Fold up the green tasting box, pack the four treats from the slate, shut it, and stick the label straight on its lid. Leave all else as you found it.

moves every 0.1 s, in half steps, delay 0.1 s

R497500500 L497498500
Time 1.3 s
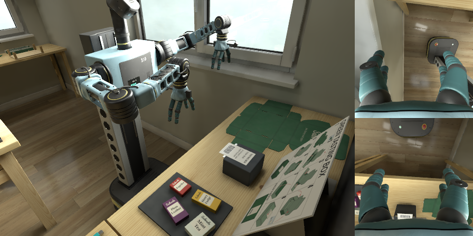C532 R501625460500600500560500580112t519434631i519566631m481566631r481434631e453579400 L560602553500600500440500420112t519566631i519434631m481434631r481566631e514580604

R497496500 L497494500
R497486500e501488501 L497486500e501486499
R497472500e500472500 L497472500e500472500
R497456500e500456500 L496456498e500456500
R497444500e500446500 L496444498e501446499
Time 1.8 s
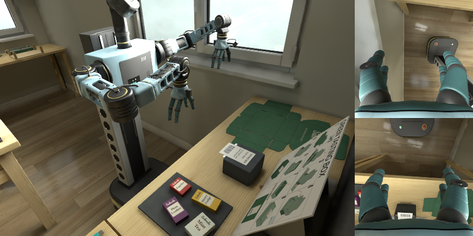C532 R501623460500600500560500580112t519434631i519566631m481566631r481434631e454577400 L560600553499600500440500420112t519566631i519434631m481434631r481566631e514578604

R497432500e501440501 L497432500e506440497
R497436500e501442501 L497436500e504442499
R497446500e500450500 L497444500e503450497
R499452499e500452500 L497450500e501452499
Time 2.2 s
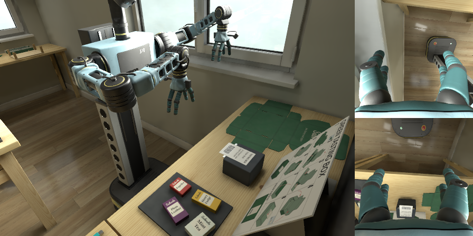C532 R500613460500600500560500580112t519434631i519566631m481566631r481434631e454567400 L560590553500600500440500420112t519566631i519434631m481434631r481566631e514569604

R499448499e500450500 L497446500e501448499
R497442500e500444500 L497442500e501444499
R497446500e500448500 L496446498e501448499
R497456500e500456500 L496456498e500456500
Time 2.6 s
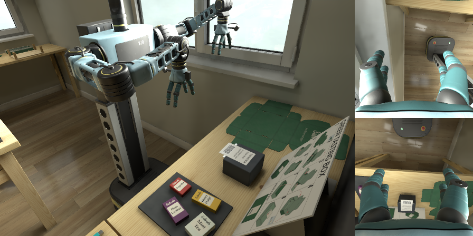C532 R501604460500600500560500580112t519434631i519566631m481566631r481434631e454558400 L560580553499600500440500420112t519566631i519434631m481434631r481566631e514560604

R497458500e500460500 L497458500e501458499
R497458500e500458500 L497456500e500458500
R497454500e500456500 L497454500e500454500
R496454498e500454500 L497452500e500452500
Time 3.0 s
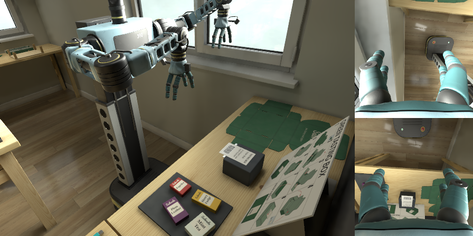C532 R501596460500600500560500580112t519434631i519566631m481566631r481434631e454550400 L560572553500600500440500420112t519566631i519434631m481434631r481566631e514552604

R496454498e500454500 L497452500e500450500
R497460500e500456500 L497460500e497452503
R497474500e500468500 L496472498e497464503
hold
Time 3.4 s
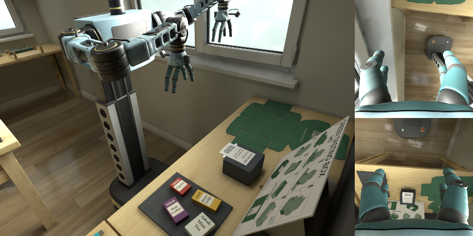C532 R501588460500600500560500580112t519434631i519566631m481566631r481434631e453542400 L560565553500600500440500420112t519566631i519434631m481434631r481566631e514543604

hold
L497498500
hold
hold
R496498501
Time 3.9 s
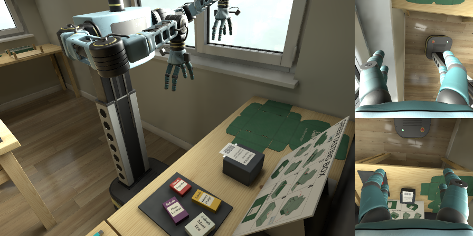C532 R501587460500600500560500580112t519434631i519566631m481566631r481434631e453540400 L560563553499600500440500420112t519566631i519434631m481434631r481566631e514541604

R500498508506504497500
R508500526514512495500e503524506
R516500546528524492500e501544507 Le503500500
R525498567543536493500e500562508
R533492582558550492500e494582511
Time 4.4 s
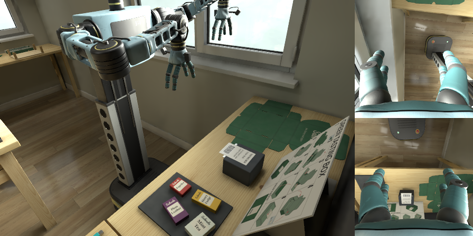C532 R502586464502600507565493576112t519434631i519566631m481566631r481434631e454543401 L560563553500600500440500420112t519566631i519434631m481434631r481566631e513540604

R544478587572564495500e488602519
R554468583583578501500e479618528
R568456568595592510500e468630539
R578450542607602520500e455634548
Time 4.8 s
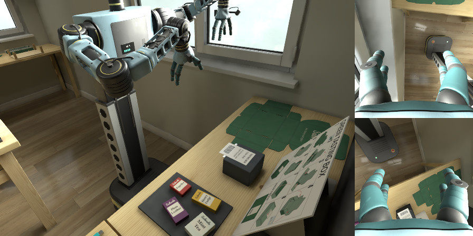C532 R510584479514590542586468541112t519434631i519566631m481566631r481434631e452560404 L560563553499600500440500420112t519566631i519434631m481434631r481566631e514541604

R588452505615610531500e438638559
R592466460621614540500e423634567
R589488413623616549500e410626580
R577522372625616553500e399612585
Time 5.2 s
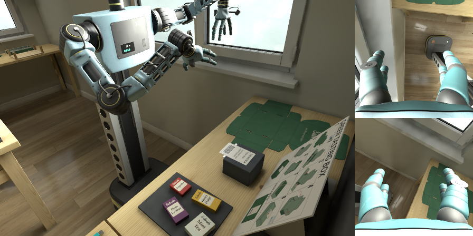C532 R526575484540554574591484462112t519434631i519566631m481566631r481434631e443582413 L560563553499600500440500420112t519566631i519434631m481434631r481566631e514541604

R557560339622614556500e390596590
R529596321615608554500e387580593
R498624315605602549500e390562593
R468642324592596545500e396544588
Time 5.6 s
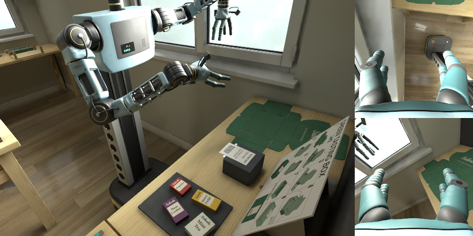C532 R538582459576522561543553427112t519434631i519566631m481566631r481434631e426600428 L560563553499600500440500420112t519566631i519434631m481434631r481566631e514541604

R445644343580586540500e405528580
R431636367564574533500e419516569
R431616395550560524500e435508556
R440588425536546518500e452504543
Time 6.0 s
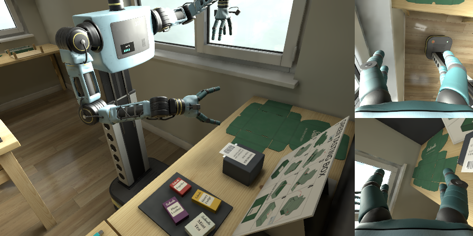C532 R532606430594521526492589456112t519434631i519566631m481566631r481434631e409606441 L560563553499600500440500420112t519566631i519434631m481434631r481566631e514541604

R459554454522530512500
R478526477
hold
R494502497
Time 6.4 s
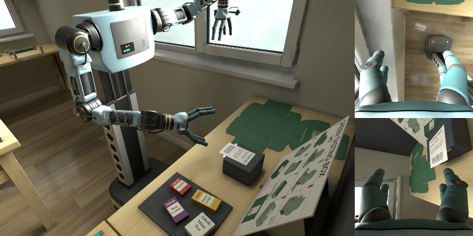C532 R524618419596526510477594475112t519434631i519566631m481566631r481434631e402606447 L560563553499600500440500420112t519566631i519434631m481434631r481566631e514541604

hold
hold
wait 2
R497498500
hold
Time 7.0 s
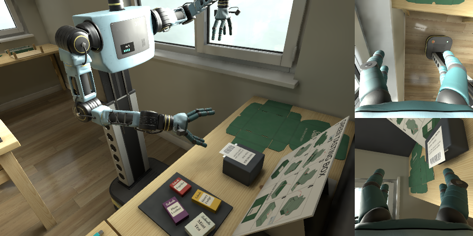C532 R523618419596527510476594475112t519434631i519566631m481566631r481434631e402606447 L560563553500600500440500420112t519566631i519434631m481434631r481566631e514541604

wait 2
L499500501
L503506509499506499500
R497498500 L508516517497512497500
L513528529494518494500e479530509
L517542536492524494500e473546509
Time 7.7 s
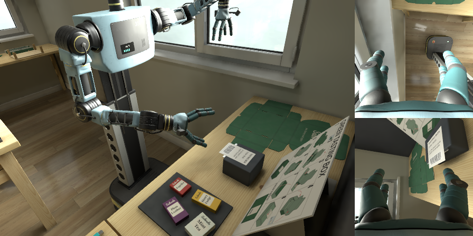C532 R523618419596527510476594475112t519434631i519566631m481566631r481434631e402606447 L561564554500600499438499422112t519566631i519434631m481434631r481566631e513542605

L522556540490534493500e467562509
L523576536487544493500e469570502
L521596525486554491500e469584494
L515614505486564494500e474598481
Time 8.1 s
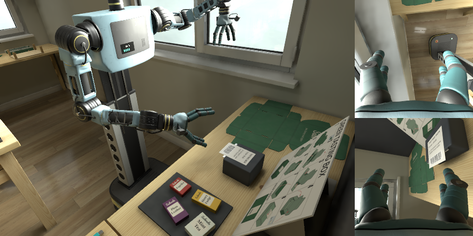C532 R523618419596527510476594475112t519434631i519566631m481566631r481434631e402606447 L565574561503600493424498435112t519566631i519434631m481434631r481566631e508551606

L505630479484572498500e482602467
L491642447484580507500e494606450
L480646415483588508500e505604435
L468642379481598509500e515600420
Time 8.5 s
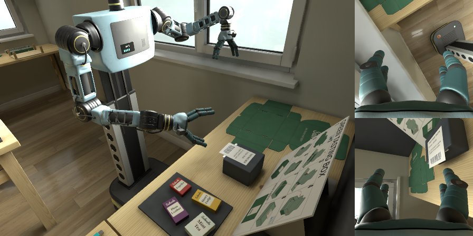C532 R523618419596527510476594475112t519434631i519566631m481566631r481434631e402606447 L567596559498599483404493472112t519566631i519434631m481434631r481566631e504568601

L460630348480610505500e524592406
L451612320477620499500e533582392
L446588301475626494500e537570382
L440564292475630488500e542554375
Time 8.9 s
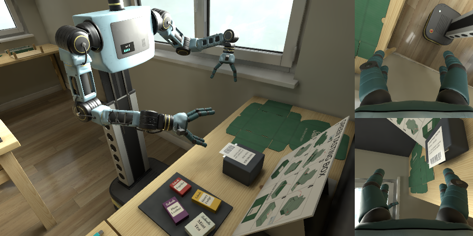C532 R523618419596527509476594475112t519434631i519566631m481566631r481434631e402606447 L561620534481596479407489535112t519566631i519434631m481434631r481566631e508585586

L435540292478634482500e543536371
L433518302481634477500e543520371
L433502316482630473500e540506377
L436490337488622470500e537496385
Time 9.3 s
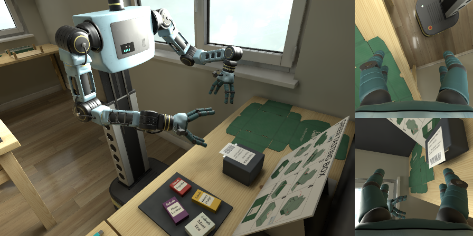C532 R523618419596527509476594475112t519434631i519566631m481566631r481434631e402606447 L550629498474595486462503592112t519566631i519434631m481434631r481566631e516592563

L441482360492612469500
L449478383495600469500
L457478405498588472500
L467480427501572475500
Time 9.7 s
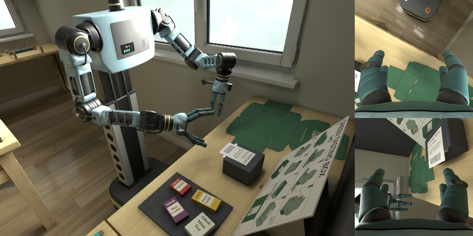C532 R523618419596527509476594475112t519434631i519566631m481566631r481434631e402606447 L541627472486599496532508594112t519566631i519434631m481434631r481566631e522590544

L475484447502556479500
L484488466500538486500
L491492481500520492500
hold
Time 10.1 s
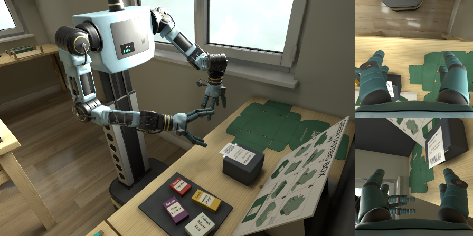C532 R523618419596527510476594475112t519434631i519566631m481566631r481434631e402606447 L536624461499600500566501575112t519566631i519434631m481434631r481566631e525587534

hold
hold
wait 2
L497500503
L496498504
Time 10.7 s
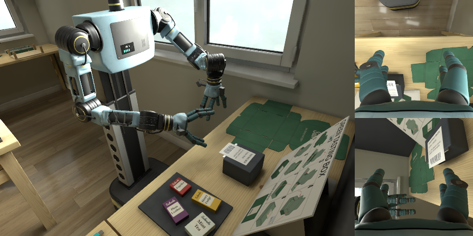C532 R523618419596527510476594475112t519434631i519566631m481566631r481434631e402606447 L536624460500600500568500573112t519566631i519434631m481434631r481566631e525587533

hold
hold
hold
hold
B503507502
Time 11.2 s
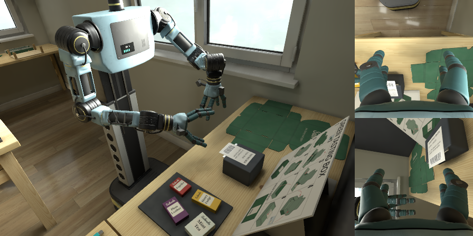C532 R523618419596527510476594475112t519434631i519566631m481566631r481434631e402606447 L536624460500600500568500573112t519566631i519434631m481434631r481566631e525587534

B507519506
B512534511
B517546515
L508502509 B520553517
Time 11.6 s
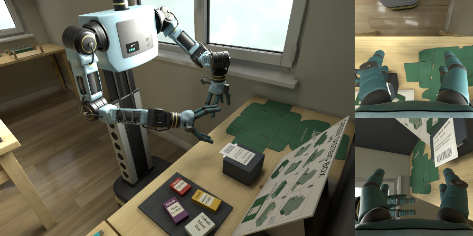C532 R533618426596526512477594475112t519434631i519566631m481566631r481434631e409606451 L545624467501600501566499575112t519566631i519434631m481434631r481566631e531587539

B520555518
B519553517
B517546515
B513535511
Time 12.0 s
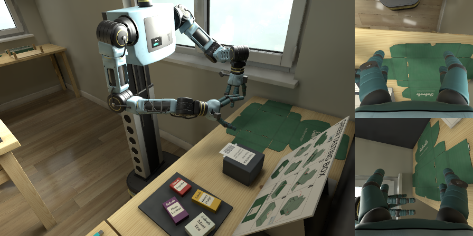C532 R559618446595527517478594473112t519434631i519566631m481566631r481434631e432606463 L568624488500600500562500578112t519566631i519434631m481434631r481566631e550587558

B507520507
hold
hold
hold
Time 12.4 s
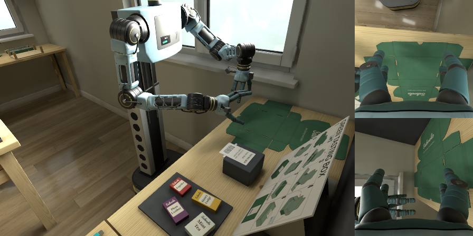C532 R566618452595527518479594473112t519434631i519566631m481566631r481434631e442606469 L575624495500600500561500579112t519566631i519434631m481434631r481566631e557587566

hold
hold
hold
hold
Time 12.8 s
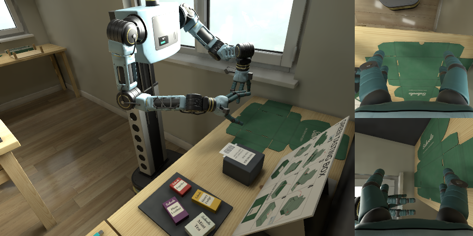C532 R566618452595527518479594473112t519434631i519566631m481566631r481434631e442606469 L575624494500600500561500579112t519566631i519434631m481434631r481566631e557587566

hold
R502502496t500503500i500497500m500497500r500503500 L527522488t500497500i500504500m500504500r500497500
R507508493t500512500i500488500m500488500r500512500 L561548478t500496501i500505502m500505502r500495502
R513512490t500512500 L583570471t500490503i500516504m500516504r500484504
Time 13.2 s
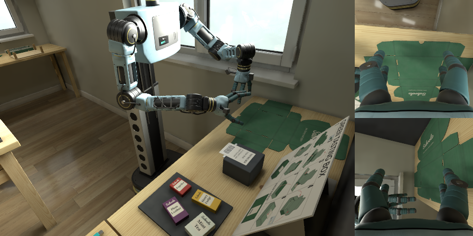C532 R566618452595526518479594473112t519436631i519564631m481564631r481436631e442606469 L577626493500600500561500579112t519564631i519436631m481436631r481565631e557587566

R514514489t500511500i500489500m500489500r500511500 L586576471t500497501i500504501m500504501r500496501
R513512490t500511500i500489500m500489500r500510500 L576578475t500493501i500512502m500512502r500489502
R510512490t500511500i500489500m500489500r500511500 L564578478t500502499i500497499m500497499r500502499
R510512490t500511500i500489500m500489500r500511500 L544578486t500504498i500493497m500493497r500507497
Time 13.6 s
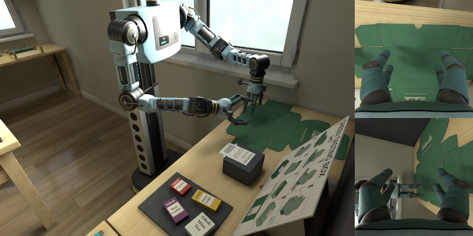C532 R569621450595527518479594473081t519452631i519550632m481550632r481450632e445606467 L591640488499600501561500579094t519557633i519446634m481446634r481554634e558583558

R513512490t500511500i500489500m500490500r500510500 L530576491t500506498i500491497m500491497
R513514490t500511500i500489500m500489500r500511500 L516568496r500506498
R513512490t500506500i500489500m500489500r500511500 L506560500
R512512489t500505500i500496500m500496500r500505500 L500548503
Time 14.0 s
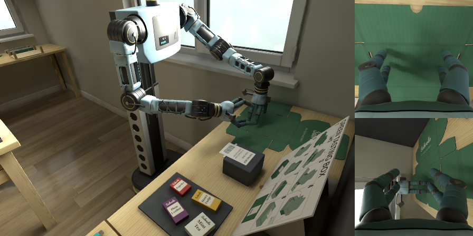C532 R571623448595527518479594473055t519466632i519537632m481537632r481462632e447606466 L597653486499600501561500579108t519562631i519438631m481438631r481562631e557581549

R513512490t500504499i500495499m500495499r500505499 L497534503499502499500
R512512492i500496499m500495499r500504499 L490518510
R514514489t500508498i500487497m500487497r500513497 L481518518
R516516488t500502500i500496500m500497500r500504500 L471518528501502501500
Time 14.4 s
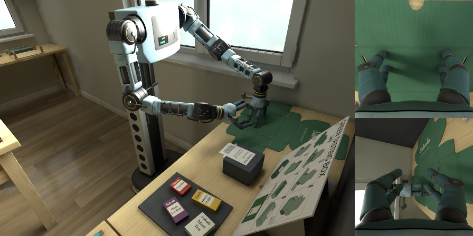C532 R573625446595526518479594473044t519470631i519531631m481531631r481469631e450606464 L596656486501600499562500579110t518564631i519437631m481438631r481563631e555581547

R514514489t500498501i500501501m500501501r500499501 L464516537
R514512492 L455516545501504501500t501497501r500498501
R513512493 L452516548
R514510492 L449516548501504501500i500503501m500502501r500497501
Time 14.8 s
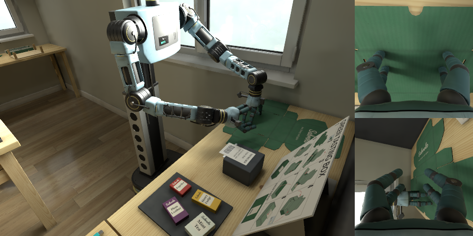C532 R576628444595526518479594473042t519470631i519529631m481529631r481471631e453606463 L591656491501600499563500578112t518565630i519435630m481436630r481564631e555586556

R513512490m500501500 L448516550501504501500t501496501i500504502
R514512489 L446516551t501496502m500503502r500497501
R513512490 L448516552501504501500i500505503r500497501
R514512492 L448516552503504503500t501496502i500506503m500504502
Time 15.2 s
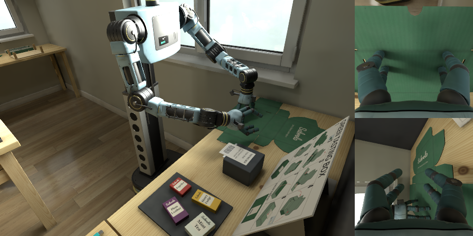C532 R579630442595526518479594473043t519470631i519529631m481530631r481470631e456605462 L583656498502600499565500576112t518564631i519434630m481435631r481563631e553591567

R514512492 L449516551503504503500i500507502m500505501r500497501
R514514492 L452518545t501497501i500506502m500504501r500497501
R513514490 L455518543501504501500t501494502i500509503m500508503r500492502
R513512490 L461516537t500492502i500513504m500512504r500488503
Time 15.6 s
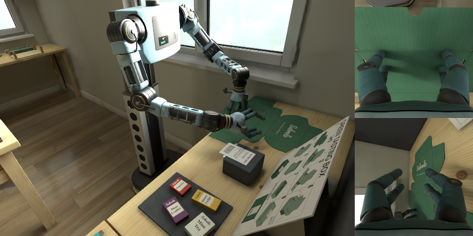C532 R581633440595526518479594473043t519470631i519529631m481530631r481470631e460604461 L575656505501600500566500575112t518564631i519435630m481435631r481563631e551593577

R513512490 L467516534i500512504m500511504r500489503
L477518525m500510503
R504504499 L485518517t501494502i500510503r500492502
Lt501495502i500509503m500508502r500494502
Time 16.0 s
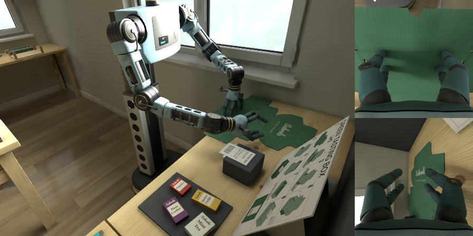C532 R583635438595526518479594473043t519470631i519529631m481530631r481470631e463604460 L571656509502600499567500574111t518562631i519436631m481437632r481560632e549593582

L491518511t501496501i500508502m500507501r500495501
Li500507502
Lm500506502
Lr500496501
Lt501497501i500506502m500505502r500497501
R503500503 Lt501498501i500505501m500504501r500498501
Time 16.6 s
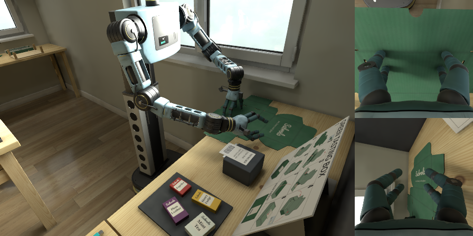C532 R583635438595527518479594473043t519470631i519529631m481530631r481470631e463604460 L571656509501600499567500574111t518563631i519436631m481437631r481561631e549593583

Li500504501m500503501r500499501
hold
R500498503 Lt501498501i500503501m500502501r500499501
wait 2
L491518511m500503501
L490518512t501497501i500505502m500504502r500497501
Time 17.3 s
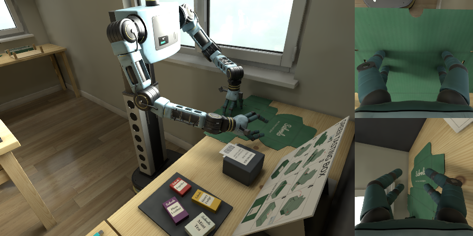C532 R583635438595526518479594473043t519470631i519529631m481530631r481470631e464603460 L571656509502600499567499574111t518563631i519436630m481437631r481562631e549593583

L488518514503498503500m500505502
L488518514501498501500i500506502r500496501
L488514511496498496500t501496501
L491512508489500488500i500507502m500506501r500495501
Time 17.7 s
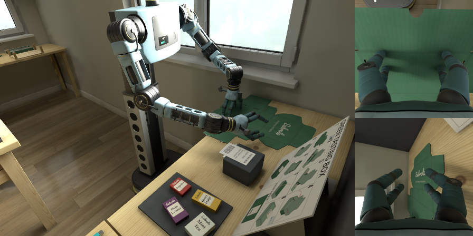C532 R583635439595527518479594473043t519470631i519529631m481530631r481470631e464603460 L570656510502600499566500575111t518563631i519436631m481437631r481562631e549593584

L491514508483500483500
L491514508481500477500i500505502m500505501r500496501
L493514510479500475500t500497501m500503501r500497501
L494514508479500475500t500498501i500503501r500498501
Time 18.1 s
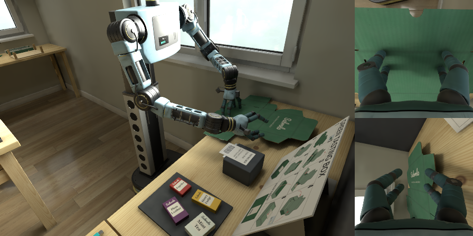C532 R584635439595527518479594473043t519470631i519529631m481530631r481470631e464603460 L570657510512599490566500575110t518563631i519437631m481438631r481562631e546594590

L496514507481500477500m500502501
L494514506482500478500i500503501r500499501
L496514504485502484500t500499500m500502501
R503500503 L497512503489502488500
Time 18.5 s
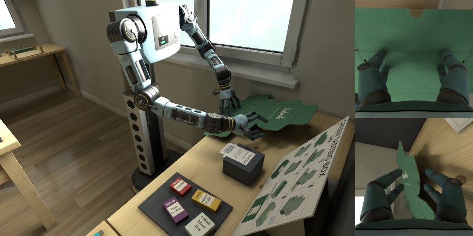C532 R583635439595526518479594473043t519470631i519529631m481530631r481470631e464603460 L569657511526594478566500575110t518562631i519436631m481437631r481562631e543593597

R521502516 L498512504493500493500m500502501
R539502532
R553502544
R557502548501500501500 Li500502501
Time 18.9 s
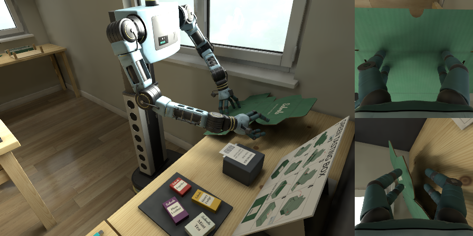C532 R586635441595526518479594473043t519470631i519529631m481530631r481470631e466603461 L569657511532591472566500575110t518563631i519437631m481437631r481562631e541593600

R557504548 Lr500499500
R555504544 Lm500501500
R539510529501498501500 L500510500504500504500
R522516512506496503500 L500508500508500509500
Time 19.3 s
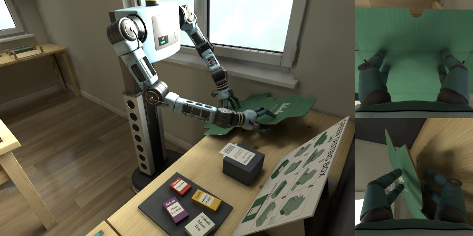C532 R596636449595527519479594474044t519470631i519529631m481530631r481470631e475600464 L569657511532591472566500575111t518563631i519436631m481437631r481562631e541593600

R509522497508494503500 L501508499512500513500
R504520493508494500500 L503508500512500513500
R500514494506496500500 L501508501510500510500
hold
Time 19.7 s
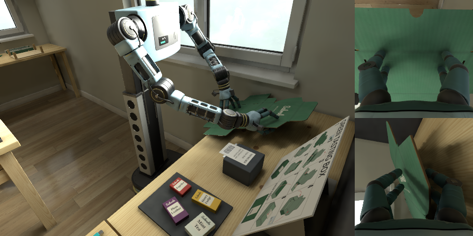C532 R600639450594527522478595477044t519470631i519529631m481530631r481470631e481597463 L569657511527594477566500575110t518563631i519436631m481437631r481562631e543593598

hold
R500500500
L499510501
hold
Rt500502500i500499500m500499500r500501500 L499508501
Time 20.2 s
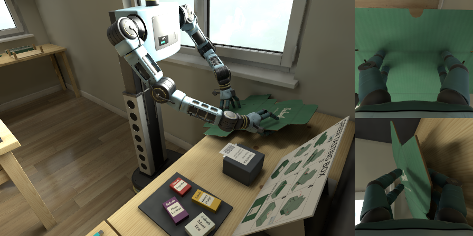C532 R600640450593527524479595478044t519470631i519529631m481530631r481470631e482596462 L569657511525595479566500575111t518563631i519436631m481437631r481562631e543593597

R499502499t500506499i500491498m500491498r500509498 L500496500t500500501i500501501m500500501r500501501
Rt500504500i500497500m500496500r500504500 L500480497t500502500i500499500m500498500r500503500
R499504496t500507498i500489497m500489497r500511497 L502468493496500496500t500503500i500498500m500497500r500504500
Rt500500501i500501500m500501500r500499500 L506462486489500488500
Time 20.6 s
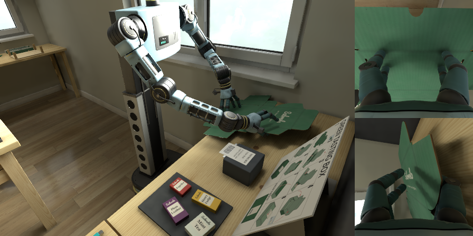C532 R600640450593527524478595478034t519474631i519525631m481525631r481475631e482596462 L569655510524595479566500575112t518564631i519436631m481436631r481564631e544593597

R496500498t500499501 L515462478482500478500
Rm500505501 L523464469477500473500
R497500500t500499500m500503501 L529474464473500468500
R497500500499498499500m500501501 L528486463471500467500
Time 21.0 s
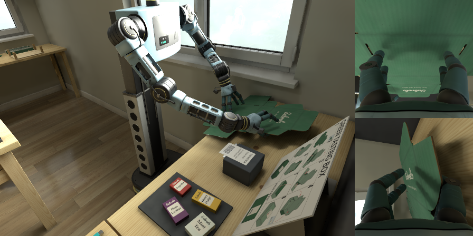C532 R600640450593527524479595478035t519474632i519525631m481526631r481475631e482596462 L573649506536588469566500575112t518566631i519434631m481434631r481566631e543593598

R493498504493496490500 L522504468471500467500
R487496510485494478500m500499500 L515518478473500468500
R483496514480494473500i500500501 L505526487479502478500
R480496516478492468500 L499528496
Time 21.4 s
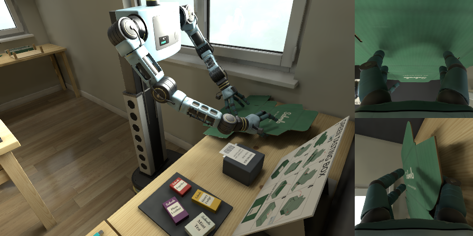C532 R599640450595521525486595472036t519474631i519526631m481527631r481474631e482596463 L578650500551574456566500575112t518566631i519434631m481434631r481566631e540594599

R480496514478492468500 L497530500
R481496515477490470500i500499500 L497530500
R480490516474486475500 L499526501t501500500
R477486522469478479500i500498499
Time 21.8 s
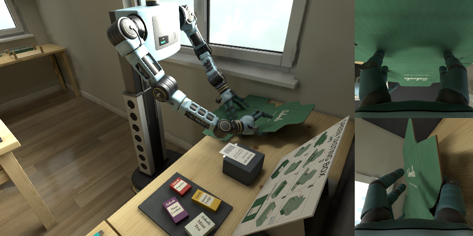C532 R596639453596507528505591459038t519474631i519528632m481529632r481474631e483596465 L578653500553570452566501575112t517566631i519434631m481434631r481566631e537596599

R474486525467474482500i500497499m500496499
R472488529465472486500
R472492529465472486500m500495499 Lt503499501
R472492529465472486500i500497499m500495499
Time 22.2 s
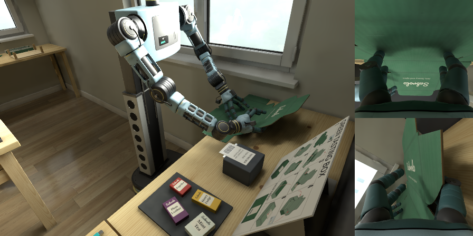C532 R591637458591504541521580443037t519474631i519527631m481528631r481474631e481597464 L578653500553570452566501575112t517567631i519434631m481434631r481566631e537596599

R470496529464474485500m500495499 Li500499500
R471498528464474485500i500497499m500494499 Lt503499500
R471500528464474482500 Lt504499500
R472500526465474481500i500497500
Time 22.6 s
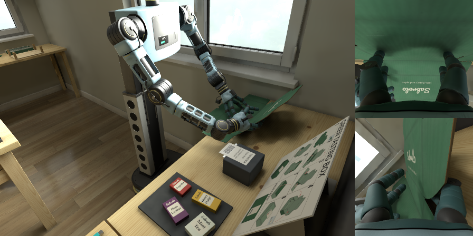C532 R586637463584507553538563432037t519474631i519527631m481527631r481474631e478598463 L578653500553570452566501575112t517566631i519434631m481434631r481566631e537596599

R472502526465476481500i500497500
R471504525467478479500m500495499
R471504525467480476500
R470506523467480474500i500496500m500495499 Lt504499501
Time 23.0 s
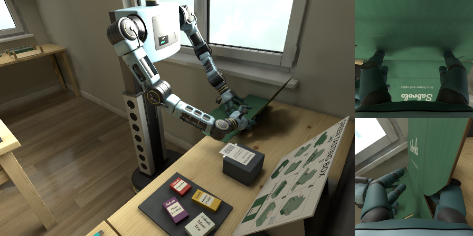C532 R581637467577509563554542427037t519474631i519527631m481527631r481474631e477599461 L578653500553570452567500575112t518566631i519434631m481434631r481566631e537596599

R470508523467480474500i500496500m500495499 L497516503500498497500
R471512522468480472500i500496499 L497516503499498496500
R473514520470480471500 L497516503496498496500t504498500
R474514516471480470500m500496499 L497516503496498496500
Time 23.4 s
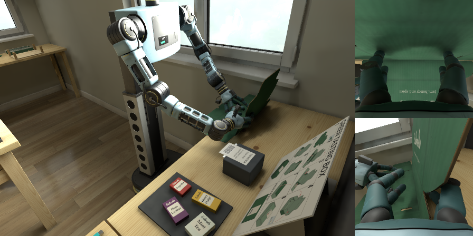C532 R576639471571510570568516429036t519474631i519526631m481525631r481474631e475600461 L577653500554569452567500575112t518566632i519434631m481434631r481566631e537596599

R476516515470480471500 L497516503494498494500
R476516515468478472500 L497516503494498494500
R478518515467478474500m500497499 L497516503496498493500
R481518512467480474500 L497516503496498496500
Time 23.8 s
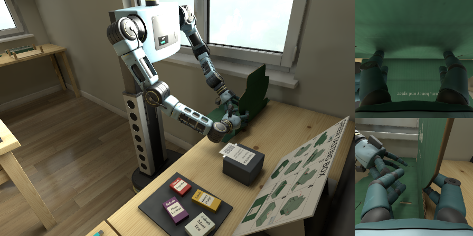C532 R572641474564512576577490437036t519474631i519526631m481525631r481474631e475599460 L577653500557565449567500575112t519566631i519433631m481434631r481566631e535596600

R483518511468478478500 L497516503496498496500
R484516509467476482500m500498500 L497516503496498496500
R484516507465472486500 L497516503494498494500
R486514505464472488500m500499500 L497516503494498494500
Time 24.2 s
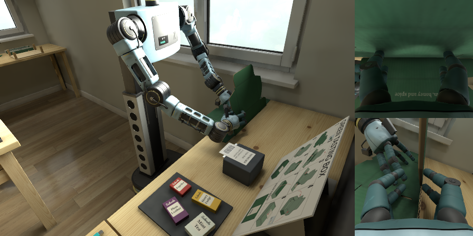C532 R568645476555520581582468452036t519474631i519526631m481525631r481474631e476599458 L577653500559561447567500574112t519566631i519433631m481434631r481566631e533597601

R487512507462472492500
R487510507460476496500m500499500e489500483 Lt503498501
R487510510460476499500e486502483
R487508510462478500500e486502485
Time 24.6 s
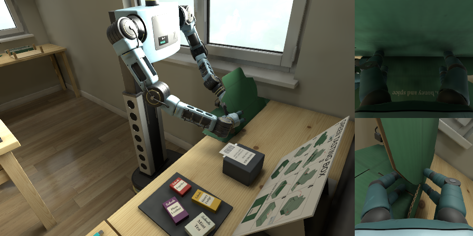C532 R566647477543536582586455475035t519474631i519525631m481525631r481474631e476598456 L577653500561558446567500575112t519566631i519434631m481434631r481566631e531597602

R493506507473486501500m500499500 L499516501
Ri500498500m500499500
R499502501i500499500 Li500501500
hold
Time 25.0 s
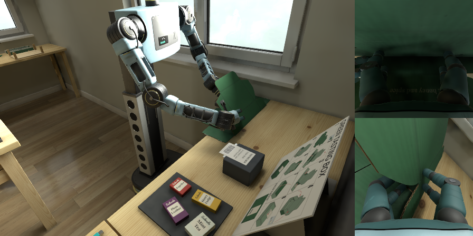C532 R564648478537549579587453488034t519474631i519525631m481525631r481474631e474598454 L577653500561558446567500575112t519566631i519434631m481434631r481566631e531597602

Rm500499500
hold
Ri500500501m500499499 Lt503497501
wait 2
Rm500499500
Li500501501
Ri500500499
hold
Lt504497501
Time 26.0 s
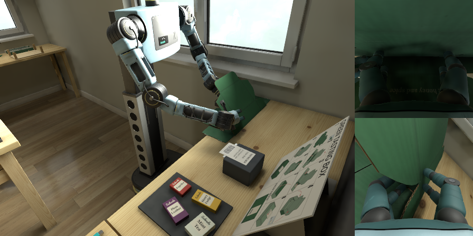C532 R564648478537548579587453488036t519474631i519526631m481526631r481474631e474598454 L577653500561558446567500575112t518566631i519434631m481434631r481566631e531597602

hold
Rm500499500 Lt504496501
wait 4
R500500500500498500500
hold
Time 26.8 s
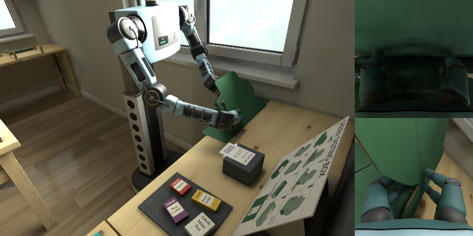C532 R564648478537549579587453488036t519474631i519526631m481526631r481474631e474598454 L577653500561558446567500575112t519566631i519433631m481434631r481566631e531597602

hold
hold
Ri500498501 Li500502501
Lt504496502
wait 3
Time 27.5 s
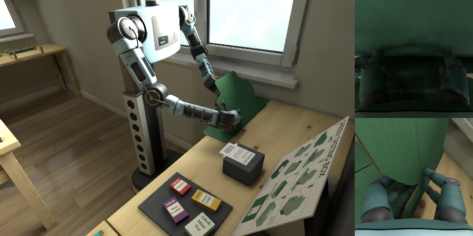C532 R564648478536548580587453489036t519474631i519526632m481526631r481474631e474598454 L577653500561558446567500575112t519566631i519434631m481434631r481566631e531597602

hold
R501502501503502500500i500499499
R504498499514508500500
R509496495525514501500
R512494492535518500500
R513492493538522500500
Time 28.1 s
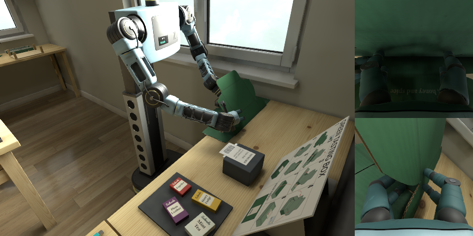C532 R565648478539543581587454482036t519474631i519526631m481526631r481474631e475598454 L577653500561558446567500575112t519566631i519434631m481434631r481566631e531597602

R513492493538524502500 Lt504496501i500502501
R513490493535526508500i500498500
R513490493535526511500
R514488492535526514500m500501500
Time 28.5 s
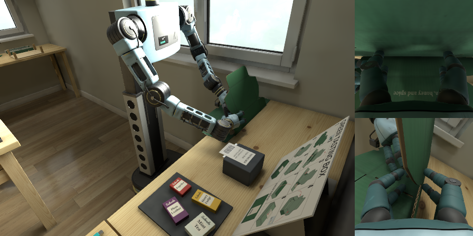C532 R567646477550525583584462461036t519474631i519527631m481526631r481474631e476598456 L577653500561558446567500575112t519566631i519433631m481434631r481566631e531597602

R514486492533524518500 Li500503501
R517484489532522522500
R519482488532520525500
R519482488532520525500
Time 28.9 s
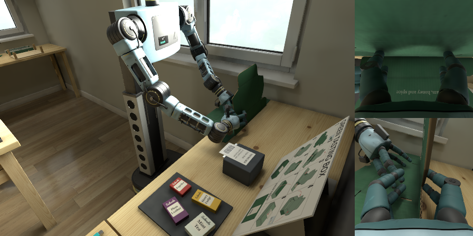C532 R570643475560514578579481442036t519474631i519526631m481526631r481474631e476599459 L577653500561558446567500575112t519566631i519434631m481434631r481566631e531597602

R520482486530520526500
R522484485529520528500 Lt504495501
R523486484530520529500
R525490482530520529500
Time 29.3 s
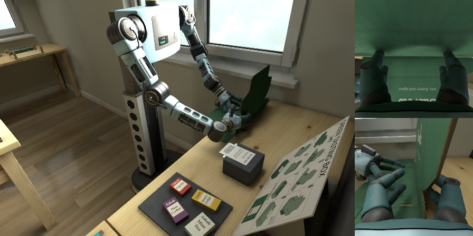C532 R574640473567510573573505432035t519474631i519525631m481526631r481474631e475600460 L577653500561558446567500575112t519566631i519434631m481434631r481566631e531597602

R525494479530518529500i500501500
R525498477529518528500
R522502474528518529500 Li500504501
R515502469526520528500 L497514500
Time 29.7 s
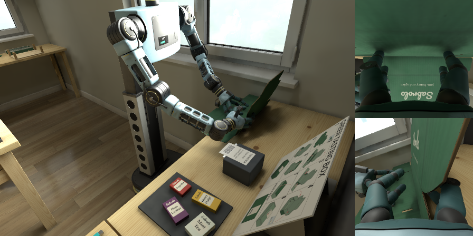C532 R578638469574510567562530428036t519474631i519526631m481526631r481474631e476599461 L577653500561558446567500575112t519566631i519433631m481434631r481566631e531597602

R493502452518528525500 L497506500
R469502433509536521500 L499496501
R446496419502542517500e401534512 L497486503t503495502
R437492419498540513500 L493476507501498501500
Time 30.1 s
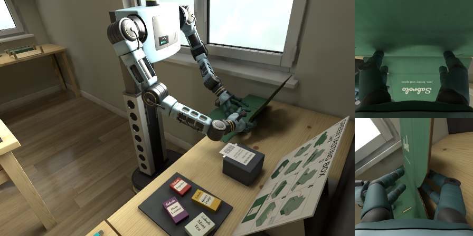C532 R578639459583516554541549423036t519474631i519526631m481526631r481474631e466603462 L577653500561559446567499575112t520565631i519435631m481434631r481566631e532597602

R451490445498528507500 L487466518t500498501i500500501
R474494472499514501500 L482464528501500501500t498503500i500498500
L487476524t497504499
Li500498499
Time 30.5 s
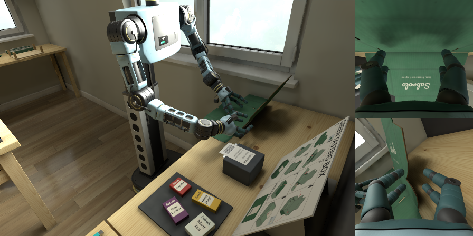C532 R571638450589520540526549417036t519474631i519526631m481526631r481474631e457605463 L575648503561559447566499575111t521563632i519436632m481434631r481566631e532595605

hold
R499500501
L497498500
hold
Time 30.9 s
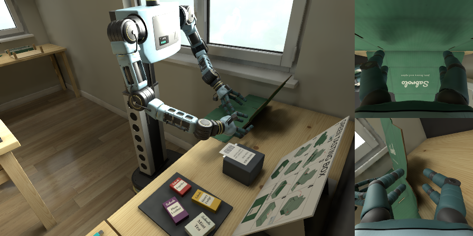C532 R571638450589520540526549417036t519474631i519526631m481526631r481474631e457605463 L575647504560560447566500575112t519566631i519434631m481434631r481566631e532594607

hold
hold
R497502500
hold
hold
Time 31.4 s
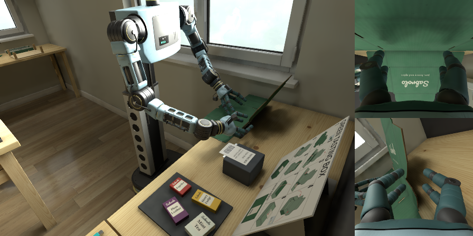C532 R571638450589520540526549417036t519474631i519526631m481526631r481474631e457605463 L575646504560560447566500575112t519566631i519434631m481434631r481566631e532594607

hold
R490496498482488498500t500494500i500506500m500505500r500494501 L501500499508500509500t500495500i500506500m500507500r500494500
R480494497462474495500t500482500i500518500m500517500r500482501 L506502494514498517500t500489500i500512500m500513500r500488500
R473492495446464493500t500479500i500521500m500521500r500479500 L507504490519500523500t500489500i500512500m500512500r500489500
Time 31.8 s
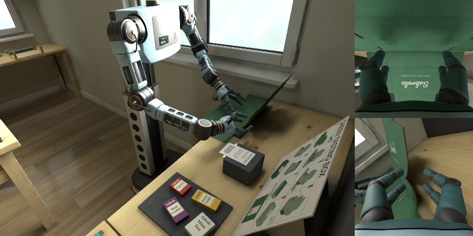C532 R570638450588522542529544415042t519471631i519529631m481529631r481472631e457605462 L575647504559562449566499575109t519562632i519437631m481437631r481563632e533594607

R472494496442460491500 L506504489521500525500t500490500i500511500m500512500r500489500
R472496499442460491500r500491499 L506504489523500525500t500490500i500511500m500512500r500489500
R470498503445460491500 L509502489523500525500t500490500i500511500m500512500r500489500
R470500503445460491500r500498500 L509502489523500525500t500490500i500511500m500512500r500490500
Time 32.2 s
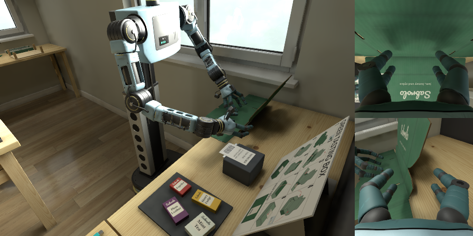C532 R565638449578534552551512415079t519452631i519547631m481547631r481453631e455604455 L576648503549576458566500575081t519548632i519451631m481452631r481549632e539594602

R469500505444460493500 L512502489521500525500t500490500i500511500m500505500r500490500
R469502505444460493500 L512502489521500525500t500497500i500504500m500505500r500496500
R467504503444462493500 L513502488521500525500t500496500i500504500m500504500r500496500
R467506503444462493500 L515502486521500525500t500498500i500503500m500503500
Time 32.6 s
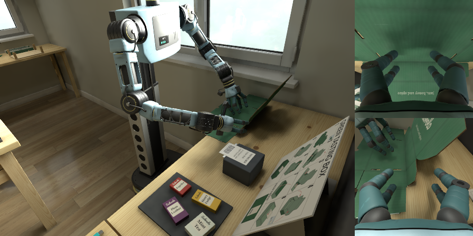C532 R560638450567549555570482430080t519452631i519548631m481548631r481452631e452602449 L578649501536588468566500575062t519539632i519461631m481461631r481540632e544594594

R467506503444460493500 L515502486522500523500t500491498i500514498m500513498r500487498
R467508503445460491500 L516502488522500523500t500498499i500504499m500505499r500496499
R469508502444460493500 L517502486522500523500t500501500i500499500m500499500r500500499
R467506506442462494500 L519506488522500526500
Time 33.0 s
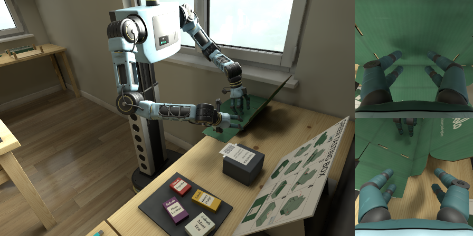C532 R553640450557566549582457463080t519452631i519548631m481548631r481452631e448599443 L581650498521596482566499575051t519535631i519467631m481468630r481534631e550593582

R469504510441466498500 L520508489521500525500r500503501
R468502525439468500500 L523510489521500525500i500498500
R469498537439470500500 L524510491521500522500
R469494549438470501500 L517506495515500516500
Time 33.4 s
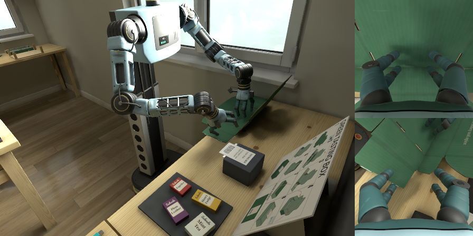C532 R548641452550580535586449494080t519452631i519548631m481548631r481452631e445598440 L584652497508599493566500575056t519536631i519464631m481464631r481537631e552591574

R470492556439470503500 L507502499
R471492563438472501500
R473494570436474500500
R475496576436476497500
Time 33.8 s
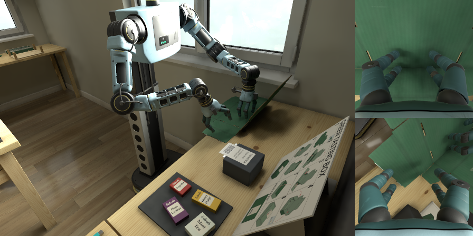C532 R543641462545589511584454528080t519452631i519548631m481548631r481452631e443597439 L586652496502600498566500575057t519536631i519464631m481464631r481537631e554589567

R477500580435478495500
R478504587435478495500
R479506594434480494500
R480506604434480494500
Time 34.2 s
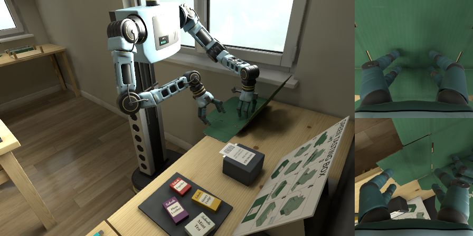C532 R539641475548586482577469555080t519452631i519548631m481548631r481452631e446601445 L586652496503600498566500575057t519536631i519464631m481464631r481537631e554590567

R479510608436480494500
R472522604449484493500
R465536594463490493500
R458546584473494492500
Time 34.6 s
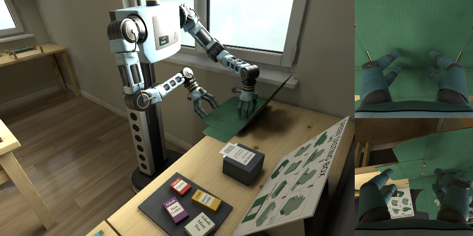C532 R534645495554572457569490572080t519452631i519548631m481548631r481452631e453605461 L586652496503600498566500575057t519536631i519464631m481464631r481537631e554590567

R458550581478494494500
R457552579479494495500
R460548577480496497500
R470534553486496497500
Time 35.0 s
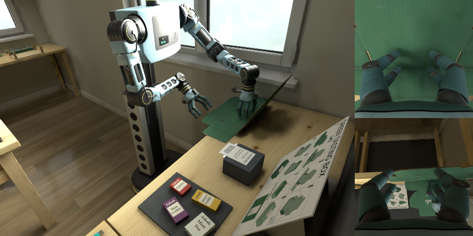C532 R528652507558564450567497574080t519452631i519548631m481548631r481452631e454606470 L586652496503600498566500575057t519536631i519464631m481464631r481537631e554590567

R485516528
hold
hold
hold
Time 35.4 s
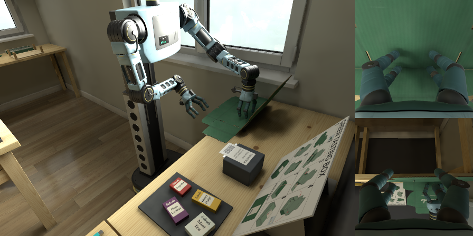C532 R526656512559561448566500575080t519452631i519548631m481548631r481452631e454606477 L586652496503600498566500575057t519536631i519464631m481464631r481537631e554589567

hold
hold
R499498499
R497498497
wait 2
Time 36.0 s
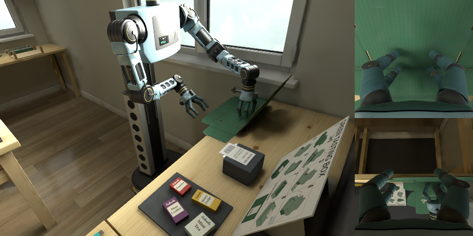C532 R526655512559562448566500575080t519452631i519548631m481548631r481452631e454606477 L586652496503600498566500575057t519536631i519464631m481464631r481537631e554589567

hold
B500501500
B502509500
B504522500
B506532500
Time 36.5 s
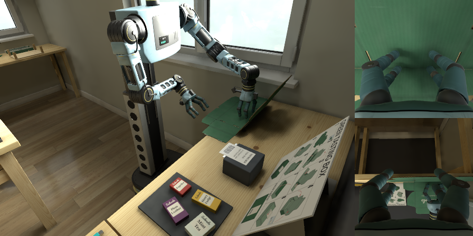C532 R526655512559562448566500575080t519452631i519548631m481548631r481452631e455606478 L586652497503600498566499575057t519536631i519464631m481464631r481537631e555590568

B506533500
B504523500
hold
hold
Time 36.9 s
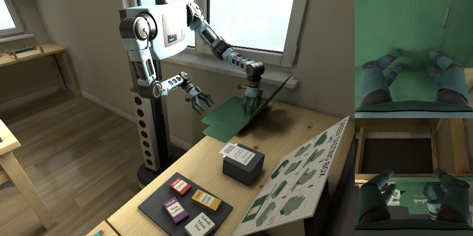C532 R536656523559562448566501575080t519452631i519548631m481548631r481452631e463606487 L596653508502600497566501575057t519536631i519464631m481464631r481537632e563589577

hold
hold
hold
hold
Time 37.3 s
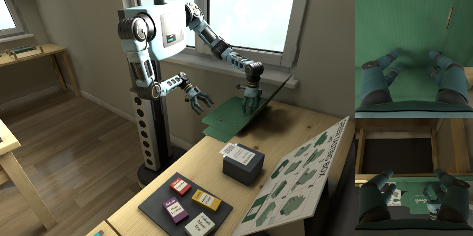C532 R534655521559562448566499575080t519452631i519548631m481548631r481452631e463606487 L594652505503600498566499575057t519536631i519464631m481464631r481537632e563589577

hold
hold
hold
hold
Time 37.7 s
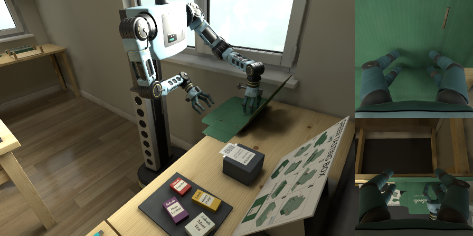C532 R535655522559562448566500575080t519452631i519548631m481548631r481452631e463606487 L595652507503600498566500575057t519536631i519464631m481464631r481537632e563589577

hold
R499536501 L496506498
R499570501 L492514497
R507576493 L492518497
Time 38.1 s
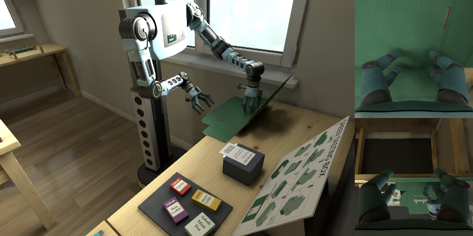C532 R535657522559562448566500575080t519452631i519548631m481548631r481452631e463606487 L595652506503600498566500575057t519536631i519464631m481464631r481537632e563590577

R517554483 L494520500
R532530470 L497520500
R539510463 L497520500
R529482472 L497518500
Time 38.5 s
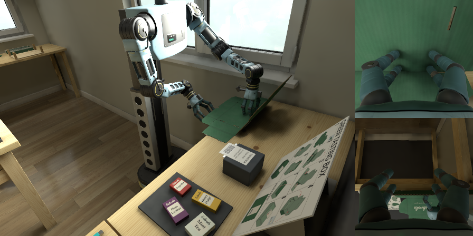C532 R538668520559561448566500575080t519452631i519548631m481548631r481452631e466606489 L594655506503600498566500575057t519537631i519464631m481464631r481537632e562590576

R516454485 Lt500499500
R507438493503500503500 Li500499501
R510436490504500504500
R520436484508500512500e505500470
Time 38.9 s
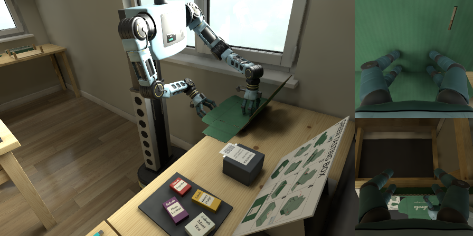C532 R541662516559562448566500575080t519452631i519548631m481548631r481452631e466606485 L594656506502600499566500575057t519537631i519464630m481464631r481537632e562590576

R526438478514500517500e512498469
R533444471521500525500 Lt500498501i500499502r500500499
R538452467525500529500
R541462464527500532500 Li500498502
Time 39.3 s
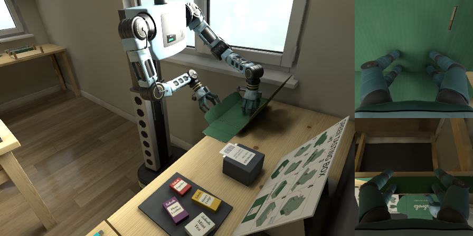C532 R545652513553572454566500575080t519452631i519548631m481548631r481452631e467606480 L594656506502600498566500575057t519537631i519464630m481464631r481537631e562590576

R545474463527500532500
R546486462529500533500 Lt499497500
R545494460529502533500
R542502463529502533500
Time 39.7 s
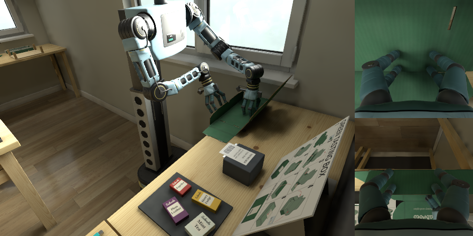C532 R551647507537587467565501576080t519452631i519548631m481548631r481451631e472605478 L594655506502600498566500575057t519537631i519464631m481464631r481537631e563590576

R538508467529502530500
R526508478521502522500
R513506488
hold
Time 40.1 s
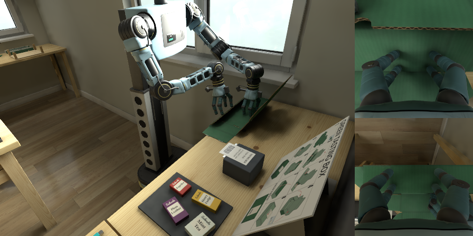C532 R557648502520596483565500576080t519452631i519548631m481548631r481451631e479603477 L594655506502600498566500575057t519537631i519464631m481464631r481537631e563590576

hold
Lt500497501
Rr500502501 Li500498501
hold
R499502501499502499500
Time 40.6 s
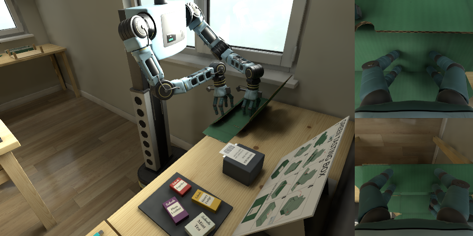C532 R558648502519597484566500575080t519452631i519548631m481548631r481451631e479602477 L594655506502600498566500575057t519537631i519464631m481464631r481537631e563590576

R481498515490500490500r500502500
R462494533481500480500
R441502545477500475500m500500501r500503500
R432516545479500475500 Lt499497500
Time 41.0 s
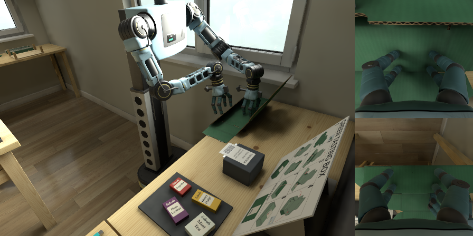C532 R555647504524595479566500575080t519452631i519548631m481548631r481451631e477603478 L594655506502600499566500575057t519536631i519464631m481464631r481537631e563590576

R433530528485500481500r500501500
R438536501490500487500m500499500r500499500
R434534463496500493500
R428528430500500497500
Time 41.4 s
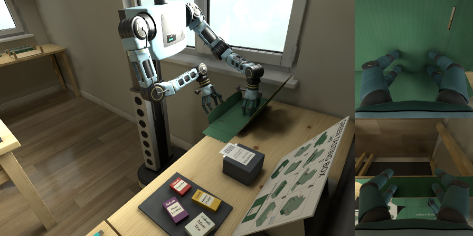C532 R544651509536588469566500575080t519452631i519548631m481548632r481453631e466606477 L594655506502600498566500575057t519536631i519463631m481464631r481537631e563590576

R420524407
R418520399503500500500
R421516399503500500500
R429512405503502500500
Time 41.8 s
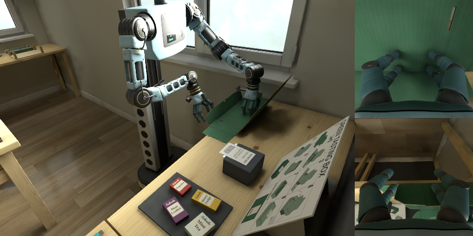C532 R531655495537588470566498575080t519452631i519548631m481548632r481453631e451604464 L594655506502600499566500575057t519536631i519464631m481464631r481537631e563590576

R458504421503502500500e454460434
R492494439503502503500
R524484450504500504500
R545476452506500506500
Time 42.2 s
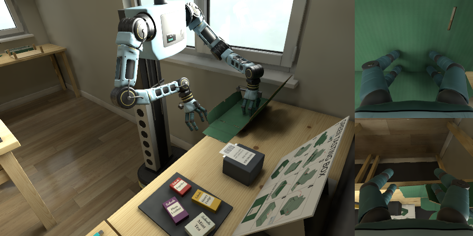C532 R522656481537588472566496575080t519452631i519548631m481548632r481452631e441597451 L594655506502600499566500575057t518537631i519464631m481464631r481537631e563590576

R558474456514500515500
R566474465523498525500
R570476483530498529500
R569478500535498531500
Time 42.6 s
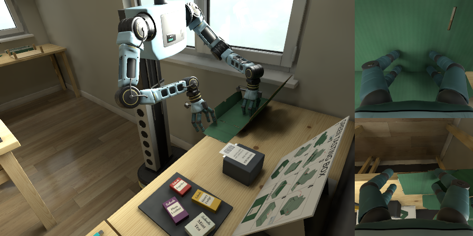C532 R531652473530593478566496575080t519452631i519548631m481548631r481452631e448596448 L594655506502600498566500575057t518537631i519464631m481464631r481537631e563590576

R567482516536498529500m500501499
R567488524535498531500 Li500497501
R566500526528498529500
R564510527518498527500
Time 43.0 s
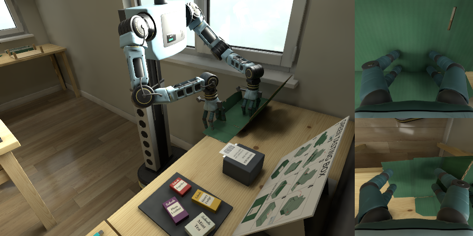C532 R542649475512599499566493575080t519452631i519548631m481548631r481452631e464597450 L594655506502600499566500575057t518537631i519464631m481464631r481537631e563590576

R558514536507498521500
R548516545497498514500
R528514556
R510514557494500503500i500502500
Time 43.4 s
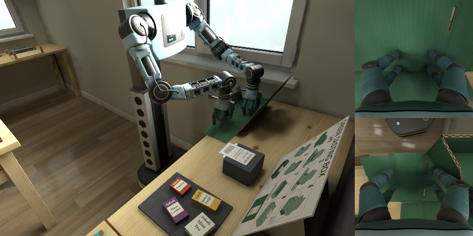C532 R552651481497600506566497575079t519452631i519547631m481549631r481452631e480596456 L594655506502600499566500575057t519537631i519464631m481464631r481537631e563590576

R499508540 Lt500496500
Ri500503500
R498502504
Rm500499501
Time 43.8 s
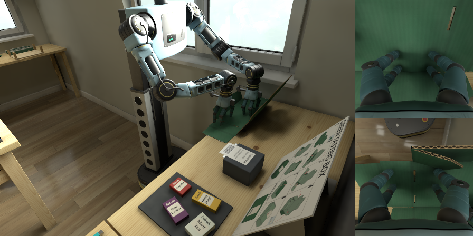C532 R553653488496600503566500575079t519452631i519547631m481549631r481452631e484597461 L594655506502600498566500575057t519536631i519463631m481464631r481537631e563590576

Ri500502499
Lt499497500
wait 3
R499500496
R498496474i500500499
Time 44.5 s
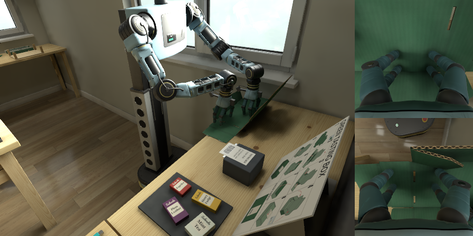C532 R553653488496600503566500575081t519452631i519549631m481548631r481452631e484597461 L594655506502600498566500575057t518536631i519463631m481464631r481537631e563590576

R494494453i500499500
R479496440502500496500
R463500441503500492500i500499501 Li500499502
R448500451502500490500
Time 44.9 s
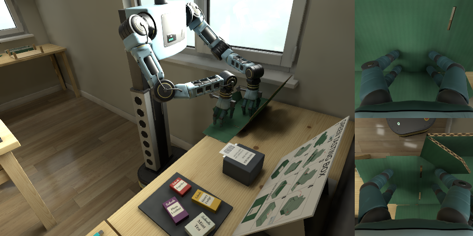C532 R552652482497600504566499575081t519452631i519549630m481548631r481452631e481596457 L594656506502600498566500575057t518536631i519463631m481464631r481537631e563590576

R443500460499500490500
R457500478499500493500
hold
Li500497501
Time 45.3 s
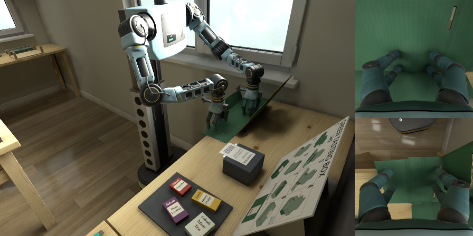C532 R543652475503600504566495575080t519452631i519548631m481548631r481452631e469597451 L594655506501600498566501575056t518536631i519464631m481464631r481537631e563590576

Lt500497501
hold
hold
Lt501498500
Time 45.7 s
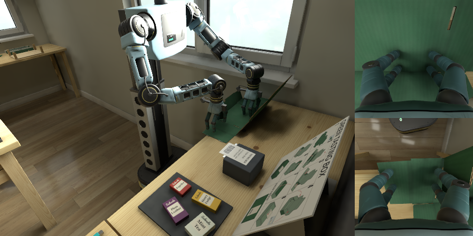C532 R543652475503600504566495575080t519452631i519548631m481548631r481452631e468597450 L594655506502600498566500575056t518536631i519464631m481464631r481537631e563590576

hold
R503500500
Li500497501
Lt500498501
hold
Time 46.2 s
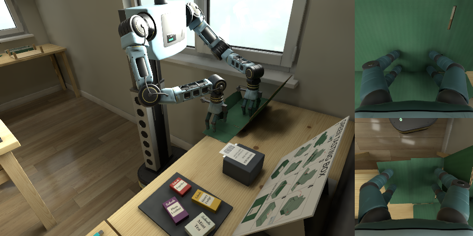C532 R543652474503600504566495575080t519452631i519548631m481548631r481452631e468597450 L594655506502600498566500575056t519536631i519464631m481464631r481537631e563590576

Lt500499501
hold
R495496477500502500500 Lt500499500
R486490436501506499500 Li500496501
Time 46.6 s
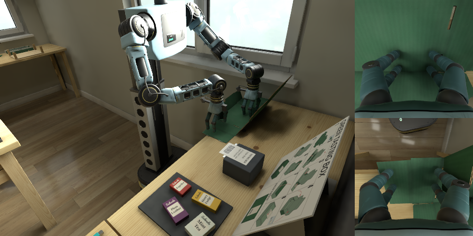C532 R543652474503600504566495575080t519452631i519548631m481548631r481452631e468597450 L594655506502600499566500575056t519536632i519464631m481464631r481537631e563590576

R483486401501510499500
R490484385501510499500
R513486391501518499500
R538492403501528499500
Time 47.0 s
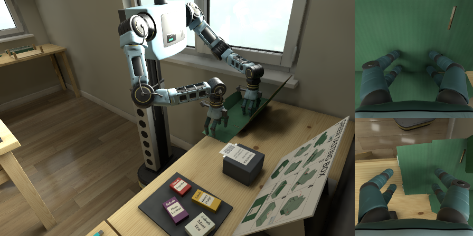C532 R541650458505600505570493571080t519452631i519548631m481548631r481452631e463594445 L594655506502600498566500575056t519536631i519464631m481464631r481537631e563590576

R557496418501538501500 Lt500499500
R563498430501544501500
R561500442501546501500
R556502455503548500500 Li500495500
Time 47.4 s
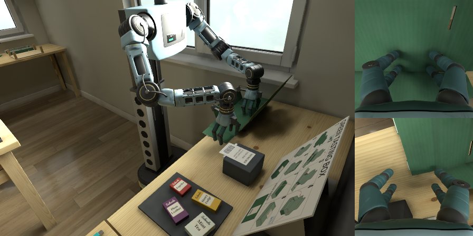C532 R550649443505600506584493554080t519452631i519548631m481548631r481452631e470591443 L594655506502600498566500575056t519536631i519464631m481464631r481537631e563590576

R549504476504546496500
R542506501506544492500
R533508526507538487500
R527512546509534483500
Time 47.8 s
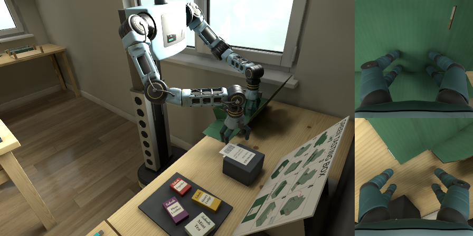C532 R559650440509599507595489529080t519452631i519548631m481548631r481452631e478591445 L594656506502600499566500575056t519536631i519464630m481464631r481537631e563590576

R506512558509524483500 Li500496502
R476510564 Lt500500501
R456502567
R450494569499498501500
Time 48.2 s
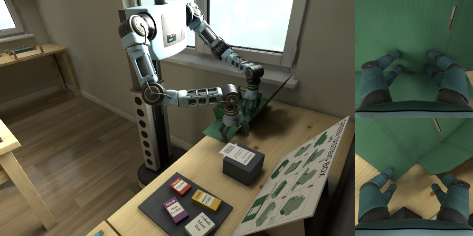C532 R559652450519598510597480515081t519452631i519549631m481548631r481452631e474595449 L594655506502600498566500575056t519536631i519464631m481464631r481537631e563590576

R464488561494490506500 Li500495501
R485486548491476508500
R503488533491466508500i500499500 Li500494501
R512490524491458508500
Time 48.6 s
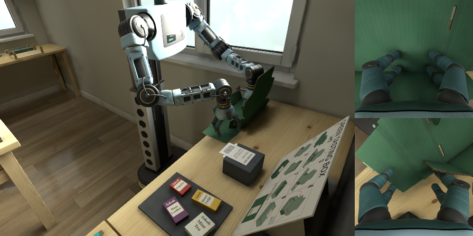C532 R553650459515599507596483523080t519452631i519548631m481548631r481452631e468597451 L594655506502600499566500575056t519536631i519464631m481464631r481537631e563590576

R515492519493456507500
R512494516494454506500
R512494513496454504500
R512496510497454503500 Li500494501
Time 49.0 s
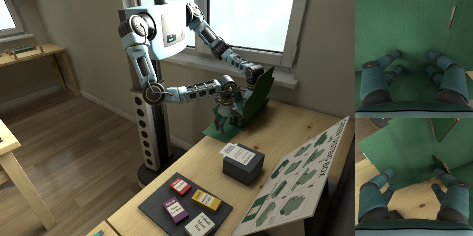C532 R555648463510599506587488548079t519452631i519547631m481548631r481452631e474595450 L594655506502600499566500575056t519536631i519464631m481464631r481537631e563590576

R515496510497454503500i500501500
R517498515496454501500
R515504524493464501500
R512514544487480498500 Li500493501
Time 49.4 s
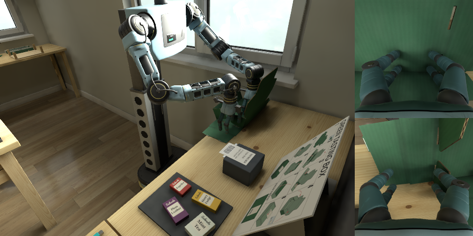C532 R558648465506600506570491571079t519452631i519547631m481548631r481452631e478593449 L594655506502600499566500575056t519536631i519464631m481464631r481537631e563590576

R515518557486492500500
R528520559486498502500m500502499
R544516546490500504500
R553516527493500504500
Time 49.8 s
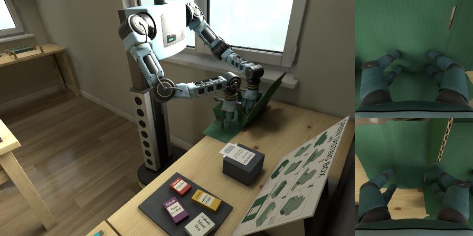C532 R561651473506600499566497575080t519452631i519548631m481546631r481452631e483594453 L594655506502600499566500575056t519536631i519464631m481464631r481537631e563590576

R546512511
R527508502499500501500m500503500
Lt500501500
hold
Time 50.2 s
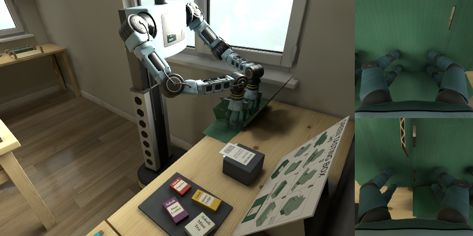C532 R568653476504600496566500575080t519452631i519548631m481548631r481452631e492591459 L594655506502600499566500575056t519536631i519464631m481464631r481537631e563590576

R500500500
Li500493502
hold
Lt500501501
hold
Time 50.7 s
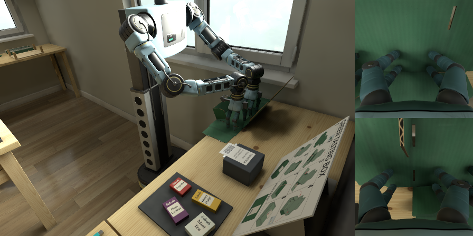C532 R568653476504600496566500575080t519452631i519548631m481549631r481452631e492591459 L594655506502600498566500575056t519536631i519464631m481464631r481537631e563590576

hold
R487498495
R463494491
R444492476503500500500m500500499
R440496457507500499500m500499500 Lt500502500
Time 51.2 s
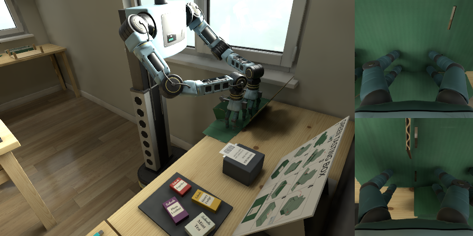C532 R566652475504600496566500575080t519452631i519548631m481549631r481452631e490592458 L594655506501600498566500575056t519536631i519464632m481464631r481537631e563590576

R449500443511500500500 Li500493500
R461500435511500503500
R463486450 Li500492500
R455460476
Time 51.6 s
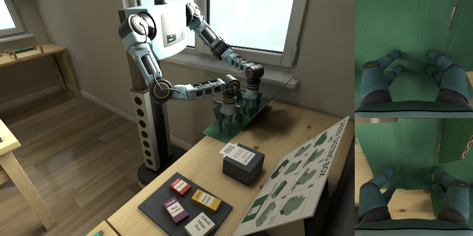C532 R557652467504600502566496575080t519452631i519548631m481549631r481452631e480593451 L594655506502600498566500575056t519536631i519464631m481464631r481537631e563590576

R455436502498500504500
R463422513497500506500
R478432512 Li500492501
R491458508 Lt500501501
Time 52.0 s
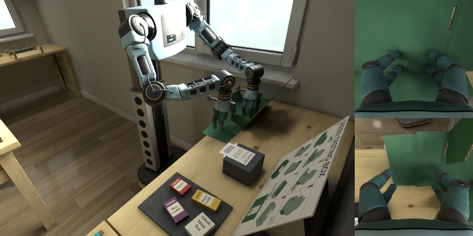C532 R549643464503600502566497575080t519452631i519548631m481549631r481452631e474593446 L594656506502600498566500575056t519536631i519464631m481464631r481537631e563590576

hold
Li500491501
Lt500502501
hold
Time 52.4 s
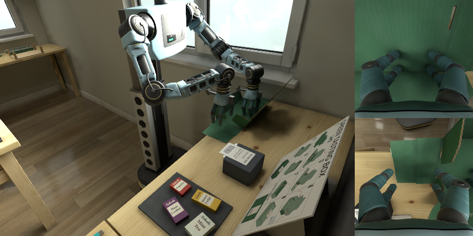C532 R548637465501600502566498575080t519452631i519548631m481549631r481452631e474592445 L594655506502600499566500575056t519536631i519464631m481464631r481537631e563590576

R510498510497500500500t500511500i500489500m500488500r500511500
R525492526493500498500
R541490544492500497500t500511500i500489500m500488500r500511500 Li500491502
R552492558t500511500i500488500m500488500r500511500
R551500559t500512500i500488500m500488500r500512500
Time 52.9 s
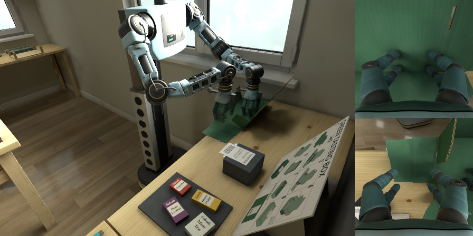C532 R551636469502600499566500575060t519462631i519538631m481538631r481462631e478592447 L594655506502600499566500575056t519536631i519464631m481464631r481537631e563590576

R544504549t500512500i500488500m500488500r500512500
R529518533t500505500
R515536516t500505498i500492498m500492498r500508498
R504552504t500505500i500495500m500495500r500505500
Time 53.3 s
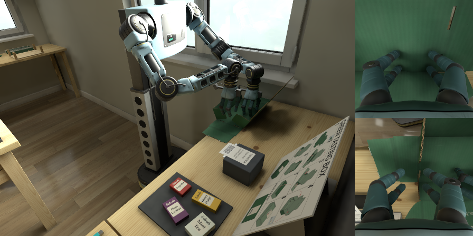C532 R559637478502600497566500575034t519475632i519525631m481525631r481474632e487592454 L594655506502600498566500575056t519536631i519464632m481464631r481537631e563590576

R497556497t500505499i500493498m500494499r500507498 Li500491500
R499544499t500510498i500486496m500487496r500514496 Lt500503500
R503528503t500502499i500497499m500497499r500504499
R507516510t500498501i500503501m500503501r500497501
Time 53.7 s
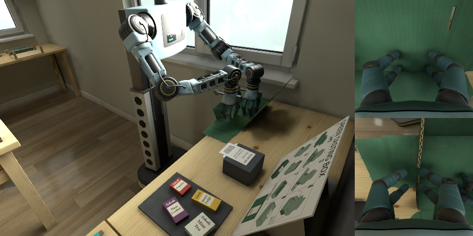C532 R560646478502600498566500575019t519482630i519517630m481517630r481483630e486593455 L594655506502600498566500575056t519536631i519464631m481464631r481537631e563590576

R508510512 Li500490501
R508508509m500504502
R506504506i500502501
hold
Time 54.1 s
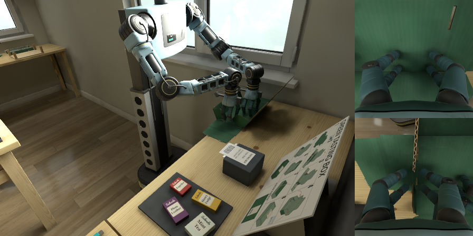C532 R561648480503600498566500575022t519480631i519519630m481519631r481481630e487593457 L594655506502600498566500575056t519536631i519464631m481464631r481537631e563590576

hold
hold
Rm500494499r500506499 Lt500503501
Rm500491497r500509497
Rm500491497
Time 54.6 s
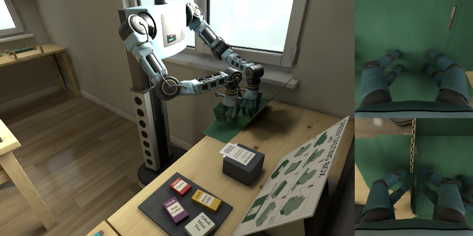C532 R561648480503600498566500575024t519480631i519520631m481518631r481483630e487593457 L594655506502600498566500575056t519536631i519464631m481464631r481537631e563590576

Rm500491497r500508497 Li500490501
Rm500492497r500508497
Rm500492496r500508496
Rm500492496r500508496
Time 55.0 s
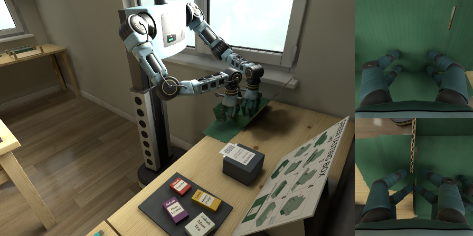C532 R561648480503600498566500575024t519480631i519520631m481508628r481492627e487593457 L594655506502600499566500575056t519536631i519464631m481464631r481537631e563590576

Rm500492496r500508496
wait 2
R499504501507500507500
R496506504515500516500 Lt500504500
R496510504518500522500
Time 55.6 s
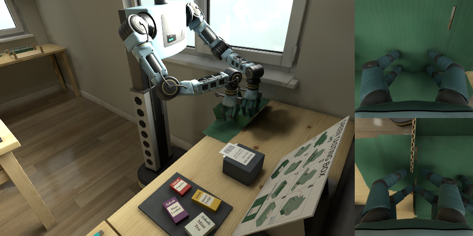C532 R561649480502600499566500575024t519480631i519520631m481507627r481492627e488593457 L594655506502600499566500575056t519536631i519464631m481464631r481537631e563590576

R496512504519500523500 Li500489501
R497510503516500520500
R497510503514500515500 Lt500504501
R500506500508500509500
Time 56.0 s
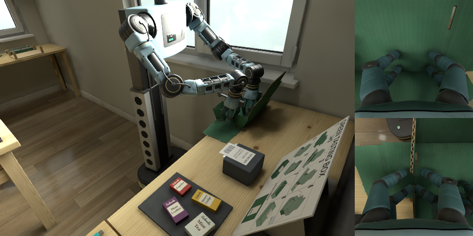C532 R560650481489599510566500575024t519480631i519520631m481507627r481492626e492591459 L594655506502600498566500575056t519536631i519464631m481464631r481537631e563590576

hold
R500500500
hold
hold
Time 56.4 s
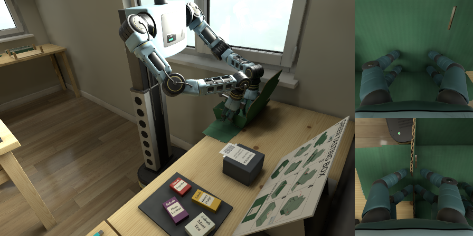C532 R560651481485598513566500575024t519480631i519520631m481507627r481492626e493591460 L594655506502600498566500575056t519536631i519464631m481464631r481537631e563590576

R500502500t500508500i500496500
Rt500512497i500491497
Rt500512496
Rt500512496i500491497
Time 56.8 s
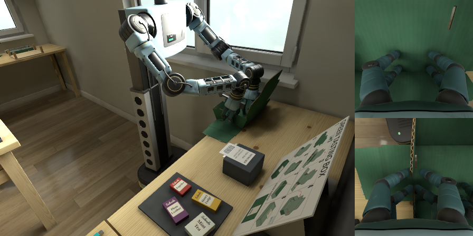C532 R560651481485598513566500575014t519487631i519517630m481507627r481492626e493591460 L594655506502600498566500575056t519536631i519464631m481464631r481537631e563590576

Rt500510497i500492497
Rt500509497i500492496
Rt500510496
Rt500511495
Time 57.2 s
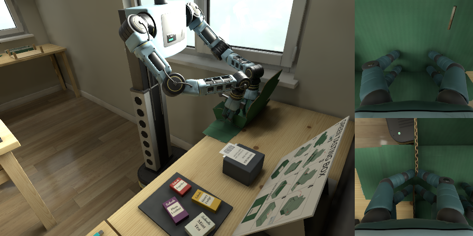C532 R560651481485598513566500575000t519496628i519511628m481507627r481492626e493591460 L594655506502600498566500575056t519536631i519464631m481464631r481537631e563590576

Li500488500
hold
hold
R500502500
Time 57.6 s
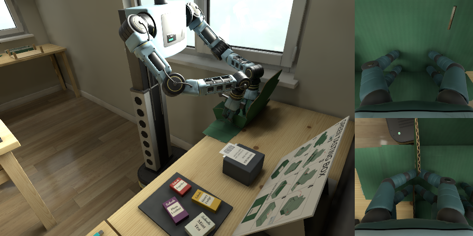C532 R560651481485598513566500575000t519499627i519514629m481507627r481492626e493591460 L594655506502600499566500575057t519536631i519463631m481464631r481537631e563590576

R501506501499500499500 Li500489501
R504510504489500494500 Lt500505500
R508516509478498488500 Li500490501
R510520510472498485500t500510494i500492497
R507524510474498484500t500512492 L497518503499500499500
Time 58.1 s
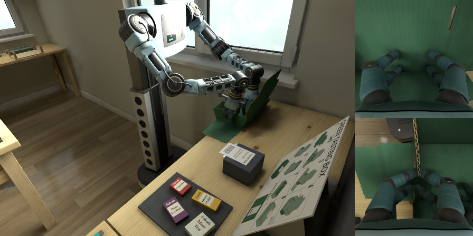C532 R560652482488599507566502575000t518500627i519514628m481507627r481492626e493591461 L594655506502600498566500575057t519537631i519463631m481464631r481537631e563590576

R504524507481500488500t501513491
R503526503t501513491i500489496r500507497
R501526501t502512491m500494497
R500526500i501491497r500506497 Lt500504501
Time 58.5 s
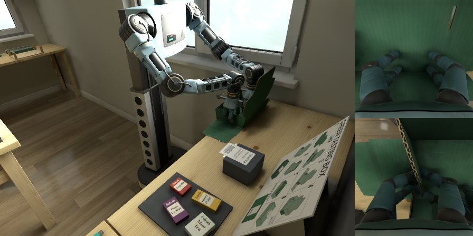C532 R562655483496600495566507575000t518504624i519518629m481507627r481492626e492592462 L594655506502600498566500575057t519536631i519463631m481464631r481537631e563590576

R499522499 Li500490501
Rt500501501
hold
Rt501502502
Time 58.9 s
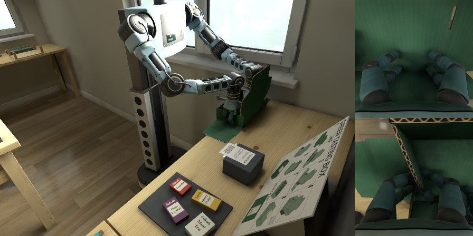C532 R562656483496600496566506575000t518504624i519518628m481507627r481492626e493592463 L594655506502600498566500575058t518537631i519463631m481464631r481537631e563590576

Rt501505499i500495499 Li500491501
Rt501509496i500496500
R496516496t501511492 L497516503t501506501i500489500m500498500r500502500
R497512497 L499508501t501507500
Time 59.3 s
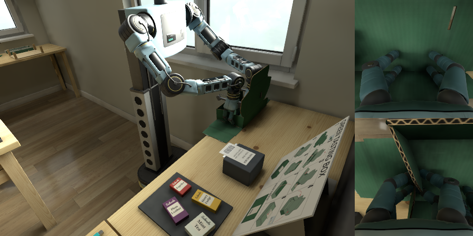C532 R562656484496600496566506575000t518502627i519517627m481507627r481492626e493592463 L594655506502600498566500575058t518536631i519463631m481464631r481537631e563590576

R497508497 L499500501500500500500m500498500
L501490504501500501500t500506500
R497508497 L503482506503498503500t500502500i500496500m500501500r500499500
R492508491 L500480508t499493500i500512500m500509500r500491500
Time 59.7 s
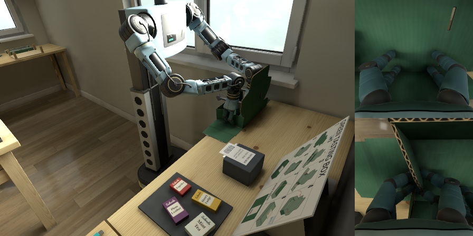C532 R562656483496600496566506575000t519504626i519518627m481507627r481492626e492593462 L594655506501600499566500575073t519543631i519454631m481462631r481538631e563590576

R483508483497498500500 L495484510499498501500t500484498i500526497m500520497r500479497
R475508474 L493490510496498498500t500497500i500504500m500497500r500502501
R468510467499496501500 L491492511496496498500i500498500r500508501
R463510461 L490492510496496498500m500488501
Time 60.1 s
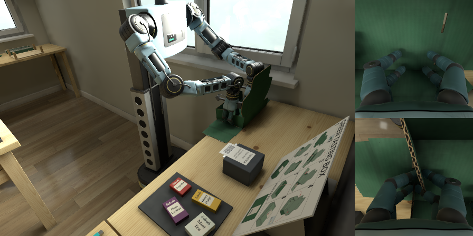C532 R561656482496600495565506576000t519507623i519522628m481507627r481492626e490593461 L594652508501600498565501576047t519533630i519469631m481474630r481526630e563590578

R461512459497496503500 L490492510496496498500
R460512461497496503500t500502499 L490492510496498498500
R461512462 L491494511496498498500
R466512467 L491492511496498498500
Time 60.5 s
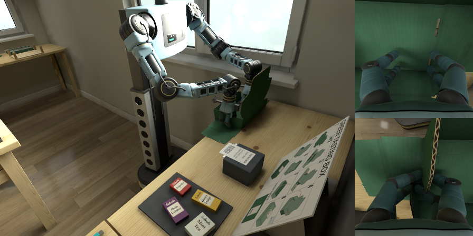C532 R556656476496600496564506577000t519510621i519523629m481507627r481492626e485594456 L593651510502600495564502577060t519538631i519462631m481462631r481537631e562591583

R470512471496498501500i500494499 L491494508496496498500
L493494507497498497500
R486512488
hold
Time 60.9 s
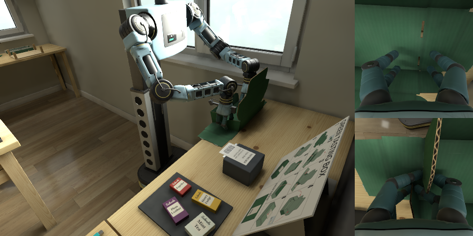C532 R551656471496600496563506578000t519510621i519524629m481507627r481492626e480594452 L592650511503600493562504578060t519538631i519462631m481462631r481538631e562591586

hold
Ri500495499
hold
hold
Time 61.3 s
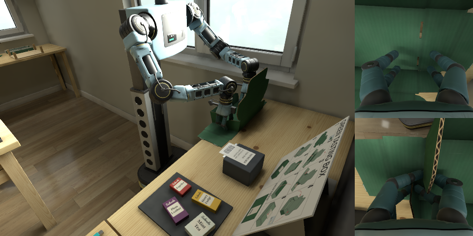C532 R551656471496600495563506578000t519511621i519525628m481508627r481492626e480594452 L592650512503600493563503578060t519538631i519462631m481462631r481538631e562591587

Ri500494500 L499500496
hold
L499500496
L497500497
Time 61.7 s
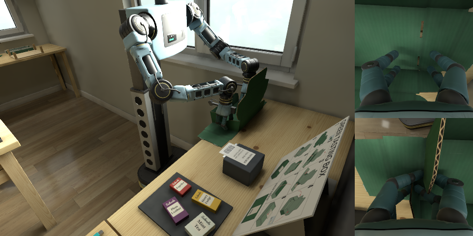C532 R551656471496600495563506578000t519511621i519525628m481508627r481492626e480594452 L592650511503600493563503578060t519538631i519462631m481462631r481538631e562591586

hold
hold
L486466497500476500500t500494500i500506500m500506500r500494500
L475436496497454500500t500488500i500512500m500512500r500488500
L462430498497436500500t500488500i500512500m500512500r500488500
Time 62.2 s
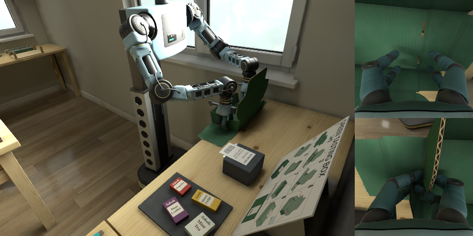C532 R551656471496600495562506578000t519511621i519525628m481508627r481492626e480594452 L590645511504600493553504585050t519533631i519467631m481466631r481533631e561592587

L455446502496432501500t500488500i500512500m500512500r500488500
L449464504496430501500t500497499i500505499m500504499r500495499
L445472508494430503500t500488496i500519494m500518494r500481494
L442480514494432503500t500496500i500505500m500505500r500495500
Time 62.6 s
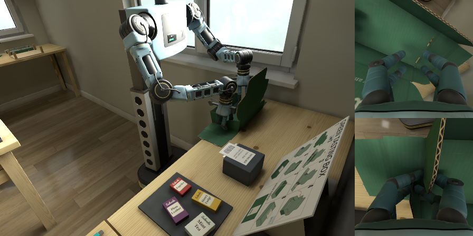C532 R551656471496600495563506578000t519511621i519525628m481508627r481492626e480594452 L583638511507599492519506598031t519523631i519477631m481476631r481523631e558594588

L440486515494432503500
L442492517496432501500t500494499i500510497m500509498r500490497
L443498518494432503500t500500501i500498501m500499501r500502501
L443502518496432504500
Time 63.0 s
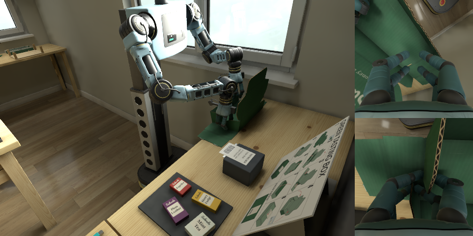C532 R551656471496600495563506578000t519511621i519525628m481508627r481492626e480594452 L573635514509599492478510597013t519516630i519487629m481486629r481513629e550599590

L444504520494432506500
L453508517494432506500m500497501
L463514513494434506500
L477532508497448506500
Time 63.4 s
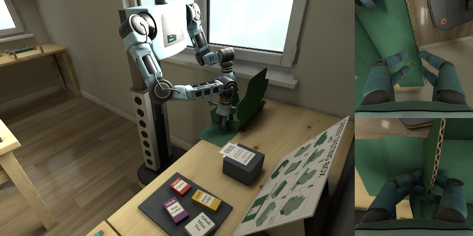C532 R551656471496600495563506578000t519511621i519525628m481508627r481492626e480594452 L564636518509599492440512579021t519519631i519482631m481482631r481518631e540603592

L490550501500464506500
L499560499501482504500
L503556497501492501500
L502536496
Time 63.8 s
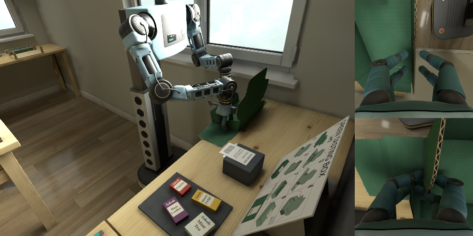C532 R551656471496600495563506578000t519511621i519525628m481508627r481492626e480594452 L563645518508599493425510565021t519519631i519481631m481481631r481518631e533605593

L500518497
hold
hold
hold
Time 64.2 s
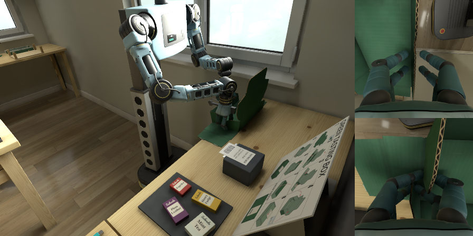C532 R551656471496600495563506578000t519511621i519525628m481508627r481492626e480594452 L563648518508599493424511565021t519519631i519481631m481481631r481518631e533605593

Lt500494500i500505500m500505500r500495500
hold
Lt500494500i500505500m500505500r500495500
Lt500494500i500505500m500505500r500495500
Lt500494500i500505500m500505500r500495500
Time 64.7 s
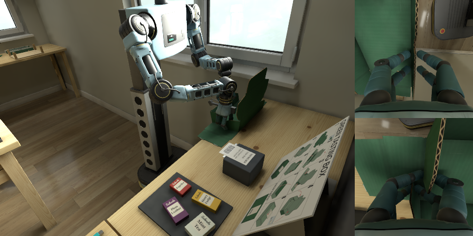C532 R551656471496600495563506578000t519511621i519525628m481508627r481492626e480594452 L563648518508599493424511565010t519512632i519486631m481486631r481514631e533605593

Lt500494500i500505500m500505500r500495500
Lt500495500i500505500m500505500r500495500
Lt500499500i500505500m500501500r500495500
Lt500495498i500505498m500505498r500496498
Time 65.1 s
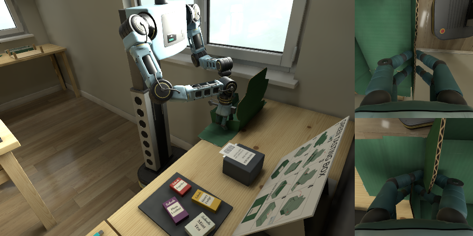C532 R551656471496600495563506578000t519511621i519525628m481508627r481492626e480594452 L563648518508599493424511565000t519507632i519490632m481490632r481508631e533605593

Lt500488494i500515492m500516492r500486493
Lt500482490i500525485m500525486r500477486
Lt500480488i500527482m500527483r500475484
Lm500526484
Li500526484
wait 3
L499500499
hold
hold
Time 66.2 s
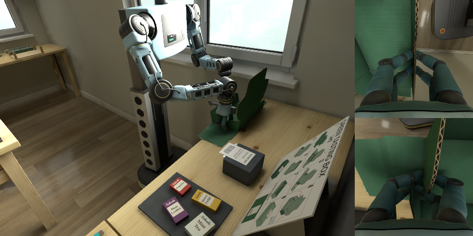C532 R551656471496600495562506578000t519511621i519525628m481508627r481492626e480594452 L563648518508599493425511565000t519505631i519492631m481492630r481505630e533605593

L502500496504500504500
L506498494508500509500
R493508496 L509498492510498513500
R494506494499498501500 L507498490510498513500
L502498487508498509500
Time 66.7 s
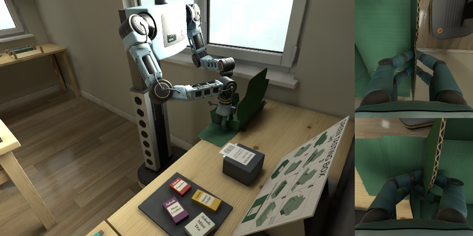C532 R551656471496600495563506578000t519511621i519525628m481508627r481492626e480594452 L564648518504600497424505565000t519506631i519493631m481492630r481505630e534605590

L492498486504498504500
L483498483501496501500
R496506501 L479498478
Ri500498500 L477498475500496500500
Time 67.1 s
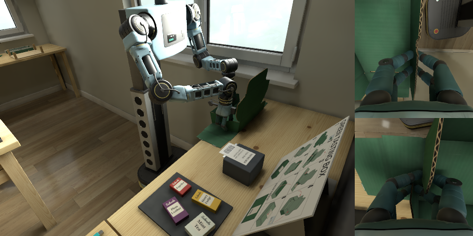C532 R551656470496600495562506578000t519509622i519522628m481507627r481492626e480594452 L563648516500600500424500565000t519506631i519493630m481492630r481506630e535605586

Rt500504498i500500501 L475498474499496501500
Rt500504497i500501501 L477498475499496501500
L482498478
Ri500502501 L488498484
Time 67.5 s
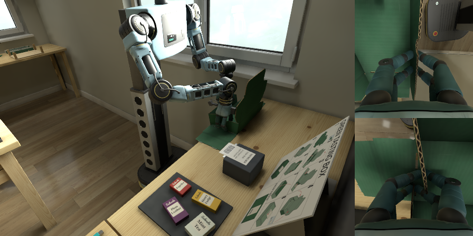C532 R550656470496600495562507578000t519508622i519521628m481507626r481492626e480594451 L560648513500600500422500563000t519506631i519493630m481493630r481506630e534605583

Ri500503501
hold
hold
B500496499
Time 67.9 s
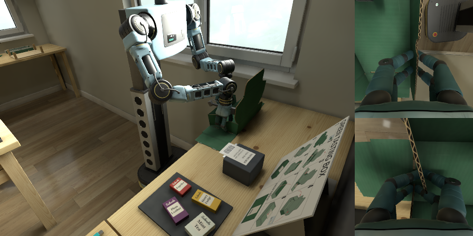C532 R550656470496600495562507578000t519508622i519520628m481507626r481492626e480594451 L559648512500600501422500562000t519506631i519493630m481493630r481506630e533605582

B500486497
B499471494
L492498486 B499457492
B499447490
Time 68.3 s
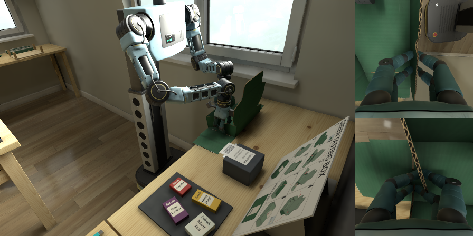C532 R546656463495600494562507578000t519508622i519521628m481507626r481492626e476594447 L554648504500600500423500563000t519506631i519493630m481493630r481506630e530605577

B499443489
L497498494500498500500 B498445489
B498452490
B499463492
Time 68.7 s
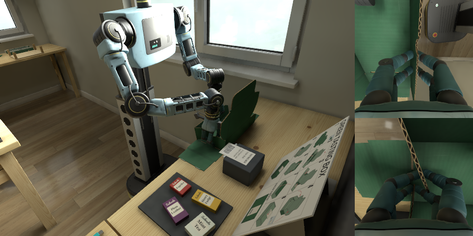C532 R529656440496600496565506576000t519508622i519522628m481507626r481492626e460594427 L539648481500600501424500565000t519506631i519493630m481493630r481506630e519605555

Ri500501501 B500477495
hold
hold
hold
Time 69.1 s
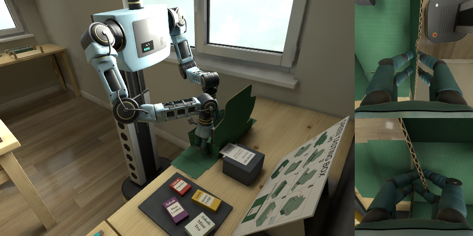C532 R523656432496600496566506575000t519508622i519522627m481507626r481492626e452594418 L534648473500600501425500566000t519506631i519493630m481493630r481506630e513605545

hold
hold
hold
hold
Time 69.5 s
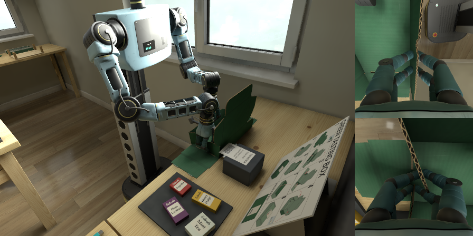C532 R524656433496600495566506575000t519508622i519522627m481507626r481492626e452594419 L534648474500600501425500566000t519506631i519493630m481493630r481506630e513605546

hold
R495506510 L494498500
R490506512 L489498503
R487506515 L484498507
R484508518499500501500 L481498509
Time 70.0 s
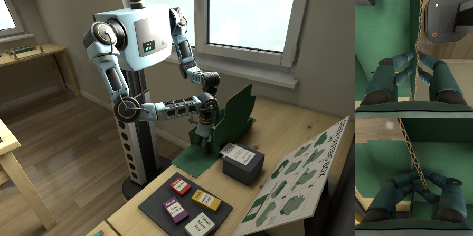C532 R524656434496600495566506575000t519508622i519522627m481507626r481492626e452594419 L534648474500600501425500566000t519506631i519493630m481493630r481506630e513605546

R484508518 L480498511
R484508518 L481498509499498501500i500525485m500524486r500476485
R484508518499498501500 L484498509
R485510517 L486498508500498500500
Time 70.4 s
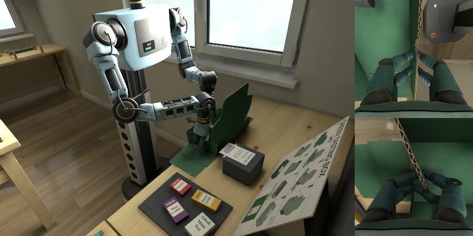C532 R521656436495600495566507575000t519508622i519522627m481507626r481492626e450595419 L531648476500600500424500566000t519506631i519493630m481493630r481506630e511606549

R488514514 L490498504
R493516510
R494520508
R494522508i500501501
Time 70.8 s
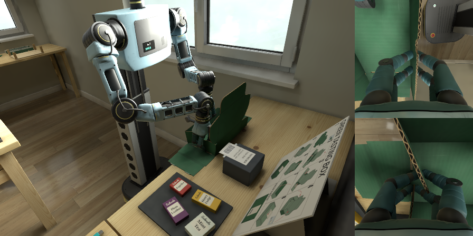C532 R520656437496600495565507575000t519508622i519521626m481507626r481492626e449595419 L529648477500600501424500565000t519506631i519493630m481493630r481506630e510606550

L500498494501500504500
L502498493504500507500
Rm500496498 L505496490505500509500
L506496489507500507500
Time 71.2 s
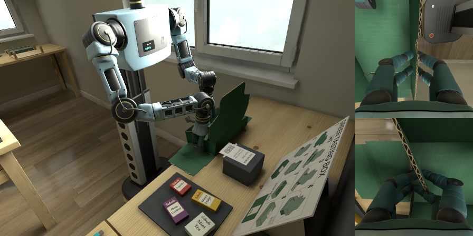C532 R520657437496600495565506575000t519508622i519521625m481507626r481492627e449595419 L530648477498600502424497565000t519506631i519493630m481493630r481506630e510606549

Ri500501501 L507496487507500507500
L507496487505500509500
L506496489504500507500
R493518507 Li500523486r500475484
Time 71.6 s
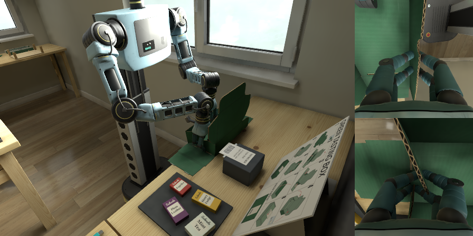C532 R521657437496600495566506575000t519508622i519521625m481507626r481492626e450595419 L531648477493600507425490565000t519507631i519494630m481493630r481507631e512605545

hold
hold
Rt500491506
Rt500486508
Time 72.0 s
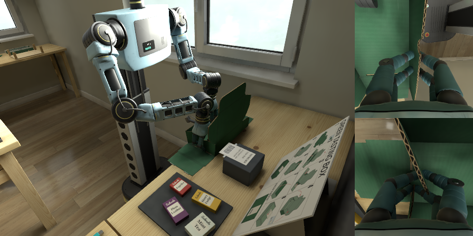C532 R521657437496600495566506575000t519508622i519521625m481507626r481492626e449595419 L531648477492599508425489565000t519507631i519494630m481493630r481507631e512605544

Rt500486507m500498499
Rt500485506r500505498
Ri500502501
Rt501485506
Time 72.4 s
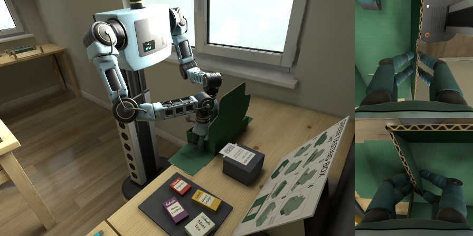C532 R521657437496600495566507575002t518500626i519518624m481506625r481491626e450595419 L531648476492599507425489565000t519507631i519494630m481493630r481506630e512605544

hold
R490518501
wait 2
Rt500508496i500497501
hold
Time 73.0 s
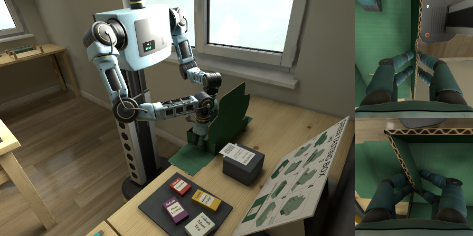C532 R521657437495600495566507575003t519499626i519518624m481506625r481491626e450595419 L531648476492599507425489565000t519507631i519494630m481493630r481506630e512605544

hold
Rt500506497i500498501r500503499
Rt500506497
Rt500507497
hold
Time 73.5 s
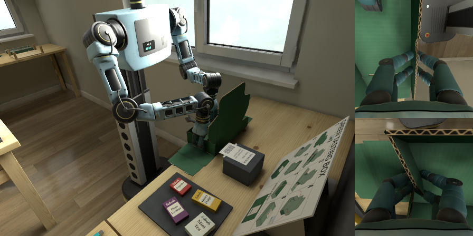C532 R521657437496600495566507575000t519503625i519518624m481506625r481491626e450595419 L531648476492599507425489565000t519507631i519494630m481493630r481506630e512605544

hold
Ri500499501
Rt500507496
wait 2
Lt500489494i500512494m500512494r500487493
Rt500508496m500499499 L499496496t500500501i500501500m500501500r500501500
L499494496t500502500i500498500m500498500r500502500
Lt500504500i500496500m500496500r500504500
Lt500510499i500489500m500489500r500509500
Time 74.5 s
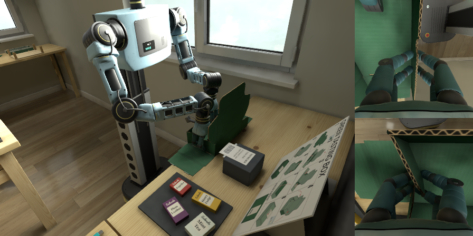C532 R521657437496600495565506575000t519504625i519520624m481508625r481492626e450595419 L531647475492599507425489565002t519510632i519492631m481491631r481509631e512605543

Lt500523498i500478500m500477500r500524499
Ri500499501 Lt500528499i500473501m500473501r500528500
Rt500508496r500503499 Lt500519500i500479500m500480500r500521500
hold
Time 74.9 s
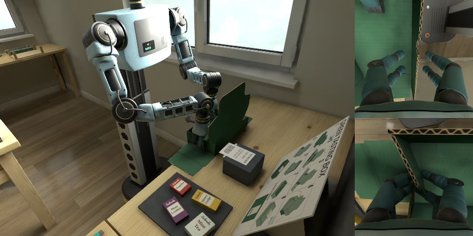C532 R520657437496600495565506575000t519504625i519520624m481508625r481492626e450595419 L531647475492599507425489565048t519534631i519470632m481469631r481532631e513605543

Lr500504500
hold
L501500504
L503500506
hold
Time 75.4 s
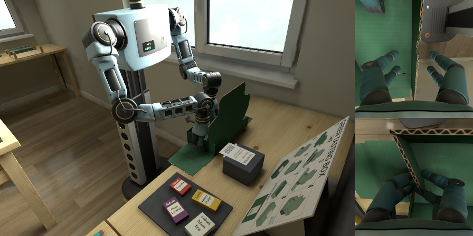C532 R520657437496600495565506576000t518505625i519521624m481508625r481492626e450595419 L531647475492599507425489565061t519539631i519462631m481462631r481538631e512605543

hold
hold
L498468504489504488500
L497440508479510478500
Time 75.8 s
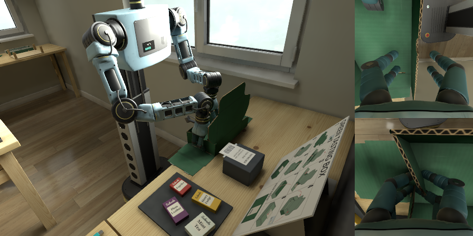C532 R520657437496600495565506576000t518505625i519521624m481508625r481492626e450595419 L531647476492599507425490565061t519539631i519462631m481462631r481538631e512605544

L498434513477518475500
L505450514481526480500
L517466517489536488500
L529476522496544493500
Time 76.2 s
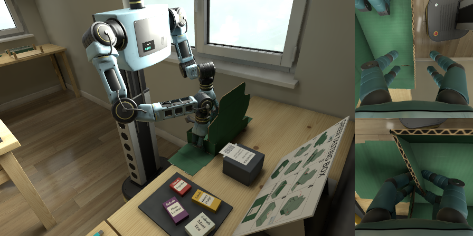C532 R520657437496600495565506575000t518505625i519521624m481508625r481492626e450595419 L532638477505600495431507572061t519539631i519462631m481462631r481538631e513605551

L538482525500546494500
L543488528502548496500
L543492528502548496500
L546496528500548497500
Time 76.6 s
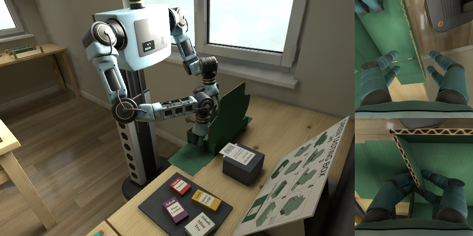C532 R520657437496600495565506576000t518505625i519521624m481508625r481492626e450595419 L537634481507599492453511588061t519539631i519462631m481462631r481538631e520603557

L547500527500546497500
L547502524500546497500
L550504524500546497500
L553504521500548497500
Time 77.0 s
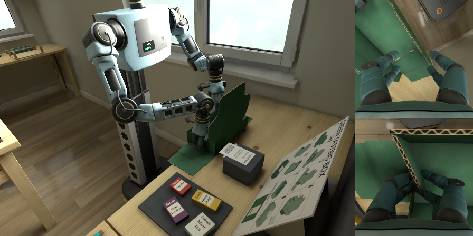C532 R520657437496600495565506575000t518505625i519521624m481508625r481492626e450595419 L546634486506599490480511597061t519539631i519462631m481462631r481538631e527599563

L556504521500548497500
L559506521500548497500
L562506521500546497500
L565510522500546497500
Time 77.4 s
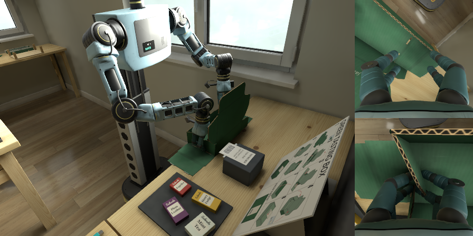C532 R520657437496600495565506576000t518505625i519521624m481508625r481492626e450595419 L555635489504599488510511599061t519539631i519462631m481462631r481538631e533594568

L573518522499546496500
L580532523499548496500
L589548521497548494500
L593558517497548494500
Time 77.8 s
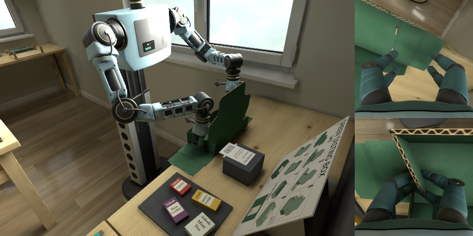C532 R520657437496600495565506575000t518505625i519521624m481508625r481492626e449595419 L568638493503599487537511592061t519539631i519462631m481462631r481538631e538589571

L595558501497544494500
L591550483496540496500
L592536454494526497500
L588524433493514498500
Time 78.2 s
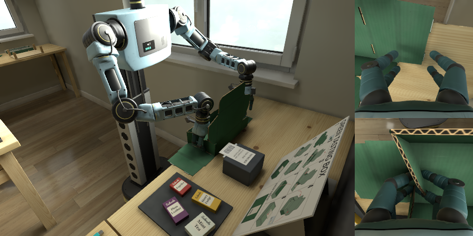C532 R520657437496600495565507575000t518505625i519521624m481508625r481492626e449595419 L584648494500599485561512578061t519539631i519462631m481462631r481538631e543587567

L557514424
L519510427496500498500
L484504449
L464502476
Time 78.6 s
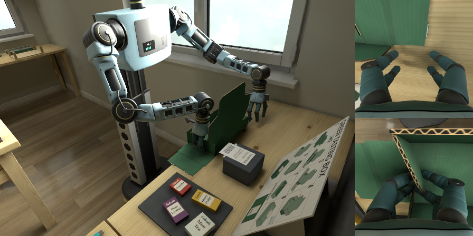C532 R520657437495600495565507576000t518505625i519521624m481508625r481492626e449595419 L596651482499598481566515574061t519539631i519462631m481462631r481538631e548586551

L447500514
L438498539
L428498541497500503500
L423498526494500506500
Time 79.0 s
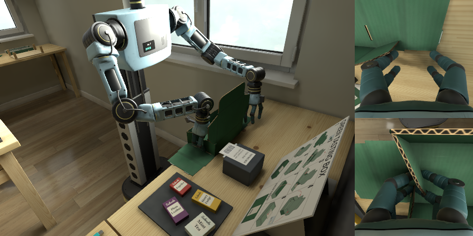C532 R520657437496600495565506576000t518505625i519521624m481508625r481492626e449595419 L588651482500598481566514574061t519539631i519462631m481462631r481538631e545588555

L422500502491500508500
L425500482491500508500
L429500468
L430500461
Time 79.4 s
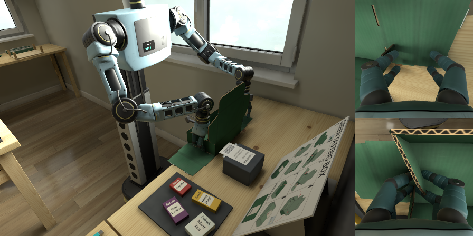C532 R520657437496600495565507575000t518505625i519521624m481508625r481492626e449595419 L575651484497597477565520574060t519539631i519462631m481462631r481538631e540590564

L438500454i500499500
L449500446503502500500
L466500435503502497500
L481502430504500496500
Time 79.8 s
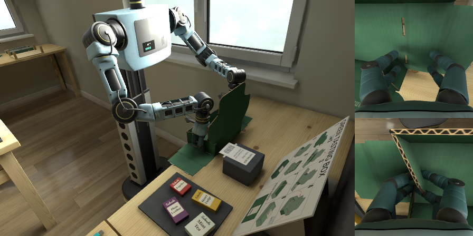C532 R520657437496600495565507575000t518505625i519521624m481508625r481492626e450595419 L564651476496597476565521573061t519539631i519462631m481463631r481538631e538593560

L491500447503500497500m500498501
hold
Lm500498500
Lm500498500
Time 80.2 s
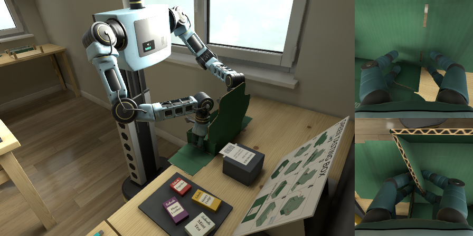C532 R520657437496600495565506576000t518505625i519521624m481508625r481492626e450595419 L561652467497598478565518574061t519539631i519461631m481462631r481538631e538594551

hold
Lm500498500
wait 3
L500500506
L504500527499500501500
L511498553497500503500
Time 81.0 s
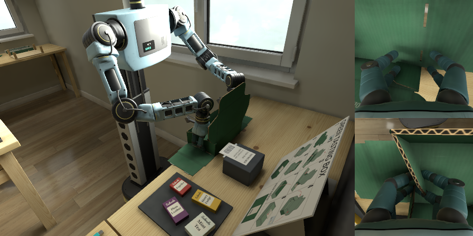C532 R520657437496600495565506576000t518505625i519521624m481508625r481492626e449595419 L562652467498598478565518574061t519539631i519461631m481461631r481538631e538594551

L522498567496500504500
L535498566m500500499
L546500561
L552502558m500501500
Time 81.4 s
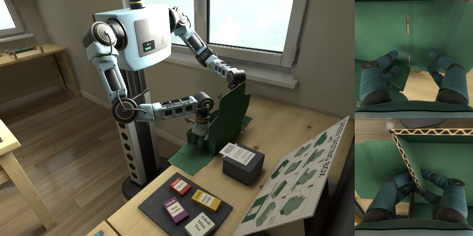C532 R520657437496600495565507575000t518505625i519521624m481508625r481492626e449595419 L565651477496597476565521573061t519539631i519461631m481460631r481538631e538593560

L542502570504500499500e502486542
L523500585507500496500
L500498602509500495500
L485496603509500495500
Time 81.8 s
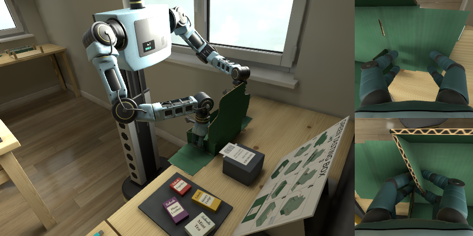C532 R520657437496600495565506576000t518505625i519521624m481508625r481492626e449595419 L572651489496597478565519573061t519539631i519461631m481461631r481538631e539590569

L482496575
L489498538
L495500510503500500500
hold
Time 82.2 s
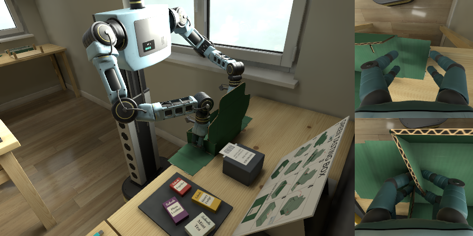C532 R520657437496600495565507575000t518505625i519521624m481508625r481492626e450595419 L570651503499598481566515574061t519539631i519461631m481461631r481538631e537585581

hold
L476502536
L451504571
L437506585499502499500
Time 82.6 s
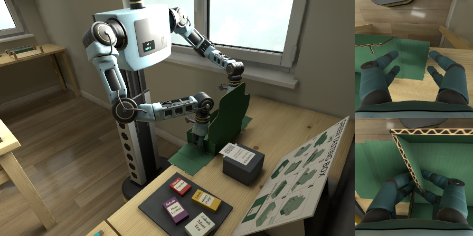C532 R520657437496600495565507576000t518505625i519521624m481508625r481492626e450595419 L569651504499598482565514574061t519539631i519461631m481461631r481538631e536585582

L433506569
L433506528499500499500
L437504488
L470500462
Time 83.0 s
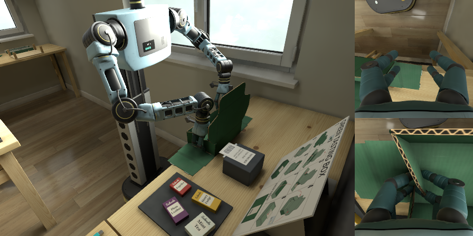C532 R520657437495600495565507575000t518505625i519521624m481508625r481492626e450595419 L558652516500598481566514574061t519539631i519461631m481461631r481538631e532576595

L511496454
L542494449500502503500
L550496445501502507500
L540496437501502510500
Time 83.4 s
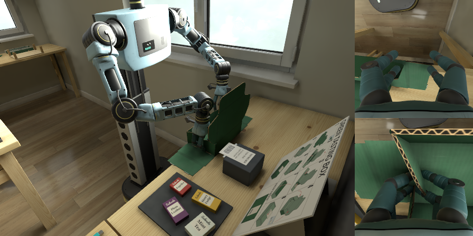C532 R520657437496600495565507575000t518506625i519521624m481508625r481492626e450595419 L557652509500598481566514574061t519539631i519461631m481461631r481538631e532581590

L523496428502502514500
L501498428501502516500
L484498427501502518500
L472498430501502513500
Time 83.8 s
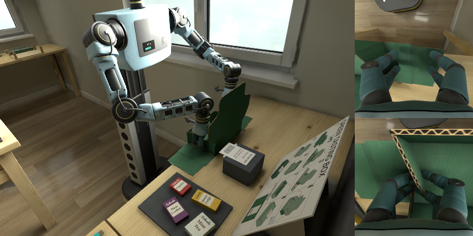C532 R520657437495600495565507575000t518505625i519521624m481508625r481492626e450595419 L562651498492598482566519573061t519539631i519461631m481462631r481538631e536588577

L469496430503502506500
L462498440503500500500
L455500449504500496500i500499500
L440502466504500496500
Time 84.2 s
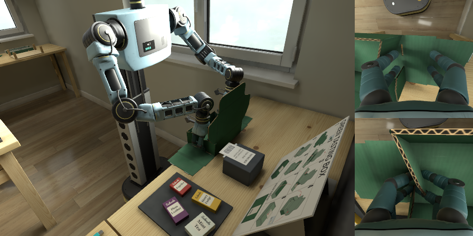C532 R520657437495600495565507575000t518505625i519521624m481508625r481492626e450595419 L557651486486598484565521573060t519539631i519462631m481462631r481538631e537592566

L436502476504500496500
L451502489
hold
hold
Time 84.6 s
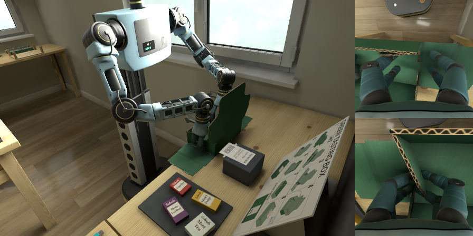C532 R520657437496600495565507575000t518506625i519521624m481508625r481492626e450595419 L547651481488598486566518573060t519539631i519462631m481462631r481538631e535595562

Li500498500
hold
hold
Li500497500
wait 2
L503500503
L525500509499500501500i500496500
L552498520497500503500
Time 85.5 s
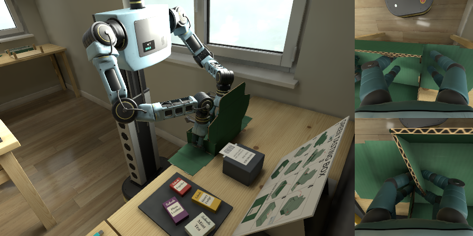C532 R520657437496600495565507576000t518506625i519521624m481508625r481492626e449595419 L547651481488598486566518573060t519539631i519463631m481462631r481538631e535595562

L567496536496500504500e512486522
L567498550494500503500
L556500562494500497500i500501500
L548502568492498488500i500502500
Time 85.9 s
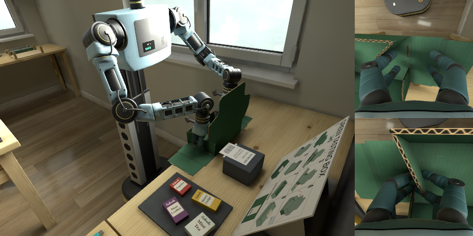C532 R520657437496600495565506576000t518506625i519521624m481508625r481492626e449595419 L556651486486598484565521573063t519539631i519459631m481462631r481538631e536593566

L544500566488496478500
L541498563482494467500
L537494556478492463500i500501500
L530494552476492460500
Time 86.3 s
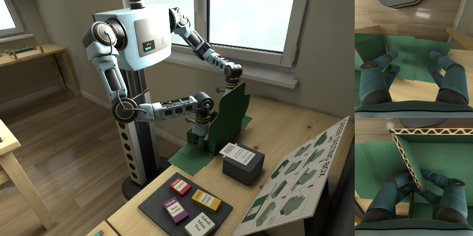C532 R520657437496600495565507576000t518506625i519521624m481508625r481492626e449595419 L565651497497597477566519573062t519539631i519461631m481462631r481538631e535588579

L516498549474492461500
L501504551474492461500
L481510559473492462500
L467516564473494462500e419462574
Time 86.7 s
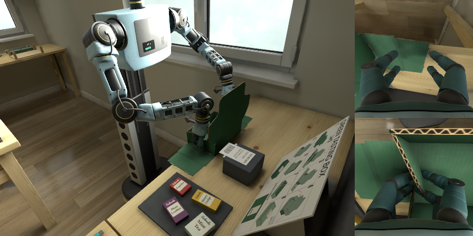C532 R520657437496600495565507576000t518506625i519521624m481508625r481492626e450595419 L569651506521591463566514574061t519539631i519461631m481462631r481538631e529580594

L459520567470496462500e387482561
L459526564470496462500
L467536556473494462500
L479548545473492462500
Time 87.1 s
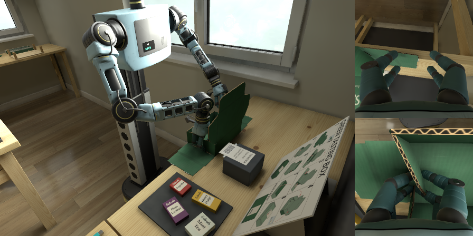C532 R520657437496600495565507576000t518506625i519521624m481508625r481492626e450595419 L564654517541576449567513573061t519539631i519461631m481462631r481538631e512575605

L491572531473492462500
L494588520474494464500
L493572507482496475500
hold
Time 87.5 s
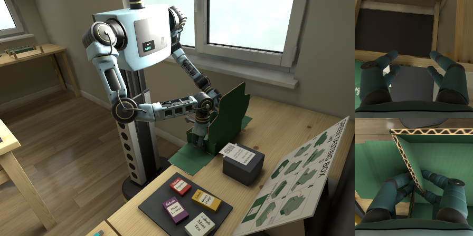C532 R520657437496600495565507576000t518506625i519521624m481508625r481492626e450595419 L562664523558555440567510574061t519539631i519461631m481462631r481538631e487586597

L497514497
hold
hold
L523502478497498497500
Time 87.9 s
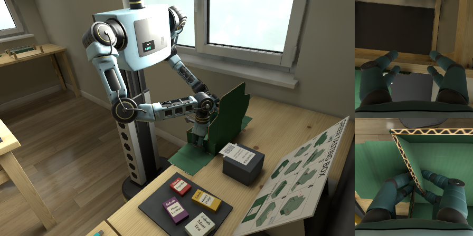C532 R520657437496600495565507576000t518506625i519521624m481508625r481492626e450595419 L561668523561549438567509574061t519539631i519461631m481462631r481538631e482590591

L542502463496498496500
L541496464496498496500
L523486478
L507472493
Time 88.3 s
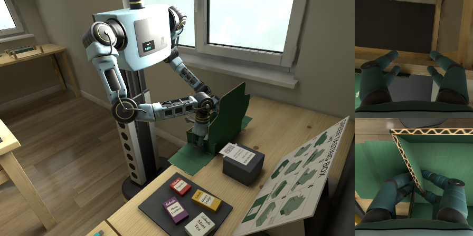C532 R520657437496600495565506576000t518506625i519521624m481508625r481492626e450595419 L567668519563547438566509574061t519539631i519461631m481462631r481538631e485593587

L501460499
L499454499
L497452497497500500500
L494452494497500503500
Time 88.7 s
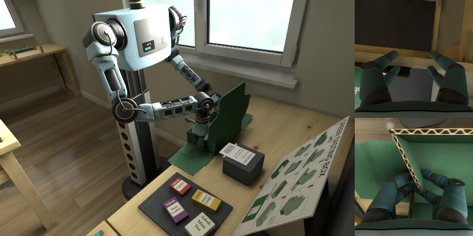C532 R520657437496600495565507576000t518506625i519521624m481508625r481492626e450595419 L568663518563547438566509575061t519539631i519461631m481462631r481538631e485591590

L493450490497500506500
L489446486501502513500
L483446483505504520500
L478446477508506526500
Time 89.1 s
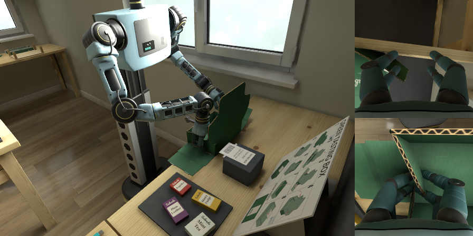C532 R520657437496600495565507575000t518506625i519521624m481508625r481492626e450595419 L566654517561549438566512574061t519539631i519461631m481462631r481538631e487587596

L477450473509510530500
L474454467509514533500
L474458464512518536500
L474462464513522540500
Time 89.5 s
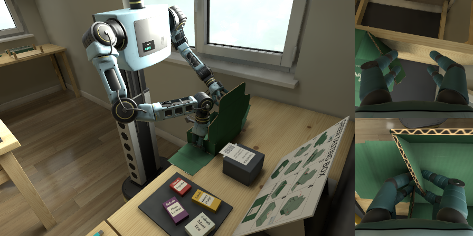C532 R520657437496600495565507575000t518506625i519521624m481508625r481492626e450595419 L562645512549561438567520572061t519539631i519461631m481462631r481538631e502577606

L474466464516524540500
L478472468517526536500e635424477
L484478474520528530500m500498500e604442470
L491482479522532526500e574468468
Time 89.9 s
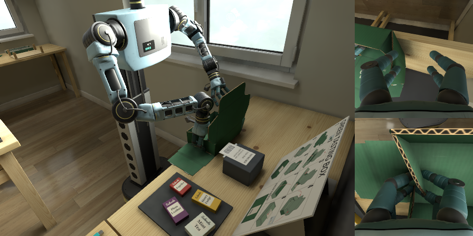C532 R520657437495600495565507575000t518506625i519521624m481508625r481492626e450595419 L557639506525575439570529565061t519539631i519461631m481463631r481538631e527564606

L496486479523534525500
L502486479523534525500
L509486478523532525500
L523488475528530523500m500498500
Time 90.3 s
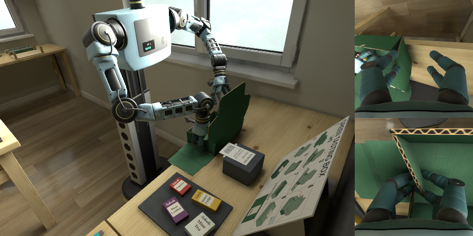C532 R520657437496600495565507575000t518506625i519521624m481508625r481492626e450595419 L555637503502585447577532555061t519539631i519461631m481462631r481538631e537562600

L538488470529526522500
L546484459529516516500
L545482449527504508500
L530484447523490498500m500498500
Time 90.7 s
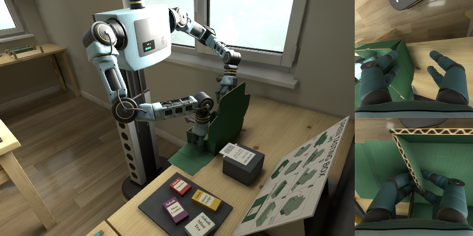C532 R520657437495600495565507575000t518506625i519521624m481508625r481492626e450595419 L560635499483591463580534549061t519539631i519461631m481462631r481538631e542572589

L507488452517478492500
L479492457513468490500
L457496461510462490500
L452500461509466489500
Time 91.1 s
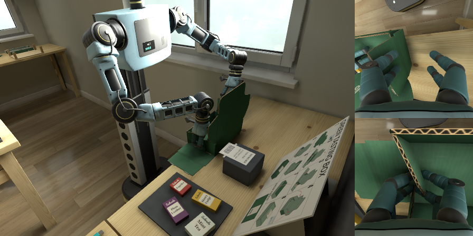C532 R520657437496600495565507575000t518506625i519521624m481508625r481492626e449595419 L563633491488595473575527560061t519539631i519461631m481462631r481538631e546578578

L453506459509476489500
L461514459509486489500
L466524461509494492500
L471534467506498494500i500492501m500499500
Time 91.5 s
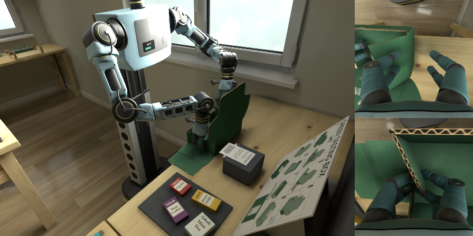C532 R520657437495600495565507575000t518506625i519521624m481508625r481492626e450595419 L555634484499597477566518573055t519539631i519468630m481461631r481538631e544584572

L477538475i500490501m500501500
L485530484i500490501
hold
Li500495500
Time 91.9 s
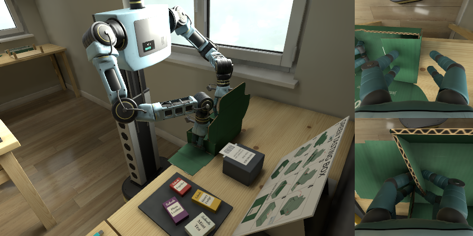C532 R520657437496600495565506575000t518506625i519521624m481508625r481492626e450595419 L551639479501598480566515574061t519539631i519461631m481461631r481538631e543587566

hold
Li500499500
L501502499t500495500i500503500m500505500r500495500
L506510489508502503500i500504500
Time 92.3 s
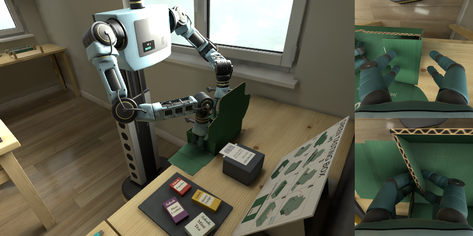C532 R520657437496600495565507575000t518506625i519521624m481508625r481492626e450595419 L551640479501598480566515574065t519539631i519458631m481461631r481538631e543588566

L509518480515502505500t500495500m500505500r500495500
L508526479517502503500t500495500i500505500m500505500r500495500
L503532486513500496500t500495500i500505500m500505500r500495500
L499536493510500493500t500495500i500505500m500505500r500495500
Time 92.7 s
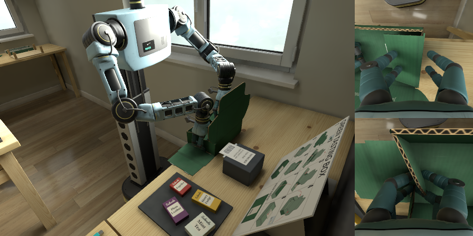C532 R520657437496600495565506575000t518506625i519521624m481508625r481492626e450595419 L552643477498599486566511574056t519533631i519460631m481467631r481533631e543589560

L499536499509500492500t500495500i500505500m500505500r500495500
L500536503509500492500t500494500i500501500m500499500r500495500
L501534504509500492500t500494500i500499500m500498500r500495500
L501530504t500499500r500495500
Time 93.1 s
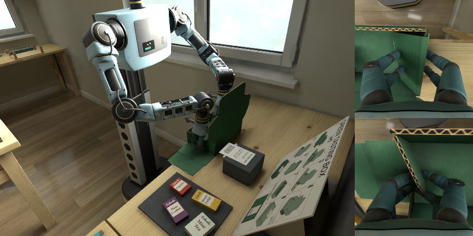C532 R520657437496600495565506575000t518506625i519521624m481508625r481492626e450595419 L552649476502600492566504575045t519526631i519465631m481471631r481527631e543590556

L504526504r500494500
L504518504r500495500
L506512506t500498499i500502500m500501500r500498499
L504506507t500492498i500510499m500509499r500492497
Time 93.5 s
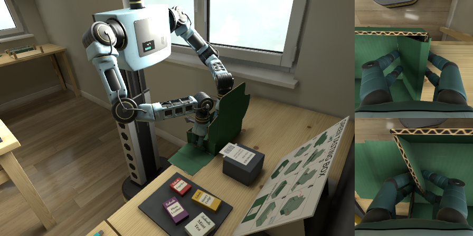C532 R520657437496600495565506575000t518506625i519521624m481508625r481492626e450595419 L553653477505600494567501575045t519525632i519464631m481468631r481522631e542591555

L506502506t500493498
L506500506t500495499i500508499m500509499r500493498
L506496506t500496500i500508499m500509499r500493499
Lt500495499i500508498m500510498r500492498
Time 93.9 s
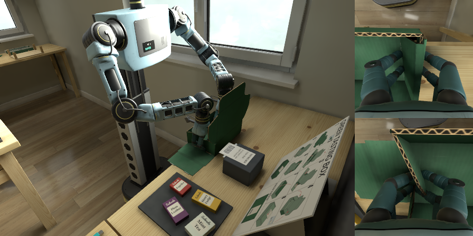C532 R520657437496600495565506576000t518506625i519521624m481508625r481492625e449595419 L554654478505600494567501575031t519518630i519471631m481472631r481517629e542591556

L504494504t500494498i500509498m500512497r500491497
L504496504t500494499i500510498m500513497r500490497
L504494504t500494498i500511497m500514496r500489496
Lt500494498i500512497m500515496r500489496
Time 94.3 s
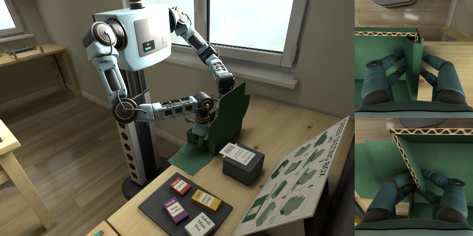C532 R520657437496600495565506576000t518506625i519521624m481508625r481492626e449595419 L554653478505600494567501575023t519514629i519475630m481476630r481513629e542590557

Lt500494498i500514496m500517495r500488495
Lt500494498i500515496m500518495r500487495
Lt500493498i500516495m500519494r500486494
Lt500493497i500517495m500520493r500485493
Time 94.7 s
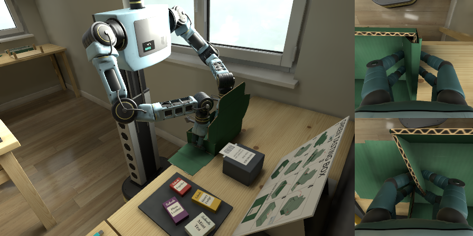C532 R520657437496600495565506576000t518506625i519521624m481508625r481492626e449595419 L554653478505600494567501575021t519512629i519475630m481476630r481512629e542590557

Lt500492497i500517495m500520493r500484493
Li500515495m500519493r500484492
Lt500492496i500513495r500484491
L496494498t500492496i500511495r500484491
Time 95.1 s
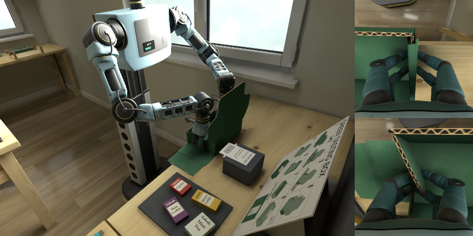C532 R520657437496600495565506576000t518506625i519521624m481508625r481492626e449595419 L555653479505600495566501575010t519509628i519484629m481484629r481509628e542590557

L494492497i500508497r500484491
L496490498t500492496i500509496m500514493r500483490
L497490497i500510496m500515493r500482490
L497490497t500491496i500511495m500516492r500481489
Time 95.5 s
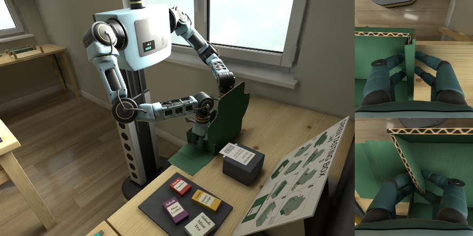C532 R520657437495600495565506576000t518506625i519521624m481508625r481492626e449595419 L555652479505600495566501575005t519508627i519487627m481487628r481507627e542590557

L497490497t500491495i500513494m500517491r500480488
L497490497t500490495i500514494m500518491r500479487
Li500515493m500519490
Lt500489494i500516492m500521489r500478485
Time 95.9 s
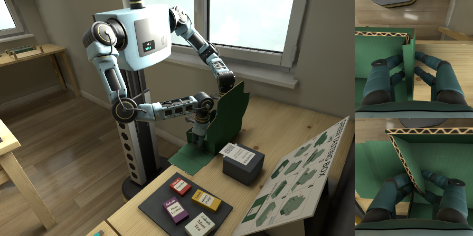C532 R520657437496600496565506576000t518506625i519521623m481508625r481492626e449595419 L555651479505600495566501575004t519507627i519487627m481487628r481506627e543590557

Li500517492m500522488r500477485
Lt500488493i500518491m500523487r500476484
Lt500487493i500519490m500524486r500475483
L497502497t500492496i500513494m500518491r500481488
L497510497t500496498i500507497m500512494r500486492
L497518497t500498500i500502499m500508497r500490495
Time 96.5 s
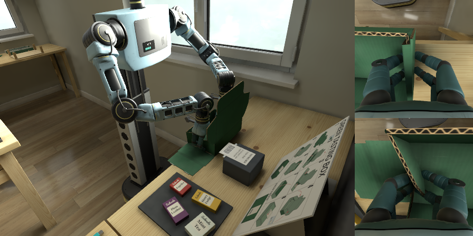C532 R520657437496600496565506576000t518506625i519521623m481508625r481492626e449595419 L555651479505600495566501575004t519507627i519487627m481487628r481506627e543590557

L496522498t500500501i500499500m500505498r500493496
L494518497t500500501i500497501m500502499r500495498
Lt500501500i500496501m500501499r500496498
Rt500507496 L494506497t500501500i500498501m500498500r500497499
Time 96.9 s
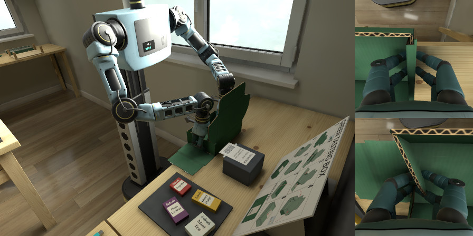C532 R520657437496600495565507575000t518506625i519521624m481508625r481492626e449595419 L555654479505600494566501575009t519509628i519484628m481486628r481508628e542590557

Li500498501m500498501
Lt500501500m500497501r500497499
Lt500497500i500502500m500504500r500494499
Rt500508496i500499501 L497504497t500498501i500501500m500503500r500496500
Lt500499501i500499500m500502500r500497500
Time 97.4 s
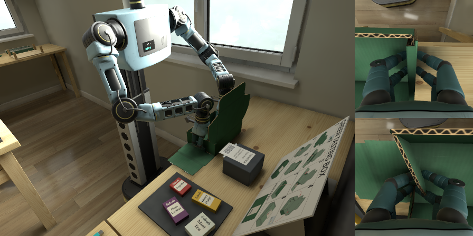C532 R520657437496600495565507576000t518506625i519521624m481508625r481492626e449595419 L555655479505600494566501575010t519510629i519483629m481485629r481509628e542591557

Lm500499500
L497504497i500498501
L496504498500500500500i500498501
L496504498r500498500
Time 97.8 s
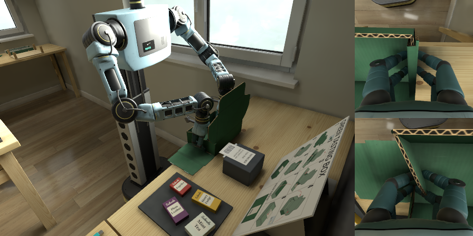C532 R520657437495600495565507576000t518507625i519522624m481508625r481492626e449595419 L555655479505600494566501575012t519510630i519482629m481485629r481509629e542591557

Lt500500499
Lt500498500i500501500m500501500r500496499
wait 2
L497498497t500499499r500498499
L497494497t500500499i500499500m500499500r500501500
L496492496t500503500i500497500m500497500r500503500
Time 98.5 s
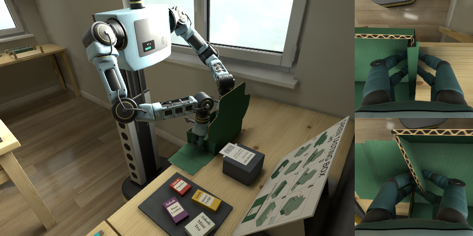C532 R520657437495600495565507576000t518507625i519522624m481508625r481492626e449595419 L555655479505600495566501575012t519510630i519482630m481485629r481510630e542591557

Lt500504500i500495500m500495500r500504500
L497494497t500512500i500490501m500490501r500513500
L499490499t500515500i500493501m500493501r500515500
L500464500501500501500t500510501i500498501m500495501r500511501
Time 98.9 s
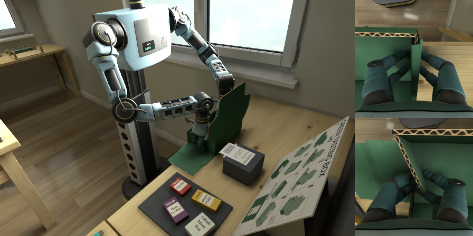C532 R520657437496600495565507576000t518507625i519522624m481508625r481492625e449595419 L554654478505600494566501575028t519519630i519475630m481478630r481518630e542591557

L501436501504500504500i500500501m500497501r500505501
L503414500506500506500
L507412504507500507500
L518430513507500507500
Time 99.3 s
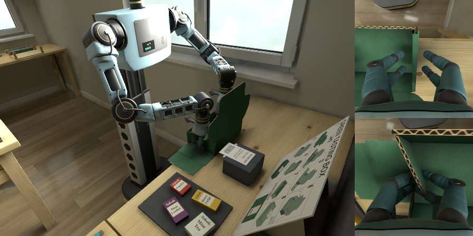C532 R520657437496600495565507576000t518507625i519522624m481508625r481492625e449595419 L555643478503600496566501575036t519526631i519474631m481475631r481526631e544589556

L526456522
L526484522
L517504517
L510518510
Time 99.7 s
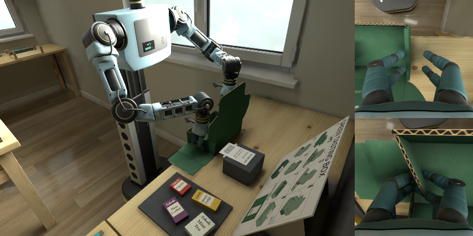C532 R520657437495600495565507576000t518507625i519522624m481508625r481492625e449595419 L559636481500600499566501575036t519526631i519474631m481474631r481526631e547586557

L504524504
L501526501
L500524500
L499522501
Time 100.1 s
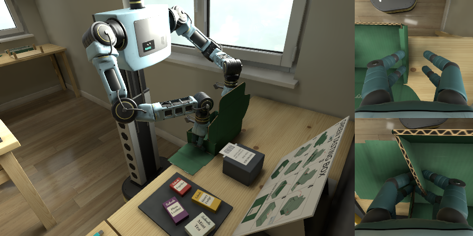C532 R520657437496600495565507576000t518507625i519522624m481508625r481492626e449595419 L559639482500600499566501575035t519526631i519475631m481475631r481526631e547586558

hold
Li500498501m500498501
hold
Li500497502m500497502
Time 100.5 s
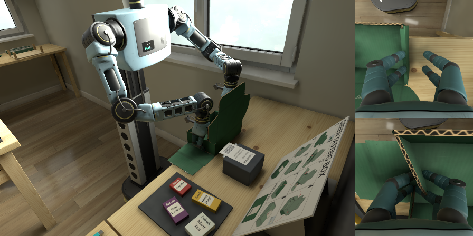C532 R520657437496600495565506576000t518507625i519522624m481508625r481492626e450595419 L559640482499600498566502575034t519526631i519476630m481476630r481526631e547586558

Rt500505497r500502499 L501514504t500506500i500490502m500490502r500506500
R498512504t500502499i500499500m500499500r500501500 L500510503501500499500t500515500i500478502m500478501r500515500
R498506504t500499500i500501500m500501500r500499500 L500504500500500500500i500476501m500475500
R497504503t500497500i500503500m500503500r500497500 L494496497i500475500m500475500
R494502500t500495501i500505501m500506501r500495501 L492480494i500492500m500494500
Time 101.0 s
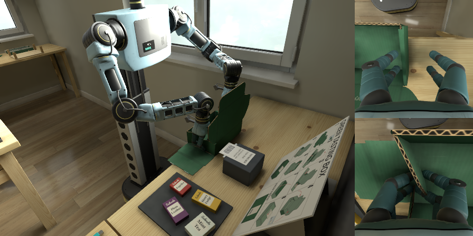C532 R520657437495600495565507576001t518506625i519523624m481508624r481491626e450595419 L559640482499600498566503575066t519539631i519458632m481457631r481538631e546586559

R492500497t500471504i500522505m500524505r500477504 L486468494501500499500i500503500m500504500
R490496495500502497500t500452504i500536506m500540505r500462504 L479466490503500497500i500507500m500507500
R493480493503502497500t500451502i500537505m500545504r500470504 L464472476i500506500m500505500
R496464490506502494500t500478501i500539500m500541500r500488502 L447482465m500503500
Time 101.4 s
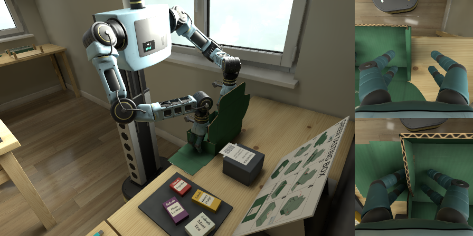C532 R519655436496600495566506575052t518470630i519539629m481531629r481466630e449595418 L557635481500600498566501575068t519541631i519457631m481457631r481541631e547586558

R495442486506502492500t500499501i500522498m500517499r500501500 L439492456499502499500
R488426484506502489500i500496501m500492501r500504500 L438498454
R469424479500502486500t500505501i500483502m500481502 L442506456497500497500
R454430472495502480500i500480502 L449514458
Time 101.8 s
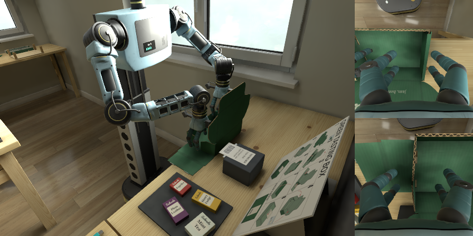C532 R518646434501600499567500574085t518461631i519562630m481552630r481461631e445594415 L547634473501600498567501574066t519541631i519458631m481459631r481541631e545588551

R428464458488502473500i500484500m500490500 L466532464500500500500
R405498447481502466500i500487500 L480548470501500501500
R387528445477504461500i500490500 L489560477503500503500
R381540453476504460500m500499500 L492562483
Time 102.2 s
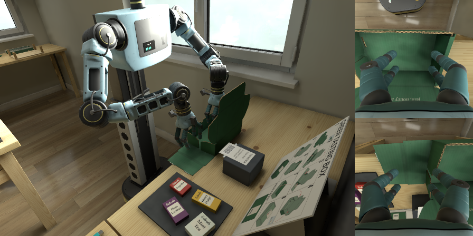C532 R506640426519598491568494574065t518462631i519543631m481539631r481462631e427590408 L541640466501600499566500575066t519541631i519459631m481459631r481541631e542591544

R385548477470502460500i500495500 L496560493
R395550500466502461500i500493500 L500556497
R403552523461502459500i500493501 L501548501
R411552534460504458500i500497501 L501540501
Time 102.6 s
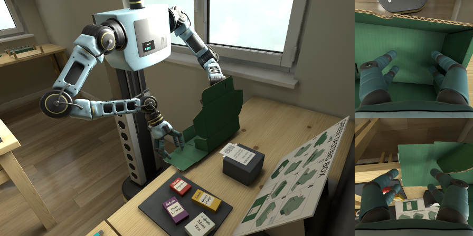C532 R487648421541587474567490573060t518462631i519539631m481538631r481462631e401577405 L541650465500600500566500575066t519541631i519459631m481459631r481541631e540592541

R424558533460504458500i500500501 L500530503
R440566527460506458500i500501500 L499526501
R460584516460504461500i500501500 L499520501
R471602511464504468500 L501526501
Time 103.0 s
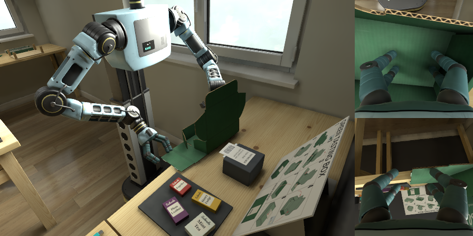C532 R476656425561564454567489573062t518462631i519540631m481538631r481462631e390578414 L541654464501600499566500575066t519541631i519459631m481460631r481542630e539593541

R492582500472502479500 L504530502
R496552501
Rm500498501 Lm500498501r500497502
Rm500497502
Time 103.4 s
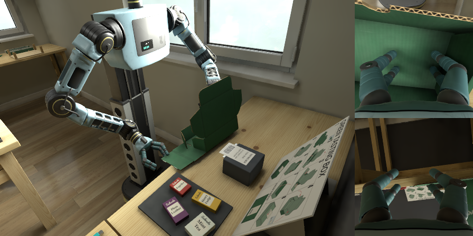C532 R473665426570546445567487574060t518462631i519538631m481541630r481462631e391586425 L540654465503600497567500575066t519541631i519459631m481461630r481543630e538593541

R504524496m500496502 Lm500497502r500496502
R503522497497500514500m500495502
R501510501497500508500m500494502 L509534497m500497503r500495503
R500498506497500503500 L507532496m500496503
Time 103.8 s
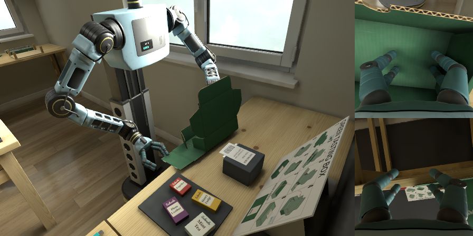C532 R473666426570546445567486573060t518462631i519538631m481541630r481462631e391587425 L540654465503600497567500575066t519541631i519459631m481460630r481543630e538593541

R498488504497500503500m500493502 L504530496r500495503
R497482503 L502526496r500495502
R496478504m500494501 L502520496r500494502
R494472506 Lm500495501
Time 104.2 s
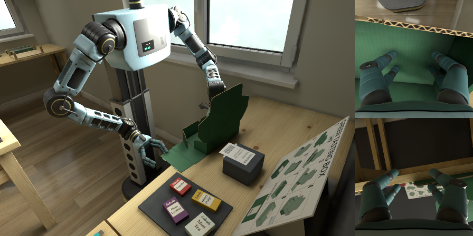C532 R472662427571545445566485573060t518462631i519538631m481538632r481462631e389585425 L540656464502600498567500575066t519541631i519459631m481460632r481543632e538594541

R493466507503498511500m500498499
R493468507508498517500m500502499 L501514499500502503500r500493500
R493470504514496520500m500504499 L499504499499510501500m500494500
R494472506515496522500 L497492497499518499500r500492500
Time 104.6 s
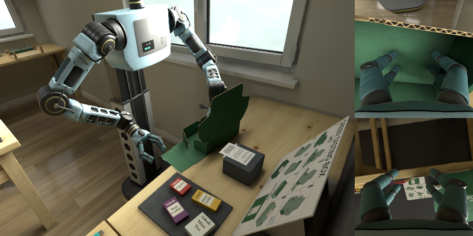C532 R470657429568551447567488574060t518462631i519538631m481535632r481462631e387581422 L540656464501600498567500574066t519541631i519459631m481461632r481543632e538594541

R496474504515496522500 L492488488494518494500m500494499
R497476503514496520500 L487486474490514493500m500500499r500496500
R500478503514496517500 L473490448488508490500m500503499r500503499
R503480500514498517500 L465494426486504488500r500505499
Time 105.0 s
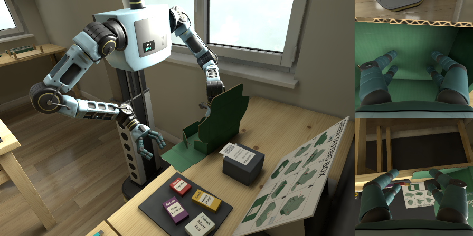C532 R470652429561564454566490574060t518462631i519538631m481538631r481462631e385575417 L539654461504600495574501568066t519541631i519459631m481456632r481536632e539593541

R510482496514498515500 L470498419486502488500
R514482492514498515500 L482498426488500490500
R520482489515498513500 L497500445
R524480491515498513500 L509500463
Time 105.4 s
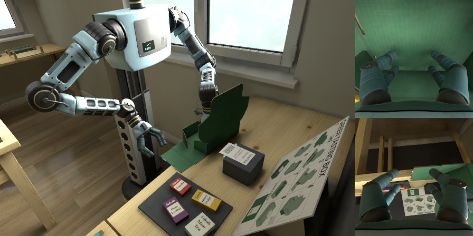C532 R471649428555573461566490574060t518462631i519538631m481538631r481462631e387572412 L534654447511599488574500567066t519541631i519459631m481458631r481541631e535593531

R529482489515496513500 L515500481497496500500
R531484487514496515500 L517502492499492499500
R534486484514498515500 L518500496499488499500
R534486484514498515500 L520500498499486499500
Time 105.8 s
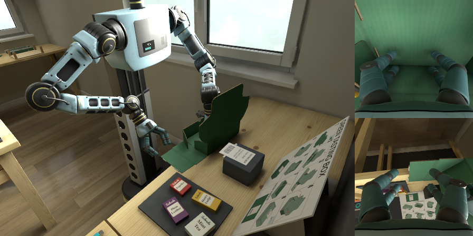C532 R476647426549581469566488574060t518462631i519538631m481538631r481462631e390570407 L537654443512598487572500569066t519541631i519459631m481458631r481541631e534592527

R534488484515498513500 L520500498500486500500m500501500
R534490484515498513500 L518500496500488500500
R534492484515498513500 L513500499500492500500
R533494485514496515500 L506500503
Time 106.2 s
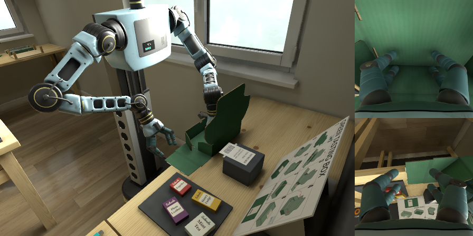C532 R482645423543588477566487574060t518462631i519538631m481538631r481462631e394570404 L540654442513598488567500574066t519541631i519459631m481458631r481541631e534592525

R530496488515496516500 L494498522503498503500
R531498490517496517500 L486496543506500506500
R531500492518498519500 L490496573508500512500
R531502492518498519500 L498498593511500514500
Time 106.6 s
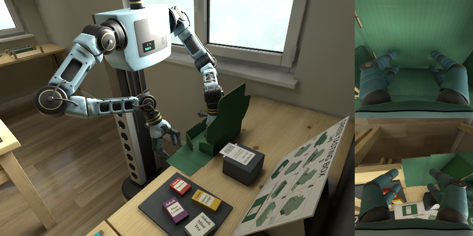C532 R488644421534593486566487574060t518462631i519538631m481538631r481462631e399573402 L539653446511599490566500575066t519541631i519459631m481459631r481541631e534592527

R531504492518496519500 L506500596514500517500
R530506494517496517500 L509502585515500516500
R520504495 L507506554511500512500
R510502499 L504512527
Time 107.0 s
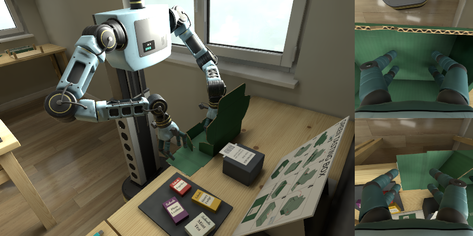C532 R493645419523597497566486574060t518462631i519538631m481538631r481462631e406578402 L540653462502600497566501575066t519541631i519459631m481459631r481541631e537594539

R503500500501500501500 L500520508
R499500501 L497526503
L499522501
hold
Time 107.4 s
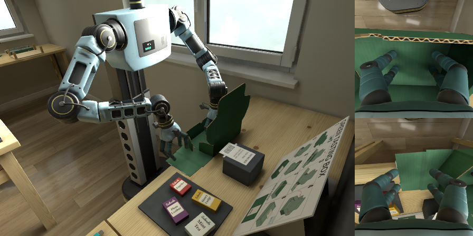C532 R494645419522598498566486574060t518462631i519538631m481538631r481462631e408579402 L540656464500600499566500575066t519542631i519459631m481459631r481542631e537594541

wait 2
Lt500498501
Lr500499500
Lr500498500
R501498501 Li500499501
R503498503 Lr500498501
Lt500497501
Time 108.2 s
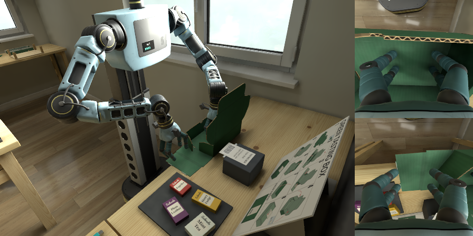C532 R493646419522597498566486574060t518462631i519538631m481538631r481462631e409579402 L540656464500600500566500575066t519542631i519459631m481459631r481542631e537594540

hold
Li500499501
L500518503499500501500
hold
R505508509506500506500
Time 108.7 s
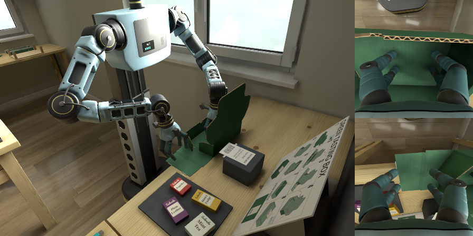C532 R494645419522597498566486574060t518462631i519538631m481538631r481462631e409579402 L540656464500600500566500575066t519542631i519459631m481459631r481541631e538594540

R515524522517500515500 Lt499497500
R523532539524500519500 Li500498500
R527530552525498512500
R530520555520498503500
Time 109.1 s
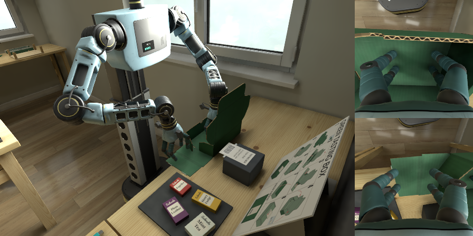C532 R495649423516599506567485573060t518462631i519538631m481538631r481462631e413583403 L540656464500600500566500575066t518541631i519459631m481459631r481541631e538594540

R534512548513498499500 Lr500499500
R544506535507500499500
R557502523
R560500520499500501500
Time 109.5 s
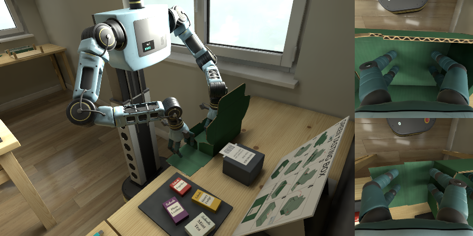C532 R501652431514598515566479572060t518462631i519538631m481538631r481462631e419588407 L540656464500600500566500575066t518541631i519459631m481459631r481541631e537594540

R554498531496500501500 Li500499501
R541500546494500503500 Lt500497501
R528502562496500504500i500502500
R518502557
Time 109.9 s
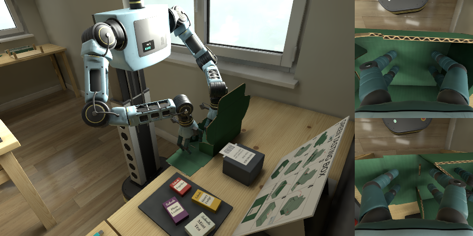C532 R511652438513598514567481572059t518462631i519537631m481538631r481462631e431594412 L540656464500600500566500575066t518541631i519459631m481459631r481541631e538594540

R509502538
hold
R500500506500500500500i500502499
hold
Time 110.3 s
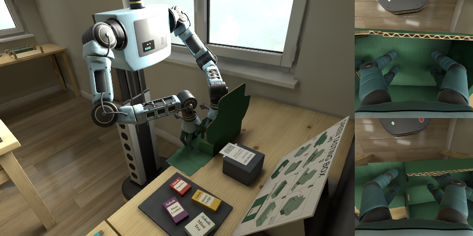C532 R513652443512599513567483572058t518462631i519537631m481538631r481462631e434595414 L540656464500600500566500575066t519541631i519459631m481459631r481541631e538594539

hold
Ri500504500
hold
Ri500505500
hold
Lt500497500
Ri500505500
R496500487 Lm500499500
R487498460501500499500i500506501 Lm500499501
R476498440503500497500
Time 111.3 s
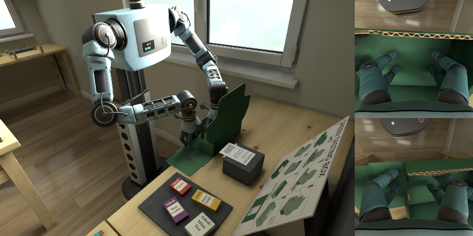C532 R512652442512598513567483572061t518462631i519539631m481538631r481462631e433595414 L540656464500600500566500575066t519541631i519459631m481459631r481541631e538594540

R468498437504500496500 Lr500500501
R456500451504500496500i500499500
R446500466i500497500
R440502472496500496500i500496500 Li500499500m500500499
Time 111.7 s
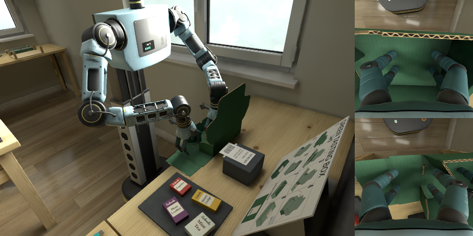C532 R506652433514598515567479571064t518462631i519542631m481538631r481462631e426591409 L540656464500600500566500575066t519541631i519459631m481459631r481541631e538594540

R443500466486502491500 Lm500500499
R449498458476504487500
R453494456469506479500
R459492459467508476500
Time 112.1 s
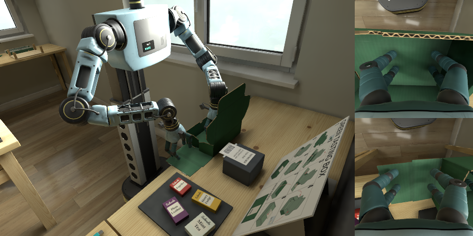C532 R496651426520598506567482572061t518462631i519539631m481538631r481462631e414585405 L540656464500600500566500575066t519541631i519459631m481459631r481541631e538594540

R463494464465508475500
R462498475464508474500 Lr500500501
R456504489465506472500
R449508507467504471500 Lt500497501
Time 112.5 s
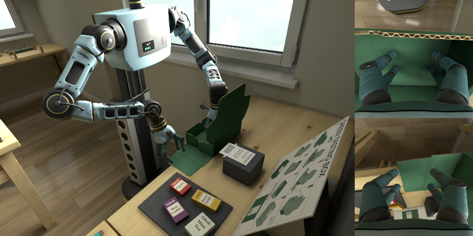C532 R490650419535592484568486572061t518462631i519539631m481538631r481462631e403578404 L540656464500600500566500575066t519541631i519459631m481459631r481541631e538594540

R440514521467504471500 Li500499501
R434518529467506471500
R436524531465506469500
R446530527465506469500
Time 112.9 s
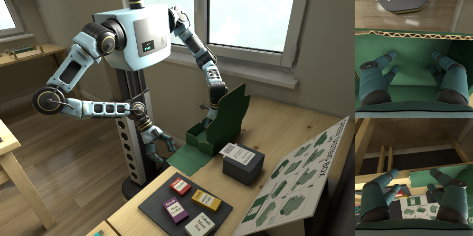C532 R479653422550580466568489573061t518462631i519539631m481538631r481462631e392575409 L540656464500600500566500575066t519541631i519459631m481459631r481541632e538594539

R460538519465504469500 Lt500497500
R473554509465504469500 Lr500501500
R483576502465504469500
R491576503474502475500
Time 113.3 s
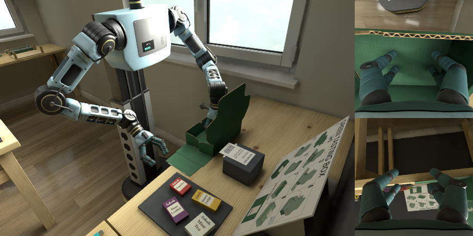C532 R472660425562561450568491573061t518462631i519539631m481538631r481462631e387579419 L540656464500600500566500575066t519541631i519459631m481459631r481541631e538594539

R497548503483500485500
Lr500500499
hold
R503500500 Li500499500
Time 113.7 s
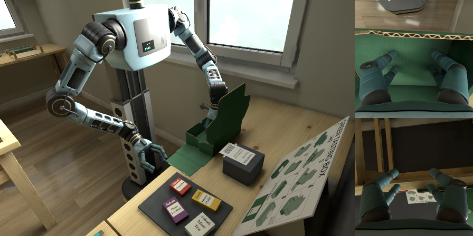C532 R471668425566550444568492573061t518462631i519539631m481538631r481462631e389586428 L540656464500600500566500575066t519541631i519459631m481459631r481541631e538594540

hold
Lr500500501
R506500497
R525502479499500499500 Lm500500501
R543502462496500496500
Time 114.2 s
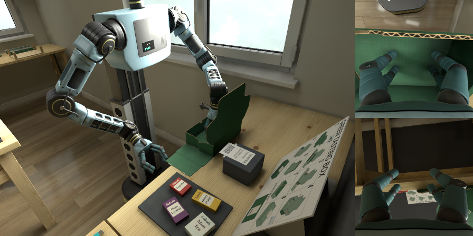C532 R471668424566550444568492573061t518462631i519539631m481538631r481462631e389587428 L540656464500600500566500575066t519541631i519459631m481459631r481541631e538594539

R542496463
R525488477497500497500
R509474492e498490483 Li500499501
R501462499
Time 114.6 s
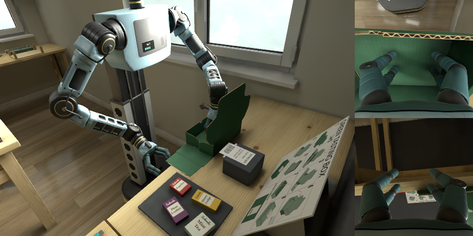C532 R477667419567547443568492573061t518462631i519539631m481538631r481462631e391588427 L540656464500600500566500575066t519541631i519459631m481459631r481541631e538594540

R504454502 Lt500496501
R506454503501500499500
R508452506503500497500
R510450507504500499500
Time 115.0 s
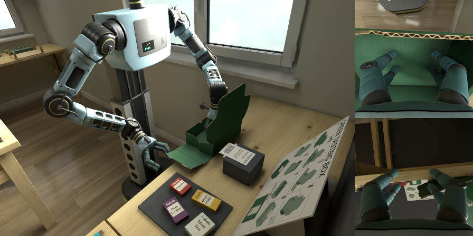C532 R478659419567547443568491573061t518462631i519539631m481538631r481462631e389585423 L540656464500600500566500575066t519541631i519459631m481459631r481541631e538594540

R515448513513500502500
R518446519520498506500
R522448523525496509500
R526450525527492511500 Lt500497500
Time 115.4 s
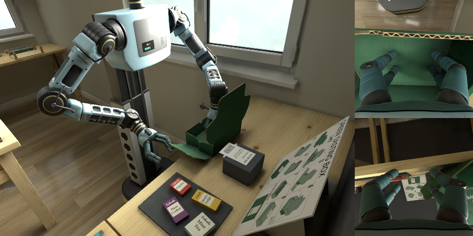C532 R480650422567553448567487573061t518462631i519539631m481538631r481462631e387581420 L540656464500600500566500575066t519541631i519459631m481459631r481541631e538594539

R530454526532486514500
R533458529536482515500 Li500499500
R535462531538480517500
R535466528536478518500 Lm500500499
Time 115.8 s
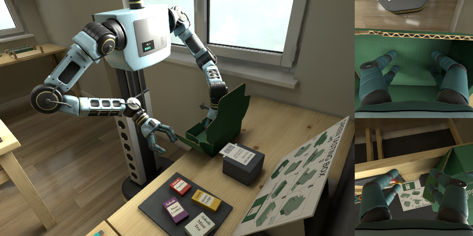C532 R484643427565567465563478574061t518462631i519539631m481537631r481462631e388575413 L540656464500600500566500575066t519541631i519459631m481459631r481541631e538594540

R532472525533474521500
R531478521531472521500
R529482516526468522500m500502499
R528486509523468525500 Lm500500501
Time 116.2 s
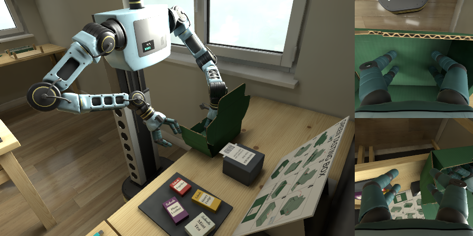C532 R489638432560580489554470578061t518462631i519539631m481537631r481462631e393570405 L540656464500600500566500575066t519541631i519459631m481459630r481541631e538594540

R525488501522468526500
R524490491520468527500m500502500
R527490477520472530500
R534490463519476534500
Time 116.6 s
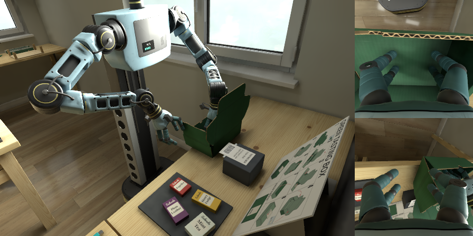C532 R493636432544589512543467584061t518462631i519539631m481538630r481462631e401567397 L540656464500600500566500575066t519541631i519459631m481459631r481541631e538594540

R544488456513486531500 Li500499501
R552484459506496527500m500501501
R553484477498510521500
R548488498493522515500
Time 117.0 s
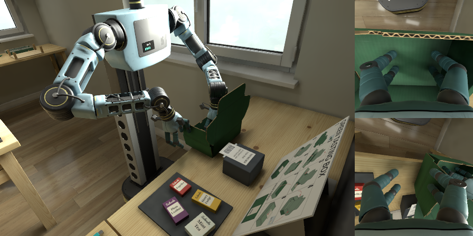C532 R500634426529594520543469585061t518462631i519539631m481538631r481462631e410571396 L540656464500600500566500575066t519541631i519459631m481459631r481541631e538594540

R540494525490532512500
R536498546490538510500
R537502553488534508500
R538506552487524510500
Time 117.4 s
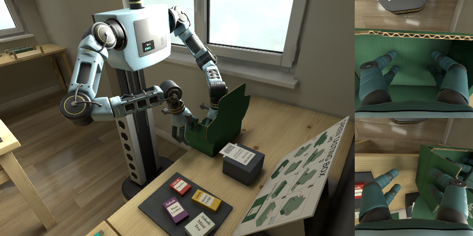C532 R507633430524597510560477577060t518462631i519538631m481538631r481462631e420579398 L540656464500600500566500575066t519541631i519459631m481459631r481541631e538594540

R537514545488514508500m500502500
R534524539490506507500 Lt500496501
R530534532i500508500m500501500
R523540525497500503500i500509500
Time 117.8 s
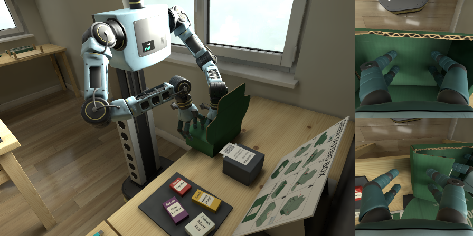C532 R512636437520598501567485573054t518462631i519532631m481539631r481462631e432587404 L540656464500600500566500575066t519541631i519459631m481459631r481541631e538594540

R514530515i500509500m500499500
R506516506i500507500 Lm500500499
Ri500505500 Lt500497500
Lr500501500
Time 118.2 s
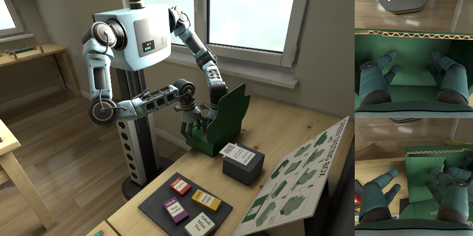C532 R515640439519598501567486573062t518462631i519540631m481538631r481462631e435590407 L540656464500600500566500575066t519541631i519459631m481459631r481541631e538594539

R500502500
R503504500499500501500t500505500i500496501m500495500r500505500 Lm500500501
R513510496500500508500i500495501 Lr500501500
R523518492504498516500t500505500i500495500m500495500r500505500
R521526493501498516500t500505500i500495500m500495500r500505500
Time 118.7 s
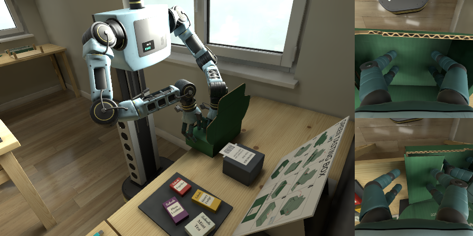C532 R516641439517599501568488573057t518466631i519540631m481535631r481465631e436590407 L540656464500600500566500575066t519541631i519459631m481459631r481541631e538594540

R514534498497498514500t500505500i500495500m500495500r500505500
R504536502493500510500t500505500i500495500m500495500r500505500 Li500500499
R501538501491500508500t500505500i500495500m500495500r500505500
R499538499491500508500t500505500i500501500m500499500r500505500
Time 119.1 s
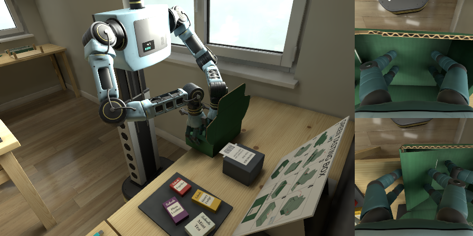C532 R518646439509600500568494573046t518472631i519534631m481529631r481471631e442591410 L540656464500600500566500575066t519541631i519459631m481459631r481541631e538594540

R499536499491500508500t501500500i500501500m500501500r500505500
R497530497t500499500r500505500 Li500500501
R496524496t500503499i500495499m500494499r500504499
R494518494t500507498i500490499m500489498r500508498 Lt500497501m500501500
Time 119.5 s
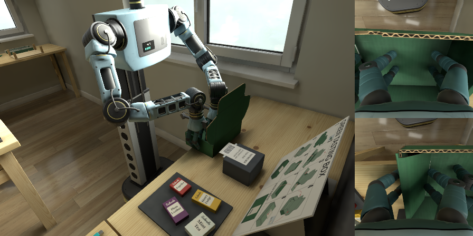C532 R517652438505600495568500573045t519473631i519534631m481530631r481475631e445592412 L540656464500600500566500575066t519541631i519459631m481459631r481541631e538594540

R494512494
R494506494t500505499i500493499m500491498r500507498
R496502496t500505499i500493499m500491498r500507498
R496500496t500505500i500493499m500490498r500508499
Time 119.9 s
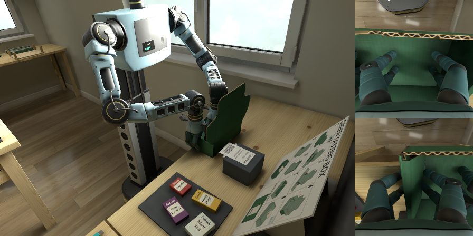C532 R517654437505600495568500574029t519480629i519525630m481523630r481481629e444592412 L540656464500600500566500575066t519541631i519459631m481459631r481541631e538594539

R496498496t500506499i500492498m500489497r500509498
R494496494t500506499i500491498m500488497r500510498
R494494494t500506498i500490497m500487496r500510496
Ri500488497m500484495r500510496
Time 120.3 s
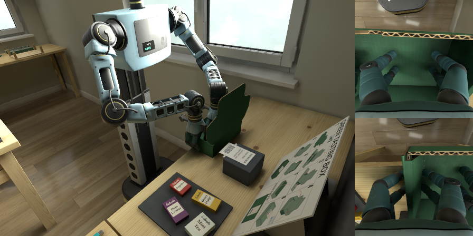C532 R516654437505600495568500574023t519484629i519523630m481522630r481484629e443592411 L540656464500600500566500575066t519541631i519459631m481459631r481541631e538594539

R496494496t500505498i500486496m500482494r500511496 Lr500501501
Rt500506498i500485495m500481493
Ri500484495m500480493r500512495 Li500501500
Rt500506498i500485495m500481493r500513495
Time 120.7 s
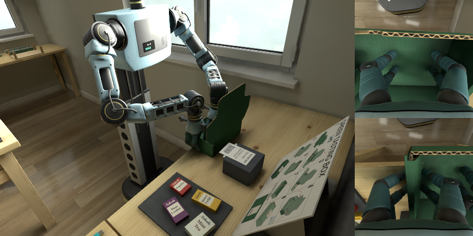C532 R516654436505600495568500574017t519487629i519520629m481519630r481486629e442592411 L540656464500600500566500575066t519541631i519459631m481459631r481541631e538594539

Rt500506497m500482493r500514494 Lr500502500
Rt500507497i500489495r500514493 Lt500498500
Ri500490496m500485493r500514493
Rt500506497i500491496m500486493r500514492 Lm500501501
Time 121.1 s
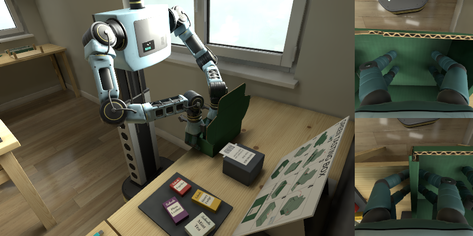C532 R515654436504600495568500573006t519490627i519512627m481512628r481490628e442592411 L540656463500600500566500575066t519541631i519459631m481459631r481541631e538594540

Rt500511496i500486494m500483492r500519491 Li500500501
R501496501t500508498i500490497m500487495r500515494
R501502501t500505500i500494499m500491497r500511496 Lt500497501
R503506503t500503500i500496499m500493498r500508497 Lr500500501
R503510503t500502499i500498499m500494498r500507497
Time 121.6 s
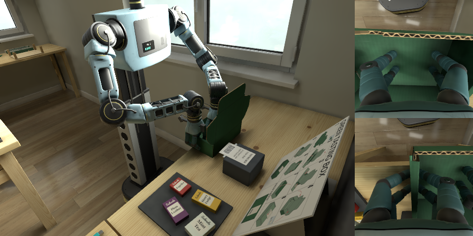C532 R515654436505600495568500573005t519491628i519512628m481511629r481490629e442592411 L540656463500600500566500575066t519542631i519459631m481459631r481542631e538594540

R501512501t500502499i500499499m500496498r500506497
Rm500497499r500505498 Lt500496500m500499500
Rt500502500i500499500 Li500499500
Rt500501500i500499500m500498499r500504499
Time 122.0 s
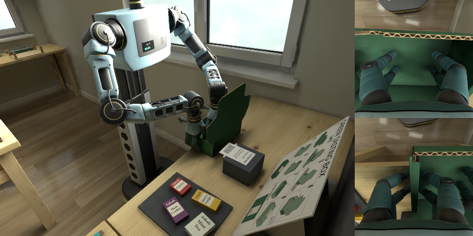C532 R515654436505600495568500573006t519490629i519512628m481511629r481490628e442592411 L540656463500600500566500575066t519542631i519460631m481460631r481542632e538594539

Ri500500501 Lr500500499
Ri500500499m500498500
R501504504t500501500i500500499m500499500r500503499
R500498503i500499500r500501500 Lt499497501
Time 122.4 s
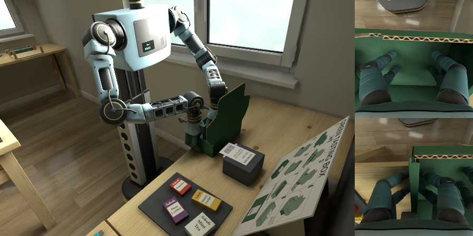C532 R515655436505600495568500573007t519490629i519513628m481512629r481490629e442592411 L540656464500600500566500575066t519541631i519459631m481459631r481541631e538594540

R501490501500500500500t500499500i500501500m500501500r500499500
R501490501t500497500i500503501m500503500r500497500
R501492501t500493500i500506501m500506500r500494500
Rt500487501i500511502m500511501r500487501 Li500500501
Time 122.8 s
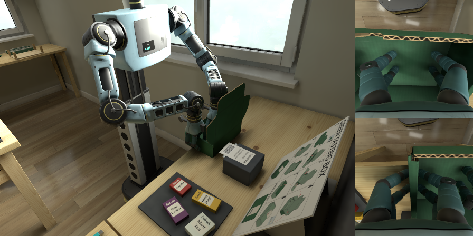C532 R515654436505600495568500573010t519488630i519514628m481513629r481487629e442592411 L540656464500600500566500575066t518541631i519459631m481459631r481541631e538594540

R500490500i500509502m500510501
R500462500503500503500t500493501i500507502m500508501r500492501
R500434500504500504500r500496501
R500416494507500507500 Lm500501500
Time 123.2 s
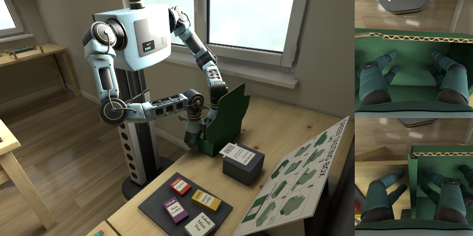C532 R515651436505600495568500573032t519475631i519523630m481523630r481476630e442591410 L540656464500600500566500575066t518541631i519459631m481459631r481541631e538594539

R497416489505500509500i500502501m500501501 Lt500497500
R489438477504500507500t500499500i500501500
R481464471503500506500i500501500
R481492474 Lt500497501r500500501
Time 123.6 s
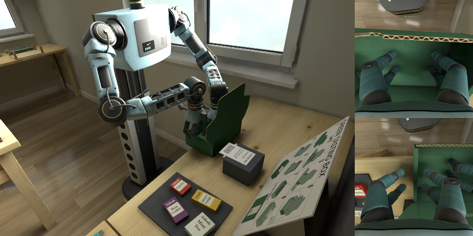C532 R515637434501600499568500573035t519475631i519525631m481526631r481474631e444588407 L540656464499600500566500575066t518541631i519459631m481459631r481541631e538594540

R486510483
R493522493
R497526497
R500526500
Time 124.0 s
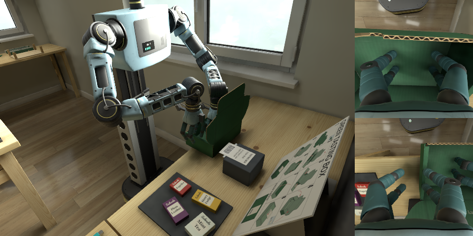C532 R512637430500600500568501573036t519474631i519526631m481526631r481474631e441587405 L540656464500600500566500575066t518541631i519459631m481459631r481541631e538594540

R500522500
R499522499m500501500
Rm500502501 Li500500499
Ri500502501m500503501
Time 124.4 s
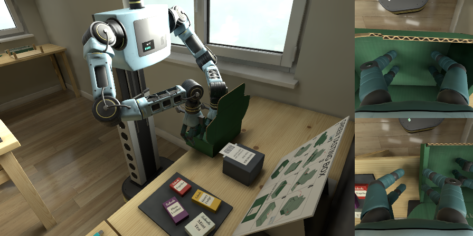C532 R512639431501600500568499573034t519474631i519525630m481524630r481474631e440587405 L540656464500600500566500575066t518541631i519459631m481459631r481541631e537594539

Ri500502502
Ri500503502m500503502 Lm500499500
Rm500503502 Lt500498500
hold
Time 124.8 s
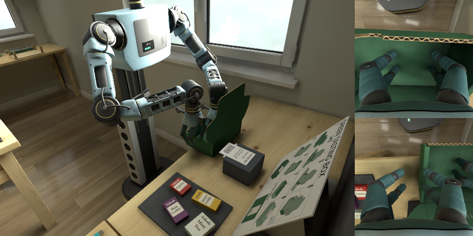C532 R512639431501600501568499573035t519474631i519525630m481525630r481474631e440587405 L540656464501600500566499575066t518541631i519459630m481459631r481541631e537594539

R499516499t500496500i500507502m500508502r500496500 Li500500501
R500510500499500501500t500491500i500514502m500515502r500491500
R501502501i500516502m500517501r500491500 Li500501501
R501484501501504499500i500516502m500517501
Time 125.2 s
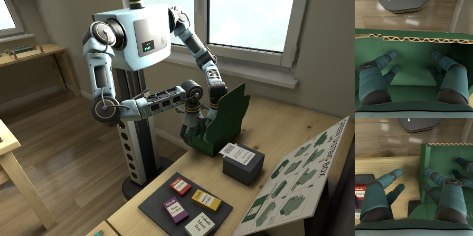C532 R512639430501600501568499573044t519468631i519528631m481529631r481469631e440587405 L540656464501600500566500575066t518541631i519459631m481459631r481541631e537594539

R500464503507510496500i500513501m500511500 Lm500499501r500499500
R486450497519522488500i500500499m500499499
R471452489530532480500i500495499m500494499
R464460479537542478500i500494499
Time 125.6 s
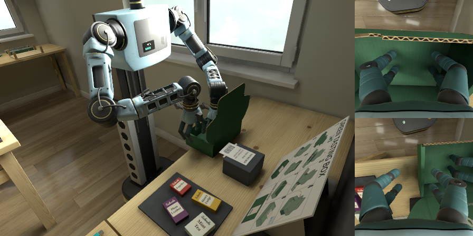C532 R511633431506600507573491567059t519465631i519540632m481540631r481465631e437587404 L540656464500600500566500575066t518541631i519459631m481459631r481541631e538594540

R467466471540550481500m500496500 Li500501501
R473474465540554487500 Lt501498501
R476480463540554490500
R480482461540554490500i500499500 Lm500499500
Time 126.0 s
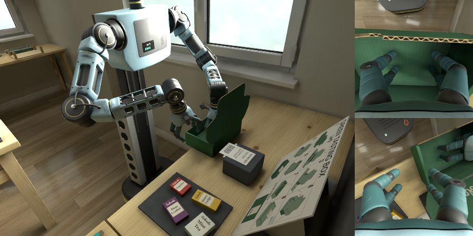C532 R506628426522594526587469538055t519465631i519536631m481536631r481465631e420583401 L540656464500600500566500575066t519541631i519459631m481459631r481541631e538594540

R483484461541554488500 Lt500498501
R487488463541554488500
R492492466541552488500e442470506
R501496469541552491500
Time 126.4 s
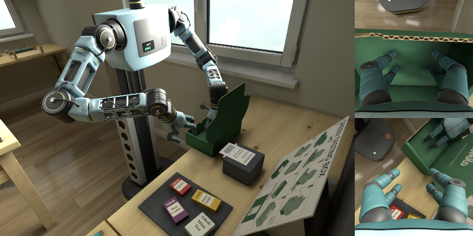C532 R503625420539584539591458499054t519465631i519536631m481535631r481465631e407577401 L540656463500600500566500575066t519541631i519459631m481460631r481541631e538594540

R508498473544550491500 Lm500498500
R519502474547546494500
R528504471551542496500
R541504464554540496500 Li500500499
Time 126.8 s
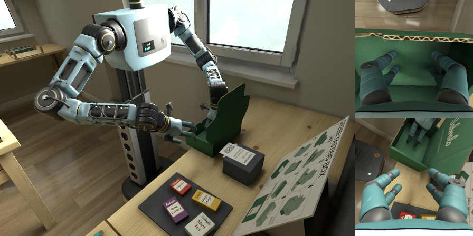C532 R505624415555570546583460461054t519465631i519535631m481535631r481465631e400576403 L540656463500600500566500575066t519541631i519459631m481459631r481541631e538594540

R549504456557540496500
R559504449555540497500
R567506445555540497500
R572508443554540496500
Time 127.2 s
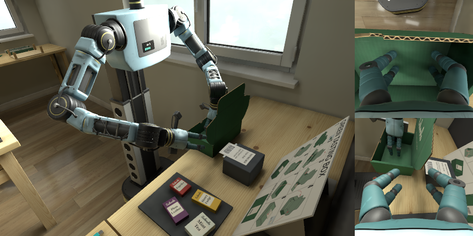C532 R514624407568552552569478432054t519465631i519535631m481535631r481465631e406584407 L540656463500600500566500575066t519541631i519459631m481459631r481541631e538594539

R575510443552540497500
R558506456538530497500 Lt500498500
R533504477
R511502495506506500500
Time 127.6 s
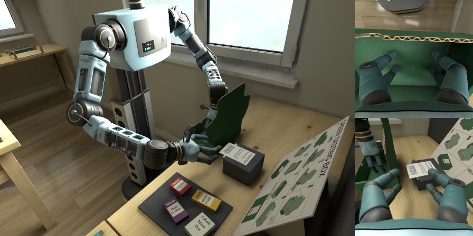C532 R525625397580535549553499415054t519465631i519535631m481535631r481465631e418591410 L540656463500600500566500575066t519541631i519459631m481459631r481541631e538594539

Lr500501500
Li500500501
R503500503t500498500i500502500m500502500r500498500
R518500516500496500500
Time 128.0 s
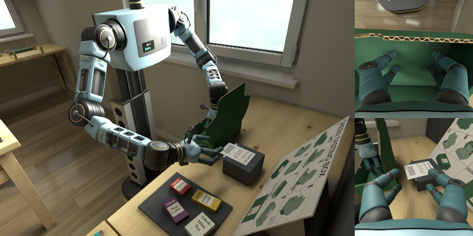C532 R526625397580535549552500415054t519465631i519535631m481535631r481465631e419592411 L540656463500600500566500575066t519541631i519459631m481459631r481541631e538594540

R536500535500492500500 Li500499501
R530500549500486500500
R507500554500482500500
R483498555500480500500
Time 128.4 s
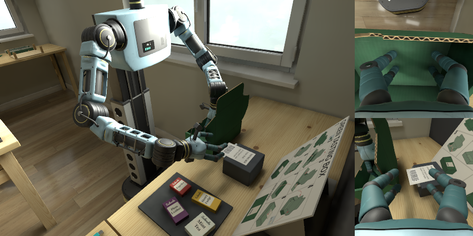C532 R530625403577535553556500417057t519463631i519537631m481537631r481464631e422592411 L540656463500600500566500575066t519541631i519459631m481459631r481541631e538594540

R473500556500478500500
R479500556500476500500 Lr500501501
R490500556500476500500t500498501r500499500 Lt500497501
R507500554500480500500
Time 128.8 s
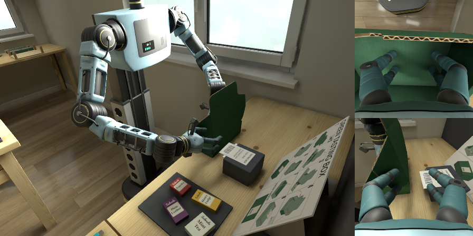C532 R526625412570535563567500426056t519464631i519537631m481537631r481465631e421593411 L540656463500600500566500575066t519541631i519459631m481459631r481541631e538594540

R524500552500484500500r500497500
R538500546500488500500t500495500
R548500539
R542500529t500494500 Li500497500
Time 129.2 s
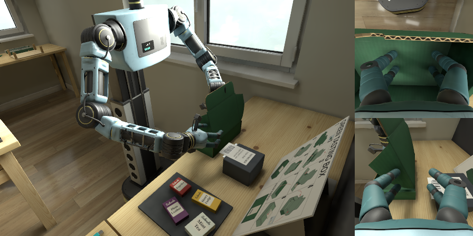C532 R529625420563534570574500433056t518465631i519537631m481537631r481463631e425593412 L540656463500600500566500575066t519542631i519460631m481459631r481542631e538594540

R525500515499502501500t500496500r500501500
hold
Rt500499500
Rt500501501
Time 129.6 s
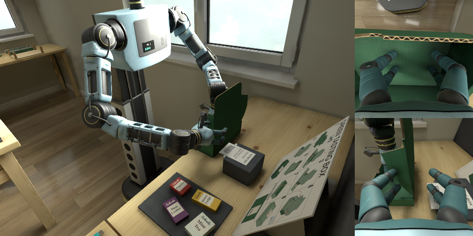C532 R533625422563534570574500433061t518460631i519537631m481537631r481463631e429594412 L540656463500600500566500575066t519541631i519459631m481458631r481541631e538594540

Li500498501
R504500504t501500500i500495500m500495500r500505500
R506500506
R507500510i500495500m500495500r500505500 Lt499497500
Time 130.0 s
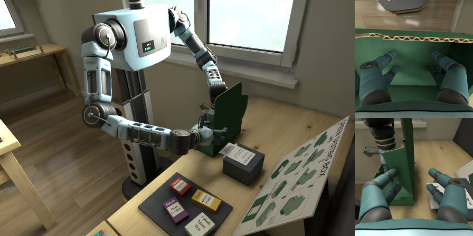C532 R533625422563535570574500433059t519460631i519535631m481535631r481465631e429594412 L540656463500600500566500575066t519541631i519459631m481458631r481541631e538594540

R507500510i500495500m500495500r500505500 Lm500501500r500501500
R507500510i500495500m500495500r500505500
R507500510i500495500m500495500r500505500 Li500497500r500502500
R507500510i500495500m500495500r500505500
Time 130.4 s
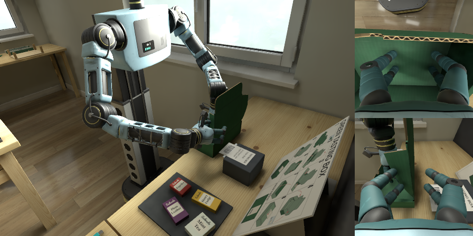C532 R534625424563534570574500433054t519460631i519530631m481530631r481471631e429595413 L540656463500600500566500575065t518541631i519459631m481458631r481541631e538594540

R507502510i500495500m500495500r500505500
R507502510i500494500m500495500r500505500
R507500510i500494500m500495500r500502500
R508500509i500494500m500495500r500499500 Lm500501500
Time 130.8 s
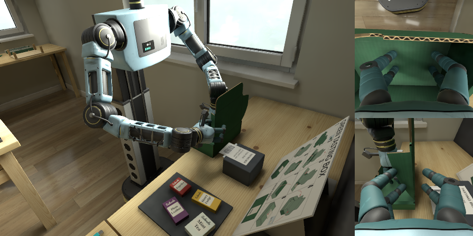C532 R535625425563535570574500433048t519460631i519524631m481524631r481476631e429595413 L540656463500600500566500575066t518541631i519459631m481458631r481541631e538594540

R508500509t499500500i500494500m500495500
R510500510i500494500m500495500
R510500510i500494500m500495500 Li500496501
R510500510i500494500m500495500 Lt500497501m500502500
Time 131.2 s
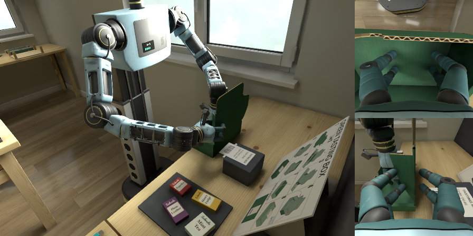C532 R536625426563535569574500433041t518460631i519517631m481518631r481474631e430595414 L540656463500600500566500575066t518541631i519459631m481458631r481541631e538594540

R510500507i500494500m500495500
R510500507i500494500m500495500 Lm500501500
R510500507i500494500m500495500
R510500507i500494500m500495500 Lt500497500
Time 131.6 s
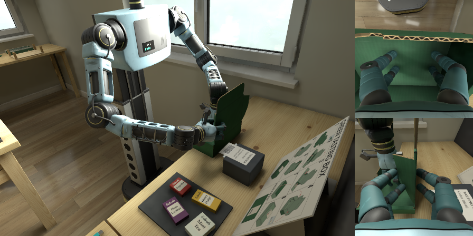C532 R537625427563535569574500433035t518460631i519510632m481513631r481474631e431595414 L540656463500600500566500575065t518541631i519459631m481459631r481541631e538594539

R511500509i500500499m500495500 Lm500499500
R511500506i500501499m500495500 Li500496500
Rm500495500r500500501
Rt500506500i500491497m500494497r500507499
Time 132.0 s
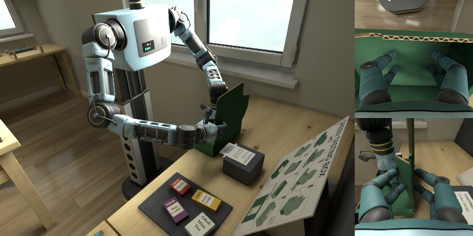C532 R538625428563535569574500433033t518460631i519509631m481507631r481473631e432595414 L540656464500600500566500575065t518541631i519459631m481459631r481541631e538594540

Rt500511499i500483493m500488493r500515496
Rt500514498i500479490m500483490r500521493 Lt500498500
Ri500484492
Rt500510498i500485493m500484493r500519494
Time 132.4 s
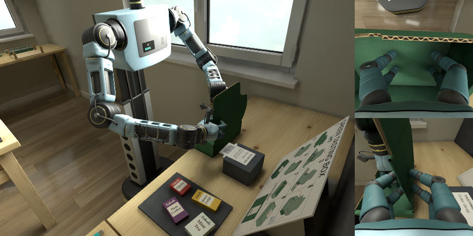C532 R539625429563535569574500433008t518472630i519496626m481500627r481481630e433596414 L540656464500600500566500575066t519540631i519459631m481459631r481540631e538594540

Lt500499501
hold
Rm500486492r500519493
R499500501
Rr500520492 Lt500499501m500500501
L500500500500500500500r500503501
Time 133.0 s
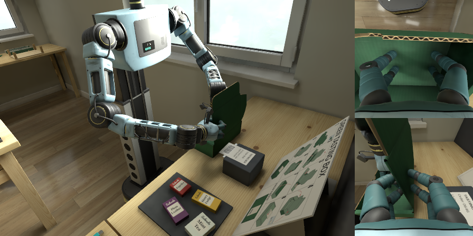C532 R539625428563535569574500433005t518474629i519495628m481499629r481480630e432596414 L540656464500600500566500575066t519540631i519459631m481459631r481541631e538594540

Rm500486491
Li500498500r500501500
Rt500505499 Li500502500r500498500
Lt500500499m500501500
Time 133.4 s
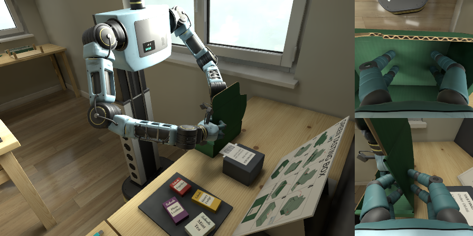C532 R539625428563535569574500433005t518474629i519495627m481498629r481480630e432596414 L541655463500600501566500575068t518540632i519456631m481459632r481543632e538594539

hold
L499498501t500501500i500502500
Lt500501500
Lm500500499r500499499
hold
Rt500503500i500493496m500491495r500512496 Lt500502500i500499500m500498500r500502500
Rt500501500i500499499m500498499r500502499 Lm500498500r500502500
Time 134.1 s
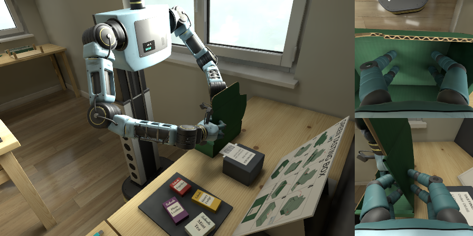C532 R539625428563535569574500433005t518473630i519495627m481498629r481480631e432596414 L540655463500600500566500575066t518541631i519459631m481459631r481541631e538594540

Rt500498500i500502500m500502500r500498500 L500500503
Rt500496500i500504500m500504500r500497500 Li500499500
Rt500492500i500512501m500512501r500493500
Rt500477501i500537502m500541501r500479500
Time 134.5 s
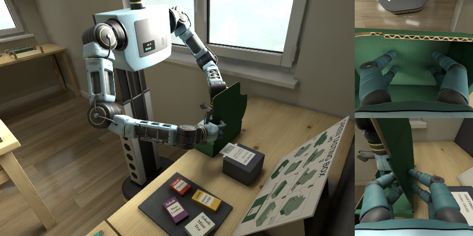C532 R539625428563535569574500433012t518470630i519498628m481502629r481476631e432596414 L541655463500600500566500575068t518542631i519458631m481458631r481543631e538594540

Rt500474501i500553500m500544501r500469499
R499498501t500479500i500542499m500533500r500477499
Rt500491499i500521499r500492499
Rt500501500i500505500r500502500
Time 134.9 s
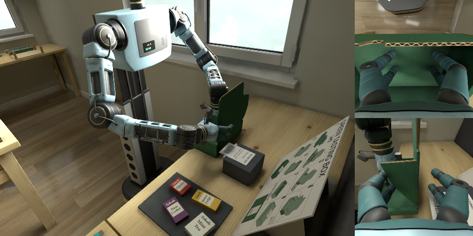C532 R539625428563535569574500433086t518443631i519545630m481543631r481450631e432596414 L541655463500600500566500575069t518542631i519458631m481458631r481543631e538594540

Ri500499501
Rt500506500
Rt500506500
Rt500505500
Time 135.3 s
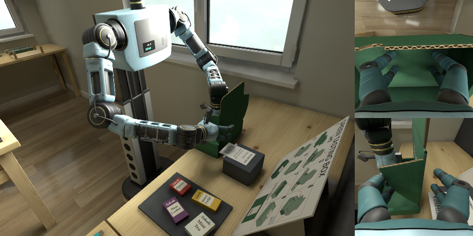C532 R539625428563535569574500433081t518449631i519546631m481546631r481453631e432596414 L541655463500600500566500575069t518542631i519458631m481458631r481543631e538594540

Ri500496501m500497501r500504501
Rt500512501i500481500m500482500r500520500
Rt500503500i500501500m500501500r500501500
R497498503r500496500
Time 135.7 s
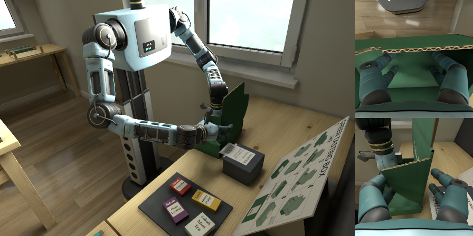C532 R539625428563535569574500433065t518456631i519537631m481538631r481462632e432596414 L541655463500600500566500575069t518542631i519458631m481458631r481543631e538594540

R490498498
R476498487
R464498476
R456498471
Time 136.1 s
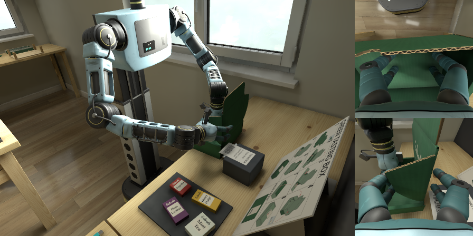C532 R537625427563535569574500432076t518454631i519546631m481546631r481455632e431595414 L541655463500600500566500575069t518542631i519458631m481458631r481543631e538594540

R456496468
R451498463
R450496462496498498500
R447496462483492497500
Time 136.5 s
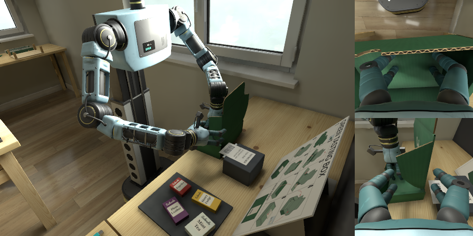C532 R528625420563535569574500432076t518454631i519546631m481546631r481454632e425594412 L541655463500600500566500575069t518542631i519458631m481458631r481543631e538594540

R444496467469484494500 L499498501
R437500477455478490500 L498492504497502500500
R431502488448474489500 L495472510497504500500
R429504501444472487500 L490434515
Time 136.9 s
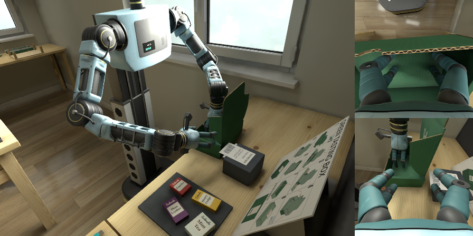C532 R518625415559546567579484441076t518454631i519546631m481546631r481454632e418590409 L540655463500600500566500575069t518542631i519458631m481458631r481543631e538594540

R433504511442470489500 L488400528497500503500
R444504520444468490500 L497386552493494507500
R455504529445466494500 L515396571488484514500
R466502537446464499500 L536426576484472524500
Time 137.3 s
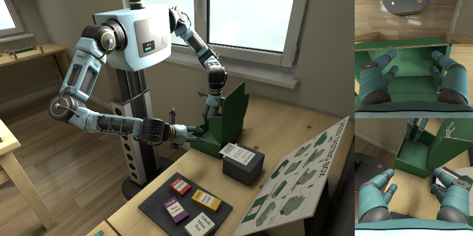C532 R507626416552563558586462466076t518454631i519546631m481546631r481454632e407584407 L539638469498600496566504575069t518543631i519458631m481458631r481543631e541592546

R472502546446462501500 L555454569481462532500
R479502550446462504500 L566476561479454536500
R482502553448462506500 L569484556478450538500
R487502556448462506500 L571484551479448539500
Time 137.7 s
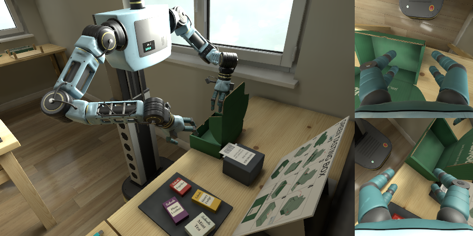C532 R502627423539581544590456500076t518454631i519546631m481546631r481454632e404578403 L548630480482597482544524586069t518543631i519458631m481458631r481543631e542589562

R493502556448462506500 L571484549482448539500
R503504555446462504500 L572482547485448539500
R517506553449462507500 L574482543486446541500
R537508556454458513500 L571482534488446542500
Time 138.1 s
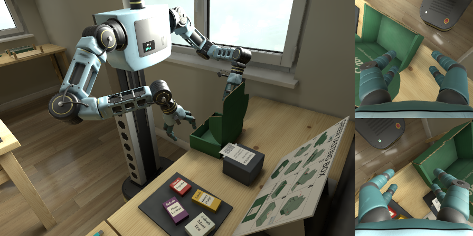C532 R501629432528593523587465534076t518454631i519546631m481546631r481454632e409580402 L560627488468588463507541591069t518543631i519458631m481458631r481543631e540587574

R559512565461456520500 L566486523488448542500
R584516580465454527500 L555490506489450544500
R597524585470456529500 L548496490490452545500
R593532572477462525500 L545498474492456549500
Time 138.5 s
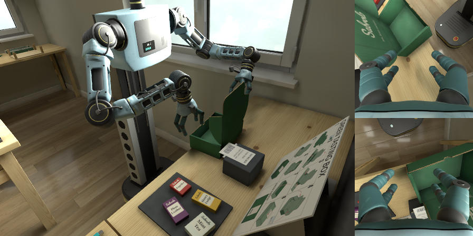C532 R512632444512599506577487562076t518454631i519546631m481546631r481454632e432590407 L572624491461575446467544584069t518543631i519458631m481458631r481543631e539587576

R578546547487472518500 L545502463493458554500
R562564521497486511500 L548500455493460554500
R545578504503496506500 L549502448493460554500
R528584495504500502500 L557502444493462554500
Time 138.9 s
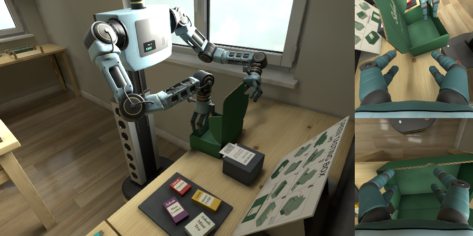C532 R526640452500600498567502574078t519452630i519546631m481546631r481454632e456592417 L580624485455558432435531569069t518543631i519458631m481458631r481543631e541589567

R514598489t499505502 L564506437491460555500
R502502493500500500500t499511504 L502502496501502499500
R500498489504500496500t498518506
R499494490t498520506
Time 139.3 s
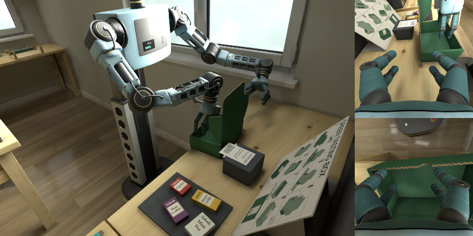C532 R529642453490599493567512573084t520446629i519546631m481546631r481454632e465590423 L586625480454547425422520560069t518543631i519458631m481458631r481543631e546587554

Rt499506501 L486494505
Rt500498499
Rt500495499
R509510495504492493500 L504500499498494504500
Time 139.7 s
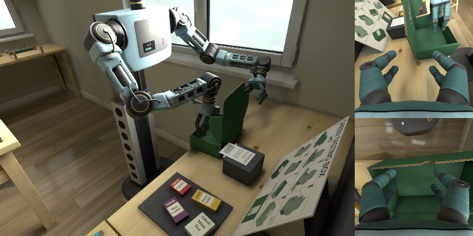C532 R528642452495600496567506574073t518457632i519546631m481546631r481454632e462591421 L584624481454551427426524563069t518543631i519458631m481458631r481543631e543589560

R519526485509480486500 L514502489497488511500
R520544481509478486500 L519500485497482517500
R515556486506486489500 L522500485497480520500
R507558493 L522500485497478520500
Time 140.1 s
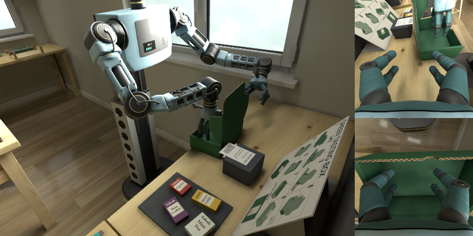C532 R532647450501600500560499580076t518454631i519546631m481546631r481454632e461591420 L587624479456547423420519558069t518543631i519458631m481458631r481543631e544589558

R504552499 L523500486497478520500
R501540501 L524500485497478520500
R500528500 L524500485497478520500
R497518500 L523502486497478520500
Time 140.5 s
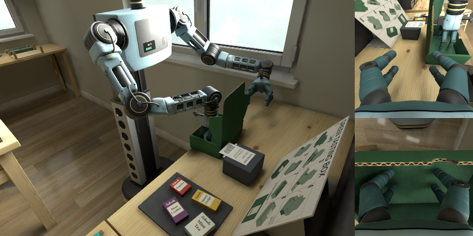C532 R533655450502600501559498581076t518454631i519546631m481546631r481454631e460592422 L591625477461539417412509546069t518543631i519458631m481458631r481543631e544589555

L522502485497480517500
L517502486498484513500
hold
L503500494500496503500
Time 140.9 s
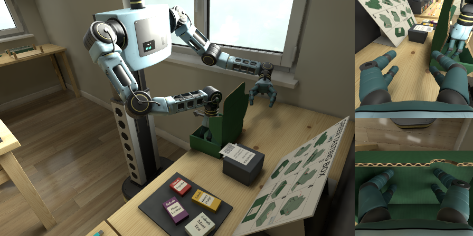C532 R533656450501600499559500581077t518453631i519546631m481546631r481454631e461592422 L595625475466534412407501536069t518543631i519458631m481458631r481543631e545588552

Rt500501500
L499498499
Rt500502500 Lt500502500i500498500m500498500r500502500
Rt500502501i500499501r500501500 L502498496
L505500490
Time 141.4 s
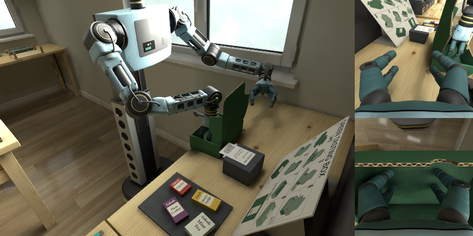C532 R533656450501600499559500581077t519453630i519547631m481546631r481454631e461592422 L596625474467534412406501535069t518543631i519457631m481457631r481543631e545589552

L492500474501502501500
L471500455501504501500
L452500461501510501500
L442500483501516499500
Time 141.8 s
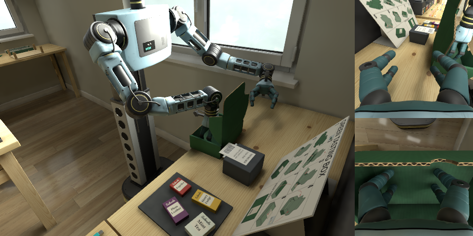C532 R533656450501600500559499581077t519453631i519546631m481546631r481454631e461592422 L595625471466534412407500536072t518544631i519456631m481456631r481544631e545588549

Rt500502501 L440498504500522500500
L440500515500524500500
L440498510500524500500
Rt500503501 L441500498500524500500
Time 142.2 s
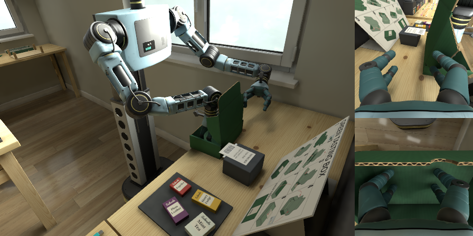C532 R533656450501600500559499581077t519453631i519546631m481546631r481454631e461592422 L585625470457534417411500546072t518544631i519456631m481456631r481542631e542591551

L445498483500522500500
L451500469500518500500t500503500r500504500
L462500457r500502500
L470500445t501505500
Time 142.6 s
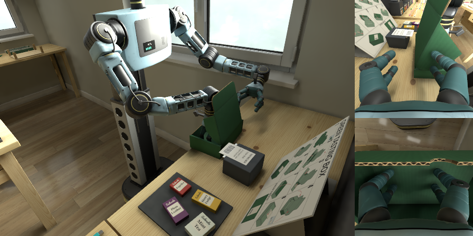C532 R533656450501600500559500581077t519453631i519546631m481546631r481454631e461592422 L576625469446534423418500558069t518541631i519456631m481456631r481544631e541592550

L481498454t501505499
Ri500499499 L491498470500500500500
Rt500504501r500501500
Lt500501500
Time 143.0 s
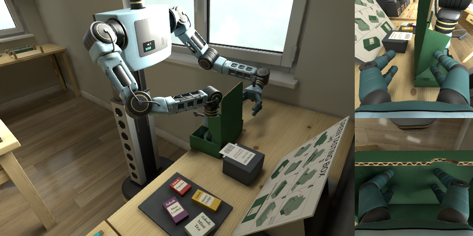C532 R533656450501600500559500581077t519454631i519547631m481546631r481454631e462592422 L572625462444534425420500560074t519546630i519456631m481456631r481545631e541592546

Ri500498500 Lt500500501
Lt500497501i500502500m500503500r500498500
L497500497t500494501i500504500m500505500r500495500
Rt500504502i500499501 L494500494m500505500
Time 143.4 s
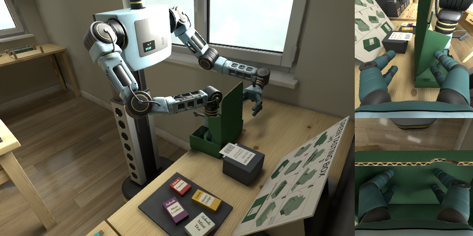C532 R533656450501600499559500581076t519454631i519546630m481546631r481454631e462592422 L572625461444534425420500560074t519546631i519456631m481456631r481545631e541592546

Rr500499500 L492500494t500495500i500505500m500505500r500495500
L490500493t499500500i500505500m500505500r500495500
L492500494t500501500i500505500m500505500r500495500
L492500494500498500500i500505500m500505500r500495500
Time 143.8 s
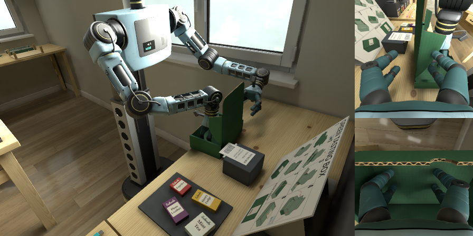C532 R533656450500600499559500581076t519454632i519546631m481546631r481454631e462592423 L571625461444534425420500560064t519541631i519461631m481462631r481539631e540592546

L490500493i500505500m500505500r500495500
Rt500504500 L490500493i500505500m500505500r500495500
L490500493i500505500m500505500r500495500
L492500494i500505500m500505500r500495500
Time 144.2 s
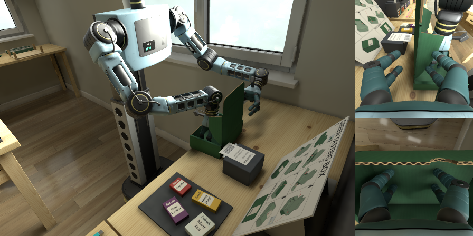C532 R533656450500600499559500581076t519454632i519546631m481546631r481454631e462592423 L570625460444534424419500559060t519543631i519467631m481467631r481534631e539593546

L492500494i500505500m500505500r500495500
Ri500499500 L492500494i500505500m500505500r500495500
L490500493i500506500m500505500r500495500e498498504
L490500493i500506500m500505500r500495500
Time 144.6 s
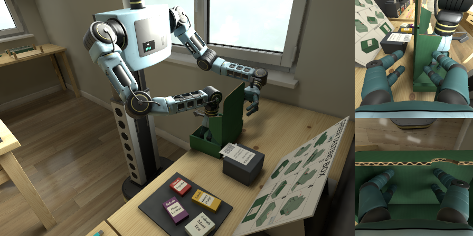C532 R533656450501600500559500581076t519454631i519546631m481546631r481454631e462592422 L569625460444534424419500559055t519543631i519472631m481473631r481528631e539594546

L492500494i500506500m500505500r500501500
L492500491i500506500m500505500r500502500
L493500490i500506500m500505500r500502500
L493500490i500506500m500505500
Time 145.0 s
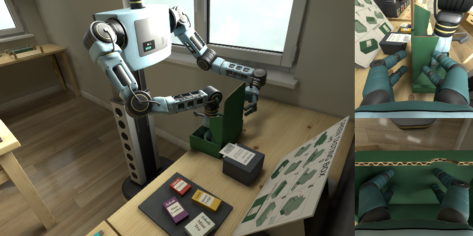C532 R533656450501600500559500581076t519454631i519546631m481546631r481454631e462592423 L568625459444534424419500559048t519543631i519479631m481479631r481527631e539593547

L493500490i500506500m500505500
L492500491i500506500m500505500
L493500493i500506500m500505500
Ri500500501 L493500493i500506500m500505500
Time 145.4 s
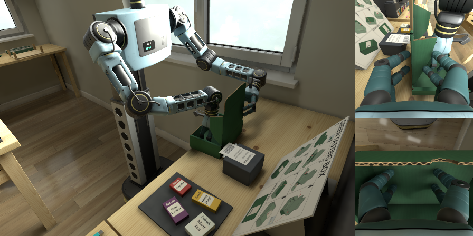C532 R533656450501600500559500581076t519454631i519546631m481546631r481454631e462592423 L567625458444534424419500559041t519543631i519486631m481484631r481527631e538594546

L495500491i500506500m500505500
L493500490i500501499m500505500
Li500499499m500505500
Lt500499500i500503499m500501499r500499500
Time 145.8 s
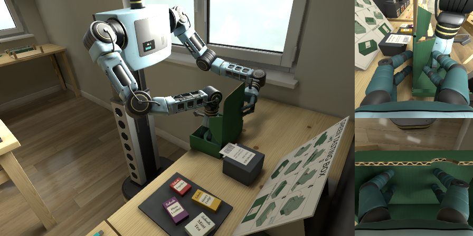C532 R533656450501600500559500581076t519454631i519546631m481546631r481454631e461592422 L566625457444534424419500559036t519543631i519491632m481490631r481528631e538594546

Lt500494500i500511496m500508496r500491498
Lt500488499i500517492m500515492r500483495
R496510498 Lt500486499i500519490m500518491r500479494
R497504500i500500499 Lt500491499i500515492r500482495
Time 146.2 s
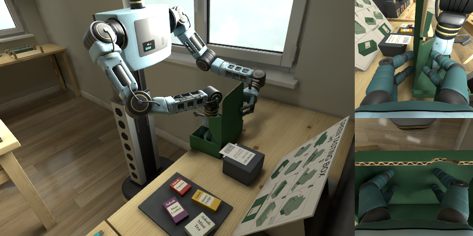C532 R533656450501600500559499581076t519454631i519546632m481546631r481454631e461592422 L566625456444534424419500559025t519537631i519496629m481494629r481524630e538594546

Lt500490498i500515494m500517493r500482494
R497504500 Lr500482495
R497504500 Lr500482494
Li500511494r500481493
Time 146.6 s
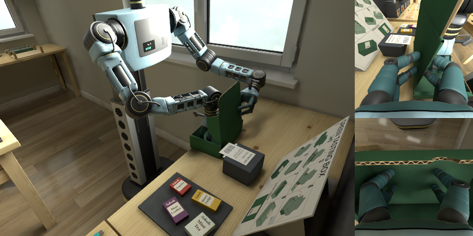C532 R533656449501600500559499581075t519455631i519546631m481546631r481454631e461592422 L566625456445534424419500559005t519527630i519506627m481501628r481519630e538594546

Rt500502501 Lm500514492
Li500511493
L497500500
hold
Rt500502500 L496500498
hold
Rt500501500 Li500512493
L496498498
hold
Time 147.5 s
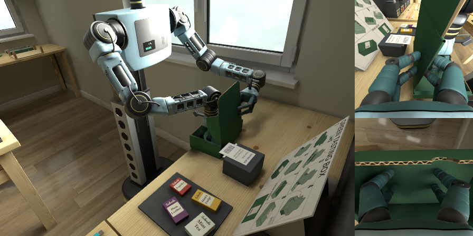C532 R533656450502600500559499581075t519454631i519546631m481546631r481454631e461592422 L566625456445534424419500559004t519527630i519506627m481501629r481519630e538594546

Lm500514491
B500502500
Rt499502500 B502512500
B504525500
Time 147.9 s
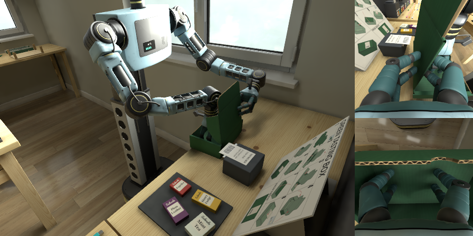C532 R533656450502600500559499581076t519453631i519546631m481546631r481454631e461592422 L566625456445534424419500559004t519527630i519507627m481502628r481520630e538594546

L503500506i500511492r500481493 B505535499
Rr500501500 B505535499
B504525500
Lt500496500i500512492 B504511500
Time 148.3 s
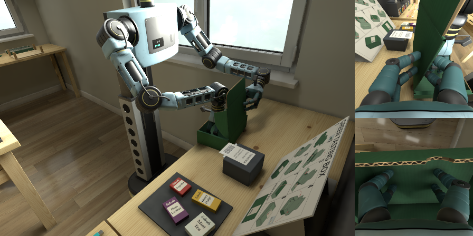C532 R543656460501600500559500581077t518453631i519546631m481546631r481454631e470592432 L576625467444534424419500559004t519527630i519507627m481502628r481520631e546594555

Rt501504500 B511503500
Rt501504500 B523503500
Rt500502501 Lt500495499r500480492 B533506500
Rt500501501 B533507499
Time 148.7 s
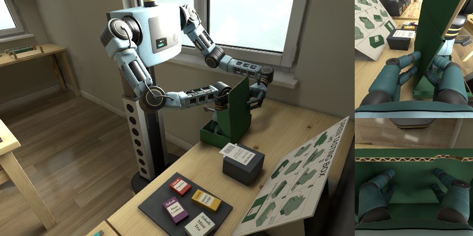C532 R548655458503600500559498580074t519456631i519546631m481546631r481454631e475592431 L580624464445535424419500559005t519528630i519507627m481502628r481520631e553594555

Rt500501501 B523506500
hold
Rt499503501 Lm500512492
hold
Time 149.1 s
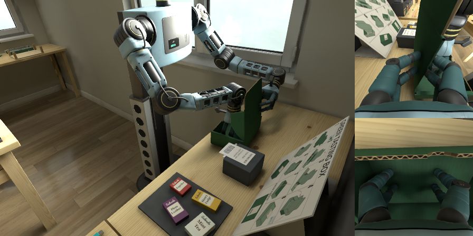C532 R558656455501600500560500580077t519453631i519546631m481546631r481454631e485592428 L590625461444534424419499559004t519527630i519507627m481502628r481520631e562594552

Lm500513492r500479492
hold
hold
Lr500480492
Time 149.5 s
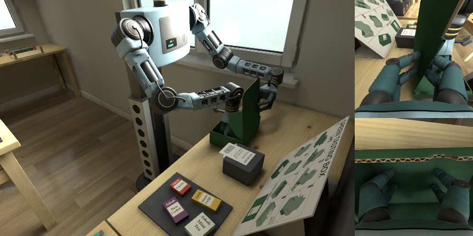C532 R557656455501600500559499581076t519454631i519546631m481546631r481454631e485592428 L589625461444534424419500559004t519527630i519507627m481502628r481520631e562594552

Li500512491
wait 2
R500510494501502501500t499501500i500502500m500502500r500498500 L499498501500500500500t500497500i500508495m500509495r500487496
R500518492500502503500 Lt500499500i500502499m500502499r500497499
R500518492t499500500 L498498504t500502500i500499500m500499500r500502500
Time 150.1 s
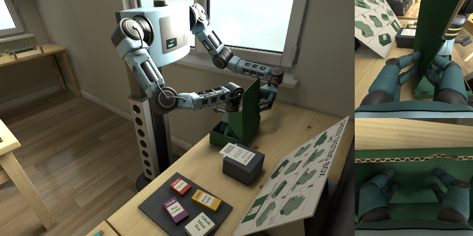C532 R557656455501600500560499580076t519454631i519546631m481546631r481454631e485592428 L589625462444534424419500559005t519527630i519507627m481502628r481520631e562594552

L498498507t500504500i500497500m500497500r500504500
Rt500499501i500501501 L498498524500498500500t500507500i500491500m500491500r500507500
Rm500500501 L499500542t500520500i500466501m500463500r500520500
Rt499498501 L504502554500498500500t500530499i500442498m500447498r500526500
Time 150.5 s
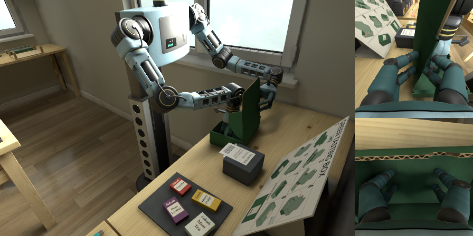C532 R557656455500600500560500580077t519454631i519547631m481548631r481453631e486591429 L589625463445534424419500559015t519532630i519501629m481496630r481525631e561594553

L513500554500498500500t500526499i500441494r500519500
Rt499497500 L521498554t500508500i500472499m500480499
L528498553501500499500t500495501i500496501m500497501r500503500
Rt499497500 L534498553507506493500t500489501i500507503m500503502
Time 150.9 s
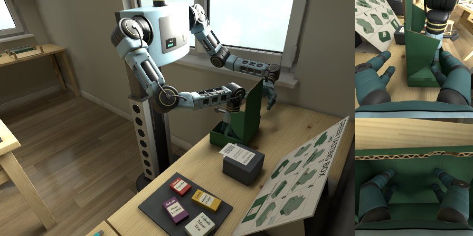C532 R557656455500600500560500580077t519454631i519547631m481548631r481452631e486591428 L590625473446534423418500558100t519561630i519445628m481449629r481547631e560595560

R499518493t499496500 L535502549516514488500t500490500i500506502m500503501
Ri500502500 L536512538526524478500
Rm500501500 L535528525533530471500t500497500
Rt499496500 L531544515535532467500
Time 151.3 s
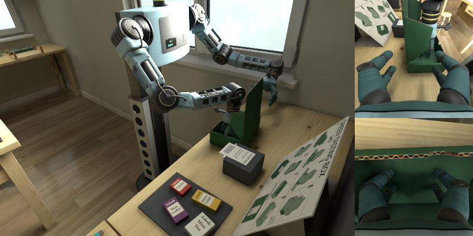C532 R557656455500600500560500580077t519453631i519547631m481547631r481452631e486592428 L596625482443543430422501563081t519549631i519451631m481452631r481548631e565591563

R497516494 L522562509533534466500
R497506497500498500500 L514584503531534465500
R494488503500494500500t500496500i500502500 L507598502529534467500
R488452508i500502500 L500586494523528472500
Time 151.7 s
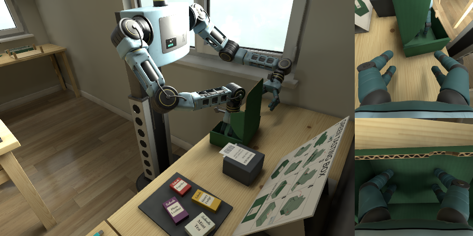C532 R557656455500600500560500580079t518452631i519547631m481548631r481452631e486592428 L601636485442566452437501578080t519548631i519452631m481452631r481548631e572586556

R477410514500498497500t501500500 L489560488516520479500
R457384505504504496500t500502500i500499500 L468532472507510487500
R438382490509508495500t500503500i500499500 L454516458
R426410457507512496500 L461506462
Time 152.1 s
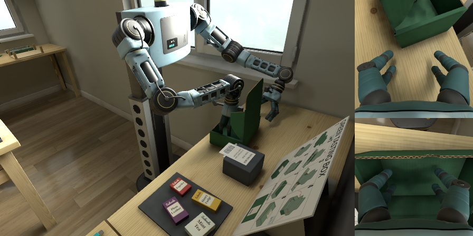C532 R554644456501600501559498581083t518450631i519549631m481548631r481452631e483591424 L600649484446578468449500586080t519548631i519452631m481452631r481548631e572585548

R420446424504516499500 L478502477
R410476387500518503500
R396490361497518506500
R387494346494518506500 L499498501
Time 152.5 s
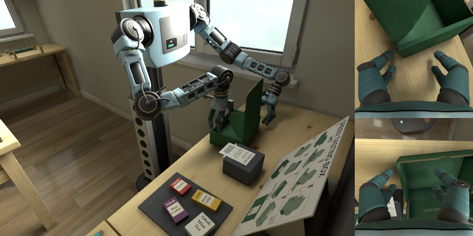C532 R541632445504600504565494576080t518452631i519548631m481548631r481452631e469589414 L595650479447579468449500586080t519548631i519452631m481452631r481548631e570586547

R381496340493518507500
R384498337494516506500
R390502334496514504500
R399504326497514503500
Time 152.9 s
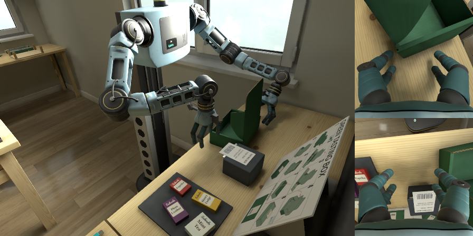C532 R519632414501600501574498568080t518452631i519548631m481548631r481452631e440574402 L595650478447579468449500586080t519548631i519452631m481452631r481548631e570586547

R404508321499512501500
R412510317499512501500
R417514320499512501500
R429518335497512500500
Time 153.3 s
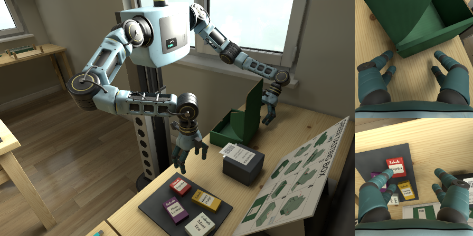C532 R505633386501600501578499563080t518452631i519548631m481548631r481452631e430563399 L595650478447579468449500586080t519548631i519452631m481452631r481548631e570586547

R440522361497512500500
R459528401497512500500
R473536440497510503500
R488554473
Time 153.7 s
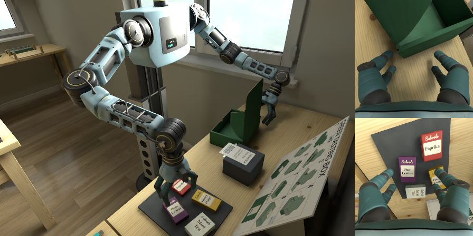C532 R494637360501600501582499557080t518452631i519548631m481548631r481452631e430561398 L595650478447579468449500586080t519548631i519452631m481452631r481548631e570586547

R496566493
R500554503
hold
hold
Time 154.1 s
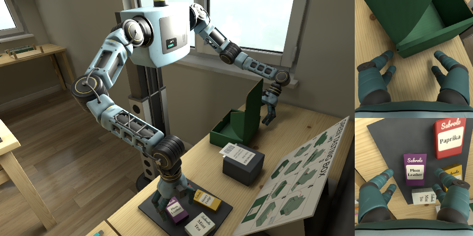C532 R492647356500600501584500555080t518452631i519548631m481548631r481452631e434568399 L595650478447579468449500586080t519548631i519452631m481452631r481548631e570586547

hold
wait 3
L500498503
R498498504 L501498504
hold
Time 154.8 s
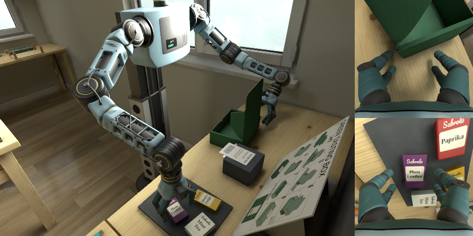C532 R492648356500600500584500555080t518452631i519548631m481548631r481452631e434568400 L595650478447579468449500586080t519548631i519452631m481452631r481548631e570586547

hold
hold
R498514504t500505500i500495500m500495500r500506500
R498528504
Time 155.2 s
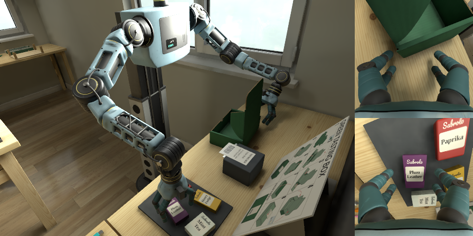C532 R492648356500600500584500555078t518453631i519547631m481548631r481453631e434568400 L596650479447579468449500586080t519548631i519452631m481452631r481548631e570586547

R498534504t500505500i500495500m500495500r500506500
R500528503t500505500i500495500m500495500r500505500
R500518503t500505500i500495500m500495500r500506500
Rt500505500i500495500m500495500r500505500
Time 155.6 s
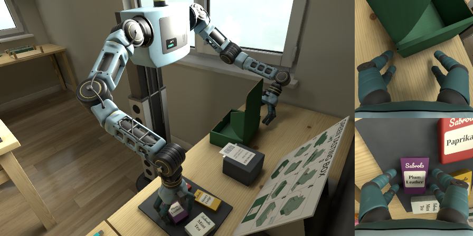C532 R492654357500600500584500555067t518459631i519542631m481542631r481459631e435570400 L596650479447579468449500586080t519548631i519452631m481452631r481548631e570586547

Rt500505500i500495500m500495500r500505500
Rt500505500i500495500m500495500r500505500
Rt500505500i500495500m500495500r500505500
Rt500505500i500495500m500495500r500505500
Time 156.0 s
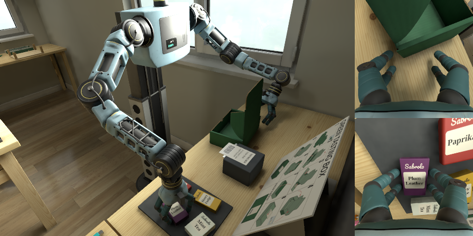C532 R492654357500600500584500555056t518465631i519537631m481537631r481465631e436571401 L596650479447579468449500586080t519548631i519452631m481452631r481548631e570586547

Rt500505500i500495500m500495500r500505500
Rt500505500i500495500m500495500r500505500
Rt500505500i500495500m500495500r500505500
R500494503t500501500i500498500m500498500r500502500
R500468506t500504499i500492499m500492499r500507499
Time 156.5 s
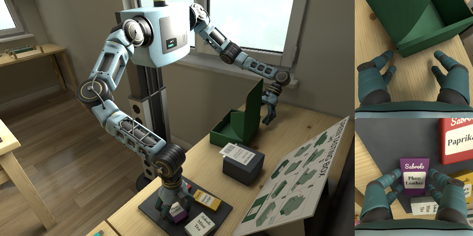C532 R492654357500600500584500555047t518470631i519533631m481533631r481470631e436571401 L596650479447579468449500586080t519548631i519452631m481452631r481548631e570586547

R501436513500498500500
R510408543500496500500m500493499
R522398578500492500500r500506499
R535416610500490500500
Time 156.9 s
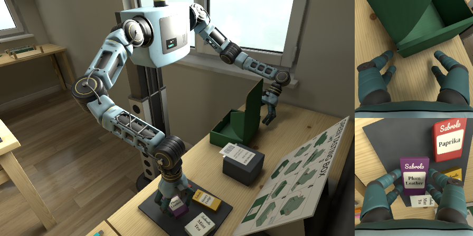C532 R493646359500600500583500555046t518470631i519532631m481532631r481470631e432566399 L596650478447579468449500586080t519548631i519452631m481452631r481548631e570586547

R546440630501488499500
R560464647503488500500
R569474660503488500500
R579480668503488500500
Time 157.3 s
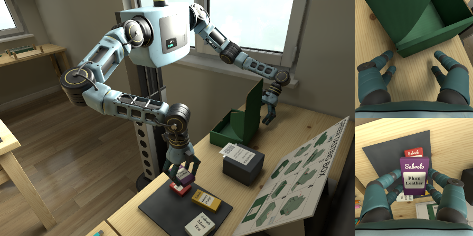C532 R500634379500600499579500561046t518470631i519532631m481532631r481470631e428560399 L595650479447579468449500586080t519548631i519452631m481452631r481548631e570586547

R585484671501488499500
R590488668501486499500
R593492660501484499500
R596496654501482499500
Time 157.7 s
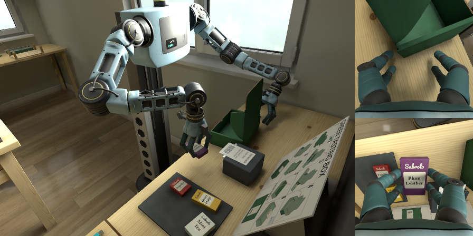C532 R515631408500600500575500566046t518470631i519532631m481532631r481470631e438573401 L596650479447579468449500586080t519548631i519452631m481452631r481548631e570586547

R598500653501480499500
R598502650501478499500
R598502647501478499500
R598506638500482500500
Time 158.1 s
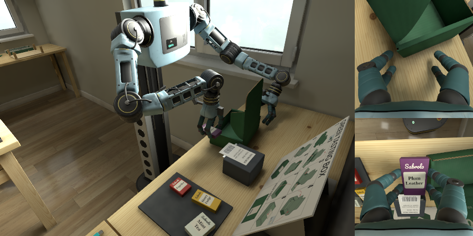C532 R532631435500600500567500575046t518470631i519532631m481532631r481470631e460586410 L596650479447579468449500586080t519548631i519452631m481452631r481548631e570586547

R600512629501486499500
R609522615
R612532598501494499500
R597546570
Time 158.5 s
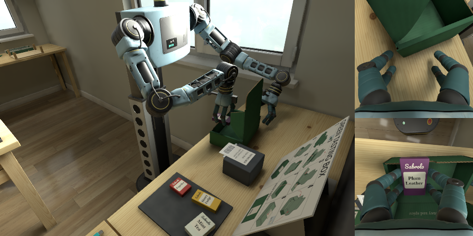C532 R550633458499600500559501581046t518470631i519532631m481532631r481470631e483590424 L596650479447579468449500586080t519548631i519452631m481452631r481548631e570586547

R575560542
R548578515
R528590501502500496500
R511580495
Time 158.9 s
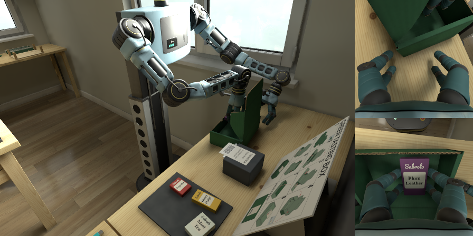C532 R565643468498600500558501582046t518470631i519532631m481532631r481470631e496588436 L596650479447579468449500586080t519548631i519452631m481452631r481548631e570586547

R502560496
R496534496
R497514497
hold
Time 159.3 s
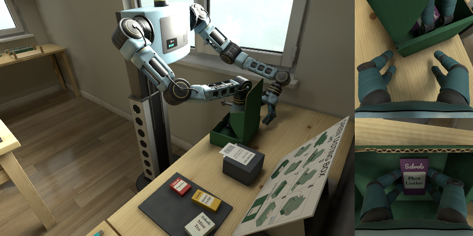C532 R567655468500600500558500582046t518470631i519532631m481532631r481470631e497589439 L596650479447579468449500586080t519548631i519452631m481452631r481548631e570586547

hold
hold
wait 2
R494500497
hold
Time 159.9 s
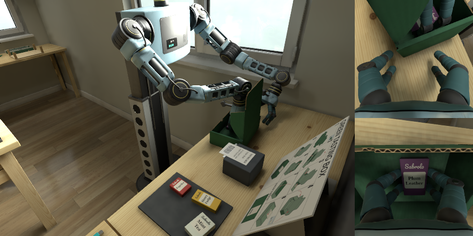C532 R567655467500600500558500581046t518470631i519532631m481532631r481470631e496589439 L596650479447579468449500586080t519548631i519452631m481452631r481548631e570586547

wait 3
Rt500502500i500497500m500497500r500503500
Rt500499500i500499500m500499500r500499500
R496488498t500498500i500502500m500502500r500498500
R494468500t500496500i500504500m500504500r500496500
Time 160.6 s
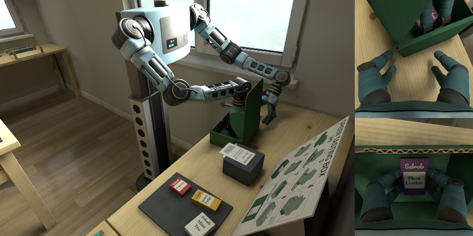C532 R567655467500600500558500581048t518469631i519533631m481533631r481469631e496589439 L596650479447579468449500586080t519548631i519452631m481452631r481548631e570586547

R486428505t500489500i500511500m500511500r500489500
R467394506t500483500i500516500m500516500r500483500
R434396480500506500500i500512500m500512500
R401418445501514501500
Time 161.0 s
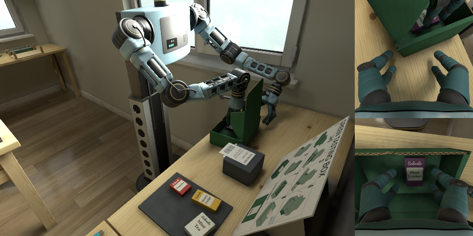C532 R564642468501600500558499581073t518455631i519545632m481545632r481457632e495589436 L596650479447578468449500586080t519548631i519452631m481452631r481548631e570586547

R378448406500520503500t500498500
R373466383500526503500
R386480380500542503500
R405490386500558503500
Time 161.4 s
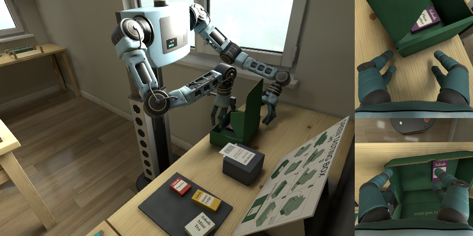C532 R544633452501600501568499573081t518451631i519548632m481548632r481451631e478591422 L596650479447579468449500586080t519548631i519452631m481452631r481548631e570586547

R424494396500570503500
R432496402500574503500
R437498405500576503500
R437500405499576501500
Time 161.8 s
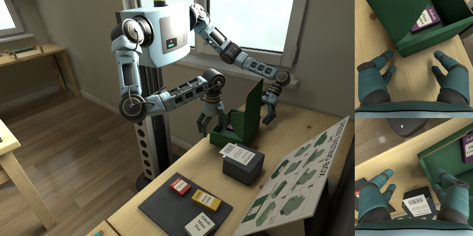C532 R531632433501600501592499539081t518451631i519548632m481548632r481451631e459590413 L596650479447579468449500586080t519548631i519452631m481452631r481548631e570586547

R436500401499574501500
R436500392499572501500
R438500371499566501500e436460476
R446502347499560501500
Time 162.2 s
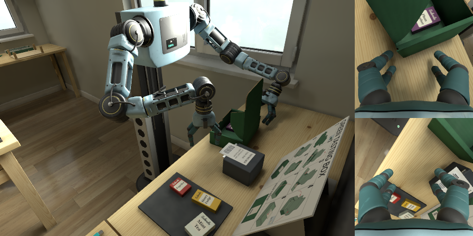C532 R520632415501600501600499495081t518451631i519548632m481548632r481451631e445586410 L596650479447579468449500586080t519548631i519452631m481452631r481548631e570586547

R455504319499556501500
R464508300499554501500
R474510290497552500500
R480514290497552500500
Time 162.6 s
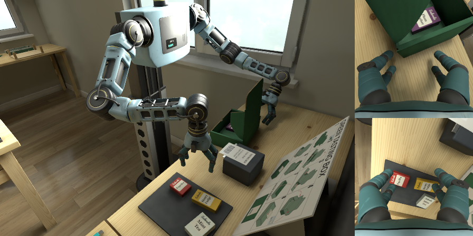C532 R513633383500600501592501461081t518451631i519548632m481548632r481451631e439580406 L596650479447579468449500586080t519548631i519452631m481452631r481548631e570586547

R487516306497554500500
R492520331497554500500
R496524377496550501500
R498530422496544501500
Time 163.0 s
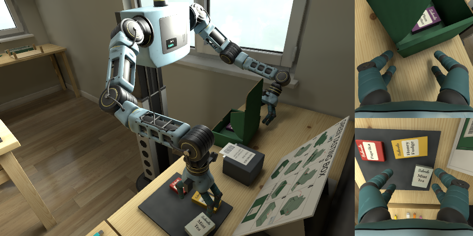C532 R510637349501600502575501433081t518451631i519548632m481548632r481451631e452577401 L596650479447579468449500586080t519548631i519452631m481452631r481548631e570586547

R501550463496530501500
R502566487
R503554500
R501528504
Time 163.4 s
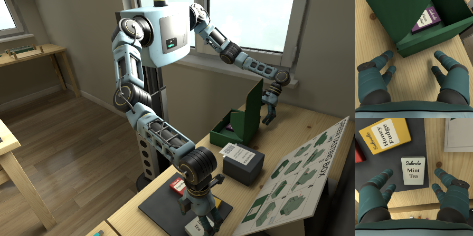C532 R510647342500600501562501421081t518451631i519548632m481548632r481451631e465575401 L596650479447579468449500586080t519548631i519452631m481452631r481548631e570586547

hold
hold
hold
hold
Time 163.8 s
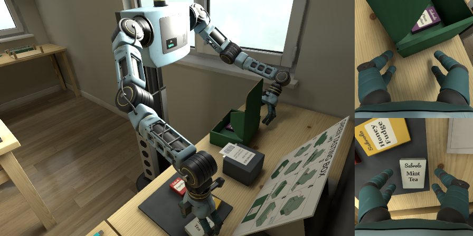C532 R510648342500600500562500422081t518451631i519548632m481548632r481451631e465576401 L596650479447579468449500586080t519548631i519452631m481452631r481548631e570586547

hold
R503498506
hold
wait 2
R496514504t500504500i500497500m500497500r500504500
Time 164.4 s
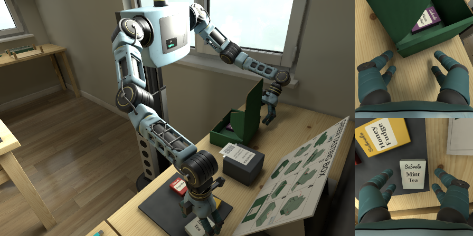C532 R511648342500600500562500422081t518451631i519548632m481548632r481451631e465576402 L596650479447579468449500586080t519548631i519452631m481452631r481548631e570586547

R494528503m500496500
R496534504t500504500i500496500r500504500
R497528503t500505500i500496500m500496500r500504500
R498516504m500496500r500504500
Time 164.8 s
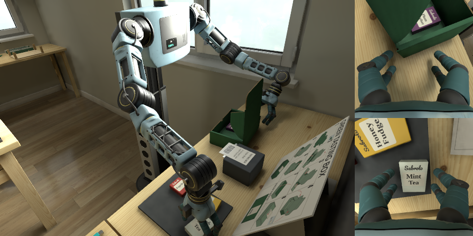C532 R510652342500600501562500422075t518455631i519546632m481546631r481454631e467576402 L596650479447579468449500586080t519548631i519452631m481452631r481548631e570586547

Rt500505500i500496500m500496500r500505500
Rt500505500i500496500m500496500r500505500
Rt500505500m500496500r500505500
Rt500505500i500496500m500496500r500505500
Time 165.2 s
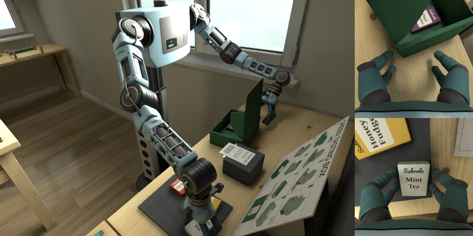C532 R510654343500600500562500422065t518461631i519542632m481541631r481459631e468576402 L596650479447579468449500586080t519548631i519452631m481452631r481548631e570586547

Rt500505500i500496500m500501500r500505500
Rt500505500i500496500r500505500
Rt500505500i500495500r500505500
Rt500505500r500505500
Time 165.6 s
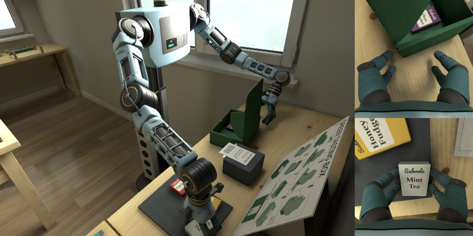C532 R510654343500600500562500422053t518468631i519537632m481541631r481465631e468576402 L596650479447579468449500586080t519548631i519452631m481452631r481548631e570586547

R499494501t500500499i500500499r500505500
R498470504500496500500r500505500
R495440513500492500500t500499500r500505500
R490412545499484499500t500503500i500495500m500496500r500504499
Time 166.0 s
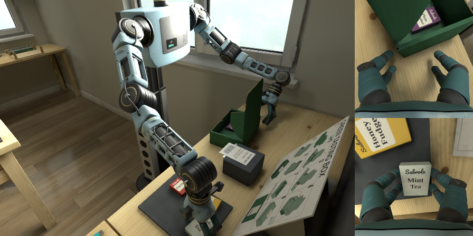C532 R510652343500600500563500423054t518468631i519538631m481542631r481470631e467576402 L596650479447579468449500586080t519548631i519452631m481452631r481548631e570586547

R484402584500474500500t500506500i500492500m500493500r500506499
R484418623500462500500
R492442645501452501500t500506499i500492499m500494499r500504499e401498512
R504464664503448500500r500503499
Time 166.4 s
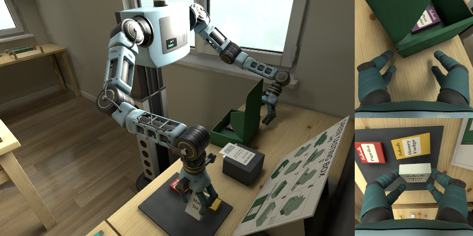C532 R508637357500600499575499434051t518469631i519537631m481536631r481475631e449578403 L595650479447579468449500586080t519548631i519452631m481452631r481548631e570586547

R514474680504446502500i500491499
R522480692504446502500i500492499
R529482693503446500500
R538486685503446500500
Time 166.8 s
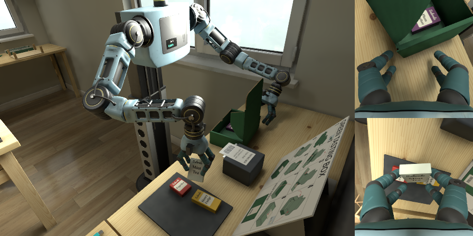C532 R511632388500600499592500462051t518470631i519537631m481533631r481477630e437578405 L596650479447579468449500586080t519548631i519452631m481452631r481548631e570586547

R546490671503444500500
R557494647503442500500
R563496628503436500500
R566498611503434500500
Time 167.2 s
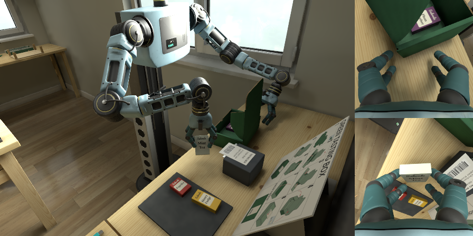C532 R519631416500600499600500495051t518470631i519537631m481533631r481477630e442584409 L596650479447579468449500586080t519548631i519452631m481452631r481548631e570586547

R565498601503430500500
R560500595503430500500
R558500591501430499500
R556502588501430499500
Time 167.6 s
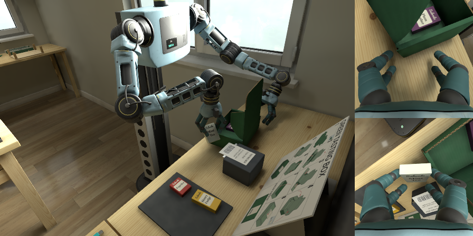C532 R530631434499600500593501536051t518470631i519537631m481533631r481477630e457589412 L596650479447579468449500586080t519548631i519452631m481452631r481548631e570586547

R557502584501432499500
R566510578501438499500
R576522569501446499500
R582548549501458499500
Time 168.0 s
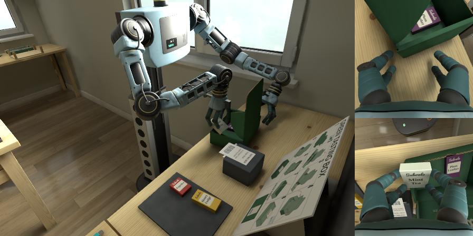C532 R542632448499600500571501570051t518470631i519537631m481533631r481477630e471590416 L596650479447579468449500586080t519548631i519452631m481452631r481548631e570586547

R580574526501470499500
R561592506500484497500
R538596497
R516580496
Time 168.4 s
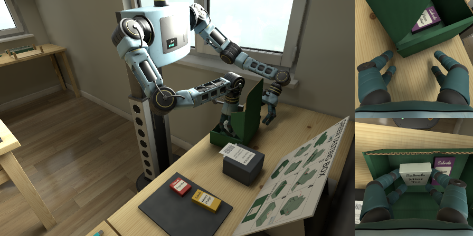C532 R555645453499600500558501582051t518470631i519537631m481533631r481477630e484590423 L596650479447579468449500586080t519548631i519452631m481452631r481548631e570586547

R503558497
R497536497
Rt500505499i500492499m500499500r500501501
R496524496t500504500
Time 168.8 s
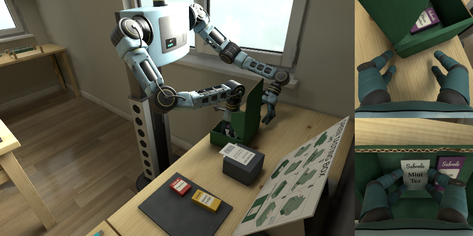C532 R557652453501600499557500582046t518472630i519534631m481533630r481477628e485591426 L595649479447579468449500586080t519548631i519452631m481452631r481548631e570586547

hold
hold
R496512498501500501500t500503500i500494500
R496500501500500500500t500501500i500498500r500500501
R496496501t500499500i500501500m500501500r500499500
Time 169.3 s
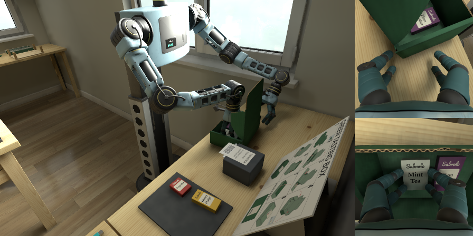C532 R557652453501600499557500582046t518472631i519534631m481533630r481477628e485591426 L595650479447579468449500586080t519548631i519452631m481452631r481548631e570586546

R496492501t500497500i500503500m500504500r500497500
R494478500503502500500t500495500i500505500m500506500r500495500
R490460501503502503500t500484500i500512500m500514500r500483501
R480424505t500487500i500508500m500509501r500483502
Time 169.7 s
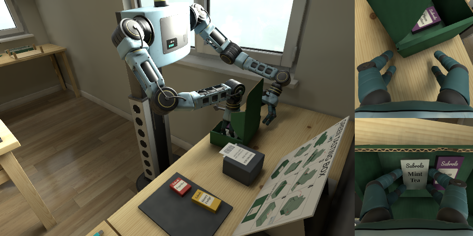C532 R557651453501600499557500582051t518469631i519537631m481535630r481475629e485591426 L596650479447579468449500586080t519548631i519452631m481452631r481548631e570586547

R462400506t500491500i500504500m500505501r500486502
R426408480
R388438443r500496500
R375468398r500498500
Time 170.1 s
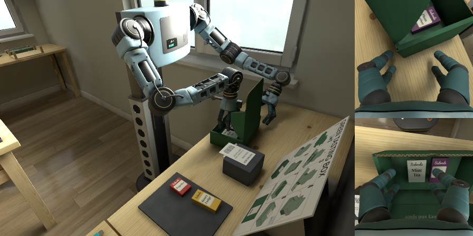C532 R551636453500600500557500582071t518457631i519544631m481544631r481458631e481589421 L596650479447578468449500586080t519548631i519452631m481452631r481548631e570586547

R379484367501500501500
R388494347
R397496339500498503500
R410500335
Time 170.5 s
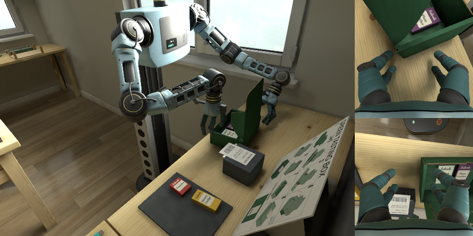C532 R530632433501600501557499582071t518456631i519544631m481544631r481457631e458584407 L595650479447579468449500586080t519548631i519452631m481452631r481548631e570586547

R425502331499498501500
R451508318
R474512307
R494518305 L499500501
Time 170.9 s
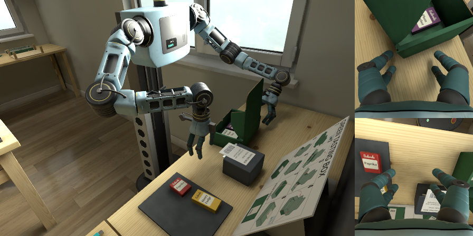C532 R517633403500600501556499583072t518456631i519544631m481544631r481457631e441571400 L595650479447579468449500586080t519548631i519452631m481452631r481548631e570586547

R505524319
R508530363
R508536412
R504554458
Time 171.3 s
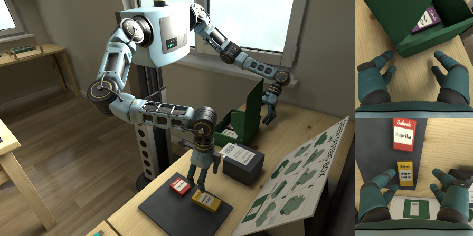C532 R517637371500600502556498583072t518456631i519544631m481544631r481457631e446570398 L596650479447579468449500586080t519548631i519452631m481452631r481548631e570586547

R503566486
R501556499497498500500
R501530504
hold
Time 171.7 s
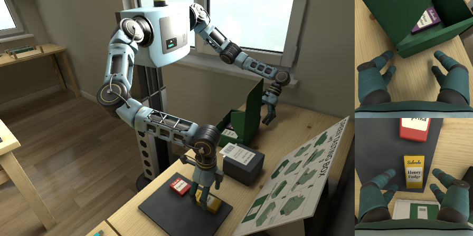C532 R518647365500600501556499583072t518456631i519544631m481544631r481457631e451574399 L595650479447579468449500586080t519548631i519452631m481452631r481548631e570586547

hold
hold
R500514503t500505500i500494500m500495500r500505500
R499528501
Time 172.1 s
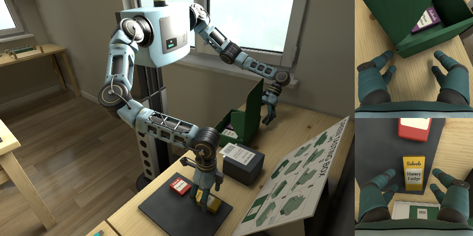C532 R518648365500600501556499583072t518456631i519544631m481544631r481457631e451574400 L595650479447579468449500586080t519548631i519452631m481452631r481548631e570586547

R497536503t500505500i500494500m500495500r500505500
R498530504t500505500i500495500m500495500r500505500
R498518504t500505500i500495500m500495500r500505500
Rt500505500i500495500m500495500r500505500
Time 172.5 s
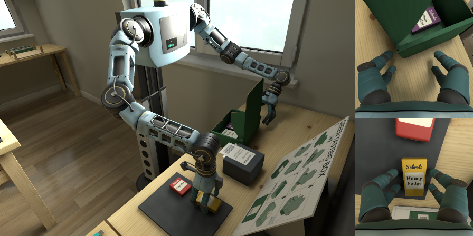C532 R517653365500600501556499583059t518462631i519538631m481538631r481462631e453576401 L596650479447579468449500586080t519548631i519452631m481452631r481548631e570586547

Rt500505500i500495500m500495500r500505500
Rt500505500i500495500m500495500r500505500
Rt500505500i500495500m500495500r500505500
Rt500505500i500495500m500495500r500505500
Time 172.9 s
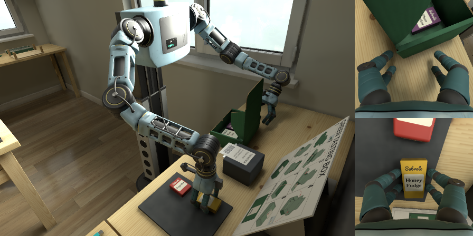C532 R518654365500600501556499583048t518468631i519532631m481533631r481467631e453576401 L595650479447579468449500586080t519548631i519452631m481452631r481548631e570586547

Rt500505500i500495500m500495500r500505500
R499500501t500499500i500501500m500495500r500505500
Rt500501500i500499500m500499500r500501500
Rt500504499i500493499m500494499r500506499
Rt500506499i500492499m500493499
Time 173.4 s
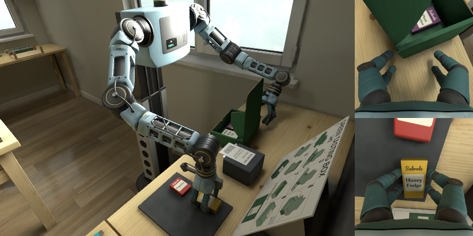C532 R518654365500600500556500583042t518471631i519530631m481529631r481471631e453576401 L595650479447579468449500586080t519548631i519452631m481452631r481548631e570586547

Rr500507499
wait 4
R500470506
R498438513
R497408547
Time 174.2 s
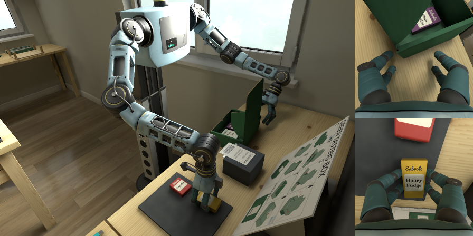C532 R518652366500600500556500583041t518472631i519529631m481528631r481471631e453576401 L596650479447579468449500586080t519548631i519452631m481452631r481548631e570586547

R493398586
R490412626500502500500
R490434650
R493456670
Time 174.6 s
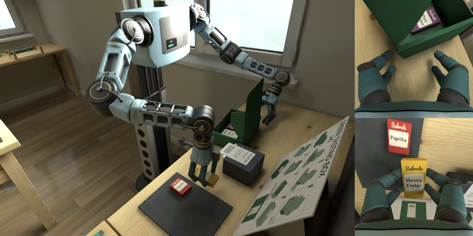C532 R517636380501600499556500583041t518472631i519529631m481528631r481472631e444571399 L595650479447579468449500586080t519548631i519452631m481452631r481548631e570586547

R501470681
R522480677
R546488668
R571494659503502500500
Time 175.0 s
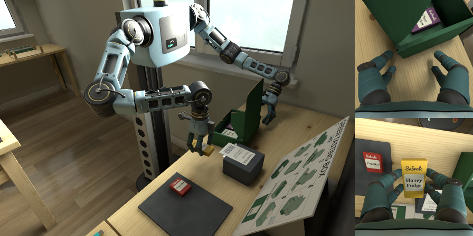C532 R518631411500600499557500583041t518472631i519529631m481528631r481472631e441572400 L595650479447579468449500586080t519548631i519452631m481452631r481548631e570586547

R588498654
R596500651
R599502648
R599502643
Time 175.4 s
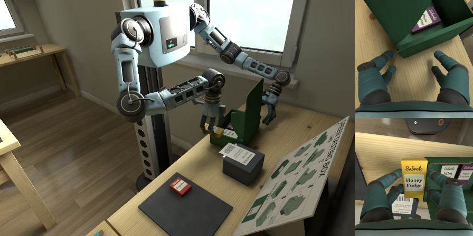C532 R533631437500600500557500582041t518472631i519529631m481528631r481472631e460585408 L596650479447579468449500586080t519548631i519452631m481452631r481548631e570586547

R603504634
R610508622501502499500
R616516605
R601526575
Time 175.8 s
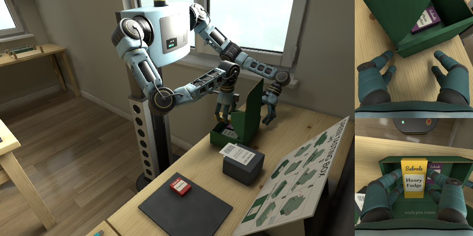C532 R552633460499600500558500582041t518472631i519529631m481529631r481472631e483590423 L596650479447579468449500586080t519548631i519452631m481452631r481548631e570586547

R578540545
R549564517
R528584501500500497500
R511580495
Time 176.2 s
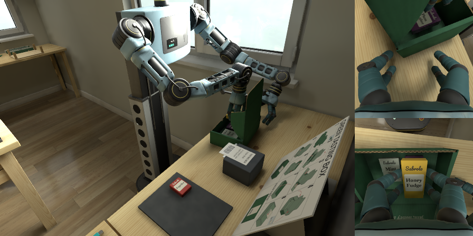C532 R566641469499600500558501582041t518472631i519529631m481529631r481472631e497587435 L596650479447579468449500586080t519548631i519452631m481452631r481548631e570586547

R503560494
R499534496
hold
hold
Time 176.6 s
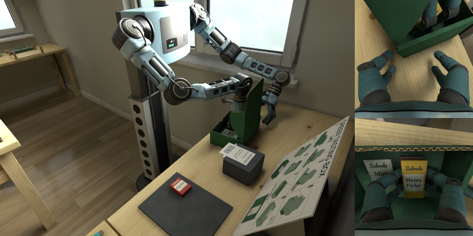C532 R567651468500600500558500581041t518472631i519529631m481529631r481472631e497588438 L596650479447579468449500586080t519548631i519452631m481452631r481548631e570586547

hold
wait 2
R496498498
R494498497
hold
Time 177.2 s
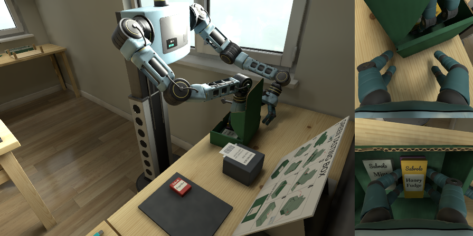C532 R567651468500600500558500581041t518472631i519529631m481529631r481472631e497589438 L596650479447579468449500586080t519548631i519452631m481452631r481548631e570586547

hold
hold
R499500499t500503500i500495499m500494499r500505499
Rt500501500i500498500m500498500r500502500
R497486500t500499500i500501500m500501500r500499500
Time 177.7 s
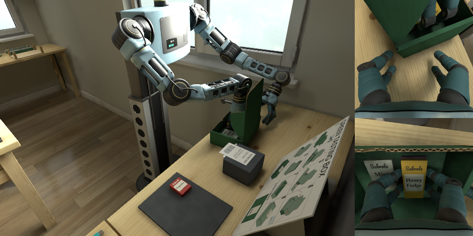C532 R567651467500600500558500581041t518472631i519529631m481529631r481472631e496589438 L596650479447579468449500586080t519548631i519452631m481452631r481548631e570586547

R493464501t500497500i500503500m500503500r500497500
R483428505t500495500i500505500m500505500r500495500
R467402506t500485500i500515500m500515500r500485500
R438412484t500484500i500516500m500517500r500484500
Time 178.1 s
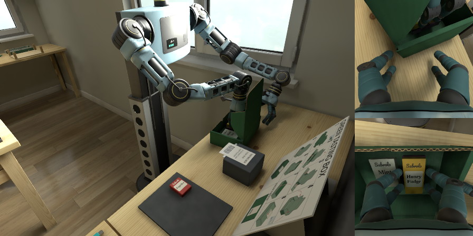C532 R566646468500600500558500581047t518469631i519532631m481531632r481469631e496588436 L596650479447578468449500586080t519548631i519452631m481452631r481548631e570586547

R411440452
R385470411m500506499
R373482381501502501500
R378490362500504503500
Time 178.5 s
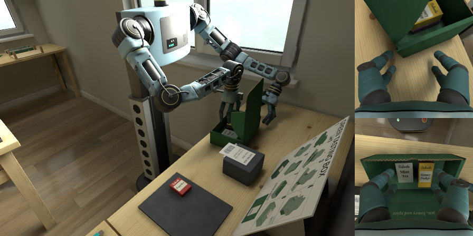C532 R553634461501600500558499581077t518454631i519547631m481547632r481454631e485590426 L596650479447578468449500586080t519548631i519452631m481452631r481548631e570586547

R388492356500506503500
R398496352500508503500
R401496349499508501500
R401498349499508501500
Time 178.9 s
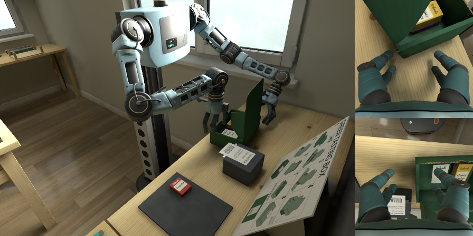C532 R534632437501600501561499580078t518453631i519547631m481547631r481453631e462587410 L595650479447579468449500586080t519548631i519452631m481452631r481548631e570586547

R398500349499508501500
R394506344499508501500
R391510341499508501500
R392518346499508501500
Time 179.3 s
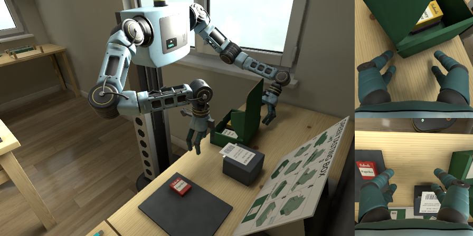C532 R516632410501600501564499577078t518453631i519547631m481547631r481453631e439573401 L595650479447579468449500586080t519548631i519452631m481452631r481548631e570586547

R402524359499506501500
R426532393499506501500
R451540431
R475556468497504500500
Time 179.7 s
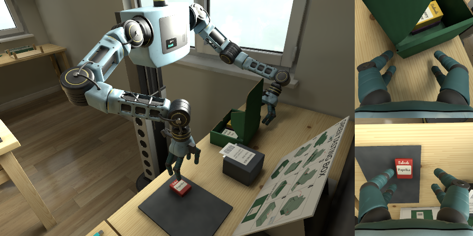C532 R499637385501600501567499574078t518453631i519547631m481547631r481453631e427559399 L595650479447579468449500586080t519548631i519452631m481452631r481548631e570586547

R489566491
R497552503
R500526503499500501500
hold
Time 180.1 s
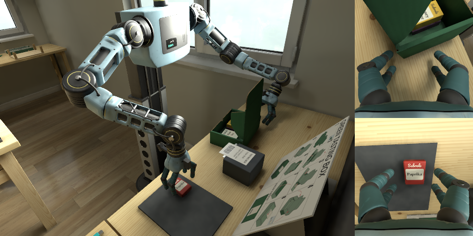C532 R496647380501600501569499573078t518453631i519547631m481547631r481453631e428563400 L595650479447579468449500586080t519548631i519452631m481452631r481548631e570586547

hold
hold
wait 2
R501498504
hold
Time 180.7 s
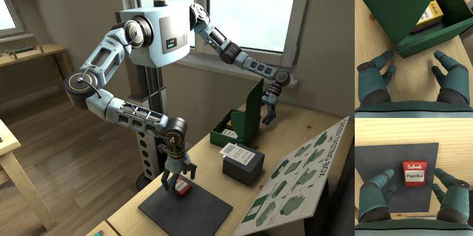C532 R496648380500600500569500573078t518453631i519547631m481547631r481453631e428564400 L595650479447579468449500586080t519548631i519452631m481452631r481548631e570586547

hold
hold
R500514503t500504500i500495500m500495500r500504500
R499528501
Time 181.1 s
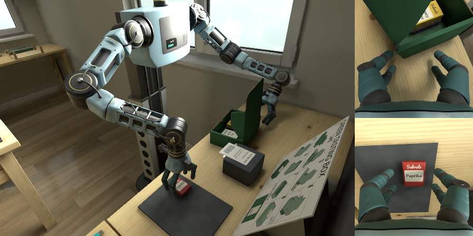C532 R496648380500600500569500573078t518453631i519547631m481547631r481453631e428564400 L595650479447579468449500586080t519548631i519452631m481452631r481548631e570586547

R499534501t500504500m500495500r500504500
R499528501t500505500i500495500m500495500r500504500
R500518503t500505500i500495500m500495500r500504500
Rt500505500i500495500m500495500r500504500
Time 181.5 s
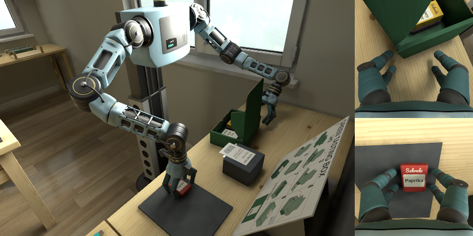C532 R496653380500600501569500573066t518459631i519542631m481541631r481458631e429567401 L595650479447579468449500586080t519548631i519452631m481452631r481548631e570586547

Rt500505500i500495500m500495500r500504500
R499500501t500505500i500495500m500495500r500505500
Rt500505500i500495500m500495500r500505500
Rt500505500i500495500m500495500r500505500
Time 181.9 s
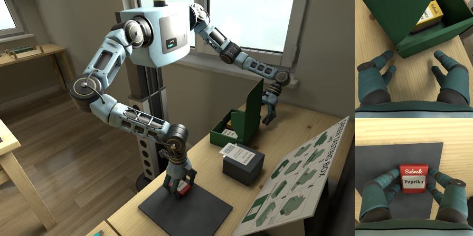C532 R496654380500600500569500573055t518465631i519536631m481535631r481462631e430567401 L595650479447579468449500586080t519548631i519452631m481452631r481548631e570586547

Rt500505500i500495500m500495500r500505500
Rt500505500i500495500m500495500r500505500
Rt500500499i500500499m500501500r500505500
Rm500501500r500501500
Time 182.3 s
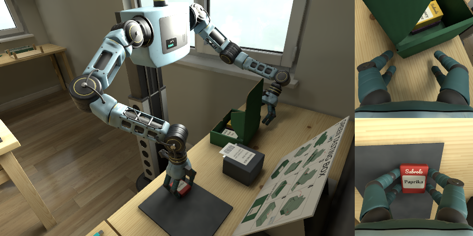C532 R496654380500600500569500573049t518468631i519533631m481532631r481466631e430567401 L595650479447579468449500586080t519548631i519452631m481452631r481548631e570586547

Rt500504499i500494499m500494499r500505499
Rt500506500i500491499m500491499r500507499
hold
hold
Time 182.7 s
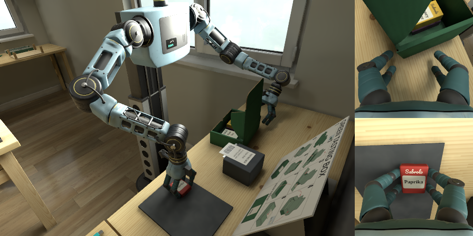C532 R496654380500600500569500573048t518468631i519532631m481532631r481467631e430567401 L595650479447579468449500586080t519548631i519452631m481452631r481548631e570586547

Rt500505499
hold
R500496503
R498470504
R503440509
R519408534500498500500
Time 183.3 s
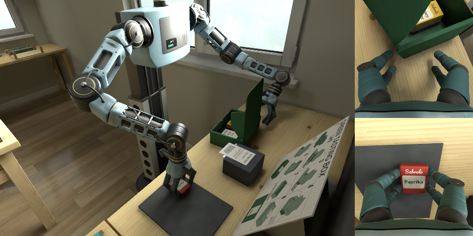C532 R496652381500600500569500573048t518468631i519532631m481531631r481467631e429567401 L595650479447579468449500586080t519548631i519452631m481452631r481548631e570586547

R541396566500496500500
R562408601500494500500
R576430624500494500500e544536497
R590454644500494500500
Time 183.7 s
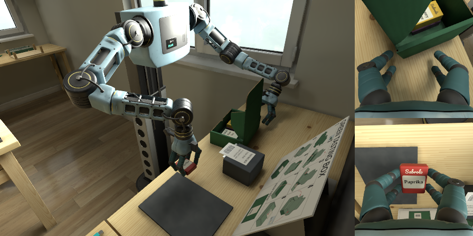C532 R504636392500600500567500574048t518468631i519532631m481531631r481467631e429562399 L595650479447579468449500586080t519548631i519452631m481452631r481548631e570586547

R596470654500492500500
R602482660501492499500
R603492658501492499500
R603498656501492499500
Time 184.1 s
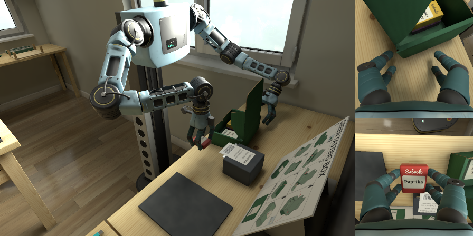C532 R521631419500600500564500577048t518468631i519532631m481531631r481467631e443576401 L595650479447579468449500586080t519548631i519452631m481452631r481548631e570587547

R602500654501492499500
R599504643501492499500
R599508624501492499500
R600522588
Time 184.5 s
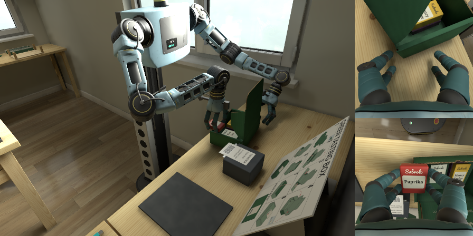C532 R539632445500600500560500580048t518468631i519532631m481531631r481467631e467588412 L596650479447579468449500586080t519548631i519452631m481452631r481548631e570587547

R598540548501496499500
R576568516
R547588500
R520584495
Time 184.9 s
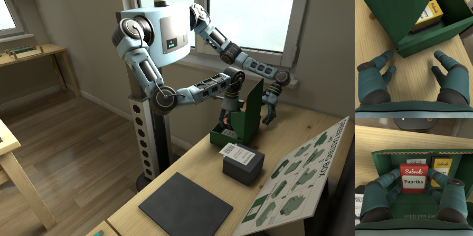C532 R555640454499600500558501581048t518468631i519532631m481531631r481467631e484589423 L596650479447579468449500586080t519548631i519452631m481452631r481548631e570587547

R504564496
R497536497500500497500
hold
hold
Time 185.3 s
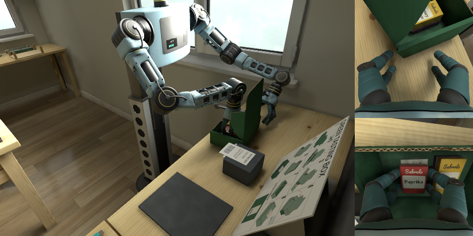C532 R557650453500600500558500581048t518468631i519532631m481531631r481467631e485591426 L596650479447579468449500586080t519548631i519452631m481452631r481548631e570587547

hold
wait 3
R494500497
hold
hold
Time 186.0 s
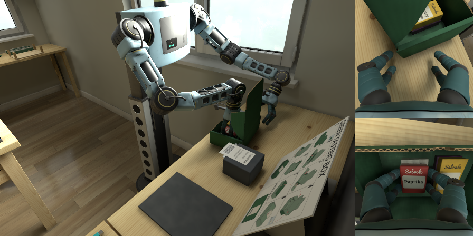C532 R556650453500600500558500581048t518468631i519532631m481531631r481467631e485591426 L596650479447579468449500586080t519548631i519452631m481452631r481548631e570587547

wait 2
Rt500503500i500496500m500496500r500504500
R497500500t500501500i500499500m500499500r500501500
Rt500498500i500502500m500502500r500498500
Rt500496500i500504500m500504500r500496500
Rt500493500i500507500m500507500r500493500
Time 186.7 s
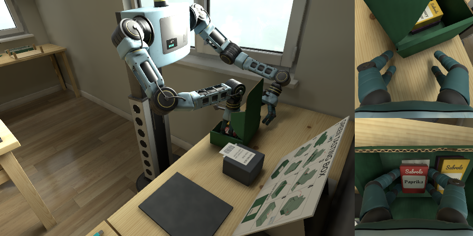C532 R556651453500600500558500581051t518467631i519534631m481533631r481466631e484591426 L596650479447579468449500586080t519548631i519452631m481452631r481548631e570587547

Ri500505500r500495500
hold
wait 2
R500500500
R500498500
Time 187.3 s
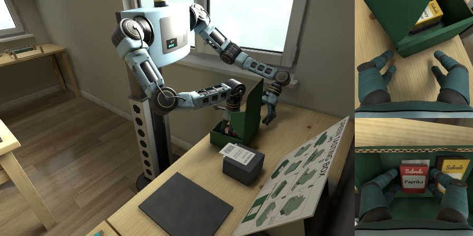C532 R556651453500600500558500581062t518461631i519539631m481539631r481461631e484591426 L596650479447579468449500586080t519548631i519452631m481452631r481548631e570587547

R497492500
R496478501
R493460504
R491442508
R488422514
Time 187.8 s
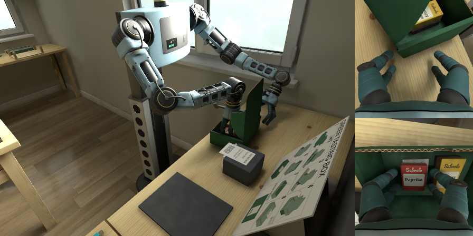C532 R556648453500600500558500582062t518461631i519539631m481539631r481461631e484591425 L596650479447579468449500586080t519548631i519452631m481452631r481548631e570587547

R488424514
R491448511
hold
hold
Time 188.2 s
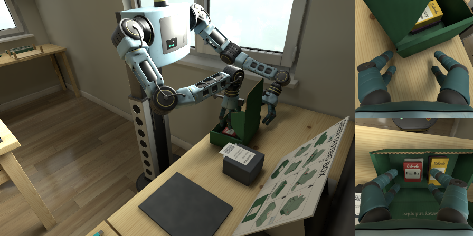C532 R554636455500600500558500582062t518461631i519539631m481539631r481461631e485589423 L596650479447579468449500586080t519548631i519452631m481452631r481548631e570587547

hold
R494466508499520487500t500505500i500495500m500496500r500505500 L497498494
R488432517496542476500t500512500i500488500m500488500r500512500 L496498490
R487408521497558467500t500512500i500488500r500512500 L490498490
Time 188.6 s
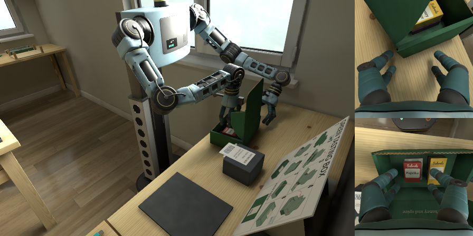C532 R554634456502600500560499580061t518461631i519538631m481539631r481461631e485589423 L596650479447579468449500586080t519548631i519452631m481452631r481548631e570587547

R490404521495562466500t500501500i500498500m500498500r500502500 L485498495
R497404520497562465500t500508498i500487497m500487497r500513497 L482498501
R502406520498562463500t500504500i500496500m500495500r500504500 L484498507
R507406516501560460500t500509498i500488497m500487497r500513497
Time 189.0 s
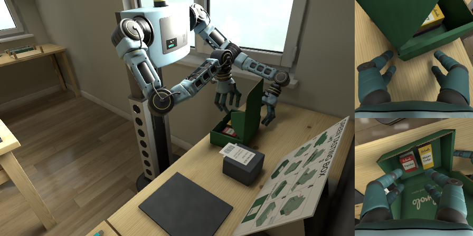C532 R553618459521598493583486554041t518471631i519528631m481529631r481471631e482591424 L594650477447579468449500586080t519548631i519452631m481452631r481548631e570587547

R512406513504558458500t500499501i500501501m500500501r500500501 L493498504
R518408510505556456500t500499501m500502501r500498501 L494498500500502500500
R524408508507556455500
R530412505507556455500e536484515
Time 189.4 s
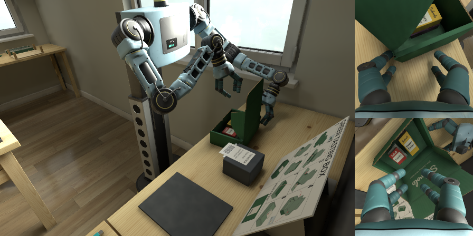C532 R556601461540590484590464523031t518475631i519523630m481522631r481478631e485592428 L593650478447579468449500586080t519548631i519452631m481452631r481548631e569588548

R535416502505556453500e550456486
R542426501505554453500m500501500e554444476
R550434497505550453500e556444480
R568444488505542456500e550454494
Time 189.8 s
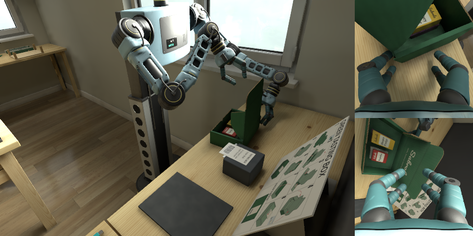C532 R564585461557576469577437488033t518475631i519525631m481525631r481475631e495584427 L593650478447579469449500586080t519548631i519452631m481452631r481548631e569587548

R590450476504536460500e544462505 L499498501
R617458461502532462500e541466514
R630466454501530463500e539468521
R596478464499520473500e528476515
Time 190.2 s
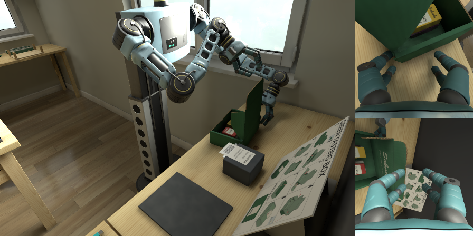C532 R578577458565564458558423472033t518475631i519525631m481525631r481475631e501579429 L593650478447579469449500586080t519548631i519452631m481452631r481548631e569588548

R547488480
hold
hold
hold
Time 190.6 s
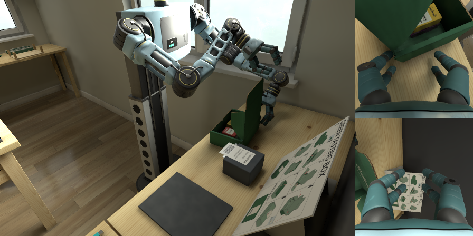C532 R591574453567556451546417468033t518475631i519525631m481525631r481475631e505576431 L593650478447579469449500586080t519548631i519452631m481452631r481548631e569588548

hold
hold
R499500499
R499500499501500499500 L497498497
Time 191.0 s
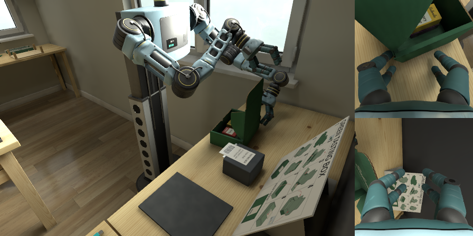C532 R591574453567556452546417468033t518475631i519525631m481525631r481475631e505576430 L593650478447579469449500586080t519548631i519452631m481452631r481548631e569588548

hold
hold
hold
R496522501t500498500i500502500m500502500r500498500
R494542503
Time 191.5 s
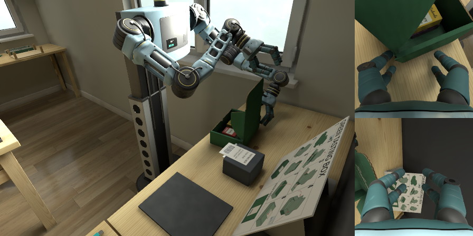C532 R591574453568556452545417467033t518475631i519525631m481525631r481475631e505576430 L593650478447579469449500586080t519548631i519452631m481452631r481548631e569588547

R493552501i500502500
R491546503
R486530508499500499500
R477518516497500497500
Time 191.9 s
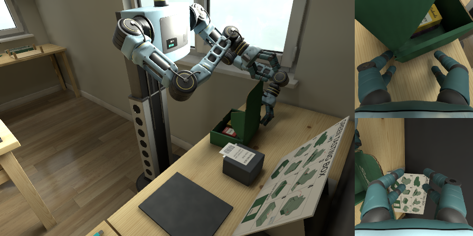C532 R591582453568556452545417468037t518473631i519527631m481527631r481474631e502579430 L593650478447579469449500586080t519548631i519452631m481452631r481548631e569588548

R467508523496500496500
R460508527496500493500r500498500
R452514531492500488500t500498500
R451522533489500483500t500497500r500497500e478518494
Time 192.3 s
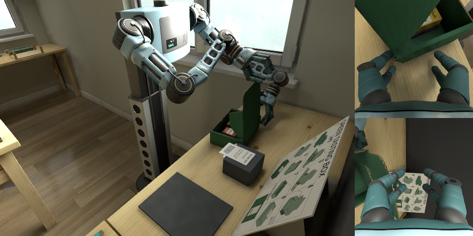C532 R586584457569553451543415469035t518475631i519527631m481527631r481475631e500582431 L593650478447579469449500586080t519548631i519452631m481452631r481548631e569587547

R450534534486500483500t500496500r500496500
R452546531486500483500r500494501
R464564523t500492502r500491502
R477576514t501490502r500489503
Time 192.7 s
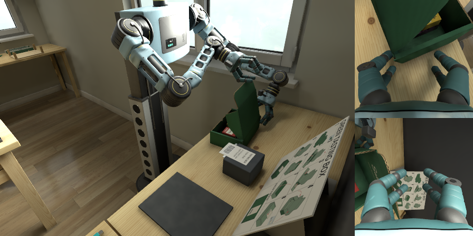C532 R577586463574543448535410475032t518479629i519527631m481527631r481479629e496585430 L592649478447579469449500586080t519548631i519452631m481452631r481548631e569587547

R491568503503500506500t501491502r500490502
R496550501512500519500t501494501r500493501
R499534499520500527500e501504507
R500524497525500535500t500497500e507498507
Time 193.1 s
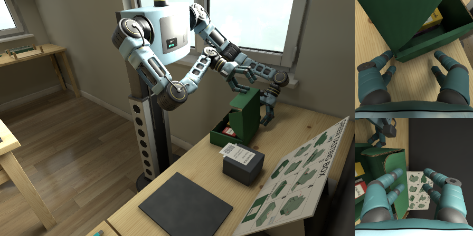C532 R574598465573545449537411474040t519471632i519527631m481527631r481471632e492589431 L593650478447579469449500586080t519548631i519452631m481452631r481548631e569587547

R506520494526500536500
R509518492527500538500t499498500r500497500
R510518490527500538500
R510518490529500539500
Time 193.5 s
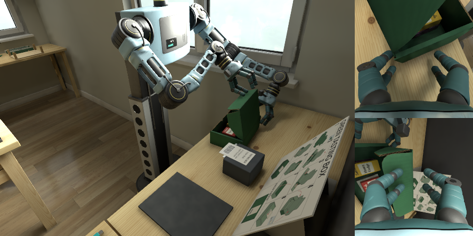C532 R575602465561567457554425461039t519471631i519527631m481527631r481472631e494589433 L593650478447579469449500586080t519548631i519452631m481452631r481548631e569587547

R509518492527500540500r500497501
R509518492527500538500t500498501
R509518492527500538500t500499501
R507518493527500538500
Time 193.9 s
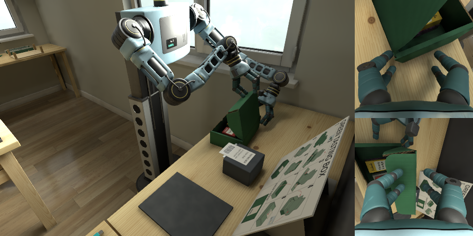C532 R576605464543585470569448451040t518471631i519527631m481527631r481472631e497588437 L593650478447579469449500586080t519548631i519452631m481452631r481548631e569587547

R494524500523500533500r500498501
R481536509518500525500t500499500
R458554526504500507500t500499500r500501500
R444568537490500487500t500501500r500502499
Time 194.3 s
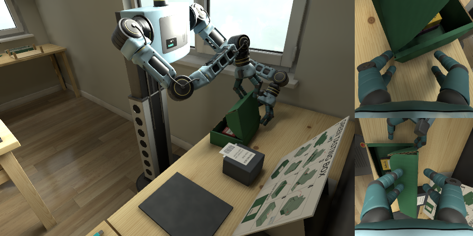C532 R575609464524596483578471445039t518471631i519527631m481527631r481470632e500586440 L593650478447579469449500586080t519548631i519452631m481452631r481548631e569587547

R441578539480500473500t500501500i500499500m500498500e431550488
R444578537475500465500t500504499i500493498m500493498r500508498e431542485
R455578529473500462500t500506499i500490498m500490498r500510498 Li500501500
R465576522473500462500m500491498
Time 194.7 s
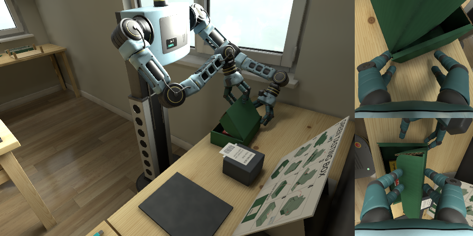C532 R566620471534591475574458447039t518471631i519527631m481526631r481471631e490594439 L593650478447579469449500586080t519548631i519451631m481452631r481548631e569588547

R474570516475500465500i500493499m500493499
R480562511480498470500i500496499m500496499 Li500503501
R487542507486498480500t500503499i500499500m500499500r500505499 Li500504501
Rt500501499i500501500m500501500r500502500
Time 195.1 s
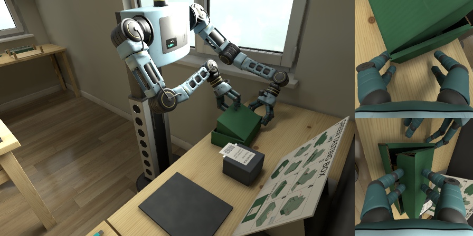C532 R562632474552577463562436455032t518473631i519522630m481522630r481474630e482598439 L593650478447579469449500586082t519548631i519450631m481452631r481548631e569587547

R499508499i500502501r500501500 Li500505501
Rt500499500m500501501r500501500 Li500506501
Ri500501501m500501501r500501500
R500500497501500501500r500501500 L500498503t500494500i500502500m500507500r500494500
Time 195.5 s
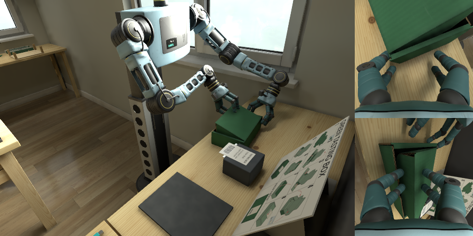C532 R561635474556573461560432458035t518473630i519524630m481524630r481473631e480599439 L593650478447579469449500586082t519548631i519450631m481452631r481548631e569587547

R499496499508500512500m500499500r500501500 L521490516t500488500i500501500m500513500r500488500
R499492499516502520500i500500499m500500499r500499500 L544480529501500499500t500488500m500513500
R497492500522502529500t500499500i500500499m500500499 L556464535504494493500t500488500i500501500m500512500r500488500
R496494501523500533500e518494505 L554452534507488487500t500488500m500512500r500488500
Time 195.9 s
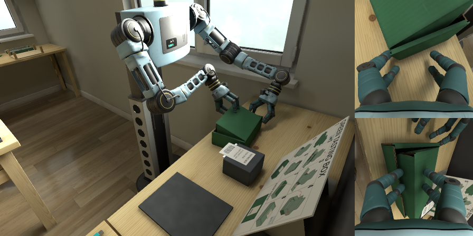C532 R561635474551578464564437455038t518472631i519526631m481526631r481472631e481599439 L596648480447579469449500586071t519538631i519450631m481462631r481539631e571586547

R494498503523500533500 L546436528515480481500t500488500m500512500r500488500
R493502504523500533500t500501500r500501500 L538428522518474475500t500495500m500506500r500489500
R491510505526500533500m500498500 L525432515520468475500t500495500m500505500r500494500
R490518504525500532500i500498500m500497500 L512446510519466479500t500497499i500505501m500504499r500496499e507490540
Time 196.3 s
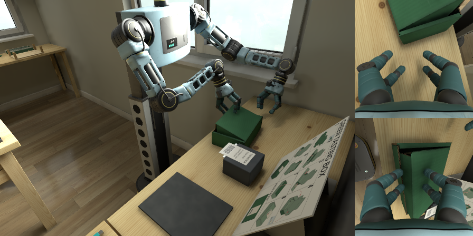C532 R560634475534591475574458447039t518471631i519527630m481527630r481471631e483598440 L606639485458586470440499580058t519525631i519450631m481474631r481526631e573584555

R491524505520500527500 L504462504517462489500t500488497i500521500m500518495r500484495
R493528504515500522500m500496499 L501474501514458495500t500499500i500511500m500502500r500498500
R494528503510500513500i500498500 L497482500513454499500t500502501i500511499r500502501
R496520501506500506500m500496499 L494484500514454500500i500512500
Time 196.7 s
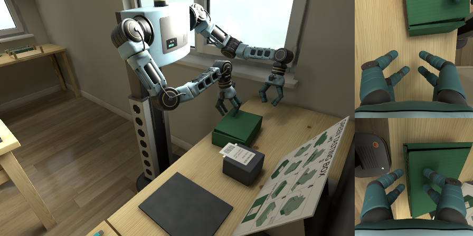C532 R559638476517598488580479443037t518472631i519526630m481526631r481472631e485597442 L608631487473592472424497565038t519517630i519463632m481484629r481516629e574583561

R496492498 L493484498513454502500i500512500
R496464496m500499500 L493484498513454502500t500499500m500501500r500499500
R496448476496500493500i500501500m500504501 L492486497511454500500t500501500i500506500m500499500r500501500
R498448452490500487500i500503500m500505501 L492486497511454500500
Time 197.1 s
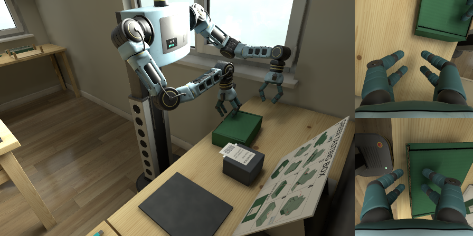C532 R558638476515598490580482443036t518472631i519525630m481523630r481472631e486597443 L608629487481594473409493540031t519521631i519474631m481479631r481521631e573584563

R496456421488500484500t500499500i500504500m500505501r500499500e480490441 L490488495511454500500t500501500r500501500
R493462397486500483500 L487488495513454502500
R489470381486500483500 L486490494514454500500
R483474381486502483500 L486490494514454500500
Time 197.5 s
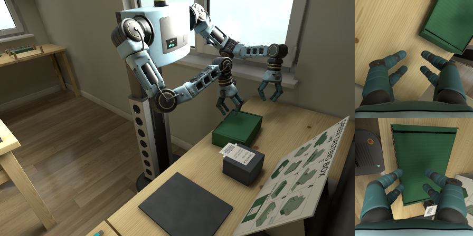C532 R558630465523596484578472444040t518472631i519528630m481528631r481472631e482596434 L607627486488596476401490512029t519522631i519477631m481478631r481522631e572585563

R473484393484502480500 L485490495514454500500
R463492411479502475500 L480490494511454500500
R452502429475504471500 L478492494511454500500
R445506442473506468500 L475492491511454500500
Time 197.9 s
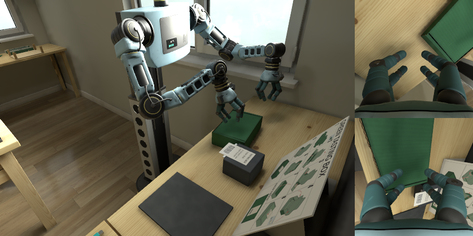C532 R555627445534591475573458447041t518471631i519528630m481528631r481471631e471594422 L605625485493598481402490483029t519522631i519478631m481478631r481522631e571586561

R440512452473506465500 L473494489513454502500
R439516456471506464500 L472494488514454500500
R440522460471506464500e410478478 L469494488514454500500
R442524464470506465500 L466494488513454499500
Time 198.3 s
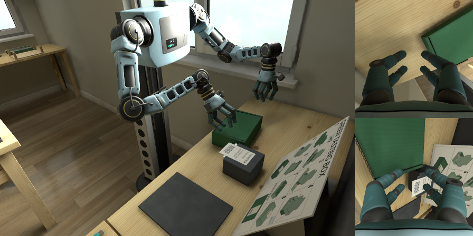C532 R546628435551577460561436453041t518471631i519529630m481528631r481471631e453592416 L601624484497599487411492456029t519522631i519478631m481478631r481522631e569588557

R444526470471506467500 L461496485511454500500
R448526475471506467500 L459498483511454500500
R454528478471506467500 L455498482513454502500e497502470
R461528482471504464500 L455498482513456502500e508492476
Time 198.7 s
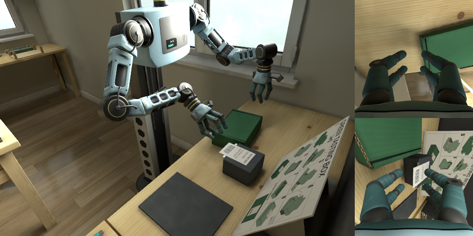C532 R536632429563557446544418464041t518471631i519529630m481528631r481471631e440589415 L594624481500600494427496432029t519522631i519478631m481478631r481522631e566591552

R472526485473504468500 L466498488508470500500e512490486
R486526488477504473500
R509524480485502481500
R529524472
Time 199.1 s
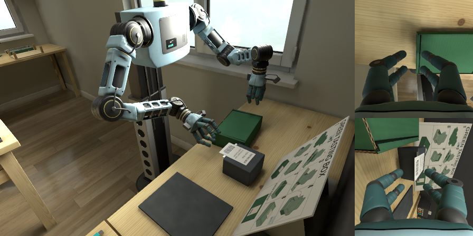C532 R531637425570534437525406477041t518471631i519529630m481528631r481471631e436590417 L589623478501600500442500419029t519522631i519478631m481478631r481522631e567590549

R529516475
L499500501
hold
hold
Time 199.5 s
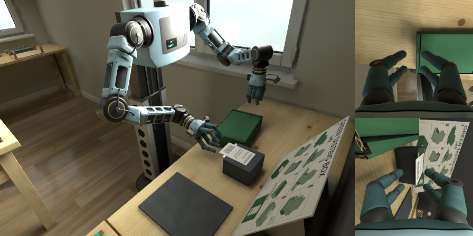C532 R535640421571529436521404480041t518471631i519529630m481528631r481471631e438592418 L589624479500600500442500419029t519522631i519478631m481478631r481522631e567590549

hold
hold
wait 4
R501500501499500501500t500504500i500496500m500495500r500504500 L500500503t500498499i500504499m500503499r500497499
R504502499 Lt500494498i500509497m500508498r500491497
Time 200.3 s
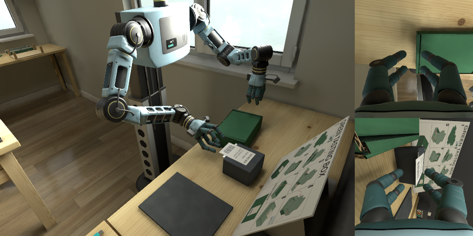C532 R535640421571529436521404480041t518471631i519529630m481528631r481471631e438592418 L588624479500600500442500419029t519522631i519478631m481478631r481522631e567590549

R514502489t500504500r500504500 Lt500498500i500503499m500502500r500497499
R523502481t500504500i500496500m500495500r500504500 Lt500496499i500507498m500507498r500493498
R530500474t500504500m500495500r500504500 Lt500502501i500497501m500498501r500503501
R530498474t500504500i500497500r500504500
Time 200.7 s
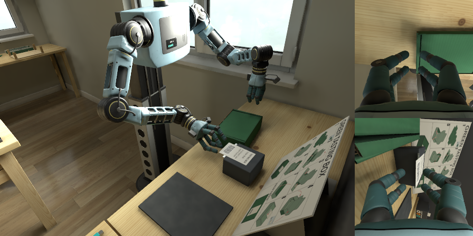C532 R537641419571529436522404481032t518476631i519524630m481523631r481475631e440592418 L589624479500600500442500419019t519518630i519483630m481483630r481517629e567590549

R522498479t500504500i500497500m500495500r500504500 Lr500504502
R513498488t500504500i500497500m500495500r500504500e513498493
Rt500504500i500497500r500504500e510496496 Li500499501
R501500499t500504500i500497500m500495500r500504500
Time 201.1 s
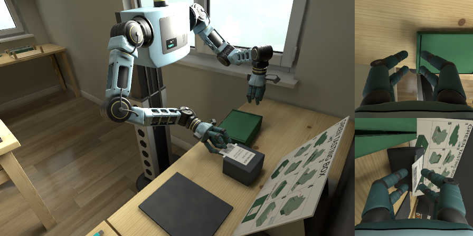C532 R542640415571529436522404481023t518481631i519521630m481517631r481480631e442592417 L589624479500600500442500419023t519520631i519481630m481481631r481520631e567590549

Rt500504500i500497500m500496500r500504500
Rt500504500i500497500m500496500r500504500
Rt500504500i500502500m500495500r500499500
R499498501t500504500i500503500
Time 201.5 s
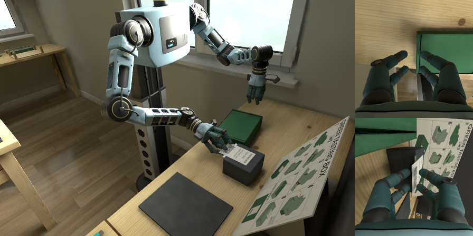C532 R542641415571529436522404481015t518486631i519517630m481513631r481485631e443592417 L589624479500600500442500419024t519520631i519480631m481481631r481520631e567590549

Rt500504500i500503500m500495500
Rt500504500i500501500m500495500
Rt500504500i500501500m500495500
Rt500504500
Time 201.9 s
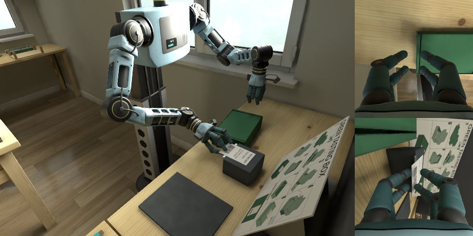C532 R542641415571529436522404481013t518491631i519520630m481507631r481483631e443592417 L589624479500600500442500419024t519520631i519480631m481481631r481520631e567590549

Rt500502500m500499499
Rt500502499i500495499m500493497r500506498
Rt500505497i500488497m500487494r500512496
Rt500507496i500484495m500484491r500515494
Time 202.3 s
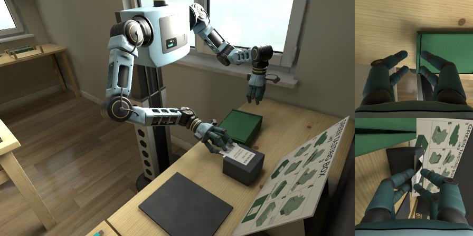C532 R542640415571529436522404481009t518494630i519520630m481506631r481483630e443591417 L589624479500600500442500419024t519520631i519480631m481481631r481520631e567590549

Ri500488496
Rt500509496i500493497m500483491r500510496
Ri500496499
R496496504m500484492r500509497
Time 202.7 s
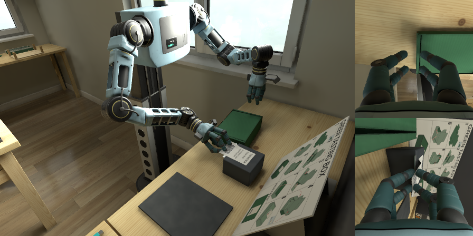C532 R542640415571529436522404481000t519495629i519511628m481505630r481491628e443592417 L589624479500600500442500419024t519520631i519480631m481481631r481520631e567590549

R494492506
R491486508i500495498m500483492
R488480511t500505498i500494498m500483491r500509496 L497498503
R487466512t500504498
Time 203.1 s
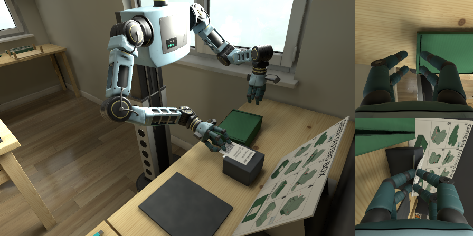C532 R542639415571529436522404481000t518499628i519511629m481504630r481491629e442591417 L589624479500600500442500419024t519520631i519480631m481481631r481520631e567590549

R484452515i500493497r500510495
R477434525
R472426535500498500500
R504438551501494501500e504500496
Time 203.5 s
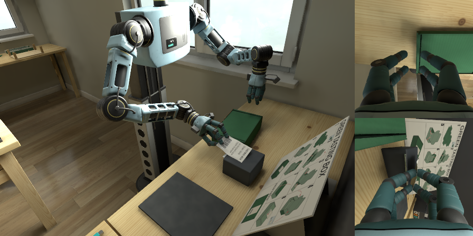C532 R538630419571530436522405480000t518499629i519511629m481503630r481491628e438588415 L589624479500600500442500419024t519520631i519480631m481481631r481520631e567590549

R545460565503488503500
R580478579504484504500
R592488589503484506500
R581494600503486506500e579544552
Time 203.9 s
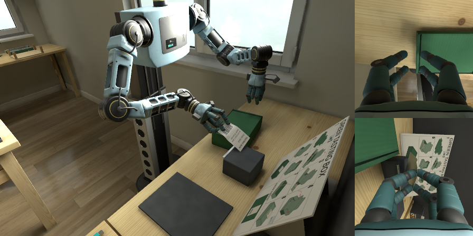C532 R544624428574532441525405480000t518499629i519511629m481503630r481491628e443592417 L588624479500600500442500419024t519520631i519480631m481481631r481520631e567590549

R559498609504492504500e575542561
R531504620504496504500e560538570
R508508622504498504500
R498506590
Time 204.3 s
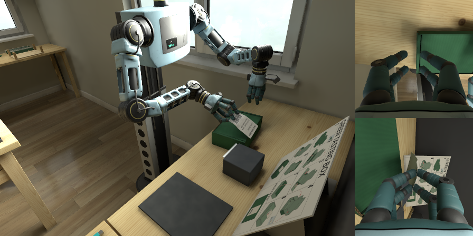C532 R556624447576536445529407480000t518499629i519511629m481503630r481491628e456599428 L589624479500600500442500419024t519520631i519480631m481481631r481520631e567590549

R496502548
R497500514
Rt500503498
hold
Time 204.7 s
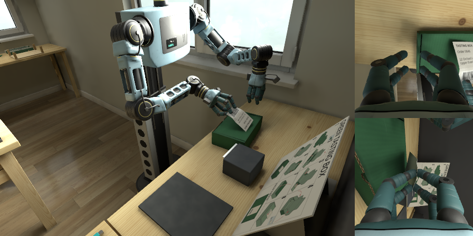C532 R556624458576537446531407479000t518499629i519511629m481503630r481491628e459602435 L589624479500600500442500419024t519520631i519480631m481481631r481520631e567590549

hold
Rt500503499i500494498r500511495
R497498500496498504500
R497498500484494512500
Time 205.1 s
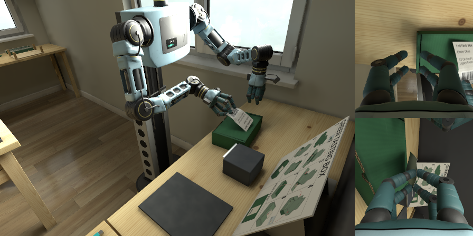C532 R556625458576537446531407479000t518498628i519511629m481503630r481491628e459602435 L589624479500600500442500419024t519520631i519480631m481481631r481520631e567590549

R499498499474492519500
R499498499467490523500
R497498500470490520500
hold
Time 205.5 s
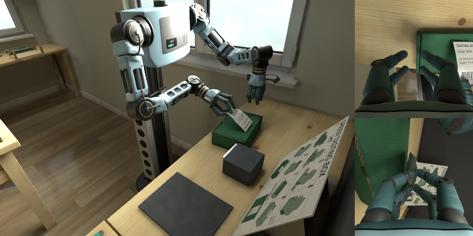C532 R556624458574537445540409492000t518498629i519511629m481503630r481491628e460602435 L589624479500600500442500419024t519520631i519480631m481481631r481520631e567590549

hold
hold
hold
R501510499499498501500 L481504477500498500500e507492485
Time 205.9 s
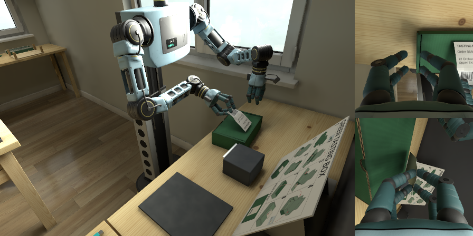C532 R555624458574537444545411501000t518498629i519511629m481503630r481491628e461602435 L589624479500600500442500419024t519520631i519480631m481481631r481520631e567590549

R503520497497498503500 L466512452e507490466
R499532499501498510500 L454516437
R493540501508498517500 L455514435500498500500
R489542505516498526500e501500501 L466508455
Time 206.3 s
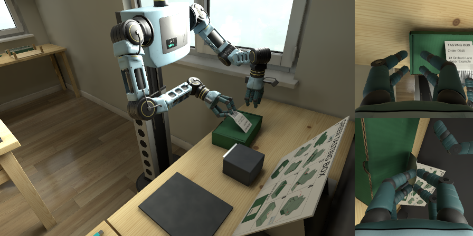C532 R556627458574538444547412502000t518498629i519511629m481503630r481491628e461602435 L584625473500600500442500418024t519520631i519480631m481481631r481520631e568589545

R490540507522500532500e506500500
R493532507526500536500
R497524506526500536500
R497514503519500526500
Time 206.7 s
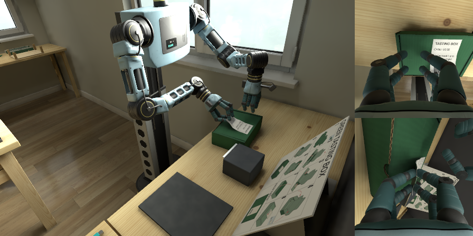C532 R554635459566556450562422493000t518498629i519511629m481503630r481491628e462602435 L580627467500600500443500418024t519520631i519480631m481481631r481520631e566589540

L499500501
hold
Rr500512494
hold
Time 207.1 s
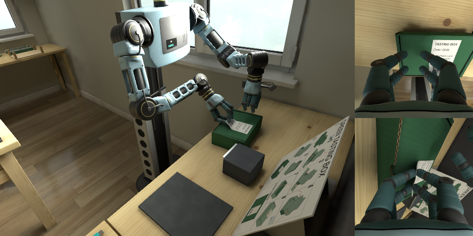C532 R554637459558567455570430486000t518498629i519511629m481502630r481491628e463602435 L580627467500600500443500418024t519520631i519480631m481481631r481520631e566589540

L494500494
L475504465
L454508431499500499500
Rt501502499 L442516412497500497500
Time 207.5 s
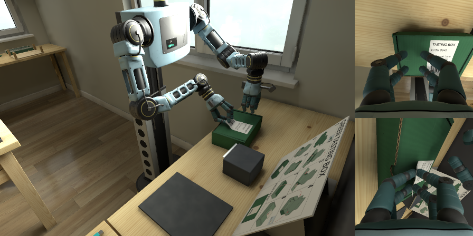C532 R554637459558567455570430486000t518498629i519511629m481502630r481491628e463602435 L578627464500600500443500418024t519520631i519480631m481481631r481520631e565589538

L443524416
L455532438496500496500
L471536461
L483542483
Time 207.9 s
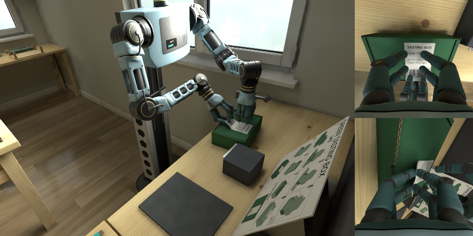C532 R554637459559567455570430486000t519498629i519511629m481502630r481491628e463602435 L570632450502600499443500418024t519520631i519480631m481481631r481520631e560588526

L492546494
L496542501e496504504
L497532503
Rt500502499m500486492
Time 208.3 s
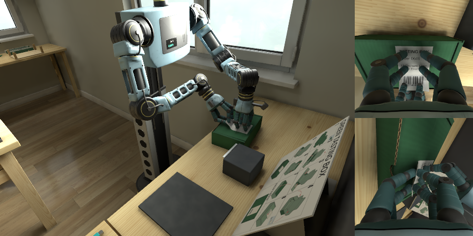C532 R554637459559567455570430486000t519498629i519511629m481502630r481490629e463602435 L568638448502600498443500418024t519520631i519480631m481481631r481519631e557589525

Lm500499501r500501501
L500520503
Lr500502501
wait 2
R500496500t500501499i500497498m500493496r500507497 Lm500499502
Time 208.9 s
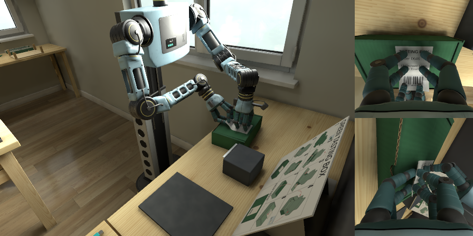C532 R554637459559567455570430486000t519498629i519511629m481502630r481490629e463602435 L568639448502600498443500418024t519520631i519480631m481481630r481519630e558588525

Rt500499500i500499500m500499500r500499500 Lr500502502
R500496500t500498500i500502500m500502500r500498500 Lm500498502
Rt500496500i500504500m500504500r500496500 L498520504499500499500t500500501
Rt500490501i500507501m500511500r500494501 Lr500503502
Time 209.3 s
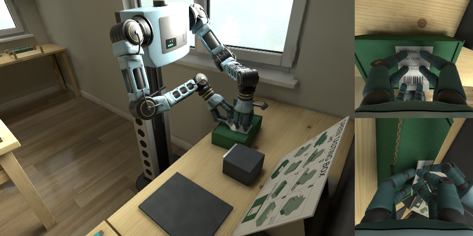C532 R554637459559567455570430486000t519496629i519513629m481503630r481488629e463602435 L568639448502600499443500418024t519520631i519480631m481481631r481519631e558588525

Rt500488501i500505501r500492501
Rt500488502i500501502m500508501r500491502
Rt499487501i500500501m500507500r500489501 Lm500497502
R493498501506504497500t499491501i500500501m500505501r500490501
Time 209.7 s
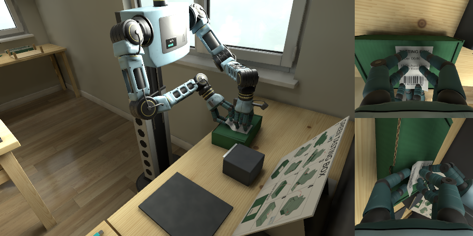C532 R554637459559567455570430486015t519486630i519517631m481513631r481480631e463602436 L568639448502600498443499418024t519520631i519480631m481481631r481519631e558589525

R489500503509508495500t500492501m500504500
R480500508514514492500t500493502r500494500 Lr500504501
R471498516517516489500t500495502i500498500m500498500r500499500
R458494526523522486500t500502500i500491497m500491497r500508498 L500520503m500496502
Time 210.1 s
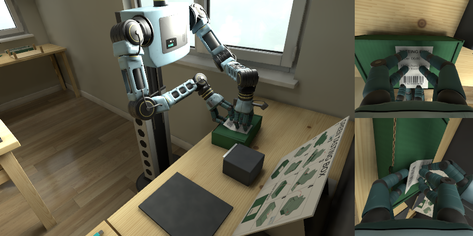C532 R554636459559568456566428479019t518482630i519518631m481518631r481476631e462602436 L568639448502600498443499418024t518520631i519480631m481481631r481519631e558589525

R454490530526524484500t500508497i500485494m500485494r500515495
R471492519519518488500t500512496i500485493m500485493r500518494 Lt500500499
R487496510510510493500t500498501i500508502m500508502r500500501
R499500501
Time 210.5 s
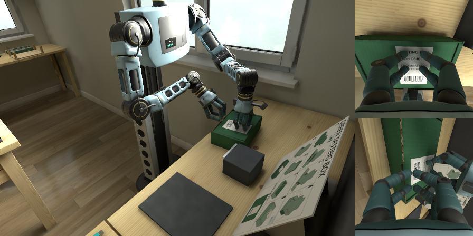C532 R546635464560568458557427462000t518490628i519504626m481504626r481489627e455604439 L568639448503600498443500418024t518520631i519480631m481481631r481520631e558589525

Rt500493503r500493504 Lm500495502
Rm500506502 Li500499501
Lt500500501
Li500498501m500494502
Lr500504502
R503502497
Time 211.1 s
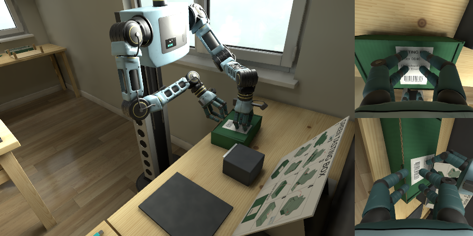C532 R546635464560568458556427461020t518482631i519518631m481518631r481482631e455604439 L568639448503600498443500418023t518520631i519480631m481481631r481520631e558589525

Lm500494502
hold
Lm500494502
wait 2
L501500499t500501500m500493502
hold
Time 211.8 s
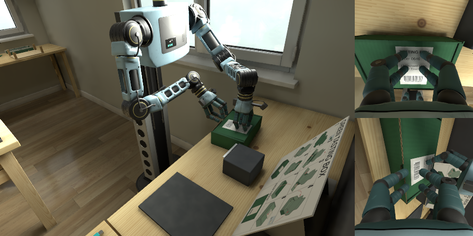C532 R547635464560568458556427461020t518482631i519518631m481518631r481482631e455604439 L568639448503600498443500418023t518520631i519480631m481481631r481519631e558589525

Lr500505501
hold
Li500500499m500497501
Li500501499r500502500
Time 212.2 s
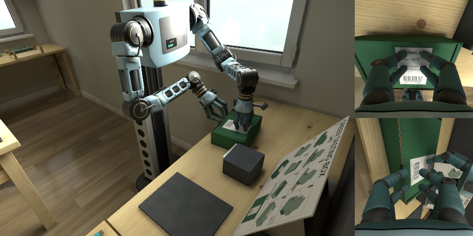C532 R547635464560568458556427461020t518482631i519518631m481518631r481482631e455604439 L568638448502600498443500418025t518520631i519479632m481477632r481522632e558589525

L499498501m500498500r500501500
Lr500499500
Lm500499500r500498499
Lm500502499r500497499
R491502508496500496500t500497500i500503500m500503500r500497500 Lt500501500i500498500m500502499r500499499
R473508520486500483500
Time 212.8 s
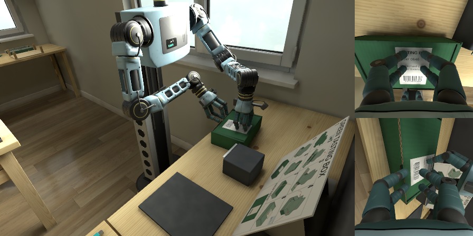C532 R547635464560568458556427461020t518482631i519518631m481518631r481482631e455604439 L568638448503600498443500418025t518521631i519480631m481477632r481522631e558589525

R457514533478502471500
R452520534473502462500
R464530529476502463500
R480546516482500473500
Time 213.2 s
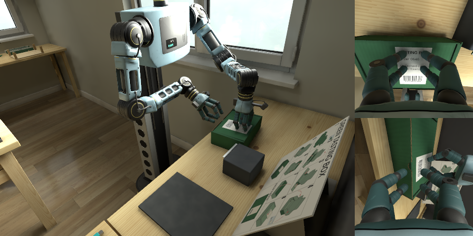C532 R540638468569551450542414470025t518479631i519521631m481521631r481479631e450604441 L568638448503600498443500418027t518521631i519478631m481478631r481522631e558589525

R493556507489500483500
R503560500
R509554495e517502503 L498502504
R514536489 L495510510500502500500
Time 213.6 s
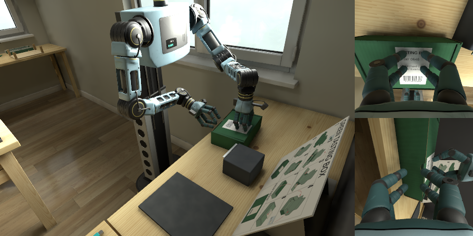C532 R540647469574540446532408476026t518479631i519521631m481521631r481479631e449605444 L568638448503600498443500418027t518521631i519478631m481478631r481522631e558589525

R514520489 L490514515
R510508493 L480512519
L470512526
L460512530t500501500
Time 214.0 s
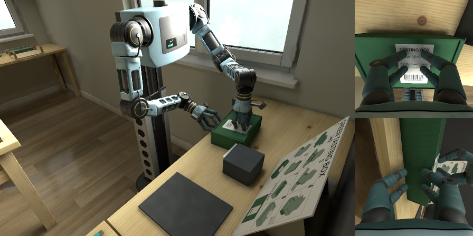C532 R542651468574540446533408476025t518479631i519521631m481520631r481479631e452605444 L566639450503600497442500418027t519521631i519478631m481479631r481521631e557590527

L457512533
Ri500501501 L458512531501502501500
Rm500501501 L465510527m500498501r500501501
L477504519i500499501
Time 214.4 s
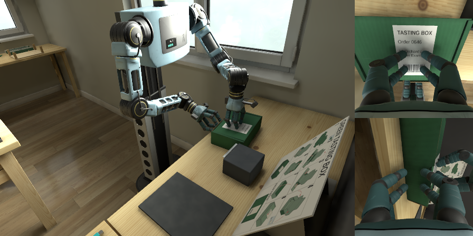C532 R542651468574540446533409476025t518479631i519520631m481520631r481479631e452605444 L560639455503600497442500419027t519522631i519479631m481480630r481521631e556593531

R501500499m500502501 L488492511
L496476504m500497501
R499500501 L501450504m500499500
R487498510 L507420513e521486496
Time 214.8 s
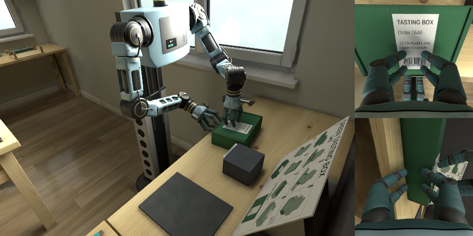C532 R542651467574541447533409476026t518479631i519521631m481521631r481479631e452605444 L558637456502600498442500419028t519522631i519478631m481477631r481522631e555594533

R481498515 L509412519i500501500m500501500
Rm500500499 L508436517
hold
Rm500499500
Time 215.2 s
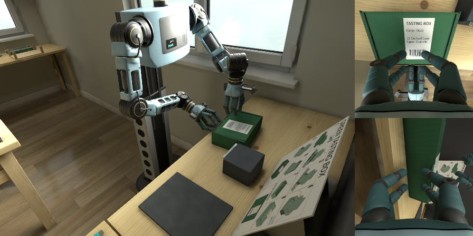C532 R540651469574541447533409476026t518479631i519521632m481522631r481479631e451605444 L559624459502600497442499419028t519522631i519478632m481478631r481522631e558592533

hold
R497500500
B497500500
B487500500
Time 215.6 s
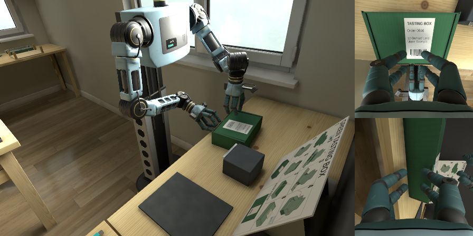C532 R540651469574541447533409476026t518479631i519521632m481521631r481479631e451605444 L559624459502600498442500419028t519522631i519478632m481478631r481522631e558592533

B472500500
B458500499
B448500499
B445500499
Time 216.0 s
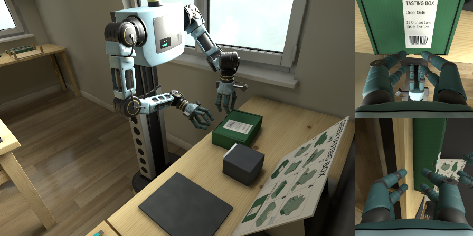C532 R529651476574541446533409476026t518479631i519521632m481521631r481479631e442605450 L549624466502600498441500419028t519522631i519478632m481478631r481522631e550592539

B449500500
B460500500
B475500500
hold
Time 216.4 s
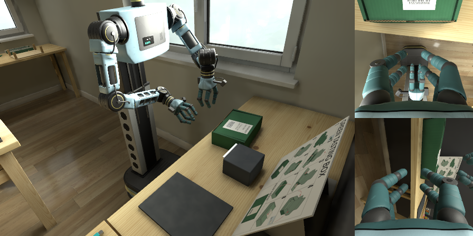C532 R511650489574540446532408476026t518479631i519521632m481521631r481479631e423605464 L530623479503600498441500419028t519522631i519478632m481478631r481522631e531592552

hold
hold
hold
hold
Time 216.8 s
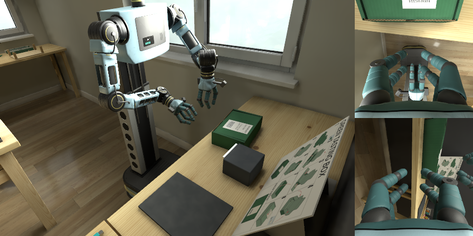C532 R513651488574541446533409476026t518479631i519521632m481521631r481479631e423605463 L532624477502600498441500419028t519522631i519478632m481478631r481522631e531592552

L493496504
hold
hold
hold
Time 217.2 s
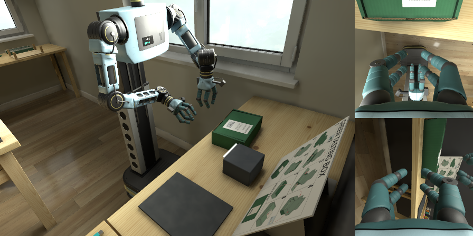C532 R512651488574541446533409476026t518479631i519521632m481521631r481479631e423605464 L531624478502600498441500419028t519522631i519478632m481478631r481522631e531592552

hold
hold
hold
hold
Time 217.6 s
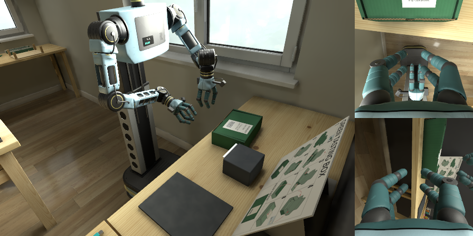C532 R512651488574541446533409476026t518479631i519521632m481521631r481479631e423605464 L531624478502600498441500419028t519522631i519478632m481478631r481522631e531592552

hold
hold
hold
hold
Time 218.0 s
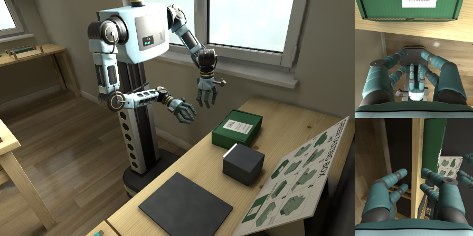C532 R512651488574541446533409476026t518479631i519521632m481521631r481479631e423605464 L532624478502600498441500419028t519522631i519478632m481478631r481522631e531592552

hold
hold
hold
hold
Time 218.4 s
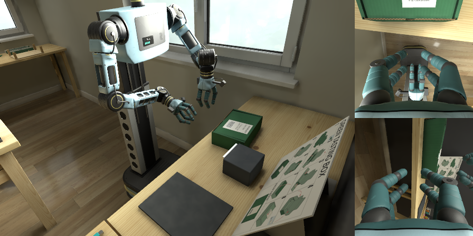C532 R512651488574541446533409476026t518479631i519521632m481521631r481479631e423605464 L531624478502600498441500419028t519522631i519478632m481478631r481522631e531592552

done
